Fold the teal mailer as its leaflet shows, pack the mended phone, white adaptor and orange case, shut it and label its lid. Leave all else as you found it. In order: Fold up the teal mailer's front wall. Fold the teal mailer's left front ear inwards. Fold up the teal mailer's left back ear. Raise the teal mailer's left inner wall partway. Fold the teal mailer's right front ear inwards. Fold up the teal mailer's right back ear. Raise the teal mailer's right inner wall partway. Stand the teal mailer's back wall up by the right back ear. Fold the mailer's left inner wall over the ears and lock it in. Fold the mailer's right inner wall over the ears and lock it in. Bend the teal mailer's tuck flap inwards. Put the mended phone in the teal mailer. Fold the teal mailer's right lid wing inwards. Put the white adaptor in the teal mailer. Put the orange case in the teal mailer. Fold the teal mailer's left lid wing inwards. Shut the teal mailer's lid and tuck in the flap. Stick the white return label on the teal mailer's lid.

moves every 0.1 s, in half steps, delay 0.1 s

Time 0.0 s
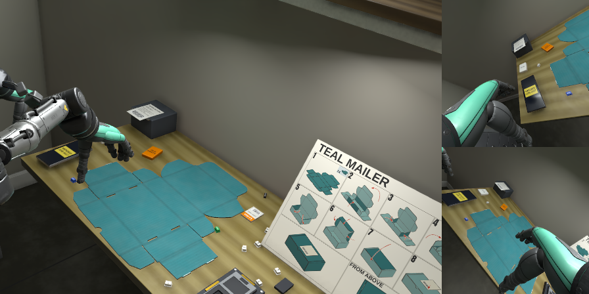C532 R449645455499600500547501588096t515488623i521606624m504606625r487607622l472604602e436578350 L388661517500600500453500412096t515512623i521394624m504394625r487393622l472396602e295636513

hold
B502497496
B508488485
L502500499 B515475471
B522463457
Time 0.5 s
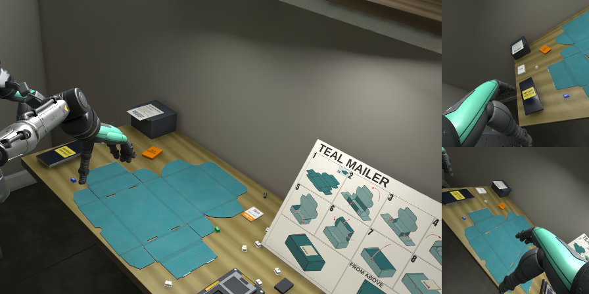C532 R452644452500600500549500587096t515488623i521606624m504606625r487607622l472604602e437578349 L393660516501600500451501413096t515512623i521394624m504394625r487393622l472396602e299636513

B527454447
B530447439
B531444436
B530446437
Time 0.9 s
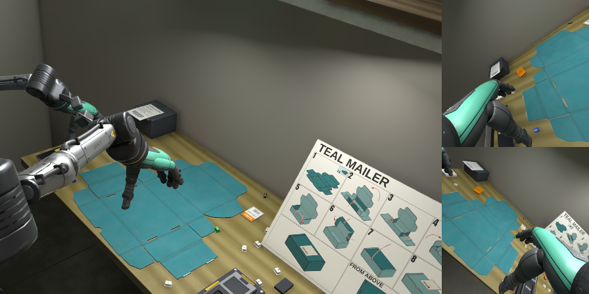C532 R482645433499600499562501578096t515488623i521606624m504606625r487607622l472604602e448578334 L434661505500600500438500422096t515512623i521394624m504394625r487393622l472396602e335636517

B527451442
B524458450
B519467461
B513479475
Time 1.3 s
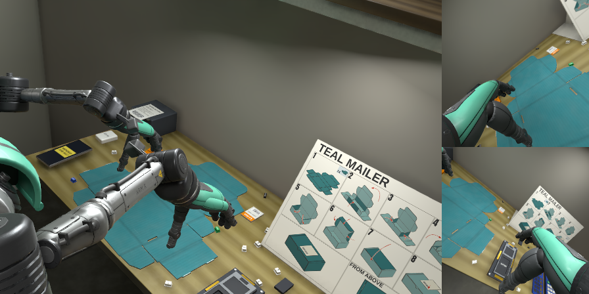C532 R507646408499600500574501568096t515488623i521606624m504606625r487607622l472604602e458578315 L471661487500600500426500433096t515512623i521394624m504394625r487393622l472396602e377636515

B505491489
hold
hold
hold
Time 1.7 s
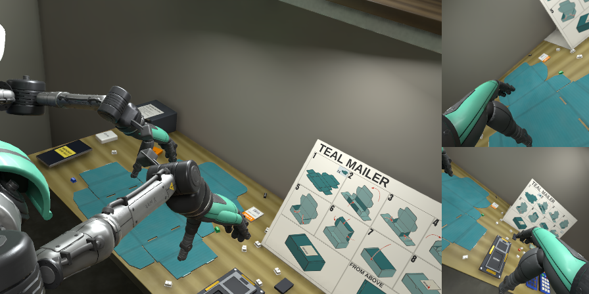C532 R510645403499600500576501565096t515488623i521606624m504606625r487607622l472604602e460578310 L477661483500600500424500435096t515512623i521394624m504394625r487393622l472396602e389636513

hold
hold
hold
hold
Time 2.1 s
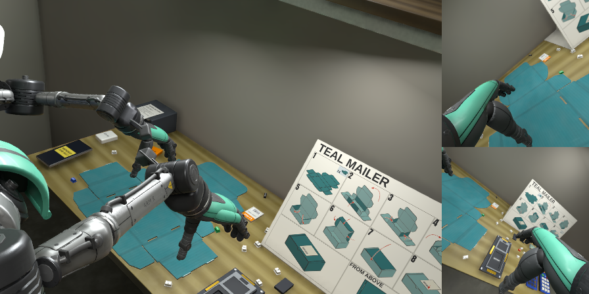C532 R511646403499600500576501565096t515488623i521606624m504606625r487607622l472604602e460578310 L477661483500600500424500435096t515512623i521394624m504394625r487393622l472396602e388636513

hold
R500500500 L500502500
R502502499e506496500 Le495494497
Re510490499 Le493488496
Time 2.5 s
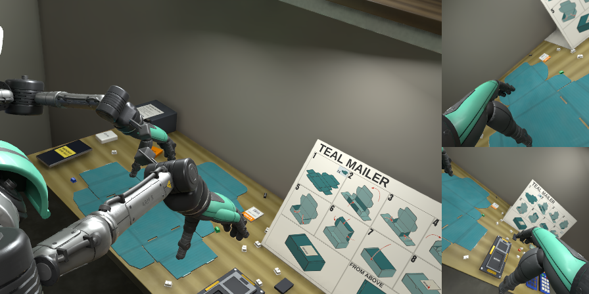C532 R510645403499600500576501565096t515488623i521606624m504606625r487607622l472604602e460578310 L477661483500600500424500435096t515512623i521394624m504394625r487393622l472396602e388636513

R500500500e513484500 Le488478493
Re516482499 Le485476492
Re518480499 L498502501e485472490
Re518482499 Le484470488
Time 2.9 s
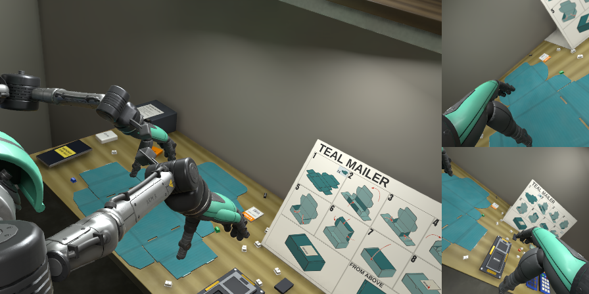C532 R510645403499600500576501565096t515488623i521606624m504606625r487607622l472604602e462575310 L477661483500600500424500435096t515512623i521394624m504394625r487393622l472396602e386632511

Re518484499 L500502500e485468490
Re518486499 Le486468489
Re516488497 Le488470489
R499500498e512490499 L498500501e489474491
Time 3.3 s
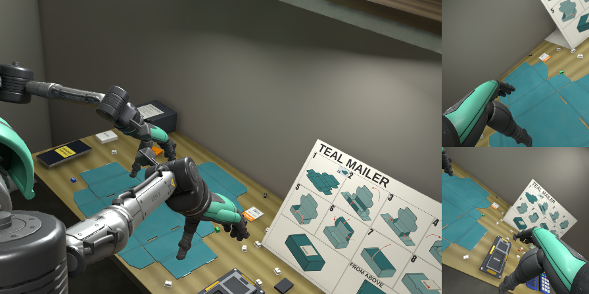C532 R510646403499600500576501565096t515488623i521606624m504606625r487607622l472604602e466572310 L477661483500600500424500435096t515512623i521394624m504394625r487393622l472396602e383626509

Re508490500 Le491480492
R500498500e506494500 L500498500e494486495
Re504496499 Le497490497
hold
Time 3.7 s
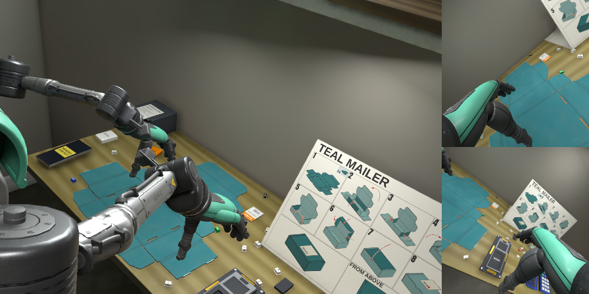C532 R510645403499600500576501565096t515488623i521606624m504606625r487607622l472604602e468570309 L477661483500600500424500435096t515512623i521394624m504394625r487393622l472396602e382621508

hold
hold
hold
hold
R501500502
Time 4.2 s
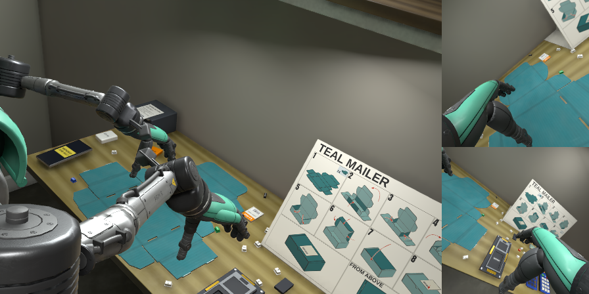C532 R510645403499600500576501565096t515488623i521606624m504606625r487607622l472604602e468569309 L477661483500600500424500435096t515512623i521394624m504394625r487393622l472396602e382621507

R500502506500496500500
R502504514498490499500
R504508522496484499500
R503512532496480499500
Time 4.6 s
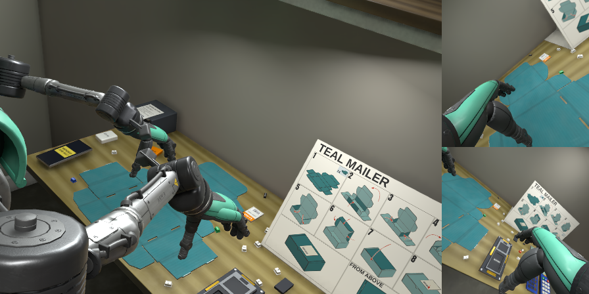C532 R511646405500600499573501569096t515488623i521606624m504606625r487607622l472604602e469571310 L477661483500600500424500435096t515512623i521394624m504394625r487393622l472396602e382621507

R504516541496474499500
R500520548495470497500
R497522553496466499500
R492524559496462499500
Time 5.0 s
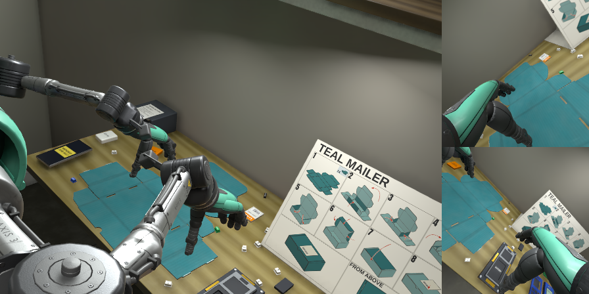C532 R511650413501600495558503581096t515488623i521606624m504606625r487607622l472604602e476585313 L477661483500600500424500435096t515512623i521394624m504394625r487393622l472396602e382621507

R488524564496458501500
R481524568498456501500
R474522568499454502500e516590562
R470520567501454502500e507588565
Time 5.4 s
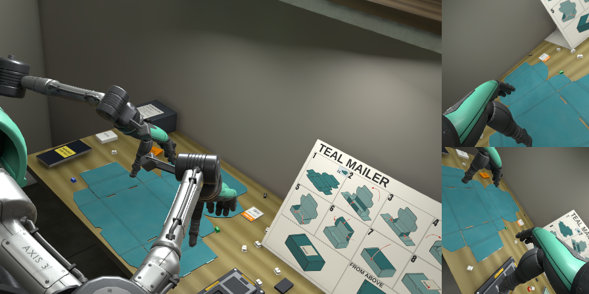C532 R508655427501600493531506595096t515488623i521606624m504606625r487607622l472604602e481605323 L477661483500600500424500435096t515512623i521394624m504394625r487393622l472396602e382621507

R467518564503456503500e500582565
R464516561505458503500e495570562
R464514554507462502500e492562557
R467508545507468502500e489550549
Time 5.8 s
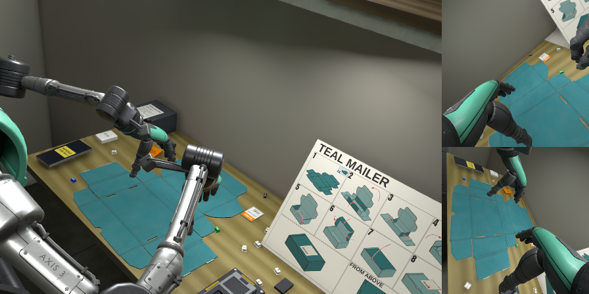C532 R501659440501600496499504600096t515488623i521606624m504606625r487607622l472604602e482622337 L477661483500600500424500435096t515512623i521394624m504394625r487393622l472396602e382621507

R473506535505474503500e489538541
R480502525504482501500e492526529
R487502514502490501500e494514516
hold
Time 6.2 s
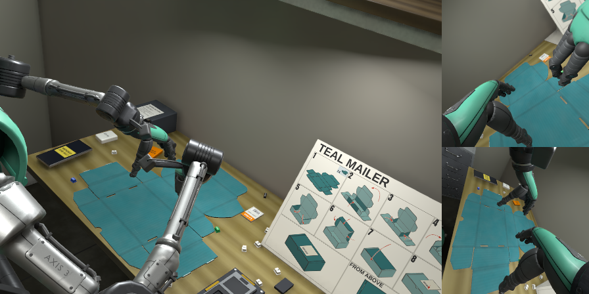C532 R496660447500600500483500598096t515488623i521606624m504606625r487607622l472604602e481631345 L477661483500600500424500435096t515512623i521394624m504394625r487393622l472396602e382621507

hold
hold
hold
Lt517491502i501493497m500497500
Lt548461497i502480490m500484497r499492498l499498499
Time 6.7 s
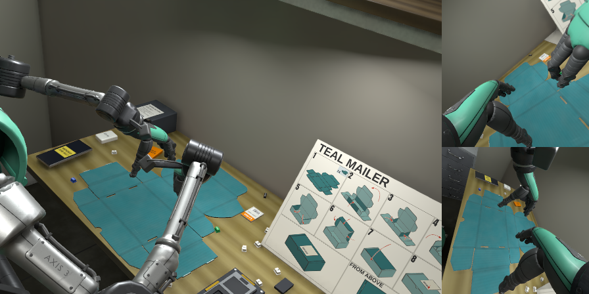C532 R496660447500600500482500598096t515488623i521606624m504606625r487607622l472604602e480631346 L477661483500600500424500435096t516512623i521394624m504394625r487393622l472396602e382621507

Lt559431479i504471482m500471491r498479491l496494496
Lt538412459i505469476m500462482r496474486l492488490
Lt499421455m500470481r496473481l491486488
Lt482450470l492487487
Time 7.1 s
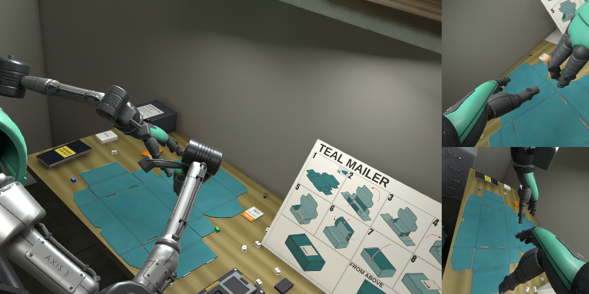C532 R496660447500600500482500598096t515488623i521606624m504606625r487607622l472604602e480631346 L477661483500600500424500435059t580434597i526363604m504357613r485370611l467388597e382621507

Lt484477485i501497496m501496495r499494495l496494493
Lt490493498i501500500m501508507r500502502
Lt493505509i502509509m500550523r501525516l499504503
Lt488514516i502517514m500597503r505577513l505542515
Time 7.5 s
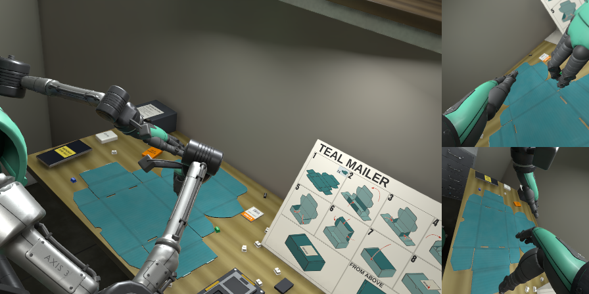C532 R496660447500600500482500598096t515488623i521606624m504606625r487607622l472604602e480631346 L477661483500600500424500435026t559399576i527360602m505354609r483361604l462382591e382621507

Lt480520516i502520515m501598456r507599474l514576494
Lt478517509i501516510m502558438r505573440l516573461
Lt486510504i500511506m501515456l518536452
Lt493504501i500507503l506504469
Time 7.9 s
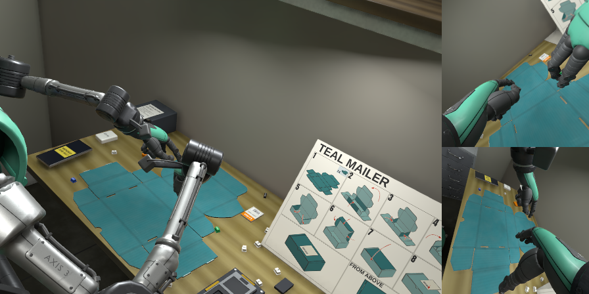C532 R496660447500600500482500598096t515488623i521606624m504606625r487607622l472604602e480631346 L477661483500600500424500435000t536418594i529382618m506460572r490464572l478462575e382621507

Lt499502502i500506502m500500496r500499495l499499488
R496502507502498499500t500502501i500498501m500497500r500497500l500498501 L495502497501502502500t500502501i500504501r500499498l499499496
R481522533502488499500t500508501i500492501m500492500r500492500l500494503 L467514481496508507500t500502500l500500498
R464542561500480500500t500511501i500489501m500488500r500488500l500492504 L439526462491516513500
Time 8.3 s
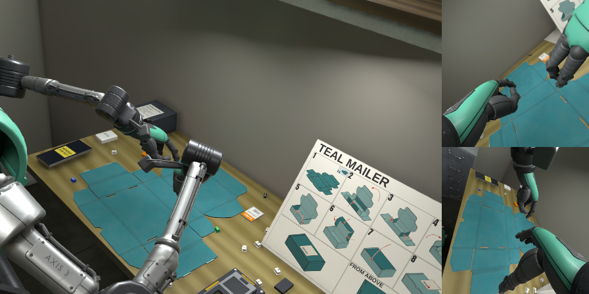C532 R495661449500600500481500598096t515489623i521604625m504605625r488605622l472603603e480631346 L476661483499600500423499436000t533421595i529390621m506460564r490462559l477462555e382621507

R454552578499476498500t500507500i500494500m500495500r500495500 L422532456491522517500
R452554583499474498500t500505500i500496500m500495500r500495500l500496502 L420534455489522520500
R453556581500474500500t500505501m500498500 L424534454489522520500e464504511
R454554578502474499500t500512501i500493501m500495500 L426534453489522520500
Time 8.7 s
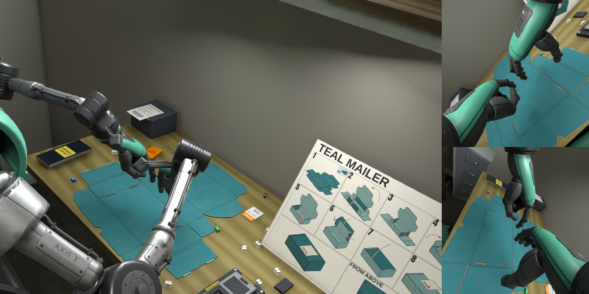C532 R486672465500600499463501593081t515499624i521595625m504595625r488596622l472596607e479637361 L460668473486599494416485448000t533422594i529390621m506460564r490462558l478463555e374624509

R454554576502474499500t500502500i500499500m500499500 L428532453491522517500
R455556574502476499500t500497500 L426534453489522520500
R467562551502484499500t500494499 L426536453489522520500
R485564525502492499500 L431536456489522518500
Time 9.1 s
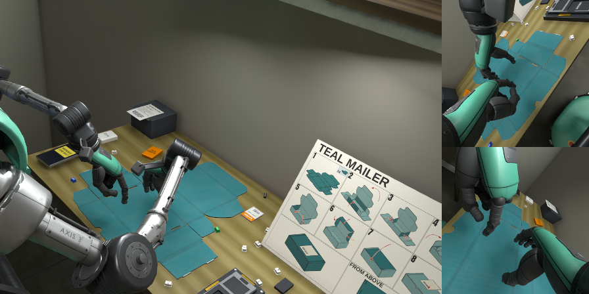C532 R477683480500600500447500585076t515502625i521593626m504593625r488594622l472595607e475639378 L444675464472596491412471463000t533422595i529390621m506460564r490462558l478463555e367625510

R497550503 L442536461492518515500
R499532496 L457536469493514512500
R500526494 L476538482496508507500e493504498
R500534494498500499500 L493538498
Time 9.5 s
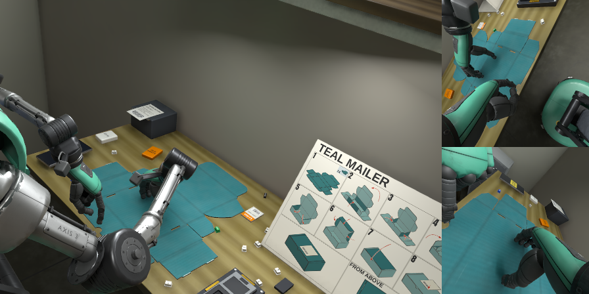C532 R476691482500600501446499584078t515500624i521593626m504593625r488594622l472595607e472641382 L432683456462592490411460476000t533422595i529390621m506460564r490462558l478463555e362628510

L509524510
R502534491t500501501 L517510516
Rm500502501 L515506514i500499500
Ri500501500
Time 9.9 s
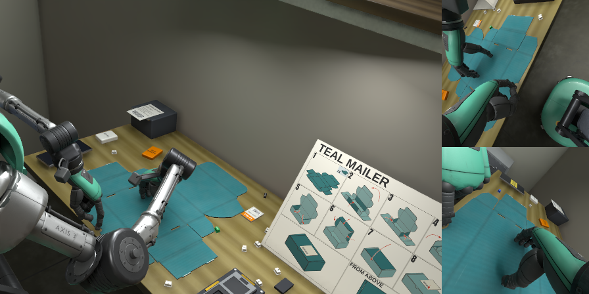C532 R476691482501600502446499584078t514499624i521593625m504592625r488594622l472595607e472641382 L433686457462592490411461477000t533422595i529394622m506460564r490462558l478463555e362628510

Rt501502501m500503501 Li499496499
L502504506501500504500i499494498
Li499493498
Li499492497
Rt501502500m501504502
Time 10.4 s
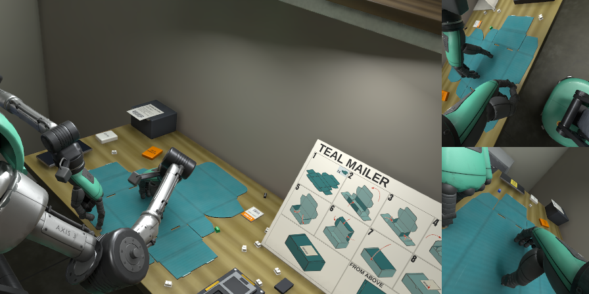C532 R475691482501600501446500584077t514500625i521593625m504592625r488594622l472595607e472641382 L433686457462592490411461477000t533422595i529393623m506460564r490462558l478463555e362628510

R503532491i501502500 Li499492497
R503530491 L504504507500498500500i499492497
R502528491t501502500m501504501 L500510506505498488500i499491497
Ri500499500m501504501 L495518506509498474500
Rm500504501 L493522504511498466500i498489496
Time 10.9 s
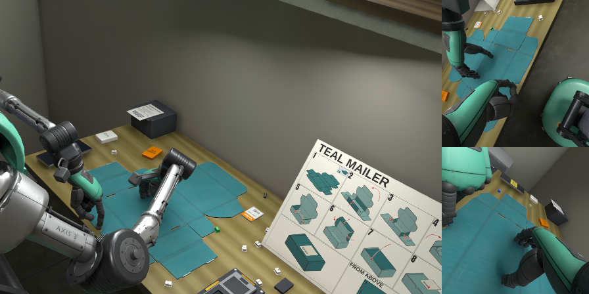C532 R476691482501600502446499584078t515500624i522594625m504593625r488594622l472595607e472641382 L433687457465593491410464477000t533422595i529394623m506460564r490462558l478463555e360628510

L493524504510498464500i498490496
Rm500504502 L495524506511498466500
Rt502502501 L498524507513498465500i498490496
L500524506512498463500i498489495
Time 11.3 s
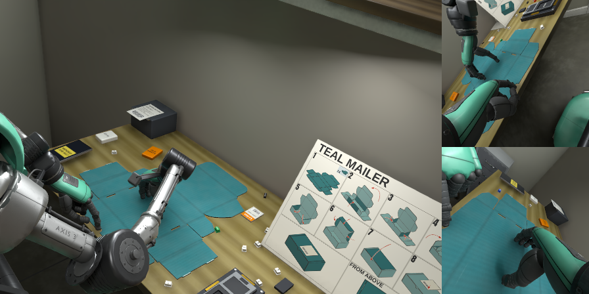C532 R476691482501600502446499584078t514500624i522593625m504593625r488594622l472595607e472641382 L431691457490599497403490476000t533422595i529393622m506460564r490462558l478463555e348629509

Rm501505501 L502524508512498463500
L503524510510498464500i498488495
L505522509510498464500i498488495e468512482
L507524508512496463500e473514481
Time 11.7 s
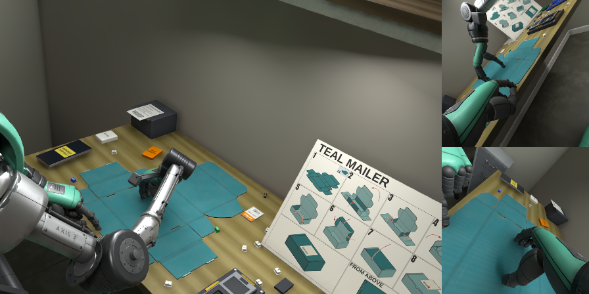C532 R476690482501600502446499584077t515501625i522593625m504593626r488594622l472595607e472641382 L431695457517598504404517476000t533422594i529392622m506460564r490462558l478463555e338631506

L509522510510496464500i498488494
Rt503501500 L512514511508498471500i497488494
L512506511508498477500i497488494
Rm501505501 L514500511506496479500i497489495
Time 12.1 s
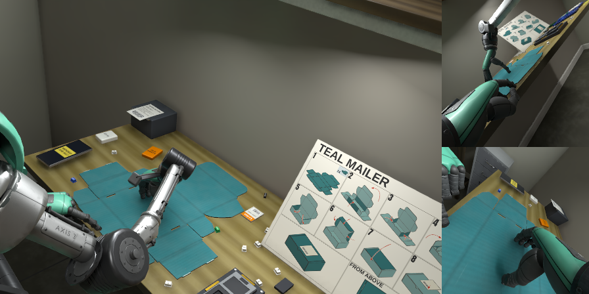C532 R476690482502600502446499584077t515501625i522593625m504593625r488594622l472595607e472641382 L432699457540591510412541478000t533422595i529391621m506460564r490462558l478463555e333634502

L514496511505496482500i497488495
Rt502501500 L516494512503496482500
L517494514503496480500
L519494515504496480500
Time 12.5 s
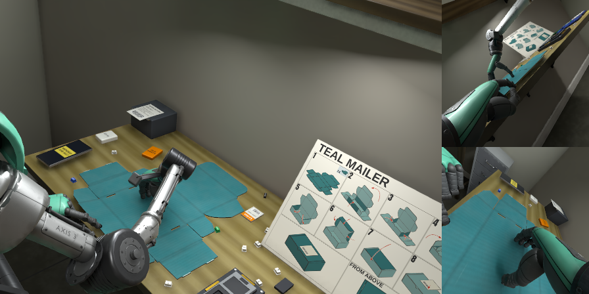C532 R476690482501600502446499584077t515501624i522593625m504593625r488594622l472595607e472641382 L433699457551585513418553480000t533422595i529392621m506460564r490462558l478463555e332636500

L520490517505498482500
Rt503500500 L521480521501496496500
L524470524495496512500i497487495
L524462526493496525500i496489496
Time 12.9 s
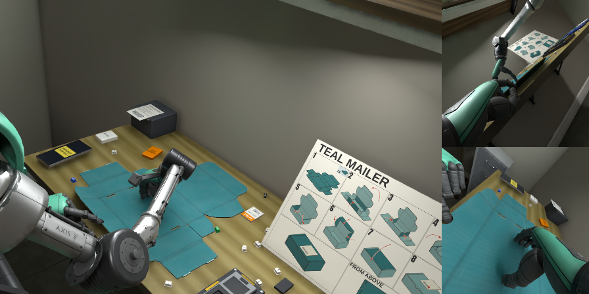C532 R476691482501600502446499584078t515501624i522593625m504594625r488594622l472595607e472641382 L435697458559579515423561482000t533422595i529391621m506460564r490462558l478463555e331636500

Rt503500501 L524460524491496532500i496491496
L523462522488496537500i497495498
Rm500505501 L524464524489498539500
L527470529490502536500i498497498
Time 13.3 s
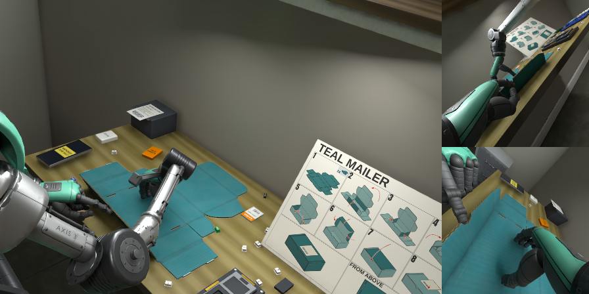C532 R476690482501600502446499584078t515501624i522593625m504593625r488594622l472595607e472641382 L438690462542590511412543478000t533422595i528384619m506460564r490462558l478463555e334632505

L531474535491506534500i498498499e546466536
L534484536493510527500i499499499
L534494538496512520500
L529502533496510514500i499499499
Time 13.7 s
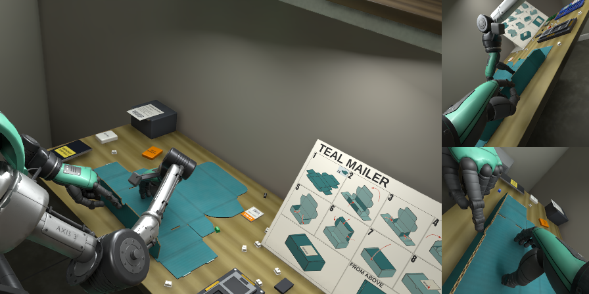C532 R476690482502600502446499584077t515501625i522593625m504593625r488594622l472595607e472641382 L442686467520598505404521481000t533422595i528385620m506460564r490462558l478463555e341625511

L526506530497508509500i500499499
Rt503500500 L522510525498506507500i499500500
L519512523500506506500i500499500
L518514520500506506500i499499500
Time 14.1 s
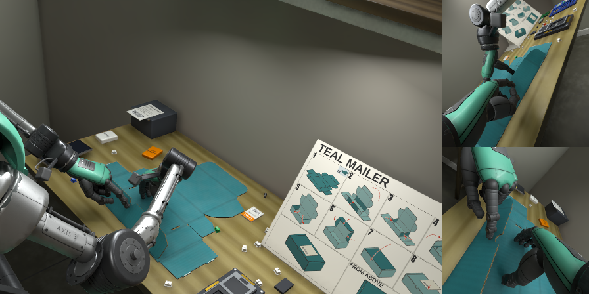C532 R476690482502600502446499584077t515501625i522593625m504593625r488594622l472595607e472641382 L446687471514599501402514488000t533422595i528387620m506460564r490462558l478463555e345622513

L516516518500506506500i499500500
L513516515
hold
Rt504500500
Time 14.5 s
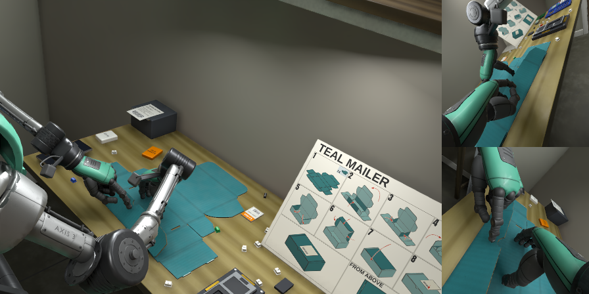C532 R476691482502600502446499584078t514501624i522593625m503593625r488594622l472595607e472641382 L448687473513599501401513494000t533422595i530390621m506460564r490462558l478463555e346621514

hold
Rt505499500
L507514510
Rm501505501
Li497497500
Rm502505501
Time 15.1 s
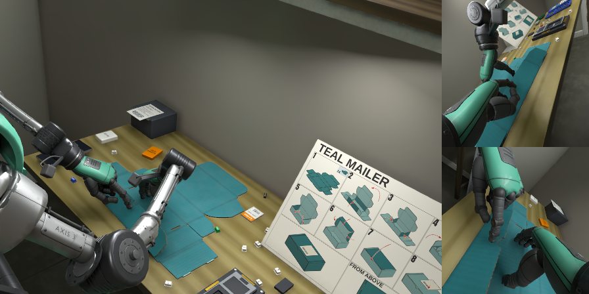C532 R476691482502600502446499584078t514500624i522593625m504593625r488594622l472595607e472641382 L448687473514599500401514494000t533422595i530391621m506460564r490462558l478463555e346621514

hold
Rt505499501 Li497496498
hold
Rt505499501 Li496495498
Li496496499
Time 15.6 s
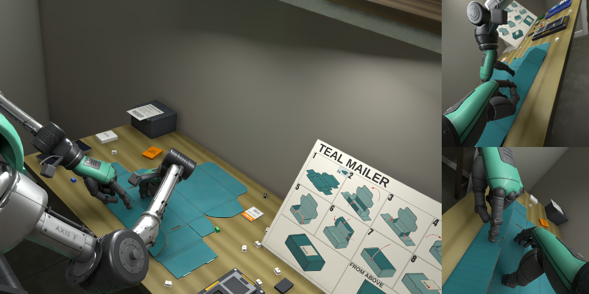C532 R476690482502600502446499584078t515500625i522593625m504594625r488594622l472595607e472641382 L448687473514599500401514494000t533422595i530391622m506460564r490462558l478463555e346621514

Rt502502500i499498500m500500501
Rt501509500i499495500m500496500 Li496495498
Rt501517500i499491501m500494500 Li496497498
Rt502521500i500490501m500492500
Rt502517501i500493501m500493501 Li496496498
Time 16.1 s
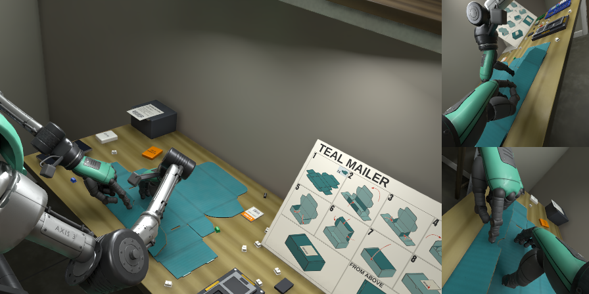C532 R475691482502600502446499584078t513500624i520591625m504595625r488594622l472595607e472641382 L448687473514599500401514494000t533422595i529390622m506460564r490462558l478463555e346621514

Rt502511500i501496500m500498500
Rt502505500i501498500m500501500
Rt502501500i501500500
Rt501499500m500502500
Rt501498500i501501500
Rt501497500
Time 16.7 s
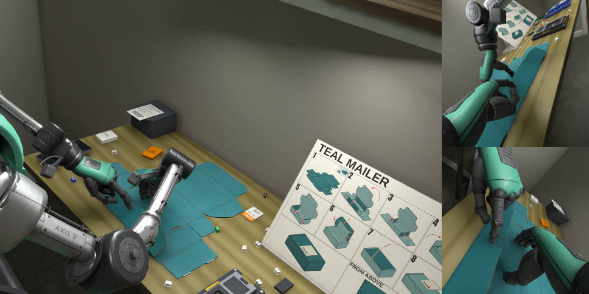C532 R475690482501600501446500584069t514506624i520590626m504591625r488594622l472595607e472641382 L448687473514599500401514494000t533422595i529390621m506460564r490462558l478463555e346621514

Rt501496500i501502500
Rm500502500
hold
Rt501496500
hold
Rt501495500i501503500 Li496497499
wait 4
Li495497500
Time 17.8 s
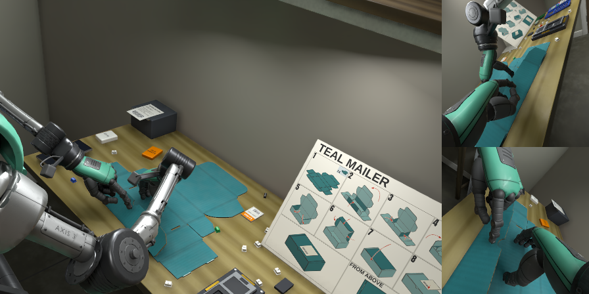C532 R475690482501600501446500584070t514506624i520589626m504593625r488594622l472595607e472641382 L448687473514599500401514494000t533422595i529390621m506460564r490462558l478463555e346621514

hold
hold
Li496495498
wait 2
Li496496498
L505506511500496508500
L496472507501506516500i496495498
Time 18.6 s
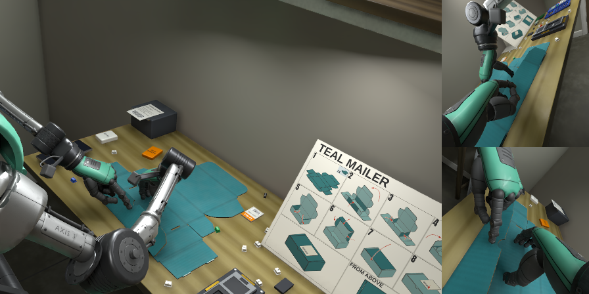C532 R475690482501600501446500584070t514506624i520589626m504593625r488594622l472595607e472641382 L448687473514599500401514494000t533422595i529390622m506460564r490462558l478463555e346621514

L481436506500518523500
L456428500500526523500i497497498
L432450497502530520500i499501500
L423482508501532518500e450446508
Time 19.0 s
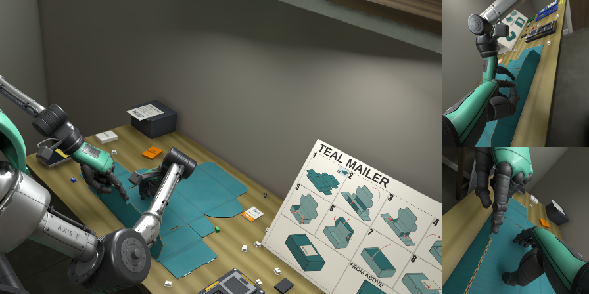C532 R476690482501600501446500584070t515506624i522589626m504593625r488594622l472595607e472641382 L443678474503600500400503505000t533422595i525384620m506460564r490462558l478463555e345613518

L426504526501530516500i503504501
L430518552501526512500i504504501
L429522571500522508500
L429524584500518506500
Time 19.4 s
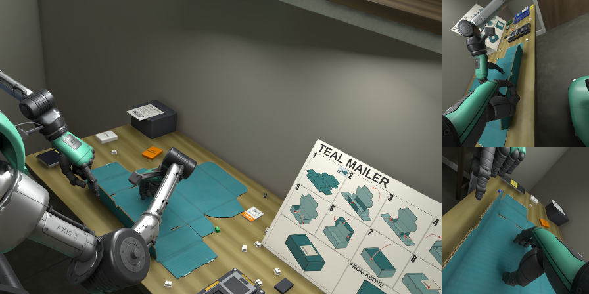C532 R475690482501600501446500584070t515506624i521589626m504593625r488594622l472595607e472641382 L426677478493600503404492526000t533422595i527389621m506460564r490462558l478463555e333603518

L433522583501514504500
L458514554501510502500
L485506521
hold
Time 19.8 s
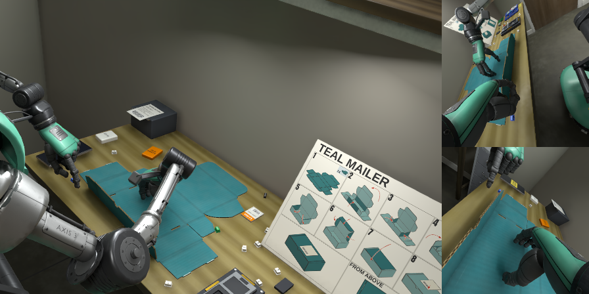C532 R475690482501600501446500584071t515505624i521589626m504593625r488594622l472595607e472641382 L413681493491600504407490536000t533422595i529390621m506460564r490462558l478463555e320597514

hold
hold
L503502503
L506502505
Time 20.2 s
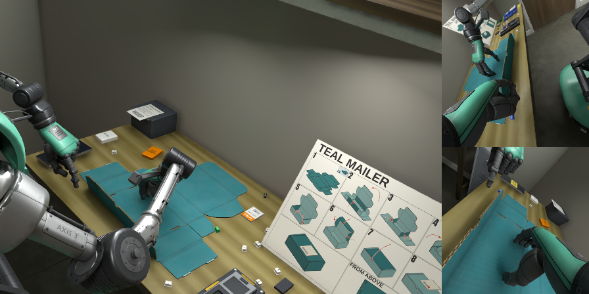C532 R475690482501600501446500584071t515505624i521589626m504593625r488594622l472595607e472641382 L413681493491599504407490536000t533422595i529390621m506460564r490462558l478463555e320597514

hold
hold
hold
L513512523495500491500
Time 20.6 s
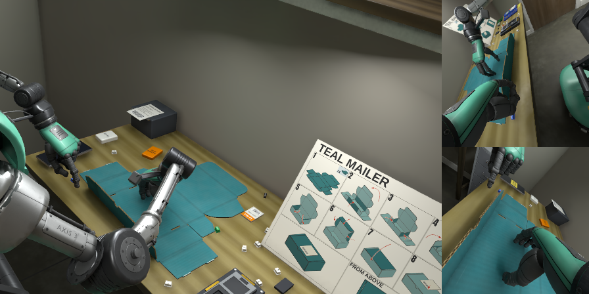C532 R475690482501600501446500584071t515505624i521589626m504593625r488594622l472595607e472641382 L413681494491599504407490536000t533422595i529390621m506460564r490462558l478463555e320598514

L526520546492500481500
L540512557494500485500
L552498549498502492500
L567490535499508498500
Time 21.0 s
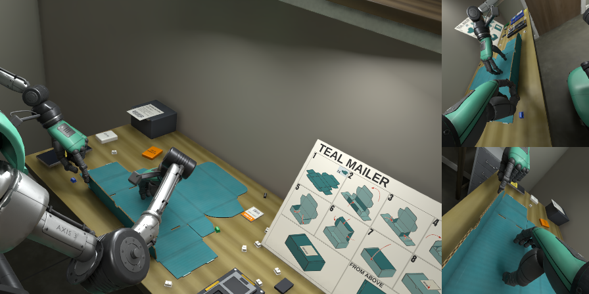C532 R475690482501600501446500584071t515505624i521589626m504593625r488594622l472595607e472641382 L420683502500600500407500537000t533422595i529390621m506460564r490462558l478463555e322599515

L574488518500516500500e567512522
L574488497500524500500i499499500
L568490478500530500500
L555498459500534500500
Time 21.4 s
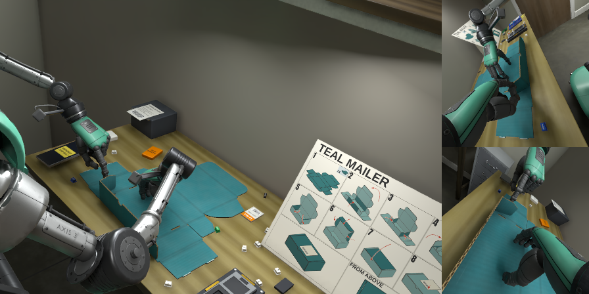C532 R475690482501600501446500584071t515505624i521589626m504593625r488594622l472595607e472641382 L434681504500600500413500549000t533422595i528393622m506460564r490462558l478463555e334602519

L537504449500534500500i500496499
L517512443500530500500i501495499
L501518448500526500500i501496499
L496514466500516500500i501497499
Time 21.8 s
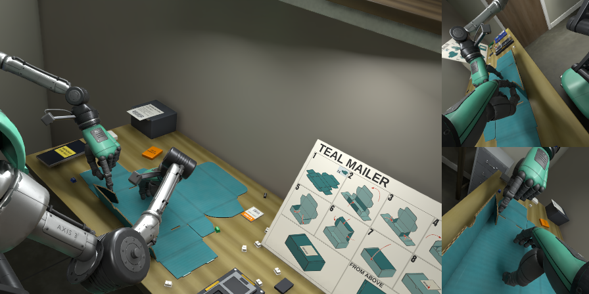C532 R475690482501600501446500584071t515505624i521589626m504593625r488594622l472595607e472641382 L440682493500600500426500568000t533422595i528390622m506460564r490462558l478463555e345605520

Li502496498
L502502499i502497498
L503496503
L504460513501492502500i501500500
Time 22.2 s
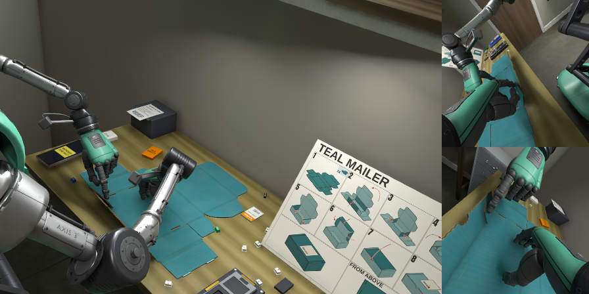C532 R475690482501600501446500584071t515505624i521589626m504593625r488594622l472595607e472641382 L439683490500600500430500571000t533422595i529387620m506460564r490462558l478463555e346607519

L504426528501484502500i501502501e479464506
L502430556501480504500i500503501e479462506
L499458582504480507500i499503501
L500480598505480511500
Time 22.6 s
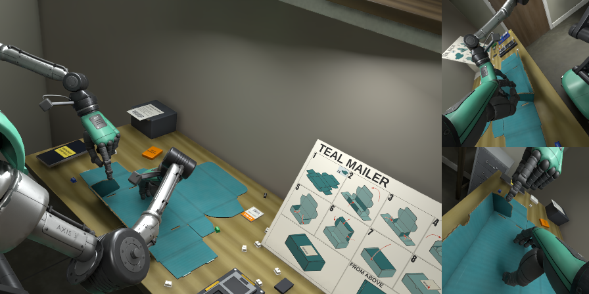C532 R475690482501600501446500584071t515505624i521589626m504593625r488594622l472595607e472641382 L439671498499600501422498563000t533422595i530389621m506460564r490462558l478463555e343601520

L505494603508480512500
L512510599511482516500
L520522590513484521500
L530536581514486527500
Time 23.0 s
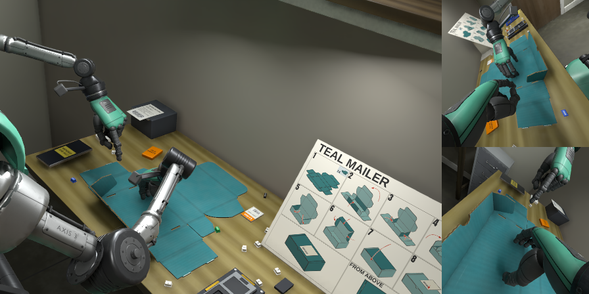C532 R475690482501600501446500584071t515505624i521589626m504593625r488594622l472595607e472641382 L440670518489599507415487551000t533422595i529390621m506460564r490462558l478463555e345599521

L537548575517488530500
L537554562517490530500e600506491
L533556549514492525500
L523552529509494516500
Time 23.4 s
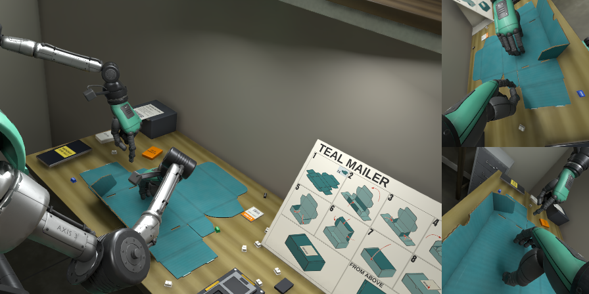C532 R475690482501600501445500584071t515505624i521589626m504593625r488594622l472595607e472641382 L446679532468593515416464541000t533422595i529390621m506460564r490462558l478463555e362601520

L513548509
L513530494502500501500
L516514485
L513508488
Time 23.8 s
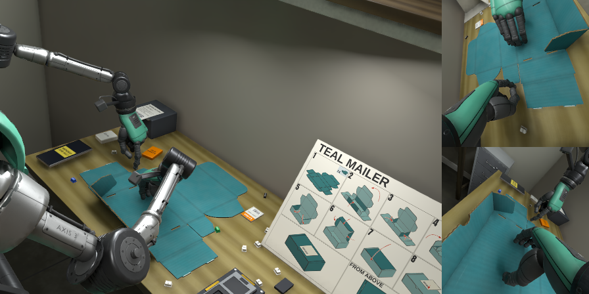C532 R475690482501600501446500584071t515505624i521589626m504593625r488594622l472595607e472641382 L448686534463592517417460539000t533422595i528393622m506460564r490462558l478463555e371604518

L508508493
Li502495498
Li502494498
Li502493498
L504504499i502493497
L504504499500502500500i502492497
L500510500494502487500i502491497
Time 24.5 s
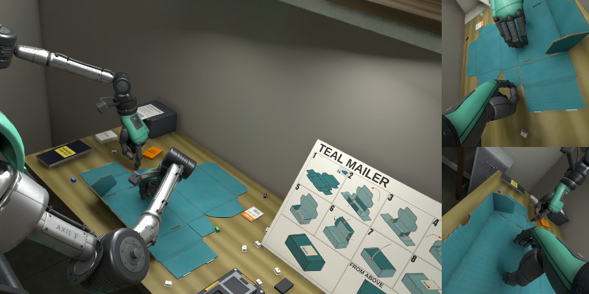C532 R475690482501600501446500584071t515505624i521589626m504593625r488594622l472595607e472641382 L449686533464592517417460539000t533422595i528394623m506460564r490462558l478463555e372605517

L496516501488500474500
L492520502484500467500i502490496
L494522502483500465500i502492496
L496524501483500463500i502491496
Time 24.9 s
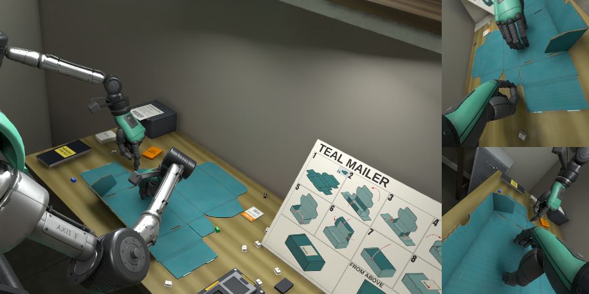C532 R475690482501600501446500584071t515505624i521589626m504593625r488594622l472595607e472641382 L448688533478597511412475541000t533422595i528394623m506460564r490462558l478463555e364607519

L498524501483500463500i502489495
L500524500483502463500
L502524499483502463500i502488495
L504524499483500465500
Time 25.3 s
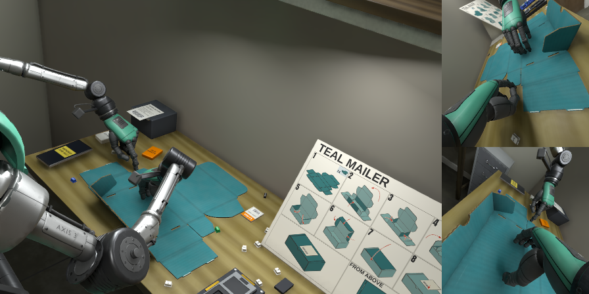C532 R475690482501600501446499584071t515505624i521589626m504593625r488594622l472595607e472641382 L448693534503600499409503542000t533422595i528394622m506460564r490462558l478463555e355614517

L505524496483500465500i502487495
L507524496485500463500e498544478
L509522495485500465500i502487495e505544475
L511514495487500470500i502488494e509542474
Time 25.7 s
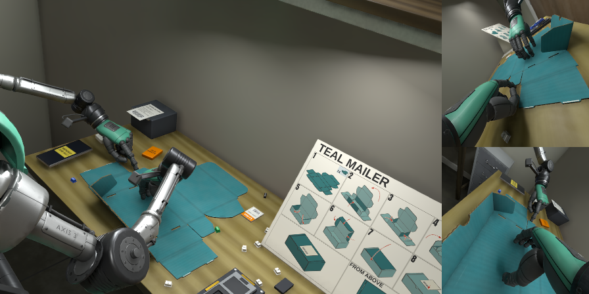C532 R475690482501600501446499584071t515504624i521589626m504593625r488594622l472595607e472641382 L448697534528595487414530540000t533422595i528391622m506460564r490462558l478463555e352623513

L510508493489500478500i502489494e510538476
L508504493492500481500i502492495e509528481
L507502496493500483500i501498499e508524483
L508500498494500485500i500501501e510522485
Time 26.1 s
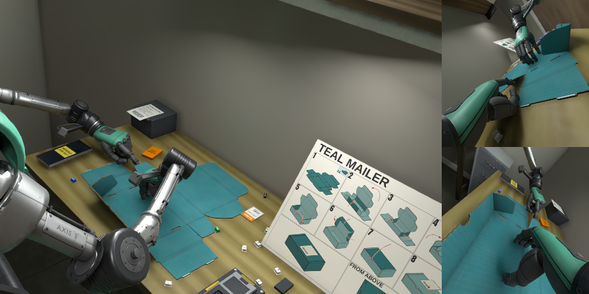C532 R476690482501600501446499584072t515504624i521589626m504593625r488594622l472595607e472641382 L450698532544588480421548537000t533422594i530381617m506460564r490462558l478463555e353631508

L508500498494500485500i500503502
L508498498494500485500
L507496496494500487500i500501500
L508492493495500491500i500502501e505516488
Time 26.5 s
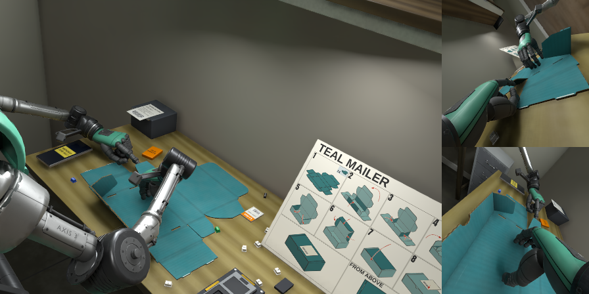C532 R476690482501600501446499584072t515504624i521589626m504593625r488594622l472595607e472641382 L451697531553581476427558535000t533422594i530384619m506460564r490462558l478463555e356634505

L510488493
L512480492502500506500i500501501
L514468490507500517500i500502501
L514464485512502528500
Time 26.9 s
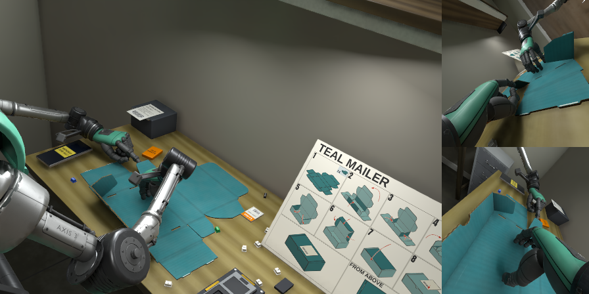C532 R476690482501600501446499584072t515504624i521589626m504593625r488594622l472595607e472641382 L453694530555579474428561534000t533422594i530387620m506460564r490462558l478463555e354636504

L516462483514502533500i499501500
L518464482514500533500i499501500
L521468479514498533500i499501500
L527476473514500533500
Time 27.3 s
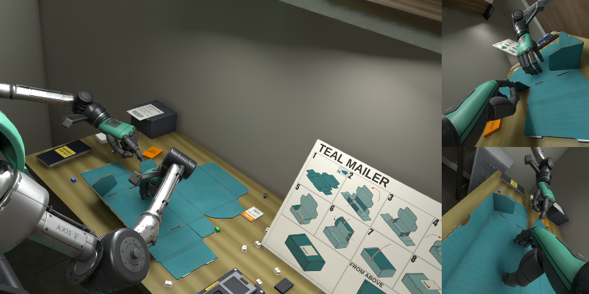C532 R476690482501600501446499584072t515504624i521589626m504593625r488594622l472595607e472641382 L455687526537591483418541539000t533422594i529390621m506460564r490462558l478463555e349627511

L535484465514500533500
L540498459513500531500e549466517
L542512458513500530500i501499500e557476510
L539534463508500519500e553498497
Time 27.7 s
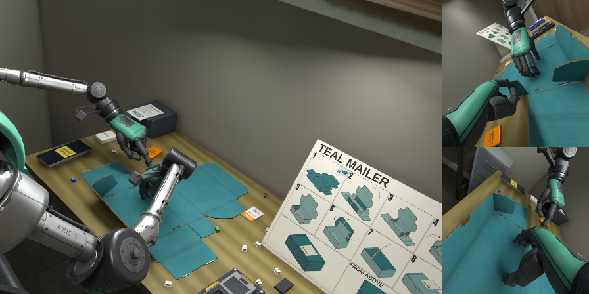C532 R476690482501600501446499584072t515504624i521589626m504593625r488594622l472595607e472641382 L460684520515599493411516542000t533422594i528391621m506460564r490462558l478463555e355619515

L532552468e542516488
L520540482e522516489
hold
hold
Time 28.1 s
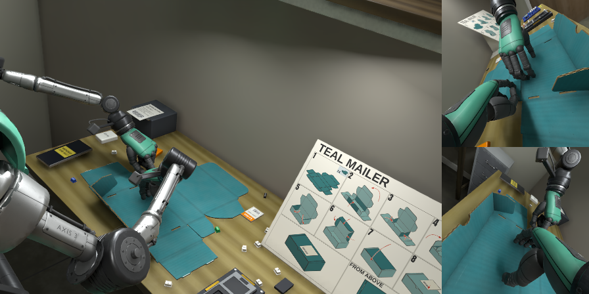C532 R476690482501600501446499584072t515504624i521589626m504593625r488594622l472595607e472641382 L466691513507600497410507543000t533422594i529390621m506460564r490462558l478463555e363620514

L501496502501500502500
L499460502501500504500
L495422504502500506500i500500499
L483410511504500507500
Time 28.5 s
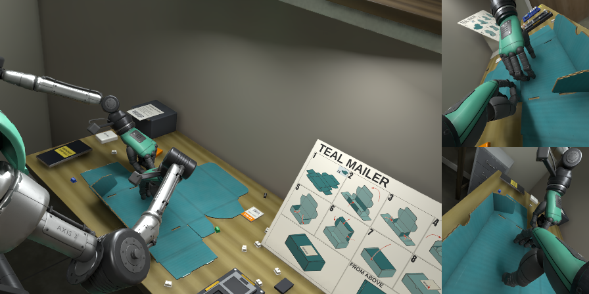C532 R476690482501600501446499584072t515504624i521589626m504593625r488594622l472595607e472641382 L465689513506600497410506543000t533422594i529390621m506460564r490462558l478463555e363619514

L466424518505502509500i500500499
L442450530503502510500i500500501
L425472541503504512500i500500501
L416490548505504515500e446470508
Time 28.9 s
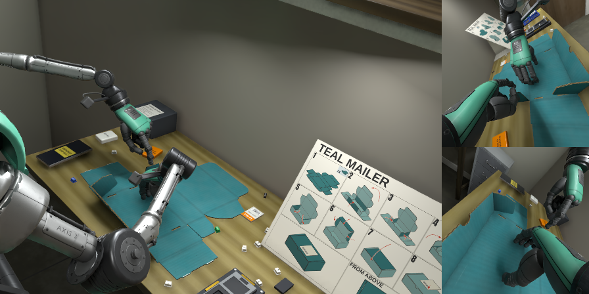C532 R476690482501600501446499584072t515504624i521589626m504593625r488594622l472595607e472641382 L458673516501600501410500543000t533422594i529390621m506460564r490462558l478463555e355611518

L416500548508504519500
L420512547511504522500
L426526545512504528500
L431534543513504530500
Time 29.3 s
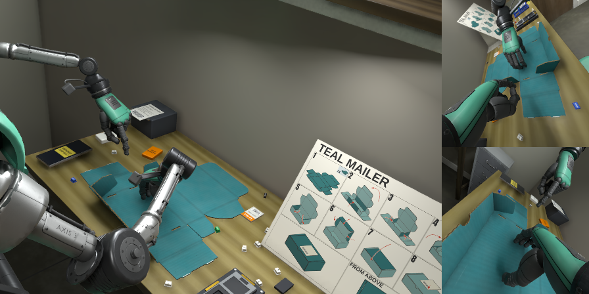C532 R476690482501600501446499584072t515504624i521589626m504593625r488594622l472595607e472641382 L440672526489599507412487545000t533422594i529390622m506460564r490462558l478463555e345606520

L435540542513504531500
L446542535512504528500
L460542528511502522500
L477542515508502512500
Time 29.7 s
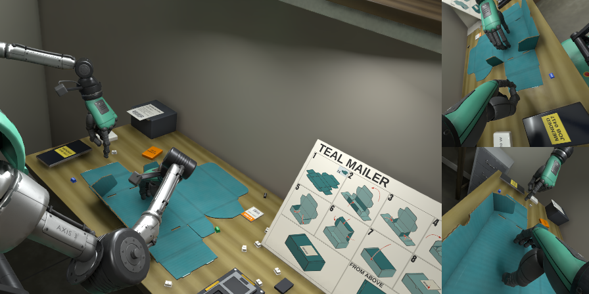C532 R476690482501600501446499584072t515504624i521589626m504593625r488594622l472595607e472641382 L425679535470594517418466545000t533422594i529390622m506460564r490462558l478463555e343606520

L495540504504500505500
L510526491501500502500
L517510487
L513506488
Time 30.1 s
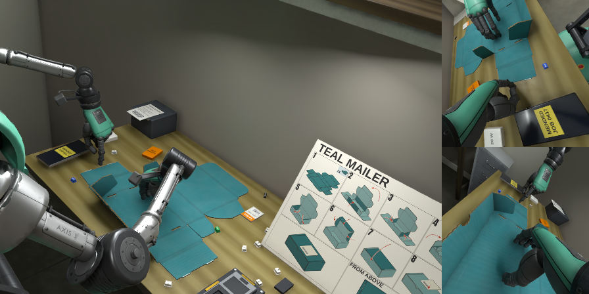C532 R476690482501600501446499584072t515504624i521589626m504593625r488594622l472595607e472641382 L423686536465592520420460544000t533422594i529392622m506460564r490462558l478463555e345608519

hold
L504506499i501496498
hold
Li502494498
L506504500i502494498
L509506502498502501500
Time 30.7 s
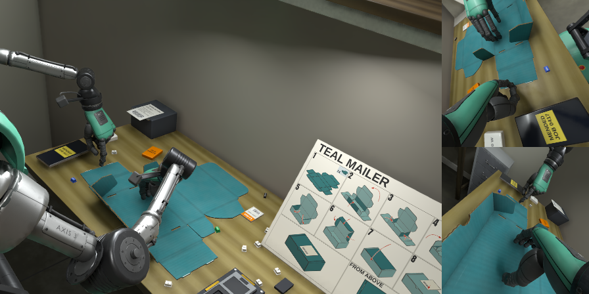C532 R476690482501600501446499584072t515504624i521589626m504593625r488594622l472595607e472641382 L424686535465592520420460544000t533422594i528394622m506460564r490462558l478463555e346608519

L505512503492502488500i501493497
L497518505486502475500i501492497
L492522507482500468500e461500495
L493524506482500466500i501490496e464506492
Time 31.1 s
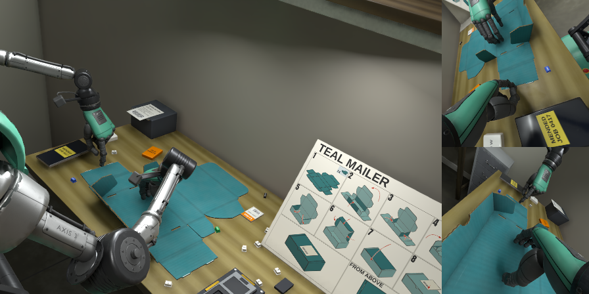C532 R476690482501600501446499584072t515504624i521589626m504593625r488594622l472595607e472641382 L424687535473595515417469547000t533422594i529395623m506460564r490462558l478463555e343609519

L497524505482500466500i501489496
L499524502482500466500
L501524502482500466500i501489495
L502522501482500468500i501488495
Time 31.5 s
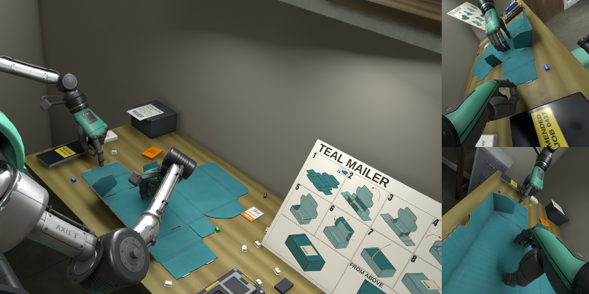C532 R475690482501600501446499584072t515504624i521589626m504593625r488594622l472595607e472641382 L423692536497600502413497550000t533422594i529393623m506460564r490462558l478463555e336611517

L506512500486498475500i501488495
L508502500491498484500
L512492497495500489500i501488495
L513488494495500491500
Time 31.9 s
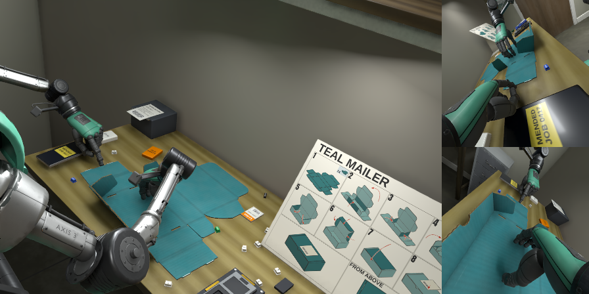C532 R475690482501600501446499584072t515503624i521589626m504593625r488594622l472595607e472641382 L423694536515599492414517549000t533422594i529392622m506460564r490462558l478463555e334615514

L514490492492500488500i500487494
L516492489489500483500
L521494486487500477500
L524496482486500475500i501484493
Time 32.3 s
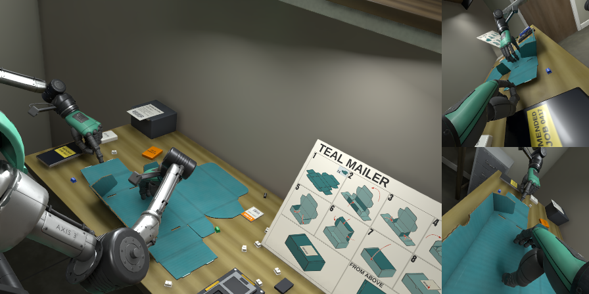C532 R475690482501600501446499584072t515503624i521588626m504593625r488594622l472595607e472641382 L423692535523596487416527548000t533422594i528395623m506460564r490462558l478463555e333616514

L527496477487500479500i502483492
L527492477490500482500i502491495
L528480475i502494496
L529468471499500498500i501497498
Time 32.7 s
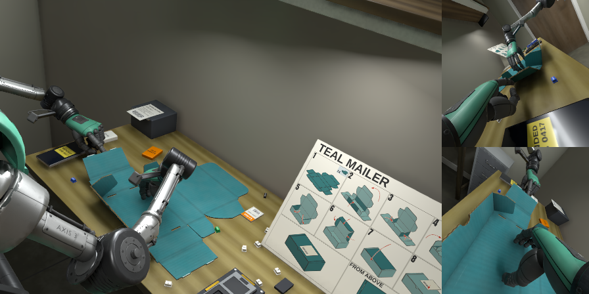C532 R476690482501600501446499584072t515504624i521589626m504593625r488594622l472595607e472641382 L428691530538590478422544545000t533422594i529379616m506460564r490462558l478463555e333621512

L532452468505498509500i501499500
L535442465507498517500i500502501
L542438458510500520500i500503502
L545442453511500522500i500503501
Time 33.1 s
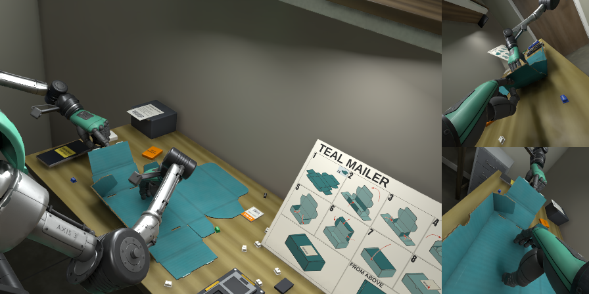C532 R476690482501600501446499584072t515504624i521589626m504593625r488594622l472595607e472641382 L434682524534592481420539545000t533422594i530379616m506460564r490462558l478463555e331616513

L546446451511500522500i500503501
L543444456511500522500i500503501
L527426477511500522500i500502501
L506412500511500522500i500502501
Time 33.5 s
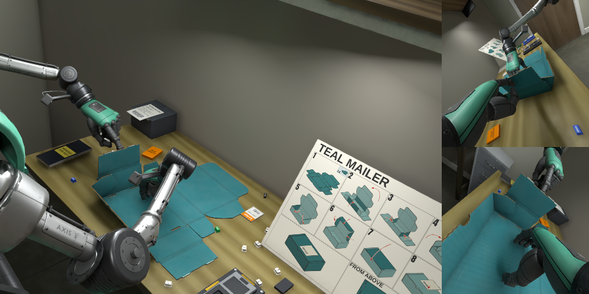C532 R476690482501600501446499584072t515504624i521589626m504593625r488594622l472595607e472641382 L442670514519598489415522549000t533422594i529385619m506460564r490462558l478463555e334609517

L497436509506500515500i500502501
Li500504502
L501500504501500502500
hold
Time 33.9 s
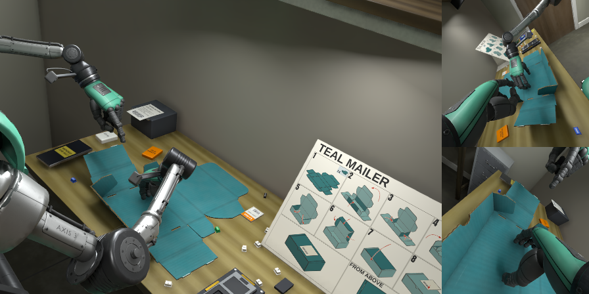C532 R476690482501600501446499584072t515504624i521589626m504593625r488594622l472595607e472641382 L441658514509599495414511549000t533422594i529388620m506460564r490462558l478463555e336604518

hold
hold
Lt500506508i499500500m500501504
Lt497527524i497501502m499499524r500500502
Lt490564531i495505503m500474552r500499504l501500501
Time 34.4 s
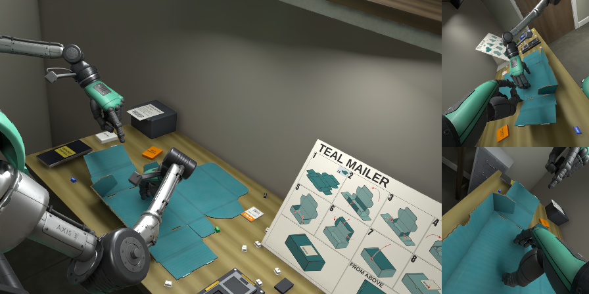C532 R476690482501600501446499584072t515504624i521589626m504593625r488594622l472595607e472641382 L441658514509599495414510549000t533425599i529390621m506461567r490462558l478463555e336604518

Lt487575522i496504503m501441555r500498506l501499503
Lt487556507m501443535
Lt490534496m501462509r500499503l501500502
Lt494517496m500481500l500500501
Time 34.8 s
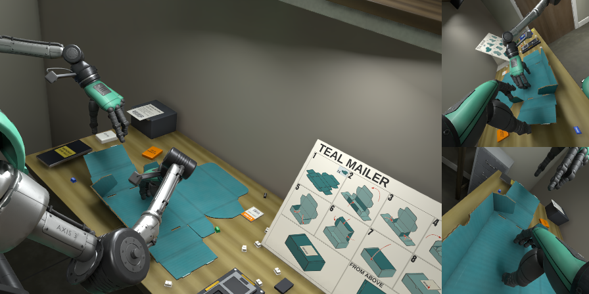C532 R476690482501600501446499584072t515504624i521589626m504593625r488594622l472595607e472641382 L441658514509599495414510549084t519500626i524395625m506407626r490460564l479462557e336604518

Lr500499502l500500501
hold
R503518491498502501500i500504500 L511502495t500491501i500505500m500508499l501499501
R505494488498504501500t500495500i500506500m500502500r500502500l500501500 L525506478501504502500i500510501m500511500
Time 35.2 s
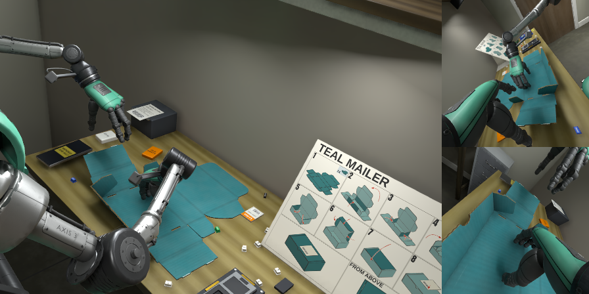C532 R476690482501600501446499584072t515504624i521589626m504593625r488594622l472595607e472641382 L441658514509599495414510549096t515512623i524396625m506394626r490460566l478462559e336604518

R505470488498504501500t500493500i500507500m500504501r500503500l500503499 L538506466501508504500i500509500m500511500
R506444492500506500500t500494500i500505500r500504500 L541506461502510506500t500495500m500505500
R508434479500508500500m500502500 L539506457502510506500t500491501i500497500m500504500r500500499
R514432450500512500500r500501500 L541508455503510503500t500498500i500499500m500501500r500501500e549506504
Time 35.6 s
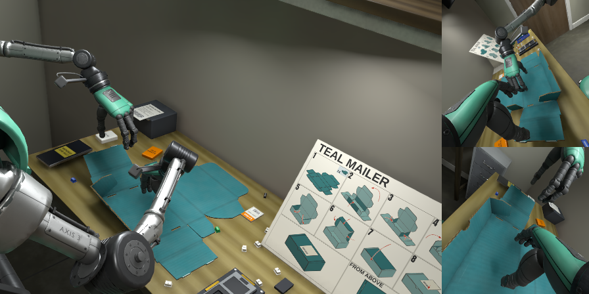C532 R477683480501600500449500586085t515497624i521597626m504597626r488597622l472598606e474640380 L449659507506600496416507554080t515501624i524407626m506407625r490459566l479461559e342607519

R517438424500516500500 L543514448503510503500i500501500
R521448408501520502500 L548524438504510505500m500499500
R519460401498520501500 L554534428504510505500t500501500
R514468398496520499500 L555544423504510505500
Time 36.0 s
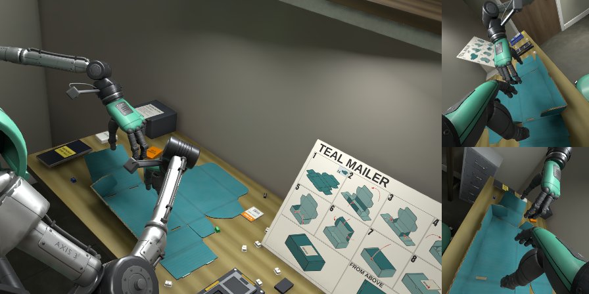C532 R480671464501600501460499591086t515496624i521597626m504597625r488598622l472598606e477639365 L458663496502600498420503560078t515500624i524407626m506407625r490460566l479461559e354609519

R507476396493518498500 L547560432503510503500
R502486395489514497500 L533582449502510501500
R498492394484512496500 L518592470502508499500e533534478
R494496393480510497500 L507592488e519530480
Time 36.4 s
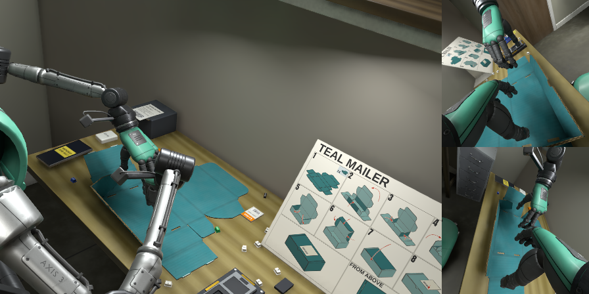C532 R481667443503600495471505595086t515496624i521597626m504597625r488598622l472598606e477634344 L466677483499600500425500566078t515500624i524407626m506407625r490460566l479461559e367616515

R492498394480510496500 L499576498
R492498394480508496500 L496554499
R493498414484506496500 L496532499
R497500453491504498500 L496524501
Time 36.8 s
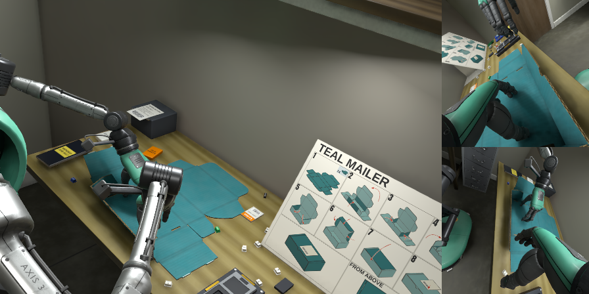C532 R480666421505598482478519596086t515496624i521597626m504597625r488598622l472598606e476621325 L467690482500600500426500567078t515500624i524407626m506407625r490460567l479461559e370621512

L494526502
hold
R504500505498500501500 Li500500499m500498501
R503500503
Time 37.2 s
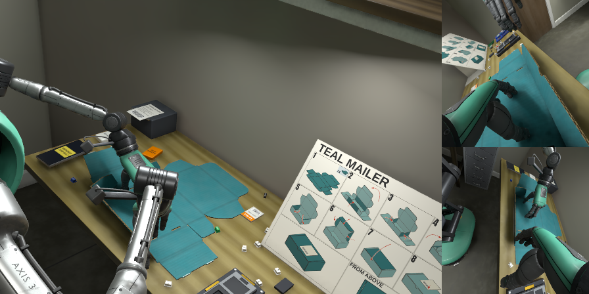C532 R479666417505598480479521596086t515496624i521597626m504597625r488598622l472598606e476615321 L467690482501600500425501567078t515501624i524407626m506408625r490460567l479461559e370622511

Lm500497501
L492526502t500498500
hold
R506500505 Lm500496502
Lt500498501
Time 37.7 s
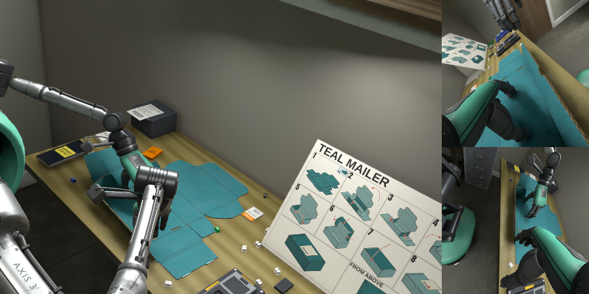C532 R479666417505598480479521596086t515496624i521597626m504597625r488598622l472598606e476615321 L467690482501600500425501567078t515501624i524407625m506408624r490460567l479461559e370622511

Lm500496502
Lm500495502
Lt500497501
Lt500497500
Rt514507502i501507498m500503500 Lm500494501
Rt542531497i503522491m500513499r499508499l500502499
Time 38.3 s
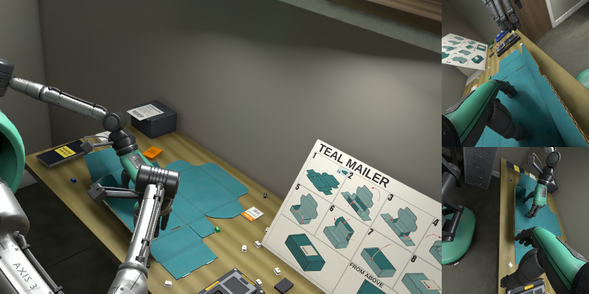C532 R480666417505598480479521596086t515496624i521597626m504597625r488598622l472598606e476616321 L467690482501600500425501567078t515500625i524407625m506408625r490460567l479461559e370622511

Rt557559481i504534482m500534493r498524493l497507496
R502502501t542579461i504533479m501544485r497532488l492518487 Lm500494502
Rt501580453i504525480m501535484r496535480l490522482
Rt482554466m501520487r497519487l492517485
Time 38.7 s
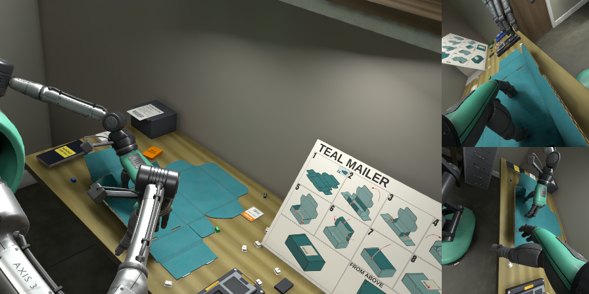C532 R479666417505598480479521596065t575550608i524630610m504630619r486620616l469604603e476616321 L467690482501600500425501567078t515500624i524407625m506407625r490460567l479461559e370622511

Rt483524485i501505495m500509492r499507494l495508491 L494528502499500504500
Rt490505499i500497503m500498501r500499501
Rt495494509i502491509m500454521r501476514l499497502 Lm500493502
Rt490486515i502478517m500404504r504425511l505461514 Lm500493501
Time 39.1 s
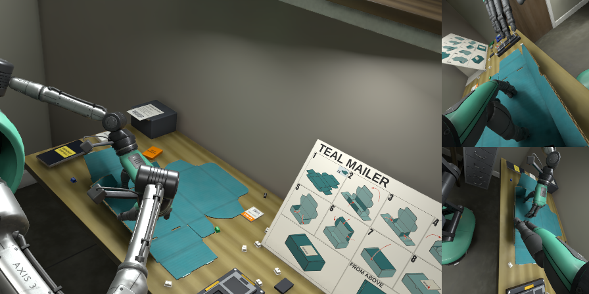C532 R479666417505598480479521596028t559602575i527642599m505649607r483639604l462618591e476615321 L467690482502600500425501566078t515500624i524407625m506408625r490460567l479461559e370622511

Rt483480516i502475518m501400457r507402472l514426496 Lt500497501
Rt479484511i501481512m501439438r506429441l516427461
Rt485491505r503472449l505460450 Lm500492501
Rt493496501i500494503
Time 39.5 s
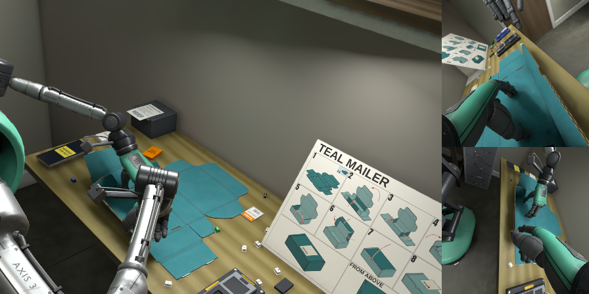C532 R479666417505598480479521596000t541584593i529616619m505539580r490539584l473545589e476615321 L467690482501600500425501566078t515500625i524407625m507407625r490460567l479461559e370622511

Rt498497501m500501496r500500494l504501492
R503504503r500501495l501501497
R503526503505500503500t500498500 Lt500498500
R504552501509500503500i500499500r500501498l500500498 L496532501
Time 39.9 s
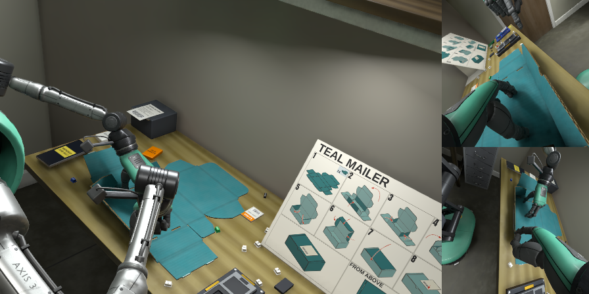C532 R479667417505598480479521596000t533579595i529611621m505540564r490537560l478537557e476616321 L467690482501600500425501566077t515499625i524407625m507407625r490460567l479461559e370622511

R506568498514500504500t499499500l500500499
R506570500516500504500
R515562510520500504500 Lm499491501
R527550519523500506500
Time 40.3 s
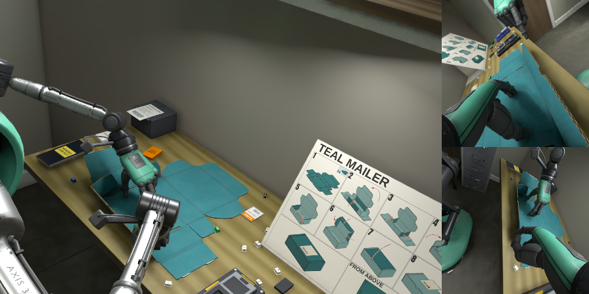C532 R480679417503599488479512597000t533578595i529610622m505540564r490538558l478537555e473616318 L467690482501600500425501566078t515500624i524407625m507408625r490460567l479461559e370622511

R541520532518500505500
R548492542509498502500
R546478557502494499500 Lm499490501
R533480569500488500500
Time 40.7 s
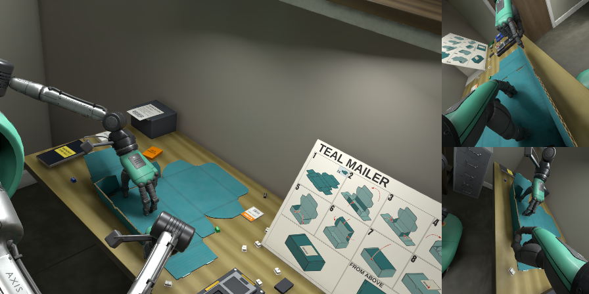C532 R486683423500600500478500598000t532578595i529609622m505540564r490538558l478537554e472622321 L467690482501600500425501566078t515500624i524407625m507408625r490460567l479461559e370622511

R514484577500478500500i499502499
R498490578500470500500 Lm498490501
R476498568500466500500i499504498
R460506554500466500500i500505498
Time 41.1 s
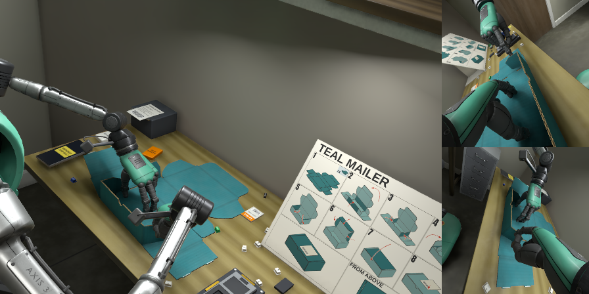C532 R489680437500600500464500593000t532578595i529606622m505540564r490538558l478537554e475632336 L467690482501600500425501566078t515500624i524407625m507408625r490460567l479461559e370622511

R449516532498468501500i500505498 Lm498489501
R448520513498472501500
R465516502501482502500
Ri501501500
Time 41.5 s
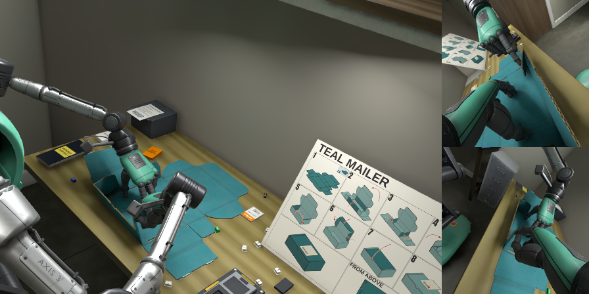C532 R480682444501600500443501582000t532578595i528611621m505540564r490538558l478537554e476636346 L467690482501600500425501567078t515500624i524407625m506407625r490460567l479461559e370622511

Ri502501500
R503498503500502500500 Lm499489501
R491470498498512501500i502500500
R479440492498526501500 Lm499488501
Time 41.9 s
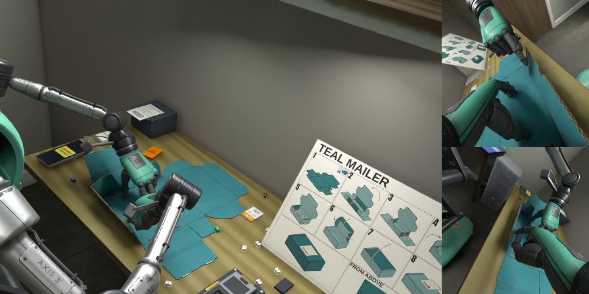C532 R477682444500600501441500581000t532578595i529612621m505540564r490538558l478537554e476636345 L467690482501600500425501567078t515500624i524407625m506407625r490460567l479461559e370622511

R457454475500532500500i501499501 Lt499498501
R444496465500532500500i499498501
R464532477501520502500
R501544504501508502500 Lt499498500
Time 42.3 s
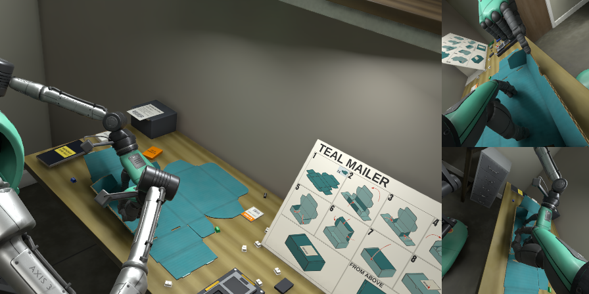C532 R469675439501600500459500591000t532578595i530611621m505540564r490538558l478537554e474633336 L467690482501600500425501566078t515500625i524407625m506406625r490460567l479461559e370622511

R533532528 L494532502m499490501
R545508539498500501500 Lt500498500i500502501m500498501r500500499
R532468524 Lt500493501i499504501m500504501r500499498l500500499
R515436500 Lt500490501i499505501m500507500r500500497l500500497
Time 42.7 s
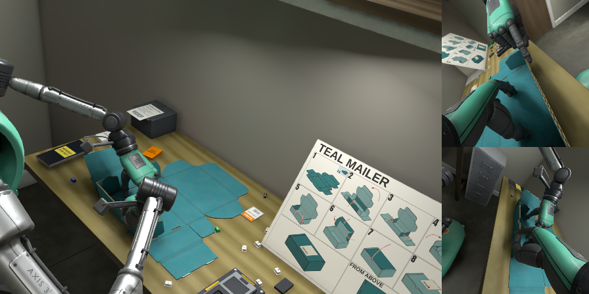C532 R472680442500600500462500592000t532578595i529610622m505540564r490538558l478537554e473635338 L467690482501600500425501566079t515500625i524407625m506404625r490460566l479461559e370622511

R534438488498502499500 Lt500491501r500500497l501500497
R570464490493500498500 Lt500490501r500500497
R597484496493500498500 Lr500500497l501499498
R606492498491500498500 Lt501491501r500500497l500500498
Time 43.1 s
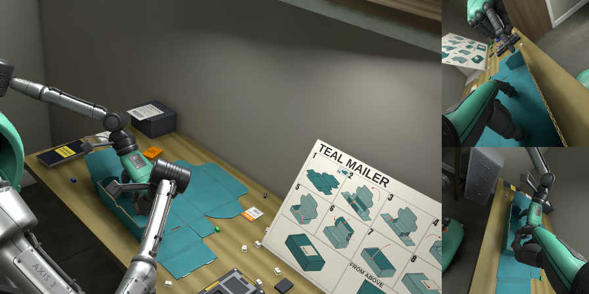C532 R480669441501600498462502593000t532578595i529610622m505540564r490538558l478537554e477631339 L467690482501600500425501566078t515501625i523409626m506406625r490460563l479461556e370622511

R604498500489502497500 Lt501492501m500504501r500500497l500500498
R599506504486504494500 Li500502500m500503501r500500497l500500498
R591518511481506493500 Ll500499498
R584528517476506490500 Lt500493500r500499498
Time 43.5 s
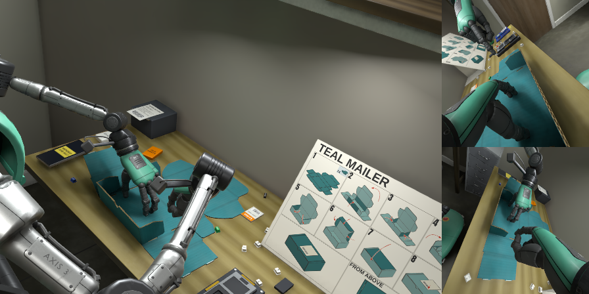C532 R501669440503600491463510593000t532578595i529610622m505540564r490538558l478537554e482629346 L467690482501600500425501567078t515501625i523409626m506407625r490460559l479461554e370622511

R578540523472508490500 Li500501500l500499499
R571548529469510488500 Lt500494500r500498500l500499500
R559550529472510490500 Lt500495501i500500501m500502501l500500501
R547550524478508490500 Lr499499502l500500502
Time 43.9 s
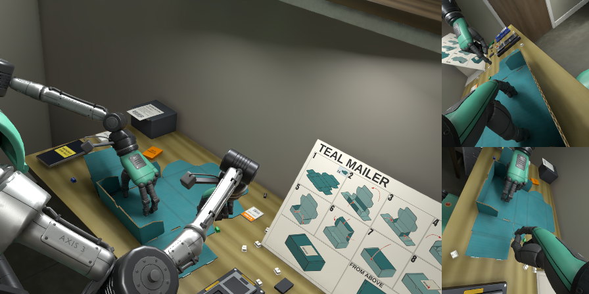C532 R517676443508596472470529591000t532578595i529610622m505540564r490538558l478537554e486628362 L467690482501600500425501566079t515501624i524409625m506407625r490459558l478459552e370622511

R527548515488504493500 Lt500496501i500499500m500501501r500500503l501501503
R509544510 Lr500501503
R496530514498500499500 Lt500494501i500501500m500503501
R487514520
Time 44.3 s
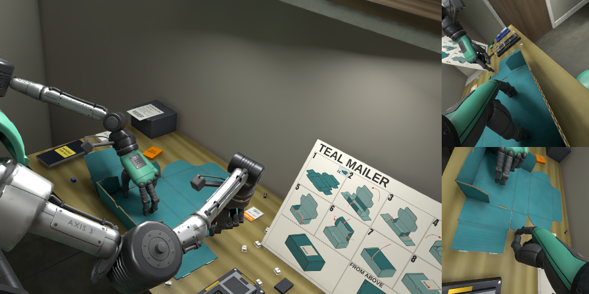C532 R523685446511592461474540588000t532578595i529610622m505540564r490538558l478537554e485627372 L467690482501600500425501566078t515501624i524409626m506407625r490459561l479460555e370622511

R491504517 Lt500495500i500499500m500502500
R497502509
Lt500494501i500501500
Lt500495501i499500500
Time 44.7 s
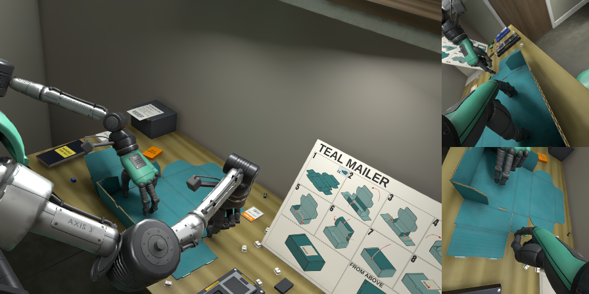C532 R522686448511591461475541588000t532578595i528606623m505540564r490538558l478537554e485628374 L467690482501600500425501566079t515501624i524409626m506406625r490459562l479460556e370622511

Ri502505498 Lt500496501i500499500m500501501
R500504506 Lt500497500r500500501l500500501
R498506507502500501500i502506497
R499512502514500504500i502507497 Lr500500502l500500502
R503518495528500509500i502509497 Lt500498501
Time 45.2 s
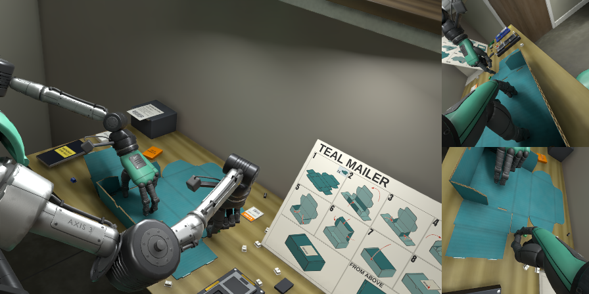C532 R521686448511592462475540588000t532578595i528604623m505540564r490538558l478537554e485628374 L467690482501600500425501566079t515501624i524409625m506406625r490459562l479460556e370622511

R503522491537500512500i503512496
R504524493539500511500i503512496 Lr500500501
R503524495539500511500 Ll500500501
R502526499539500511500i503512495
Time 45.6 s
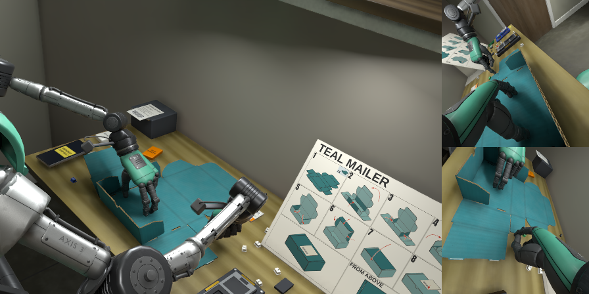C532 R522690446504599486473514595000t532578595i529605623m505540564r490538558l478537554e483632365 L467690482501600500425501566078t515501624i524409626m506407625r490459564l479460558e370622511

R501526502539498511500 Lt500496500
R499526502539498511500 Lt500495500i500499500r500500499l500500499
R499526502539500511500i502514494
R497526505539500513500i502515494 Lt500496501
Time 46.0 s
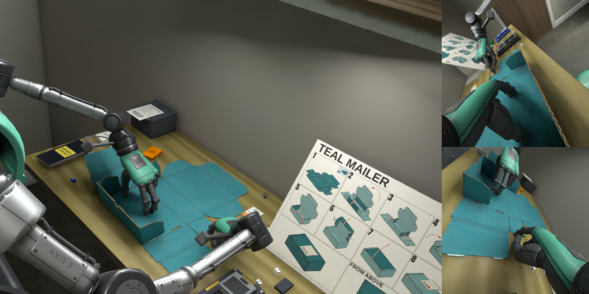C532 R522695446496599514472485595000t532578595i529605623m505540564r490538558l478537554e478637359 L467690482501600500425501566079t515501624i524409625m506407625r490459564l478460558e370622511

R496526507537500512500i502516493 Li500499500
R497524511536500510500i502516493 Lt500497501
R495516512529500508500i503516493 Li500498500
R493506512521500506500i503515493 Lr500500501
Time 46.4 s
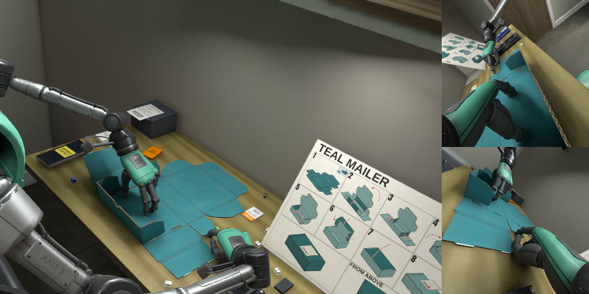C532 R522699447489591540475459588000t532578594i528608622m505540564r490538558l478537554e473642360 L467690482501600500425501566078t516502624i523410625m506408625r490459563l478460557e370622511

R493502512514498504500 Ll501500501
R500498506511500503500i502504497
R500496506509500503500i501503497
R499494504509500503500
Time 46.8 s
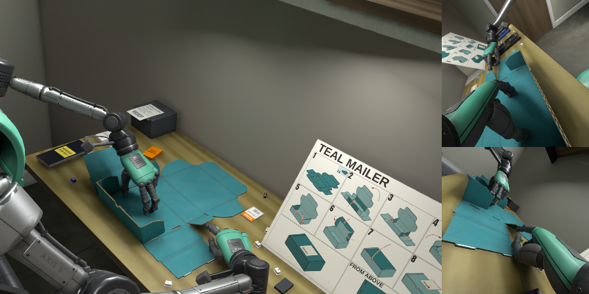C532 R521698449486586549476449583000t532578595i531621616m505540564r490538558l478537554e472643363 L467690482501600500425501566078t516501624i523409625m506407625r490459564l479460558e370622511

R500494506509500503500i500502498 Lt499496500i500499500
R500494506507500502500i500499501 Lr500500499l500500499
R498492509507500502500i500498502
R497490509507500502500i500497502 Lt499497501
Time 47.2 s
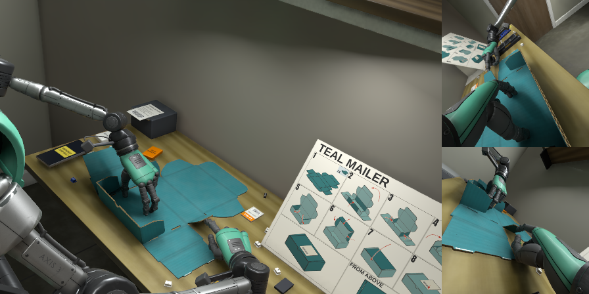C532 R520696450485583554477444580000t532578595i531621616m505540564r490538558l478537554e471644363 L467690482501600500425501566079t516501624i523409625m506407625r490459564l479460558e370622511

R493486512502500501500i499497502
R490478515496500499500i499497502 Li500498500
R489470518484498496500i499497502 Lr500500501l500500501
R487466519473500493500i499495502 Lt499495500i500499500
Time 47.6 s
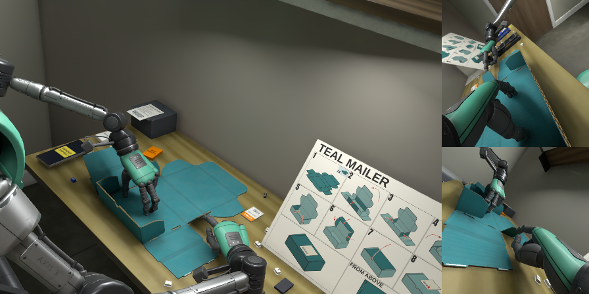C532 R518692452485583554477444580000t532578595i530616619m505540564r490538558l478537554e470645362 L467690482501600500425501566078t516502625i523409626m506408625r490459564l479460557e370622511

R485466519466500491500i499494502e524478468 Lt500493500m500502500r500500499l500500499
R483468522464500490500i499495502 Li501500500r499500498l500500498
R479472529464500490500i500496502 Lt500494501m500501501r499500497
R472476540464500490500i500498501 Lt500495501i500499500
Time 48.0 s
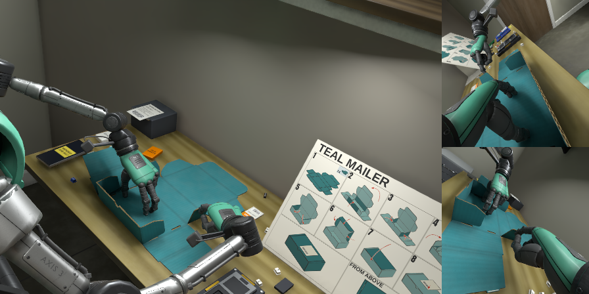C532 R515685455491594532473467590000t532578595i528608622m505540564r490538558l478537554e474641356 L467690482501600500425501566079t516502624i523409625m506407624r490459563l479460557e370622511

R466492546464500492500 Lt499496501
R464508548468500491500 Lr500500501
R466534546479500494500 Ll501500501
R472552540491500497500i501502499 Lt500497500m501500501r500500502
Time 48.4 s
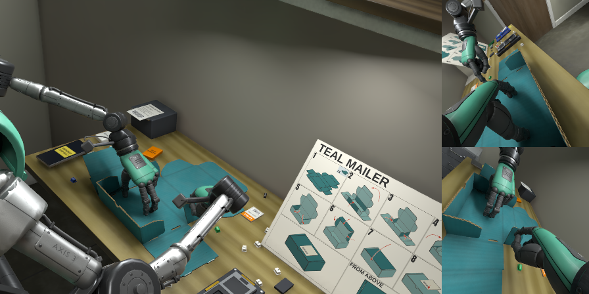C532 R508685463498600509472491596000t532578595i528606623m505540564r490538558l478537554e479637362 L467690482501600500425501566078t515502624i523409625m506407625r490459562l478460556e370622511

R482544524i501503499 Li501498500l500500502
R495520510i501503499
Ri501503499 Lr500500501
R502498501i500502499
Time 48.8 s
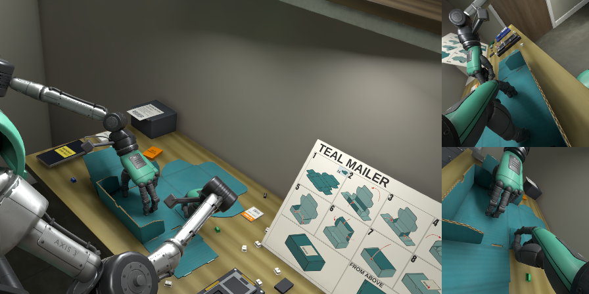C532 R504691467499600507472493596000t532578595i529609622m505540564r490538558l478537554e477639367 L467690482501600500425501566079t516502624i524409625m506407625r490459564l478460558e370622511

R502462499498500501500 Lr500500501
R503422495494500500500
R509410481491500498500 L492530500
R515424464491498498500i500499500
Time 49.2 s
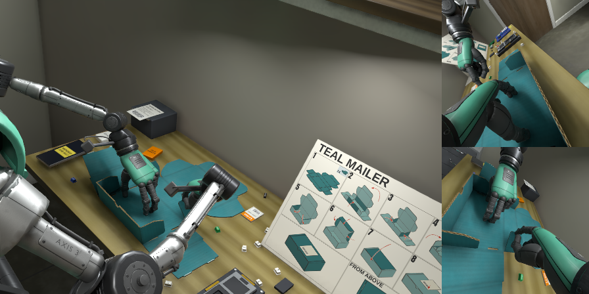C532 R505681466499600505472495596000t532578595i529611621m505540564r490538558l478537554e479637366 L467690482501600500425501566079t516502624i524409625m506407625r490459565l478460558e370622511

R522448439489498499500
R531468420489496497500
R533488409484496496500
R533500407480496496500
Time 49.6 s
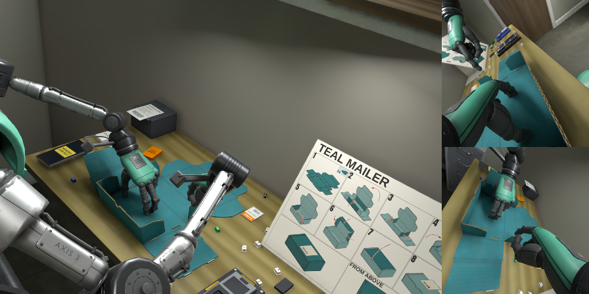C532 R509671451502600498470503595000t532578595i529610621m505540564r490538558l478537554e483631358 L467690482501600500425501566079t516502624i524409625m506407625r490459565l478460558e370622511

R530514412475496495500 Ll501500501
R529524414472496491500
R524534420470496490500
R523540422468496491500
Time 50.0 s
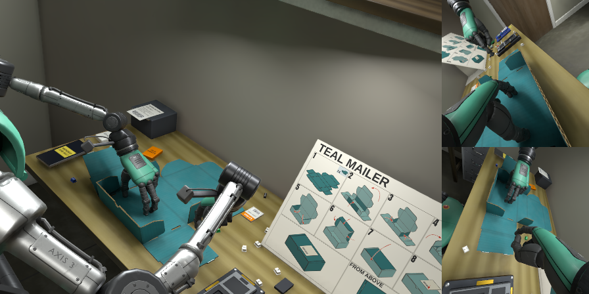C532 R515674432507598481468521593000t532578595i529610621m505540564r490538558l478537554e484627347 L467690482501600500425501566079t516502624i524409625m506407625r490459565l479461559e370622511

R520542434471498492500
R516542449477498492500
R509542472486498494500
R503542491
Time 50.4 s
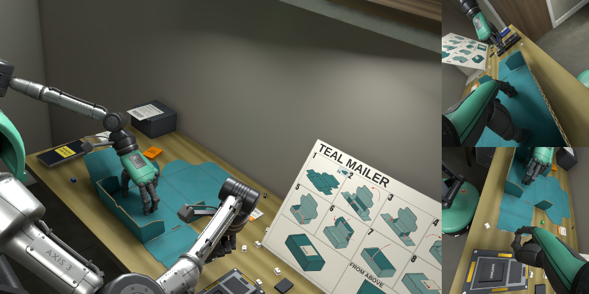C532 R518682418514592464468539587000t532578595i529610621m505540564r490538558l478537554e484625343 L467690482501600500425501566079t516502624i524409625m506407625r490459565l479460559e370622511

R494528508
R487512519
R491502517
hold
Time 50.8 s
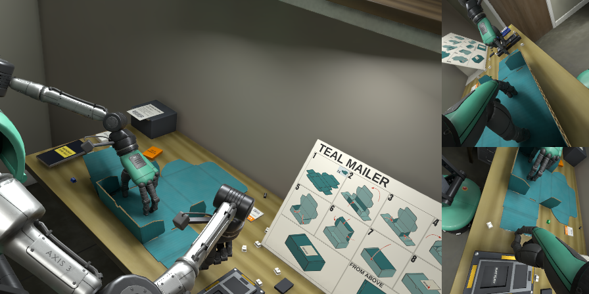C532 R516686419515591462469540586000t532578595i529608622m505540564r490538558l478537554e483626344 L467690482501600500425501566079t516502624i524409625m506407625r490459565l479460559e370622511

Ri500501500
R501502504i500502500
Ri500503499
R502502508498498501500i501505499
R503504512501498502500i501506498
R506508507512498507500i501507498
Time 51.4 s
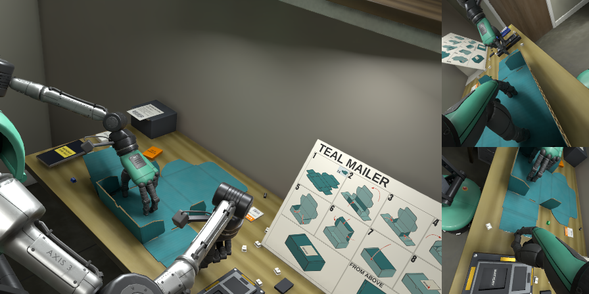C532 R516686420515591462468541585000t532578595i529605623m505540564r490538558l478537554e483627345 L467690482501600500425501566079t516502624i524409625m506407625r490459565l479460559e370622511

R506516498528500510500i500506498
R507520494536500515500
R507522494537500514500i499508497
R507522496537500514500i500509496
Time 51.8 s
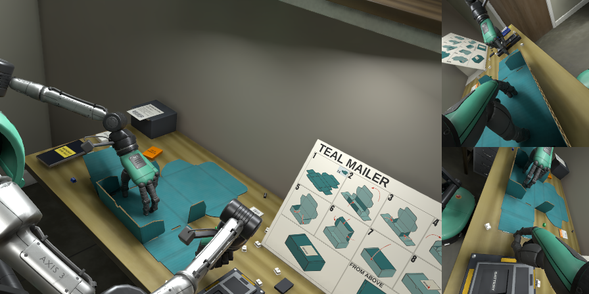C532 R517689420508598480465521591000t532578595i529603624m505540564r490538558l478537554e481627340 L467690482501600500425501566079t516502624i524409625m506407625r490459565l479460559e370622511

R505522496537500514500i500511496
R504518499533502513500i500512496
R502510501526502511500i500513495e488508487
R500500506519500507500i501513495
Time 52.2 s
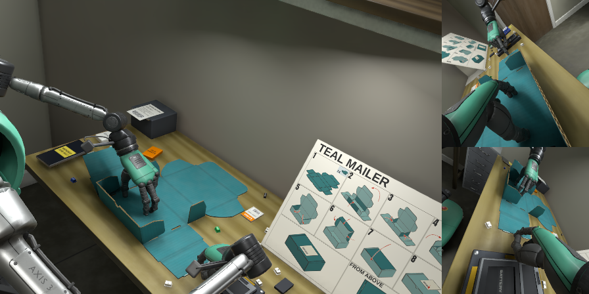C532 R517693419499600504464496593000t532578595i528604624m505540564r490538558l478537554e477629335 L467690482501600500425501566079t516502624i524409625m506407625r490459565l479460559e370622511

R498494509514500504500i502516493
R497494509516500506500i502515494
R493498512522500510500i502516493
R488502516529500514500i503517493
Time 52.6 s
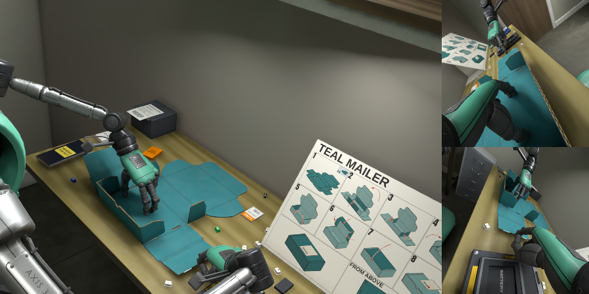C532 R517691419495599516465483592000t532578595i527604623m505540564r490538558l478537554e475630333 L467690482501600500425501566079t516502624i524409625m506408625r490459565l479460559e370622511

R485504521534500515500
R481504527531500514500i504520492
R476504532526500511500i504523490
R470496538517498508500i504522490
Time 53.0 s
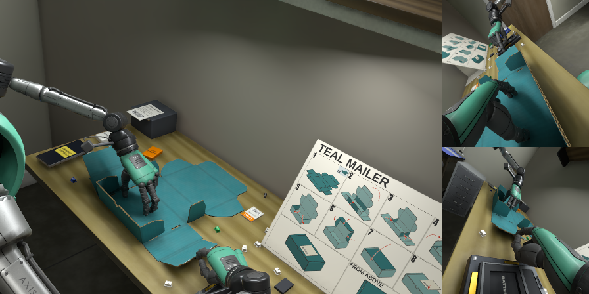C532 R515690422486591538468459585000t532578595i527606623m505540564r490538558l478537554e472635334 L467690482502600500425501566078t515503624i523410625m506410625r490459565l479460559e370622511

R466486541502498501500i504514492
R469462543491500497500i503505497
R468446541481500493500i501499501
R465438544478500490500i500495503e527460486
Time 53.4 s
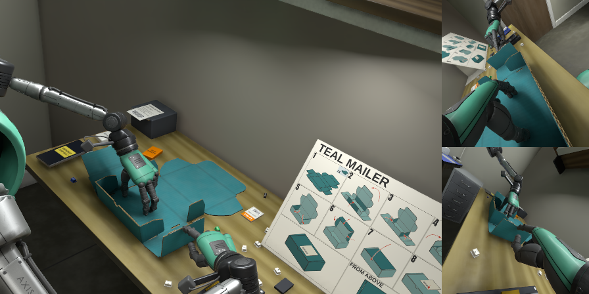C532 R508684431485591540467458584000t532578595i532626613m505540564r490538558l478537554e470637335 L467691482501600500425501566078t516502624i524409625m506409624r490459565l479460559e370622511

R460438549476500490500i500498500
R458444554477500492500i500499500
R459446552477500492500i499492504
R478428532476500490500i498492504
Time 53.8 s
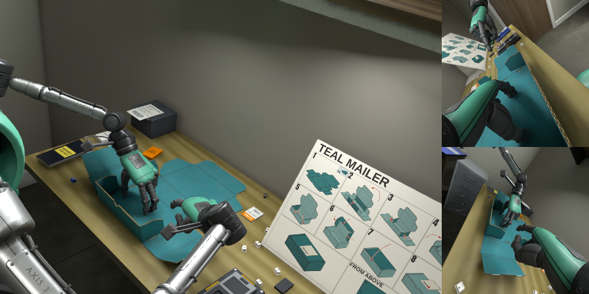C532 R500672440491597524465475590000t532578595i531622615m505540564r490538558l478537554e476630334 L467690482501600500425501566078t516502624i524409625m506409624r490459565l479460559e370622511

R500410506476502490500i498491504
R509432495484502494500i499494503
Ri499496502
R504500501
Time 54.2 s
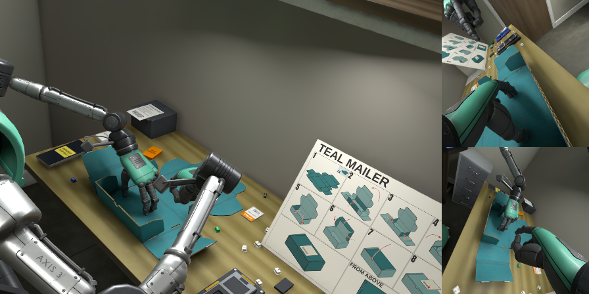C532 R498658441497599510464489593000t532578595i529611621m505540564r490538558l478537554e482624337 L467690482501600500425501566078t516502624i524409625m506409624r490459565l479460559e370622511

R505502503499500502500
hold
hold
hold
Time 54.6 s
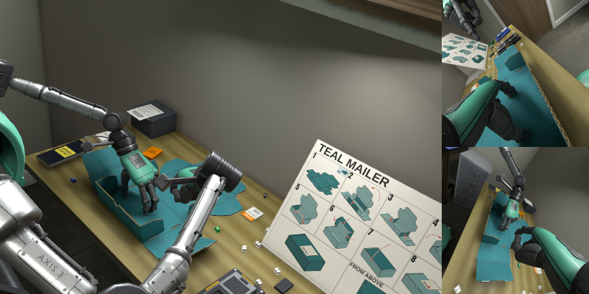C532 R499658441496599510464490593000t532578595i529610621m505540564r490538558l478537554e482624338 L467690482501600500425501566078t516502624i524409625m506409624r490459565l479460559e370622511

hold
hold
R505504503
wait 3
R531520472486500494500
R560538443472500490500
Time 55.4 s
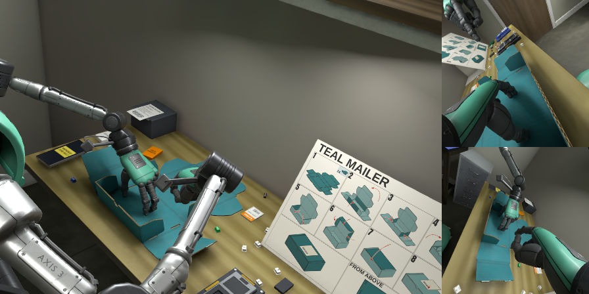C532 R499658441496599510464490593000t532578595i529610621m505540564r490538558l478537554e482624338 L467690482501600500425501566078t516502624i524409625m506409624r490459565l479460559e370622511

R573544424464500485500
R570544427463498486500
R565552445461498487500
R557564468463500486500
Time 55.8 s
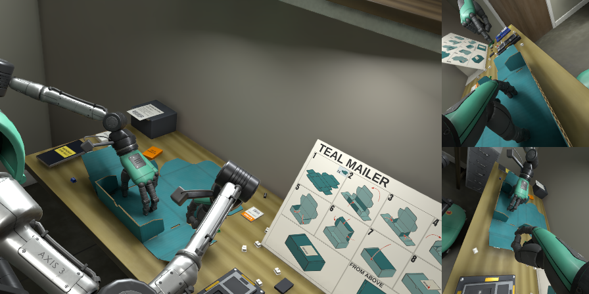C532 R512666426506599488464514592000t532578595i529610621m505540564r490538558l478537554e484620337 L467690482501600500425501566078t516502624i524409625m506409625r490459565l479460559e370622511

R542574494467500487500
R528578509474500489500
R513570515484500494500
R503554512
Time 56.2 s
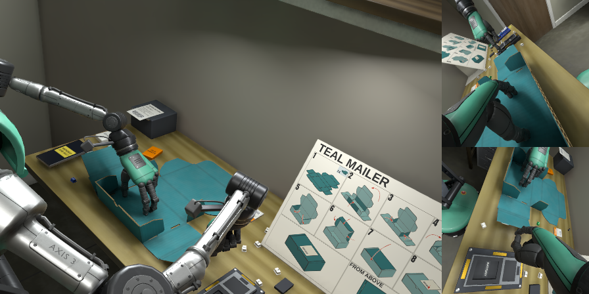C532 R521680421513593465466538586000t532578595i529610621m505540564r490538558l478537554e485623346 L467690482501600500425501566078t516502624i524409625m506409624r490459565l479460559e370622511

R492532515
R487514519499500498500
R490506515
R497506509i501503499
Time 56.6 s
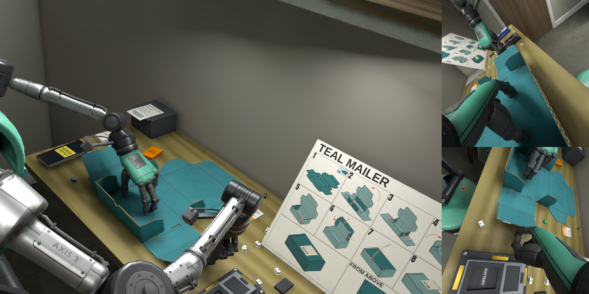C532 R520686424515592462467540585000t532578595i528607622m505540564r490538558l478537554e485626350 L467690482501600500425501566078t516502624i524409625m506409625r490459565l479460559e370622511

hold
R499506504i502505498
Ri502506498
R500504506i502507498
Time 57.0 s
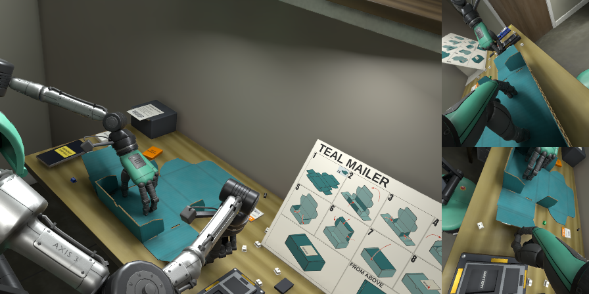C532 R519686424515592463467540585000t532578595i528605623m505540564r490538558l478537554e485626350 L467690482501600500425501566078t516502624i524409625m506409625r490459565l479460559e370622511

R500506508501498502500i502508497
R501510504514498506500i502508497
R503518497526500511500
R506520492534500515500i501505498
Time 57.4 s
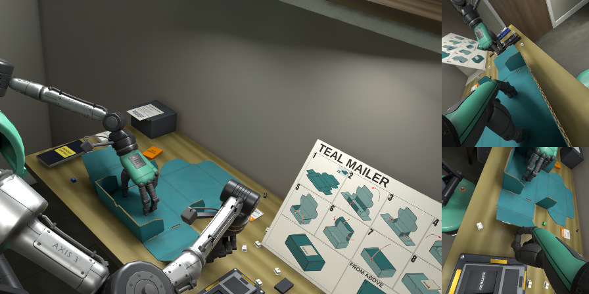C532 R519687425514593467466536587000t532578595i529610621m505540564r490538558l478537554e484626349 L467690482501600500425501566078t516502624i524409625m506409625r490459565l479460559e370622511

R508520491537500514500
R508522493537500514500i500498500
R507522494536500515500i499496502
R505516496531500514500i499496502
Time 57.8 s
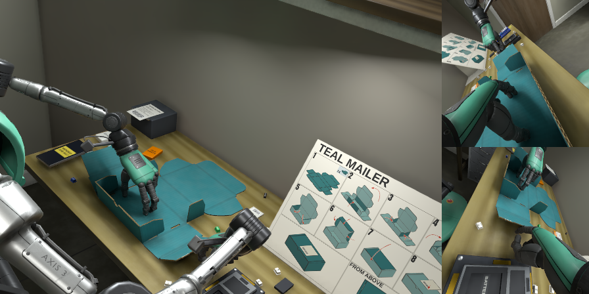C532 R520691424504600491463509593000t532578595i530614620m505540564r490538558l478537554e481628342 L467690482501600500425501566078t516502624i524409625m506409625r490459565l479460559e370622511

R504508499524500510500
R502500501514500506500
R501494502510500505500
R499494504514500506500
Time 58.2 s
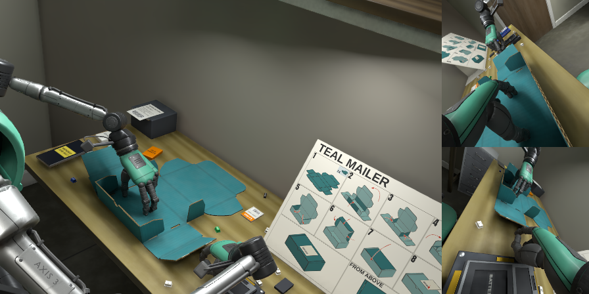C532 R520693424497599509463490593000t532578595i529610622m505540564r490538558l478537554e478631340 L467690482501600500425501566078t516502624i524409625m506409625r490459565l479460559e370622511

R498498507522500510500e492508494
R495502510529500512500
R493504512533500513500
R489502518531500514500
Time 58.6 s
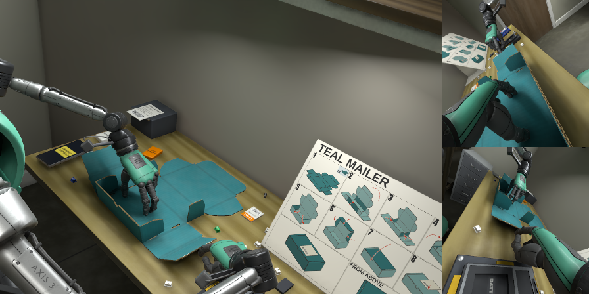C532 R518692425491597524465474590000t532578595i529610622m505540564r490538558l478537554e476633339 L467691482501600500425501566078t516502624i524409625m506409624r490459565l479460559e370622511

R483500522526500511500
R479488527517500508500i500501499
R476474532505500503500
R473456537493500498500i500501499
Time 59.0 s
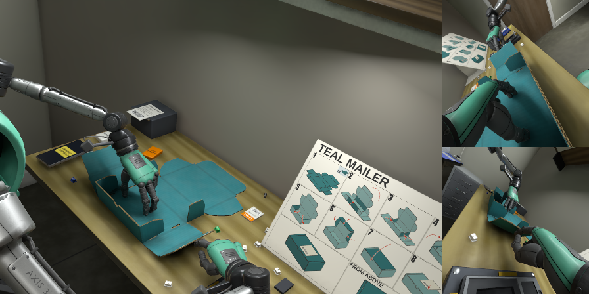C532 R514690430484589542467455583000t532578595i529610622m505540564r490538558l478537554e472637340 L467691482501600500425501566078t516502624i524409625m506409625r490459565l479460559e370622511

R468444541484500494500
R462438547479500492500
R458440550476500490500i500502499
R457444552476500490500
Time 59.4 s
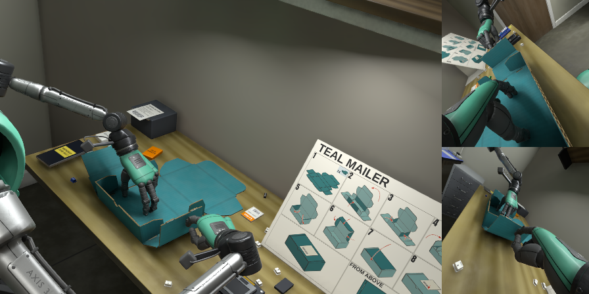C532 R508680438487593533466464587000t532578595i528608622m505540564r490538558l478537554e475633337 L467691482501600500425501566078t516502624i524409625m506409625r490459565l479460559e370622511

R461444551477500492500
R479426529475500493500
R500410506477500492500i501501500
R509436495486500494500i501503500e525466507
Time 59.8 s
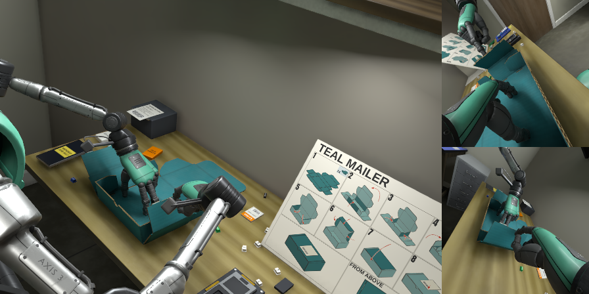C532 R500667446494598516464482592000t532578595i528609621m505540564r490538558l478537554e481628341 L467691482501600500425501566078t516502624i524409625m506409625r490459565l479460559e370622511

R506476498i500501500
hold
Ri500499500
hold
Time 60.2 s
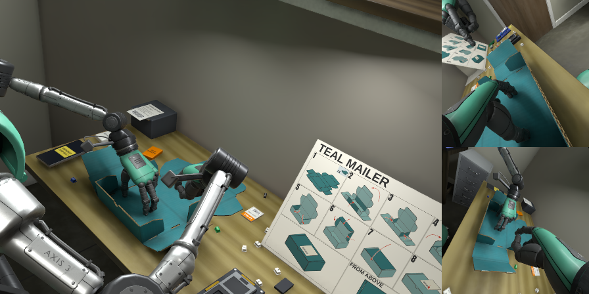C532 R501658445497599510463489592000t532578595i529610621m505540564r490538558l478537554e484624342 L467691482501600500425501566078t516502624i524409625m506409625r490459565l479460559e370622511

Rt500493508i499499501m500499504
Rt497472524i497498502m500499521r500500501
Rt491444531i496496503m500526553r500501503l501500501
Rt485423521i496495503m501559555r500502506l501501503
Rt487444508i497497501m501558536
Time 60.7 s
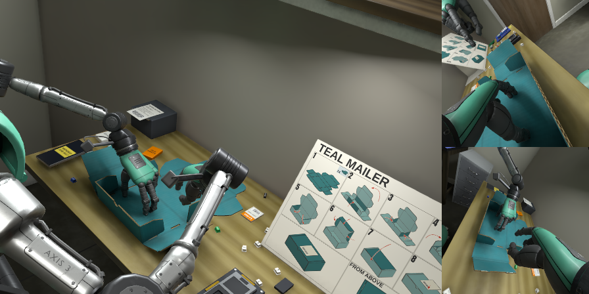C532 R501658445497599510463489592006t530553617i526609623m505540590r490538559l478537555e484624342 L467691482501600500425501566078t516502624i524409625m506409625r490459565l479460559e370622511

Rt491461496m501539509r500501504l501500502
Rt496483496m501519500l500500501
R503502503498500501500l500500501
Rm500506500r500501501
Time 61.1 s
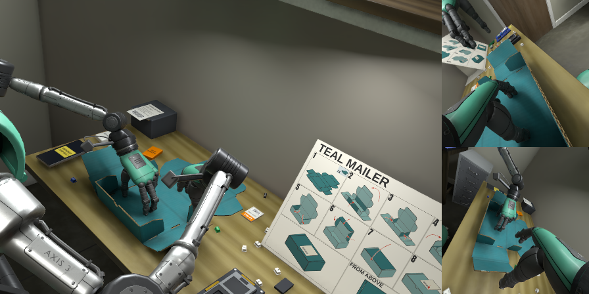C532 R501658445497599510463489592096t516491624i523606624m506600626r490539565l479538558e484624342 L467691482501600500425501566078t516502624i524409625m506409625r490459565l479460559e370622511

R504504507498498501500t499508501i500491502m500496500l500501502
R505508517496494501500t499504501i500490502m500496500
R507512529495490504500t500505501m500496500
R506514536493488504500t500505500i500495500m500496500
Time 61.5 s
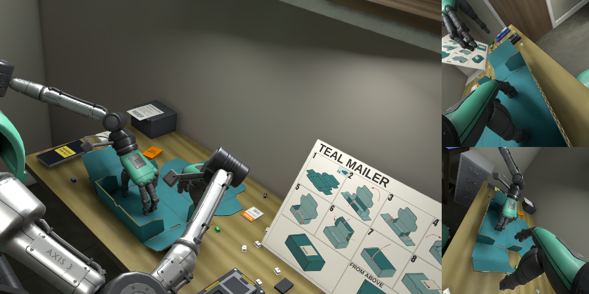C532 R501659446496600509462491592092t515494624i523599625m506602626r490540566l478539559e485624345 L467690482501600500425501566078t516502624i524409625m506409625r490459565l479460559e370622511

R506514536492488502500t500505500i500496500m500496500
R506516534492488502500t500504500m500496500
R508514533492488502500t500504500i500496500m500496500
R508514533492488502500t500505500m500496500
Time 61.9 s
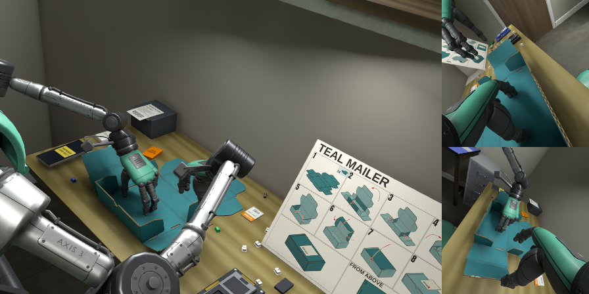C532 R502661452493600503454494589082t515498624i523593626m506598626r490540566l478539560e486626356 L467691482501600500425501566078t516502624i524409625m506409625r490459565l479460559e370622511

R506514534492488502500i500496500m500495500
R506514534494488502500t500504500i501496500m500495500
R506514534494488502500t500504500m500495500
R508516533492488502500t500504500i500496500m500495500
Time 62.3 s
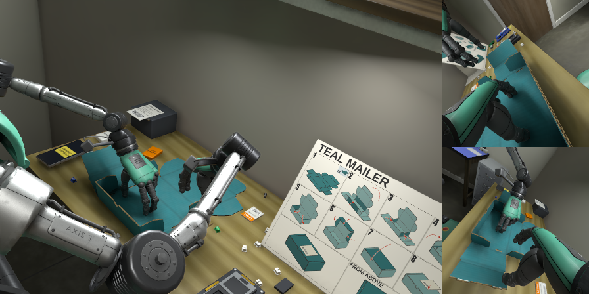C532 R503664459492600497446498584072t515503624i523588626m506592626r490540566l478539560e487626367 L467691482501600500425501566078t516502624i524409625m506409625r490459565l479460559e370622511

R506516536492488502500t500504500i500496500m500495500
R506514536492488502500t500504500i500496500m500495500
R506514534492488502500t500504500i500496500m500495500
R508514533494490502500t500504500i500495500m500495500
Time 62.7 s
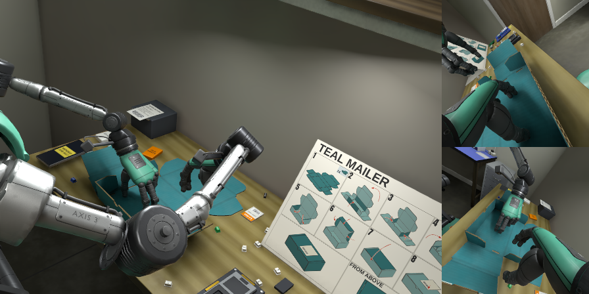C532 R504667465490599491439501579062t515508624i524584626m506586626r490540566l478539560e487623380 L467691482501600500425501566078t516502624i524409625m506409625r490459565l479460559e370622511

R505516532494490502500t500504500i500495500m500495500
R505516530494490502500t500504500i500495500m500495500
R504516522494492502500t500504500i500495500m500495500
R504518513t500504500i500494500m500495500
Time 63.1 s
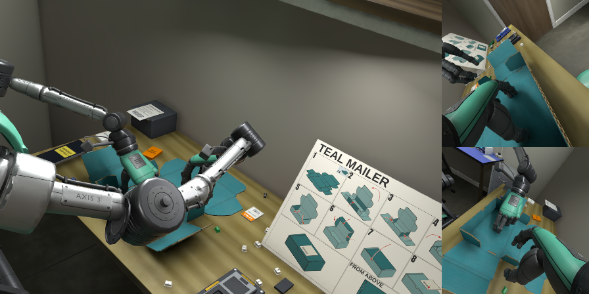C532 R504669471490598486433504574051t515513624i524578626m506580626r490540566l478539560e485619392 L467691482501600500425501566078t516502624i524409625m506409625r490459565l479460559e370622511

R502518506t500504500i500494500m500494500
R502518501t500504500i500494500m500494500
R503518503t500504500i500494500m500494500
R501520504t500504500i500494500m500494500
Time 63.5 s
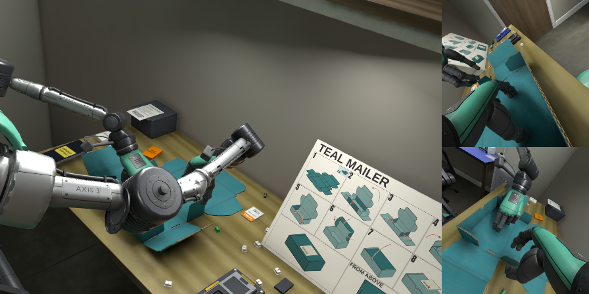C532 R504672472490598484432505573039t515517624i524571626m506573626r490540566l478539560e483618396 L467691482501600500425501566078t516502624i524409625m506409625r490459565l479460559e370622511

R499518504t500505500i500494500m500494500
R501518502t500505500i500494500m500494500
R503518503t500505500i500494500m500494500
R503520503t500505500i500494500m500494500
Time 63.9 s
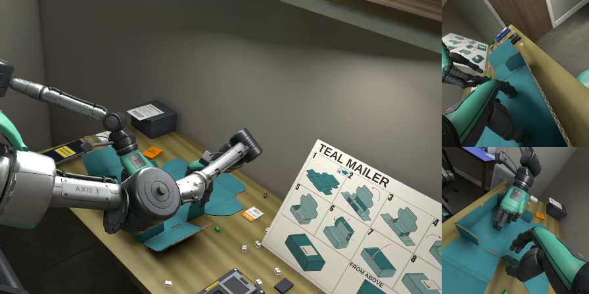C532 R504676473490598485432505573027t515523625i524563626m506566626r490540566l478539560e483619397 L467691482501600500425501566078t516502624i524409625m506409625r490459565l479460559e370622511

R501518504t500505500i500493500m500494500
R501518504t500505500i500493500m500494500
R501518504t500506500i500493500m500494500
R501518504t500506500m500494500
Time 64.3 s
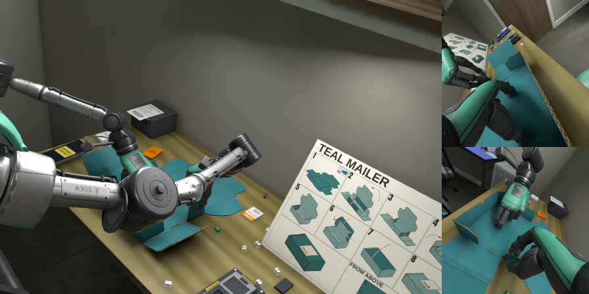C532 R504679473490598485432504573013t515528625i524555626m506558626r490540566l478539560e481620398 L467691482501600500425501566078t516502624i524409625m506409625r490459565l479460559e370622511

R502516501t500506500m500494500
R502510501t500506500
Rt500506499m500498499
Rt500510497i498493497m500495497r500500499l501500499
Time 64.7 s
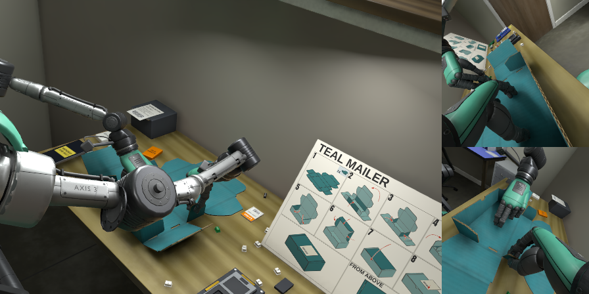C532 R504682473490598485432504573002t515535625i524551626m506551626r490540566l478539560e481620399 L467691482501600500425501566078t516502624i524409625m506409624r490459565l479460559e370622511

Rt502520492i496487495m499490494r500500497l501500497
Rt504530486i495482492m498484491
Rt504531485m498485491r500500497l501500497
Rt504531485i495482492m498485491r500500497l501501497
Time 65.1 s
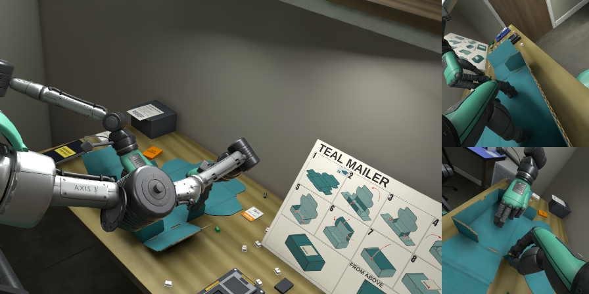C532 R503682473490598485432504573000t515537624i523549625m506550625r490540564l479539557e481620399 L467691482501600500425501566078t516502624i524409625m506409625r490459565l479460559e370622511

R505502503
Rr500500497l500500498
Ri495484493m498486492r500500497l500500498
R502502499503500495500
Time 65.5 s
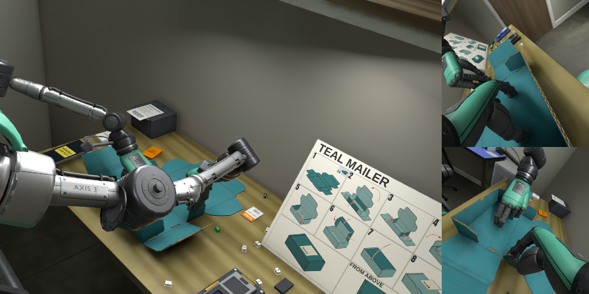C532 R503682473490598485432504573000t515536624i524548625m506549625r490540561l479540554e481620399 L467690482501600500425501566078t516502624i524409625m506409625r490459565l479460559e370622511

R496500495511500486500t504532484r500501498l500501498
R491498490518500478500
R485498486523500472500e516538397
R482500482527500471500r499501498l500501499
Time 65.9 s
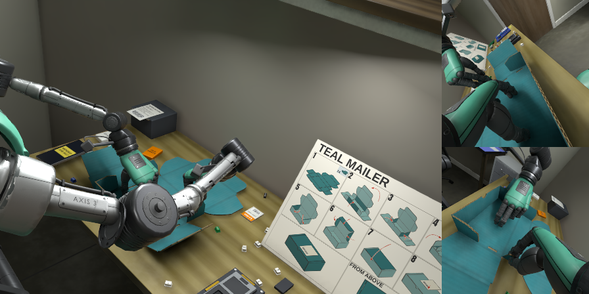C532 R502682473498600492433505574000t515537624i522549625m507550625r491541558l479540552e482625389 L467691482501600500425501566078t516502624i524409625m506409624r490459565l479460559e370622511

R480504481527498471500
R480508481525498472500
R480512481525500472500i496484492r500502499
R480514481525500472500
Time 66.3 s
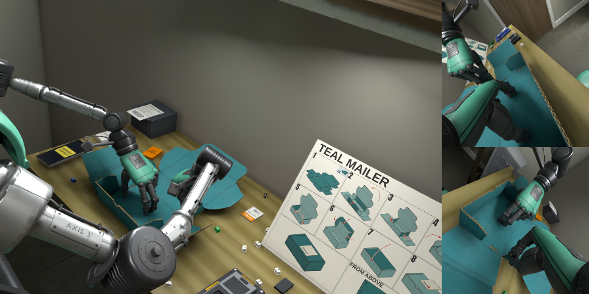C532 R499681470519598511433505574000t514537624i522549625m507549625r490542556l478541551e483631371 L467691482501600500425501566079t516502624i524409625m507409624r490459565l479460559e370622511

R478518482522500475500
R480522481518498478500i494486494
R482524482512498484500
R483526484507500489500
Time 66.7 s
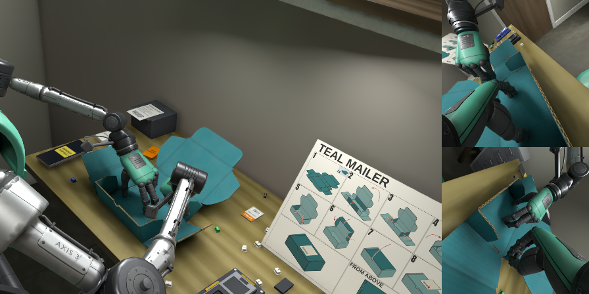C532 R496682468537589527435505576000t514536624i526548625m507548625r490543556l478541551e481634357 L467691482501600500425501566078t516502624i524409625m506409625r490459565l479460559e370622511

R485530486504500493500
R487532485505500494500
R488534487503498495500t508533484m498488493
R490534488503500495500
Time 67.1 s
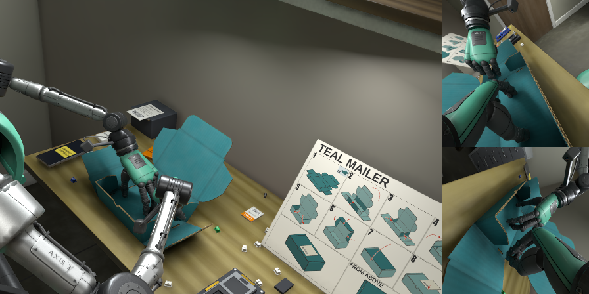C532 R493684466544584532435505576000t513536624i526547625m506548624r490543556l478541551e479635351 L467691482501600500425501566078t515502624i524409625m506409625r490459565l479460559e370622511

R490534488503500495500
R493534490503500495500
R493534490501500496500
R493532492501500498500t509534484i493487494m498489495
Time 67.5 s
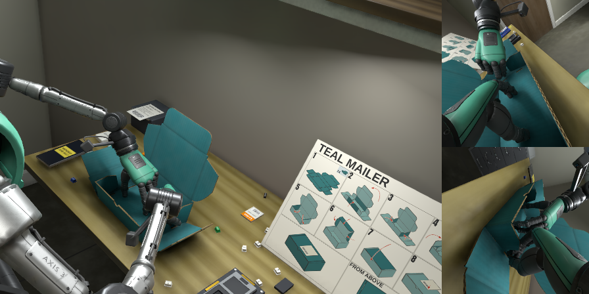C532 R491688464548580536435505576000t513535624i526547625m507548624r490543556l478541551e476636347 L467691482501600500425501566078t515502624i524409625m506409625r490459565l479460559e370622511

R496526495
R499520496498500501500
Rt511534483m498488493
hold
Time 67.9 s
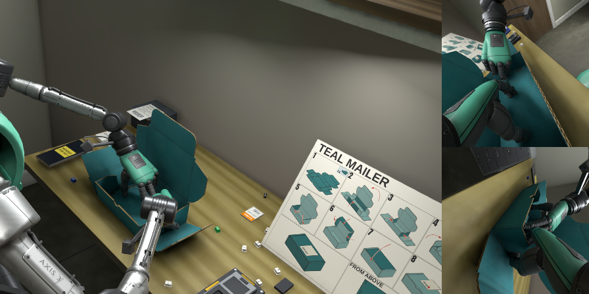C532 R490690463550578538435505576000t512536624i522546624m507548625r490543556l478541551e475637346 L467691482501600500425501566078t515502624i524409625m506409625r490459565l479460559e370622511

L494522500m500498501
R502522499t512535483 L494486500t500498501i500498500r500500501
R502528499 L496450499t500499501i500497500m500497501
R501530498t507533485i496486493m499487492 L500446500t500502500i500497500m500497500
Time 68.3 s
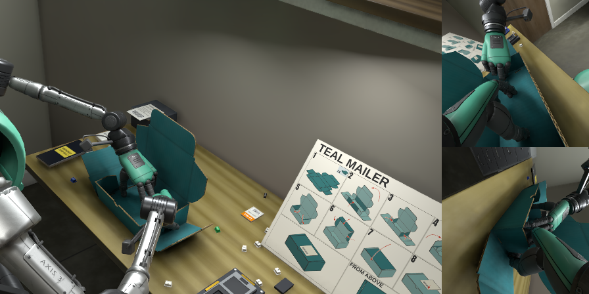C532 R490690463550578538435504576000t512535624i522546624m506548624r490543556l478541551e475637346 L466689482500600500425500566078t515500624i524407625m506407625r490459565l479460559e369622512

L502474501
hold
L505500503i500499500
L502494501t500496500i500503500m500503500
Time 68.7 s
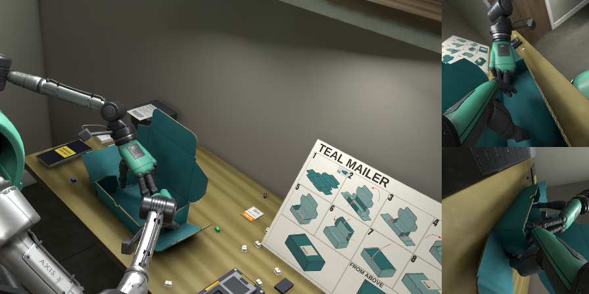C532 R490690463550578538435504576000t511534624i522544624m505546623r490543556l478541551e475638346 L465683482500600500425500566083t515502624i524405625m506404625r490459566l479460559e368619513

L501460502t500491500i500509500m500509500e495478512
L496428507t500487500i500512500m500512500e487464519
L480426525497500497500t500488500i500512500m500512500
L461448545494502495500t500492500i500503500m500503500
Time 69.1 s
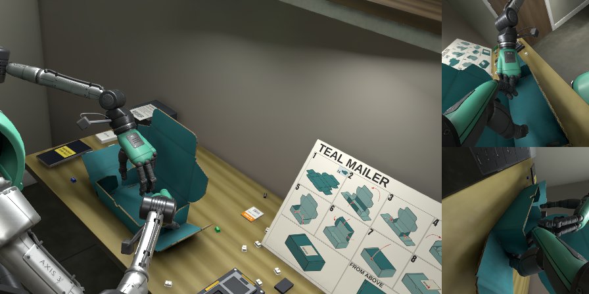C532 R490690463550578538435504576000t511534624i523545624m505546623r490543556l478541551e475638346 L464673483500600500425500567063t515492624i524415625m506414625r490459566l479460559e367615515

L442470565492504494500t500499500i500501500m500501500
L432482574492504494500t500498500i500502500m500502500
L429488577491502492500t501487499i499509500m500509499r500500498l500500499
L429490577491504492500t500499500i500502500m500502500r500501500l500501500
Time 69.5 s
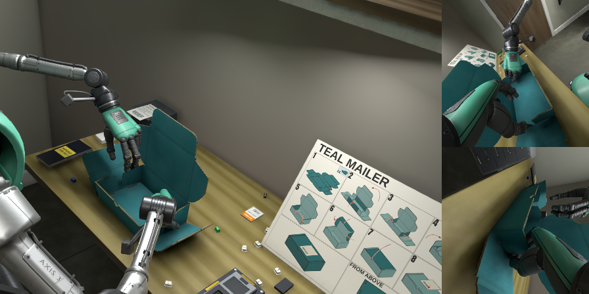C532 R490690463550578538435504576000t511534624i523544624m505546623r490543556l478541551e475638346 L452666496506600495427508568054t515487624i524419625m506418625r490459566l479460559e353612518

L430492579491504492500e430480498
L430494579489504493500r500500501l500500501e440480495
L432506579487502491500e448488493
L433520576486502487500
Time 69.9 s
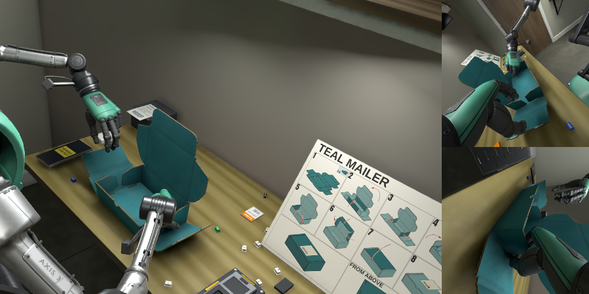C532 R490690463550578538436504576000t511534624i523545624m505546623r490543556l478541551e475637346 L437664511512598488429517569051t515486624i524420625m506420625r490460566l478461559e338608518

L435536576483500484500
L439540570482500482500
L463530544488500489500
L489514518
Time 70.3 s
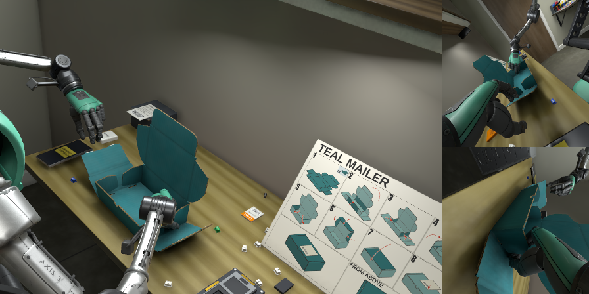C532 R490690463550578538436504576000t511534624i523544624m505546623r490543556l478541551e475638346 L424670526524594476432534566052t515487624i524420625m506419625r490460566l478461560e331610516

hold
hold
L504500501500500500500
hold
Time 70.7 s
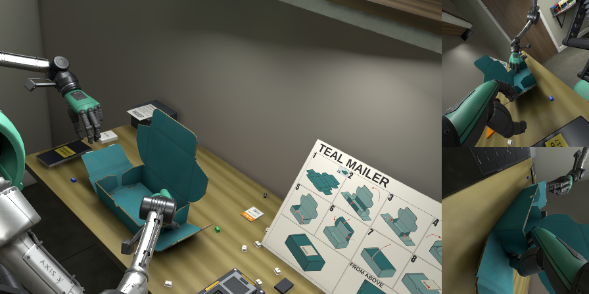C532 R490690463550578538435504576000t511534624i523544624m505546623r490543556l478541551e475638346 L424671526524594476433534566052t515487624i524420625m506419625r490460566l478461560e331610515

L505520496497500497500
L510552485491500492500
L521556473491500490500
L533522463494500493500
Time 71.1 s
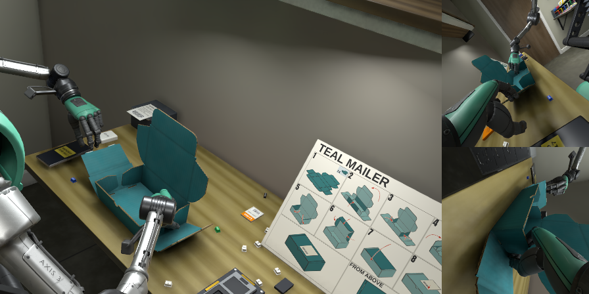C532 R490690463550578538435504576000t511534624i523544624m505546623r490543556l478541551e475638346 L425677524528592472434540564052t515487624i524420625m506419625r490460566l478461560e332613515

L544486458497500497500e507498502
L553480445
L556480442i501497500
L554480444i500499500m501497501
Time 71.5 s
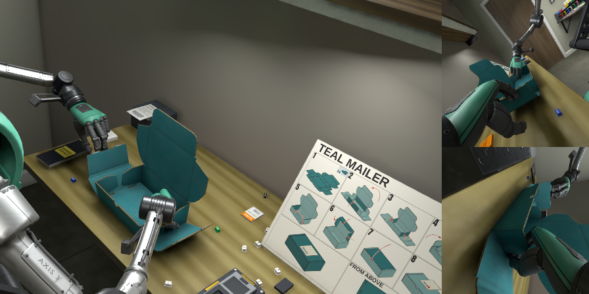C532 R490690463550578538436504576000t511534624i522544624m505546623r490543556l478541551e475637346 L433674515531590470436543563051t515487624i524420625m506421625r490460566l478461560e333615515

L553482447
L553486447
L553496447503500503500m500500501
L552508449506500505500e533504505
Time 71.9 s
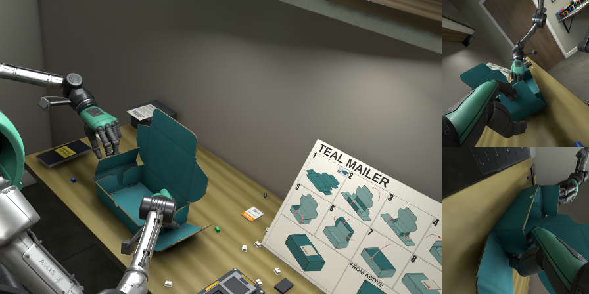C532 R490690463550578538436504576000t511534624i522544624m505546623r490543556l478541551e475638346 L443670504530591470435542563053t515487624i524420625m507419625r490460566l478461560e337616515

L549524454507500510500m500501500
L544538460512500513500
L529546477509500510500
L507548502503504503500
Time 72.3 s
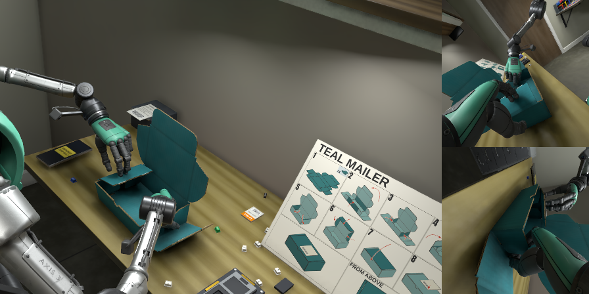C532 R490690463550578538436504576000t511534624i522544624m505546623r490543556l478541551e475637346 L451676494524594477433534566051t515487624i524420625m507421625r490460566l478461560e345617516

L493546519498506499500m499498500
L494542516
L500536508501502502500i500501500m499502500
L506530500506500505500
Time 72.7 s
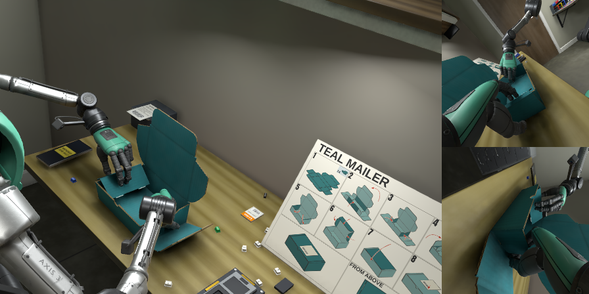C532 R490690463550578538436504576000t511534624i522544624m505546623r490543556l478541551e475637346 L450684496524594475435535568054t515487624i524418625m506417625r490460566l478461560e348621514

L509524495506500507500i500503500m500503500
L510526493507500508500m500503500r500500501
L509530495505500509500i500503500m500503500r500500502
Lm500503500
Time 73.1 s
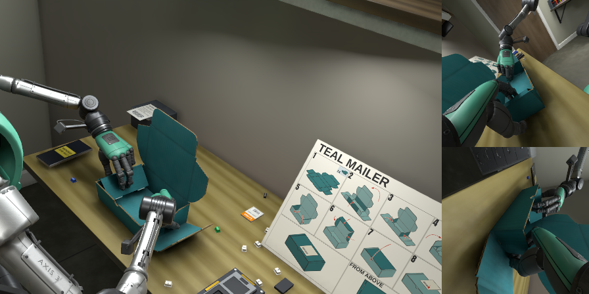C532 R490690463550577538436504576000t511534624i522544624m505546623r490543556l478541551e475637346 L452685495522595479434530569053t515487624i524419625m506419625r490460562l478461560e349622514

L504528499500500508500r500500504
L502528499
L502528499r500500505
Li500502500
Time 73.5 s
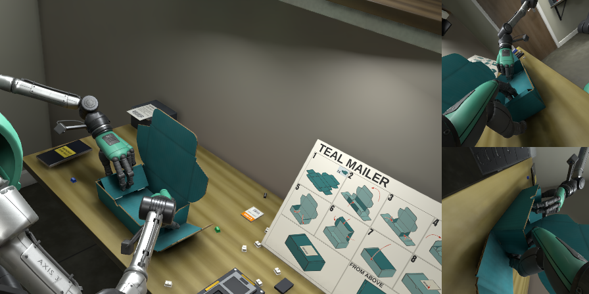C532 R490690463550577538436504576000t511534624i523544624m505546623r490543556l478541551e475637346 L452685495523596481434529569052t515487624i524420625m506419625r490460561l478461560e350622514

L502526499501502512500t500495500i500501500m500501500r500499506
L500522500510502518500i499500500r500499505e519484509
L500516500514502525500m500501500
L500512500516502526500t500496500i500501500m500501500
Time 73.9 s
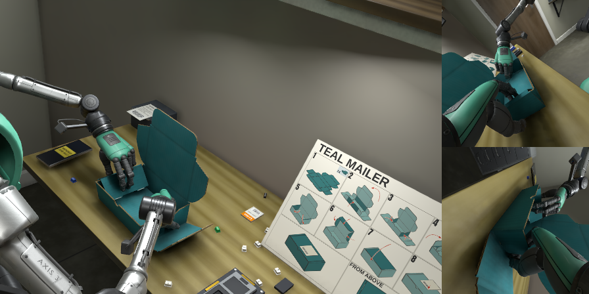C532 R490690463550577538436504576000t511534624i522544624m505546623r490543556l478541551e475637346 L452685495518597486433522570049t515483624i524419625m506419625r490460562l478461560e350620515

L500508500516502526500t500496500i501500500m500501500
L498502501518502526500
L498498501518500524500t500497500m500501500
L499494502519500523500t500497500m500501500
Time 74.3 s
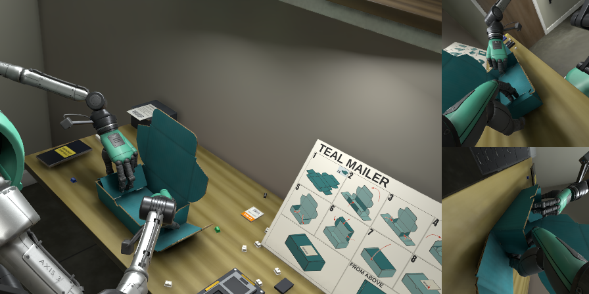C532 R490690463550578538436504576000t511534624i523544624m505546623r490543556l478541551e475638346 L451685495502600499431503572046t515479624i524418625m506418625r490460565l478461560e355615517

L499494504516500518500i499500500m500501500
Lt499497500m500501500
Lt499497500m500501500
Lm500501500
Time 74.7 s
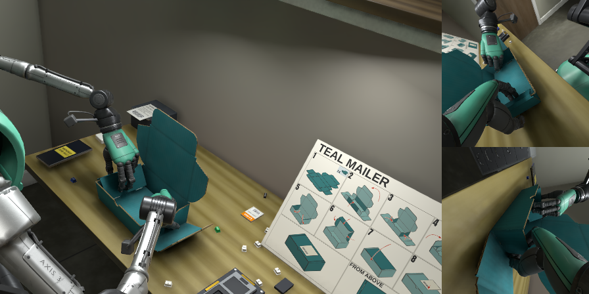C532 R490690463550578538435504576000t511534624i523544624m505546623r490543556l478541551e475637346 L450683496493599508431490572044t515476624i524417625m506416626r490460566l478461560e359612518

Lt500497500i501500500
Lt500497500i501500500m500501500
Lt500497500i500501500
Lt500497500i499500500
Lt500497500
Lm500501499
Lt500498500
Lt500498500m500501500
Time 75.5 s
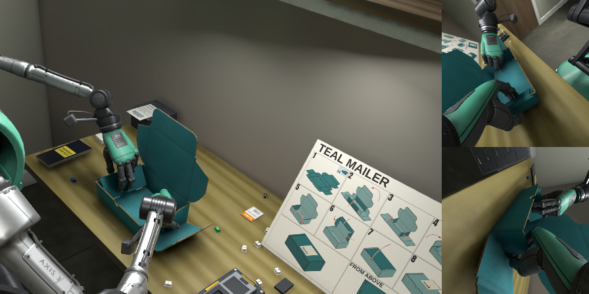C532 R490690463550578538435504576000t511534624i522544624m505546623r490543556l478541551e475637346 L450683496493599507431490572039t515469624i523416625m506415625r490460566l478461560e359612518

Lm501500500
Lt500498500
hold
Lt500498500
Lt500498500m499500500
Lt500498500
Lt500498500
Lt500498500
Lt500498500
Lt499498500
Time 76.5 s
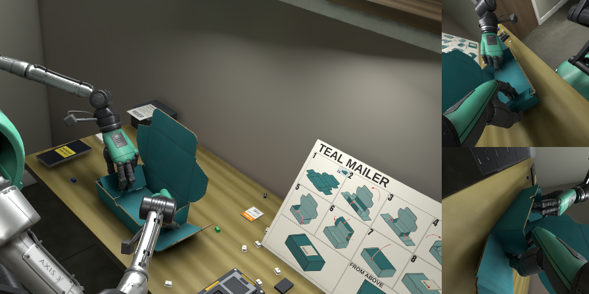C532 R490690463550578538436504576000t511534624i522544624m505546623r490543556l478541551e475637346 L450683496493599507431490572034t516464624i523416625m506414625r490460566l478461560e359612518

Lt499498500
Lt500498500
Lt500497500
Lt500501500
L502502501495500497500t501495498i500504500m500504500r500500499l501500499
L503502503488500489500r500500498l501500498
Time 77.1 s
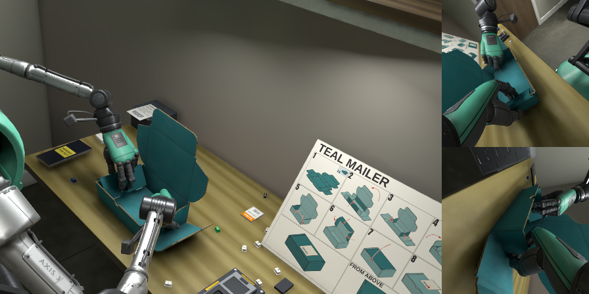C532 R490690463550578538436504576000t511534624i522544624m505546623r490543556l478541551e475637346 L450683496493600507431490572033t515462625i523415625m506414625r490460566l478461560e359612518

L501502504482500482500t501494498i500504500r500500497
L501500504479500479500t500493498i500504500l500500498
L501500504483500484500t500492497m500503499r500499498
Lt500490497i500504500r500499498l500500498
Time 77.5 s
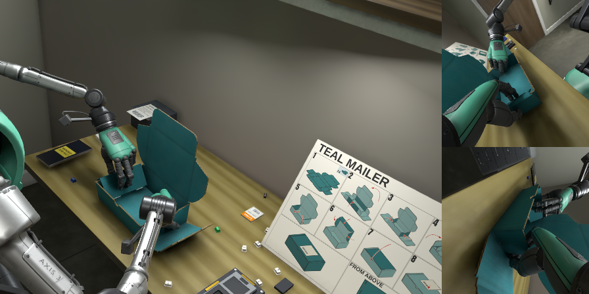C532 R490690463550578538436504576000t511534624i522544624m505546623r490543556l478541551e475637346 L450683496506600495431508572029t515461624i524418625m506417625r490460563l479461557e354614517

Lt501489496m500504499
Lt501489496i500505500l500499499
Lt501489496i499506500m500504500r500500499l500499499
Lt501488495i499506499m500504499
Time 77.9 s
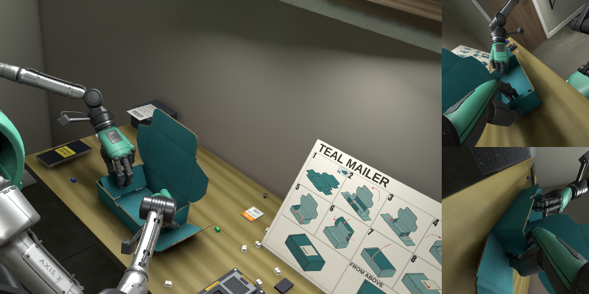C532 R490690463550578538436504576000t511534624i522544624m505546623r490543556l478541551e475637346 L450683496507599493431510572024t515459623i524420626m506419624r490459562l479460556e352615517

Lt501486495i499506499m500504500r500500499
Lt501485494m500504499r500500499l500500499
Lt501484494i500505500m500504500
Li500506499m500505499r500499498
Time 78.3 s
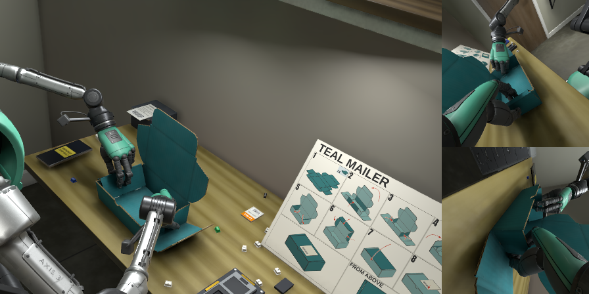C532 R490690463550578538436504576000t511534624i522544624m505546623r490543556l478541551e475637346 L450683496507599493431510572020t515457623i523423625m506422624r490459560l478460555e352615517

L508502498507500508500t501483493i500507499m500505499l500499498
L509502495515500516500t500487495i500505499m500503499r500499498
L508502493520502519500t500490497i500502500m500501500r499499498l501499498e534476509
L508502493520500519500t500493498i500501500m500499501r499499498l500499498
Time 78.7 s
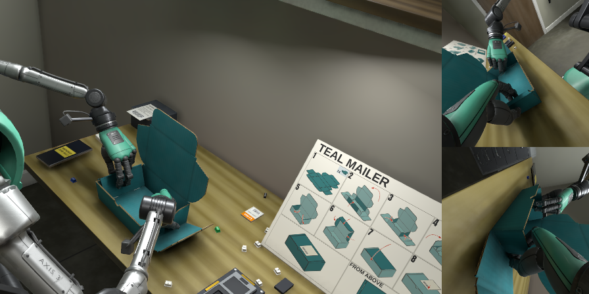C532 R490690463550578538436504576000t511534624i522544624m505546623r490543556l478541551e475637346 L450683496500600500431501572017t515457623i523425625m506424624r490458558l478459553e354614517

L508502498513500515500t500494498i500499500m500498501
Lt500494498i500499500m500498501r500499499
Lt500495498i500499500
hold
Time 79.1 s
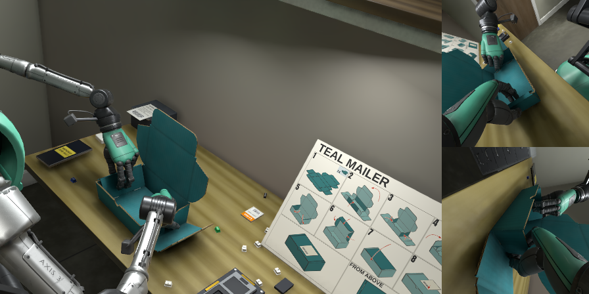C532 R490690463550578538436504576000t511534624i522544624m505546623r490543556l478541551e475638346 L450683496493600507431490572021t515458624i524423625m506421625r490457557l478458551e359611518

Lt500496498r500501500
Lt500490496i500503500m500503499r500501501l501501501
Lt502479491i499509499m500508498l501501502
Lt503471485i499513498m500513496l501501501
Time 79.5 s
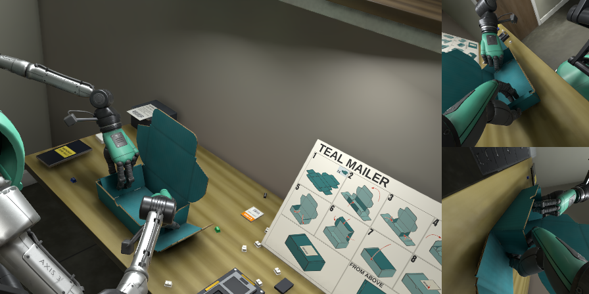C532 R490690463550578538436504576000t511534624i522544624m505546623r490543556l478541551e475638346 L450683496493599507431490572021t515458624i524423625m506422625r490458557l478458552e359611518

Li499512498m500511497r500500499
Lt503472486i499511498m500509498l500499499
L507500496r500499499
Lr500499499
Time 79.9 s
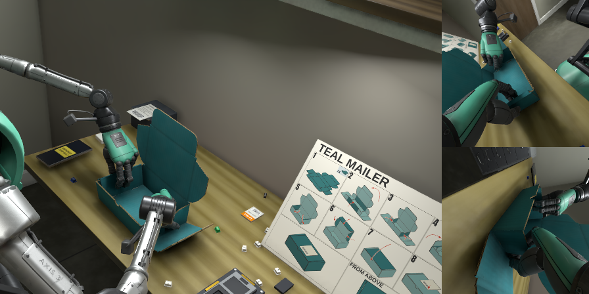C532 R490690463550578538436504576000t511534624i522544624m505546623r490543556l478541551e475637346 L449684497493599507431490572012t515454623i523427625m507427624r490458557l478458552e359611518

Li499510498
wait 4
L507500496497500497500
L508500498491500490500
L506500498482500482500
L506500500479500479500
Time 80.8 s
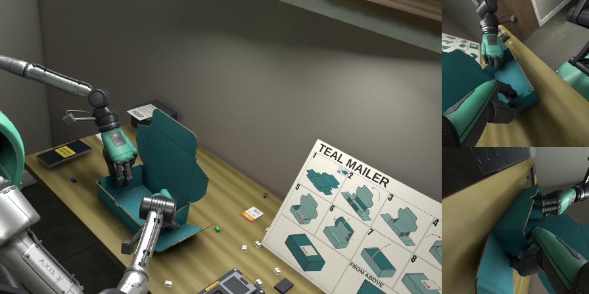C532 R490690463550578538436504576000t511534624i522544624m505546623r490543556l478541551e475637346 L449684497495600505431493572011t515454623i523428625m507427624r490457556l478458551e357612518

L506500500482500482500
L510500497489500491500
hold
hold
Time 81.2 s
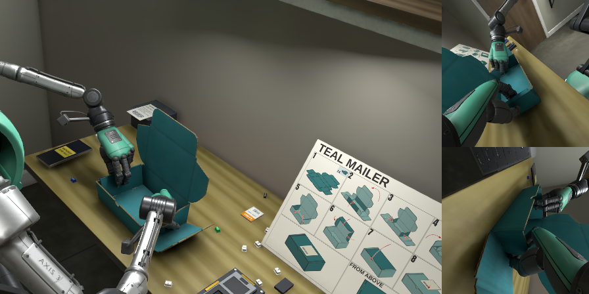C532 R490690463550578538436504576000t511533625i522544623m505546623r490543556l478541551e475637346 L449683497506600493431509572010t515453623i523428625m507427624r490457556l478458551e352614517

hold
L510500497499500498500t502474486
hold
hold
L511500495507500508500
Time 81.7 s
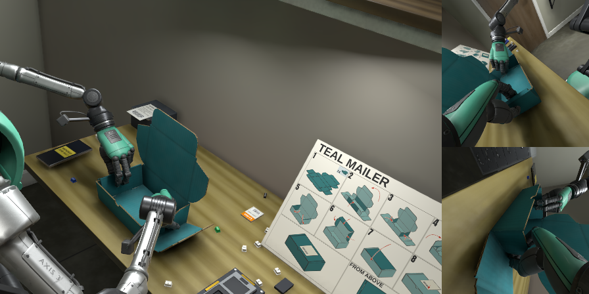C532 R490690463550578538436504576000t511533625i522544624m505546623r490543556l478541551e475637346 L449683497507599493431510572010t515453623i523428625m507428624r490457556l478458551e352615517

L512500492515500516500t501482491i500506499m499504499l500500499
L512500492520502519500t500487495i500503500m499501500
L512500492520500519500t500491496i500501500m500499500
L511502495512500513500t500492497i500499500m500497501
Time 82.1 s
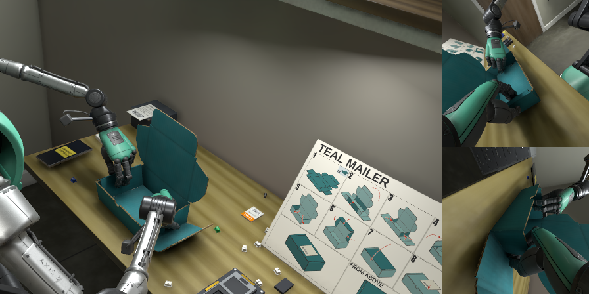C532 R490690463550578538436504576000t511534625i522544624m505546623r490543556l478541551e475637346 L449683497499600502431498572011t515454623i523428625m506428624r490457556l478458551e356613518

Lt500493497i500498500m500497501
Lt499494498
Lt499495498i500499500m500499500
L506502500t499495498m500499500l501500501
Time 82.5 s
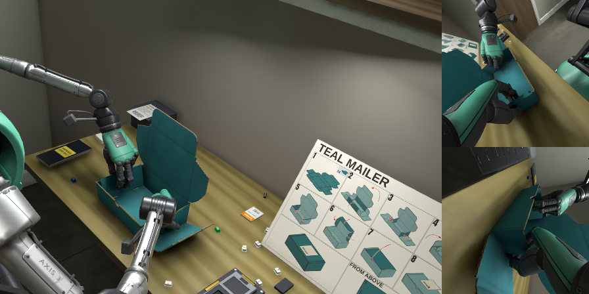C532 R490690463550578538436504576000t511534625i522544623m505546623r490543556l478541551e475638346 L450683496493600507431490572017t515456624i523425625m506424625r490457556l478458550e359611518

Lt501487495i500503500m500502499r500501501l501501502
Lt502477490i500509499m500508498
Lt503470485i499513498m500512497l500500501
Ll500500499
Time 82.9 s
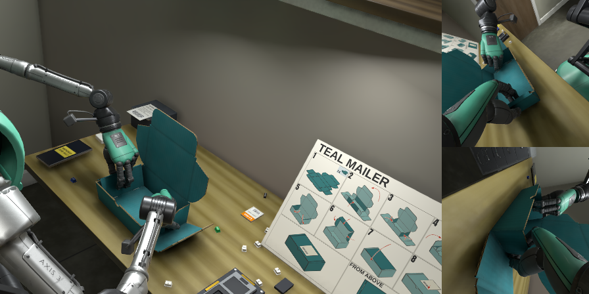C532 R490690463550578538436504576000t511533625i522544623m505546623r490543556l478541551e475638346 L450684496493599507431490572015t515456624i524426625m506425624r490458557l478459552e359612518

Lt503471486i499511497m500509498r500499499
Ll500500499
L509500495500500500500
L511500495t503472486
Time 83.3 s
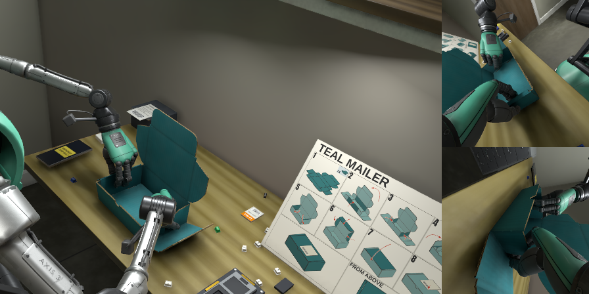C532 R490690463550578538436504576000t511533625i522544623m505546623r490543556l478541551e475637346 L449684497493599507431490572005t515451623i524432624m506431624r490457556l478459551e358611518

hold
Lt503473485
hold
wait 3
L511500495497500497500m499505498
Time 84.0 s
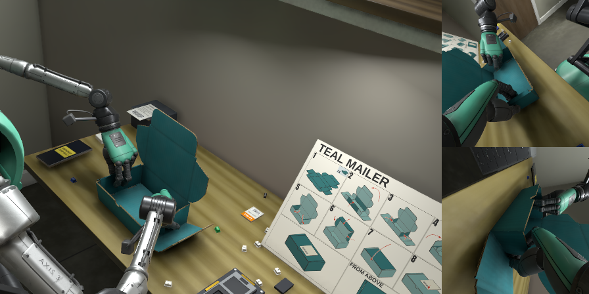C532 R490690463550578538436504576000t511533625i522544623m505546623r490543556l478541551e475637346 L449684497493599508431489572004t515451623i524432624m506431624r490457556l478459551e358611518

L511500495488500489500
L510500497480500481500
L508500498477500480500
L510498497482500482500
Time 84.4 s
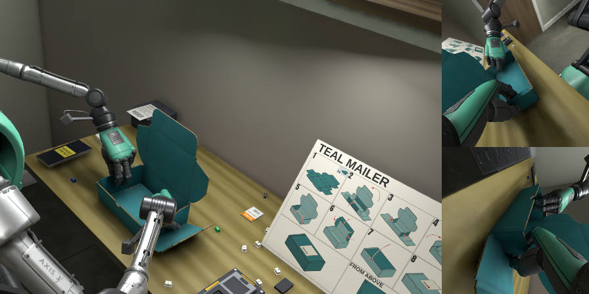C532 R490690463550578538436504576000t511533625i522544623m505546623r490543556l478541551e475637346 L449684497501600498431502572004t515451623i524432624m506431624r490457556l478459551e355613518

hold
L511498495496500495500
Lt502474486
hold
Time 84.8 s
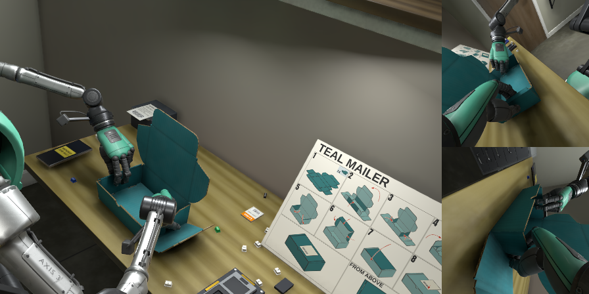C532 R490690463550578538436504576000t511533625i522543623m505545623r490543556l478541551e475637346 L449683497507599493431510572004t515450623i524432624m506431624r490457556l478459551e352615517

hold
L513506494501500502500t502478489i499506499m500504499
L513512494504500505500t501485493i499502500m500501500
L513514494506502507500t500489495i499500500m501498500e520494503
L510518493506502507500t499493497i500498500m501497501
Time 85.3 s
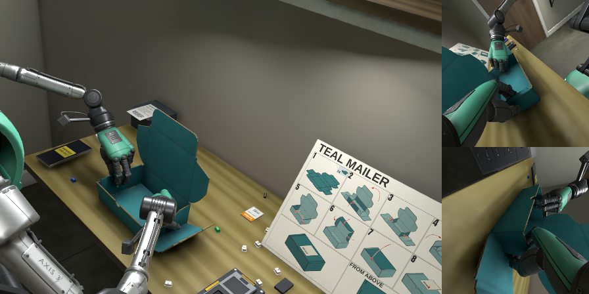C532 R490690463550578538436504576000t511533625i522543623m505545623r490543556l478541551e475637346 L449684497505600495431507572005t515451623i523432624m506431624r490457556l478459551e353615517

L510522493506500507500t499494498i500497500m500496501
L508526493504500507500t501493497m500498500
L507532496505500509500t501493498m500499500
L505536496505500511500t501493498i500500501
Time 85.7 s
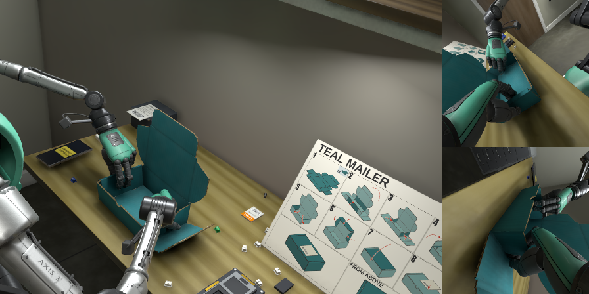C532 R490690463550577538436504576000t511533625i522543623m505545623r490543556l478541551e475638346 L450685496504600499431503572014t514456625i523428624m506427624r490457555l478459551e355614518

Li500499500m500499500r500500502l501500501
Lt501491497i500499500r500501503l501500502
Lr500501504
Lt501490497l501501502
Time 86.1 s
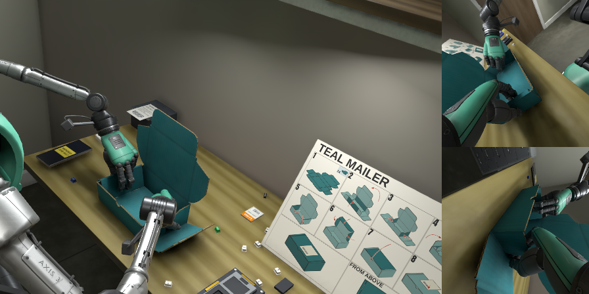C532 R490690463550577538436504576000t511533625i522543623m505546623r490543556l478541551e475638346 L451686496502600503431499572018t514460626i523427625m506426624r490457554l478459552e357613518

Lt501491497r500501505
Lm500499500
Ll500500501
R501526496t505523492i498493497m500494496 Lt501489497i500501500m500501500
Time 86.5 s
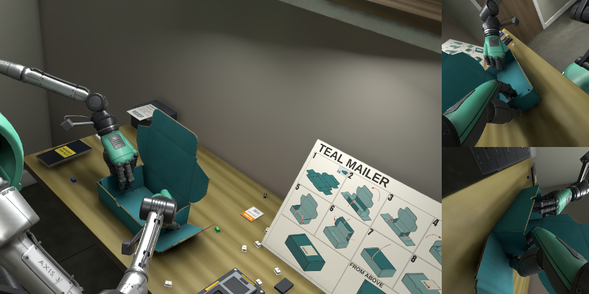C532 R490690463550577538436504576000t511533625i522543623m505545623r490543556l478541551e475638346 L451686496502600503431500572019t514459626i523426625m506425624r491458556l479460553e356613518

R501520498t501504499i500499499m500499499 L496530501t501487496i500502500m500502500r499500503
R500514500t500499500i500501500m500501500 L496532501t501486496r499499502l500499499
R502508499t499499500i499502501 Lt501488496r499499501l500499498
R502502501t500500499i500503501m500503500 Lt501490497i500501500m500499500
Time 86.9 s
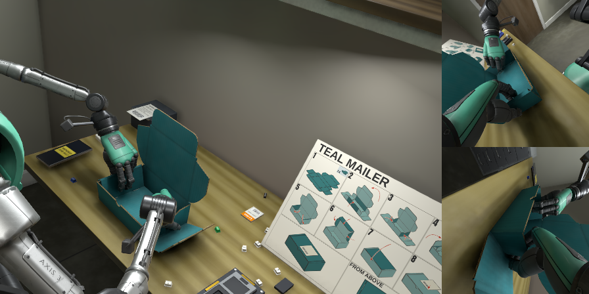C532 R490690463550578537435505576000t511530625i522543623m506546623r490543556l478541551e475638346 L451686496503600503431500572017t514459626i523427625m506426624r490457555l478459553e356613518

R503502503t501499499i500504501m499503500 Lt501491497i500499500r500501503l501500500
Rt502496499i501512501m499511501r500498502l500499502 Lt501492497m500498500r500501504l501501501
Rt503493500i501519501m500515502r500499504l500499503 Lt501492498r500502506l501501502
Rt503496500i502522500m501513502r500498507l501497504 Lt501491497l501501503
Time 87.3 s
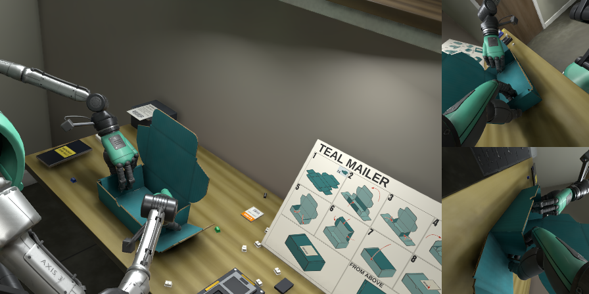C532 R490690463550579537435505576009t512527624i522550624m505553623r490542557l478541552e475637347 L452686496502600503431499572020t515460626i523426625m506425625r490458555l478459553e356613518

Rt503498500i500521500m501508501l501499505 Lt501487496i500502500m500502500l501500501
R503504503t503500500i500516500r500500504 Lt501486496i500503500m500503500r500499502l500499499
Rt503504500i500514500r500499504l500500504 Lt501485496r500499501l500499498
Rt501504500i501500502 Lt501486496r500499501l500499498
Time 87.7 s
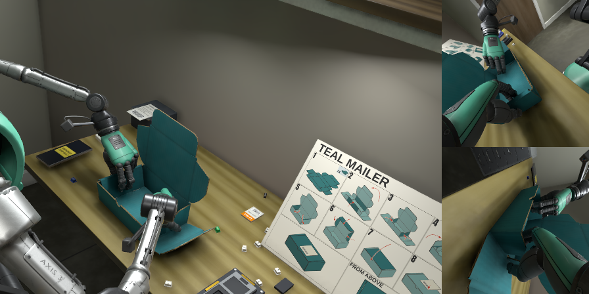C532 R490690463550579537435505576028t514525624i523572623m506564625r490541563l479539557e475637347 L451686496503600503431500572018t515460626i524427625m506426625r490458556l478459553e356613518

Rt501504500i501502502m500499500 Lt501488496i500501500m500499500
Rt501513497i500495501m500494498r500500499l500501499 Lt501490497i500499500
Rt502524492i499490499m500489496r500500497l501500497 Lt501491497m500498500r500501503l501501501
Rt503529488i499485497m500487494l501500497 Lt501492497i500498500r500502505l501501502
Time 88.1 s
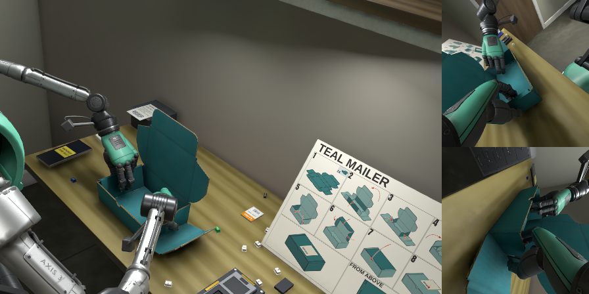C532 R490689464549579537435505576017t516534623i523572625m506561624r490540565l479539559e475637347 L452686496502600503431499573019t515460626i524427625m506426625r490457555l478458552e357613518

Rt502520491m500492496r500500497l501501497 Lt501493498m500498500r500502506l501501503
Rt501508498i500495499m499492498r500500497l501501497 Lt501492498m500499500
Rt499500501i501502501m499495499r500500497 Lt501488497i500502500m500501500
R502504501t499496502i501504501m500496500r500500497l500500498 Lt501485496i500504500m500503500r500499503l501500499
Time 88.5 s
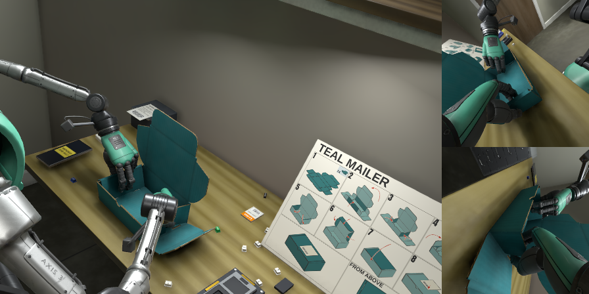C532 R490690464549579537435505576000t517546620i522561623m506557623r490540561l479540555e475637347 L451686496503600503431500572021t515460626i524425625m506424625r490459556l478460555e356613518

Rt499494502i501505501m500498500r500500497l500500498 Li500503500r500499501l500499498
Rt500496502i500503501m500497500l500500498 Lt501488496m500501500
Rt500497502i500503502m500499501r499501499l500501499 Lt501490497i500499500m500499500
Rt500497501i501504501m500501501r499502500 Lt501491497m500498500r500501503
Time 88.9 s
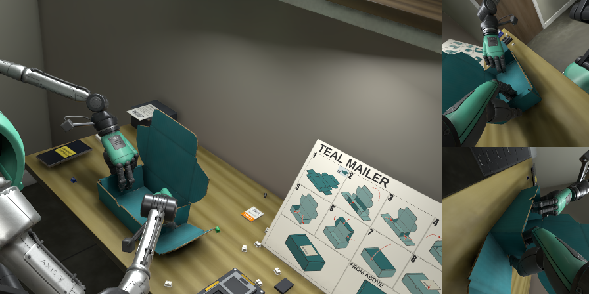C532 R490690463549579537435505576005t516539622i523564624m506555624r491540558l479540552e475637347 L452686496502600503431499573018t514460626i524428625m506427625r490457555l478459553e356613518

Rm500501501r499502501l500500502 Lt501492498i500498500r500501504l501501501
Rt499493501i501503501m500508501r500501502 Lt501493498m500498500r500502506l501501502
Rr500500503l500499503 Ll501501503
Rt500494501i500503502r500499503l500499503 Lr500501507
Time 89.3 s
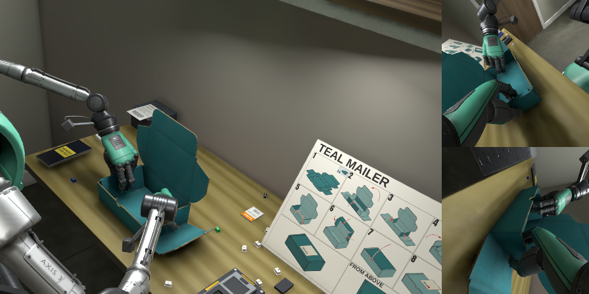C532 R490690463549579537435505576012t515535624i523564624m506560625r490542560l478540554e475637347 L452686496502600503431499572021t514460626i524425625m506424625r490459556l478460554e356613518

Rr500499503 Lt501490497i500501500m500501500r500500506
Ri501504501l501500502 Lt501488497i500502500m500502500r500500504l501500500
Rm500501500r500500502 Lt501488496i500503500m500503500r500499502l501499498
Rl501500501 Lr500499501
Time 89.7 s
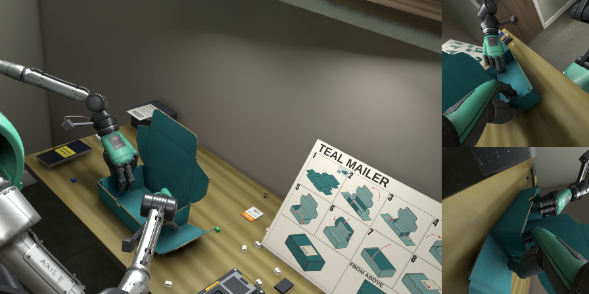C532 R490689463549579537435505576018t515531624i523563624m506564625r490540563l479539557e475637347 L451686496503600503431500572019t514460626i524426625m506425625r490459557l479460556e356613518

Rl500500501 Lt501490497i500501500m499500500
Rr500500501 Lt501492498i500499500m500499500r500500503
Rt500510499i500502501m500490499 Lt501486496i499501500m500501500r500501505l500501501
Rt501520494i500497499m500485496r500500499l500500499 Lt503475490i499507498m500506498r500501504l500501500
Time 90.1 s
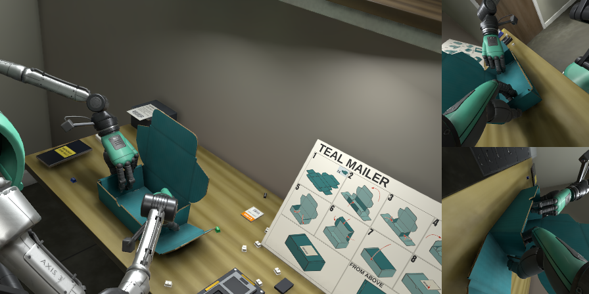C532 R490689463549579537435505576018t515531624i523564624m506564625r490541564l478539558e475637347 L452686496502600503431499572019t514460626i524426625m506426625r490458556l479459554e356614518

Rt503529489i499491497m499482493r500500497l501500498 Lt504465484i499513497m500512497r499500503l500500499
Rt503527487i499489496m499486493 Lt505463482i499513497m500512496r499499501l500499498
Rt503521489m499486493r500500497l501501498 Lr500499500
Rt503520490i499494498m500485493r500500497l501501498 Ll500499498
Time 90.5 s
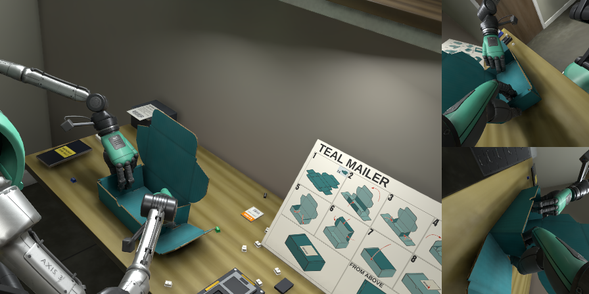C532 R490690464549579537435505576000t515544621i523559623m505555624r490541562l479540556e475637347 L451686496502600503431499572015t514458626i523429625m506429624r490457556l478459553e356613518

Ri499493498l500500498 L496526499497500509500
Rm502484492r500501497l500500498 L496522501
Rt503521490i499492497l500500498 L498516501499498511500l501500499
L498512501501498510500
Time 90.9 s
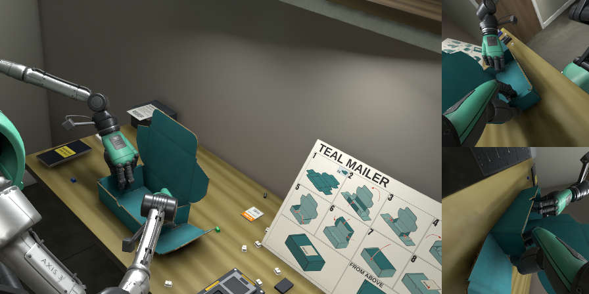C532 R490690464549579537435505576000t516544621i522558623m506555624r490541559l479540553e475637347 L451686496500600503431498573014t514458626i523429625m506429624r490457555l478458552e357613518

R502508499500500500500r500501498l500501498 L500508500501498510500
R501514498 L502504499500498508500
R502520493501500498500 L502498499500498508500
R502526493 L502494499502500508500
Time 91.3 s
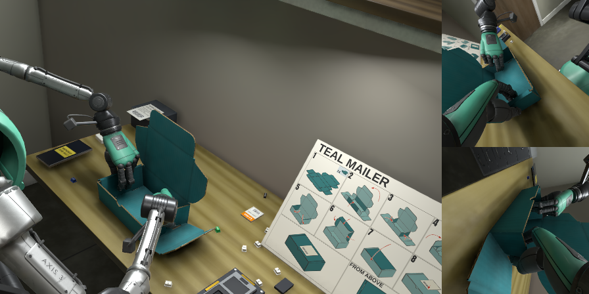C532 R490690464550578538435505576000t517544622i522558623m509555624r490542557l478541551e475637346 L451686496496600506431493572012t514457625i523430625m506430624r490457555l478458551e358612518

R502528491499500498500 L504494499502498508500
R503528491t502523488i500494498m496486493r499501499 L506496498499498504500t505468483
L506496498494498500500r500500499
L506496500487500491500m499505498
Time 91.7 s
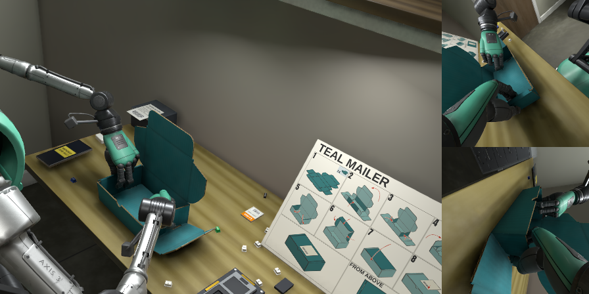C532 R490690464551576540435504576000t516544622i522557622m504554625r490543556l478541551e475638345 L450685496493599509431489572005t514454624i523434624m506433623r490457556l478458551e360611518

L504496501480498483500
L504498501477498480500t504470484
L504498501478498482500
Lt503470484
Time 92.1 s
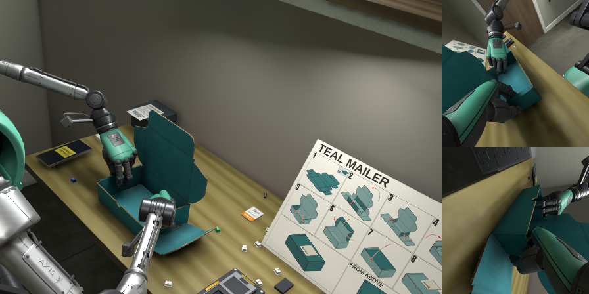C532 R490690463551576540435504576000t516544622i522557622m501554625r490543556l478541551e475638345 L450685496504600497431505572004t515453624i523434624m506434623r490456556l478458551e355614517

L508498500
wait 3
Lt502470484
hold
hold
L508502498504498505500t502473486i499505498m500503499
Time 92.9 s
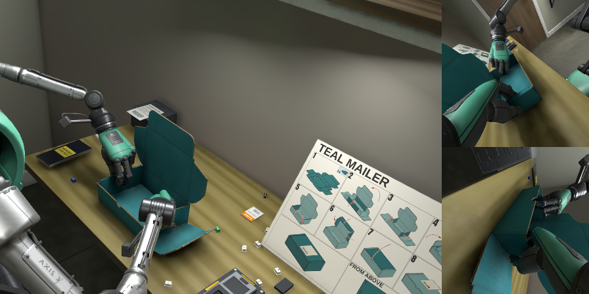C532 R490690463551576540435504576000t516544622i522557622m501554625r490543556l478541551e475638345 L450685496507600493431509572005t515453624i523434624m506434623r490456557l478458551e353615517

L508504498512498513500t501477489i500503499m501501500
L507508496515498516500t500480490i500501499m501500500
L505512496513496517500t499483492i500501500e526484505
L503518497508498512500t499485494i500501500m499500500
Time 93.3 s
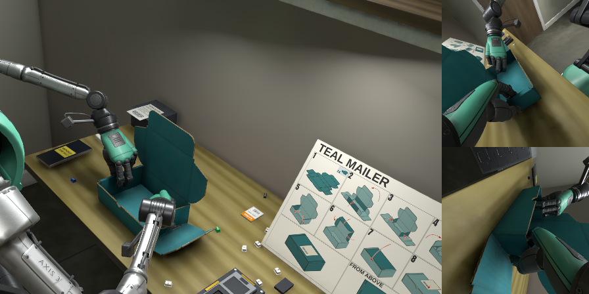C532 R490690463551576540435504576000t516544622i522557622m501554625r490543556l478541551e475638345 L450685497499600503430498572005t515453624i523433624m507432623r490457556l478458551e356613518

L501526498t499486494i500501500
L498534499t502485494i499500500m500499500
L496540499t502486494
L496540499i500499500
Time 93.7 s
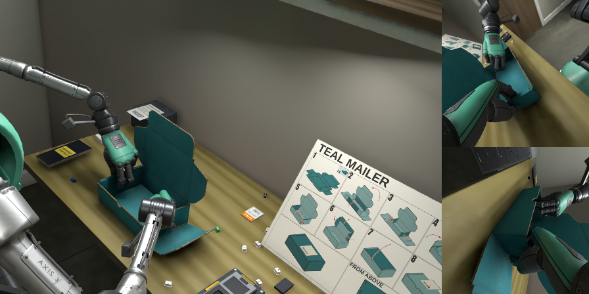C532 R490690463551576540435504576000t516544622i522557622m501554625r490543556l478541551e475638345 L451685497498600506430495571007t515453624i523433624m506431623r490457555l478458551e358612518

hold
Lt501486494m500499500
hold
hold
hold
hold
hold
Lt501486495
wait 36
R503520497t503520490 L494534500
R502514499t501510496i500497499m503493497 L494532500t501490496m500501501r499500503l500500501
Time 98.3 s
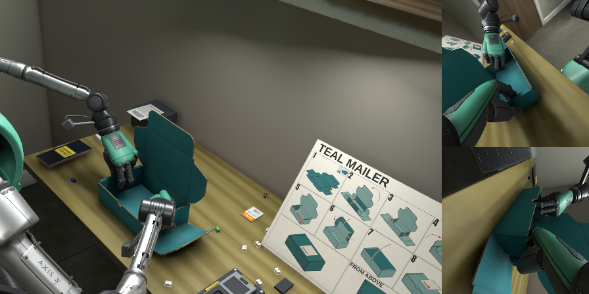C532 R490690463551576540435504576000t516544622i522557622m501554625r490543556l478541551e475638345 L451685496499600506430495571009t515455625i523432624m506430623r490457554l478458551e357612518

R502508501t500499500i500501500m500501500 Lt500501499i500503501m500504502r500501503l501501503
R501502504 Lt500512500i501505501m500506502r500502507l501502507
Rt500499500i500502500m498502500 Lt500513500m500506501r500503511l501502505
Rt500499500i500502501m499502500 Lt500513499r500502512
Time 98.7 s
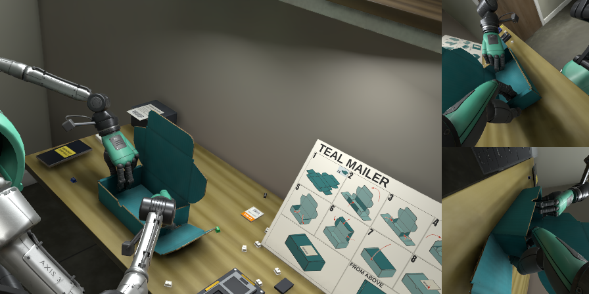C532 R490690463551577538435505576000t516542622i521558622m501556625r490543556l478541551e475638346 L451686496499600506430495571010t515459624i523434625m506433625r490458555l479460554e358612518

R501502504t500494500i500506501m499506500r500499501l500499501 Lt500507500r499501511l500500502
Rt500492501i501507502m500505500r500499502 L491528505t500502500i500501500r499499510l500500502
Ri501508501l500500502 Lr499498509
Rt500498500i501506501 Lr500498510l501500502
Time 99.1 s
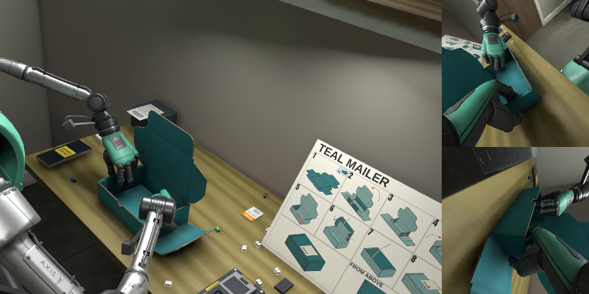C532 R490690463551577538435505576009t516537622i521562623m500561625r490542557l478540552e475638346 L451686496499600506430495571019t515470624i524436625m506436626r490461561l478461558e357612518

Lm500502499r500498510
R501502504t500497500i501508501m501503500r500500501l501500501 Li499502500r500498511
R493468496t499489501i502518502m503510500r500499504l501498503 Lm500503499r500498509
R485424486t499482501i502527501m502515500r500499504l500500503 Lr500497510
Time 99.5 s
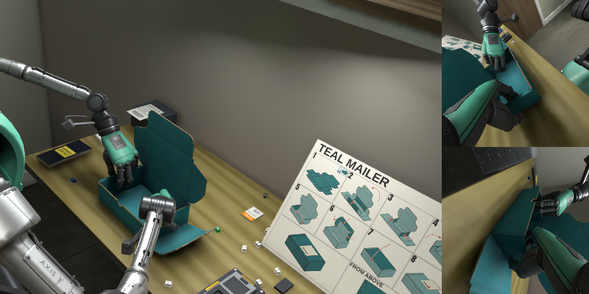C532 R490690463551577538435505576015t516534623i522566623m500562625r490542558l478541553e475638346 L451685496499600506430495571019t515469624i524436626m506435626r490461564l479461560e357612518

R489406476497500505500t499483501i501517501m503515500r500500504l500500503
R496416472495500512500i500504500m503509500r500501503l500500503 Li500503499r499497510
R516440468490500522500t500494501i500495501m503504500r500500502l501500502 Lm500504498r499497509
R533462463486500529500i500493500m502501500r500500502
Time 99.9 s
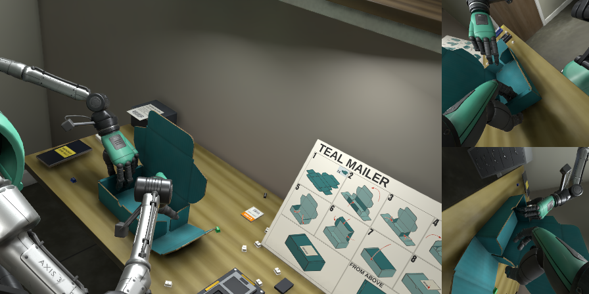C532 R487673458548579537435504576053t515516624i524589625m504579625r490541563l478540557e478631341 L451685496500600506430496571019t515469624i524436626m507436626r491461565l479461560e357612518

R544474458483500534500i500494500l501500501 Lm499504498
R546478457482500537500i500496500r500499501 Lm499504498r499496510
R546482457482500539500r500499501l500499501
R546482457482500539500 Lm500505498
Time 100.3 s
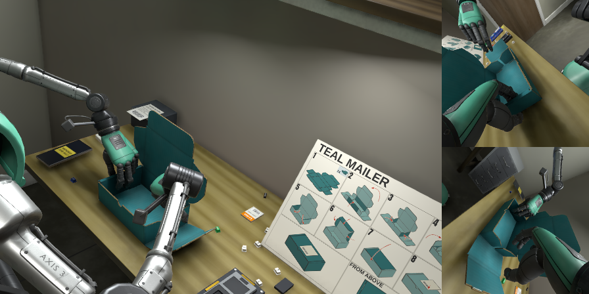C532 R493667449529592528435497576052t515513625i524581625m506580625r490541565l479540559e482623337 L451685496500600506430496571018t515469624i524437626m506436625r491461565l479461560e357612518

R546482457482500537500 Li499503499m500505499
R546484457482500537500
R550498456490500536500
R550516452499500534500
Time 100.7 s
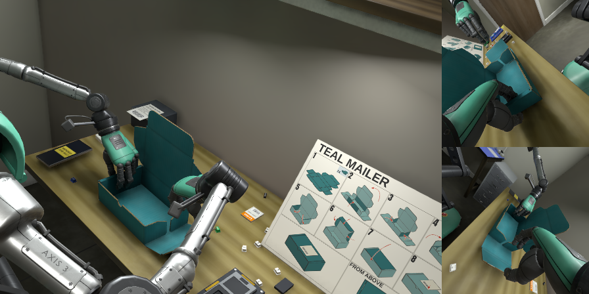C532 R501663439503599517436489576052t515513625i524581625m506580625r490540566l478539559e484621339 L451685496500600506430496571018t515469624i523437625m506436625r490460566l479461560e357612518

R555542446511498530500 Li500503499
R557560446521498527500 Lr499497508
R541552463518500518500
R519526486 Lm500505498
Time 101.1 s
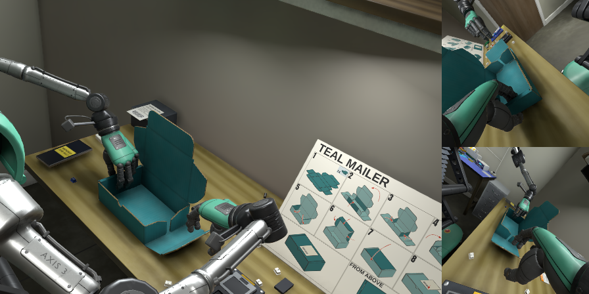C532 R511669428481595524440470574052t515513625i524581625m506580625r490540566l478539559e483624339 L451685496500600506430496571018t515469624i524437625m506437626r490460566l479461560e357612518

R506506500
hold
R501504504498500501500
R496532507504500505500 Li500502500
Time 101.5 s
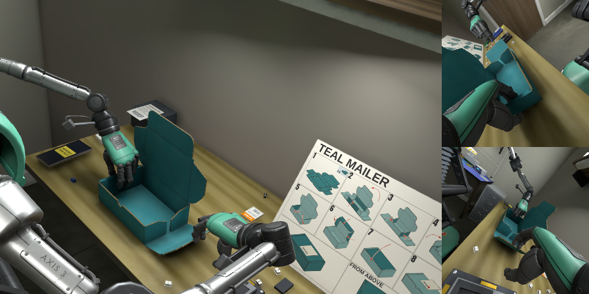C532 R513672425479594527441465573052t515513625i524581625m506580625r490540566l478539559e482625340 L451685496500600506430496571017t515469624i524438625m506437625r490460566l479461560e357612518

R489562514509500510500
R476550526509502510500 Lr500498508
R468506539
R462474547
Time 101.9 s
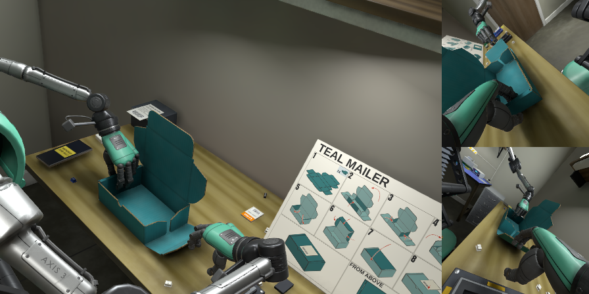C532 R510680428474591532443459571052t515513625i524580625m506580625r490540566l478539559e480630343 L452685496499600506430496571017t515469624i524438625m506437625r490460566l479461560e357612518

R457466552500500500500e503494497
R456468555m501501500
R454472555
R452480556m501502501
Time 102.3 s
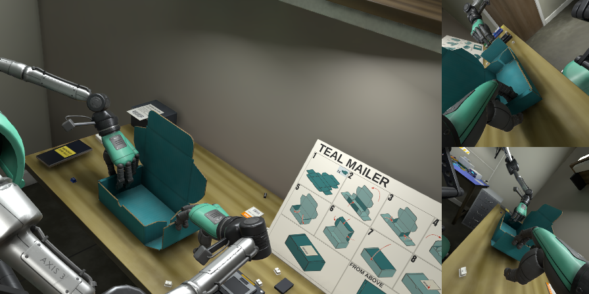C532 R501674437474591533444458571051t515513625i524580625m506579625r490540566l478539559e480629342 L451685496499600506430496571017t515469624i524438625m506437625r490460566l479461560e357612518

R451488558 Lm500503499r499499508
R451500558498500499500 Li499501500
R452512558494500495500m499499500
R457528552489500491500 Lm499503499
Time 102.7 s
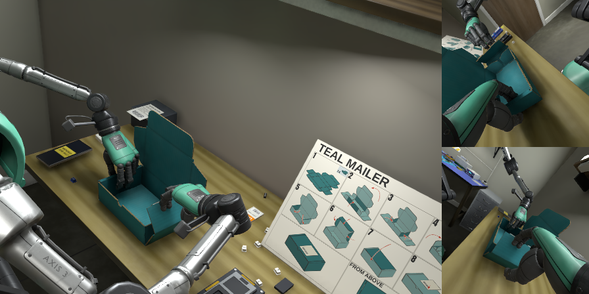C532 R491671449474591532443459571052t515513625i524580625m507581626r490540566l478539559e480631346 L452685496499600506430496571017t515469624i524438625m507437625r490460566l479461560e357612518

R463542544484500488500 Lr500499507
R486548523489498493500
R511548501500494500500 Li500501499
R521544492503494503500
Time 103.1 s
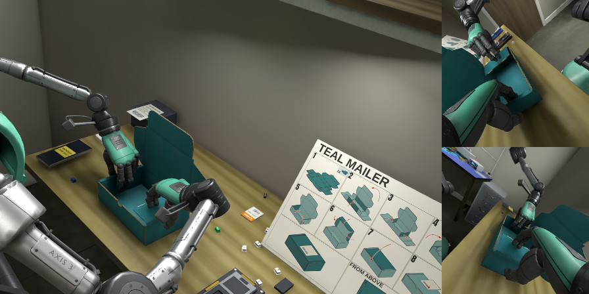C532 R483678456480595524440468574052t515513625i524581625m506580626r490540566l478539559e480634352 L451685496499600506430496571017t515469624i523437626m506437625r490460566l479461560e357612518

R515538495m500499499 Li501501499
R503532503498500499500 Lm500503499r500498507
R498530507494500495500i500498500m500497499e502498508
R495526510492500494500r500500501 Li500501500
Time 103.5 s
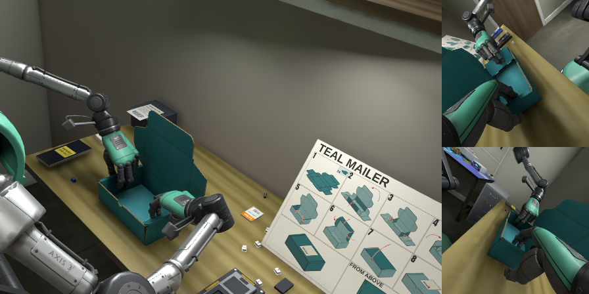C532 R486684455478594526439466572053t515513625i524582625m506582625r490540565l478539559e479636354 L451685496499600506430495571017t515469624i524437625m506437625r490460566l479461560e357612518

R493532511488500495500
R494534508489500497500m500498500
Lm501503498
Rm500499501
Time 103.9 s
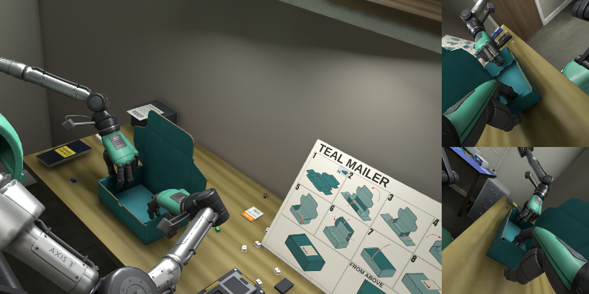C532 R485685457483596523437471572052t515513625i524580625m506580625r490541562l478539559e480635355 L451685496499600506430495571017t515469624i524437625m506437625r490460566l479461560e358612518

Li499501500
Rr500500505 Lm500503499
Rr500500506
R498530501490498501500t500504500i500496500r500499506 Lr500499507
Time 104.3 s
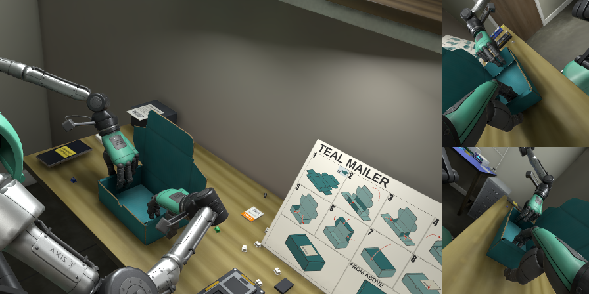C532 R485685457484596523437472573051t515513625i524580625m506580626r490541561l478539559e480635355 L451685496499600506430495571018t515469624i524437625m507437625r490460566l479461560e358612518

R500524500479498494500t500505500i500495500r500500505
R500518500469498486500t500505500i500499500 Lm499503500
R501512502466498483500t500505500i500501500
R501508502467500481500t500504500
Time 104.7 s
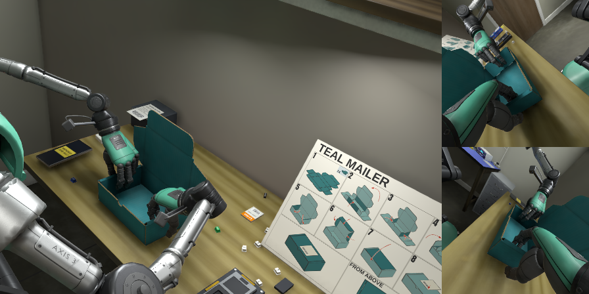C532 R485685457490598515435483574046t515517625i524578625m506579626r490540562l478539559e481633356 L451685496499600506430495571017t515469624i523437625m507437625r491460565l479461560e357612518

R503502503469500480500t500505500r500500504
R503498503472498481500t500505500
R503498503482498489500t500505500
R502500501493500496500t500505500
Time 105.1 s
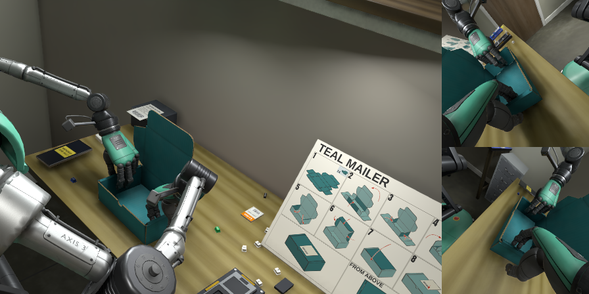C532 R486684456505600495434507575042t515523625i524579625m506580626r490540565l478539559e485629362 L451685496499600506430495571017t515469624i523437625m506437626r491460565l479461560e357612518

Rt500505500
Rt500504500 Lr499498507
Rt500504500 Li500501500m500503499
Rt500504500
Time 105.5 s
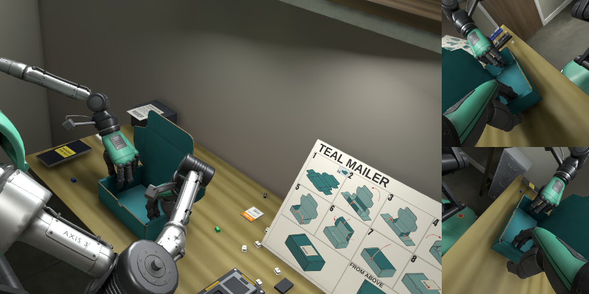C532 R486684456507599492435511575036t515529625i524580625m506580626r490540566l478539559e485629362 L451685496499600506430495571017t515469624i523437625m506437626r490460565l479461560e357612518

Rt500504500
Rt500504500 Li501501500
Rt499504500
Rt499504500
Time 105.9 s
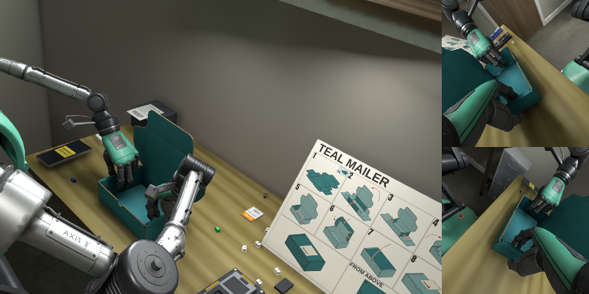C532 R486684456507599492435511575032t516533625i524580625m506580626r490540566l478539559e485629362 L451685496499600506430495571017t515469624i524437626m506437626r490460565l479461560e357612518

Rt500504500 Lm500502498
Rt500504500
Rt500504500 Li499501499
Rt500505500 Lm499502499
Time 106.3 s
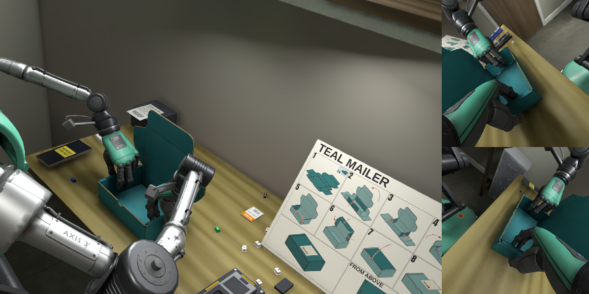C532 R486684456507599492435511575027t515538625i524580625m506580626r490540566l478539559e485629362 L451685496499600506430495571017t515469624i525437626m506437625r490460565l479461560e357612518

Rt500503499i499497500m500497500
Rt501508497i499495500m500494499r500500499l501500499 Lr500498508
R503502503t501509496i499493499m500493498r500500498l501500498 Lm500502500
Rt501510496i500494499m500493498r500500497
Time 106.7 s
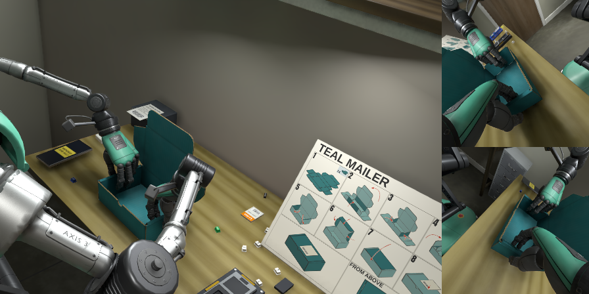C532 R486684456507599492435511575023t515541625i524578626m506579626r490540566l478539559e485629362 L451685496499600506430495571017t515469624i524437625m506437625r490460565l479461560e357612518

Rt501510496i500495499l500500498
Rt501511497m500496500r500501498l500501498 Li499501500
Rt501511496i500496500m500496500r500501498
Rt501513495i500495499m500495499r500501498l500501498
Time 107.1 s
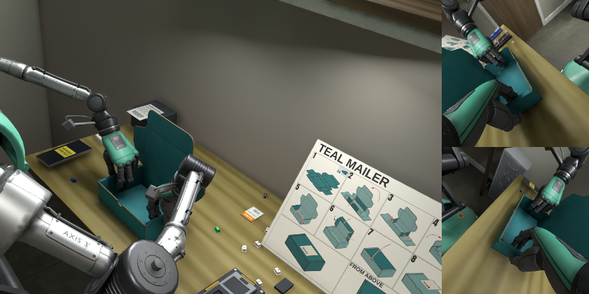C532 R486684456507599492434511575017t515543624i524575625m506575625r490541562l479540556e485629362 L451685496499600506430495571017t515469624i523437625m506437625r490460565l479461560e357612518

Rt501515494i499494499m500494498 Li500501500
Rt501516494i499494499m500493498r500500499 Lm501502500
Rt501517493i499494499r500500499
Rt501518493i500493499m499493499l500500499
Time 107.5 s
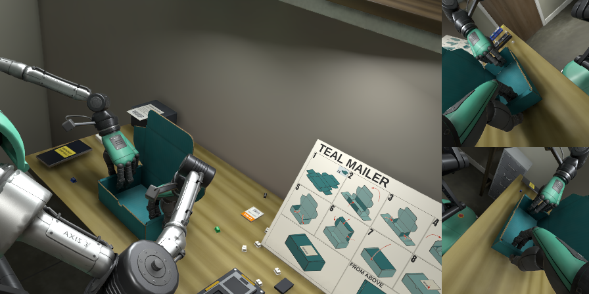C532 R486684455507599492435511575015t515544624i523573625m507574624r490541561l478540555e485629362 L451685496499600506430495571017t515469624i523437625m506437625r490460565l479461560e357612518

Rt501519492r500501499 Li501501500
Rt502519491i500493499m499492498r500501499
R501502504501500504500t502521491i499492499r500501499l501500499
R501502504504500505500 Lm499502499r499498509
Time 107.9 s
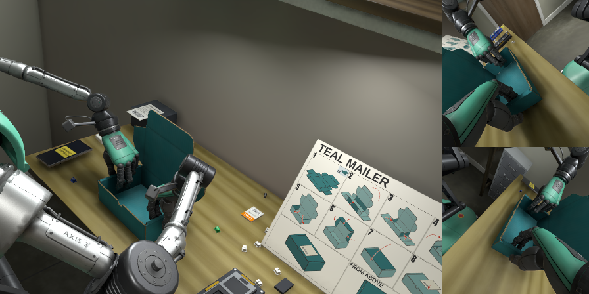C532 R486684455507599492434511575013t515544624i524572625m506573625r490542560l478540554e485629362 L451685496499600506430495571017t515469624i524437626m507437626r490460565l479461560e357612518

R501500504506500505500t502522489i499491498m500491497r500500499
R502500506506500505500
R502500506506500505500t502524488i499490498m500490497r499500498l500501499 Li499501500
R502500506506500505500t503525488
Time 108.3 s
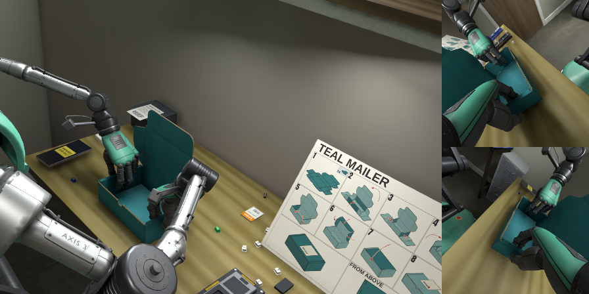C532 R486684455503600496434506575012t515545624i524572625m506572624r490542559l479540553e485629361 L451685496499600506430495571017t515469624i524437626m506437625r490460565l479461560e357612518

R501500504506500505500t503526487i499490498
R501500504506500507500t503527486m500490497r500501499l500500499
R500500506504500507500t503527485i499489497
R502500506504500505500t503528485i499488497m500489497r500501499
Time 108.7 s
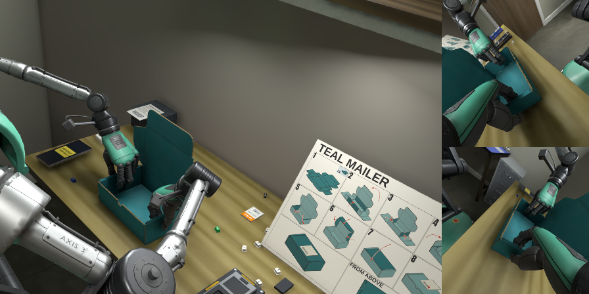C532 R486684455500600500434500575011t515545623i524571625m506572624r490542557l478541552e484630360 L451685496499600506430495571017t515469624i524437626m506437625r490461565l479461560e357612518

R500500506506500505500 Li500501499
R500498506506500507500
R500498506506500507500
R500500506506500507500
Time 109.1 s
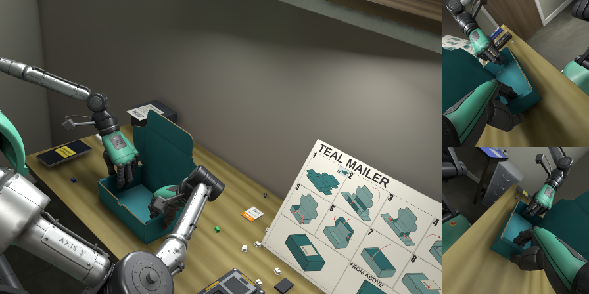C532 R486684455496600503434495575011t515545623i524571625m507572624r490543557l478541551e484630359 L451685496499600506430495571017t515469624i524437625m506437625r490461565l479461560e357612518

R500500506506500505500
R500498506506500505500
hold
hold
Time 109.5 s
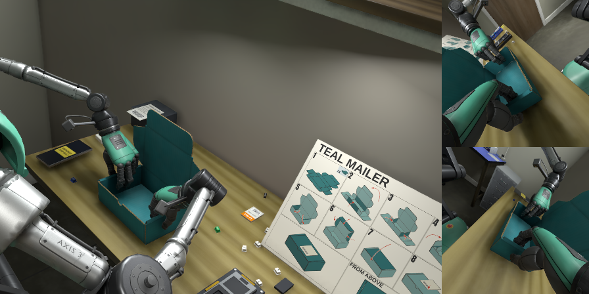C532 R486684455494600507434491575010t515546623i524571625m507571624r490543557l478541551e483631358 L451685496499600506429496571018t515469624i524437625m506437625r490461565l479461560e357612518

Li500501500
hold
hold
hold
Lm500503499
Lr500497509
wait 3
R500502506498500499500
R500502506495500497500
R500502506494500495500
R500502506494500495500
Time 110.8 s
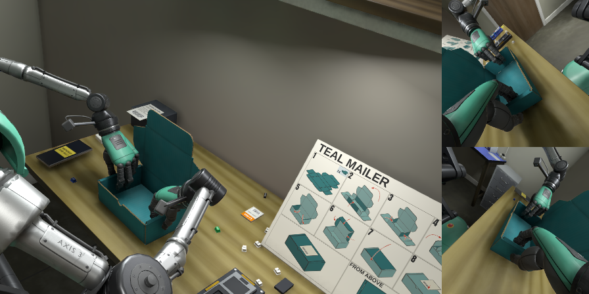C532 R486684455495600505434493575010t515546623i524571625m507571624r490543557l478541551e483631358 L451685496499600506430496571017t515469624i524437625m506437625r491460565l479461560e357612518

R500502508492500494500
R500502508492500494500
R500500506
hold
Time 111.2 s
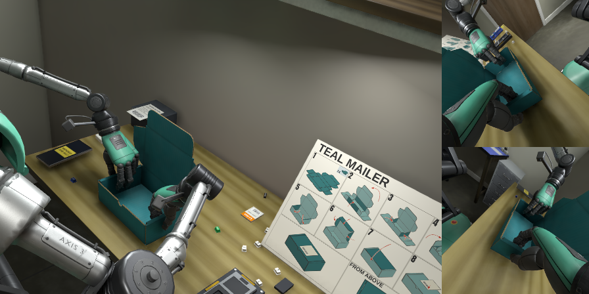C532 R487684455499600501434499575010t515546623i524570625m507571624r490543557l478541551e484630359 L451685496499600506430495571017t515469624i524437625m506437625r491460565l479461560e357612518

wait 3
Lr499498509
hold
hold
R501502504501500502500
R503502503
R504502501503500503500t504526486i499490498m499490497r500500499l500501499 Lm500502498
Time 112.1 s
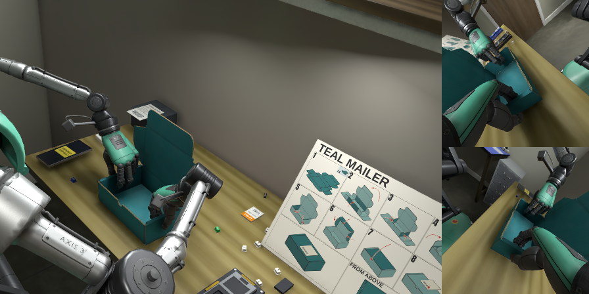C532 R486684455499600501434499575010t515546623i524570624m507571624r490543557l478541551e484630359 L451685496499600506430496571017t515469624i524437625m506437625r490460565l479461560e357612518

R506502500
R508502498503500503500
R508500498
Rt503524487 Lm500503500
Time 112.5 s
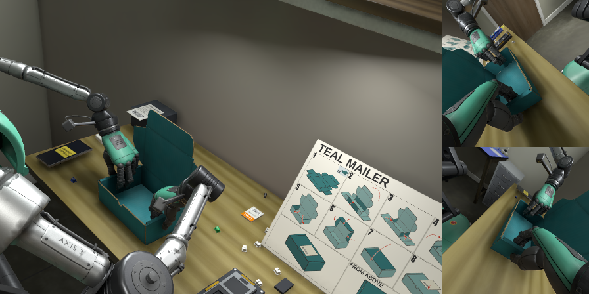C532 R487684455497600503434496575009t515547623i524571625m506572625r490543556l478542551e483630358 L451685496499600506430496571018t515469624i524437625m506437624r490460565l479461560e357612518

hold
hold
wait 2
R505500503492502494500t502516493i499491498m499492498
R502498506484502488500t501511495i499494498m499494498
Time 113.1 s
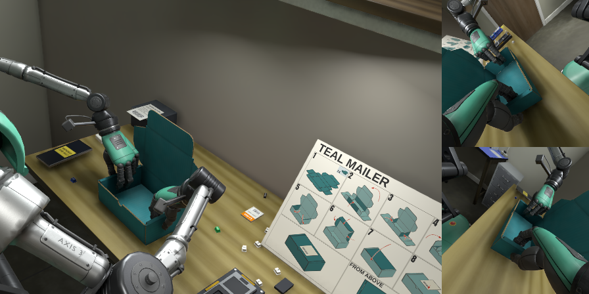C532 R487684455497600503434496575009t515548623i524572625m506572625r490543556l478542551e483631358 L451685496499600506430496571017t515469624i524437625m507437625r490460566l479461560e357612518

R498496507481500485500t501508497i499496499m499496499
R498498507483500484500t501506498i500497499m500497499
R500498506488500489500t501505499i500498500m500498500 Lr499498508
Rt501504499i500499500m500499500
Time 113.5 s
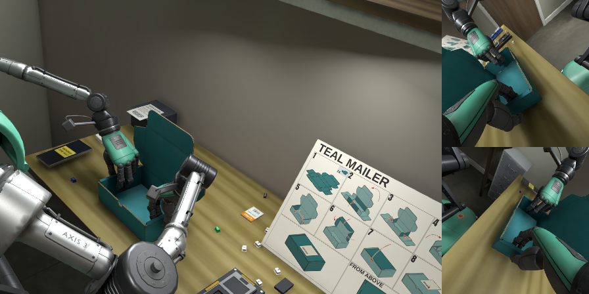C532 R487684455508599491435511575012t515545624i524572625m506573625r490543556l478542551e485629362 L451685496499600506430496571017t515469624i524437625m507437625r490460566l479461560e357612518

R503502503498500501500t501504498 Lm500502500
Ri500499500m500499500
Rt500503499i500499500r500500501l501499501
Rt500505498m500498499l501499502 Lm499502499
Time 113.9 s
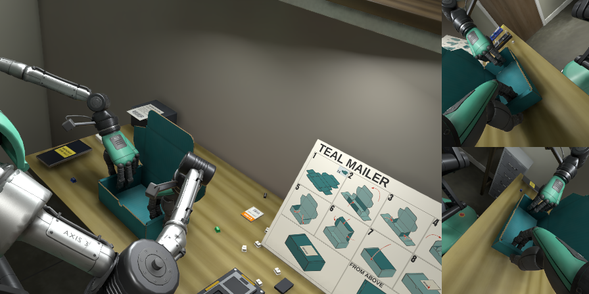C532 R487683455508599490435513575013t515545624i524573625m506574625r490543556l478542551e485629363 L451685496499600506430495571017t515469624i524437625m507437626r489460566l479461560e357612518

Rt501515494i499493499m500493498r500499502 Lr500498508
Rt503526487i498487497m500487496 Li499501500
Rt503527486i498486497r500500499
Rm499487496l500500499
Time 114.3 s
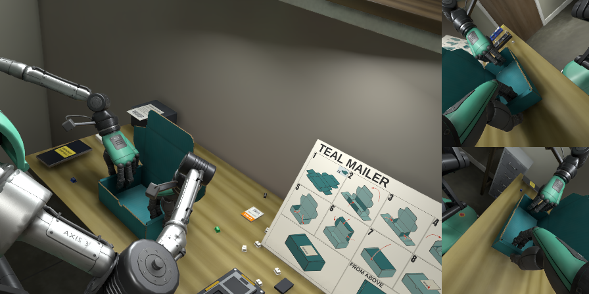C532 R487683455508599490435513575010t515547623i524571625m506572625r490542558l478541552e485629363 L451685496499600506430495571017t515469624i523437625m506437625r490460566l479461560e357612518

Ri499487497m499487496 Li500501500
R501502504501500502500r500501499l500501499
R502502501509500508500 Lr500498508
R504502501517500516500
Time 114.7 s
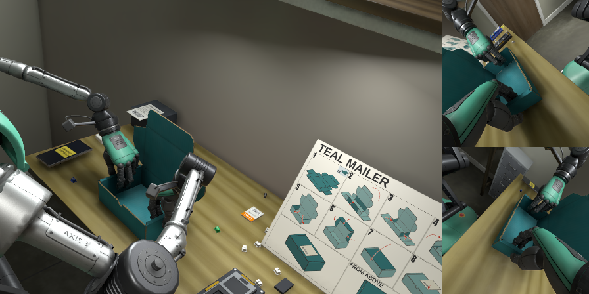C532 R487683455507599491435511575009t515547623i524570625m506571624r490543556l478542551e485629362 L451685496499600506430495571017t515469624i523437626m506437625r490460566l479461560e357612518

R504502501523500520500 Lm501502499
R506502500523500520500 Lr500498507
R504500501514500513500 Li501501499
R503500503
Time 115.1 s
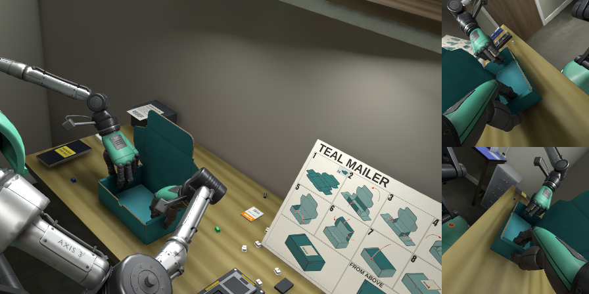C532 R487684455494600506435491575008t515548623i524570625m506571625r490543556l478542551e483631358 L451685496499600506430495571017t515469624i523437626m507437625r491460565l479461560e357612518

Re504494499
Li500501500
hold
Lm499502499r499498508
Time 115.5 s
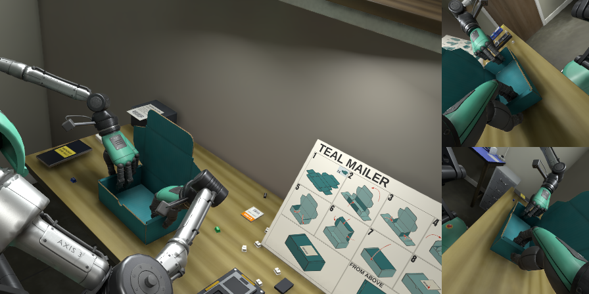C532 R487683455494600507434490575008t515548623i524570625m506571625r490543556l478542551e483630357 L451685496499600506430495571017t515469624i524437625m506437625r490460565l479461560e357612518

hold
Li499501500
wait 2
R501502504495500497500 Lm500502500
R501504504492500494500t504524488i498487496
R502502506491500492500
R502502506491500492500
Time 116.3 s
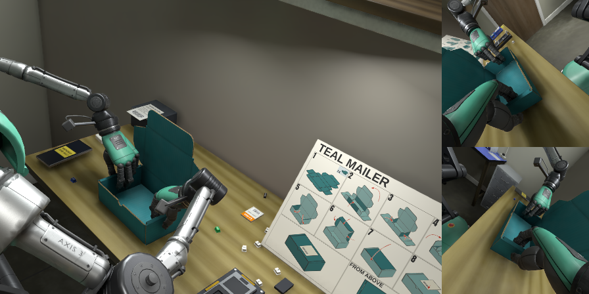C532 R487684455496600505434494575007t515548623i524570625m506571625r490543556l478542551e484630358 L451685496499600506430495571017t515469624i523437626m506437625r490460565l479461560e357612518

R500502506492500494500
R499502504490500495500
R499502504489500493500 Lm500502499
R502504506491500492500
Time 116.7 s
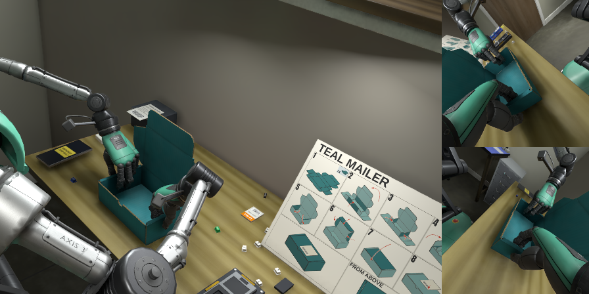C532 R487684455500600499434501575007t514548623i524570625m506571624r490543556l478542551e485629359 L451685496499600506430495571017t515469624i523437626m506437626r490460565l479461560e357612518

R502504506491500492500
R501504504491500492500
R501504504489500493500 Li500501499r499498508
R501504504492500494500
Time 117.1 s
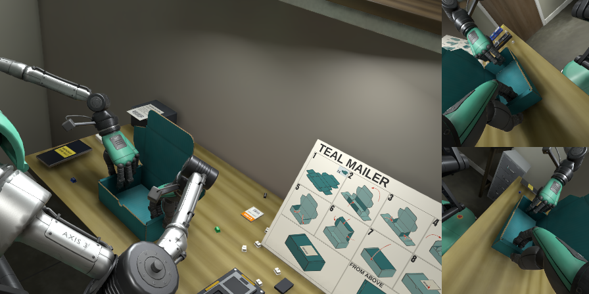C532 R487683455506600493434509575007t515547623i524569624m506570624r490543556l478542551e485628361 L451685496499600506430495571017t515469624i523437626m506437625r490460565l479461560e357612518

R501504504494500495500
hold
hold
R503508503499500502500t504523488i499490497m500491497
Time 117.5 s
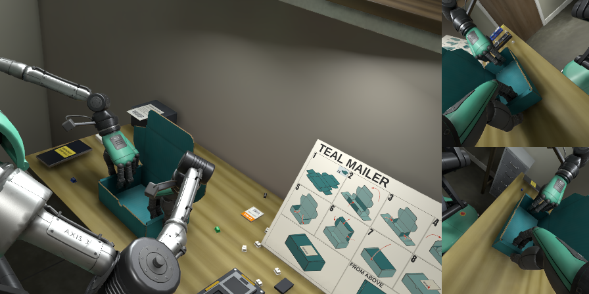C532 R487683455510599490435514574007t514547623i523569624m506570624r490543556l478542551e486628363 L451685496499600506430495571017t515469624i524437625m506437625r490460565l479461560e357612518

R502510501t503520491i499492498m500493498
R502512501501500502500t503518492i499493498m500494498 Li500501500r500498508
R502514501501500502500t502516493i499494499m500495499
R502516501501500502500t502515493
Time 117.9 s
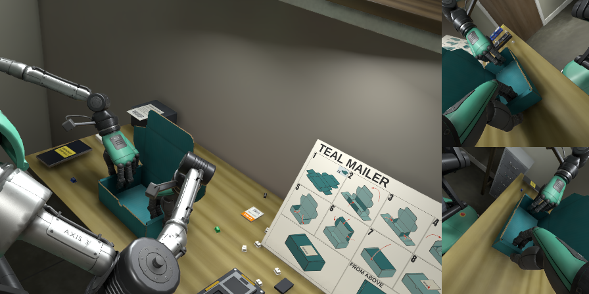C532 R487684455508599490434513574008t515547623i524569624m506570624r490543556l478542551e485628363 L451685496499600506430495571017t515469624i524437625m506437625r490460565l479461560e357612518

R504518501501500502500t502514494i499495499m500496499 Li500501500
R504520499501500502500
R504520499501500502500
R504518499 Li500501500
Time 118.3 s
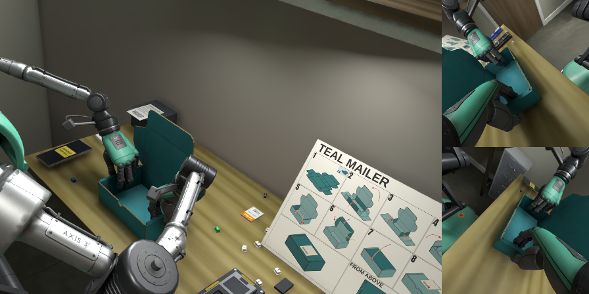C532 R487685455507599492434510575008t514546623i523570624m506570624r490543556l478542551e485629362 L451685496499600506430495571017t515469624i524437625m506437625r490460565l479461560e357612518

R504520499499502502500t502514494i500495499m500496500
R504520499499502502500
Rm500497500 Li500501500
Rt502514494
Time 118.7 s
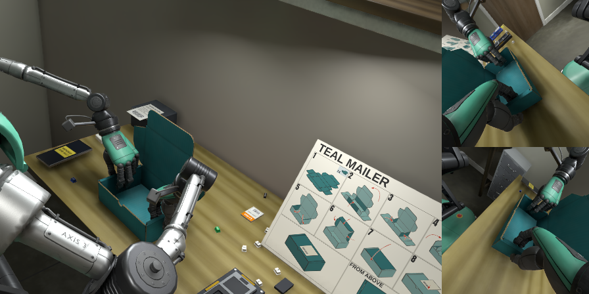C532 R487685455506600494434509575009t515546624i523569624m506570624r490543556l478542551e485629361 L451685496499600506430495571018t515469624i524437625m506437625r490460566l479461560e357612518

hold
Lr500499508
hold
R504518499t502517493i499494499m500495499
R504512499t504525487i499490498m500491497 Lm501502499
R504506501t504526487i499489498m500490497
R504504501t504527487
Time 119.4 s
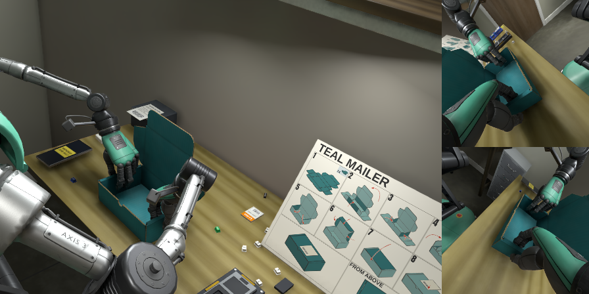C532 R487685455507600494434509575008t515546623i523569624m506570624r490544556l478542551e485629361 L451685496499600506430495571018t515469624i524437626m506437625r491460566l479461560e357612518

Ri499489497 Lr499499508
Rm499490497 Lm499502499
R502506501499500502500
R502506501501500504500 Lr499498507
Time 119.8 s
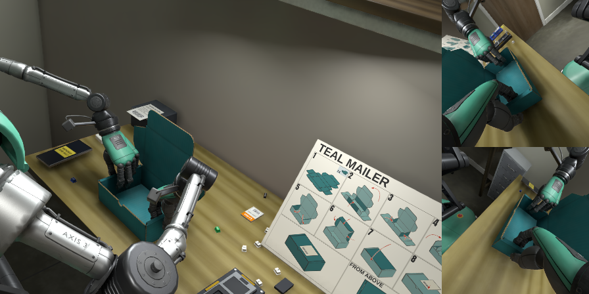C532 R487685455506600493434509575007t515547624i524569624m506570624r490544556l478542551e485629361 L451685496499600506430495571018t515469624i524437626m507437625r490461566l479461560e357612518

R504506501504500505500
R504506501506500507500
R504506501506502507500 Lm500502500r500498507
R504506501506502507500
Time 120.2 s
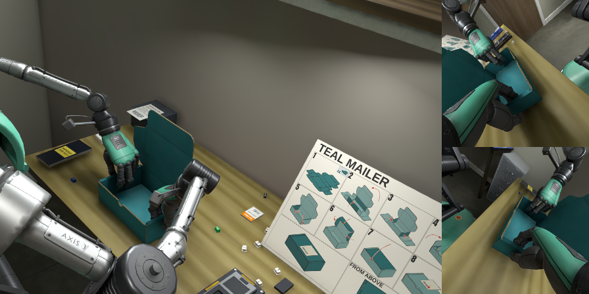C532 R487685455503600497434505575007t515547624i524568624m506569624r490544557l478542551e485629361 L451685496499600506430495571017t515469624i524437626m506437625r489460566l479461560e357612518

R504506501505502509500 Li499501499
R506506500505500509500
R506506500507500508500 Lm499503499
R506506498507502508500
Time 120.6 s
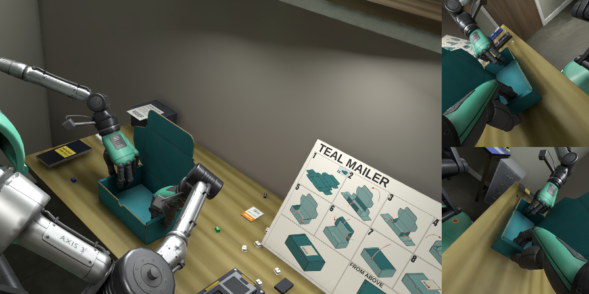C532 R487685455499600501433499575007t515547624i524568624m505569624r490544557l478542551e484630359 L451685496499600506430495571017t515469624i523437625m507437625r490460565l479461560e357612518

R504506499506502507500
R504506501504502505500 Li500501500
hold
Lm500502499
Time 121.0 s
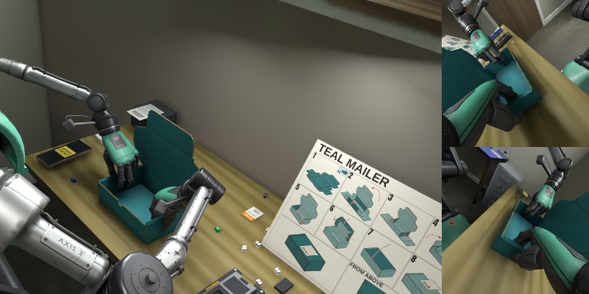C532 R487685455497600505434494574007t515547624i524568624m505569624r490544557l478542551e483631358 L451685496499600506430495571017t515469624i523437625m506437625r490460565l479461560e357612518

Li501501500
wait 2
R504506501502502506500
R504504501505502509500
R504504501507502510500 Lm501502499
R504504501507502508500 Li499501500
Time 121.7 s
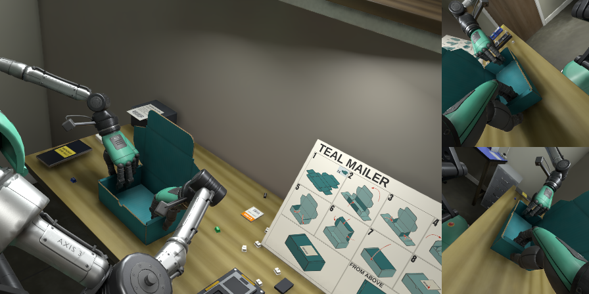C532 R487685455495600506434492574007t515547624i524568624m505569624r490544557l478542551e483631358 L451685496499600506430495571017t515469624i524437625m506437625r490460565l479461560e357612518

R504504501507502508500t503528486
R504504501507502508500 Lm500502500r500499507
R504504501
hold
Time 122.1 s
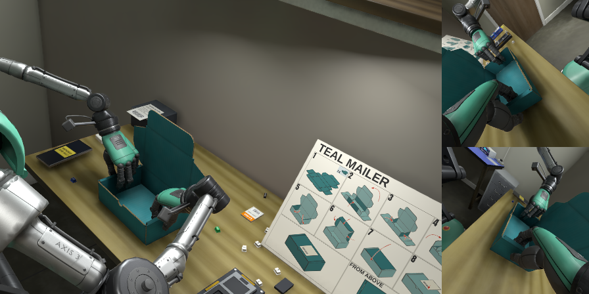C532 R487685455490599512434485574006t515547624i524568624m505569624r490544557l478542551e482632356 L451685496499600506430495571017t515469624i524437625m507437625r490460565l479461560e357612518

hold
Lm499502499
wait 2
R501504504490500495500
R499506504479500485500
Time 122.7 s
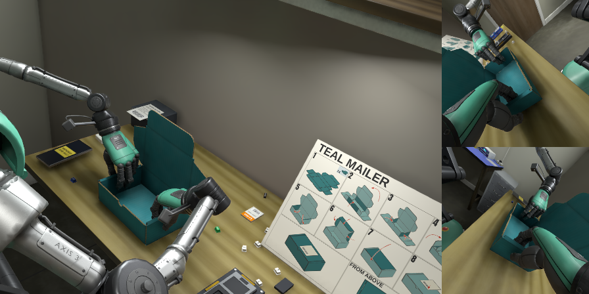C532 R487685455490599512434485574006t515547624i524568624m505569625r490544557l478542551e482632356 L451685496499600506430495571017t515469624i523437625m506437625r490460565l479461560e357612518

R496506507473502481500
R496508507474502483500
R497514505482500489500t503527486i498488496m500490496
R499520502
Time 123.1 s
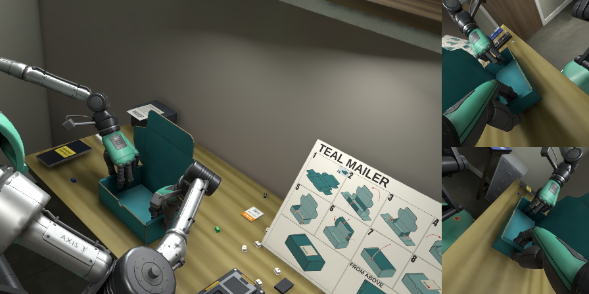C532 R487685455504600496434506575004t515548624i524567624m505568624r490543556l478542551e484629360 L451685496499600506430495571017t515469624i523437625m506437625r490460565l479461560e357612518

R500524500 Lr500498508
R502528499
R502530499t504530485i499490498m500490497
hold
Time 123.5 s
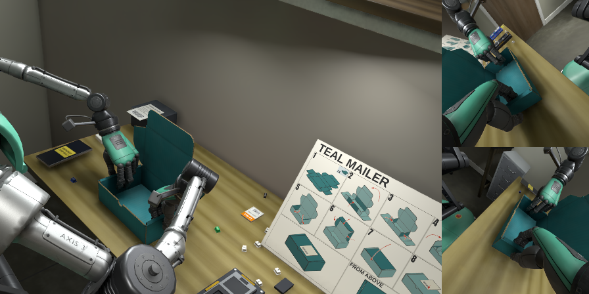C532 R487685455506600496434507575003t515548624i523566623m506567623r490543555l478542551e484629361 L451685496499600506430495571018t515469624i523437626m506437625r491460566l479461560e358612518

hold
Li501501499m501502499r499499507
Rt504528486i498492498m500491497
R499534498t503524489i499494499m500494498e501502502
R499538498t503521490i499495499m500495498
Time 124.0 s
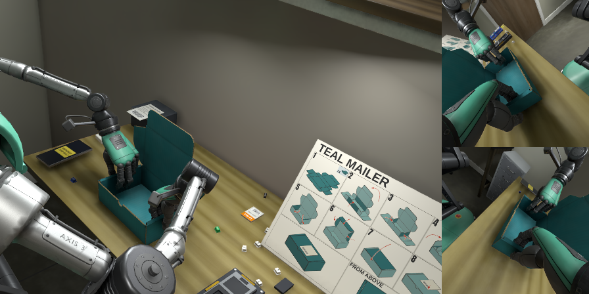C532 R487685455506600496434506575003t515548624i523566624m506567624r490543555l478542551e484629361 L451685496499600506430495571018t515469624i524437625m507437625r490460566l479461560e358612518

Rt502519492i500496499m500496499 Li499501500
R501536496t502517492i499497499m500497499 Lm499503499
Rt502517493i499498500 Lr499499507
Rt502516494m500498500
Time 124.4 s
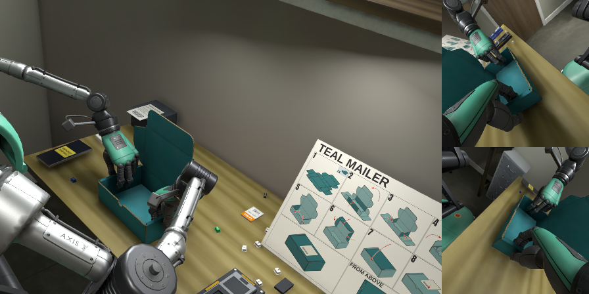C532 R487685455506600497434506575005t514547624i523566624m506567623r490544555l478542551e485629360 L451685496499600506430495571018t515469624i524437625m507437625r490460566l479461560e358612518

Ri500498500
Rt502515494
Li500502500
R501534496t502512496i500499500m500499500
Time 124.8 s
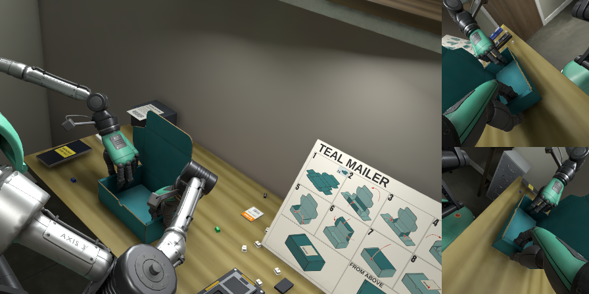C532 R487685455506600497434507575005t515547625i523567625m506567624r490544555l478542551e485629360 L451685496499600506430495571018t515469624i524437625m506437625r490460566l479461560e358612518

R501538496t501510496i500501500m500501500
R501540496t501509497
Rt501508497i500502500
Rm500501500 Li499501500
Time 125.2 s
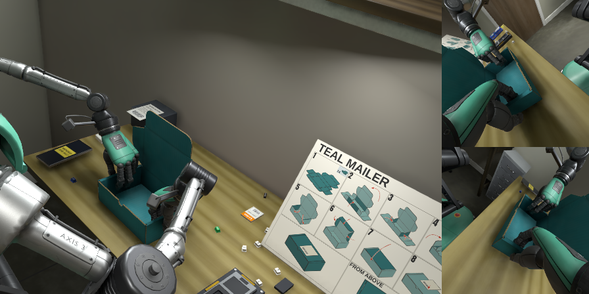C532 R487686455507600497434506575007t514545625i523567625m506568624r490544555l478542551e485629360 L451685496499600506430495571018t515469624i524437625m506437625r490460566l479461560e358612518

Rt501508497r500499502 Lr500499507
Rt501508497l501499501
Rt501507497m500501500r500499503
Ri500501500
Rt501508497r500499502l500500501 Lt500502500i500500499m499501499
Rt501504499i500499501m500499501r500498503 L494528502
R502534493t501495500i500496500m500496501r500499506l500499503 L496524501i500499500m500501500
Rt500488500i501494500m500494501r500498511l501498506 L499518502m500501500r500499506
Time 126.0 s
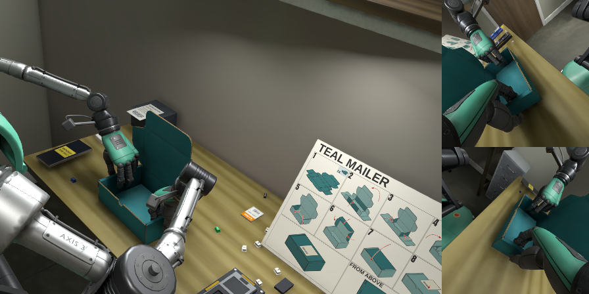C532 R487686456507600498434506575010t515544625i523569625m506569625r490541555l478541552e485629360 L451685496499600506430495571020t515471624i523436625m506436625r490460566l479461560e358612518

Rt500487499i501495500l501498506 L501514502
Rt500490500m500497500r499500510 L502510501
Rm500498500r499501509 L504506501
Rt500499500l500500502 L504506501m501501499
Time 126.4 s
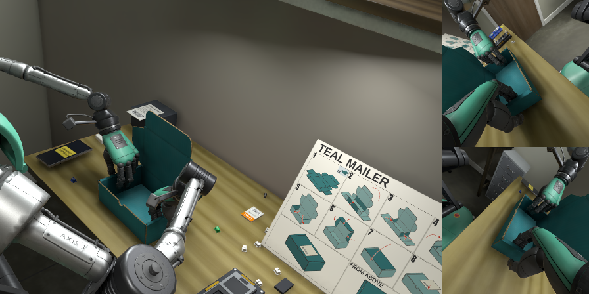C532 R486686456506600498434506575018t515531624i524564626m506565626r490539560l478539558e485629360 L451685496497600505430494571021t515471624i523435626m506436626r490461568l479461560e358612518

Ri499498500m500497499r500501509 L505506503
Rr500502509
Ri499497500m500496499r500502510 Lr500498501
Rr499502510l501500500
Ri500497499m499495498r499503511 L502494501t500504500i500496500m500496500r500499501
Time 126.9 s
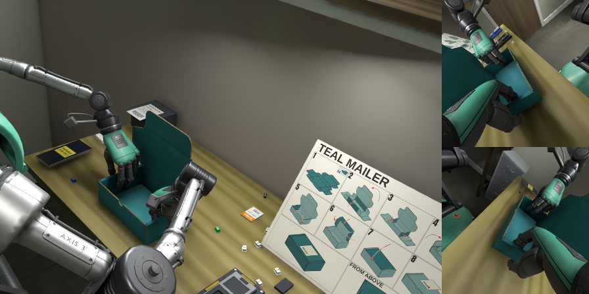C532 R487686456506600498434506575019t515531624i524564626m507565626r490539562l478539560e485629360 L451685496496600505430494571020t515471624i523436626m507436625r490460570l479461560e359612518

Rr499503511 L501452498499498502500t500507500i500492500m500490500r500499500
Ri500496498 L503410495500494500500t500507500
Rm500494498 L508396493501484496500m500495501r500500498e477454513
Ri499496499r500503511 L516404489500474494500
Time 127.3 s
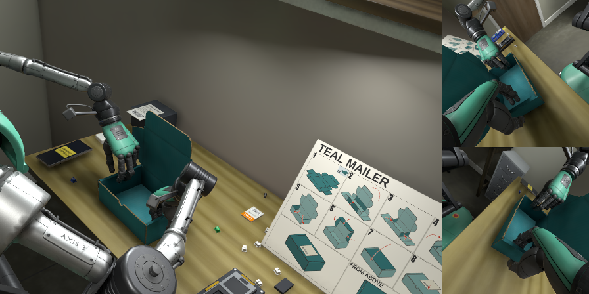C532 R487686456506600498434505575018t515531624i524564626m506565626r490539564l479539560e485629359 L451675495496600505429494570033t515477624i523429626m507428625r490458569l479461560e357609519

Ri499496499r500503511 L521410487498466492500r500501498
Rr500504511 L523414487498462492500
Ri499496499m500494497 L525414486499462490500
L526420490499462490500r500501499
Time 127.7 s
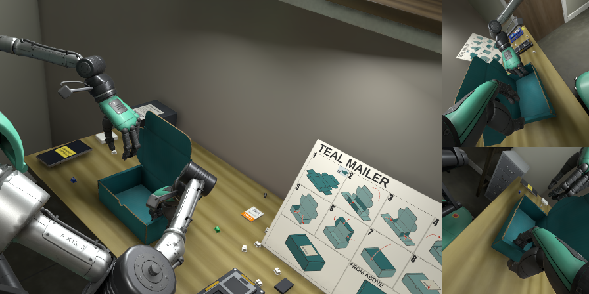C532 R487686456506600499434505575018t515531624i524564625m506564626r491539565l479539560e485629360 L454655492501600505415498552036t515479624i523428626m507427626r490459568l479461560e353601521

Ri499495499m500493497 L525430495499460490500
L525442501499460490500e501476504
L525452505499460490500r500500499
Rm499493497r498504511 L524460510497462490500
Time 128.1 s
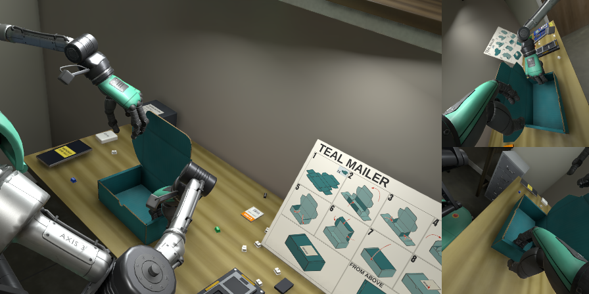C532 R486686456506600499434505575018t515531624i523563626m507564625r491540565l479539560e485629359 L458640490508600506404506527037t515479624i523428626m507427626r490460567l479461560e352596522

Rm499492497 L522466510499462490500
L517476508499462490500
R504536493488500503500 L514484506499460490500
Ri500495498 L514490504499460490500
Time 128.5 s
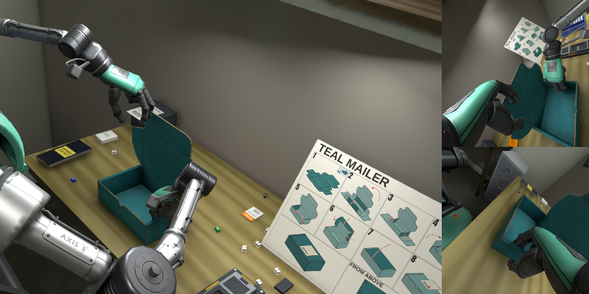C532 R487686456506600499434505575018t515531624i523563626m506564625r489540565l479539560e485629359 L462632492513599508401514499037t515479624i523428626m507427626r490460566l479461560e353594522

L512492505499460490500
Ri500495498 L512490505499462490500
Rm499491497 L512490507499462490500
Ri499495499r500503510 L515492508500460492500e533498499
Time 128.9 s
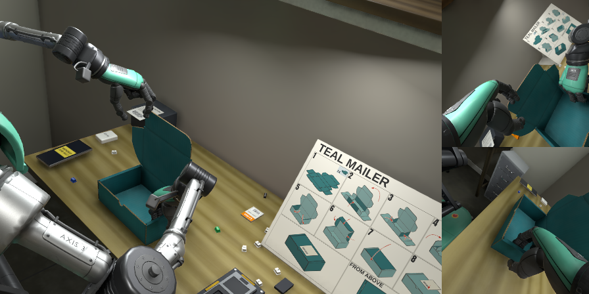C532 R487686456506600499435505575017t515531624i524563625m506564625r489540565l479539560e485629359 L463629492519598512406521472037t515479624i523428626m507427626r490460566l479461560e357595522

L520492511500460492500
L531490520502462491500
Ri499495499r500503510 L550492535501462489500
L558492541500466492500
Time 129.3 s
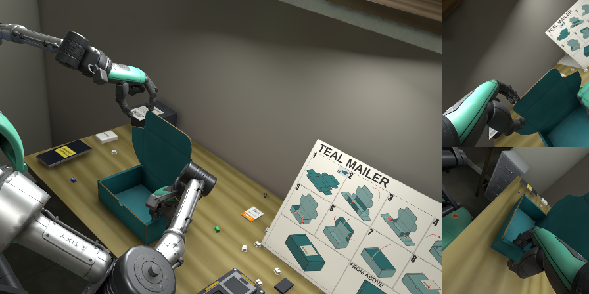C532 R486686456506600499435505575017t515531624i524563625m506563626r490540565l479539560e485629359 L466626495522596518420528447037t515479624i523428626m507427626r490460566l479461560e365596521

L540498528499480496500
Rm500491496 L518500511
hold
L505502503500500500500
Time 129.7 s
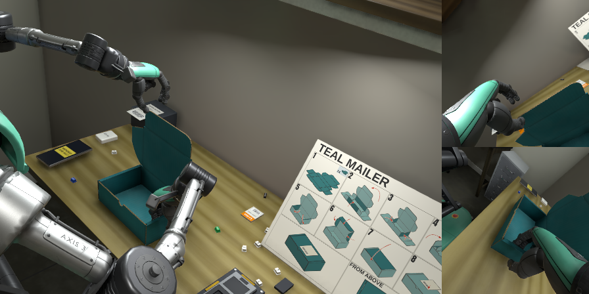C532 R486686456506600499434505575017t515531624i524563625m506563626r490540565l479539560e485629359 L474625500523595521430531435037t515479624i523428626m507427626r490460566l479461560e373596519

L505506503t500496500i500505500m500505500
L505516503502500499500t500495500i500506500m500506500
L506524505i500506500m500506500
Ri499496499m500492497 L506526505502500499500t500496500i500506499m500506499
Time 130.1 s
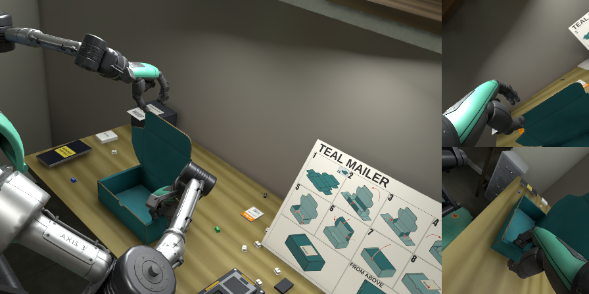C532 R486686456506600499434505575016t515531624i524562625m506563625r490540565l479539560e485629360 L473626500523595521431531435030t515476624i523432626m507431626r490460566l479461560e372597519

L505526503t500496500i500506500m500506500
L504526501501500498500t500496500i500505500m500506500
Ri499497499 L505526503t500496500i500504500m500505500e498504499
L505524503502498499500t500496500i500506500m500506500
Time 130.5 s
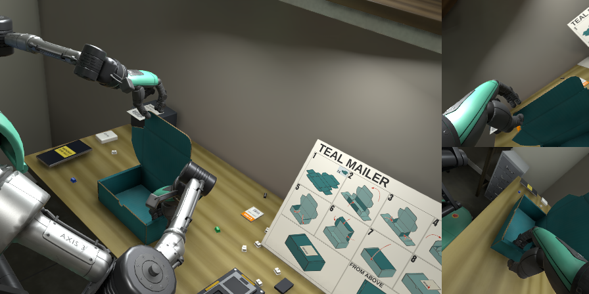C532 R486686456506600499434505575016t515531624i523562625m507563625r490540566l479539560e485629360 L473630500524594523431533436018t515471624i523438626m507438626r490460566l479461560e372599519

L506522505502498499500t500496500m500506500
Lt500495500i500505500m500506500
Ri500497499m499493497 L505508503t500495500i500506500m500506500
Lt500495500i500505500
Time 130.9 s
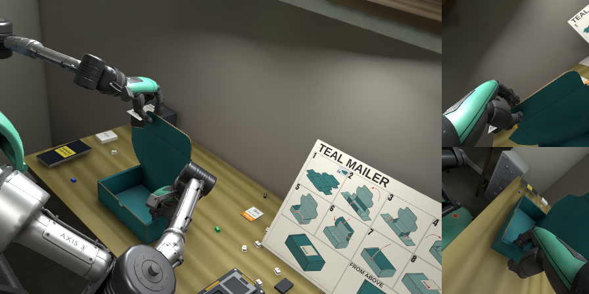C532 R486686456506600499434505575016t515531624i523562625m507563625r490540565l479539560e485629360 L473634500525594524432535435007t515467624i523444626m507445626r490460566l479461560e372600518

Rr499502509 Lt500495500
Lt501492497i499505498m499505497l500500499
Ri500498499 Lt502481492i497510495m498510494r500500497l500500497
Lt504471485i496515492m498516490
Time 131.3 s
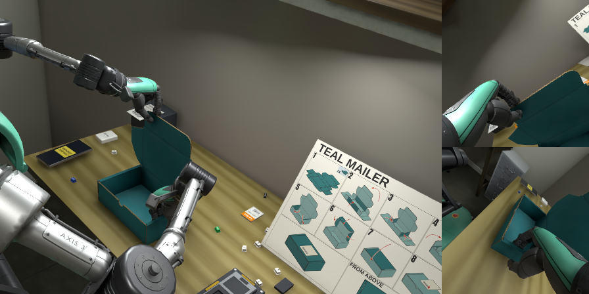C532 R486686456506600499434505575016t515531624i523562625m506563625r490540565l479539560e485629360 L473634500525594524432535435000t515463624i524448626m507448626r490460566l479461559e371600518

Rr500502509 L505502503503500497500t504470485i496515493r500500497l501500497
L502504499513500488500r500500497l501500498
L496504495521500479500m499516491r500500497l501500498
L494506493524500476500i498516493r500500497l500500498
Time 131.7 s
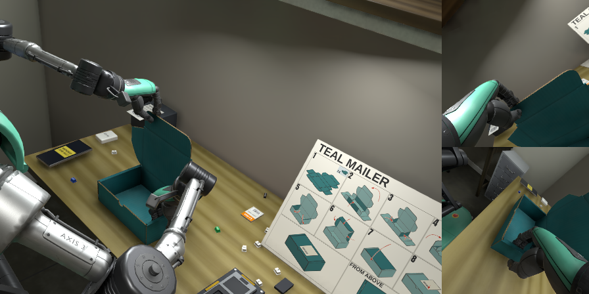C532 R486686456506600499434505575016t515531624i524562625m506563625r490540565l479539560e485629360 L473634500530591529434542438000t515461623i521449625m506449625r491460562l479461556e371601518

Ri500498500 L494508493526500474500r500500497l500500498
L496508493526500474500e495518497
L493512492526500474500t503472487i501517492m498516490r500499498l500499498e497518497
L490518488526500474500e500524494
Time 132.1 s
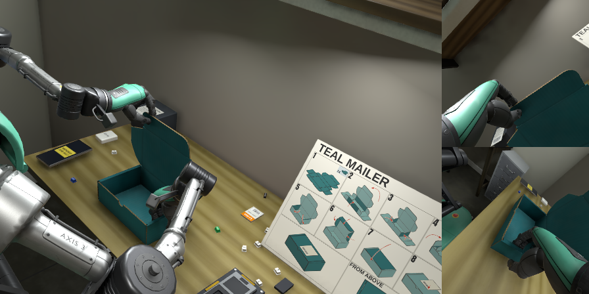C532 R487686456506600499434505575016t515531624i524562625m506563625r490540565l479539560e485629360 L471635498546577544444564447000t515461623i518448625m506449626r491460559l479460554e369605518

Rm500494497 L487524485526500474500e502530491
L487528483526500476500r499499498l500499499
Ri499499500 L489536484526500476500
L492544488526500476500
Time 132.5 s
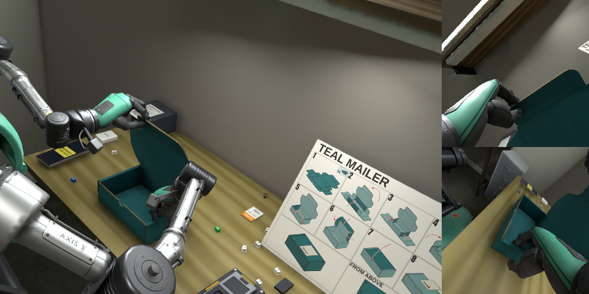C532 R487686456506600498435505575016t515531624i524562625m507563625r490540565l479539560e485629360 L468636495560557556459582460000t516460623i522448625m507448626r490459557l479459552e369610517

L493552492524500476500t501474487i497516492m497518489r500498499l500499499
L496558495525498478500e520536477
L499560498525498478500e524538474
Ri500498499 L506560505525500478500e516548470
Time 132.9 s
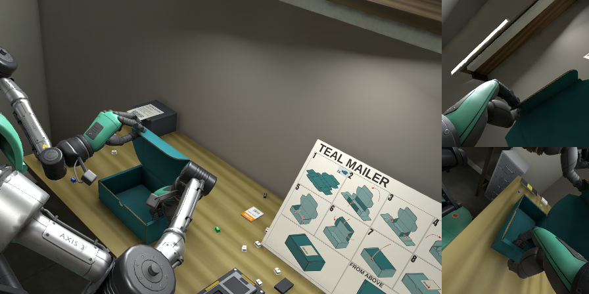C532 R487686456506600498435505575017t515531624i523563626m507563625r490540566l479539560e485629360 L465643492568534565476594476000t515460623i523448625m507448626r490457556l478458551e371617513

Rr500501509 L508556506522500481500e508552471
L508540506512500490500t502472487i497515494e504534480
hold
hold
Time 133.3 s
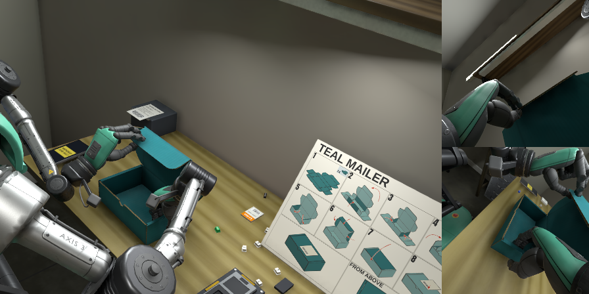C532 R487686456506600498435505575017t515531624i523563625m507563625r491539566l479539560e485629360 L466648492572514568490599490000t515462624i523448625m507447626r490457556l478458551e374625508

Rm499494498r499502508
Ri500499500 Lt502473488i496514494m497519489
L507508508489498514500t501486495i498507497m499510495
L509494508480498525500t500501500i500501500m500501500
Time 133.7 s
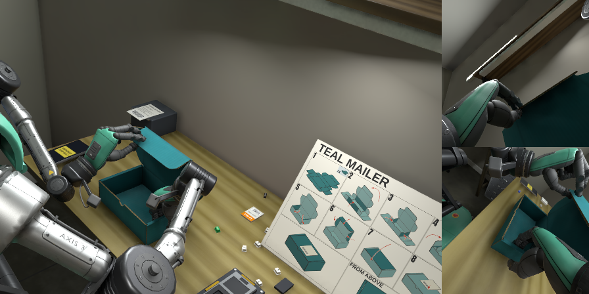C532 R487686456506600498435505575017t515531624i524563625m506563625r490539566l479539560e485629360 L466648492572515568490599489000t515462624i524448626m507446626r490457556l478458551e374626508

L509480510472500531500i500499500m500499500
L509470508470500534500t499501500i500499500m499498500
L506466505470500532500t500502500i500497500m500498500
L502464499471500529500t500503499i500498499m500497499e485464519
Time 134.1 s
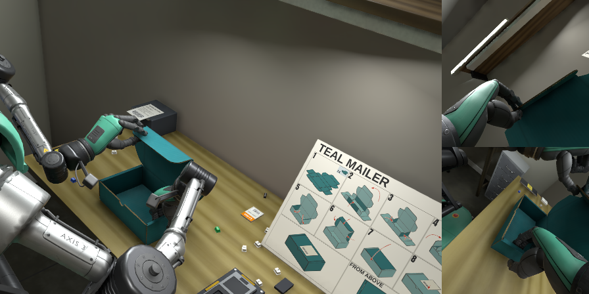C532 R487686456506600498435505575017t515531624i524563625m506563625r490539565l479539560e485629360 L466644493566540563471592472004t515463624i524445626m507445626r490457556l478458551e369621512

Rr499503508 L493460490471500529500t500509500i500492498m500491499r500501502l500501501
Ri501498499 L483454478473500529500t500513500i499485499m499486499r500502506l501502505
L482466480480500523500t500517501i500482500m499483500r500501505l500502504
L493482490t500518501i499482501m499483500r500501503l501502506
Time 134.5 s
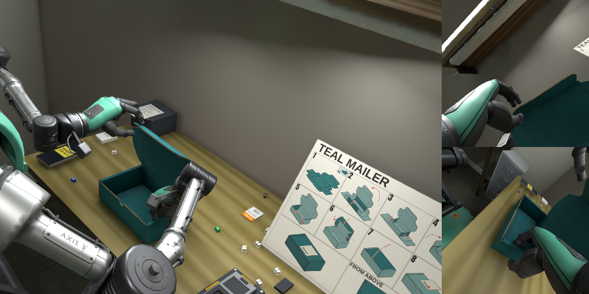C532 R487686456506600498434505575016t515531624i524563625m506563625r490540565l479539560e485629360 L462636489556564553454577456025t515474624i524434625m507433625r490459559l479460554e366615516

Lt500516500i500485500m500485500r500502503
Ri499499500m500495498 Lt500509500r500502504l501501504
Lt500503500r500501503l500500502
Lr500500502
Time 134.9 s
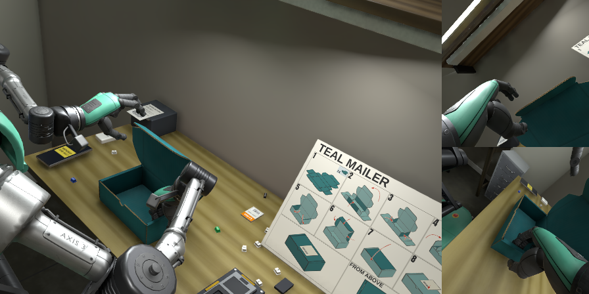C532 R487686456506600498435505575016t515531624i524563625m506563625r490540565l479539560e485629360 L461634488554566552452575454060t515491625i524417625m507416625r490461564l479461559e366614516

Ri499499500 Lr500499501
Rr500503509 L507506504r500499501
Rm500495499
hold
hold
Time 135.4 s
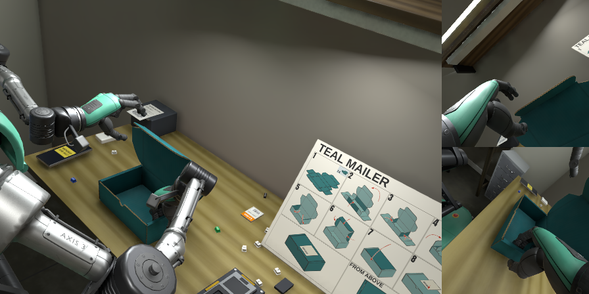C532 R487686456506600498435505575017t515531624i523563625m506563625r490540565l479539560e485629360 L462635489554566552452575454060t515491625i524416625m507416625r490460566l479461559e366614516

Rt500496500i500503500m500499498 L502502522498514509500t500504500i500496500m500496500
Rt500491500i500510500m500506499 L499502540499526517500t500509500i500491500m500491500
Rt500486501i500516500m499512499r499502509 L496502551498532521500t500514500i499488501m500486500
Rt500486500i500515500m499517499 L496504549499532523500t500517499i499487501m500483500
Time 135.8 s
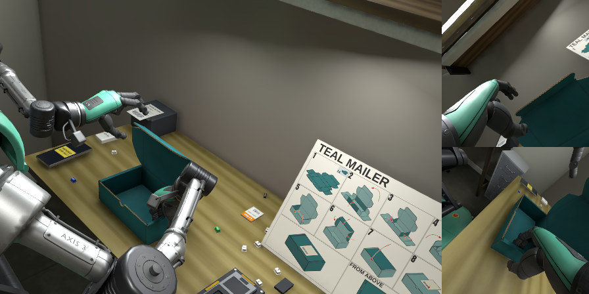C532 R487686456506600498434505575023t515527624i523566625m507564625r490540565l479539560e485629360 L461635492555570547444572459068t515494625i524412625m507412626r490460566l479461559e359610518

Ri500508500m500513500 L498504549499532523500t500513498i500490500m500487500e422444511
R501528489m500506501r500502509 L498502549498532521500i500493498
R499490488 L494504552496532522500i500495498
R498448486491502505500r500501508 L490510551496532522500
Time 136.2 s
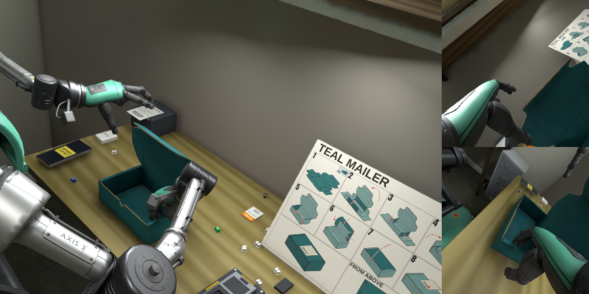C532 R487686456506600498435506575051t515514624i523580625m506581625r490540566l479539560e485629360 L460636501552578534425561474096t515511623i524398625m507395626r490460566l479461559e343599521

R508414483497508505500r500501506 L478518552498534521500
R523404472503514503500r500499497 L463528553497534520500
R534422459506522505500r500499495 L453538553497530520500
R545440453507528504500r500499494 L449546555497528518500
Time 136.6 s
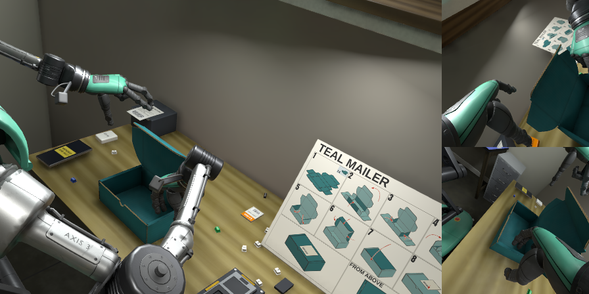C532 R489672452504600496438505579051t515513624i523580625m506580625r490542575l479539560e487624355 L456640512545587522412548492096t515512623i523398626m507394626r490460566l479461559e331593519

R539464463507526504500 L457542546498524515500
R527484477506518505500r500500498 L470530534499518511500e491468498
R515498487505514503500r500500498 L478524525498514509500
R514500490505514503500r500500498 L478522525500512508500
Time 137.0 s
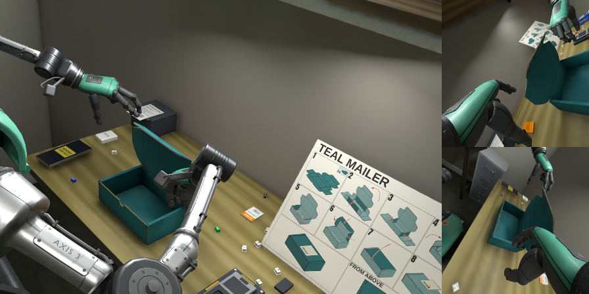C532 R496663444501600501453500588051t515513624i523580625m506580625r490541569l479539560e487619344 L447648521539591514408538507096t515512623i523398626m507394626r490460566l479461559e325587517

R514500490505514503500r500500498 L476524526500512508500e500484500
R518504484505516503500 L471526529499512511500
R526510476507518502500 L465534535500516513500
R531516470507522502500 L459538539500522515500
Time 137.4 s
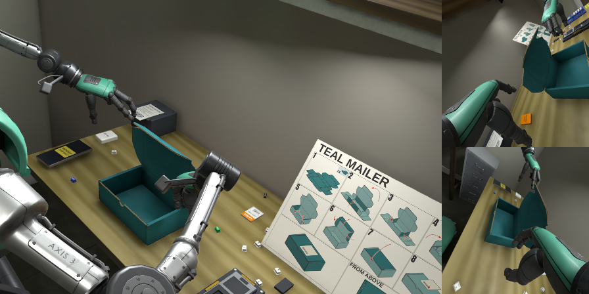C532 R499663442499600505462495593051t515513624i523580625m506580625r490541567l479539560e486618339 L442653527534593511407533514096t515512623i523398626m507394626r490460566l479461559e326584517

R534518467507526504500 L456544540499526517500
R535516465509532503500 L450548542499528517500
R528514469509528503500 L442554536499530519500
R514506483 L438556523498532521500
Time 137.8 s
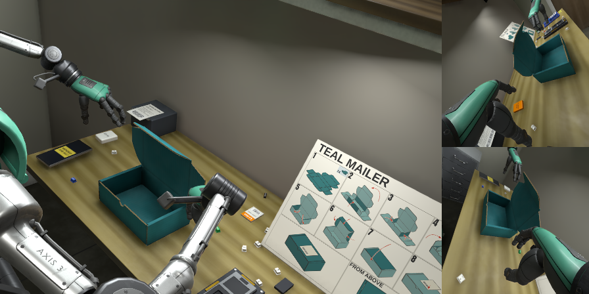C532 R506666435498599511481489597051t515513624i523580625m506580625r490541567l479539560e483615330 L432662535525597505407522530096t515512623i523398626m507394626r490460566l479461559e325589517

R503502497502504499500 L437554506498532521500
L435552498498532521500
R500500500 L429548486500532523500
L419538472500532523500
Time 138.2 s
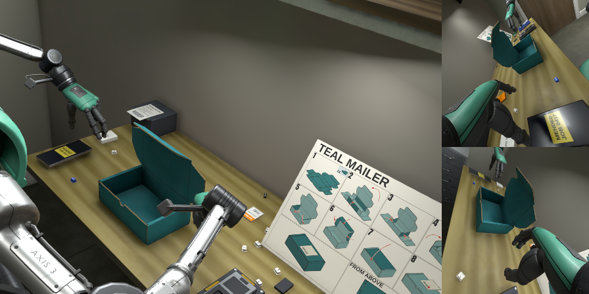C532 R508667434499599513487487598051t515513624i523580625m506580625r490541567l479539560e482613327 L419673538511599500414510551096t515512623i523398626m507394626r490460566l479461559e328592518

L428524469499526519500
L459512483
L488504495
hold
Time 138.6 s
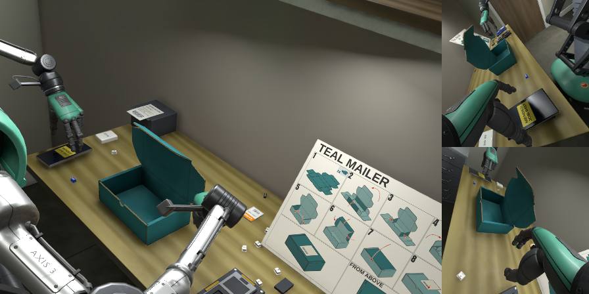C532 R508667433499599513487487598051t515513624i523580625m506580625r490541567l479539560e482613327 L405679533499600499424500565096t515512623i523398626m507394626r490460566l479461559e325592517

hold
hold
hold
R498500499 L498498499
R495500497 L497496497500502500500
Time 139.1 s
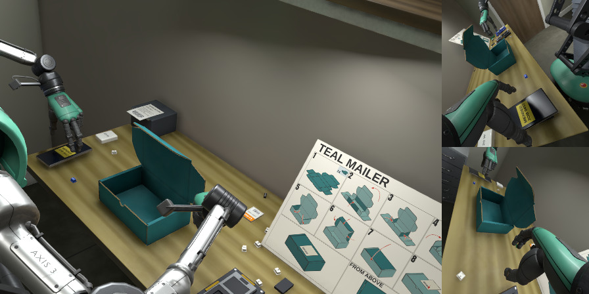C532 R508667433499599513487487598051t515513624i523580625m506580625r490541567l479539560e482613327 L405679533499600499424500565096t515512623i523398626m507394626r490460566l479461559e325592517

hold
L499498498500500500500
hold
hold
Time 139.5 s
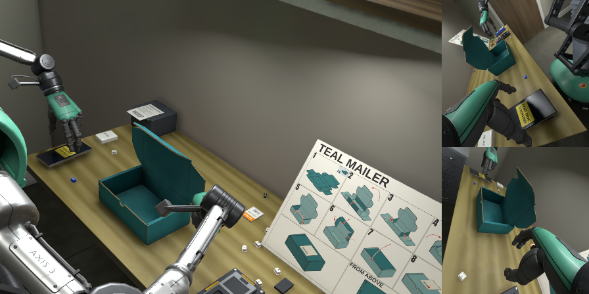C532 R507667433499599513487487598051t515513624i523580625m506580625r490541567l479539560e482612327 L404679533499600499424500565096t515512623i523398626m507394626r490460566l479461559e324592517

L502524501t500492502i501501500m499503500
L503548503t500491502i501503500m499504500e526506509
L502554501t500492501i501502500m500504500
L502542501t500496500i500498499m500504500
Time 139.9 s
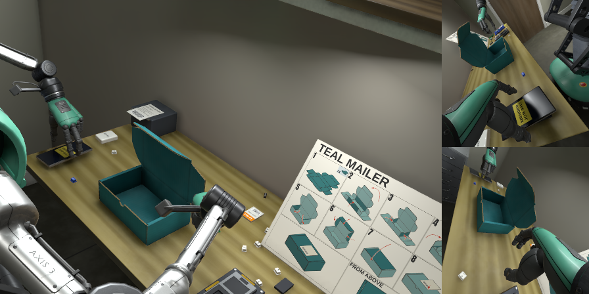C532 R507667433499599513487487598051t515513624i523580625m506580625r490541567l479539560e482612327 L405685533499600499424500565089t515505625i524404627m506397626r490460566l479461559e327593517

L500526500t500497500i500496498m500504500
Lt500496500i500496498m500504500
Lt500496500i500491498m500504500
Lt500496500m500504500
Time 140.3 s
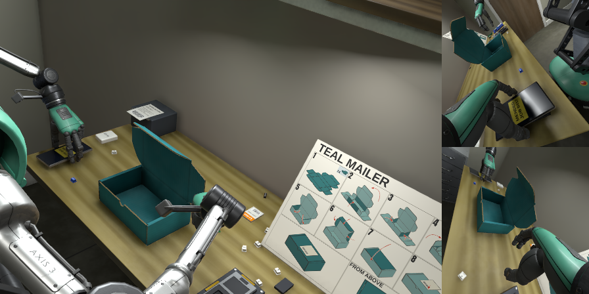C532 R507667433499599513487487598051t515513624i523580625m506580625r490541567l479539560e482612327 L405689533499600498424500565082t515500625i523405627m506402626r490460566l479461559e330595518

Lt500497500m500504500
Lt500497500m500504500
Lt500497500m500505500
Lt500497500m500505500
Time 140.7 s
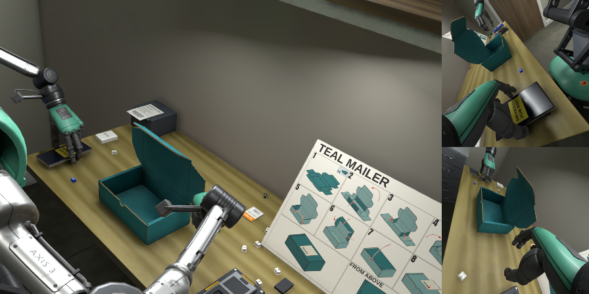C532 R507667433499599513487487598051t515513624i523580625m506580625r490541567l479539560e482612327 L405689533499600499424500565079t515497625i523398626m506407626r490460566l479461559e330595518

Lt500497500m500505500
Lt500501500m500505500
Lt500497500i501500500m500502500
Lt500487500i500504501m500505499r500500498l500500498
Lt501478499i500508502m500508499r500500497l501500497
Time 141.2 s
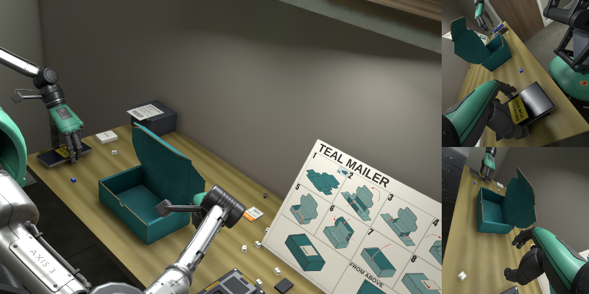C532 R507667433499599513487487598051t515513624i523580625m506580625r490541567l479539560e482612327 L405689533499600499424500565076t515496625i524399626m506411626r490460566l479461559e330595518

Lt501478499i499508502m500510499
Lt500481498i500505501m500514498r500500497l501499497
Lm500516498r500500497
Lt500482498l500500498
Lr500500497l500500498
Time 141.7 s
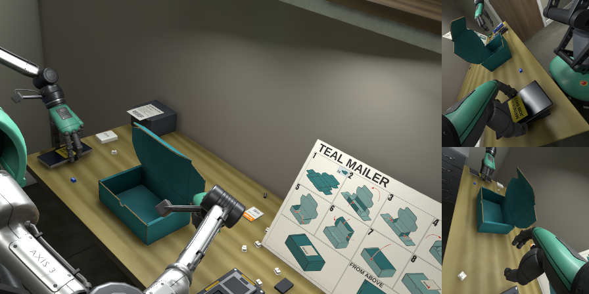C532 R507667433499599513487487598051t515513624i523580625m506580625r490541567l479539560e482612327 L405689533499600499424500565068t516491625i523407628m506409625r490460561l479460555e330595518

Ll500500498
hold
L499498498t499479498i500504501m500516498r499499498l500499498
L499490498t499478497i500505500m500517497
L500480500t500476497i500506500m500518497
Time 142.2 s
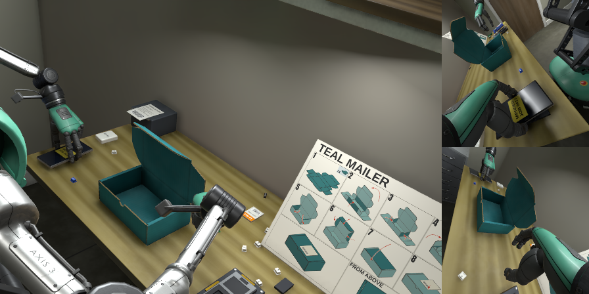C532 R507667433499599513487487598051t515513624i523580625m506580625r490541567l479539560e482612327 L405689533499600499424500565068t516491625i523407628m506409625r490459558l479460552e330595518

L500464500r500499499l500499499
L500456500
L500468500
L500486500i500503500m500516498r500498499
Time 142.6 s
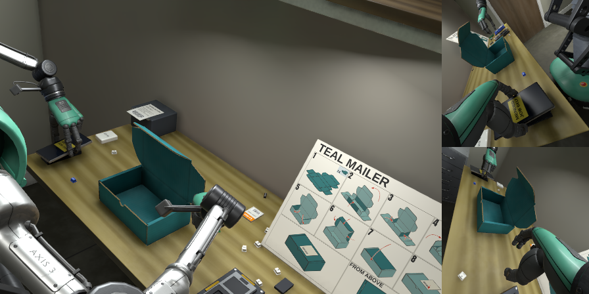C532 R507667433499599513487487598051t515513624i523580625m506580625r490541567l479539560e482612327 L405682533499600499424500565068t515492625i524408628m506411625r490458556l478458551e327593517

hold
hold
L519492480499484498500
L536484460499468498500
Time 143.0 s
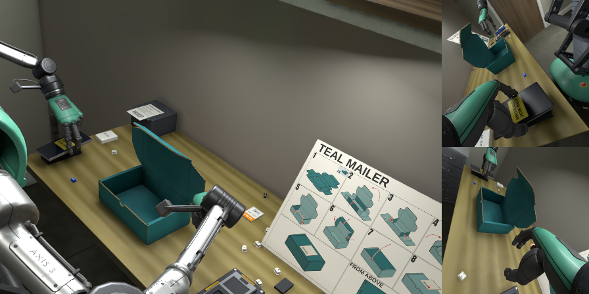C532 R507667433499599513487487598051t515513624i523580625m506580625r490541567l479539560e482612327 L405682533499600499423500564068t515492625i524408628m506411625r490457556l478458551e326593517

L546478451498460499500
L547478448498460499500
L551478447498460499500e496488499
L554476444499458498500e505488503
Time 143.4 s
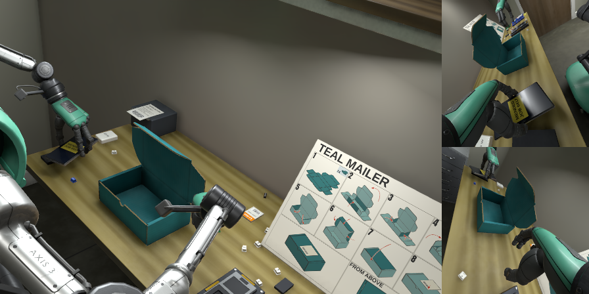C532 R507667433499599513487487598051t515513624i523580625m506580625r490541567l479539560e482612327 L415678523500600497409501541068t515492625i524408628m506411625r490457556l478458551e323592516

L554476442499458498500e509494503
L553476440498458499500e514498506
L556476442498460499500e524502510
L558478441498460499500e533508513
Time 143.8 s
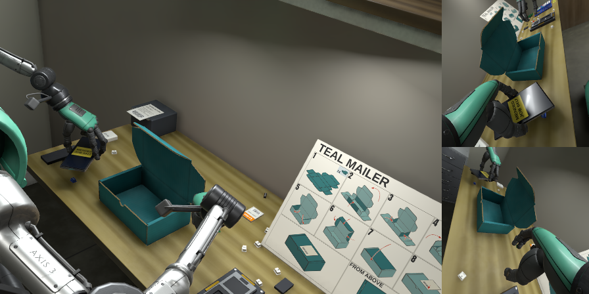C532 R507667433499599513487487598051t515513624i523580625m506580625r490541567l479539560e482612327 L426673511501600497401502513068t515492625i524408628m506411625r490457556l478458551e324590517

L562482442498458499500e551512516
L568486440498458499500e568516519
L572486441499458496500e580520518
L574490441499458496500e596524513
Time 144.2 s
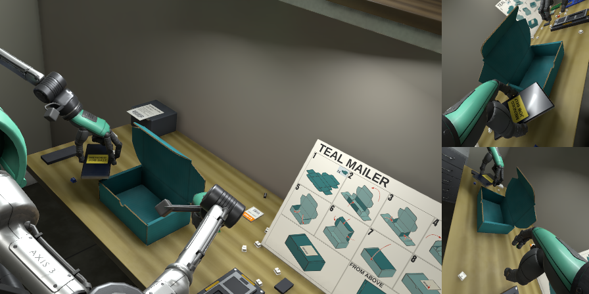C532 R507667433499599513487487598051t515513624i523580625m506580625r490541567l479539560e482612327 L439670498503600496401502484068t515492625i524408628m506411625r490457556l478458551e335592520

L576490440499456496500e607526508
L574492441498458499500e615526499
L575500442498458499500e618528490
L576506446498458499500
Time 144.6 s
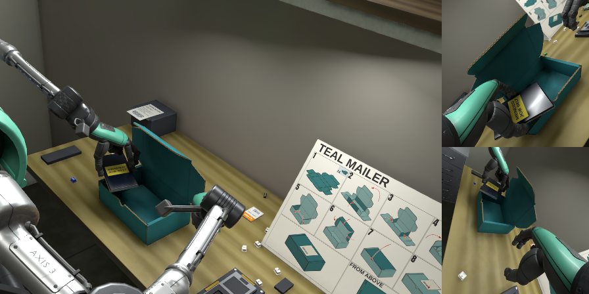C532 R507667433499599513487487598051t515513624i523580625m506580625r490541567l479539560e482613327 L454669486505600496411503455068t515492625i524408628m506411625r490457556l478458551e356597522

L575516451498458499500
L569520459499462498500
L545514474500476500500
hold
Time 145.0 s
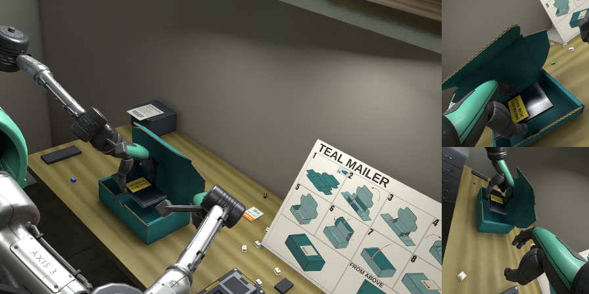C532 R507667433499599513487487598051t515513624i523580625m506580625r490541567l479539560e482613327 L469672476507600497426503432068t515492625i524408628m506411625r490457556l478458551e380605515

L500498500
R498498501
hold
hold
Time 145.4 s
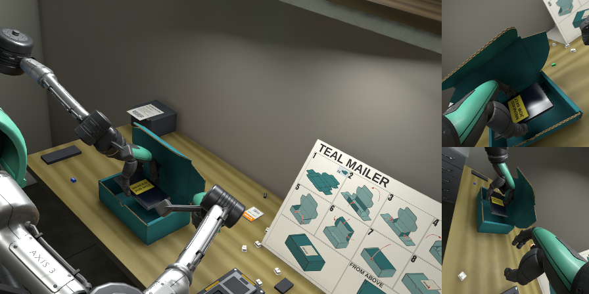C532 R507667433499599513487487598051t515513624i523580625m506580625r490541567l479539560e482613327 L470672476507600497428503431068t515492625i524408628m506411625r490457556l478458551e383606513

L504528505
L505558509501500498500e502520493
L502572508
L501564504
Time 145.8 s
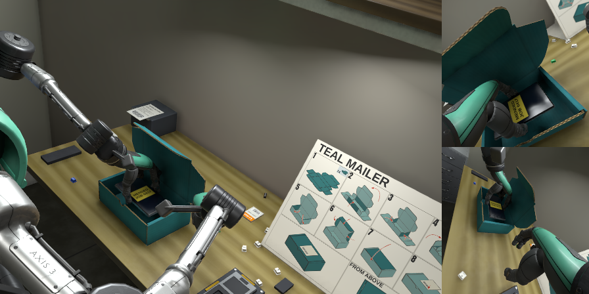C532 R507667433499599513487487598051t515513624i523580625m506580625r490541567l479539560e482613327 L471680477508600498427504431068t515492625i524408628m506411625r490457556l478458551e383608512

L500550500
L498536499
L498518501
Lt502474496i499502500
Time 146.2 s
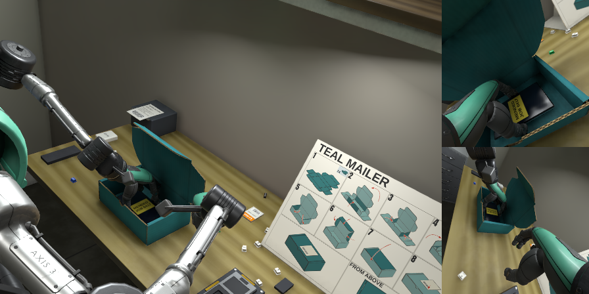C532 R507667433499599513487487598051t515513624i523580625m506580625r490541567l479539560e482612327 L471690477508600497427504431068t515492625i524408628m506411625r490457556l478458551e384613510

hold
hold
L500502500t501481498i499500500m500512499
Lt500494500i500501500m500504500
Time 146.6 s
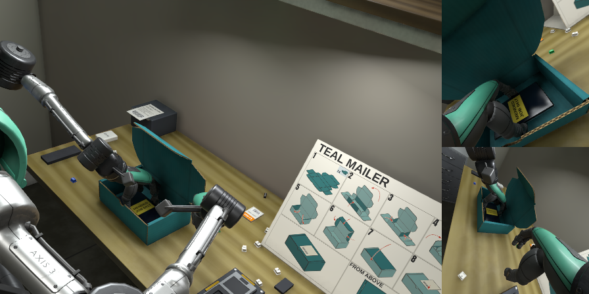C532 R507667433499599513487487598051t515513624i523580625m506580625r490541567l479539560e482612327 L470690477508600497427504431068t516492624i523408628m506410625r490457556l478458551e383614510

Lt500501500i501500500m500499500
Lt500502500i501499500
Lt500502500m500498500
Lt500502500m500498500
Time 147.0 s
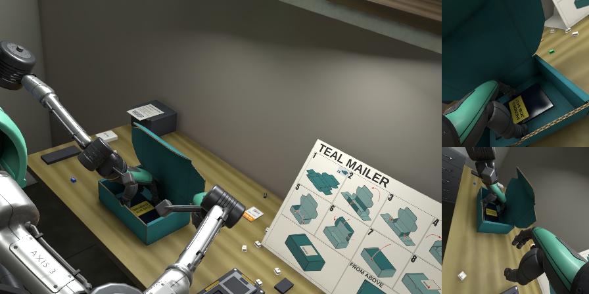C532 R507667433499599513487487598051t515513624i523580625m506580625r490541567l479539560e482613327 L471690477508600497428504431071t515494624i524408628m506409625r490457556l478458551e384614510

Lt500507500i500497499m500493500r500501501l500501501
Lt500513500i500493498m500494500r500501502
Lt500514500i500490498r500502506l501502505
Lt500511499i500489497r500501504l501501504
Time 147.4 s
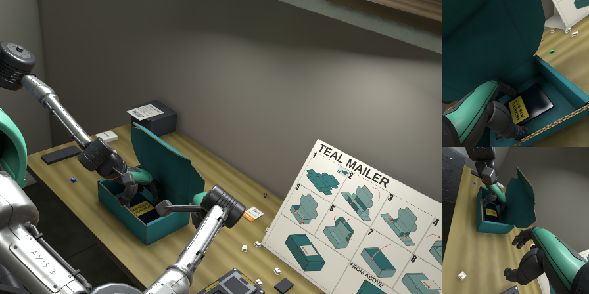C532 R507667433499599513487487598051t515513624i523580625m506580625r490541567l479539560e482613327 L471690477508600497427504431083t515503625i523406628m506403626r490458557l478459552e384614510

Lt500503499i500495498r500502508l501501507
Lt500499500i500503500
Lt500490502i500505502m500504500r500500503l500500502
Lt500479502i500509502m500509499r500499498l500500498
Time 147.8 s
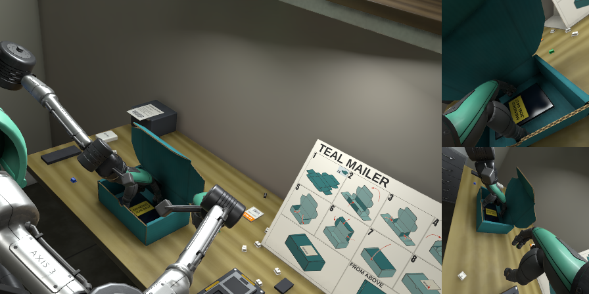C532 R507667433499599513487487598051t515513624i523580625m506580625r490541567l479539560e482613327 L470690477508600498427504431090t515506624i523400626m506402626r490460566l479461559e384614510

Lt500476502i500510502m500511500r500500497
R503500503501500502500 L501504502t501481501i500507501m500506500r500500497l501500497
R515496523509494503500 L499516502t500511498i500495498m500491500r500500502l500500502
R530494543518486505500e508534539 L496528501t500515497i500492497m500489499r500500502l500500502
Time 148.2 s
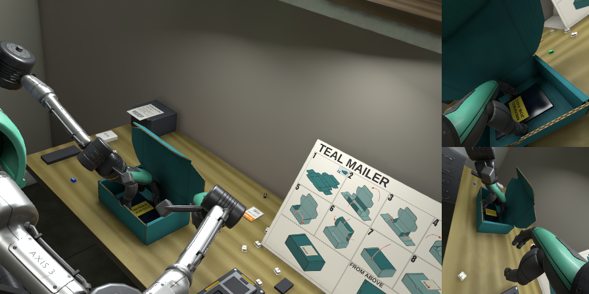C532 R508667433498599514487486598051t515513624i523580625m506580625r490541567l479539560e482613327 L470690477508600497427504431069t515493626i523409628m506410625r490460562l479461556e384614510

R537498560523482506500e510546562 L494530502t501516497i500493498m500490500
R539504568523482506500e510552576 L491530498t501515497i500498500m500496500r500500502l500500501
R539502574523482506500e509548587 Lt501516497
R530496573520484504500 Lt501517496i500501500
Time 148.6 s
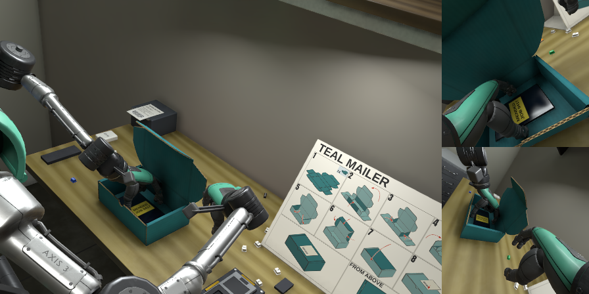C532 R515667446491595529476470592051t515513624i523580625m506580625r490541567l479539560e484621338 L471690477508600497428503431081t514497625i524401626m506402626r490460566l479461559e384614510

R497494555513486502500 Lt502519496
R462498528504486501500 Lm500499499
R441502497
R434504480i501502500
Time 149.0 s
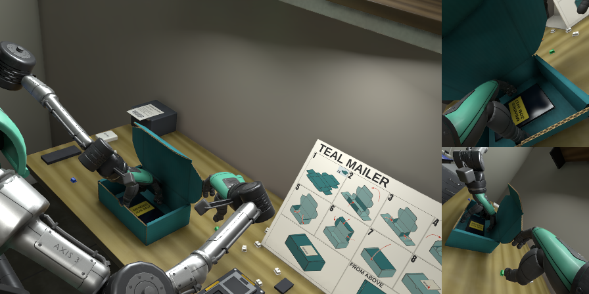C532 R512666456486593535467462586051t515513624i523579625m506580625r490541567l479539560e484627350 L471690478508600497428504431092t515509623i524402625m507402625r490460566l478461559e384614510

R434502488 Lt502507498
R436498510i501502500 Lt502506499
R446496529500504500500i502502500 Lt502505499
R459494537500512500500i502503500
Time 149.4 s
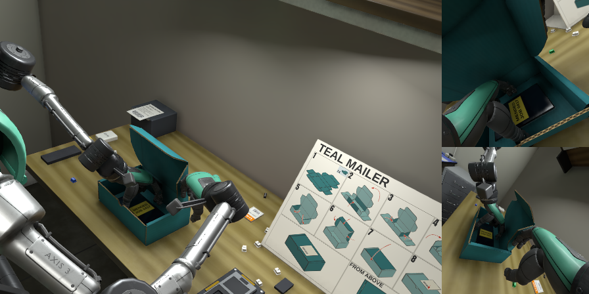C532 R499666455486593535467463587051t515513624i523579625m506580625r490541567l479539560e482627343 L471690477508600497428504431091t514508624i524402625m506402625r490460566l478461559e384614510

R472494531500524500500 Lt502504498
R478496523500532500500i500501500m501503500 Lt502503499
R482498518500536500500i499499500m502504500e503484480 Lt503502499
R484498517500536500500m502505500 Lt503501499
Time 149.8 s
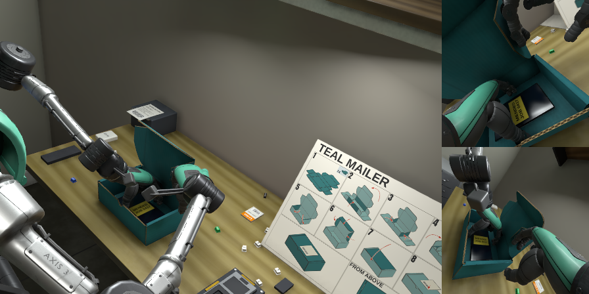C532 R494665460493593536484463591050t515513624i524581625m505577625r490541567l479539560e482627341 L471691477508600497428503431092t514508623i524402625m507402625r490460566l478461559e384614510

R485498519500536500500m501506501 Lt503501500
R485498519500534500500m501506501 Lt503500500m499499501
R491496513502522499500 Lt503499500
R496498501499510498500 Lt503498500m499500501
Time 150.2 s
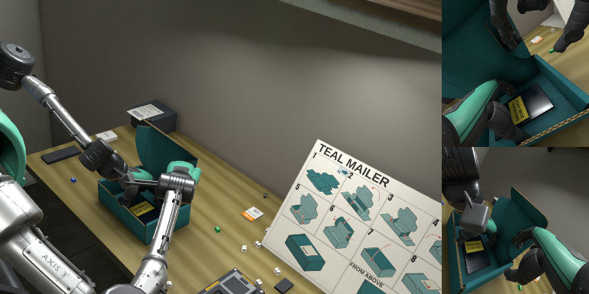C532 R491665463501593537506463593051t515513624i524580625m507580625r490541567l479539560e481627339 L471691477507600497428503431091t515508623i524402625m507401625r490460566l478461559e384614510

R485498469489500499500m500504500
R471498438480496502500 Lt502497501m499500501
R482498420478496502500 Lt503496501
R509498418480502502500 Lt503495501
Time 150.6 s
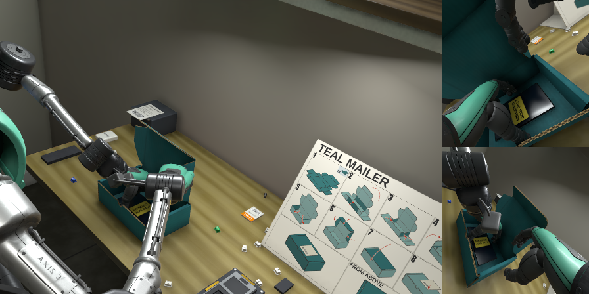C532 R486664454501596529507471595053t515513624i524580625m507583625r490541567l479539560e480624334 L471691477508600497427504431091t515508623i524402625m507401625r490460566l478461559e384614510

R541498421482506501500m500499500 Lt503494501
R556496429484508503500m499497500 Lm499501501
R543498454490506501500 Lt502494502
Lt502493502m499502501
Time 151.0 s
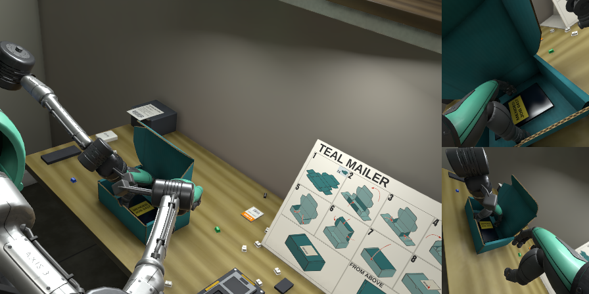C532 R494664438501598518511482598053t515513624i524580625m506582625r490541567l479539560e480611324 L471690477508600497427503431091t515507623i524402625m506400625r490460566l478461559e384614510

Rm500499500
R503500503 Lm499503501
Lt502493501
R506502500498498501500 L496518499t501494501i500501500
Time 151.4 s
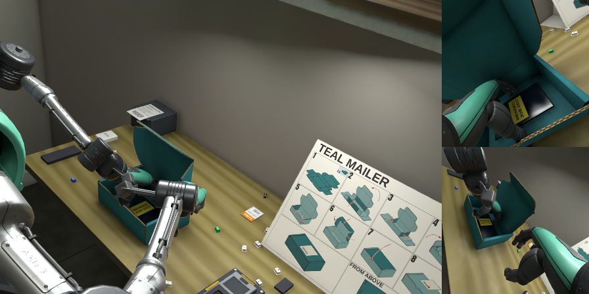C532 R495663437502598517511483598052t515513624i524580625m506581625r490541567l479539560e480609323 L471690477508600497427503431090t515506624i524402625m506400625r490460566l478461559e384614510

R525508493496488501500 L493480498t500493501i500503500m500503500r500500499e498486507
R547514484496476501500 L493436498t500488502i500505501m500506500r500500497l500500498e492466517
R561514480496468499500 L492400502501500498500t500502500i500499500m500501500r499500500l500500501e485450525
R554514480496468499500 L479400506m500499500r500500501
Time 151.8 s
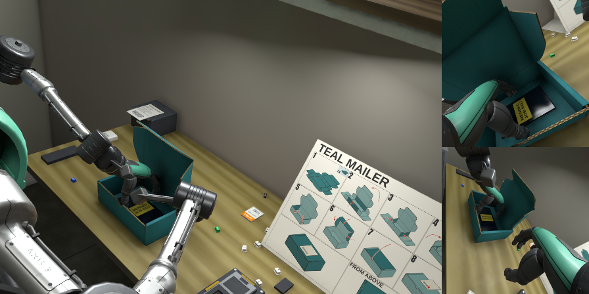C532 R501666435499599515500485599052t515513624i524580625m506581625r490541567l479539560e481609323 L470682477508600497427504431078t515498625i523406626m506404625r490460565l478461558e383611511

R533508486498480501500 L452420521501502502500t500506499
R511502495500492500500 L430442537
L418462554501504504500e405464532
L419476566501504504500e399466526
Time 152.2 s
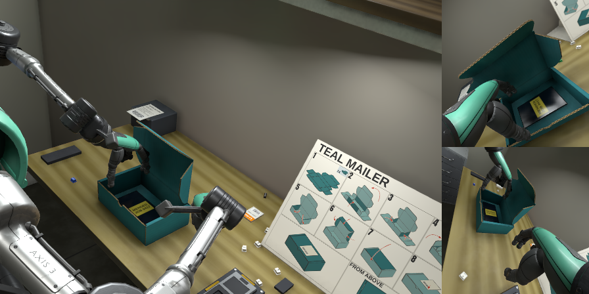C532 R507667433497599514488486598052t515513624i524580625m506581625r490541567l479539560e482611326 L459667482507600498427504432086t515504625i523403625m506403626r490460566l478461560e373602518

L430492579501504504500e398474516
L437504590499504504500e396480508
L447510597501502504500
L455516601501502504500
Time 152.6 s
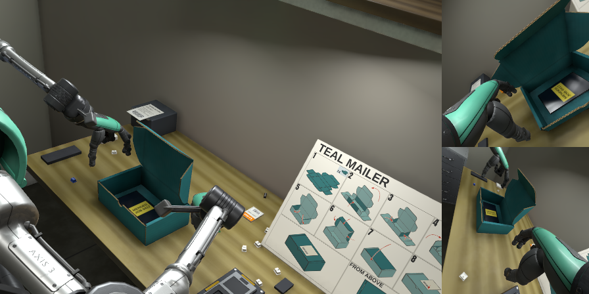C532 R507667433498599514488486598052t515513624i524580625m506581625r490541567l479539560e482611326 L445666500505600498425502434086t515504625i523403625m506403626r490460566l478461560e352597522

L464522603
L469526607
L473526606
L474526608e475492495
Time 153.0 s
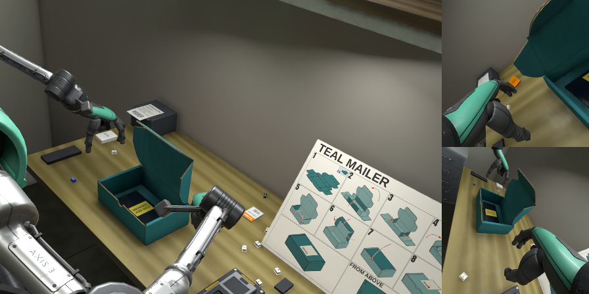C532 R507667433498599514488486598052t515513624i524580625m506581625r490541567l479539560e482611326 L438670521503600498424501435086t515504625i523403625m506403626r490460566l478461560e338595520

L475526607501502502500
L476524609
L477526607
L477524607502500499500
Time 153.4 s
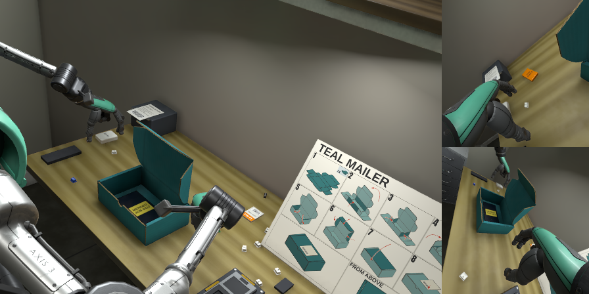C532 R507667433498599514488486598052t515513624i524580625m506581625r490541567l479539560e482611326 L433676544502600498423500436086t515504625i523403625m506403626r490460566l478461560e335594520

L477524607
L478524600502500501500
L486514565e520500504
L495504525
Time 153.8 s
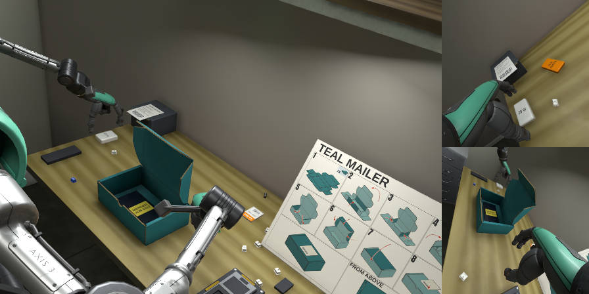C532 R507667433498599514488486598052t515513624i524580625m506581625r490541567l479539560e482611326 L429681565501600498423500436086t515504625i523403625m506403626r490460566l478461560e338596520

hold
hold
hold
L503524497t500498500i500503500m500502500
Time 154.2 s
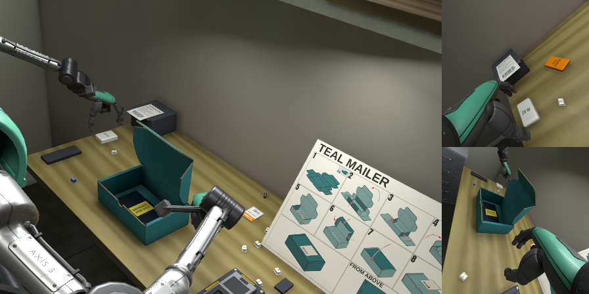C532 R507667433498599514488486598052t515513624i524580625m506581625r490541567l479539560e482611326 L429681566501600499423500436086t515504625i523403625m506403626r490460566l478461560e339595521

L507548494t500496500i500505500m500505500
L506556492t500496500i500505500
L503542497500498500500t500496500i500505500m500505500
L499524498t500496500i500505500m500505500
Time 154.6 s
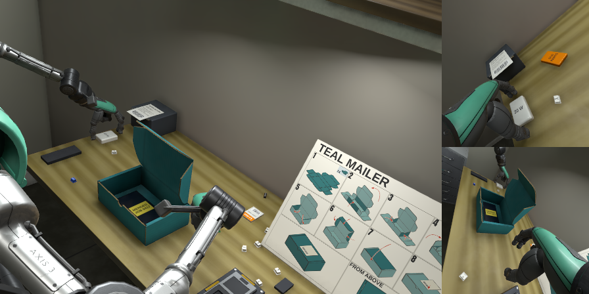C532 R507667433498599514488486598052t515513624i524580625m506581625r490541567l479539560e482611326 L430690565501600499423500436077t515500625i523408625m506407626r490460566l478461560e342599521

Lt500496500i500505500m500505500
Lt500496500i500505500m500505500
Lt500496500i500505500
Li500505500m500505500
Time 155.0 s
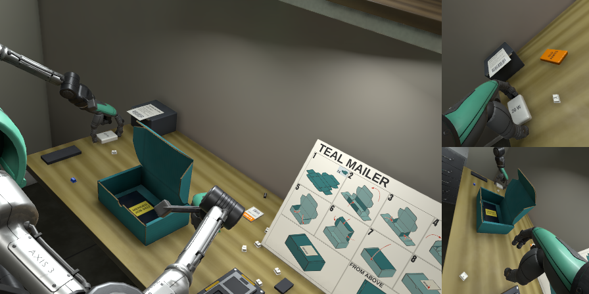C532 R507667433498599514488486598052t515513624i524580625m506581625r490541567l479539560e482611326 L430691565502600499424501435069t515496625i523414625m506411625r490460566l478461560e343600521

Lt500496500i500505500m500505500
Lt500496500i500505500
Lt500496500i500505500m500505500
Lt500496500i500505500m500505500
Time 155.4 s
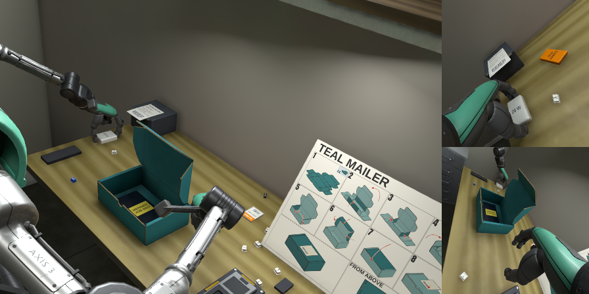C532 R507667433498599514488486598052t515513624i524580625m506581625r490541567l479539560e482611326 L430691565501600499424501435062t515494625i523420625m506414625r490460566l478461560e343600521

Lt500495500i501500500
Lt499500500i500499500m500505500
Lm500505500
hold
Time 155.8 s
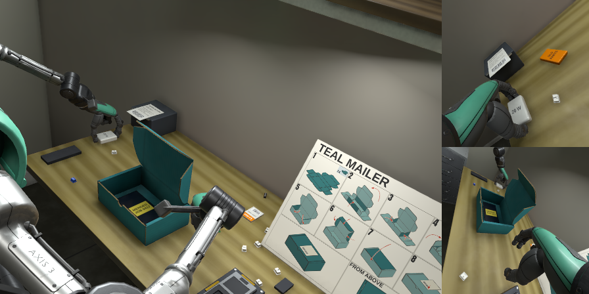C532 R507667433498599514488486598052t515513624i524580625m506581625r490541567l479539560e482611326 L430691565501600499424501435059t515494624i524420625m506418625r490460566l478461560e343600521

Lm500505500
hold
Lt500499500m501500500
Lt500493500i500503500m500502500r500500499l501500499
Lt501487499i500506499m500504499r500500497l501500497
Lt501484499i500507499m500506499
Lm500507499r500500497l501500497
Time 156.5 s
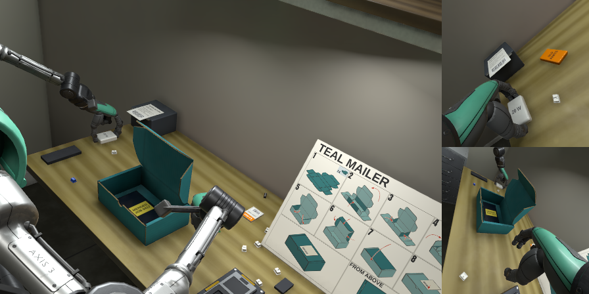C532 R507667433498599514488486598052t515513624i524580625m506581625r490541567l479539560e482611326 L430691565501600499424501435057t515493624i524421625m506420625r490460565l479461559e343600521

L500498500t501484499i499508499m500509499r500500497l501500497
L499476498
L502452491r499500497l500500498
L507438469r499500497l500500498
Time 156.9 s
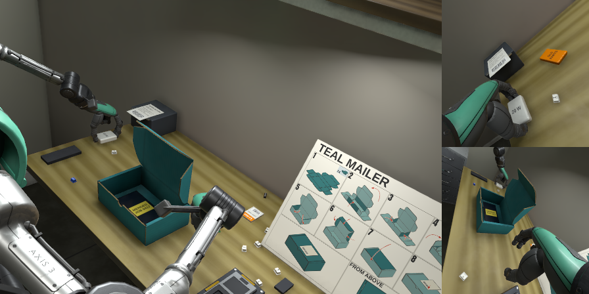C532 R507667433498599514488486598052t515513624i524580625m506581625r490541567l479539560e482611326 L430690564501600499424500435055t515492624i524422625m506422625r491460561l480461555e342599521

L511442438e472474498
L518450413500502500500r500499497l500499498
L522458398
L525466393498502501500
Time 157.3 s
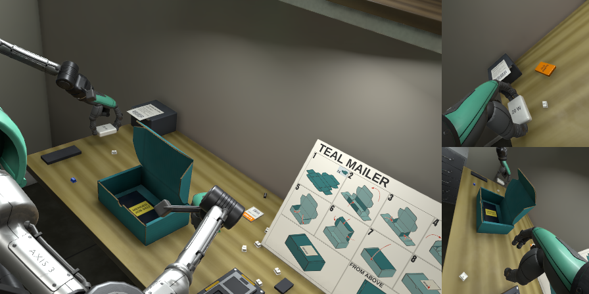C532 R507667433498599514488486598052t515513624i524580625m506581625r490541567l479539560e482611326 L432678553502600499424501435055t515492624i524422625m506422625r490460558l479460553e336595520

L524470391498502501500t500484499r500499499l500499499
L526472390
L528474390498504501500e523496506
L532480390r500498499l500499499e536498508
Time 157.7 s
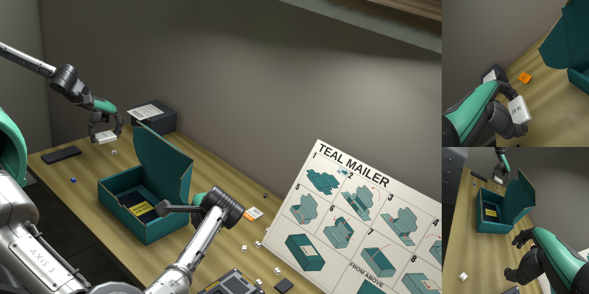C532 R507667433498599514488486598052t515513624i524580625m506581625r490541567l479539560e482611326 L436672531502600499423501436055t515492624i524422625m506422625r490459557l478459551e336595520

L537488391500504500500e550504508
L543498391500504500500
L548506396498504501500
L558510401
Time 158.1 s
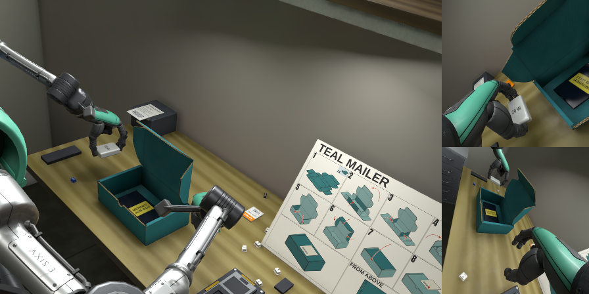C532 R507667433498599514488486598052t515513624i524580625m506581625r490541567l479539560e482611326 L443669508502600499421501438055t515492624i524422625m506422625r490457556l478458551e345595521

L569510409498502501500e606522492
L576512413500502500500e612518484
L572512420e605520475
L547508448e565514481
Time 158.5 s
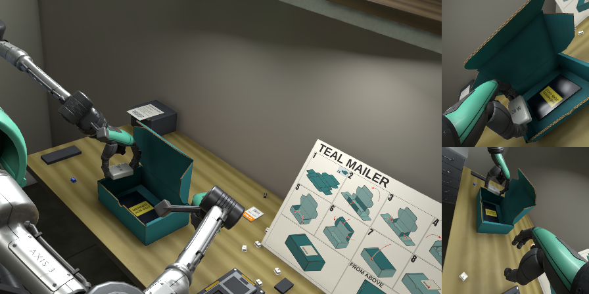C532 R507667433498599514488486598052t515513624i524580625m506581625r490541567l479539560e482611326 L457671489501600499420500439055t515492624i524422625m506422625r490457556l478458551e366600520

L517502480
hold
hold
hold
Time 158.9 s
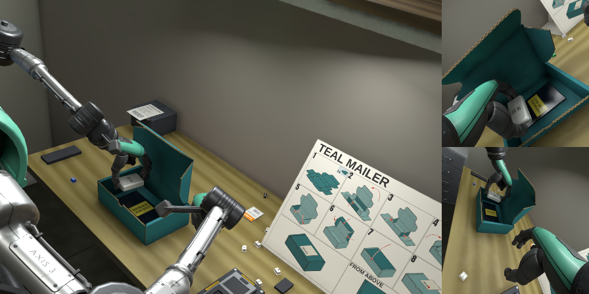C532 R507667433498599514488486598052t515513624i524580625m506581625r490541567l479539560e482611326 L463672482501600499420500440055t515492624i524422625m506422625r490457556l478458551e375602517

hold
L504526505
L505552509
L502564508
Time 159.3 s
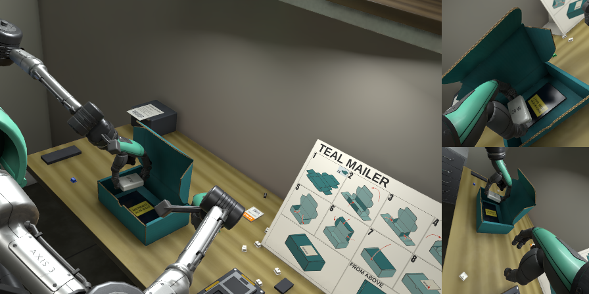C532 R507667433498599514488486598052t515513624i524580625m506581625r490541567l479539560e482611326 L463674483501600499420500440055t515492624i524422625m506422625r490457556l478458551e375603517

L501556504
L500546500e508518493
L500532500
L500516500
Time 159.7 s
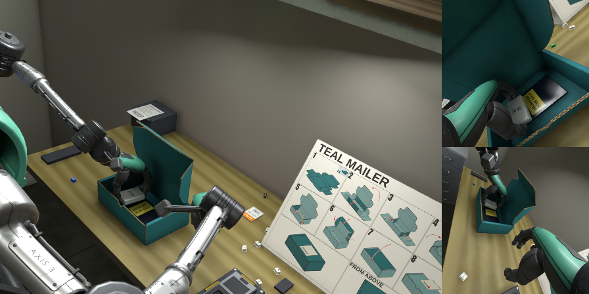C532 R507667433498599514488486598052t515513624i524580625m506581625r490541567l479539560e482611326 L463686483501600498420500440055t515492624i524422625m506422625r490457556l478458551e376608515

hold
hold
hold
Lt500492500i500504500m500504499
Lt500501500i500501500m500501500
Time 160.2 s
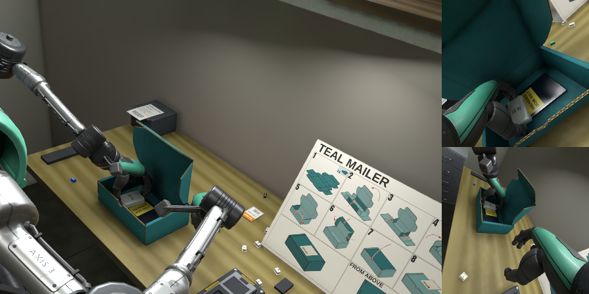C532 R507667433498599514488486598052t515513624i524580625m506581625r490541567l479539560e482611326 L464688484502600499420501440055t515492624i523422625m506422625r490457556l478458551e376609515

Li500499500m500499500
Lt500501500i500498500m500498500
Lt500501500i500497500m500497500
Lt500502500i500497500m500496500
Lt500503500i500493500m500491501r500501504l500502503
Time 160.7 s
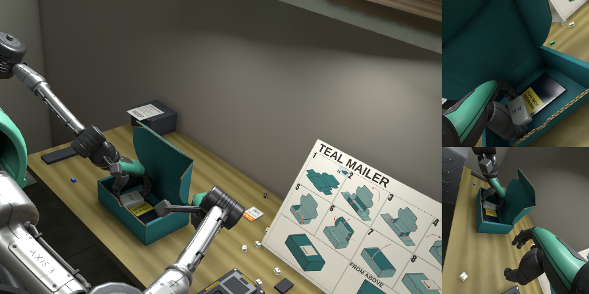C532 R507667433498599514488486598052t515513624i524580625m506581625r490541567l479539560e482611326 L463688483501600499420500440060t515495624i524420625m506420625r490457556l478458551e376609515

Lt500501500m500490501
Lt500499500m500490501r500502507l501502506
Lt500497500i500498500l500500504
Lm500498500r499500503l501500502
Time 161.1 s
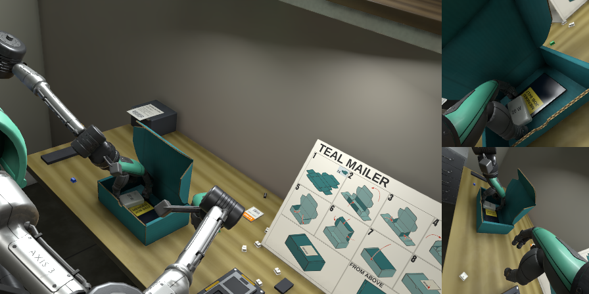C532 R507667433498599514488486598052t515513624i524580625m506581625r490541567l479539560e482611326 L463688484501600499420500440069t515496624i524414625m506410626r490459562l478460555e376609515

Lm500503500r500500502l500500502
Lr500500502
Lm500503500
Lr500500502l500500501
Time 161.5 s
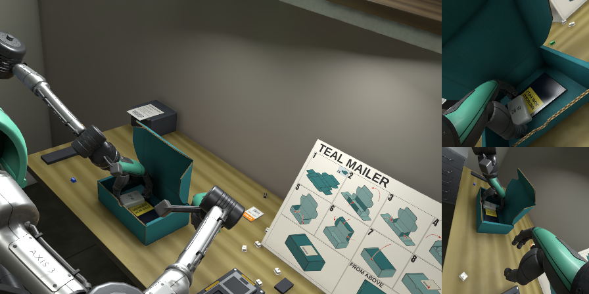C532 R507667433498599514488486598052t515513624i524580625m506581625r490541567l479539560e482611326 L463688484501600499420500440067t515494624i524413625m506412626r490459565l478460558e376609515

L498474501t500506500i500494500m500495500r500501501l501500501
L498430499t500509500i500490500m500491500
L485404506500496500500e478452519
L463408517500492500500l500501501
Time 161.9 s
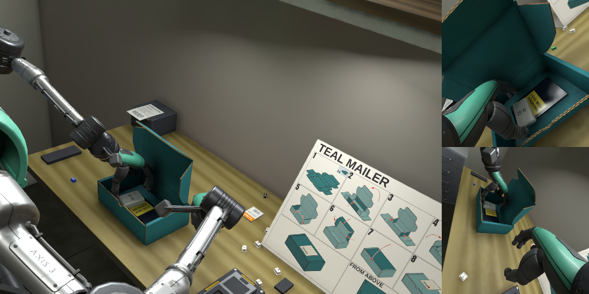C532 R507667433498599514488486598052t515513624i524580625m506581625r490541567l479539560e482611326 L463679483502600499420501439080t515501624i524405626m506406626r490460566l479460559e375607516

L442428536501486502500
L425446551501480502500
L419462566500476500500e411472516
L428476580500474500500
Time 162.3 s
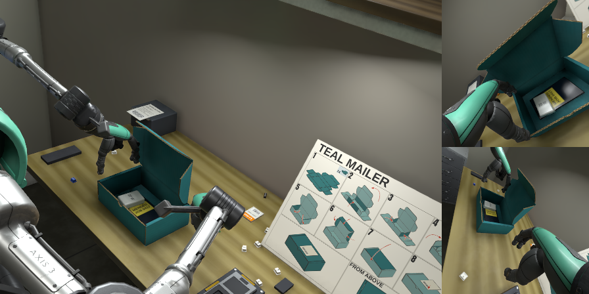C532 R507667433498599514488486598052t515513624i524580625m506581625r490541567l479539560e482611326 L451665492502600499428501431085t515503624i524403625m506403626r490460566l479461560e364599521

L446492591499474502500
L467504599499478502500
L495516604501482502500
L524524601e506502500
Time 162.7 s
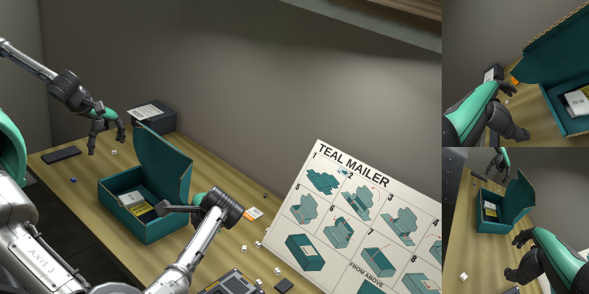C532 R507667433498599514488486598052t515513624i524580625m506581625r490541567l479539560e482611326 L441664511502600499440500420085t515503624i524403625m506403626r490460566l479461560e348596522

L545530597500494500500e532502501
L555534594e548508500
L562538590502494499500e564514498
L567542585502492499500
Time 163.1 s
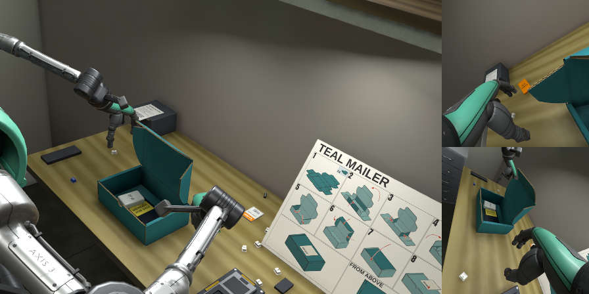C532 R507667433498599514488486598052t515513624i524580625m506581625r490541567l479539560e482611326 L451671531501600498444499417085t515503624i524403625m506403626r490460566l479461560e353596522

L573542578502490499500
L575546576502488499500
L561538557501488498500
L531520528
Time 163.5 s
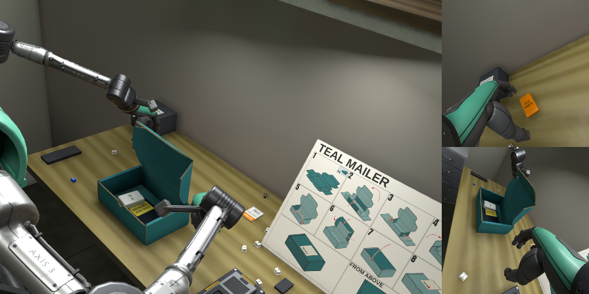C532 R507667433498599514488486598052t515513624i524580625m506581625r490541567l479539560e482611326 L465680547501600499451499413085t515503624i524403625m506403626r490460566l479461560e370602519

hold
hold
hold
L501500498
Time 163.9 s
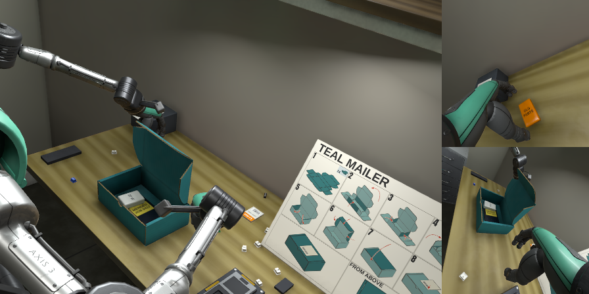C532 R507667433498599514488486598052t515513624i524580625m506581625r490541567l479539560e482611326 L468681549502600499452500412085t515503624i524403625m506403626r490460566l479461560e374604517

hold
L504500499
L502500499
hold
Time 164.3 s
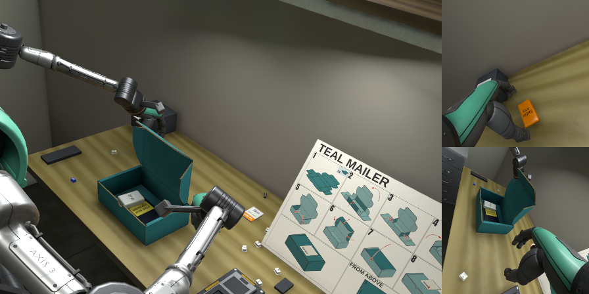C532 R507667433498599514488486598052t515513624i524580625m506581625r490541567l479539560e482611326 L468681549502600499452500412085t515503624i524403625m506403626r490460566l479461560e375604517

hold
L503524497t500495500i500505500m500504500
L509548495500502500500e523516487
L507554496t500495500i500505500m500504500
L504540499t500495500i500505500m500505500
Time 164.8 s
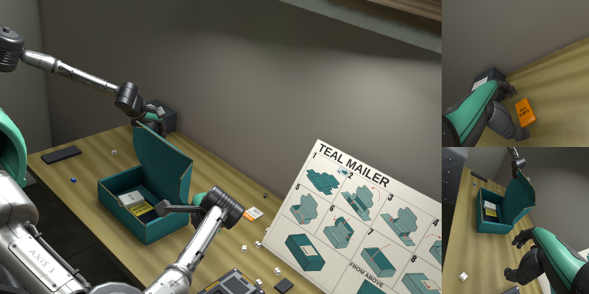C532 R507667433498599514488486598052t515513624i524580625m506581625r490541567l479539560e482611326 L469686548502600499452500412078t515499624i524407625m506406626r490460566l479461560e377606515

L500526500t500495500i500505500
Lt500495500i500505500m500505500
Lt500495500i500505500m500505500
Lt500495500i500505500
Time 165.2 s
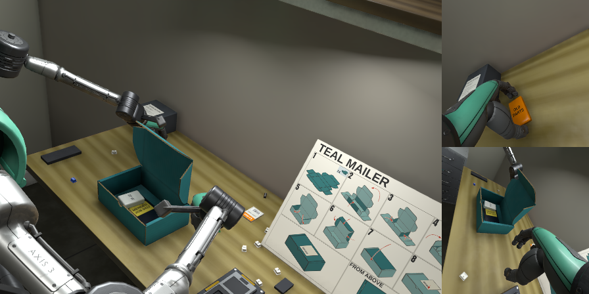C532 R507667433498599514488486598052t515513624i524580625m506581625r490541567l479539560e482611326 L470691549502600500452501413068t515494624i524413625m506410625r490460566l479461560e379608514

Lt500495500i500505500m500505500
Li500505500m500505500
Lt500495500i500505500
Lt500500501i500499500m500505500
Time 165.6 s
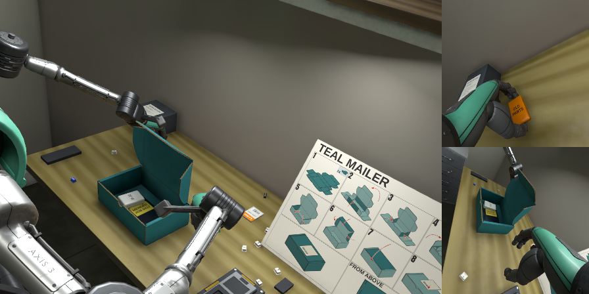C532 R507667433498599514488486598052t515513624i524580625m506581625r490541567l479539560e482611326 L470691549502600500451501413062t515492624i524418625m506412625r490460566l479461560e379608514

Li500499500m500505500
hold
Lt500502500m500505501
Lt500503499
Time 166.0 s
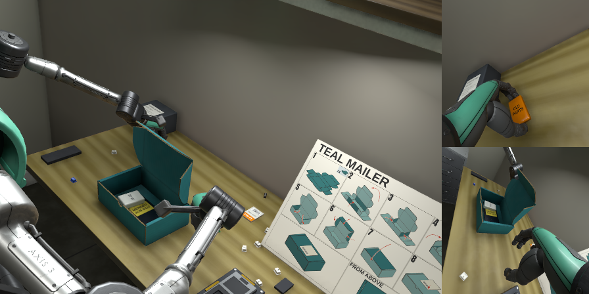C532 R507667433498599514488486598052t515513624i524580625m506581625r490541567l479539560e482611326 L470691549502600499452500413060t515491625i524417625m506417625r490460566l479461560e379608514

Lm500505500
Lm500505500
Lt500501500
Lm500505500
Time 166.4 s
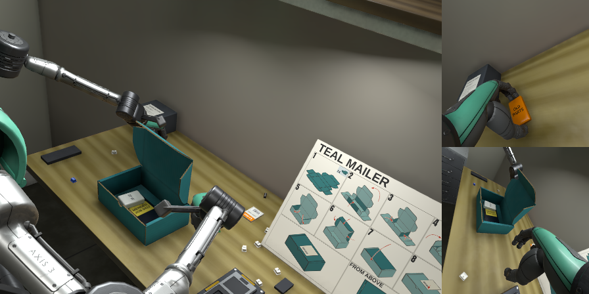C532 R507667433498599514488486598052t515513624i524580625m506581625r490541567l479539560e482611326 L470691549502600500451501413061t515494624i524418625m506419625r490460566l479461560e379608514

hold
Lm500505500
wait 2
L496478495m500505500
L491450490498504501500
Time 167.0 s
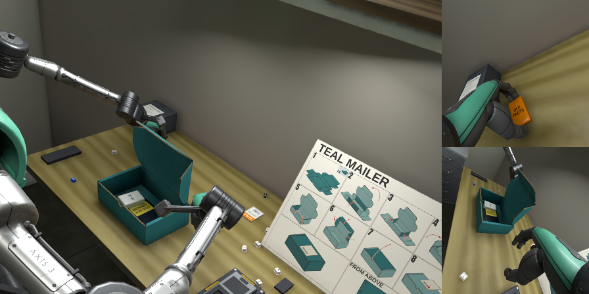C532 R507667433498599514488486598052t515513624i524580625m506581625r490541567l479539560e482611326 L470691549502600500451501413061t515495624i524418625m506421625r490460566l479461560e379608514

R500498500 L477432478500514500500t500494500i500502500m500499500
L456436457500522500500t500487500i500504500m500501499r500499498l500499498
L438440439498524501500t501482500i499507500m500504499r500500497l501500497e412458528
L429442429498520501500t500486499i499506499m500508498r500500497l501499497
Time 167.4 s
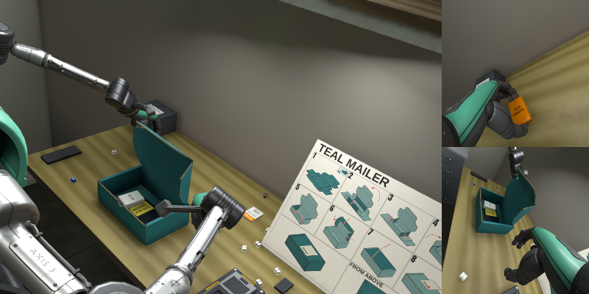C532 R507667433498599514488486598052t515513624i524580625m506581625r490541567l479539560e482611326 L463678542502600500443501418057t515492624i524419626m506420625r490460565l478461559e369603519

L425448422t500486499i499508499m500511498r500500497l501499497
L428450419499500502500r500500497
L441460413499498502500r500500497l500500498
L457472404498506501500r500500497l500500498e466488499
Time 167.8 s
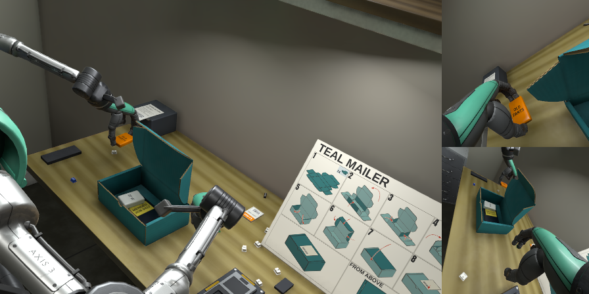C532 R507667433498599514488486598052t515513624i524580625m506581625r490541567l479539560e482611326 L448668527502600499438501421056t515492624i523421625m506422625r490460561l479460555e352597522

L478486396498516501500e487494500
L497498390501524502500t500485499i500506500r500499497l500499498e513502500
L522506391501524502500e544508502
L543512398498520501500e570516498
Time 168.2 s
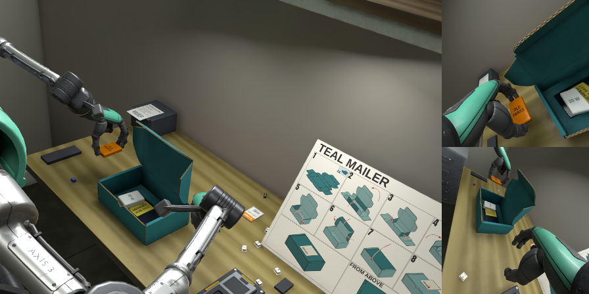C532 R507667433498599514488486598052t515513624i524580625m506581625r490541567l479539560e482611326 L444666505502600500429501430056t515492624i524421625m507422625r491459558l479459553e348596522

L565514408498514501500r499499499l500499498e594518493
L577516415498510501500e608522483
L584518417500508500500e611524473
L584518419500506500500r500498499e608524464
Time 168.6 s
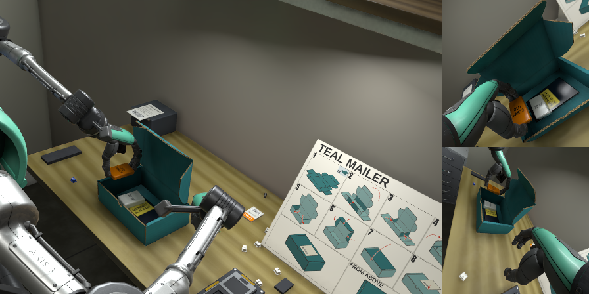C532 R507667433498599514488486598052t515513624i524580625m506581625r490541567l479539560e482611326 L458669486501600499423500437056t515492624i524421626m507422625r490458557l478458551e366599520

L582518417500506500500e603524455
L577516423e592522452
L550508450499502498500
hold
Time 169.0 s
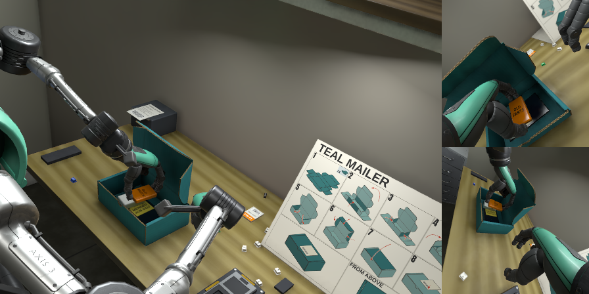C532 R507667433498599514488486598052t515513624i524580625m506581625r490541567l479539560e482611326 L474673470500600499421500439056t515492624i524421626m507422625r490457556l478458551e388604511

L501498502
hold
L501504502
L505526503
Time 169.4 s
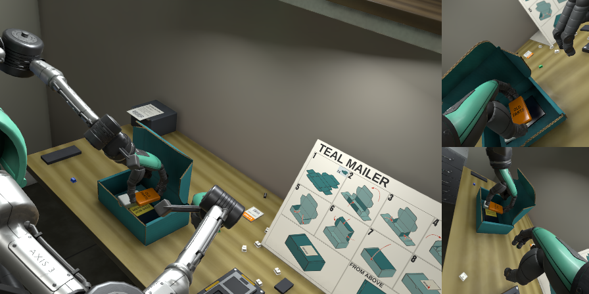C532 R507667433498599514488486598052t515513624i524580625m506581625r490541567l479539560e482611326 L475673469501600499420500439056t515492624i524421626m507422625r490457556l478458551e390605509

L509550503
L507560504
L502556501e503522489
L498546501e502516491
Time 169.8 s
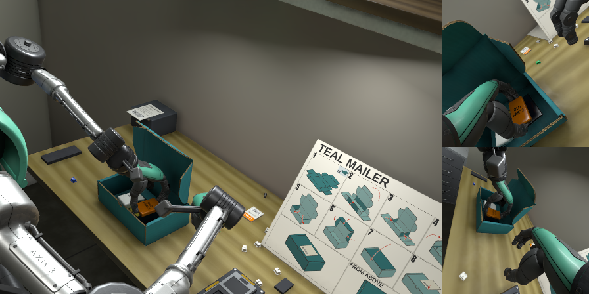C532 R507667433498599514488486598052t515513624i524580625m506581625r490541567l479539560e482611326 L476682470501600499420500440056t515492624i524421626m507422625r490457556l478458551e391609507

L498532501e502512493
L498518501
hold
L500502500
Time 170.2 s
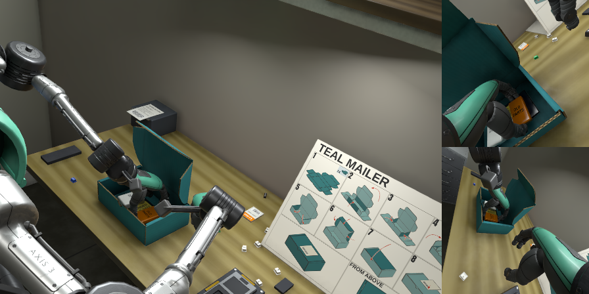C532 R507667433498599514488486598052t515513624i524580625m506581625r490541567l479539560e482611326 L476688470501600499420500440056t515492624i524421626m507422625r490457556l478458551e391612506

hold
Lt501488500i500504500m499507499
Lt500496500i500501500m500502500
Lt500501500i500499500m500499500
Lt500501500i500498500m500498500
Lt500501500i500498500m500497500
Lt500501500i500497500m500497500
Lt500504500i500492500m500492500r500501501l500501501
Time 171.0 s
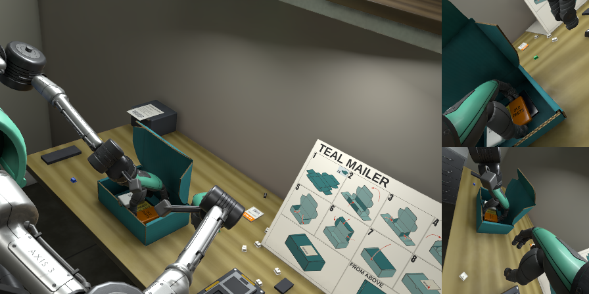C532 R507667433498599514488486598052t515513624i524580625m506581625r490541567l479539560e482611326 L476688470502600499420501440060t515495624i524420626m506420625r490457556l478458551e391612506

Li500489500m500490501r500500503l501503503
Lt500501500i500489499m500490500r500501505l500501504
Lt500498500m500492501r500503505l500501503
Lt500496500i500501500r500502505l500500505
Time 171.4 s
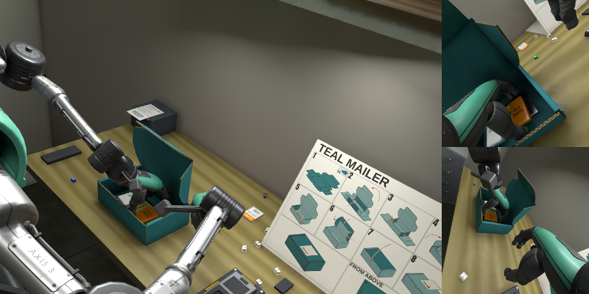C532 R507667433498599514488486598052t515513624i524580625m506581625r490541567l479539560e482611326 L476688470501600499420500440073t515498624i524409625m506412625r490458560l478460554e391612506

Lm500500501r500501504
Li500504501m500503500r500499503l501500504
Li500502500m500504500r500500502
Li500502500
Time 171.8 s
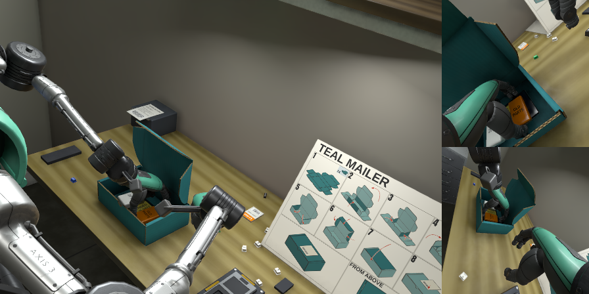C532 R507667433498599514488486598052t515513624i524580625m506581625r490541567l479539560e482611326 L476688470501600499420500440069t515495624i524411626m506410626r490459565l479461559e391612506

Lr500501501
hold
L498498501
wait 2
L498500501
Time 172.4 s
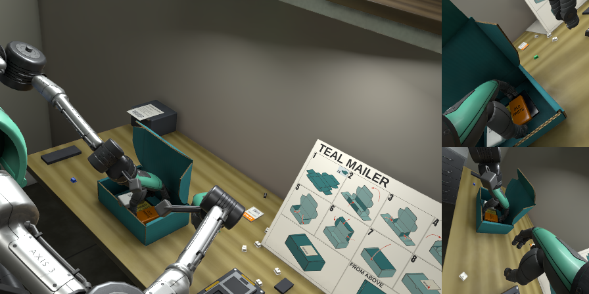C532 R507667433498599514488486598052t515513624i524580625m506581625r490541567l479539560e482611326 L476688470501600499420500439067t515494624i524413626m506412626r490460566l479461559e391612506

hold
L500500500
Rt500494500i500506500m500505500 L499476498t500502500i500497500m500498500
Rt500489500i500511500m500511500 L498436499
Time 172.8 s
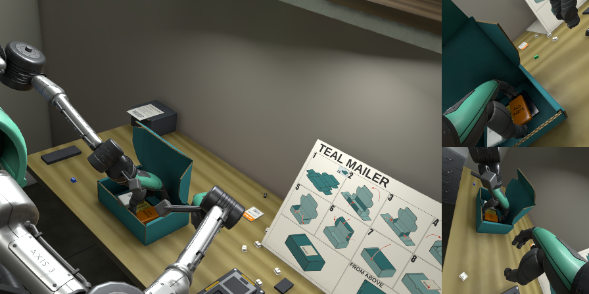C532 R507667433498599514488486598052t515513624i524580625m506581625r490541567l479539560e482611326 L476688470501600499420500439067t515494624i524413626m506412626r490460566l479461559e391612506

Rt500487500i500513500m500513500 L488408503500504500500t500502500e485454525
Ri500508500 L476408511501512498500e467448535
Rm500504500 L457422523501520498500e440452545
L437440540501528496500e408458550
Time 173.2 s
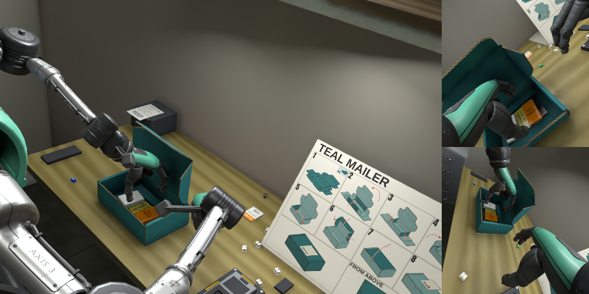C532 R507667433498599514488486598078t515500624i524593626m506594625r490541567l479539560e482611326 L473671472502600499417502444071t515496624i524410626m506410626r490460566l479461559e388604511

L424460554501534496500e383464547
L418476562503536495500e369470537
L417488566503536495500e363472524
L418494568503536495500e361476510
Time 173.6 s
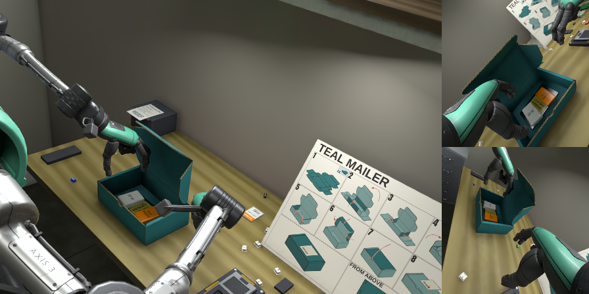C532 R507667433498599514488486598079t515499624i524594626m506594625r490541567l479539560e482611326 L457663483506600500406505465072t515496624i524410626m506410626r490460566l479461559e365596520

L421494571501536496500e365478496
L422496573501536496500e375476485
L428500575503536495500e391480478
L440506578503534495500e416486477
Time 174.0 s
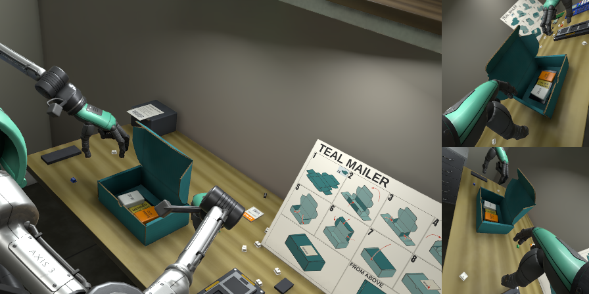C532 R507667433498599514488486598079t515499624i524594626m506594625r490541567l479539560e482611326 L441662498509600499401509490072t515496624i524410626m506410626r490460566l479461559e338592521

L448512578503532495500e442492480
L453520574503530495500e460496485
R498500501 L456522569503528495500
R472500512498512501500 L471516548501520498500
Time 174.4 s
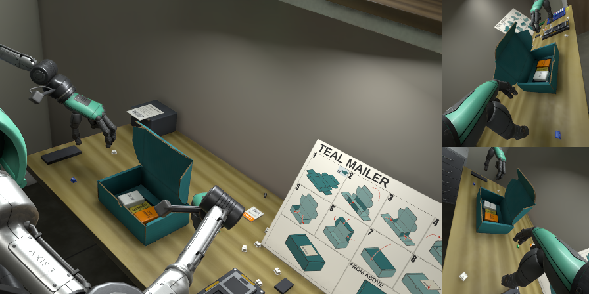C532 R507667433498599514488486598079t515499624i524594626m506594625r490541567l479539560e482611326 L431665513513599498402513512072t515496624i524410626m506410626r490460566l479461559e324590517

R437498527496526501500
R412498534496534501500 L498500501500504500500
R410498535496536501500
R420500532496538501500
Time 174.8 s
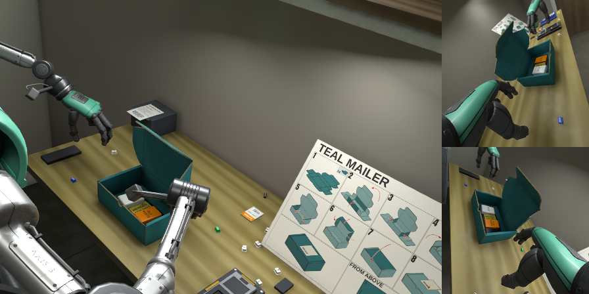C532 R494667438499599511506489599079t515499624i524594626m506594625r490541567l479539560e481611326 L428667518514599497403514519072t515496624i524410626m506410626r490460566l479461559e322590516

R436500529496538501500
R449502532496538501500
R456504540496538501500
R456508557496538501500
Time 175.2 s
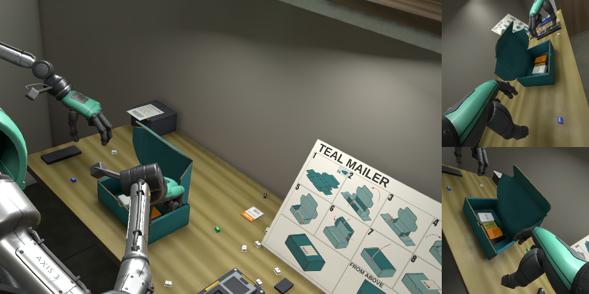C532 R481667445501600508532492594079t515499624i524594626m506594625r490541567l479539560e480621331 L428667518514599497403514519072t515496624i524410626m506410626r490460566l479461559e322590516

R454508576496538501500
R453510589496538501500e475576628
R456512592496538499500
R476518588496538499500
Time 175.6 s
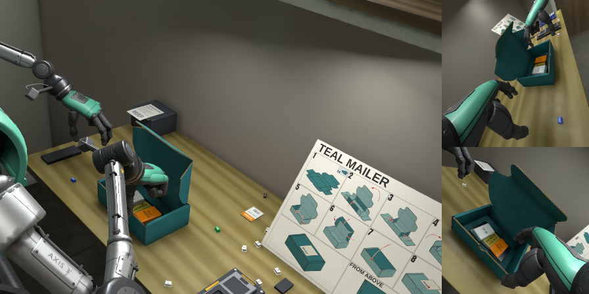C532 R472669460502600505557495582079t515499624i524594626m506594625r490541567l479539560e476638352 L428667518514599497403514519072t515496624i524410626m506410626r490460566l479461559e322590516

R493526581496536501500
R503520553498524501500
R502510522
hold
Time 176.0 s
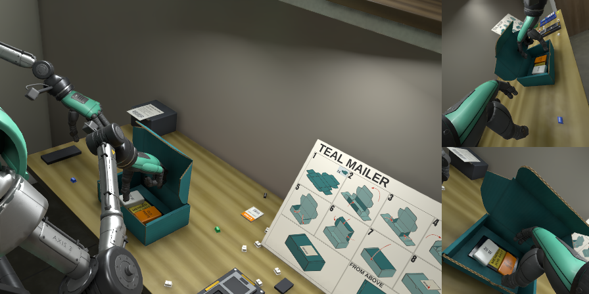C532 R470673474502600502573497569079t515499624i524594626m506594625r490541567l479539560e470645374 L428667518514599497403514519072t515496624i524410626m506410626r490460566l479461559e322590516

R501500498500500500500
hold
hold
hold
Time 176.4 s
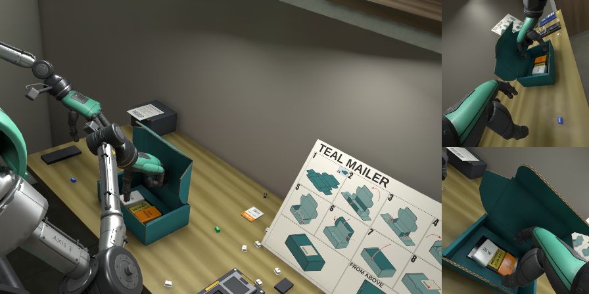C532 R471673474502600502573497568079t515499624i524594626m506594625r490541567l479539560e470645374 L428667518514599497403514519072t515496624i524410626m506410626r490460566l479461559e322590516

Le497514497
Le494522495
Le492522494
hold
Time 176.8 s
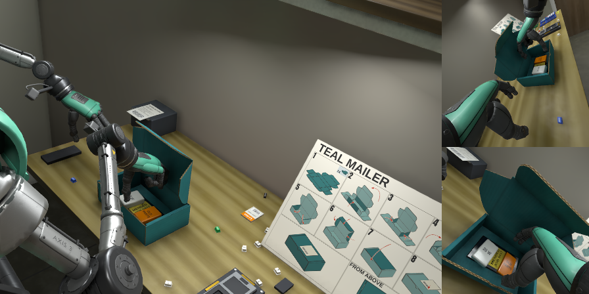C532 R471673474502600502573497568079t515499624i524594626m506594625r490541567l479539560e470645374 L429667518514599497403514519072t515496624i524410626m506410626r490460566l479461559e321592515

Le494516495
L501498502
Le492520494
hold
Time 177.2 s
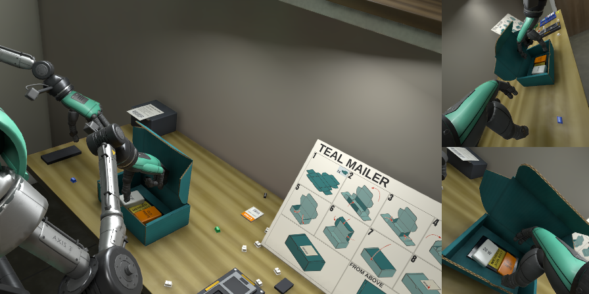C532 R471673474502600502573497568079t515499624i524594626m506594625r490541567l479539560e470645374 L428667518514599497403514519072t515496624i524410626m506410626r490460566l479461559e320595514

Le494522493
hold
Le496524493
Le496524493
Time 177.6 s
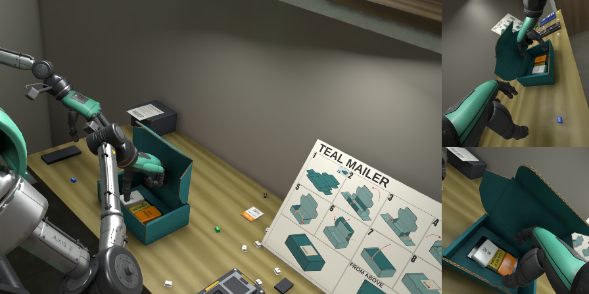C532 R471673474502600502573497568079t515499624i524594626m506594625r490541567l479539560e470644374 L428667518514599497403514519072t515496624i524410626m506410626r490460566l479461559e319599513

Le495528491
Le495526491
Le495526491
Le497532488
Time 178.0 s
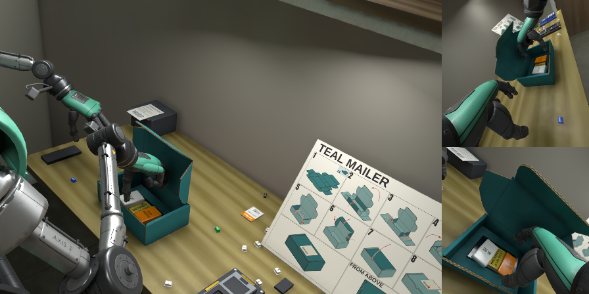C532 R471673474502600502573497568079t515499624i524594626m506594625r490541567l479539560e470644374 L429667518514599497403514519072t515496624i524410626m506410626r490460566l479461559e318604512

Le498538486
L499500498e499544482
Le500550479
L500500500e501544481
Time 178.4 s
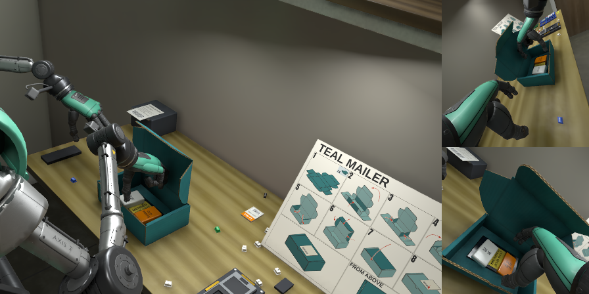C532 R471673474502600502573497568079t515499624i524594626m506594625r490541567l479539560e470645374 L428667518514599497403515519072t515496624i524410626m506410626r490460566l479461559e317612509

Le501524489
R500498500
hold
hold
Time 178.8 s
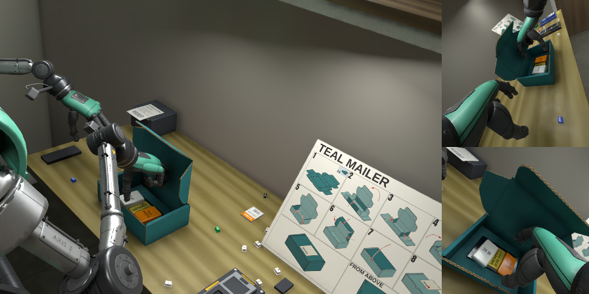C532 R471673474502600502573497568079t515499624i524594626m506594625r490541567l479539560e470644374 L428667518514599497403514519072t515496624i524410626m506410626r490460566l479461559e317617506

R500526500 L519494522498508492500t500499500m500501500
R500552500 L538490545495514483500t500495500i500506500m500505500
R502564499 L558496549493518477500i500510500
R502560499 L570506538493518477500t500495500i500504500m500505500
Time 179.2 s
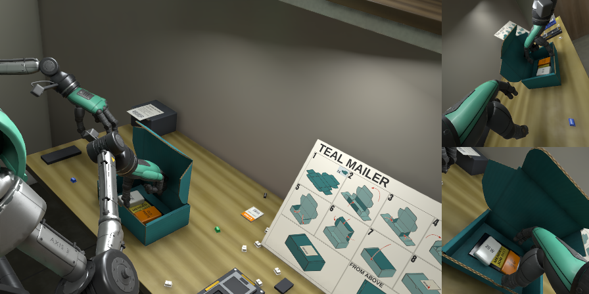C532 R471680474502600502573497569079t515499624i524594626m506594625r490541567l479539560e469646373 L434665523521597493406522525066t515494624i524413626m506413626r490460566l479461559e322622506

R501552498 L580504522496516478500t500496500i500504500m500505500
R499540498 L578498510496514480500t500496500i500503500m500505500
R499532498e499502496 L551496504499508488500t500501500i500500499m500501500
R500528500 L520498496499504496500t500496500i500502500m500503499
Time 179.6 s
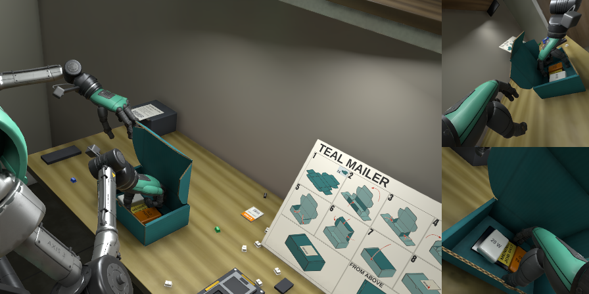C532 R471690474502600502573497568079t515500624i524594626m506594625r490541567l479539560e466647371 L450666527534593486414537534055t515489624i524419626m506419626r490460566l479461559e339632506

R499520498 L506498477499506498500t500499500i500501500m500501500
Rt501502501 L505500453500510500500t500497500i500502500m500502499
L493506440500508500500t501492499i500505499m500504499r500499498l500500498
Rt502502501 L479504437t500499500i500499500m501500500r500499500l500501500
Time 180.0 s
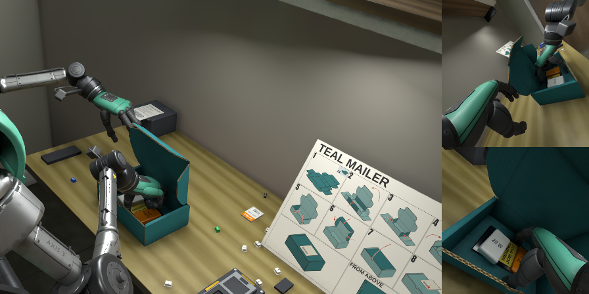C532 R471690475501600502573498569080t514498624i524594626m506594625r490541567l479539560e467647372 L451666521534593484416538539052t515487624i524421625m506420625r490460566l479461559e341634505

L487502435m500499500r500500501l500500501
Rt503503501 L508498435500500500500
L525496445500494500500i501496500m500499500
L535494456500488500500
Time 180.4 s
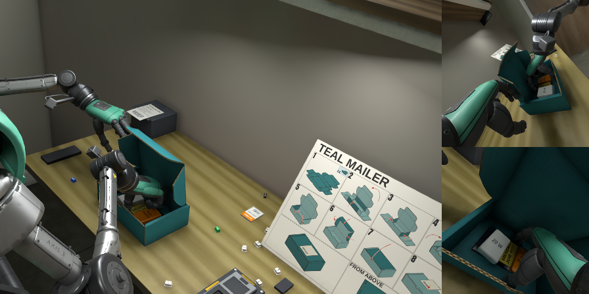C532 R471690475501600502573498569080t514499624i524594626m506594625r490541567l479539560e467647372 L450666508534593485416538538050t515486624i523422625m506420625r490460566l479461560e335634503

Rt502506501i500498500m500497500r500500499l500500499 L530494468500478500500
Rt502511501i500495501m500495500r500500497l500500497 L522496477500468500500
Rt502516501i499493501m500493500l501500497 L517498480500464500500i500500501m501496501
Rt503514501r500500497 L517498480501464502500
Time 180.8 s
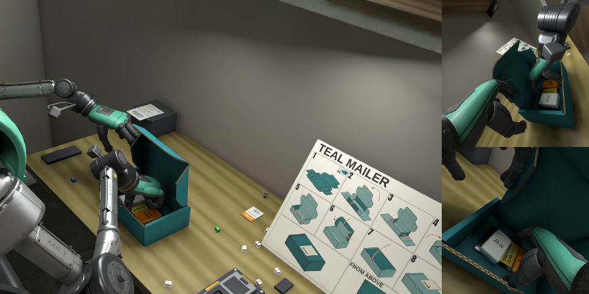C532 R471690475501600501573498569077t512500625i524592626m506592625r490540565l479539558e467647372 L455665502537593491410538522051t515486624i524419625m506423625r490460566l479461560e334635502

Rt503512501i500497500r500500497l501501497 L520498482501464502500i500501500m501495501
Rt503508501m500499500r500500497 L520498484502466499500
Rt503506500i500500499m500501500r500500497l500500498 L516498491502478499500m501494500e508522479
R501520498503502495500t503504500i500501499r500500497l500501498 L505498494501492502500m501494500
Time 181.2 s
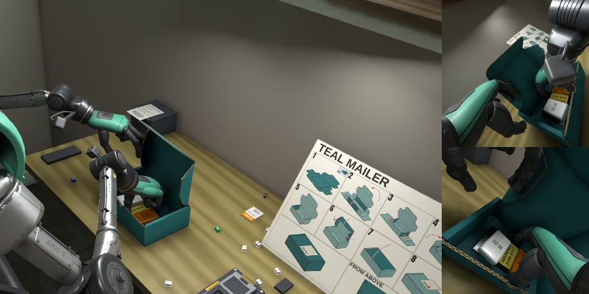C532 R471690474501600501573499569071t512502625i523588626m506588625r490540561l479540555e467647372 L457665499538593500407538500051t515486624i524420625m506422625r490460566l479461560e333640497

Rt502503500m500502500r500501498l500501499 L470498484501502510500m501494500
Rt503502500i500504500m500504500r500501500l500500501 L435500471499504519500
Rt503502501m500504500r500501502 L419498486500502523500
Rt503502501m500504500r500500503l500499503 L421498515500498521500
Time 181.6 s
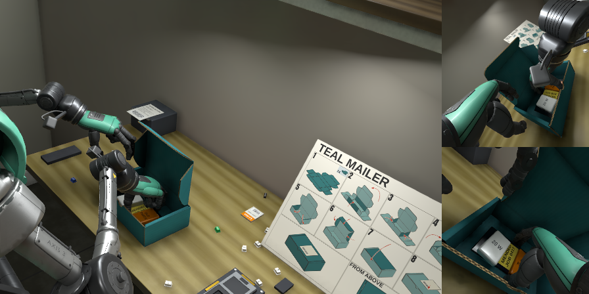C532 R471690475501600502573498568075t512500624i523591625m506590625r490541560l479540554e467647372 L449664495530595500405530500053t515486624i524420625m507417625r490460566l479461560e329638497

Rt503501501 L424496545499494519500m500501500
Rt503500500i500502500m500502500r500500502l500500502 L430496560499492517500m500503500
Rt503500500r500500502l500500502 L457496544499494511500
Rt504500500 Lm499503500
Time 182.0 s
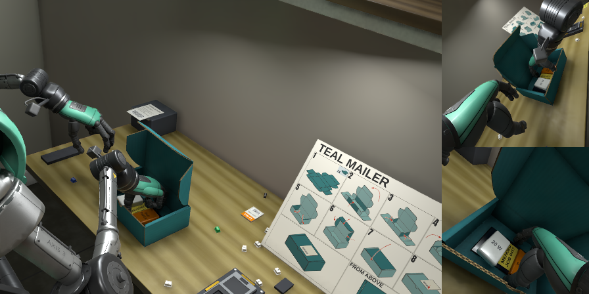C532 R471690475501600502573498568079t512499624i523593626m506593625r490541563l478540557e467647372 L433664504518598501402518496053t515486624i524420625m507418625r490460566l479461560e317626501

Rr499500502l500500502
Rt505501501
Rt505501501r500500502 L501500502
Rt505501501r500499501
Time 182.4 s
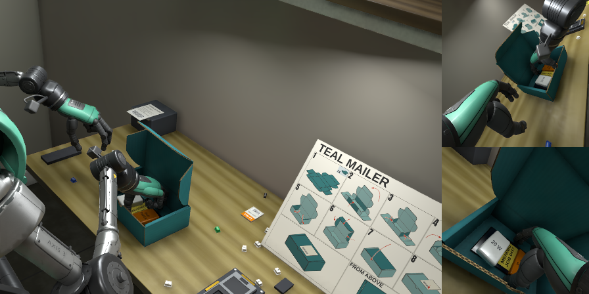C532 R471690475501600502573498568080t513499624i523594626m506594625r490541565l478540559e467647372 L432664504518598501402518495052t515486624i524420625m506420625r490460566l479461560e316623502

R496494495t506501501 L512496513499508498500t500506500i500495500m500494500
R496452495 L535490535499522496500t500510500i500490500m500490500
R496408495505498496500 L551486545498534494500
R497388490503494497500t500499500e527480500 L550490535500538492500
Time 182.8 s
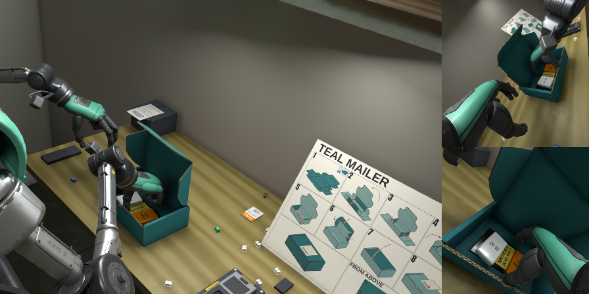C532 R470684474502600502573497568078t518500625i523594626m506594625r490540566l478540559e467647372 L437662509519598499402519505066t515493625i524413625m506413626r490460566l479461560e319624503

R500392477506488498500t497499500e533476484 L546500520499538490500
R503398460510478497500e537472456 L544512516500538492500t500501500
R503404447514470498500t497500499e538468430 L537514512500530494500
R503410441514466498500e536460418 L520508504499516496500
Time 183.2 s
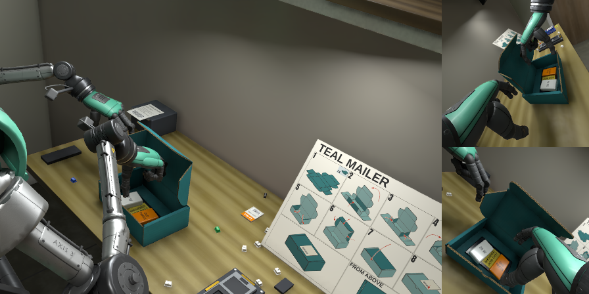C532 R470663468503600508565492576079t516500625i523594626m506594625r490540566l478540559e473642368 L447663513523597492408525531072t515497624i524410625m506410625r490460566l479461560e332629506

R504418444514464498500
R505426455514464498500
R507444469514464498500
R513460481515464500500
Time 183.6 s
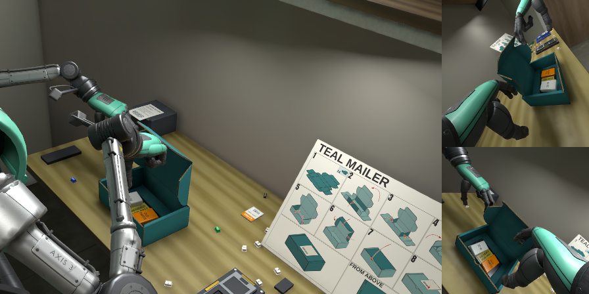C532 R471646458502598519544482588079t515500624i523594626m506594625r490540566l478540559e480634351 L448663513524597490410526534072t515497624i524410625m506410625r490460566l479461560e336631506

R516474491515464500500
R517480495516464499500
R516480497516464497500
R516480497516464497500 L500500500
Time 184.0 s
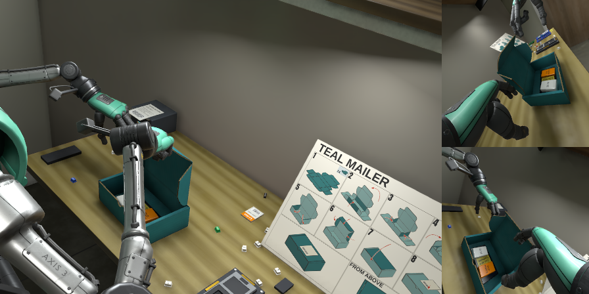C532 R474641457497596529519472594079t515500624i523594626m506594625r490540566l478540559e481626339 L448664513524597490410526534072t515497624i524410625m506410625r490460566l479461560e336631506

R518480499514466498500
R520482498515466500500
R525482501516464499500
R530484504516464497500
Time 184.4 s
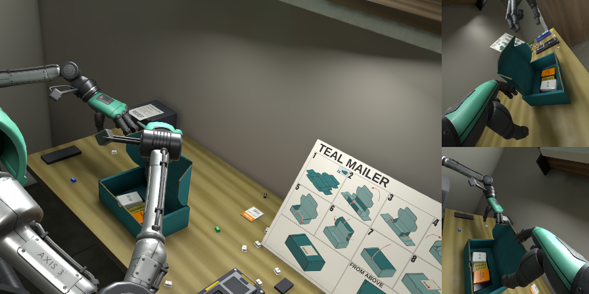C532 R478637456490592537495462592079t515500624i523594626m506594625r490540566l478540559e483619334 L448664513524597490410526534072t515497624i524410625m506410625r490460566l479461560e336631506

R539486511516466497500
R547492517514464498500
R561502530516464497500
R575514542516464497500
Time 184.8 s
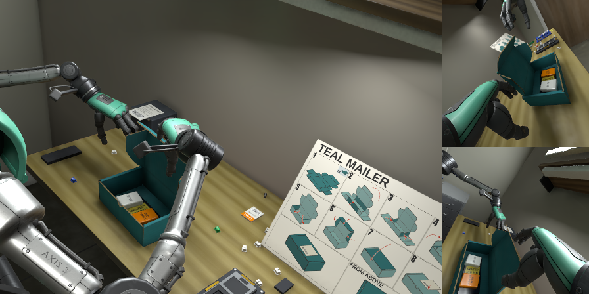C532 R486634459481588544472453583079t515500624i523594626m506594625r490540566l478540559e484622339 L448664513524597490410526534072t515497624i524410625m506410625r490460566l479461560e336631506

R564518540512472499500
R532510522
hold
R499500496499500498500
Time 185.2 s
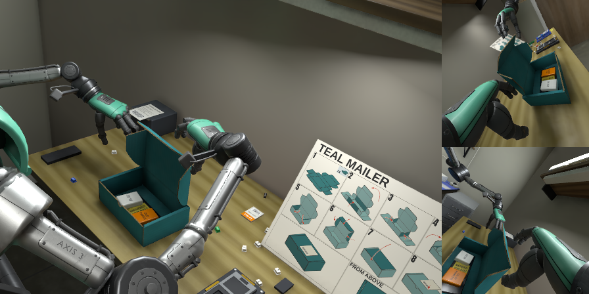C532 R496637466474585546459447574079t515500624i523594626m506594625r490540566l478540559e485627354 L449664514524597490410526534072t515497624i524410625m506410625r490460566l479461560e336631506

hold
hold
R488518510500502500500t500495500i500505500m500505500 L502502487
R475536516t500492500m500508500 L503502474499502498500
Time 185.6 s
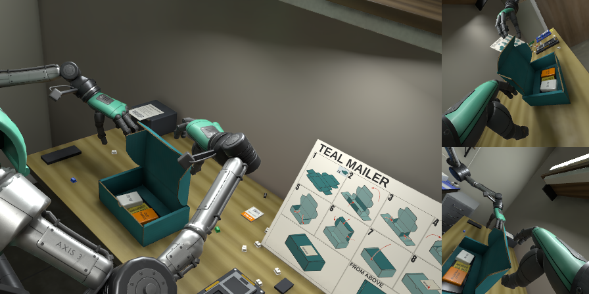C532 R496637466475585546459447574079t515500624i523594626m506594625r490540566l478540559e485627354 L448664513524597490410526534072t515497624i524410625m506410625r490460566l479461560e336631506

R467546514i500505500 L501502466499502496500
R468542512i500503500 L501502468
R463538517e489514499 L503506468498500494500
R462532520e492512502 L503510468497500490500
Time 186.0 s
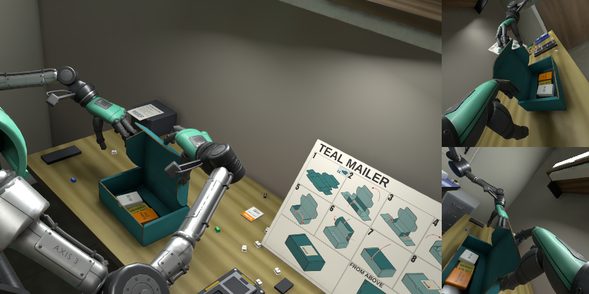C532 R490646469475585546459447574095t515492624i523602625m506601625r490540566l478540559e482631354 L449664507526596490410528535072t515497624i523410625m506410625r490460566l479461560e334632505

R464530506 L497516476496500487500
R469528488500496500500i501499500 L489524484495500485500i501498500
R472524477500492500500 L484528488493500483500
R474522474500490500500t501502501i501497501 L486530487493500483500
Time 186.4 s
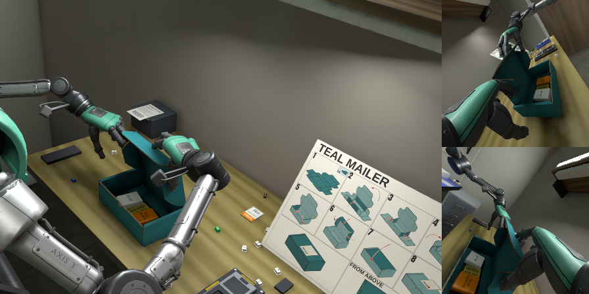C532 R483651469474585546458447574096t515491624i523605624m506602625r490540566l478540559e480633353 L448668502535593487414538534072t515497624i524410625m506410625r490460566l479461560e330634501

R474524474500488500500i501496502 L488532489493500483500i500499500
R476526476498488501500i500495502 L489534491494502481500
R477530478498488499500i500494502 L489534493494500481500
R479532479498488499500i500494502 L493528496494500487500i500499500
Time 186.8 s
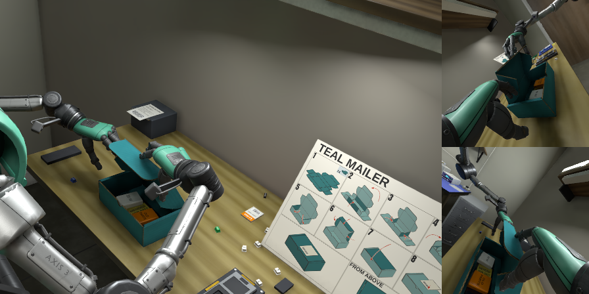C532 R477656464470584545453446570096t515491624i524604625m506603625r490540566l478540559e478635350 L446674500547586482420550532072t515497624i524410626m506410625r490460566l479461560e326639495

R485522486t500502501i499494502 L498500521501502504500
Ri499494502 L505470546509502522500
R502504499i499494501 L523464550514504533500
Rm501498501 L541478534515504537500
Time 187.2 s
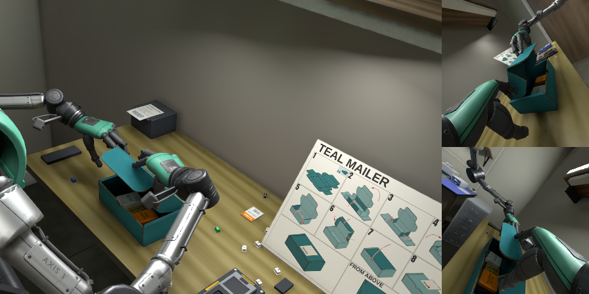C532 R474659462468585543450447568095t515492624i525602625m506603625r490540566l478540559e477636348 L446673505542589484417545534072t515497624i524409626m506410625r490460566l479461560e327638496

L552486522515504537500
Ri498494501 L555488517515504535500
Ri498495501 L557488510515504535500i500501500
Rt500501500 L558492499517504535500
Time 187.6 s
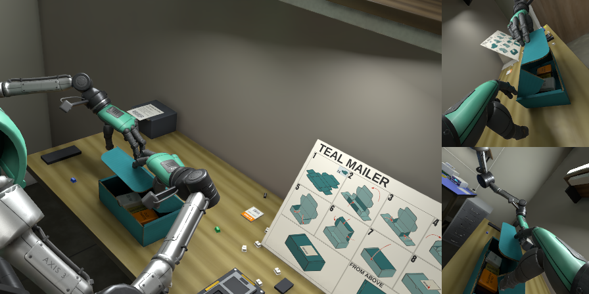C532 R475659462468585543450447568094t515492624i524602625m506602626r490540566l478540559e477636348 L455671510516598493410518540072t515497624i524409626m506410625r490460566l479461560e343634506

L561494486518502534500
Rm500499499 L561496474520500532500
L561498461522500531500
R502502499 L561502453522500531500
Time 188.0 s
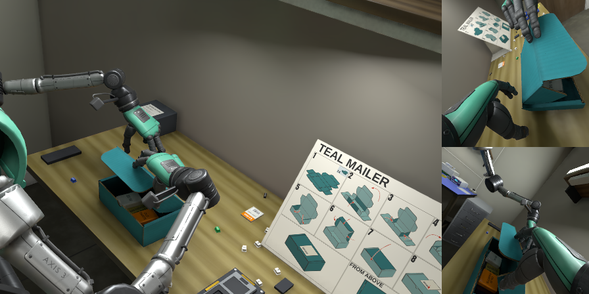C532 R475659462468585543450447568094t515492624i524602625m506602625r490540566l478540559e477636348 L467670507492599506410490542072t515497624i524410626m506410625r490460566l479461560e365630508

L561504446522498531500
Rt500501500 L561506444524498531500
Rt499500500 L557506448523498529500
Rt499500500i498496502 L548508450520498525500
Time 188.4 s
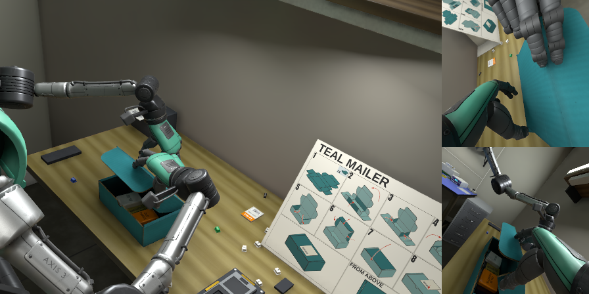C532 R475659462468585543450447568094t515492624i524602625m506601625r490540566l478540559e477636348 L478671497470593522415464537072t515497624i524410626m506410625r490460566l479461560e387625502

Rt500501500m500500501 L524514460513496517500
R503500497t500501500 L499522469506496507500
R510488476496500495500 L489518484
R516474454493502490500
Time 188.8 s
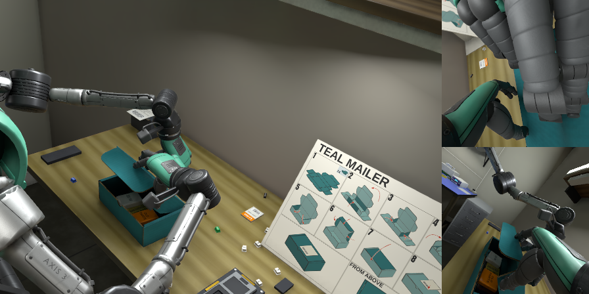C532 R475659461468585543450447568094t515492624i523601626m506602626r490540566l478540559e477636348 L482674489460587529418452531072t513497624i524410626m506410625r490460566l479461560e399622494

R509468452488502481500 Lt503499500
R491472463484504474500t500499500i501502499
R480474475480504468500i502504499e523450472 Lt505499500
R477476478478502469500e523452481 Lt504498501
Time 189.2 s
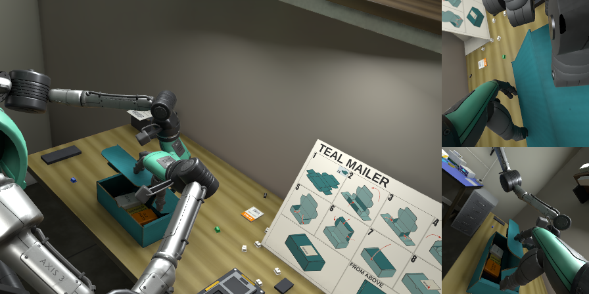C532 R476654452483592535444462574093t515492624i522599626m506601626r490540566l478540559e480629340 L481674489460587529418452531073t513498624i524410626m506410625r490460566l479461560e399623494

R479478477478502469500 Lt505498501
R480480475481504470500
R480478475481504470500 Lt505498500
R479480477481504472500
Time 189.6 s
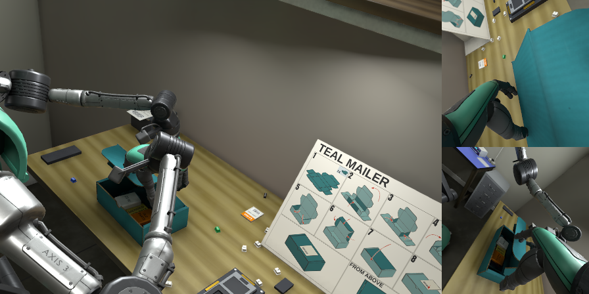C532 R473650446505598521440486579095t515492624i524602626m506601626r490540566l478540559e484620337 L481674489460587529418452531073t513498624i524410626m506410625r490460566l479461560e399623494

R487486485488502481500 Lt505497500
Lt506497500
hold
R500500500
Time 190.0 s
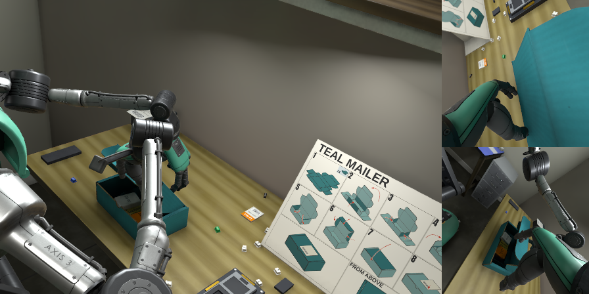C532 R471647443516598514440499580095t515492624i524602626m506601626r490540566l478540559e485617337 L481674489460587529418452532072t515497624i524410626m506410625r490460566l479461560e399623494

hold
Rm500501499 L500500500t502498501
R497504503500498500500 L498500499501500502500
R495514510500492500500 L490498495503500503500
R493526512500490500500 L487496491504500505500t501499500
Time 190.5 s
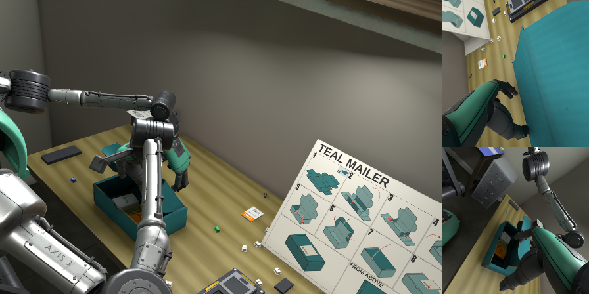C532 R471648444516598514440499580095t515491624i524602626m506602625r490540566l478540559e485618338 L481674489460587529418452532071t517496625i524410626m506410625r490460566l479461560e399623494

R493536506501494498500 Lt501500500
R498544501505498494500m500501501 Lt501501500
R502546501508500491500 Lt501502500
R509544508510500491500 Lt500502500
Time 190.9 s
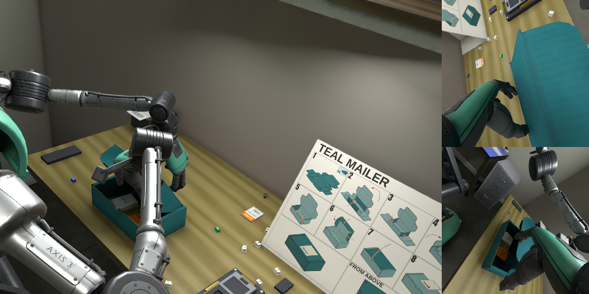C532 R470654445517597516436498577095t515492624i524602626m506602625r490540566l478540559e484620338 L479674488458585530420449531070t517495625i524410626m506410625r490460566l479461560e398623494

R515542514511500488500 Lt498502500
R515532516509500489500
R509518510
hold
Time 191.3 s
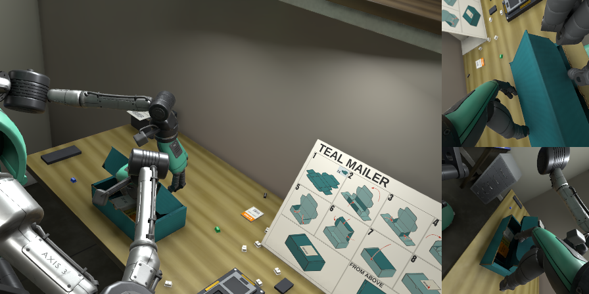C532 R472662448524594523436497577095t515492624i524602626m507602626r490540566l478540559e482622336 L479674488458585530419449531072t516497625i524410626m506410625r490460566l479461560e398623494

hold
hold
R504500501498498501500 L498500501499496496500
R507502502498494501500 L496502501498490492500
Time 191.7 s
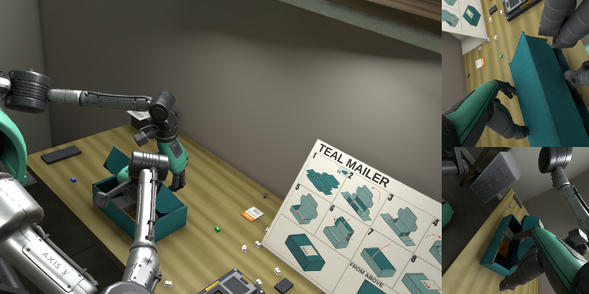C532 R473663448524594524436497577095t515492624i524602626m507603626r490540566l478540559e482623336 L479674488458586530419449531072t515497625i524410626m506410625r490460566l479461560e398623494

R502512499499494498500m499499500 L494504500495488491500
R496524495 L494504500495488491500t501498500i500501500m500501500r500500499
R493530492501500498500m499498500 L492506500498488492500t503492500i500504500m500504499r500500497l500500498
R493530492 L492506500497488490500t503487500i500506500m500506499
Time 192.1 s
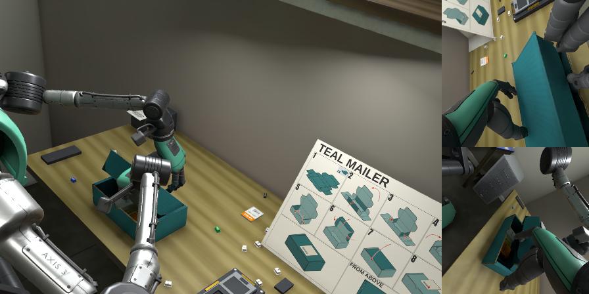C532 R472666448524594525433497574096t515492624i524602626m507603625r490540566l478540559e482623336 L479674488461589525414455525072t512497625i524410626m506410625r490460566l479461560e395625495

R491530492501502498500 L491506498495488491500t503500500i500498500m500498500r500500501l500501500
R492530494501502498500m498498500 L491506498495486491500t505503500i500496500l500500501
R492530494501500498500 L491508498495486491500t506505500i500495500
R493528492501500498500 L492506500497488490500t507504500i500499500
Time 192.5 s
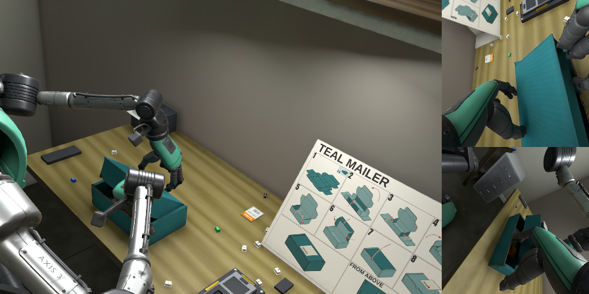C532 R471672446525593526433497574095t515492624i524602626m506601625r490540566l478540559e480624334 L477674488465592519410461518070t511495624i524410626m506410625r490460566l478461559e391627497

R496518495m499500500 L493508498497490488500t508504500
L493508498495492485500t506501500
Rm499501500 L493512496495494483500t507499501
R500498500m499502500 L491516498497494482500t508498501e460516512
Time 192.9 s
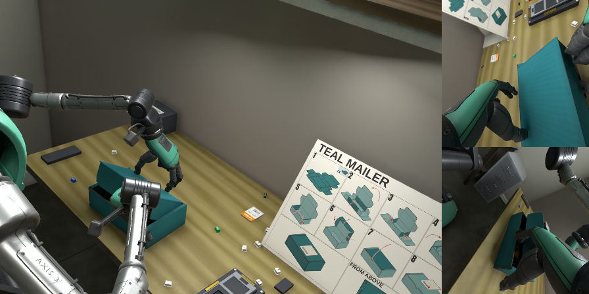C532 R470675445526593527433497574094t515492624i524602626m506600625r490540566l478540559e479624333 L477674488472595515406470514076t511500624i524410626m506410625r490460566l478461559e386630498

R494494495 L489520497496494480500t510497501
R488486489 L487524498496496478500t511495501
R496474478m498502500 L485528498495498476500t512494501
R509466466 L489520499497498476500t511493501
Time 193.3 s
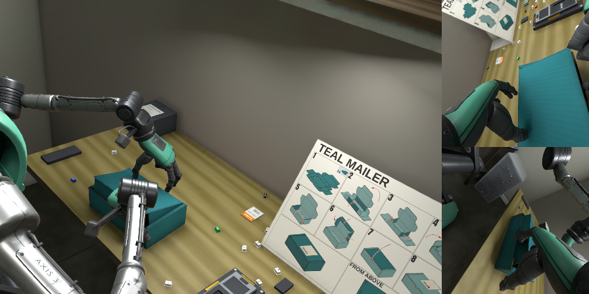C532 R469674443526593527433498574095t515492624i524602626m506602625r490540566l478540559e479623331 L476676487483598512402481512076t514500624i524410626m506410625r490460566l478461559e380632500

R527454457m501500500 L495512497497498482500
R536448454 Lt507493501
R528462469 Lt507493501
R513486488 Lt507492501
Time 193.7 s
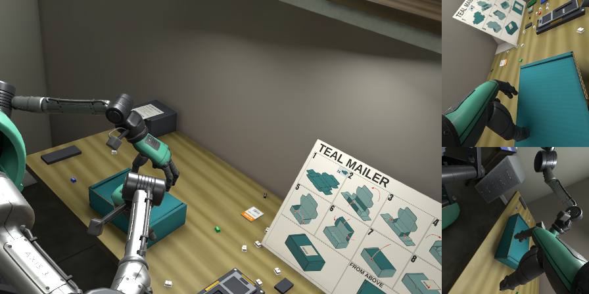C532 R474664434526593527433498575095t515492624i524602626m506602625r490540566l478540559e480611323 L476676487491599511401490511075t516500624i524410626m506410625r490460566l478461559e374634501

hold
Lt507491501
Lt507490501
hold
R502500501 Lt506489501
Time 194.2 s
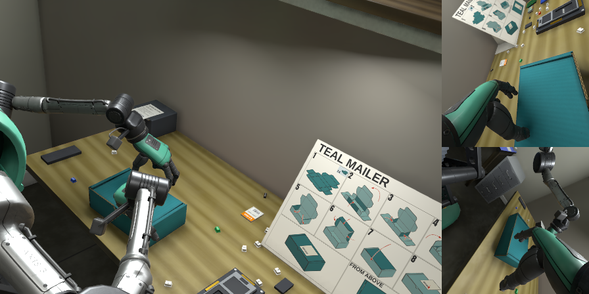C532 R474664434526593527433497575095t515492624i524602626m506602625r490540566l478540559e480608322 L476676487491599511401490511075t516500624i524410626m506410625r490460566l478461559e374634501

R504500501
Lt506488501
hold
Lt506487501
hold
R516502518495498506500t500507500i500497499m500494500 L499496502501498496500t501490500i500505500m500506500
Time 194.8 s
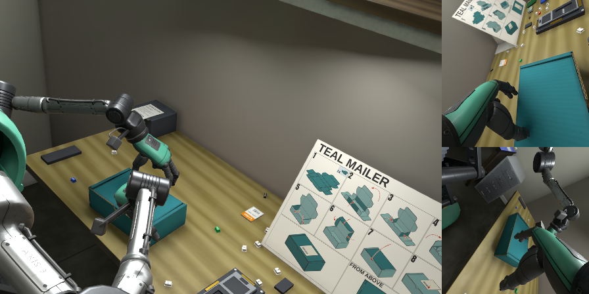C532 R475664434526593527433497575095t515492624i524602626m506602625r490540566l478540559e480608322 L476676487491599511401490511075t515499624i524410626m506410625r490460566l478461559e374634501

R541504553486494515500t500513500i500491499m500488500 L499462511500496494500t500487500i500510500m500511500
R559504579478490523500t500513500i500490499m500488500 L496448530502492485500t498489500i500511500m500512500
R562504590476490526500t500512500i500489500m500488500 L485464555506488477500t498489500i500511500m500512500
R560504589476490526500t500513500i500487500m500488500 L472492569508482471500t499490500i500512500m500511500
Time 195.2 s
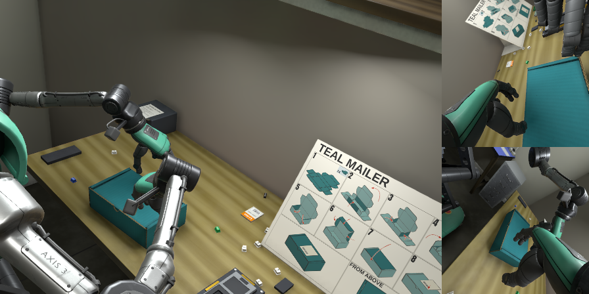C532 R483665444514598517430497571071t515504624i524592625m506590625r490540566l478540559e483620335 L475669491497599512400496508051t515486625i524420626m506421625r490460566l478461559e372633503

R559504587476488526500t500514500i500487500m500488500 L465502573507480469500t500491500i500506500m500505500
R545502568481490520500t500512500i500488500m500488500 L465504573507480469500t500498500i500506500m500504500
R523502535490496509500t500510500i500488500m500488500 L466504575510480470500i500501500m501500500
Rt500509500i500488500m500488500 L465504573510480470500t500497499i500504499m500503499r500500499
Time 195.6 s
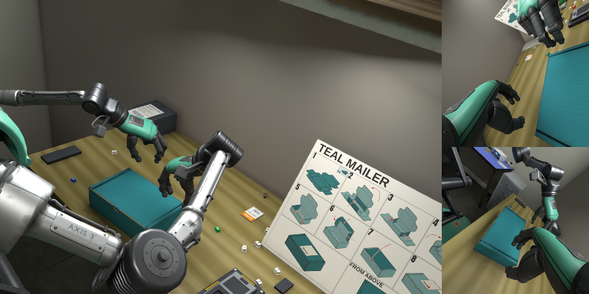C532 R493665460497600503425496566041t515520624i524576625m506575625r490540566l478540559e487625365 L470669507517597518402518494033t515477625i524429626m506429625r490460566l478461559e356635505

Rt500509500i500488500m500488500 L463502573510480470500t500498500i500501500m500501500r499500500
Rt500509500i500493500m500495500 L463502573509480468500t500496499i500503499m500502499r500500499
Rt500503500i500495500m500495500 L466504575509480468500t501491498i499504499m500504499r500500497l501500498
Rt500503500i500497500 L467508570507480469500t500501500i500499500m500500501r500500501l501500500
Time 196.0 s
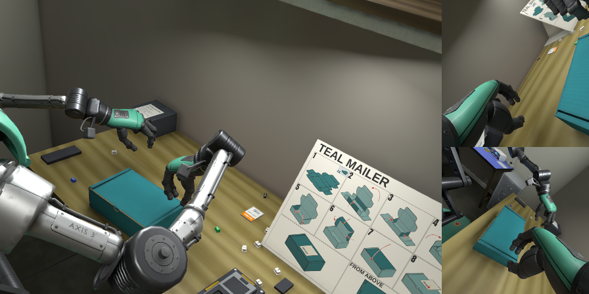C532 R493666460497600503425496566018t515530624i524563625m506564625r490540566l478540559e487625367 L463670523534590527410540482028t515475624i524432625m506431625r490460566l478461559e341636503

Rt500503499m500497499 L468508568508480471500t500503501m500499501r500500501
Rt501512496i499494498m500494497r500500498l501500499 L469508563510480470500
Rt500502500i500499500m500499500r500500501l501500501 L470508559510480470500
Rt501507498i499496499m500497499r500500499l501500499 L470512559510480470500
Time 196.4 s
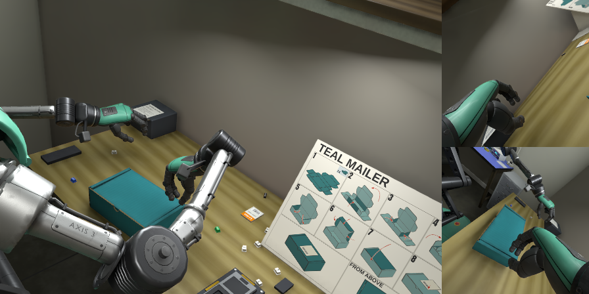C532 R493666460497600503426496567006t515537622i523558624m506558624r490540565l479540559e487625367 L458670537549579537424560473030t515476624i524431625m506431625r490460566l479461559e333642495

Rt501510497i499495499m500495499r500500497l500500497 L468512562510480470500
Rt500496501i500502500m500502501r500500501l500500501 L464514567510478470500
Ri501504501r500500502l500500502 L458516575507478469500
Rr500500502l500500502 L454518583507478469500
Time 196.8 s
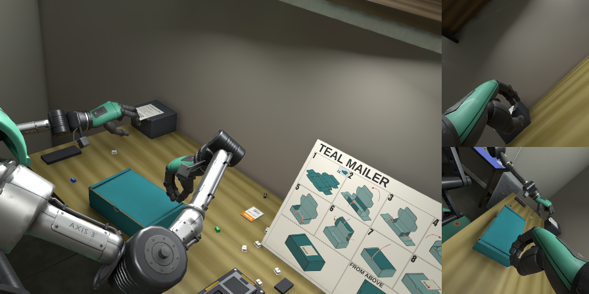C532 R493666460497600503426496567003t516539622i523557624m506557624r490540565l479539558e487625367 L451672551558565549444576467030t515476624i524431625m506431625r490460566l479461559e336654478

L451518588510480470500
L460516568508484477500
L479508535504490486500
hold
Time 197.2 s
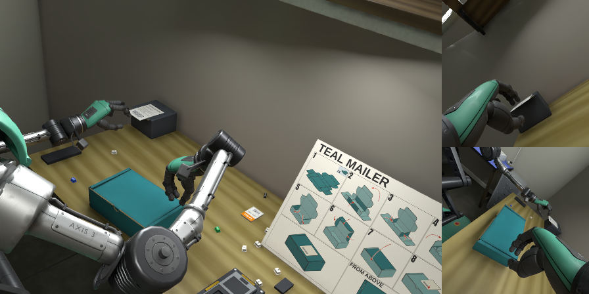C532 R493666460497600503426496567012t515533624i524560625m506560625r490540566l478539559e487625367 L442675567563551559463586465031t515476624i524431625m506431625r490460566l479461559e348659468

hold
hold
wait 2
R498498501
hold
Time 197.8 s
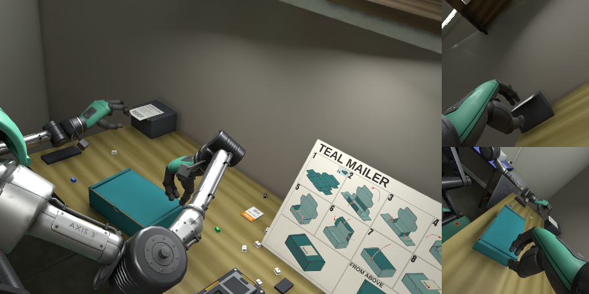C532 R493666460497600503426496567012t515533624i524560625m506560625r490540566l478539559e487625367 L443675567562550560464587465031t515476624i524431625m506431625r490460566l479461559e350659468

hold
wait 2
Le486496510
Le478494519
Le477492521
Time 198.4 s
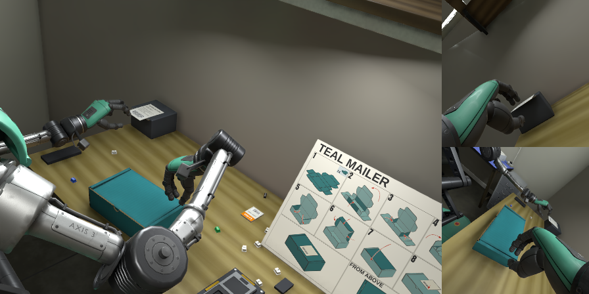C532 R493666460497600503426496567012t515533624i524560625m506560625r490540566l478539559e487625367 L443675567563550560464587465031t515476624i524431625m506431625r490460566l479461559e350659468

Le478492519
Le480492518
Le481492520
L500498500e481490520
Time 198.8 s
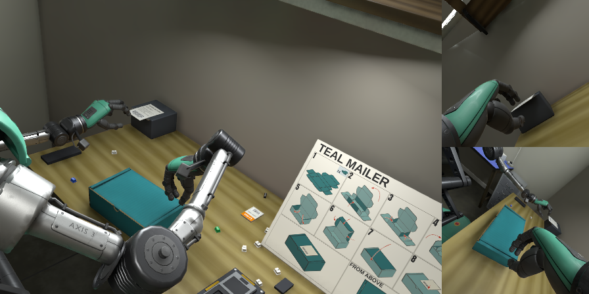C532 R493666460497600503426496567012t515533624i524560625m506560625r490540566l478539559e487625367 L443675567562550560464587465031t515476624i524431625m506431625r490460566l479461559e345657472

Le480488523
Le480486525
Le479486527
Le479482529
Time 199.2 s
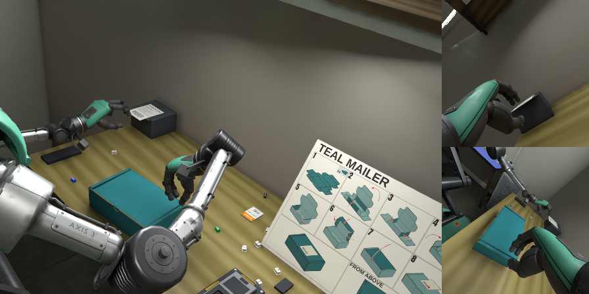C532 R493666460497600503426496567012t515533624i524560625m506560625r490540566l478539559e487625367 L443675567562550560464587465031t515476624i524431625m506431625r490460566l479461559e341655477

L501498502e479480533
Le478474538
Le477472542
L500498500e480466546
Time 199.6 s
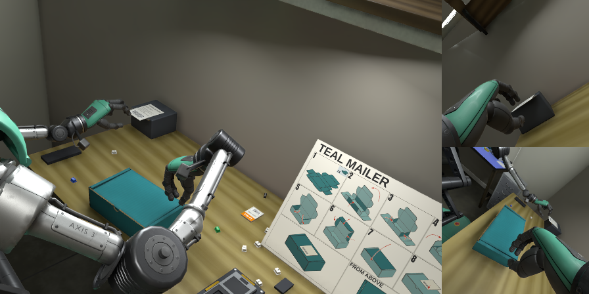C532 R493666460497600503426496567012t515533624i524560625m506560625r490540566l478539559e487625367 L443675567562550560464587466031t515476624i524431625m506431625r490460566l479461559e337651484

Le483460549
Le486456552
Le491454553
Le496454551
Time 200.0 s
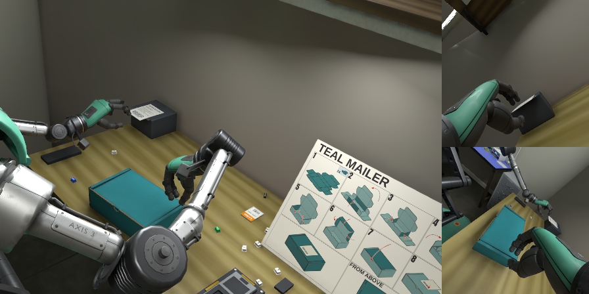C532 R493666460497600503426496567012t515533624i524560625m506560625r490540566l478539559e487625367 L443675567562550560464587465031t515476624i524431625m506431625r490460566l479461559e334643494

Le500458542
hold
hold
hold
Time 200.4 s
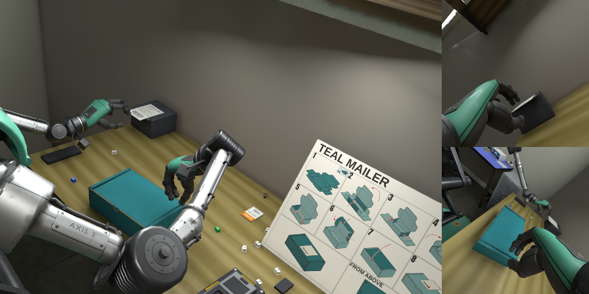C532 R493666460497600503426496567012t515533624i524560625m506560625r490540566l478539559e487625367 L443675567562550560464587465031t515476624i524431625m506431625r490460566l479461559e333635502

L503498503t500499500m500501500
L516498518t500494500i500504500m500505500
L531498533
L536498537t500495500i500505500m500505500
L532498532t500495500i500505500m500505500
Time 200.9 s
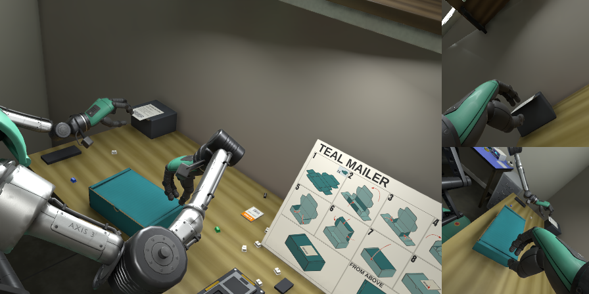C532 R493666460497600503426496567012t515533624i524560625m506560625r490540566l478539559e487625367 L446675571563550560464587465023t515472625i524433625m506434625r490460566l479461559e337636502

L520500517t500496500i500505500m500505500
Lt500495500i500505500m500505500
Lt500495500i500505500m500505500
Lt500495500i500505500m500505500
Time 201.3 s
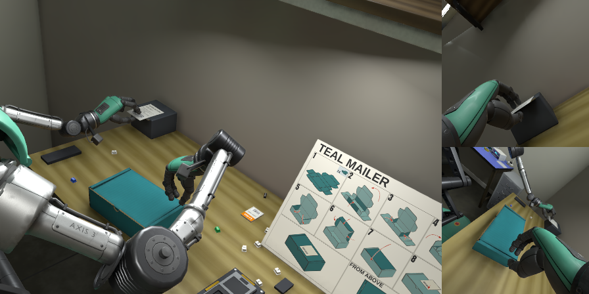C532 R493666460497600503426496567012t515533624i524560625m506560625r490540566l478539559e487625367 L451675575563550560464587466012t515467625i524439625m506440625r490460566l479461559e343637503

Lt500495500i500505500m500505500
L500498500t500495500i500505500m500505500
Lt500495500i500505500m500505500
Lt500497499i500501500m500502499
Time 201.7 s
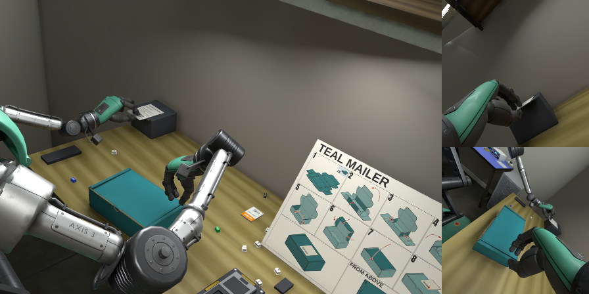C532 R493666460497600503426496567012t515533624i524560625m506560625r490540566l478539559e487625367 L450675575563550560464587465002t515462625i524445626m506445626r490460566l479461559e343637503

Lt500493497i499502498m500503497r500500499l500500499
Lt501488495i498504497m499505496r500500497l500500497
Li499505498m499506497
Li499505498r500500497
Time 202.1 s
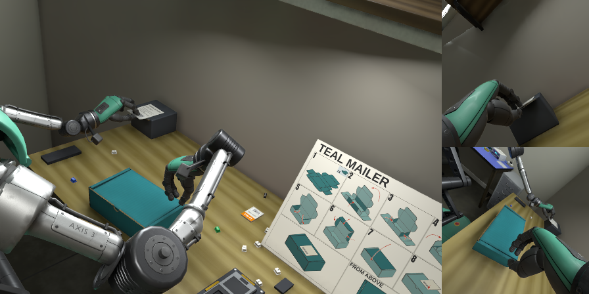C532 R493666460497600503426496567012t515533624i524560625m506560625r490540566l478539559e487625367 L450674575563550560464587466000t515460624i524446625m506445625r490460565l479461558e343637503

Lt501491497r500500497l501499498
Ll501499498
L500500500r500500497l500499498
L501488502r500500497l500500498
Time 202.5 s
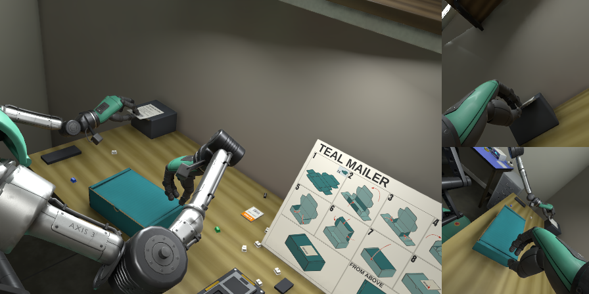C532 R493666460497600503426496567012t515533624i524560625m506560625r490540566l478539559e487625367 L450674575563550560464587466000t515459624i524446625m506446625r490460561l479460555e343637503

L501474504l500500498
L503466503m500506497r500499498l500499498e488486508
L503460503
L503452503
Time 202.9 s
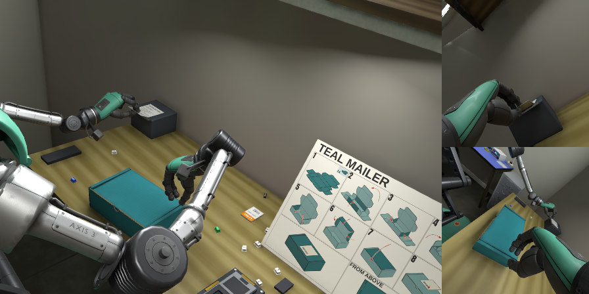C532 R493666460497600503426496567012t515533624i524560625m506560625r490540566l478539559e487625367 L451671575562550560464586465000t515458624i523447624m506447625r490460558l479459553e342636504

L503448503r500499499l500499499
L503444503
L504444501
L506452484r499499499
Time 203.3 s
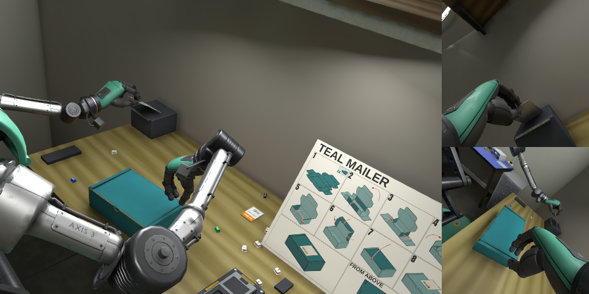C532 R493666460497600503426496567012t515533624i524560625m506560625r490540566l478539559e487625367 L452661576562550560464586465000t515458624i523447625m506447625r490459557l478458552e339633505

L510464462500498500500
L513478430
L515490404498496501500e483504491
L517500389497496503500
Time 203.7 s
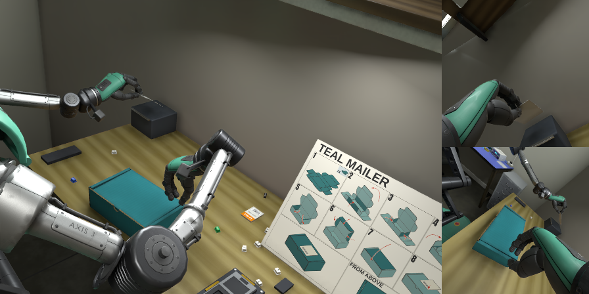C532 R493666460497600503426496567012t515533624i524560625m506560625r490540566l478539559e487625367 L453653569562550560464587465000t515458624i523447625m506447625r490458556l478458551e335632505

L518502386
L520506384499498502500
L518504386498496501500
L518502386498496501500
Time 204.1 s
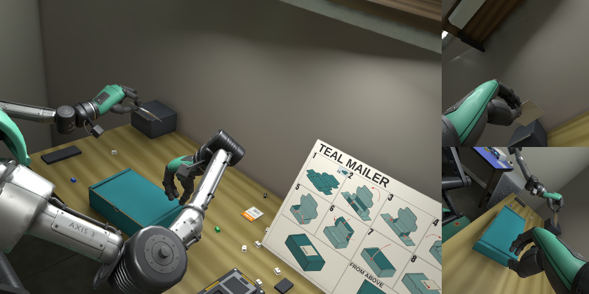C532 R493666460497600503426496567012t515533624i524560625m506560625r490540566l478539559e487625367 L456653545560552561464585463000t515458624i523447625m506447625r490458556l478458551e334636501

L518502384499498502500
L518502384499498502500
L518504386499496502500
L518502386498496501500
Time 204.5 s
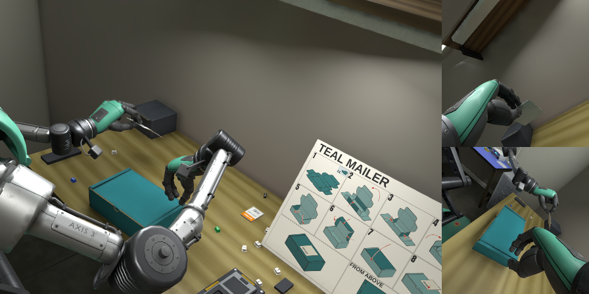C532 R493666460497600503426496567012t515533624i524560625m506560625r490540566l478539559e487625367 L459654521557554562463584461000t515458624i523447625m506447625r490458556l478458551e337643494

L518504384498498501500e538538453
L518504384498498501500e542536450
L518504386499496502500e544536443
L518504384497496503500e546534436
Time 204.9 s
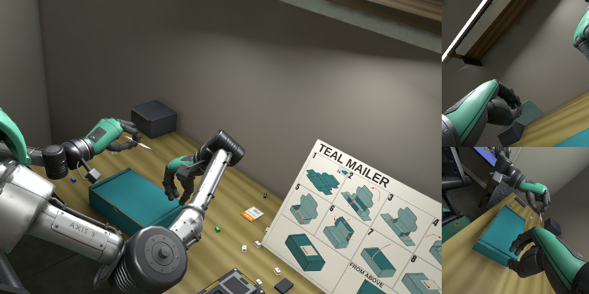C532 R493666460497600503426496567012t515533624i524560625m506560625r490540566l478539559e487625367 L463654497556555563464584459000t515458624i523447625m506447625r490458556l478458551e345652484

L518502384
L518502384499498502500
L516502393499496502500
L511502432
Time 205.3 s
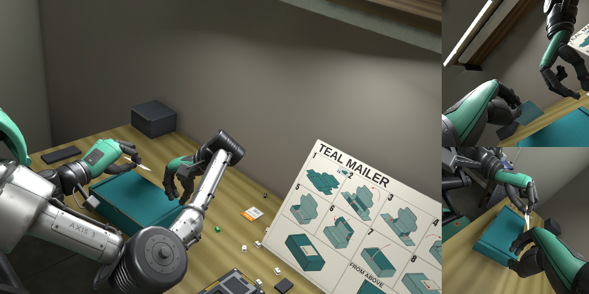C532 R493666460497600503426496567012t515533624i524560625m506560625r490540566l478539559e487625367 L466655473553557563463582457000t515458624i523447625m506447625r490458556l478458551e354658470

L505502474
hold
hold
hold
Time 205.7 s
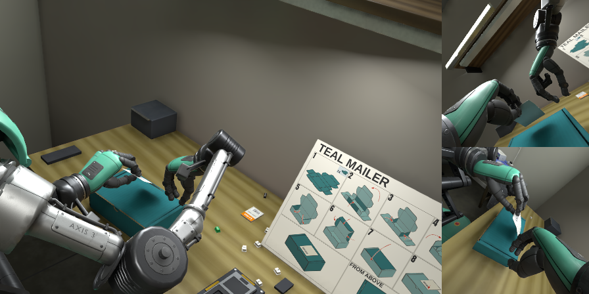C532 R493666460497600503426496567012t515533624i524560625m506560625r490540566l478539559e487625367 L467655464552557564463582456000t515458624i523447625m506447625r490458556l478458551e358660464

hold
L507524508500506500500
L512548513500510500500
L502558506500508500500e491496517
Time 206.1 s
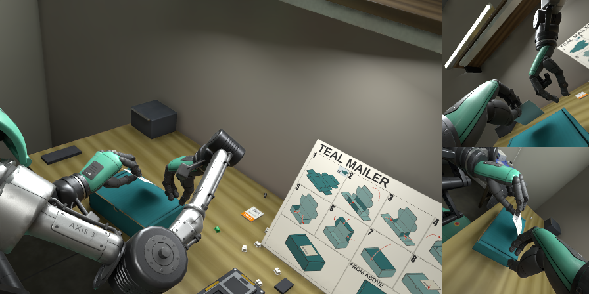C532 R493666460497600503426496567012t515533624i524560625m506560625r490540566l478539559e487625367 L468657465553557563463582456000t515458624i523447625m506447625r490458556l478458551e357659464

L489552491t499492497i499504499r500499499
L482552482
L484550480
L490530488
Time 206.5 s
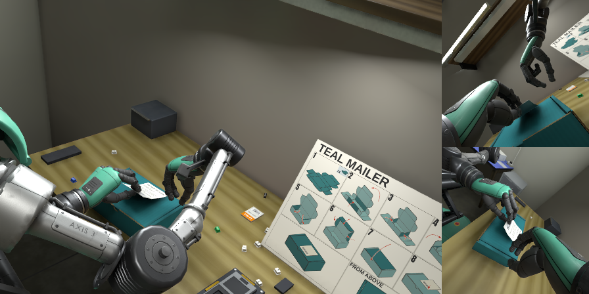C532 R493666460497600503426496567012t515533624i524560625m506560625r490540566l478539559e487625367 L467668464555557561461582458000t515458624i523447625m506447625r490457556l478458551e355659466

L496512495
hold
hold
R462512528500484500500
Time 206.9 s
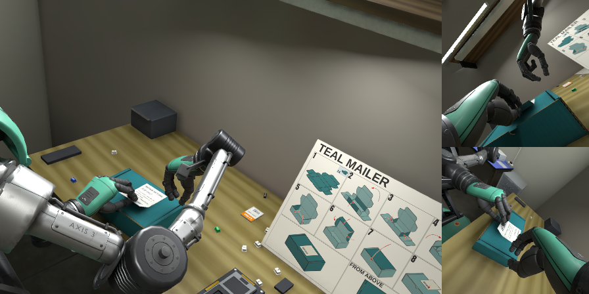C532 R493666460497600503426496567012t515533624i524560625m506560625r490540566l478539559e487625367 L466673463555557561462582458000t515459624i523447625m506447625r490457556l478458551e354659465

R427524555498468501500
R410538570498460501500e481508589
R423544564499462498500
R453548539499476498500
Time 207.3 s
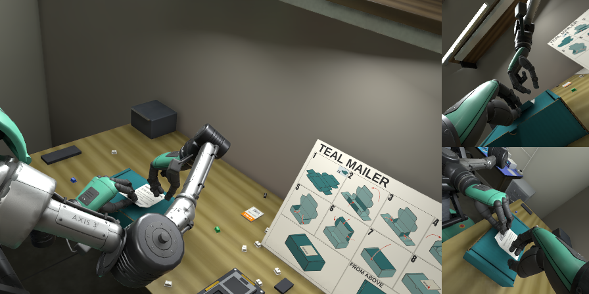C532 R482670469496600501415496552012t515533624i524560625m506560625r490540566l478539559e485627378 L466673462555557561461582458000t515459624i523447625m506447625r490457556l478458551e354659465

R481546512502490499500
R498534499
hold
Rt499502500m500499500
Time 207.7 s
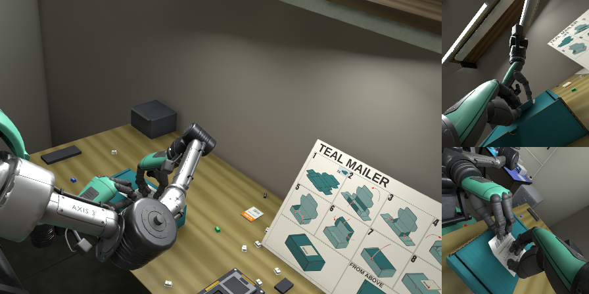C532 R476675474498600502409497542013t516532624i524560625m506561625r490540566l478539559e482627386 L466673462555557561461582458000t515459624i523447625m506447625r490457556l478458551e354659465

Rt499507498i499497499m500496498r500501498l501500498
Rt500512497i499494498m500494497r500500497 Lt500493498i500503499m500503499
Rt500514496i499494498m500494497r500500497l501500497 Lt500498500i500501500m500501500
Rt500514496i499495498r500500497 Lt500501500i500499500m500499500
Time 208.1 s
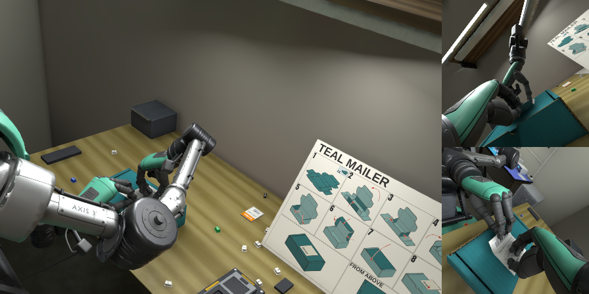C532 R476675474499600502409498542008t517534623i523557624m506557623r490540564l479540558e482627386 L466673462555557561461582458000t515459624i523447625m506447625r490457556l478458551e354659465

R493528498r500500497l500500498 Lt500501500i500498500
Rt499504499i500501501r500500497l500500498 Lt500502500i500497500m500498500
Rt500502500i500502502m500501501r500500497l500501498 Lt500502499i500497500m500497500
Rt499500501i501503502m500502502r500501497l501501498 Lt500506499i500494500m500493500r500501501l500501501
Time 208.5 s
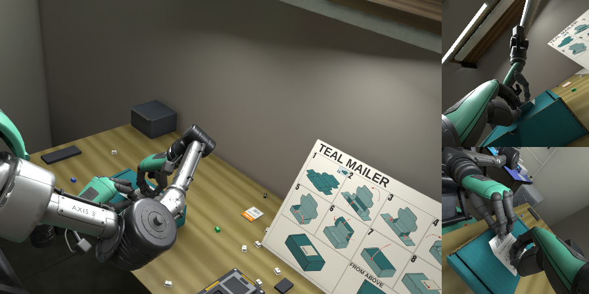C532 R476676474498600502409497542000t517543620i522552622m506553622r490540561l479540555e482628386 L466672462555557561461582458000t515461624i524445625m506446625r490457556l478458551e354659465

Rt499498502i501504502m500503502l500501498 Lt500510499i500492500m500491500r500501502
Rt499496502i501506502m500504502r500501498l500501498 Lt500510499r500502506l500502503
Rt499495502m500505502r500501499 Lt500508500r500501504l501502506
Rt499494502i501506502m500505502r500501500l500500501 Lm500498500l501501503
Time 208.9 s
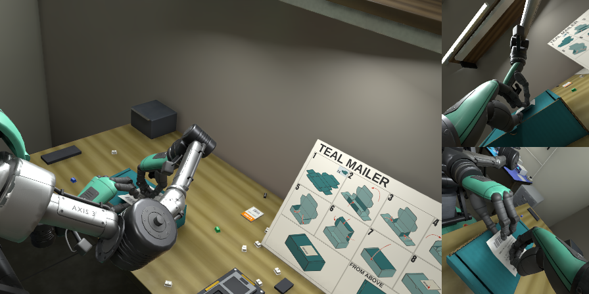C532 R476676474497600502409497542000t517543621i523553622m506554622r490541558l479541552e482628386 L466672463555557561462582458017t515470624i523437625m506438625r490459558l478459553e354659465

Rt499493503i501506503r500501502l500499502 L499498498r500502503l500500502
Rt499492503m500505502r500500503l501499503 L499496496r500502503l500500502
Rt499494503m500504502 L499496496r500501503l500500502
L498496494t500502501r500500502
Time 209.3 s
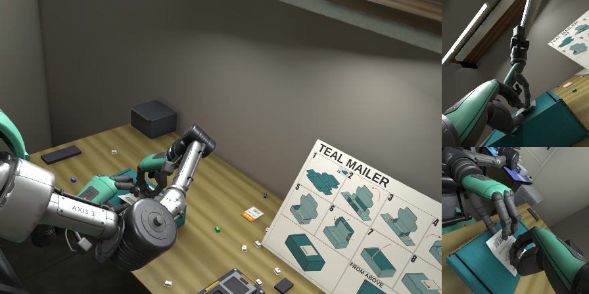C532 R476676474497600502409496542000t517542621i523553622m506556623r490542559l478540554e482628385 L466672462555557561462582458022t515473624i524436625m506436625r490461563l478460557e354659465

Rt499493503r500500501 L498494494l501500501
Rm500504502r500500501l500500501 L496494495498502501500t500500501r500499501
Rt498492503i501507502r500499502 L494494493t500498500r500499501
Rt498491503l500499502 L491498490t500496499r500499501l500501501
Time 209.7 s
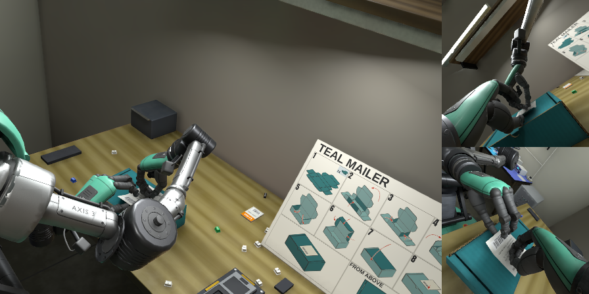C532 R476676474497600502409496542000t517543621i523553623m506557623r490541561l479540555e482628386 L465671461555557560461582458024t515475625i524436625m506436625r490461565l479460558e354659464

Rr500499502 L490498486
L488500487t500498500
Rr499500502l500500501 L488500487
L488500489
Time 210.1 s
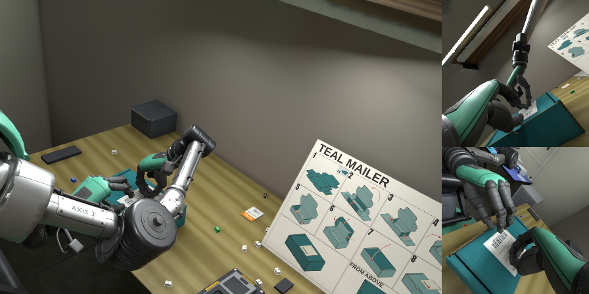C532 R476676474497600502409496542000t517542621i523555623m506557623r491540563l479539557e482628385 L463670458555558560461582458020t515471624i523436625m506436625r490460566l478461559e352660463

L494500493
hold
hold
hold
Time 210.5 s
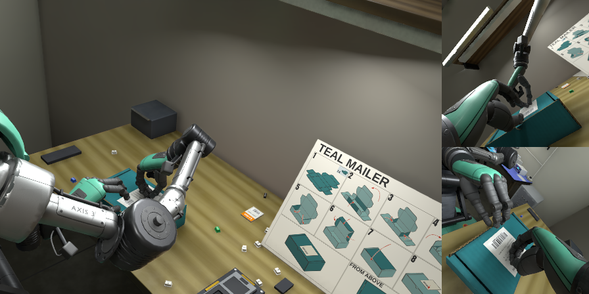C532 R475676474497600502409496542000t517542621i523555623m506557623r490540564l478539558e482628385 L461670456555558560461582458020t515471625i524436625m506436625r490460566l478461559e351660463

hold
hold
L504502505
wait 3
R501502498 L478484532e476494530
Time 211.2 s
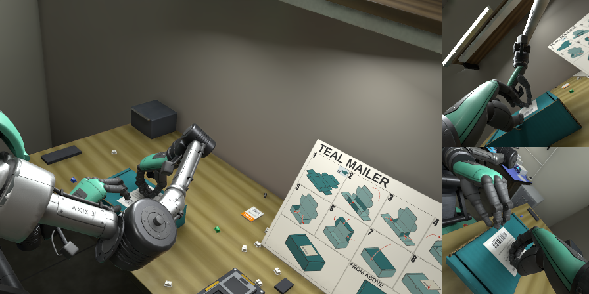C532 R475676474497600502409496542000t517542621i523555623m506557623r490540564l478539558e482628385 L461670457555558560461582458020t515471625i524436625m506436625r490460566l478461559e351660463

R501480502498504501500 L454470562e448484557
R492476523498516501500 L441468582500504500500
R481484543500524500500t500497501i500501501m501501501r500500502l500500502 L443476583499508502500
R482514532500518500500 L447488589497512503500
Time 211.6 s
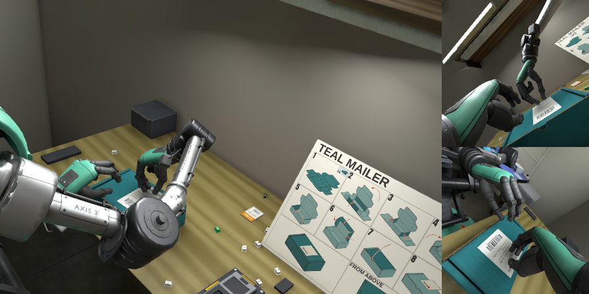C532 R474673477497600501412497548011t515534624i524560625m506560625r490540565l478539558e483627386 L452665469556558559460581458020t515471625i524436625m506436625r490460566l478461559e342657472

R493532512 L453496595497514503500
R502530499l501500500 L458502598497516505500
R501516498 L460504597495516506500e436410581
R501502498 L459504600495516506500
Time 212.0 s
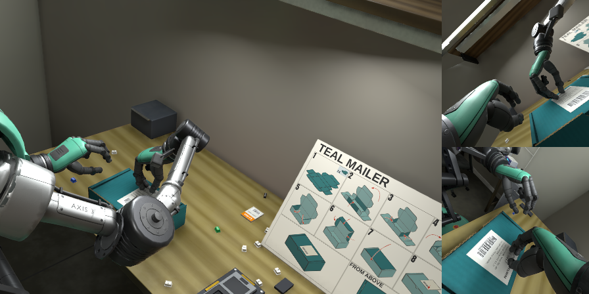C532 R473675480498600502415497553011t516534624i524560626m507561626r490540566l479539560e481628388 L443665488560561551453579461020t515471625i523436625m506436625r490460566l478461559e326644489

R496486495501502502500t499498501 L462504597495516506500
R480482475501508502500 L474502562
R460486449500514500500t500499500
R449494434500516500500 L499498496500500500500
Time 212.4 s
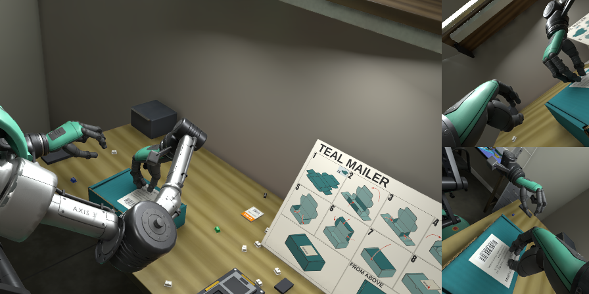C532 R470673477497600501417497556013t514532625i524560626m507561626r490540566l479539560e482629385 L437666504563565543447576463020t515471625i523436625m506436625r490460566l478461559e317626501

R452500437500514500500e506510421 L501498496
R468518462500510500500
R488534487
R498528501
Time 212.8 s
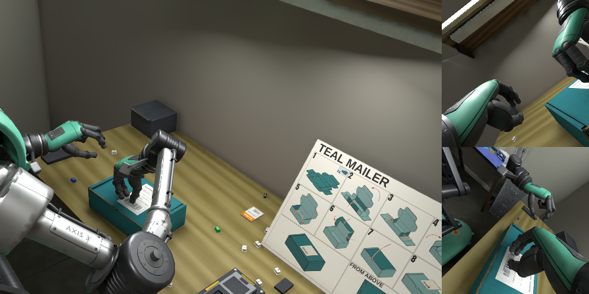C532 R462675467498600502423497563013t515532624i524560626m507561626r490540566l479539560e483632370 L437665503563565543447576463020t515471625i523436625m506436625r490460566l478461559e317625501

hold
R500496500t499501500
R504482499
R525478495501504502500
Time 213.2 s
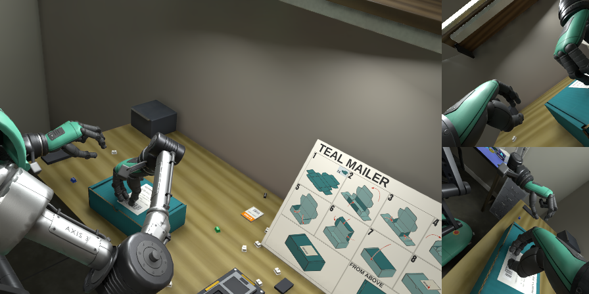C532 R462675467498600502423497563013t515533624i524560626m507561626r490540566l479539560e482632370 L437665504563565543447576463020t515471625i523436625m506436625r490460566l478461559e317625501

R549486488501510502500
R559494482500512500500
R556500484500510500500
R536518489500506500500
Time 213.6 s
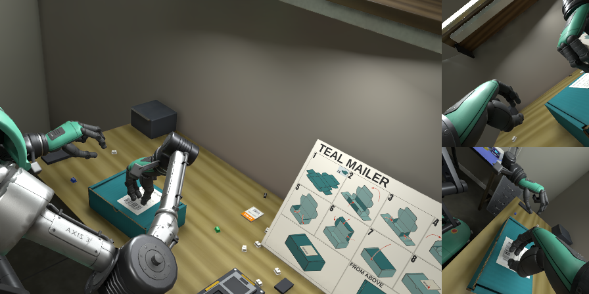C532 R471672464498600502427497568012t515533624i524560626m507561626r490540566l479539560e484630367 L437665504563565543447576463020t515471625i523436625m506436625r490460566l478461559e317625501

R514534498
R502528499
hold
hold
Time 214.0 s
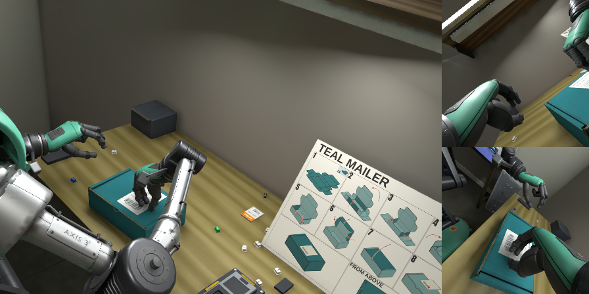C532 R475675463498600503428497570012t515533624i524560626m507560625r490540566l479539560e484631365 L436665503563564544447576463020t515471625i523436625m506436625r490460566l478461559e317625501

R500514500m499501500
R500508500t500497500i500503500m499504500 Lt500503500i500496501m500497501
R507478494501504502500t500490500i500509500m499510500 Lt500508500i500491501m500491501
R518446484502510501500t500482500i500513500m500517500 Lt500514500i500486500m500486500
R542440467505522503500t500481500i500516500m500517500 Lt500512500i500488500m500488500
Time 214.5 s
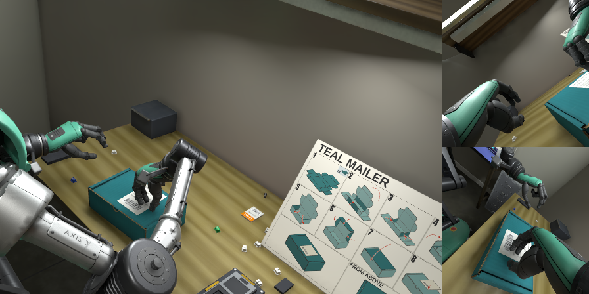C532 R476673463497600503430496571023t515528624i524566626m506567625r490540566l479539560e484630365 L437666504563565543447576463031t515476625i524430626m507430626r490460566l478461559e317626501

R561462446506532505500t500489500m501510500
R571480437508538506500t500496500
R575484436508538506500e499470413
R576484438507538504500
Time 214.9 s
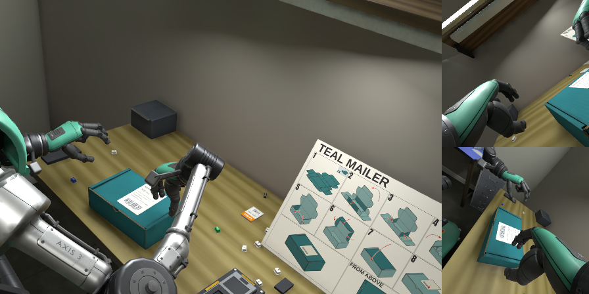C532 R488665452496600508448491585051t515514624i524579626m507580625r490540566l479539560e485626351 L437665504563565543447576463050t515485625i524421626m507421626r490460566l478461559e317625501

R570484442507536504500
R543490462505524503500
hold
hold
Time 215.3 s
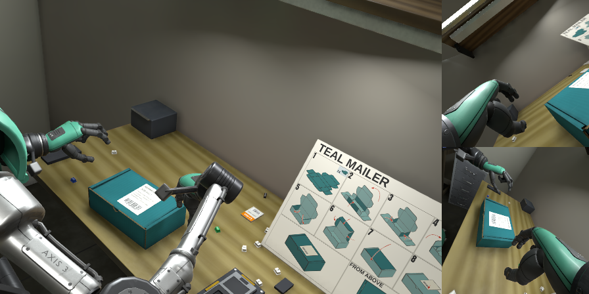C532 R499663442495599513467486593050t515514624i524579626m507580625r490540566l479539560e484620336 L437665503563565543447576463050t515486625i524420626m507421626r490460566l478461559e317625501

R501500502
hold
hold
R500500500 L499500496
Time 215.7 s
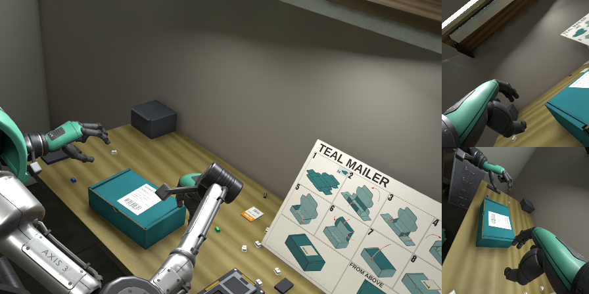C532 R500663443495599513467486593050t515514624i524579626m507580625r490540566l479539560e484620336 L437665504563565543447576463050t515486625i524420626m507421626r490460566l478461559e317626501

L497500497
hold
hold
hold
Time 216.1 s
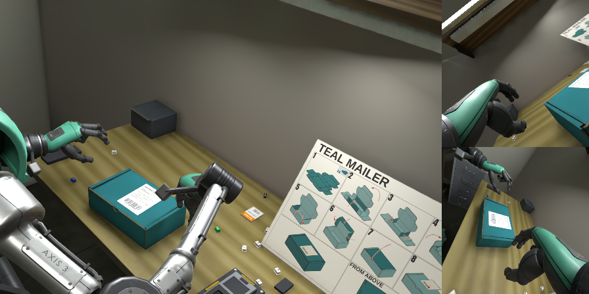C532 R500663443495599513467486593050t515514624i524579626m507580625r490540566l479539560e484620336 L436665503563565543447576463050t515486625i524420626m507421626r490460566l478461559e316625501

hold
hold
hold
hold
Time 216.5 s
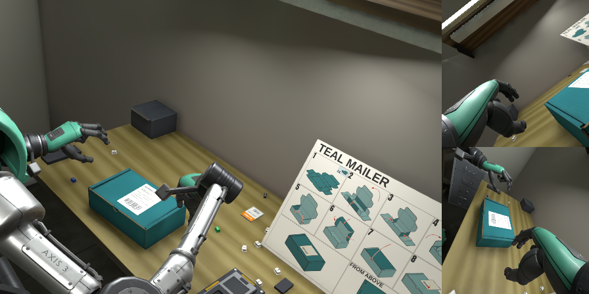C532 R500663443495599513467486593050t515514624i524579626m507580625r490540566l479539560e484620336 L436666503563565543447576463050t515486625i524420626m507421626r490460566l478461559e316625501

hold
hold
hold
hold
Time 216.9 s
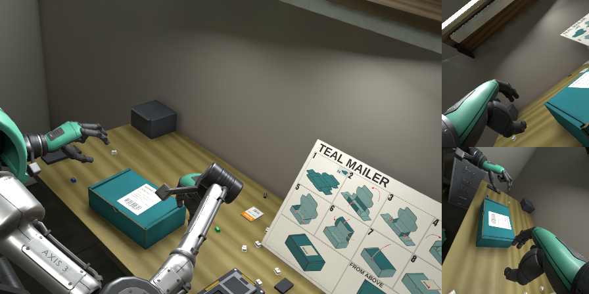C532 R500663443495599513467486593050t515514624i524579626m507580625r490540566l479539560e484620336 L436666503563565543447576463050t515486625i524420626m507420626r490460566l478461559e316625501

done
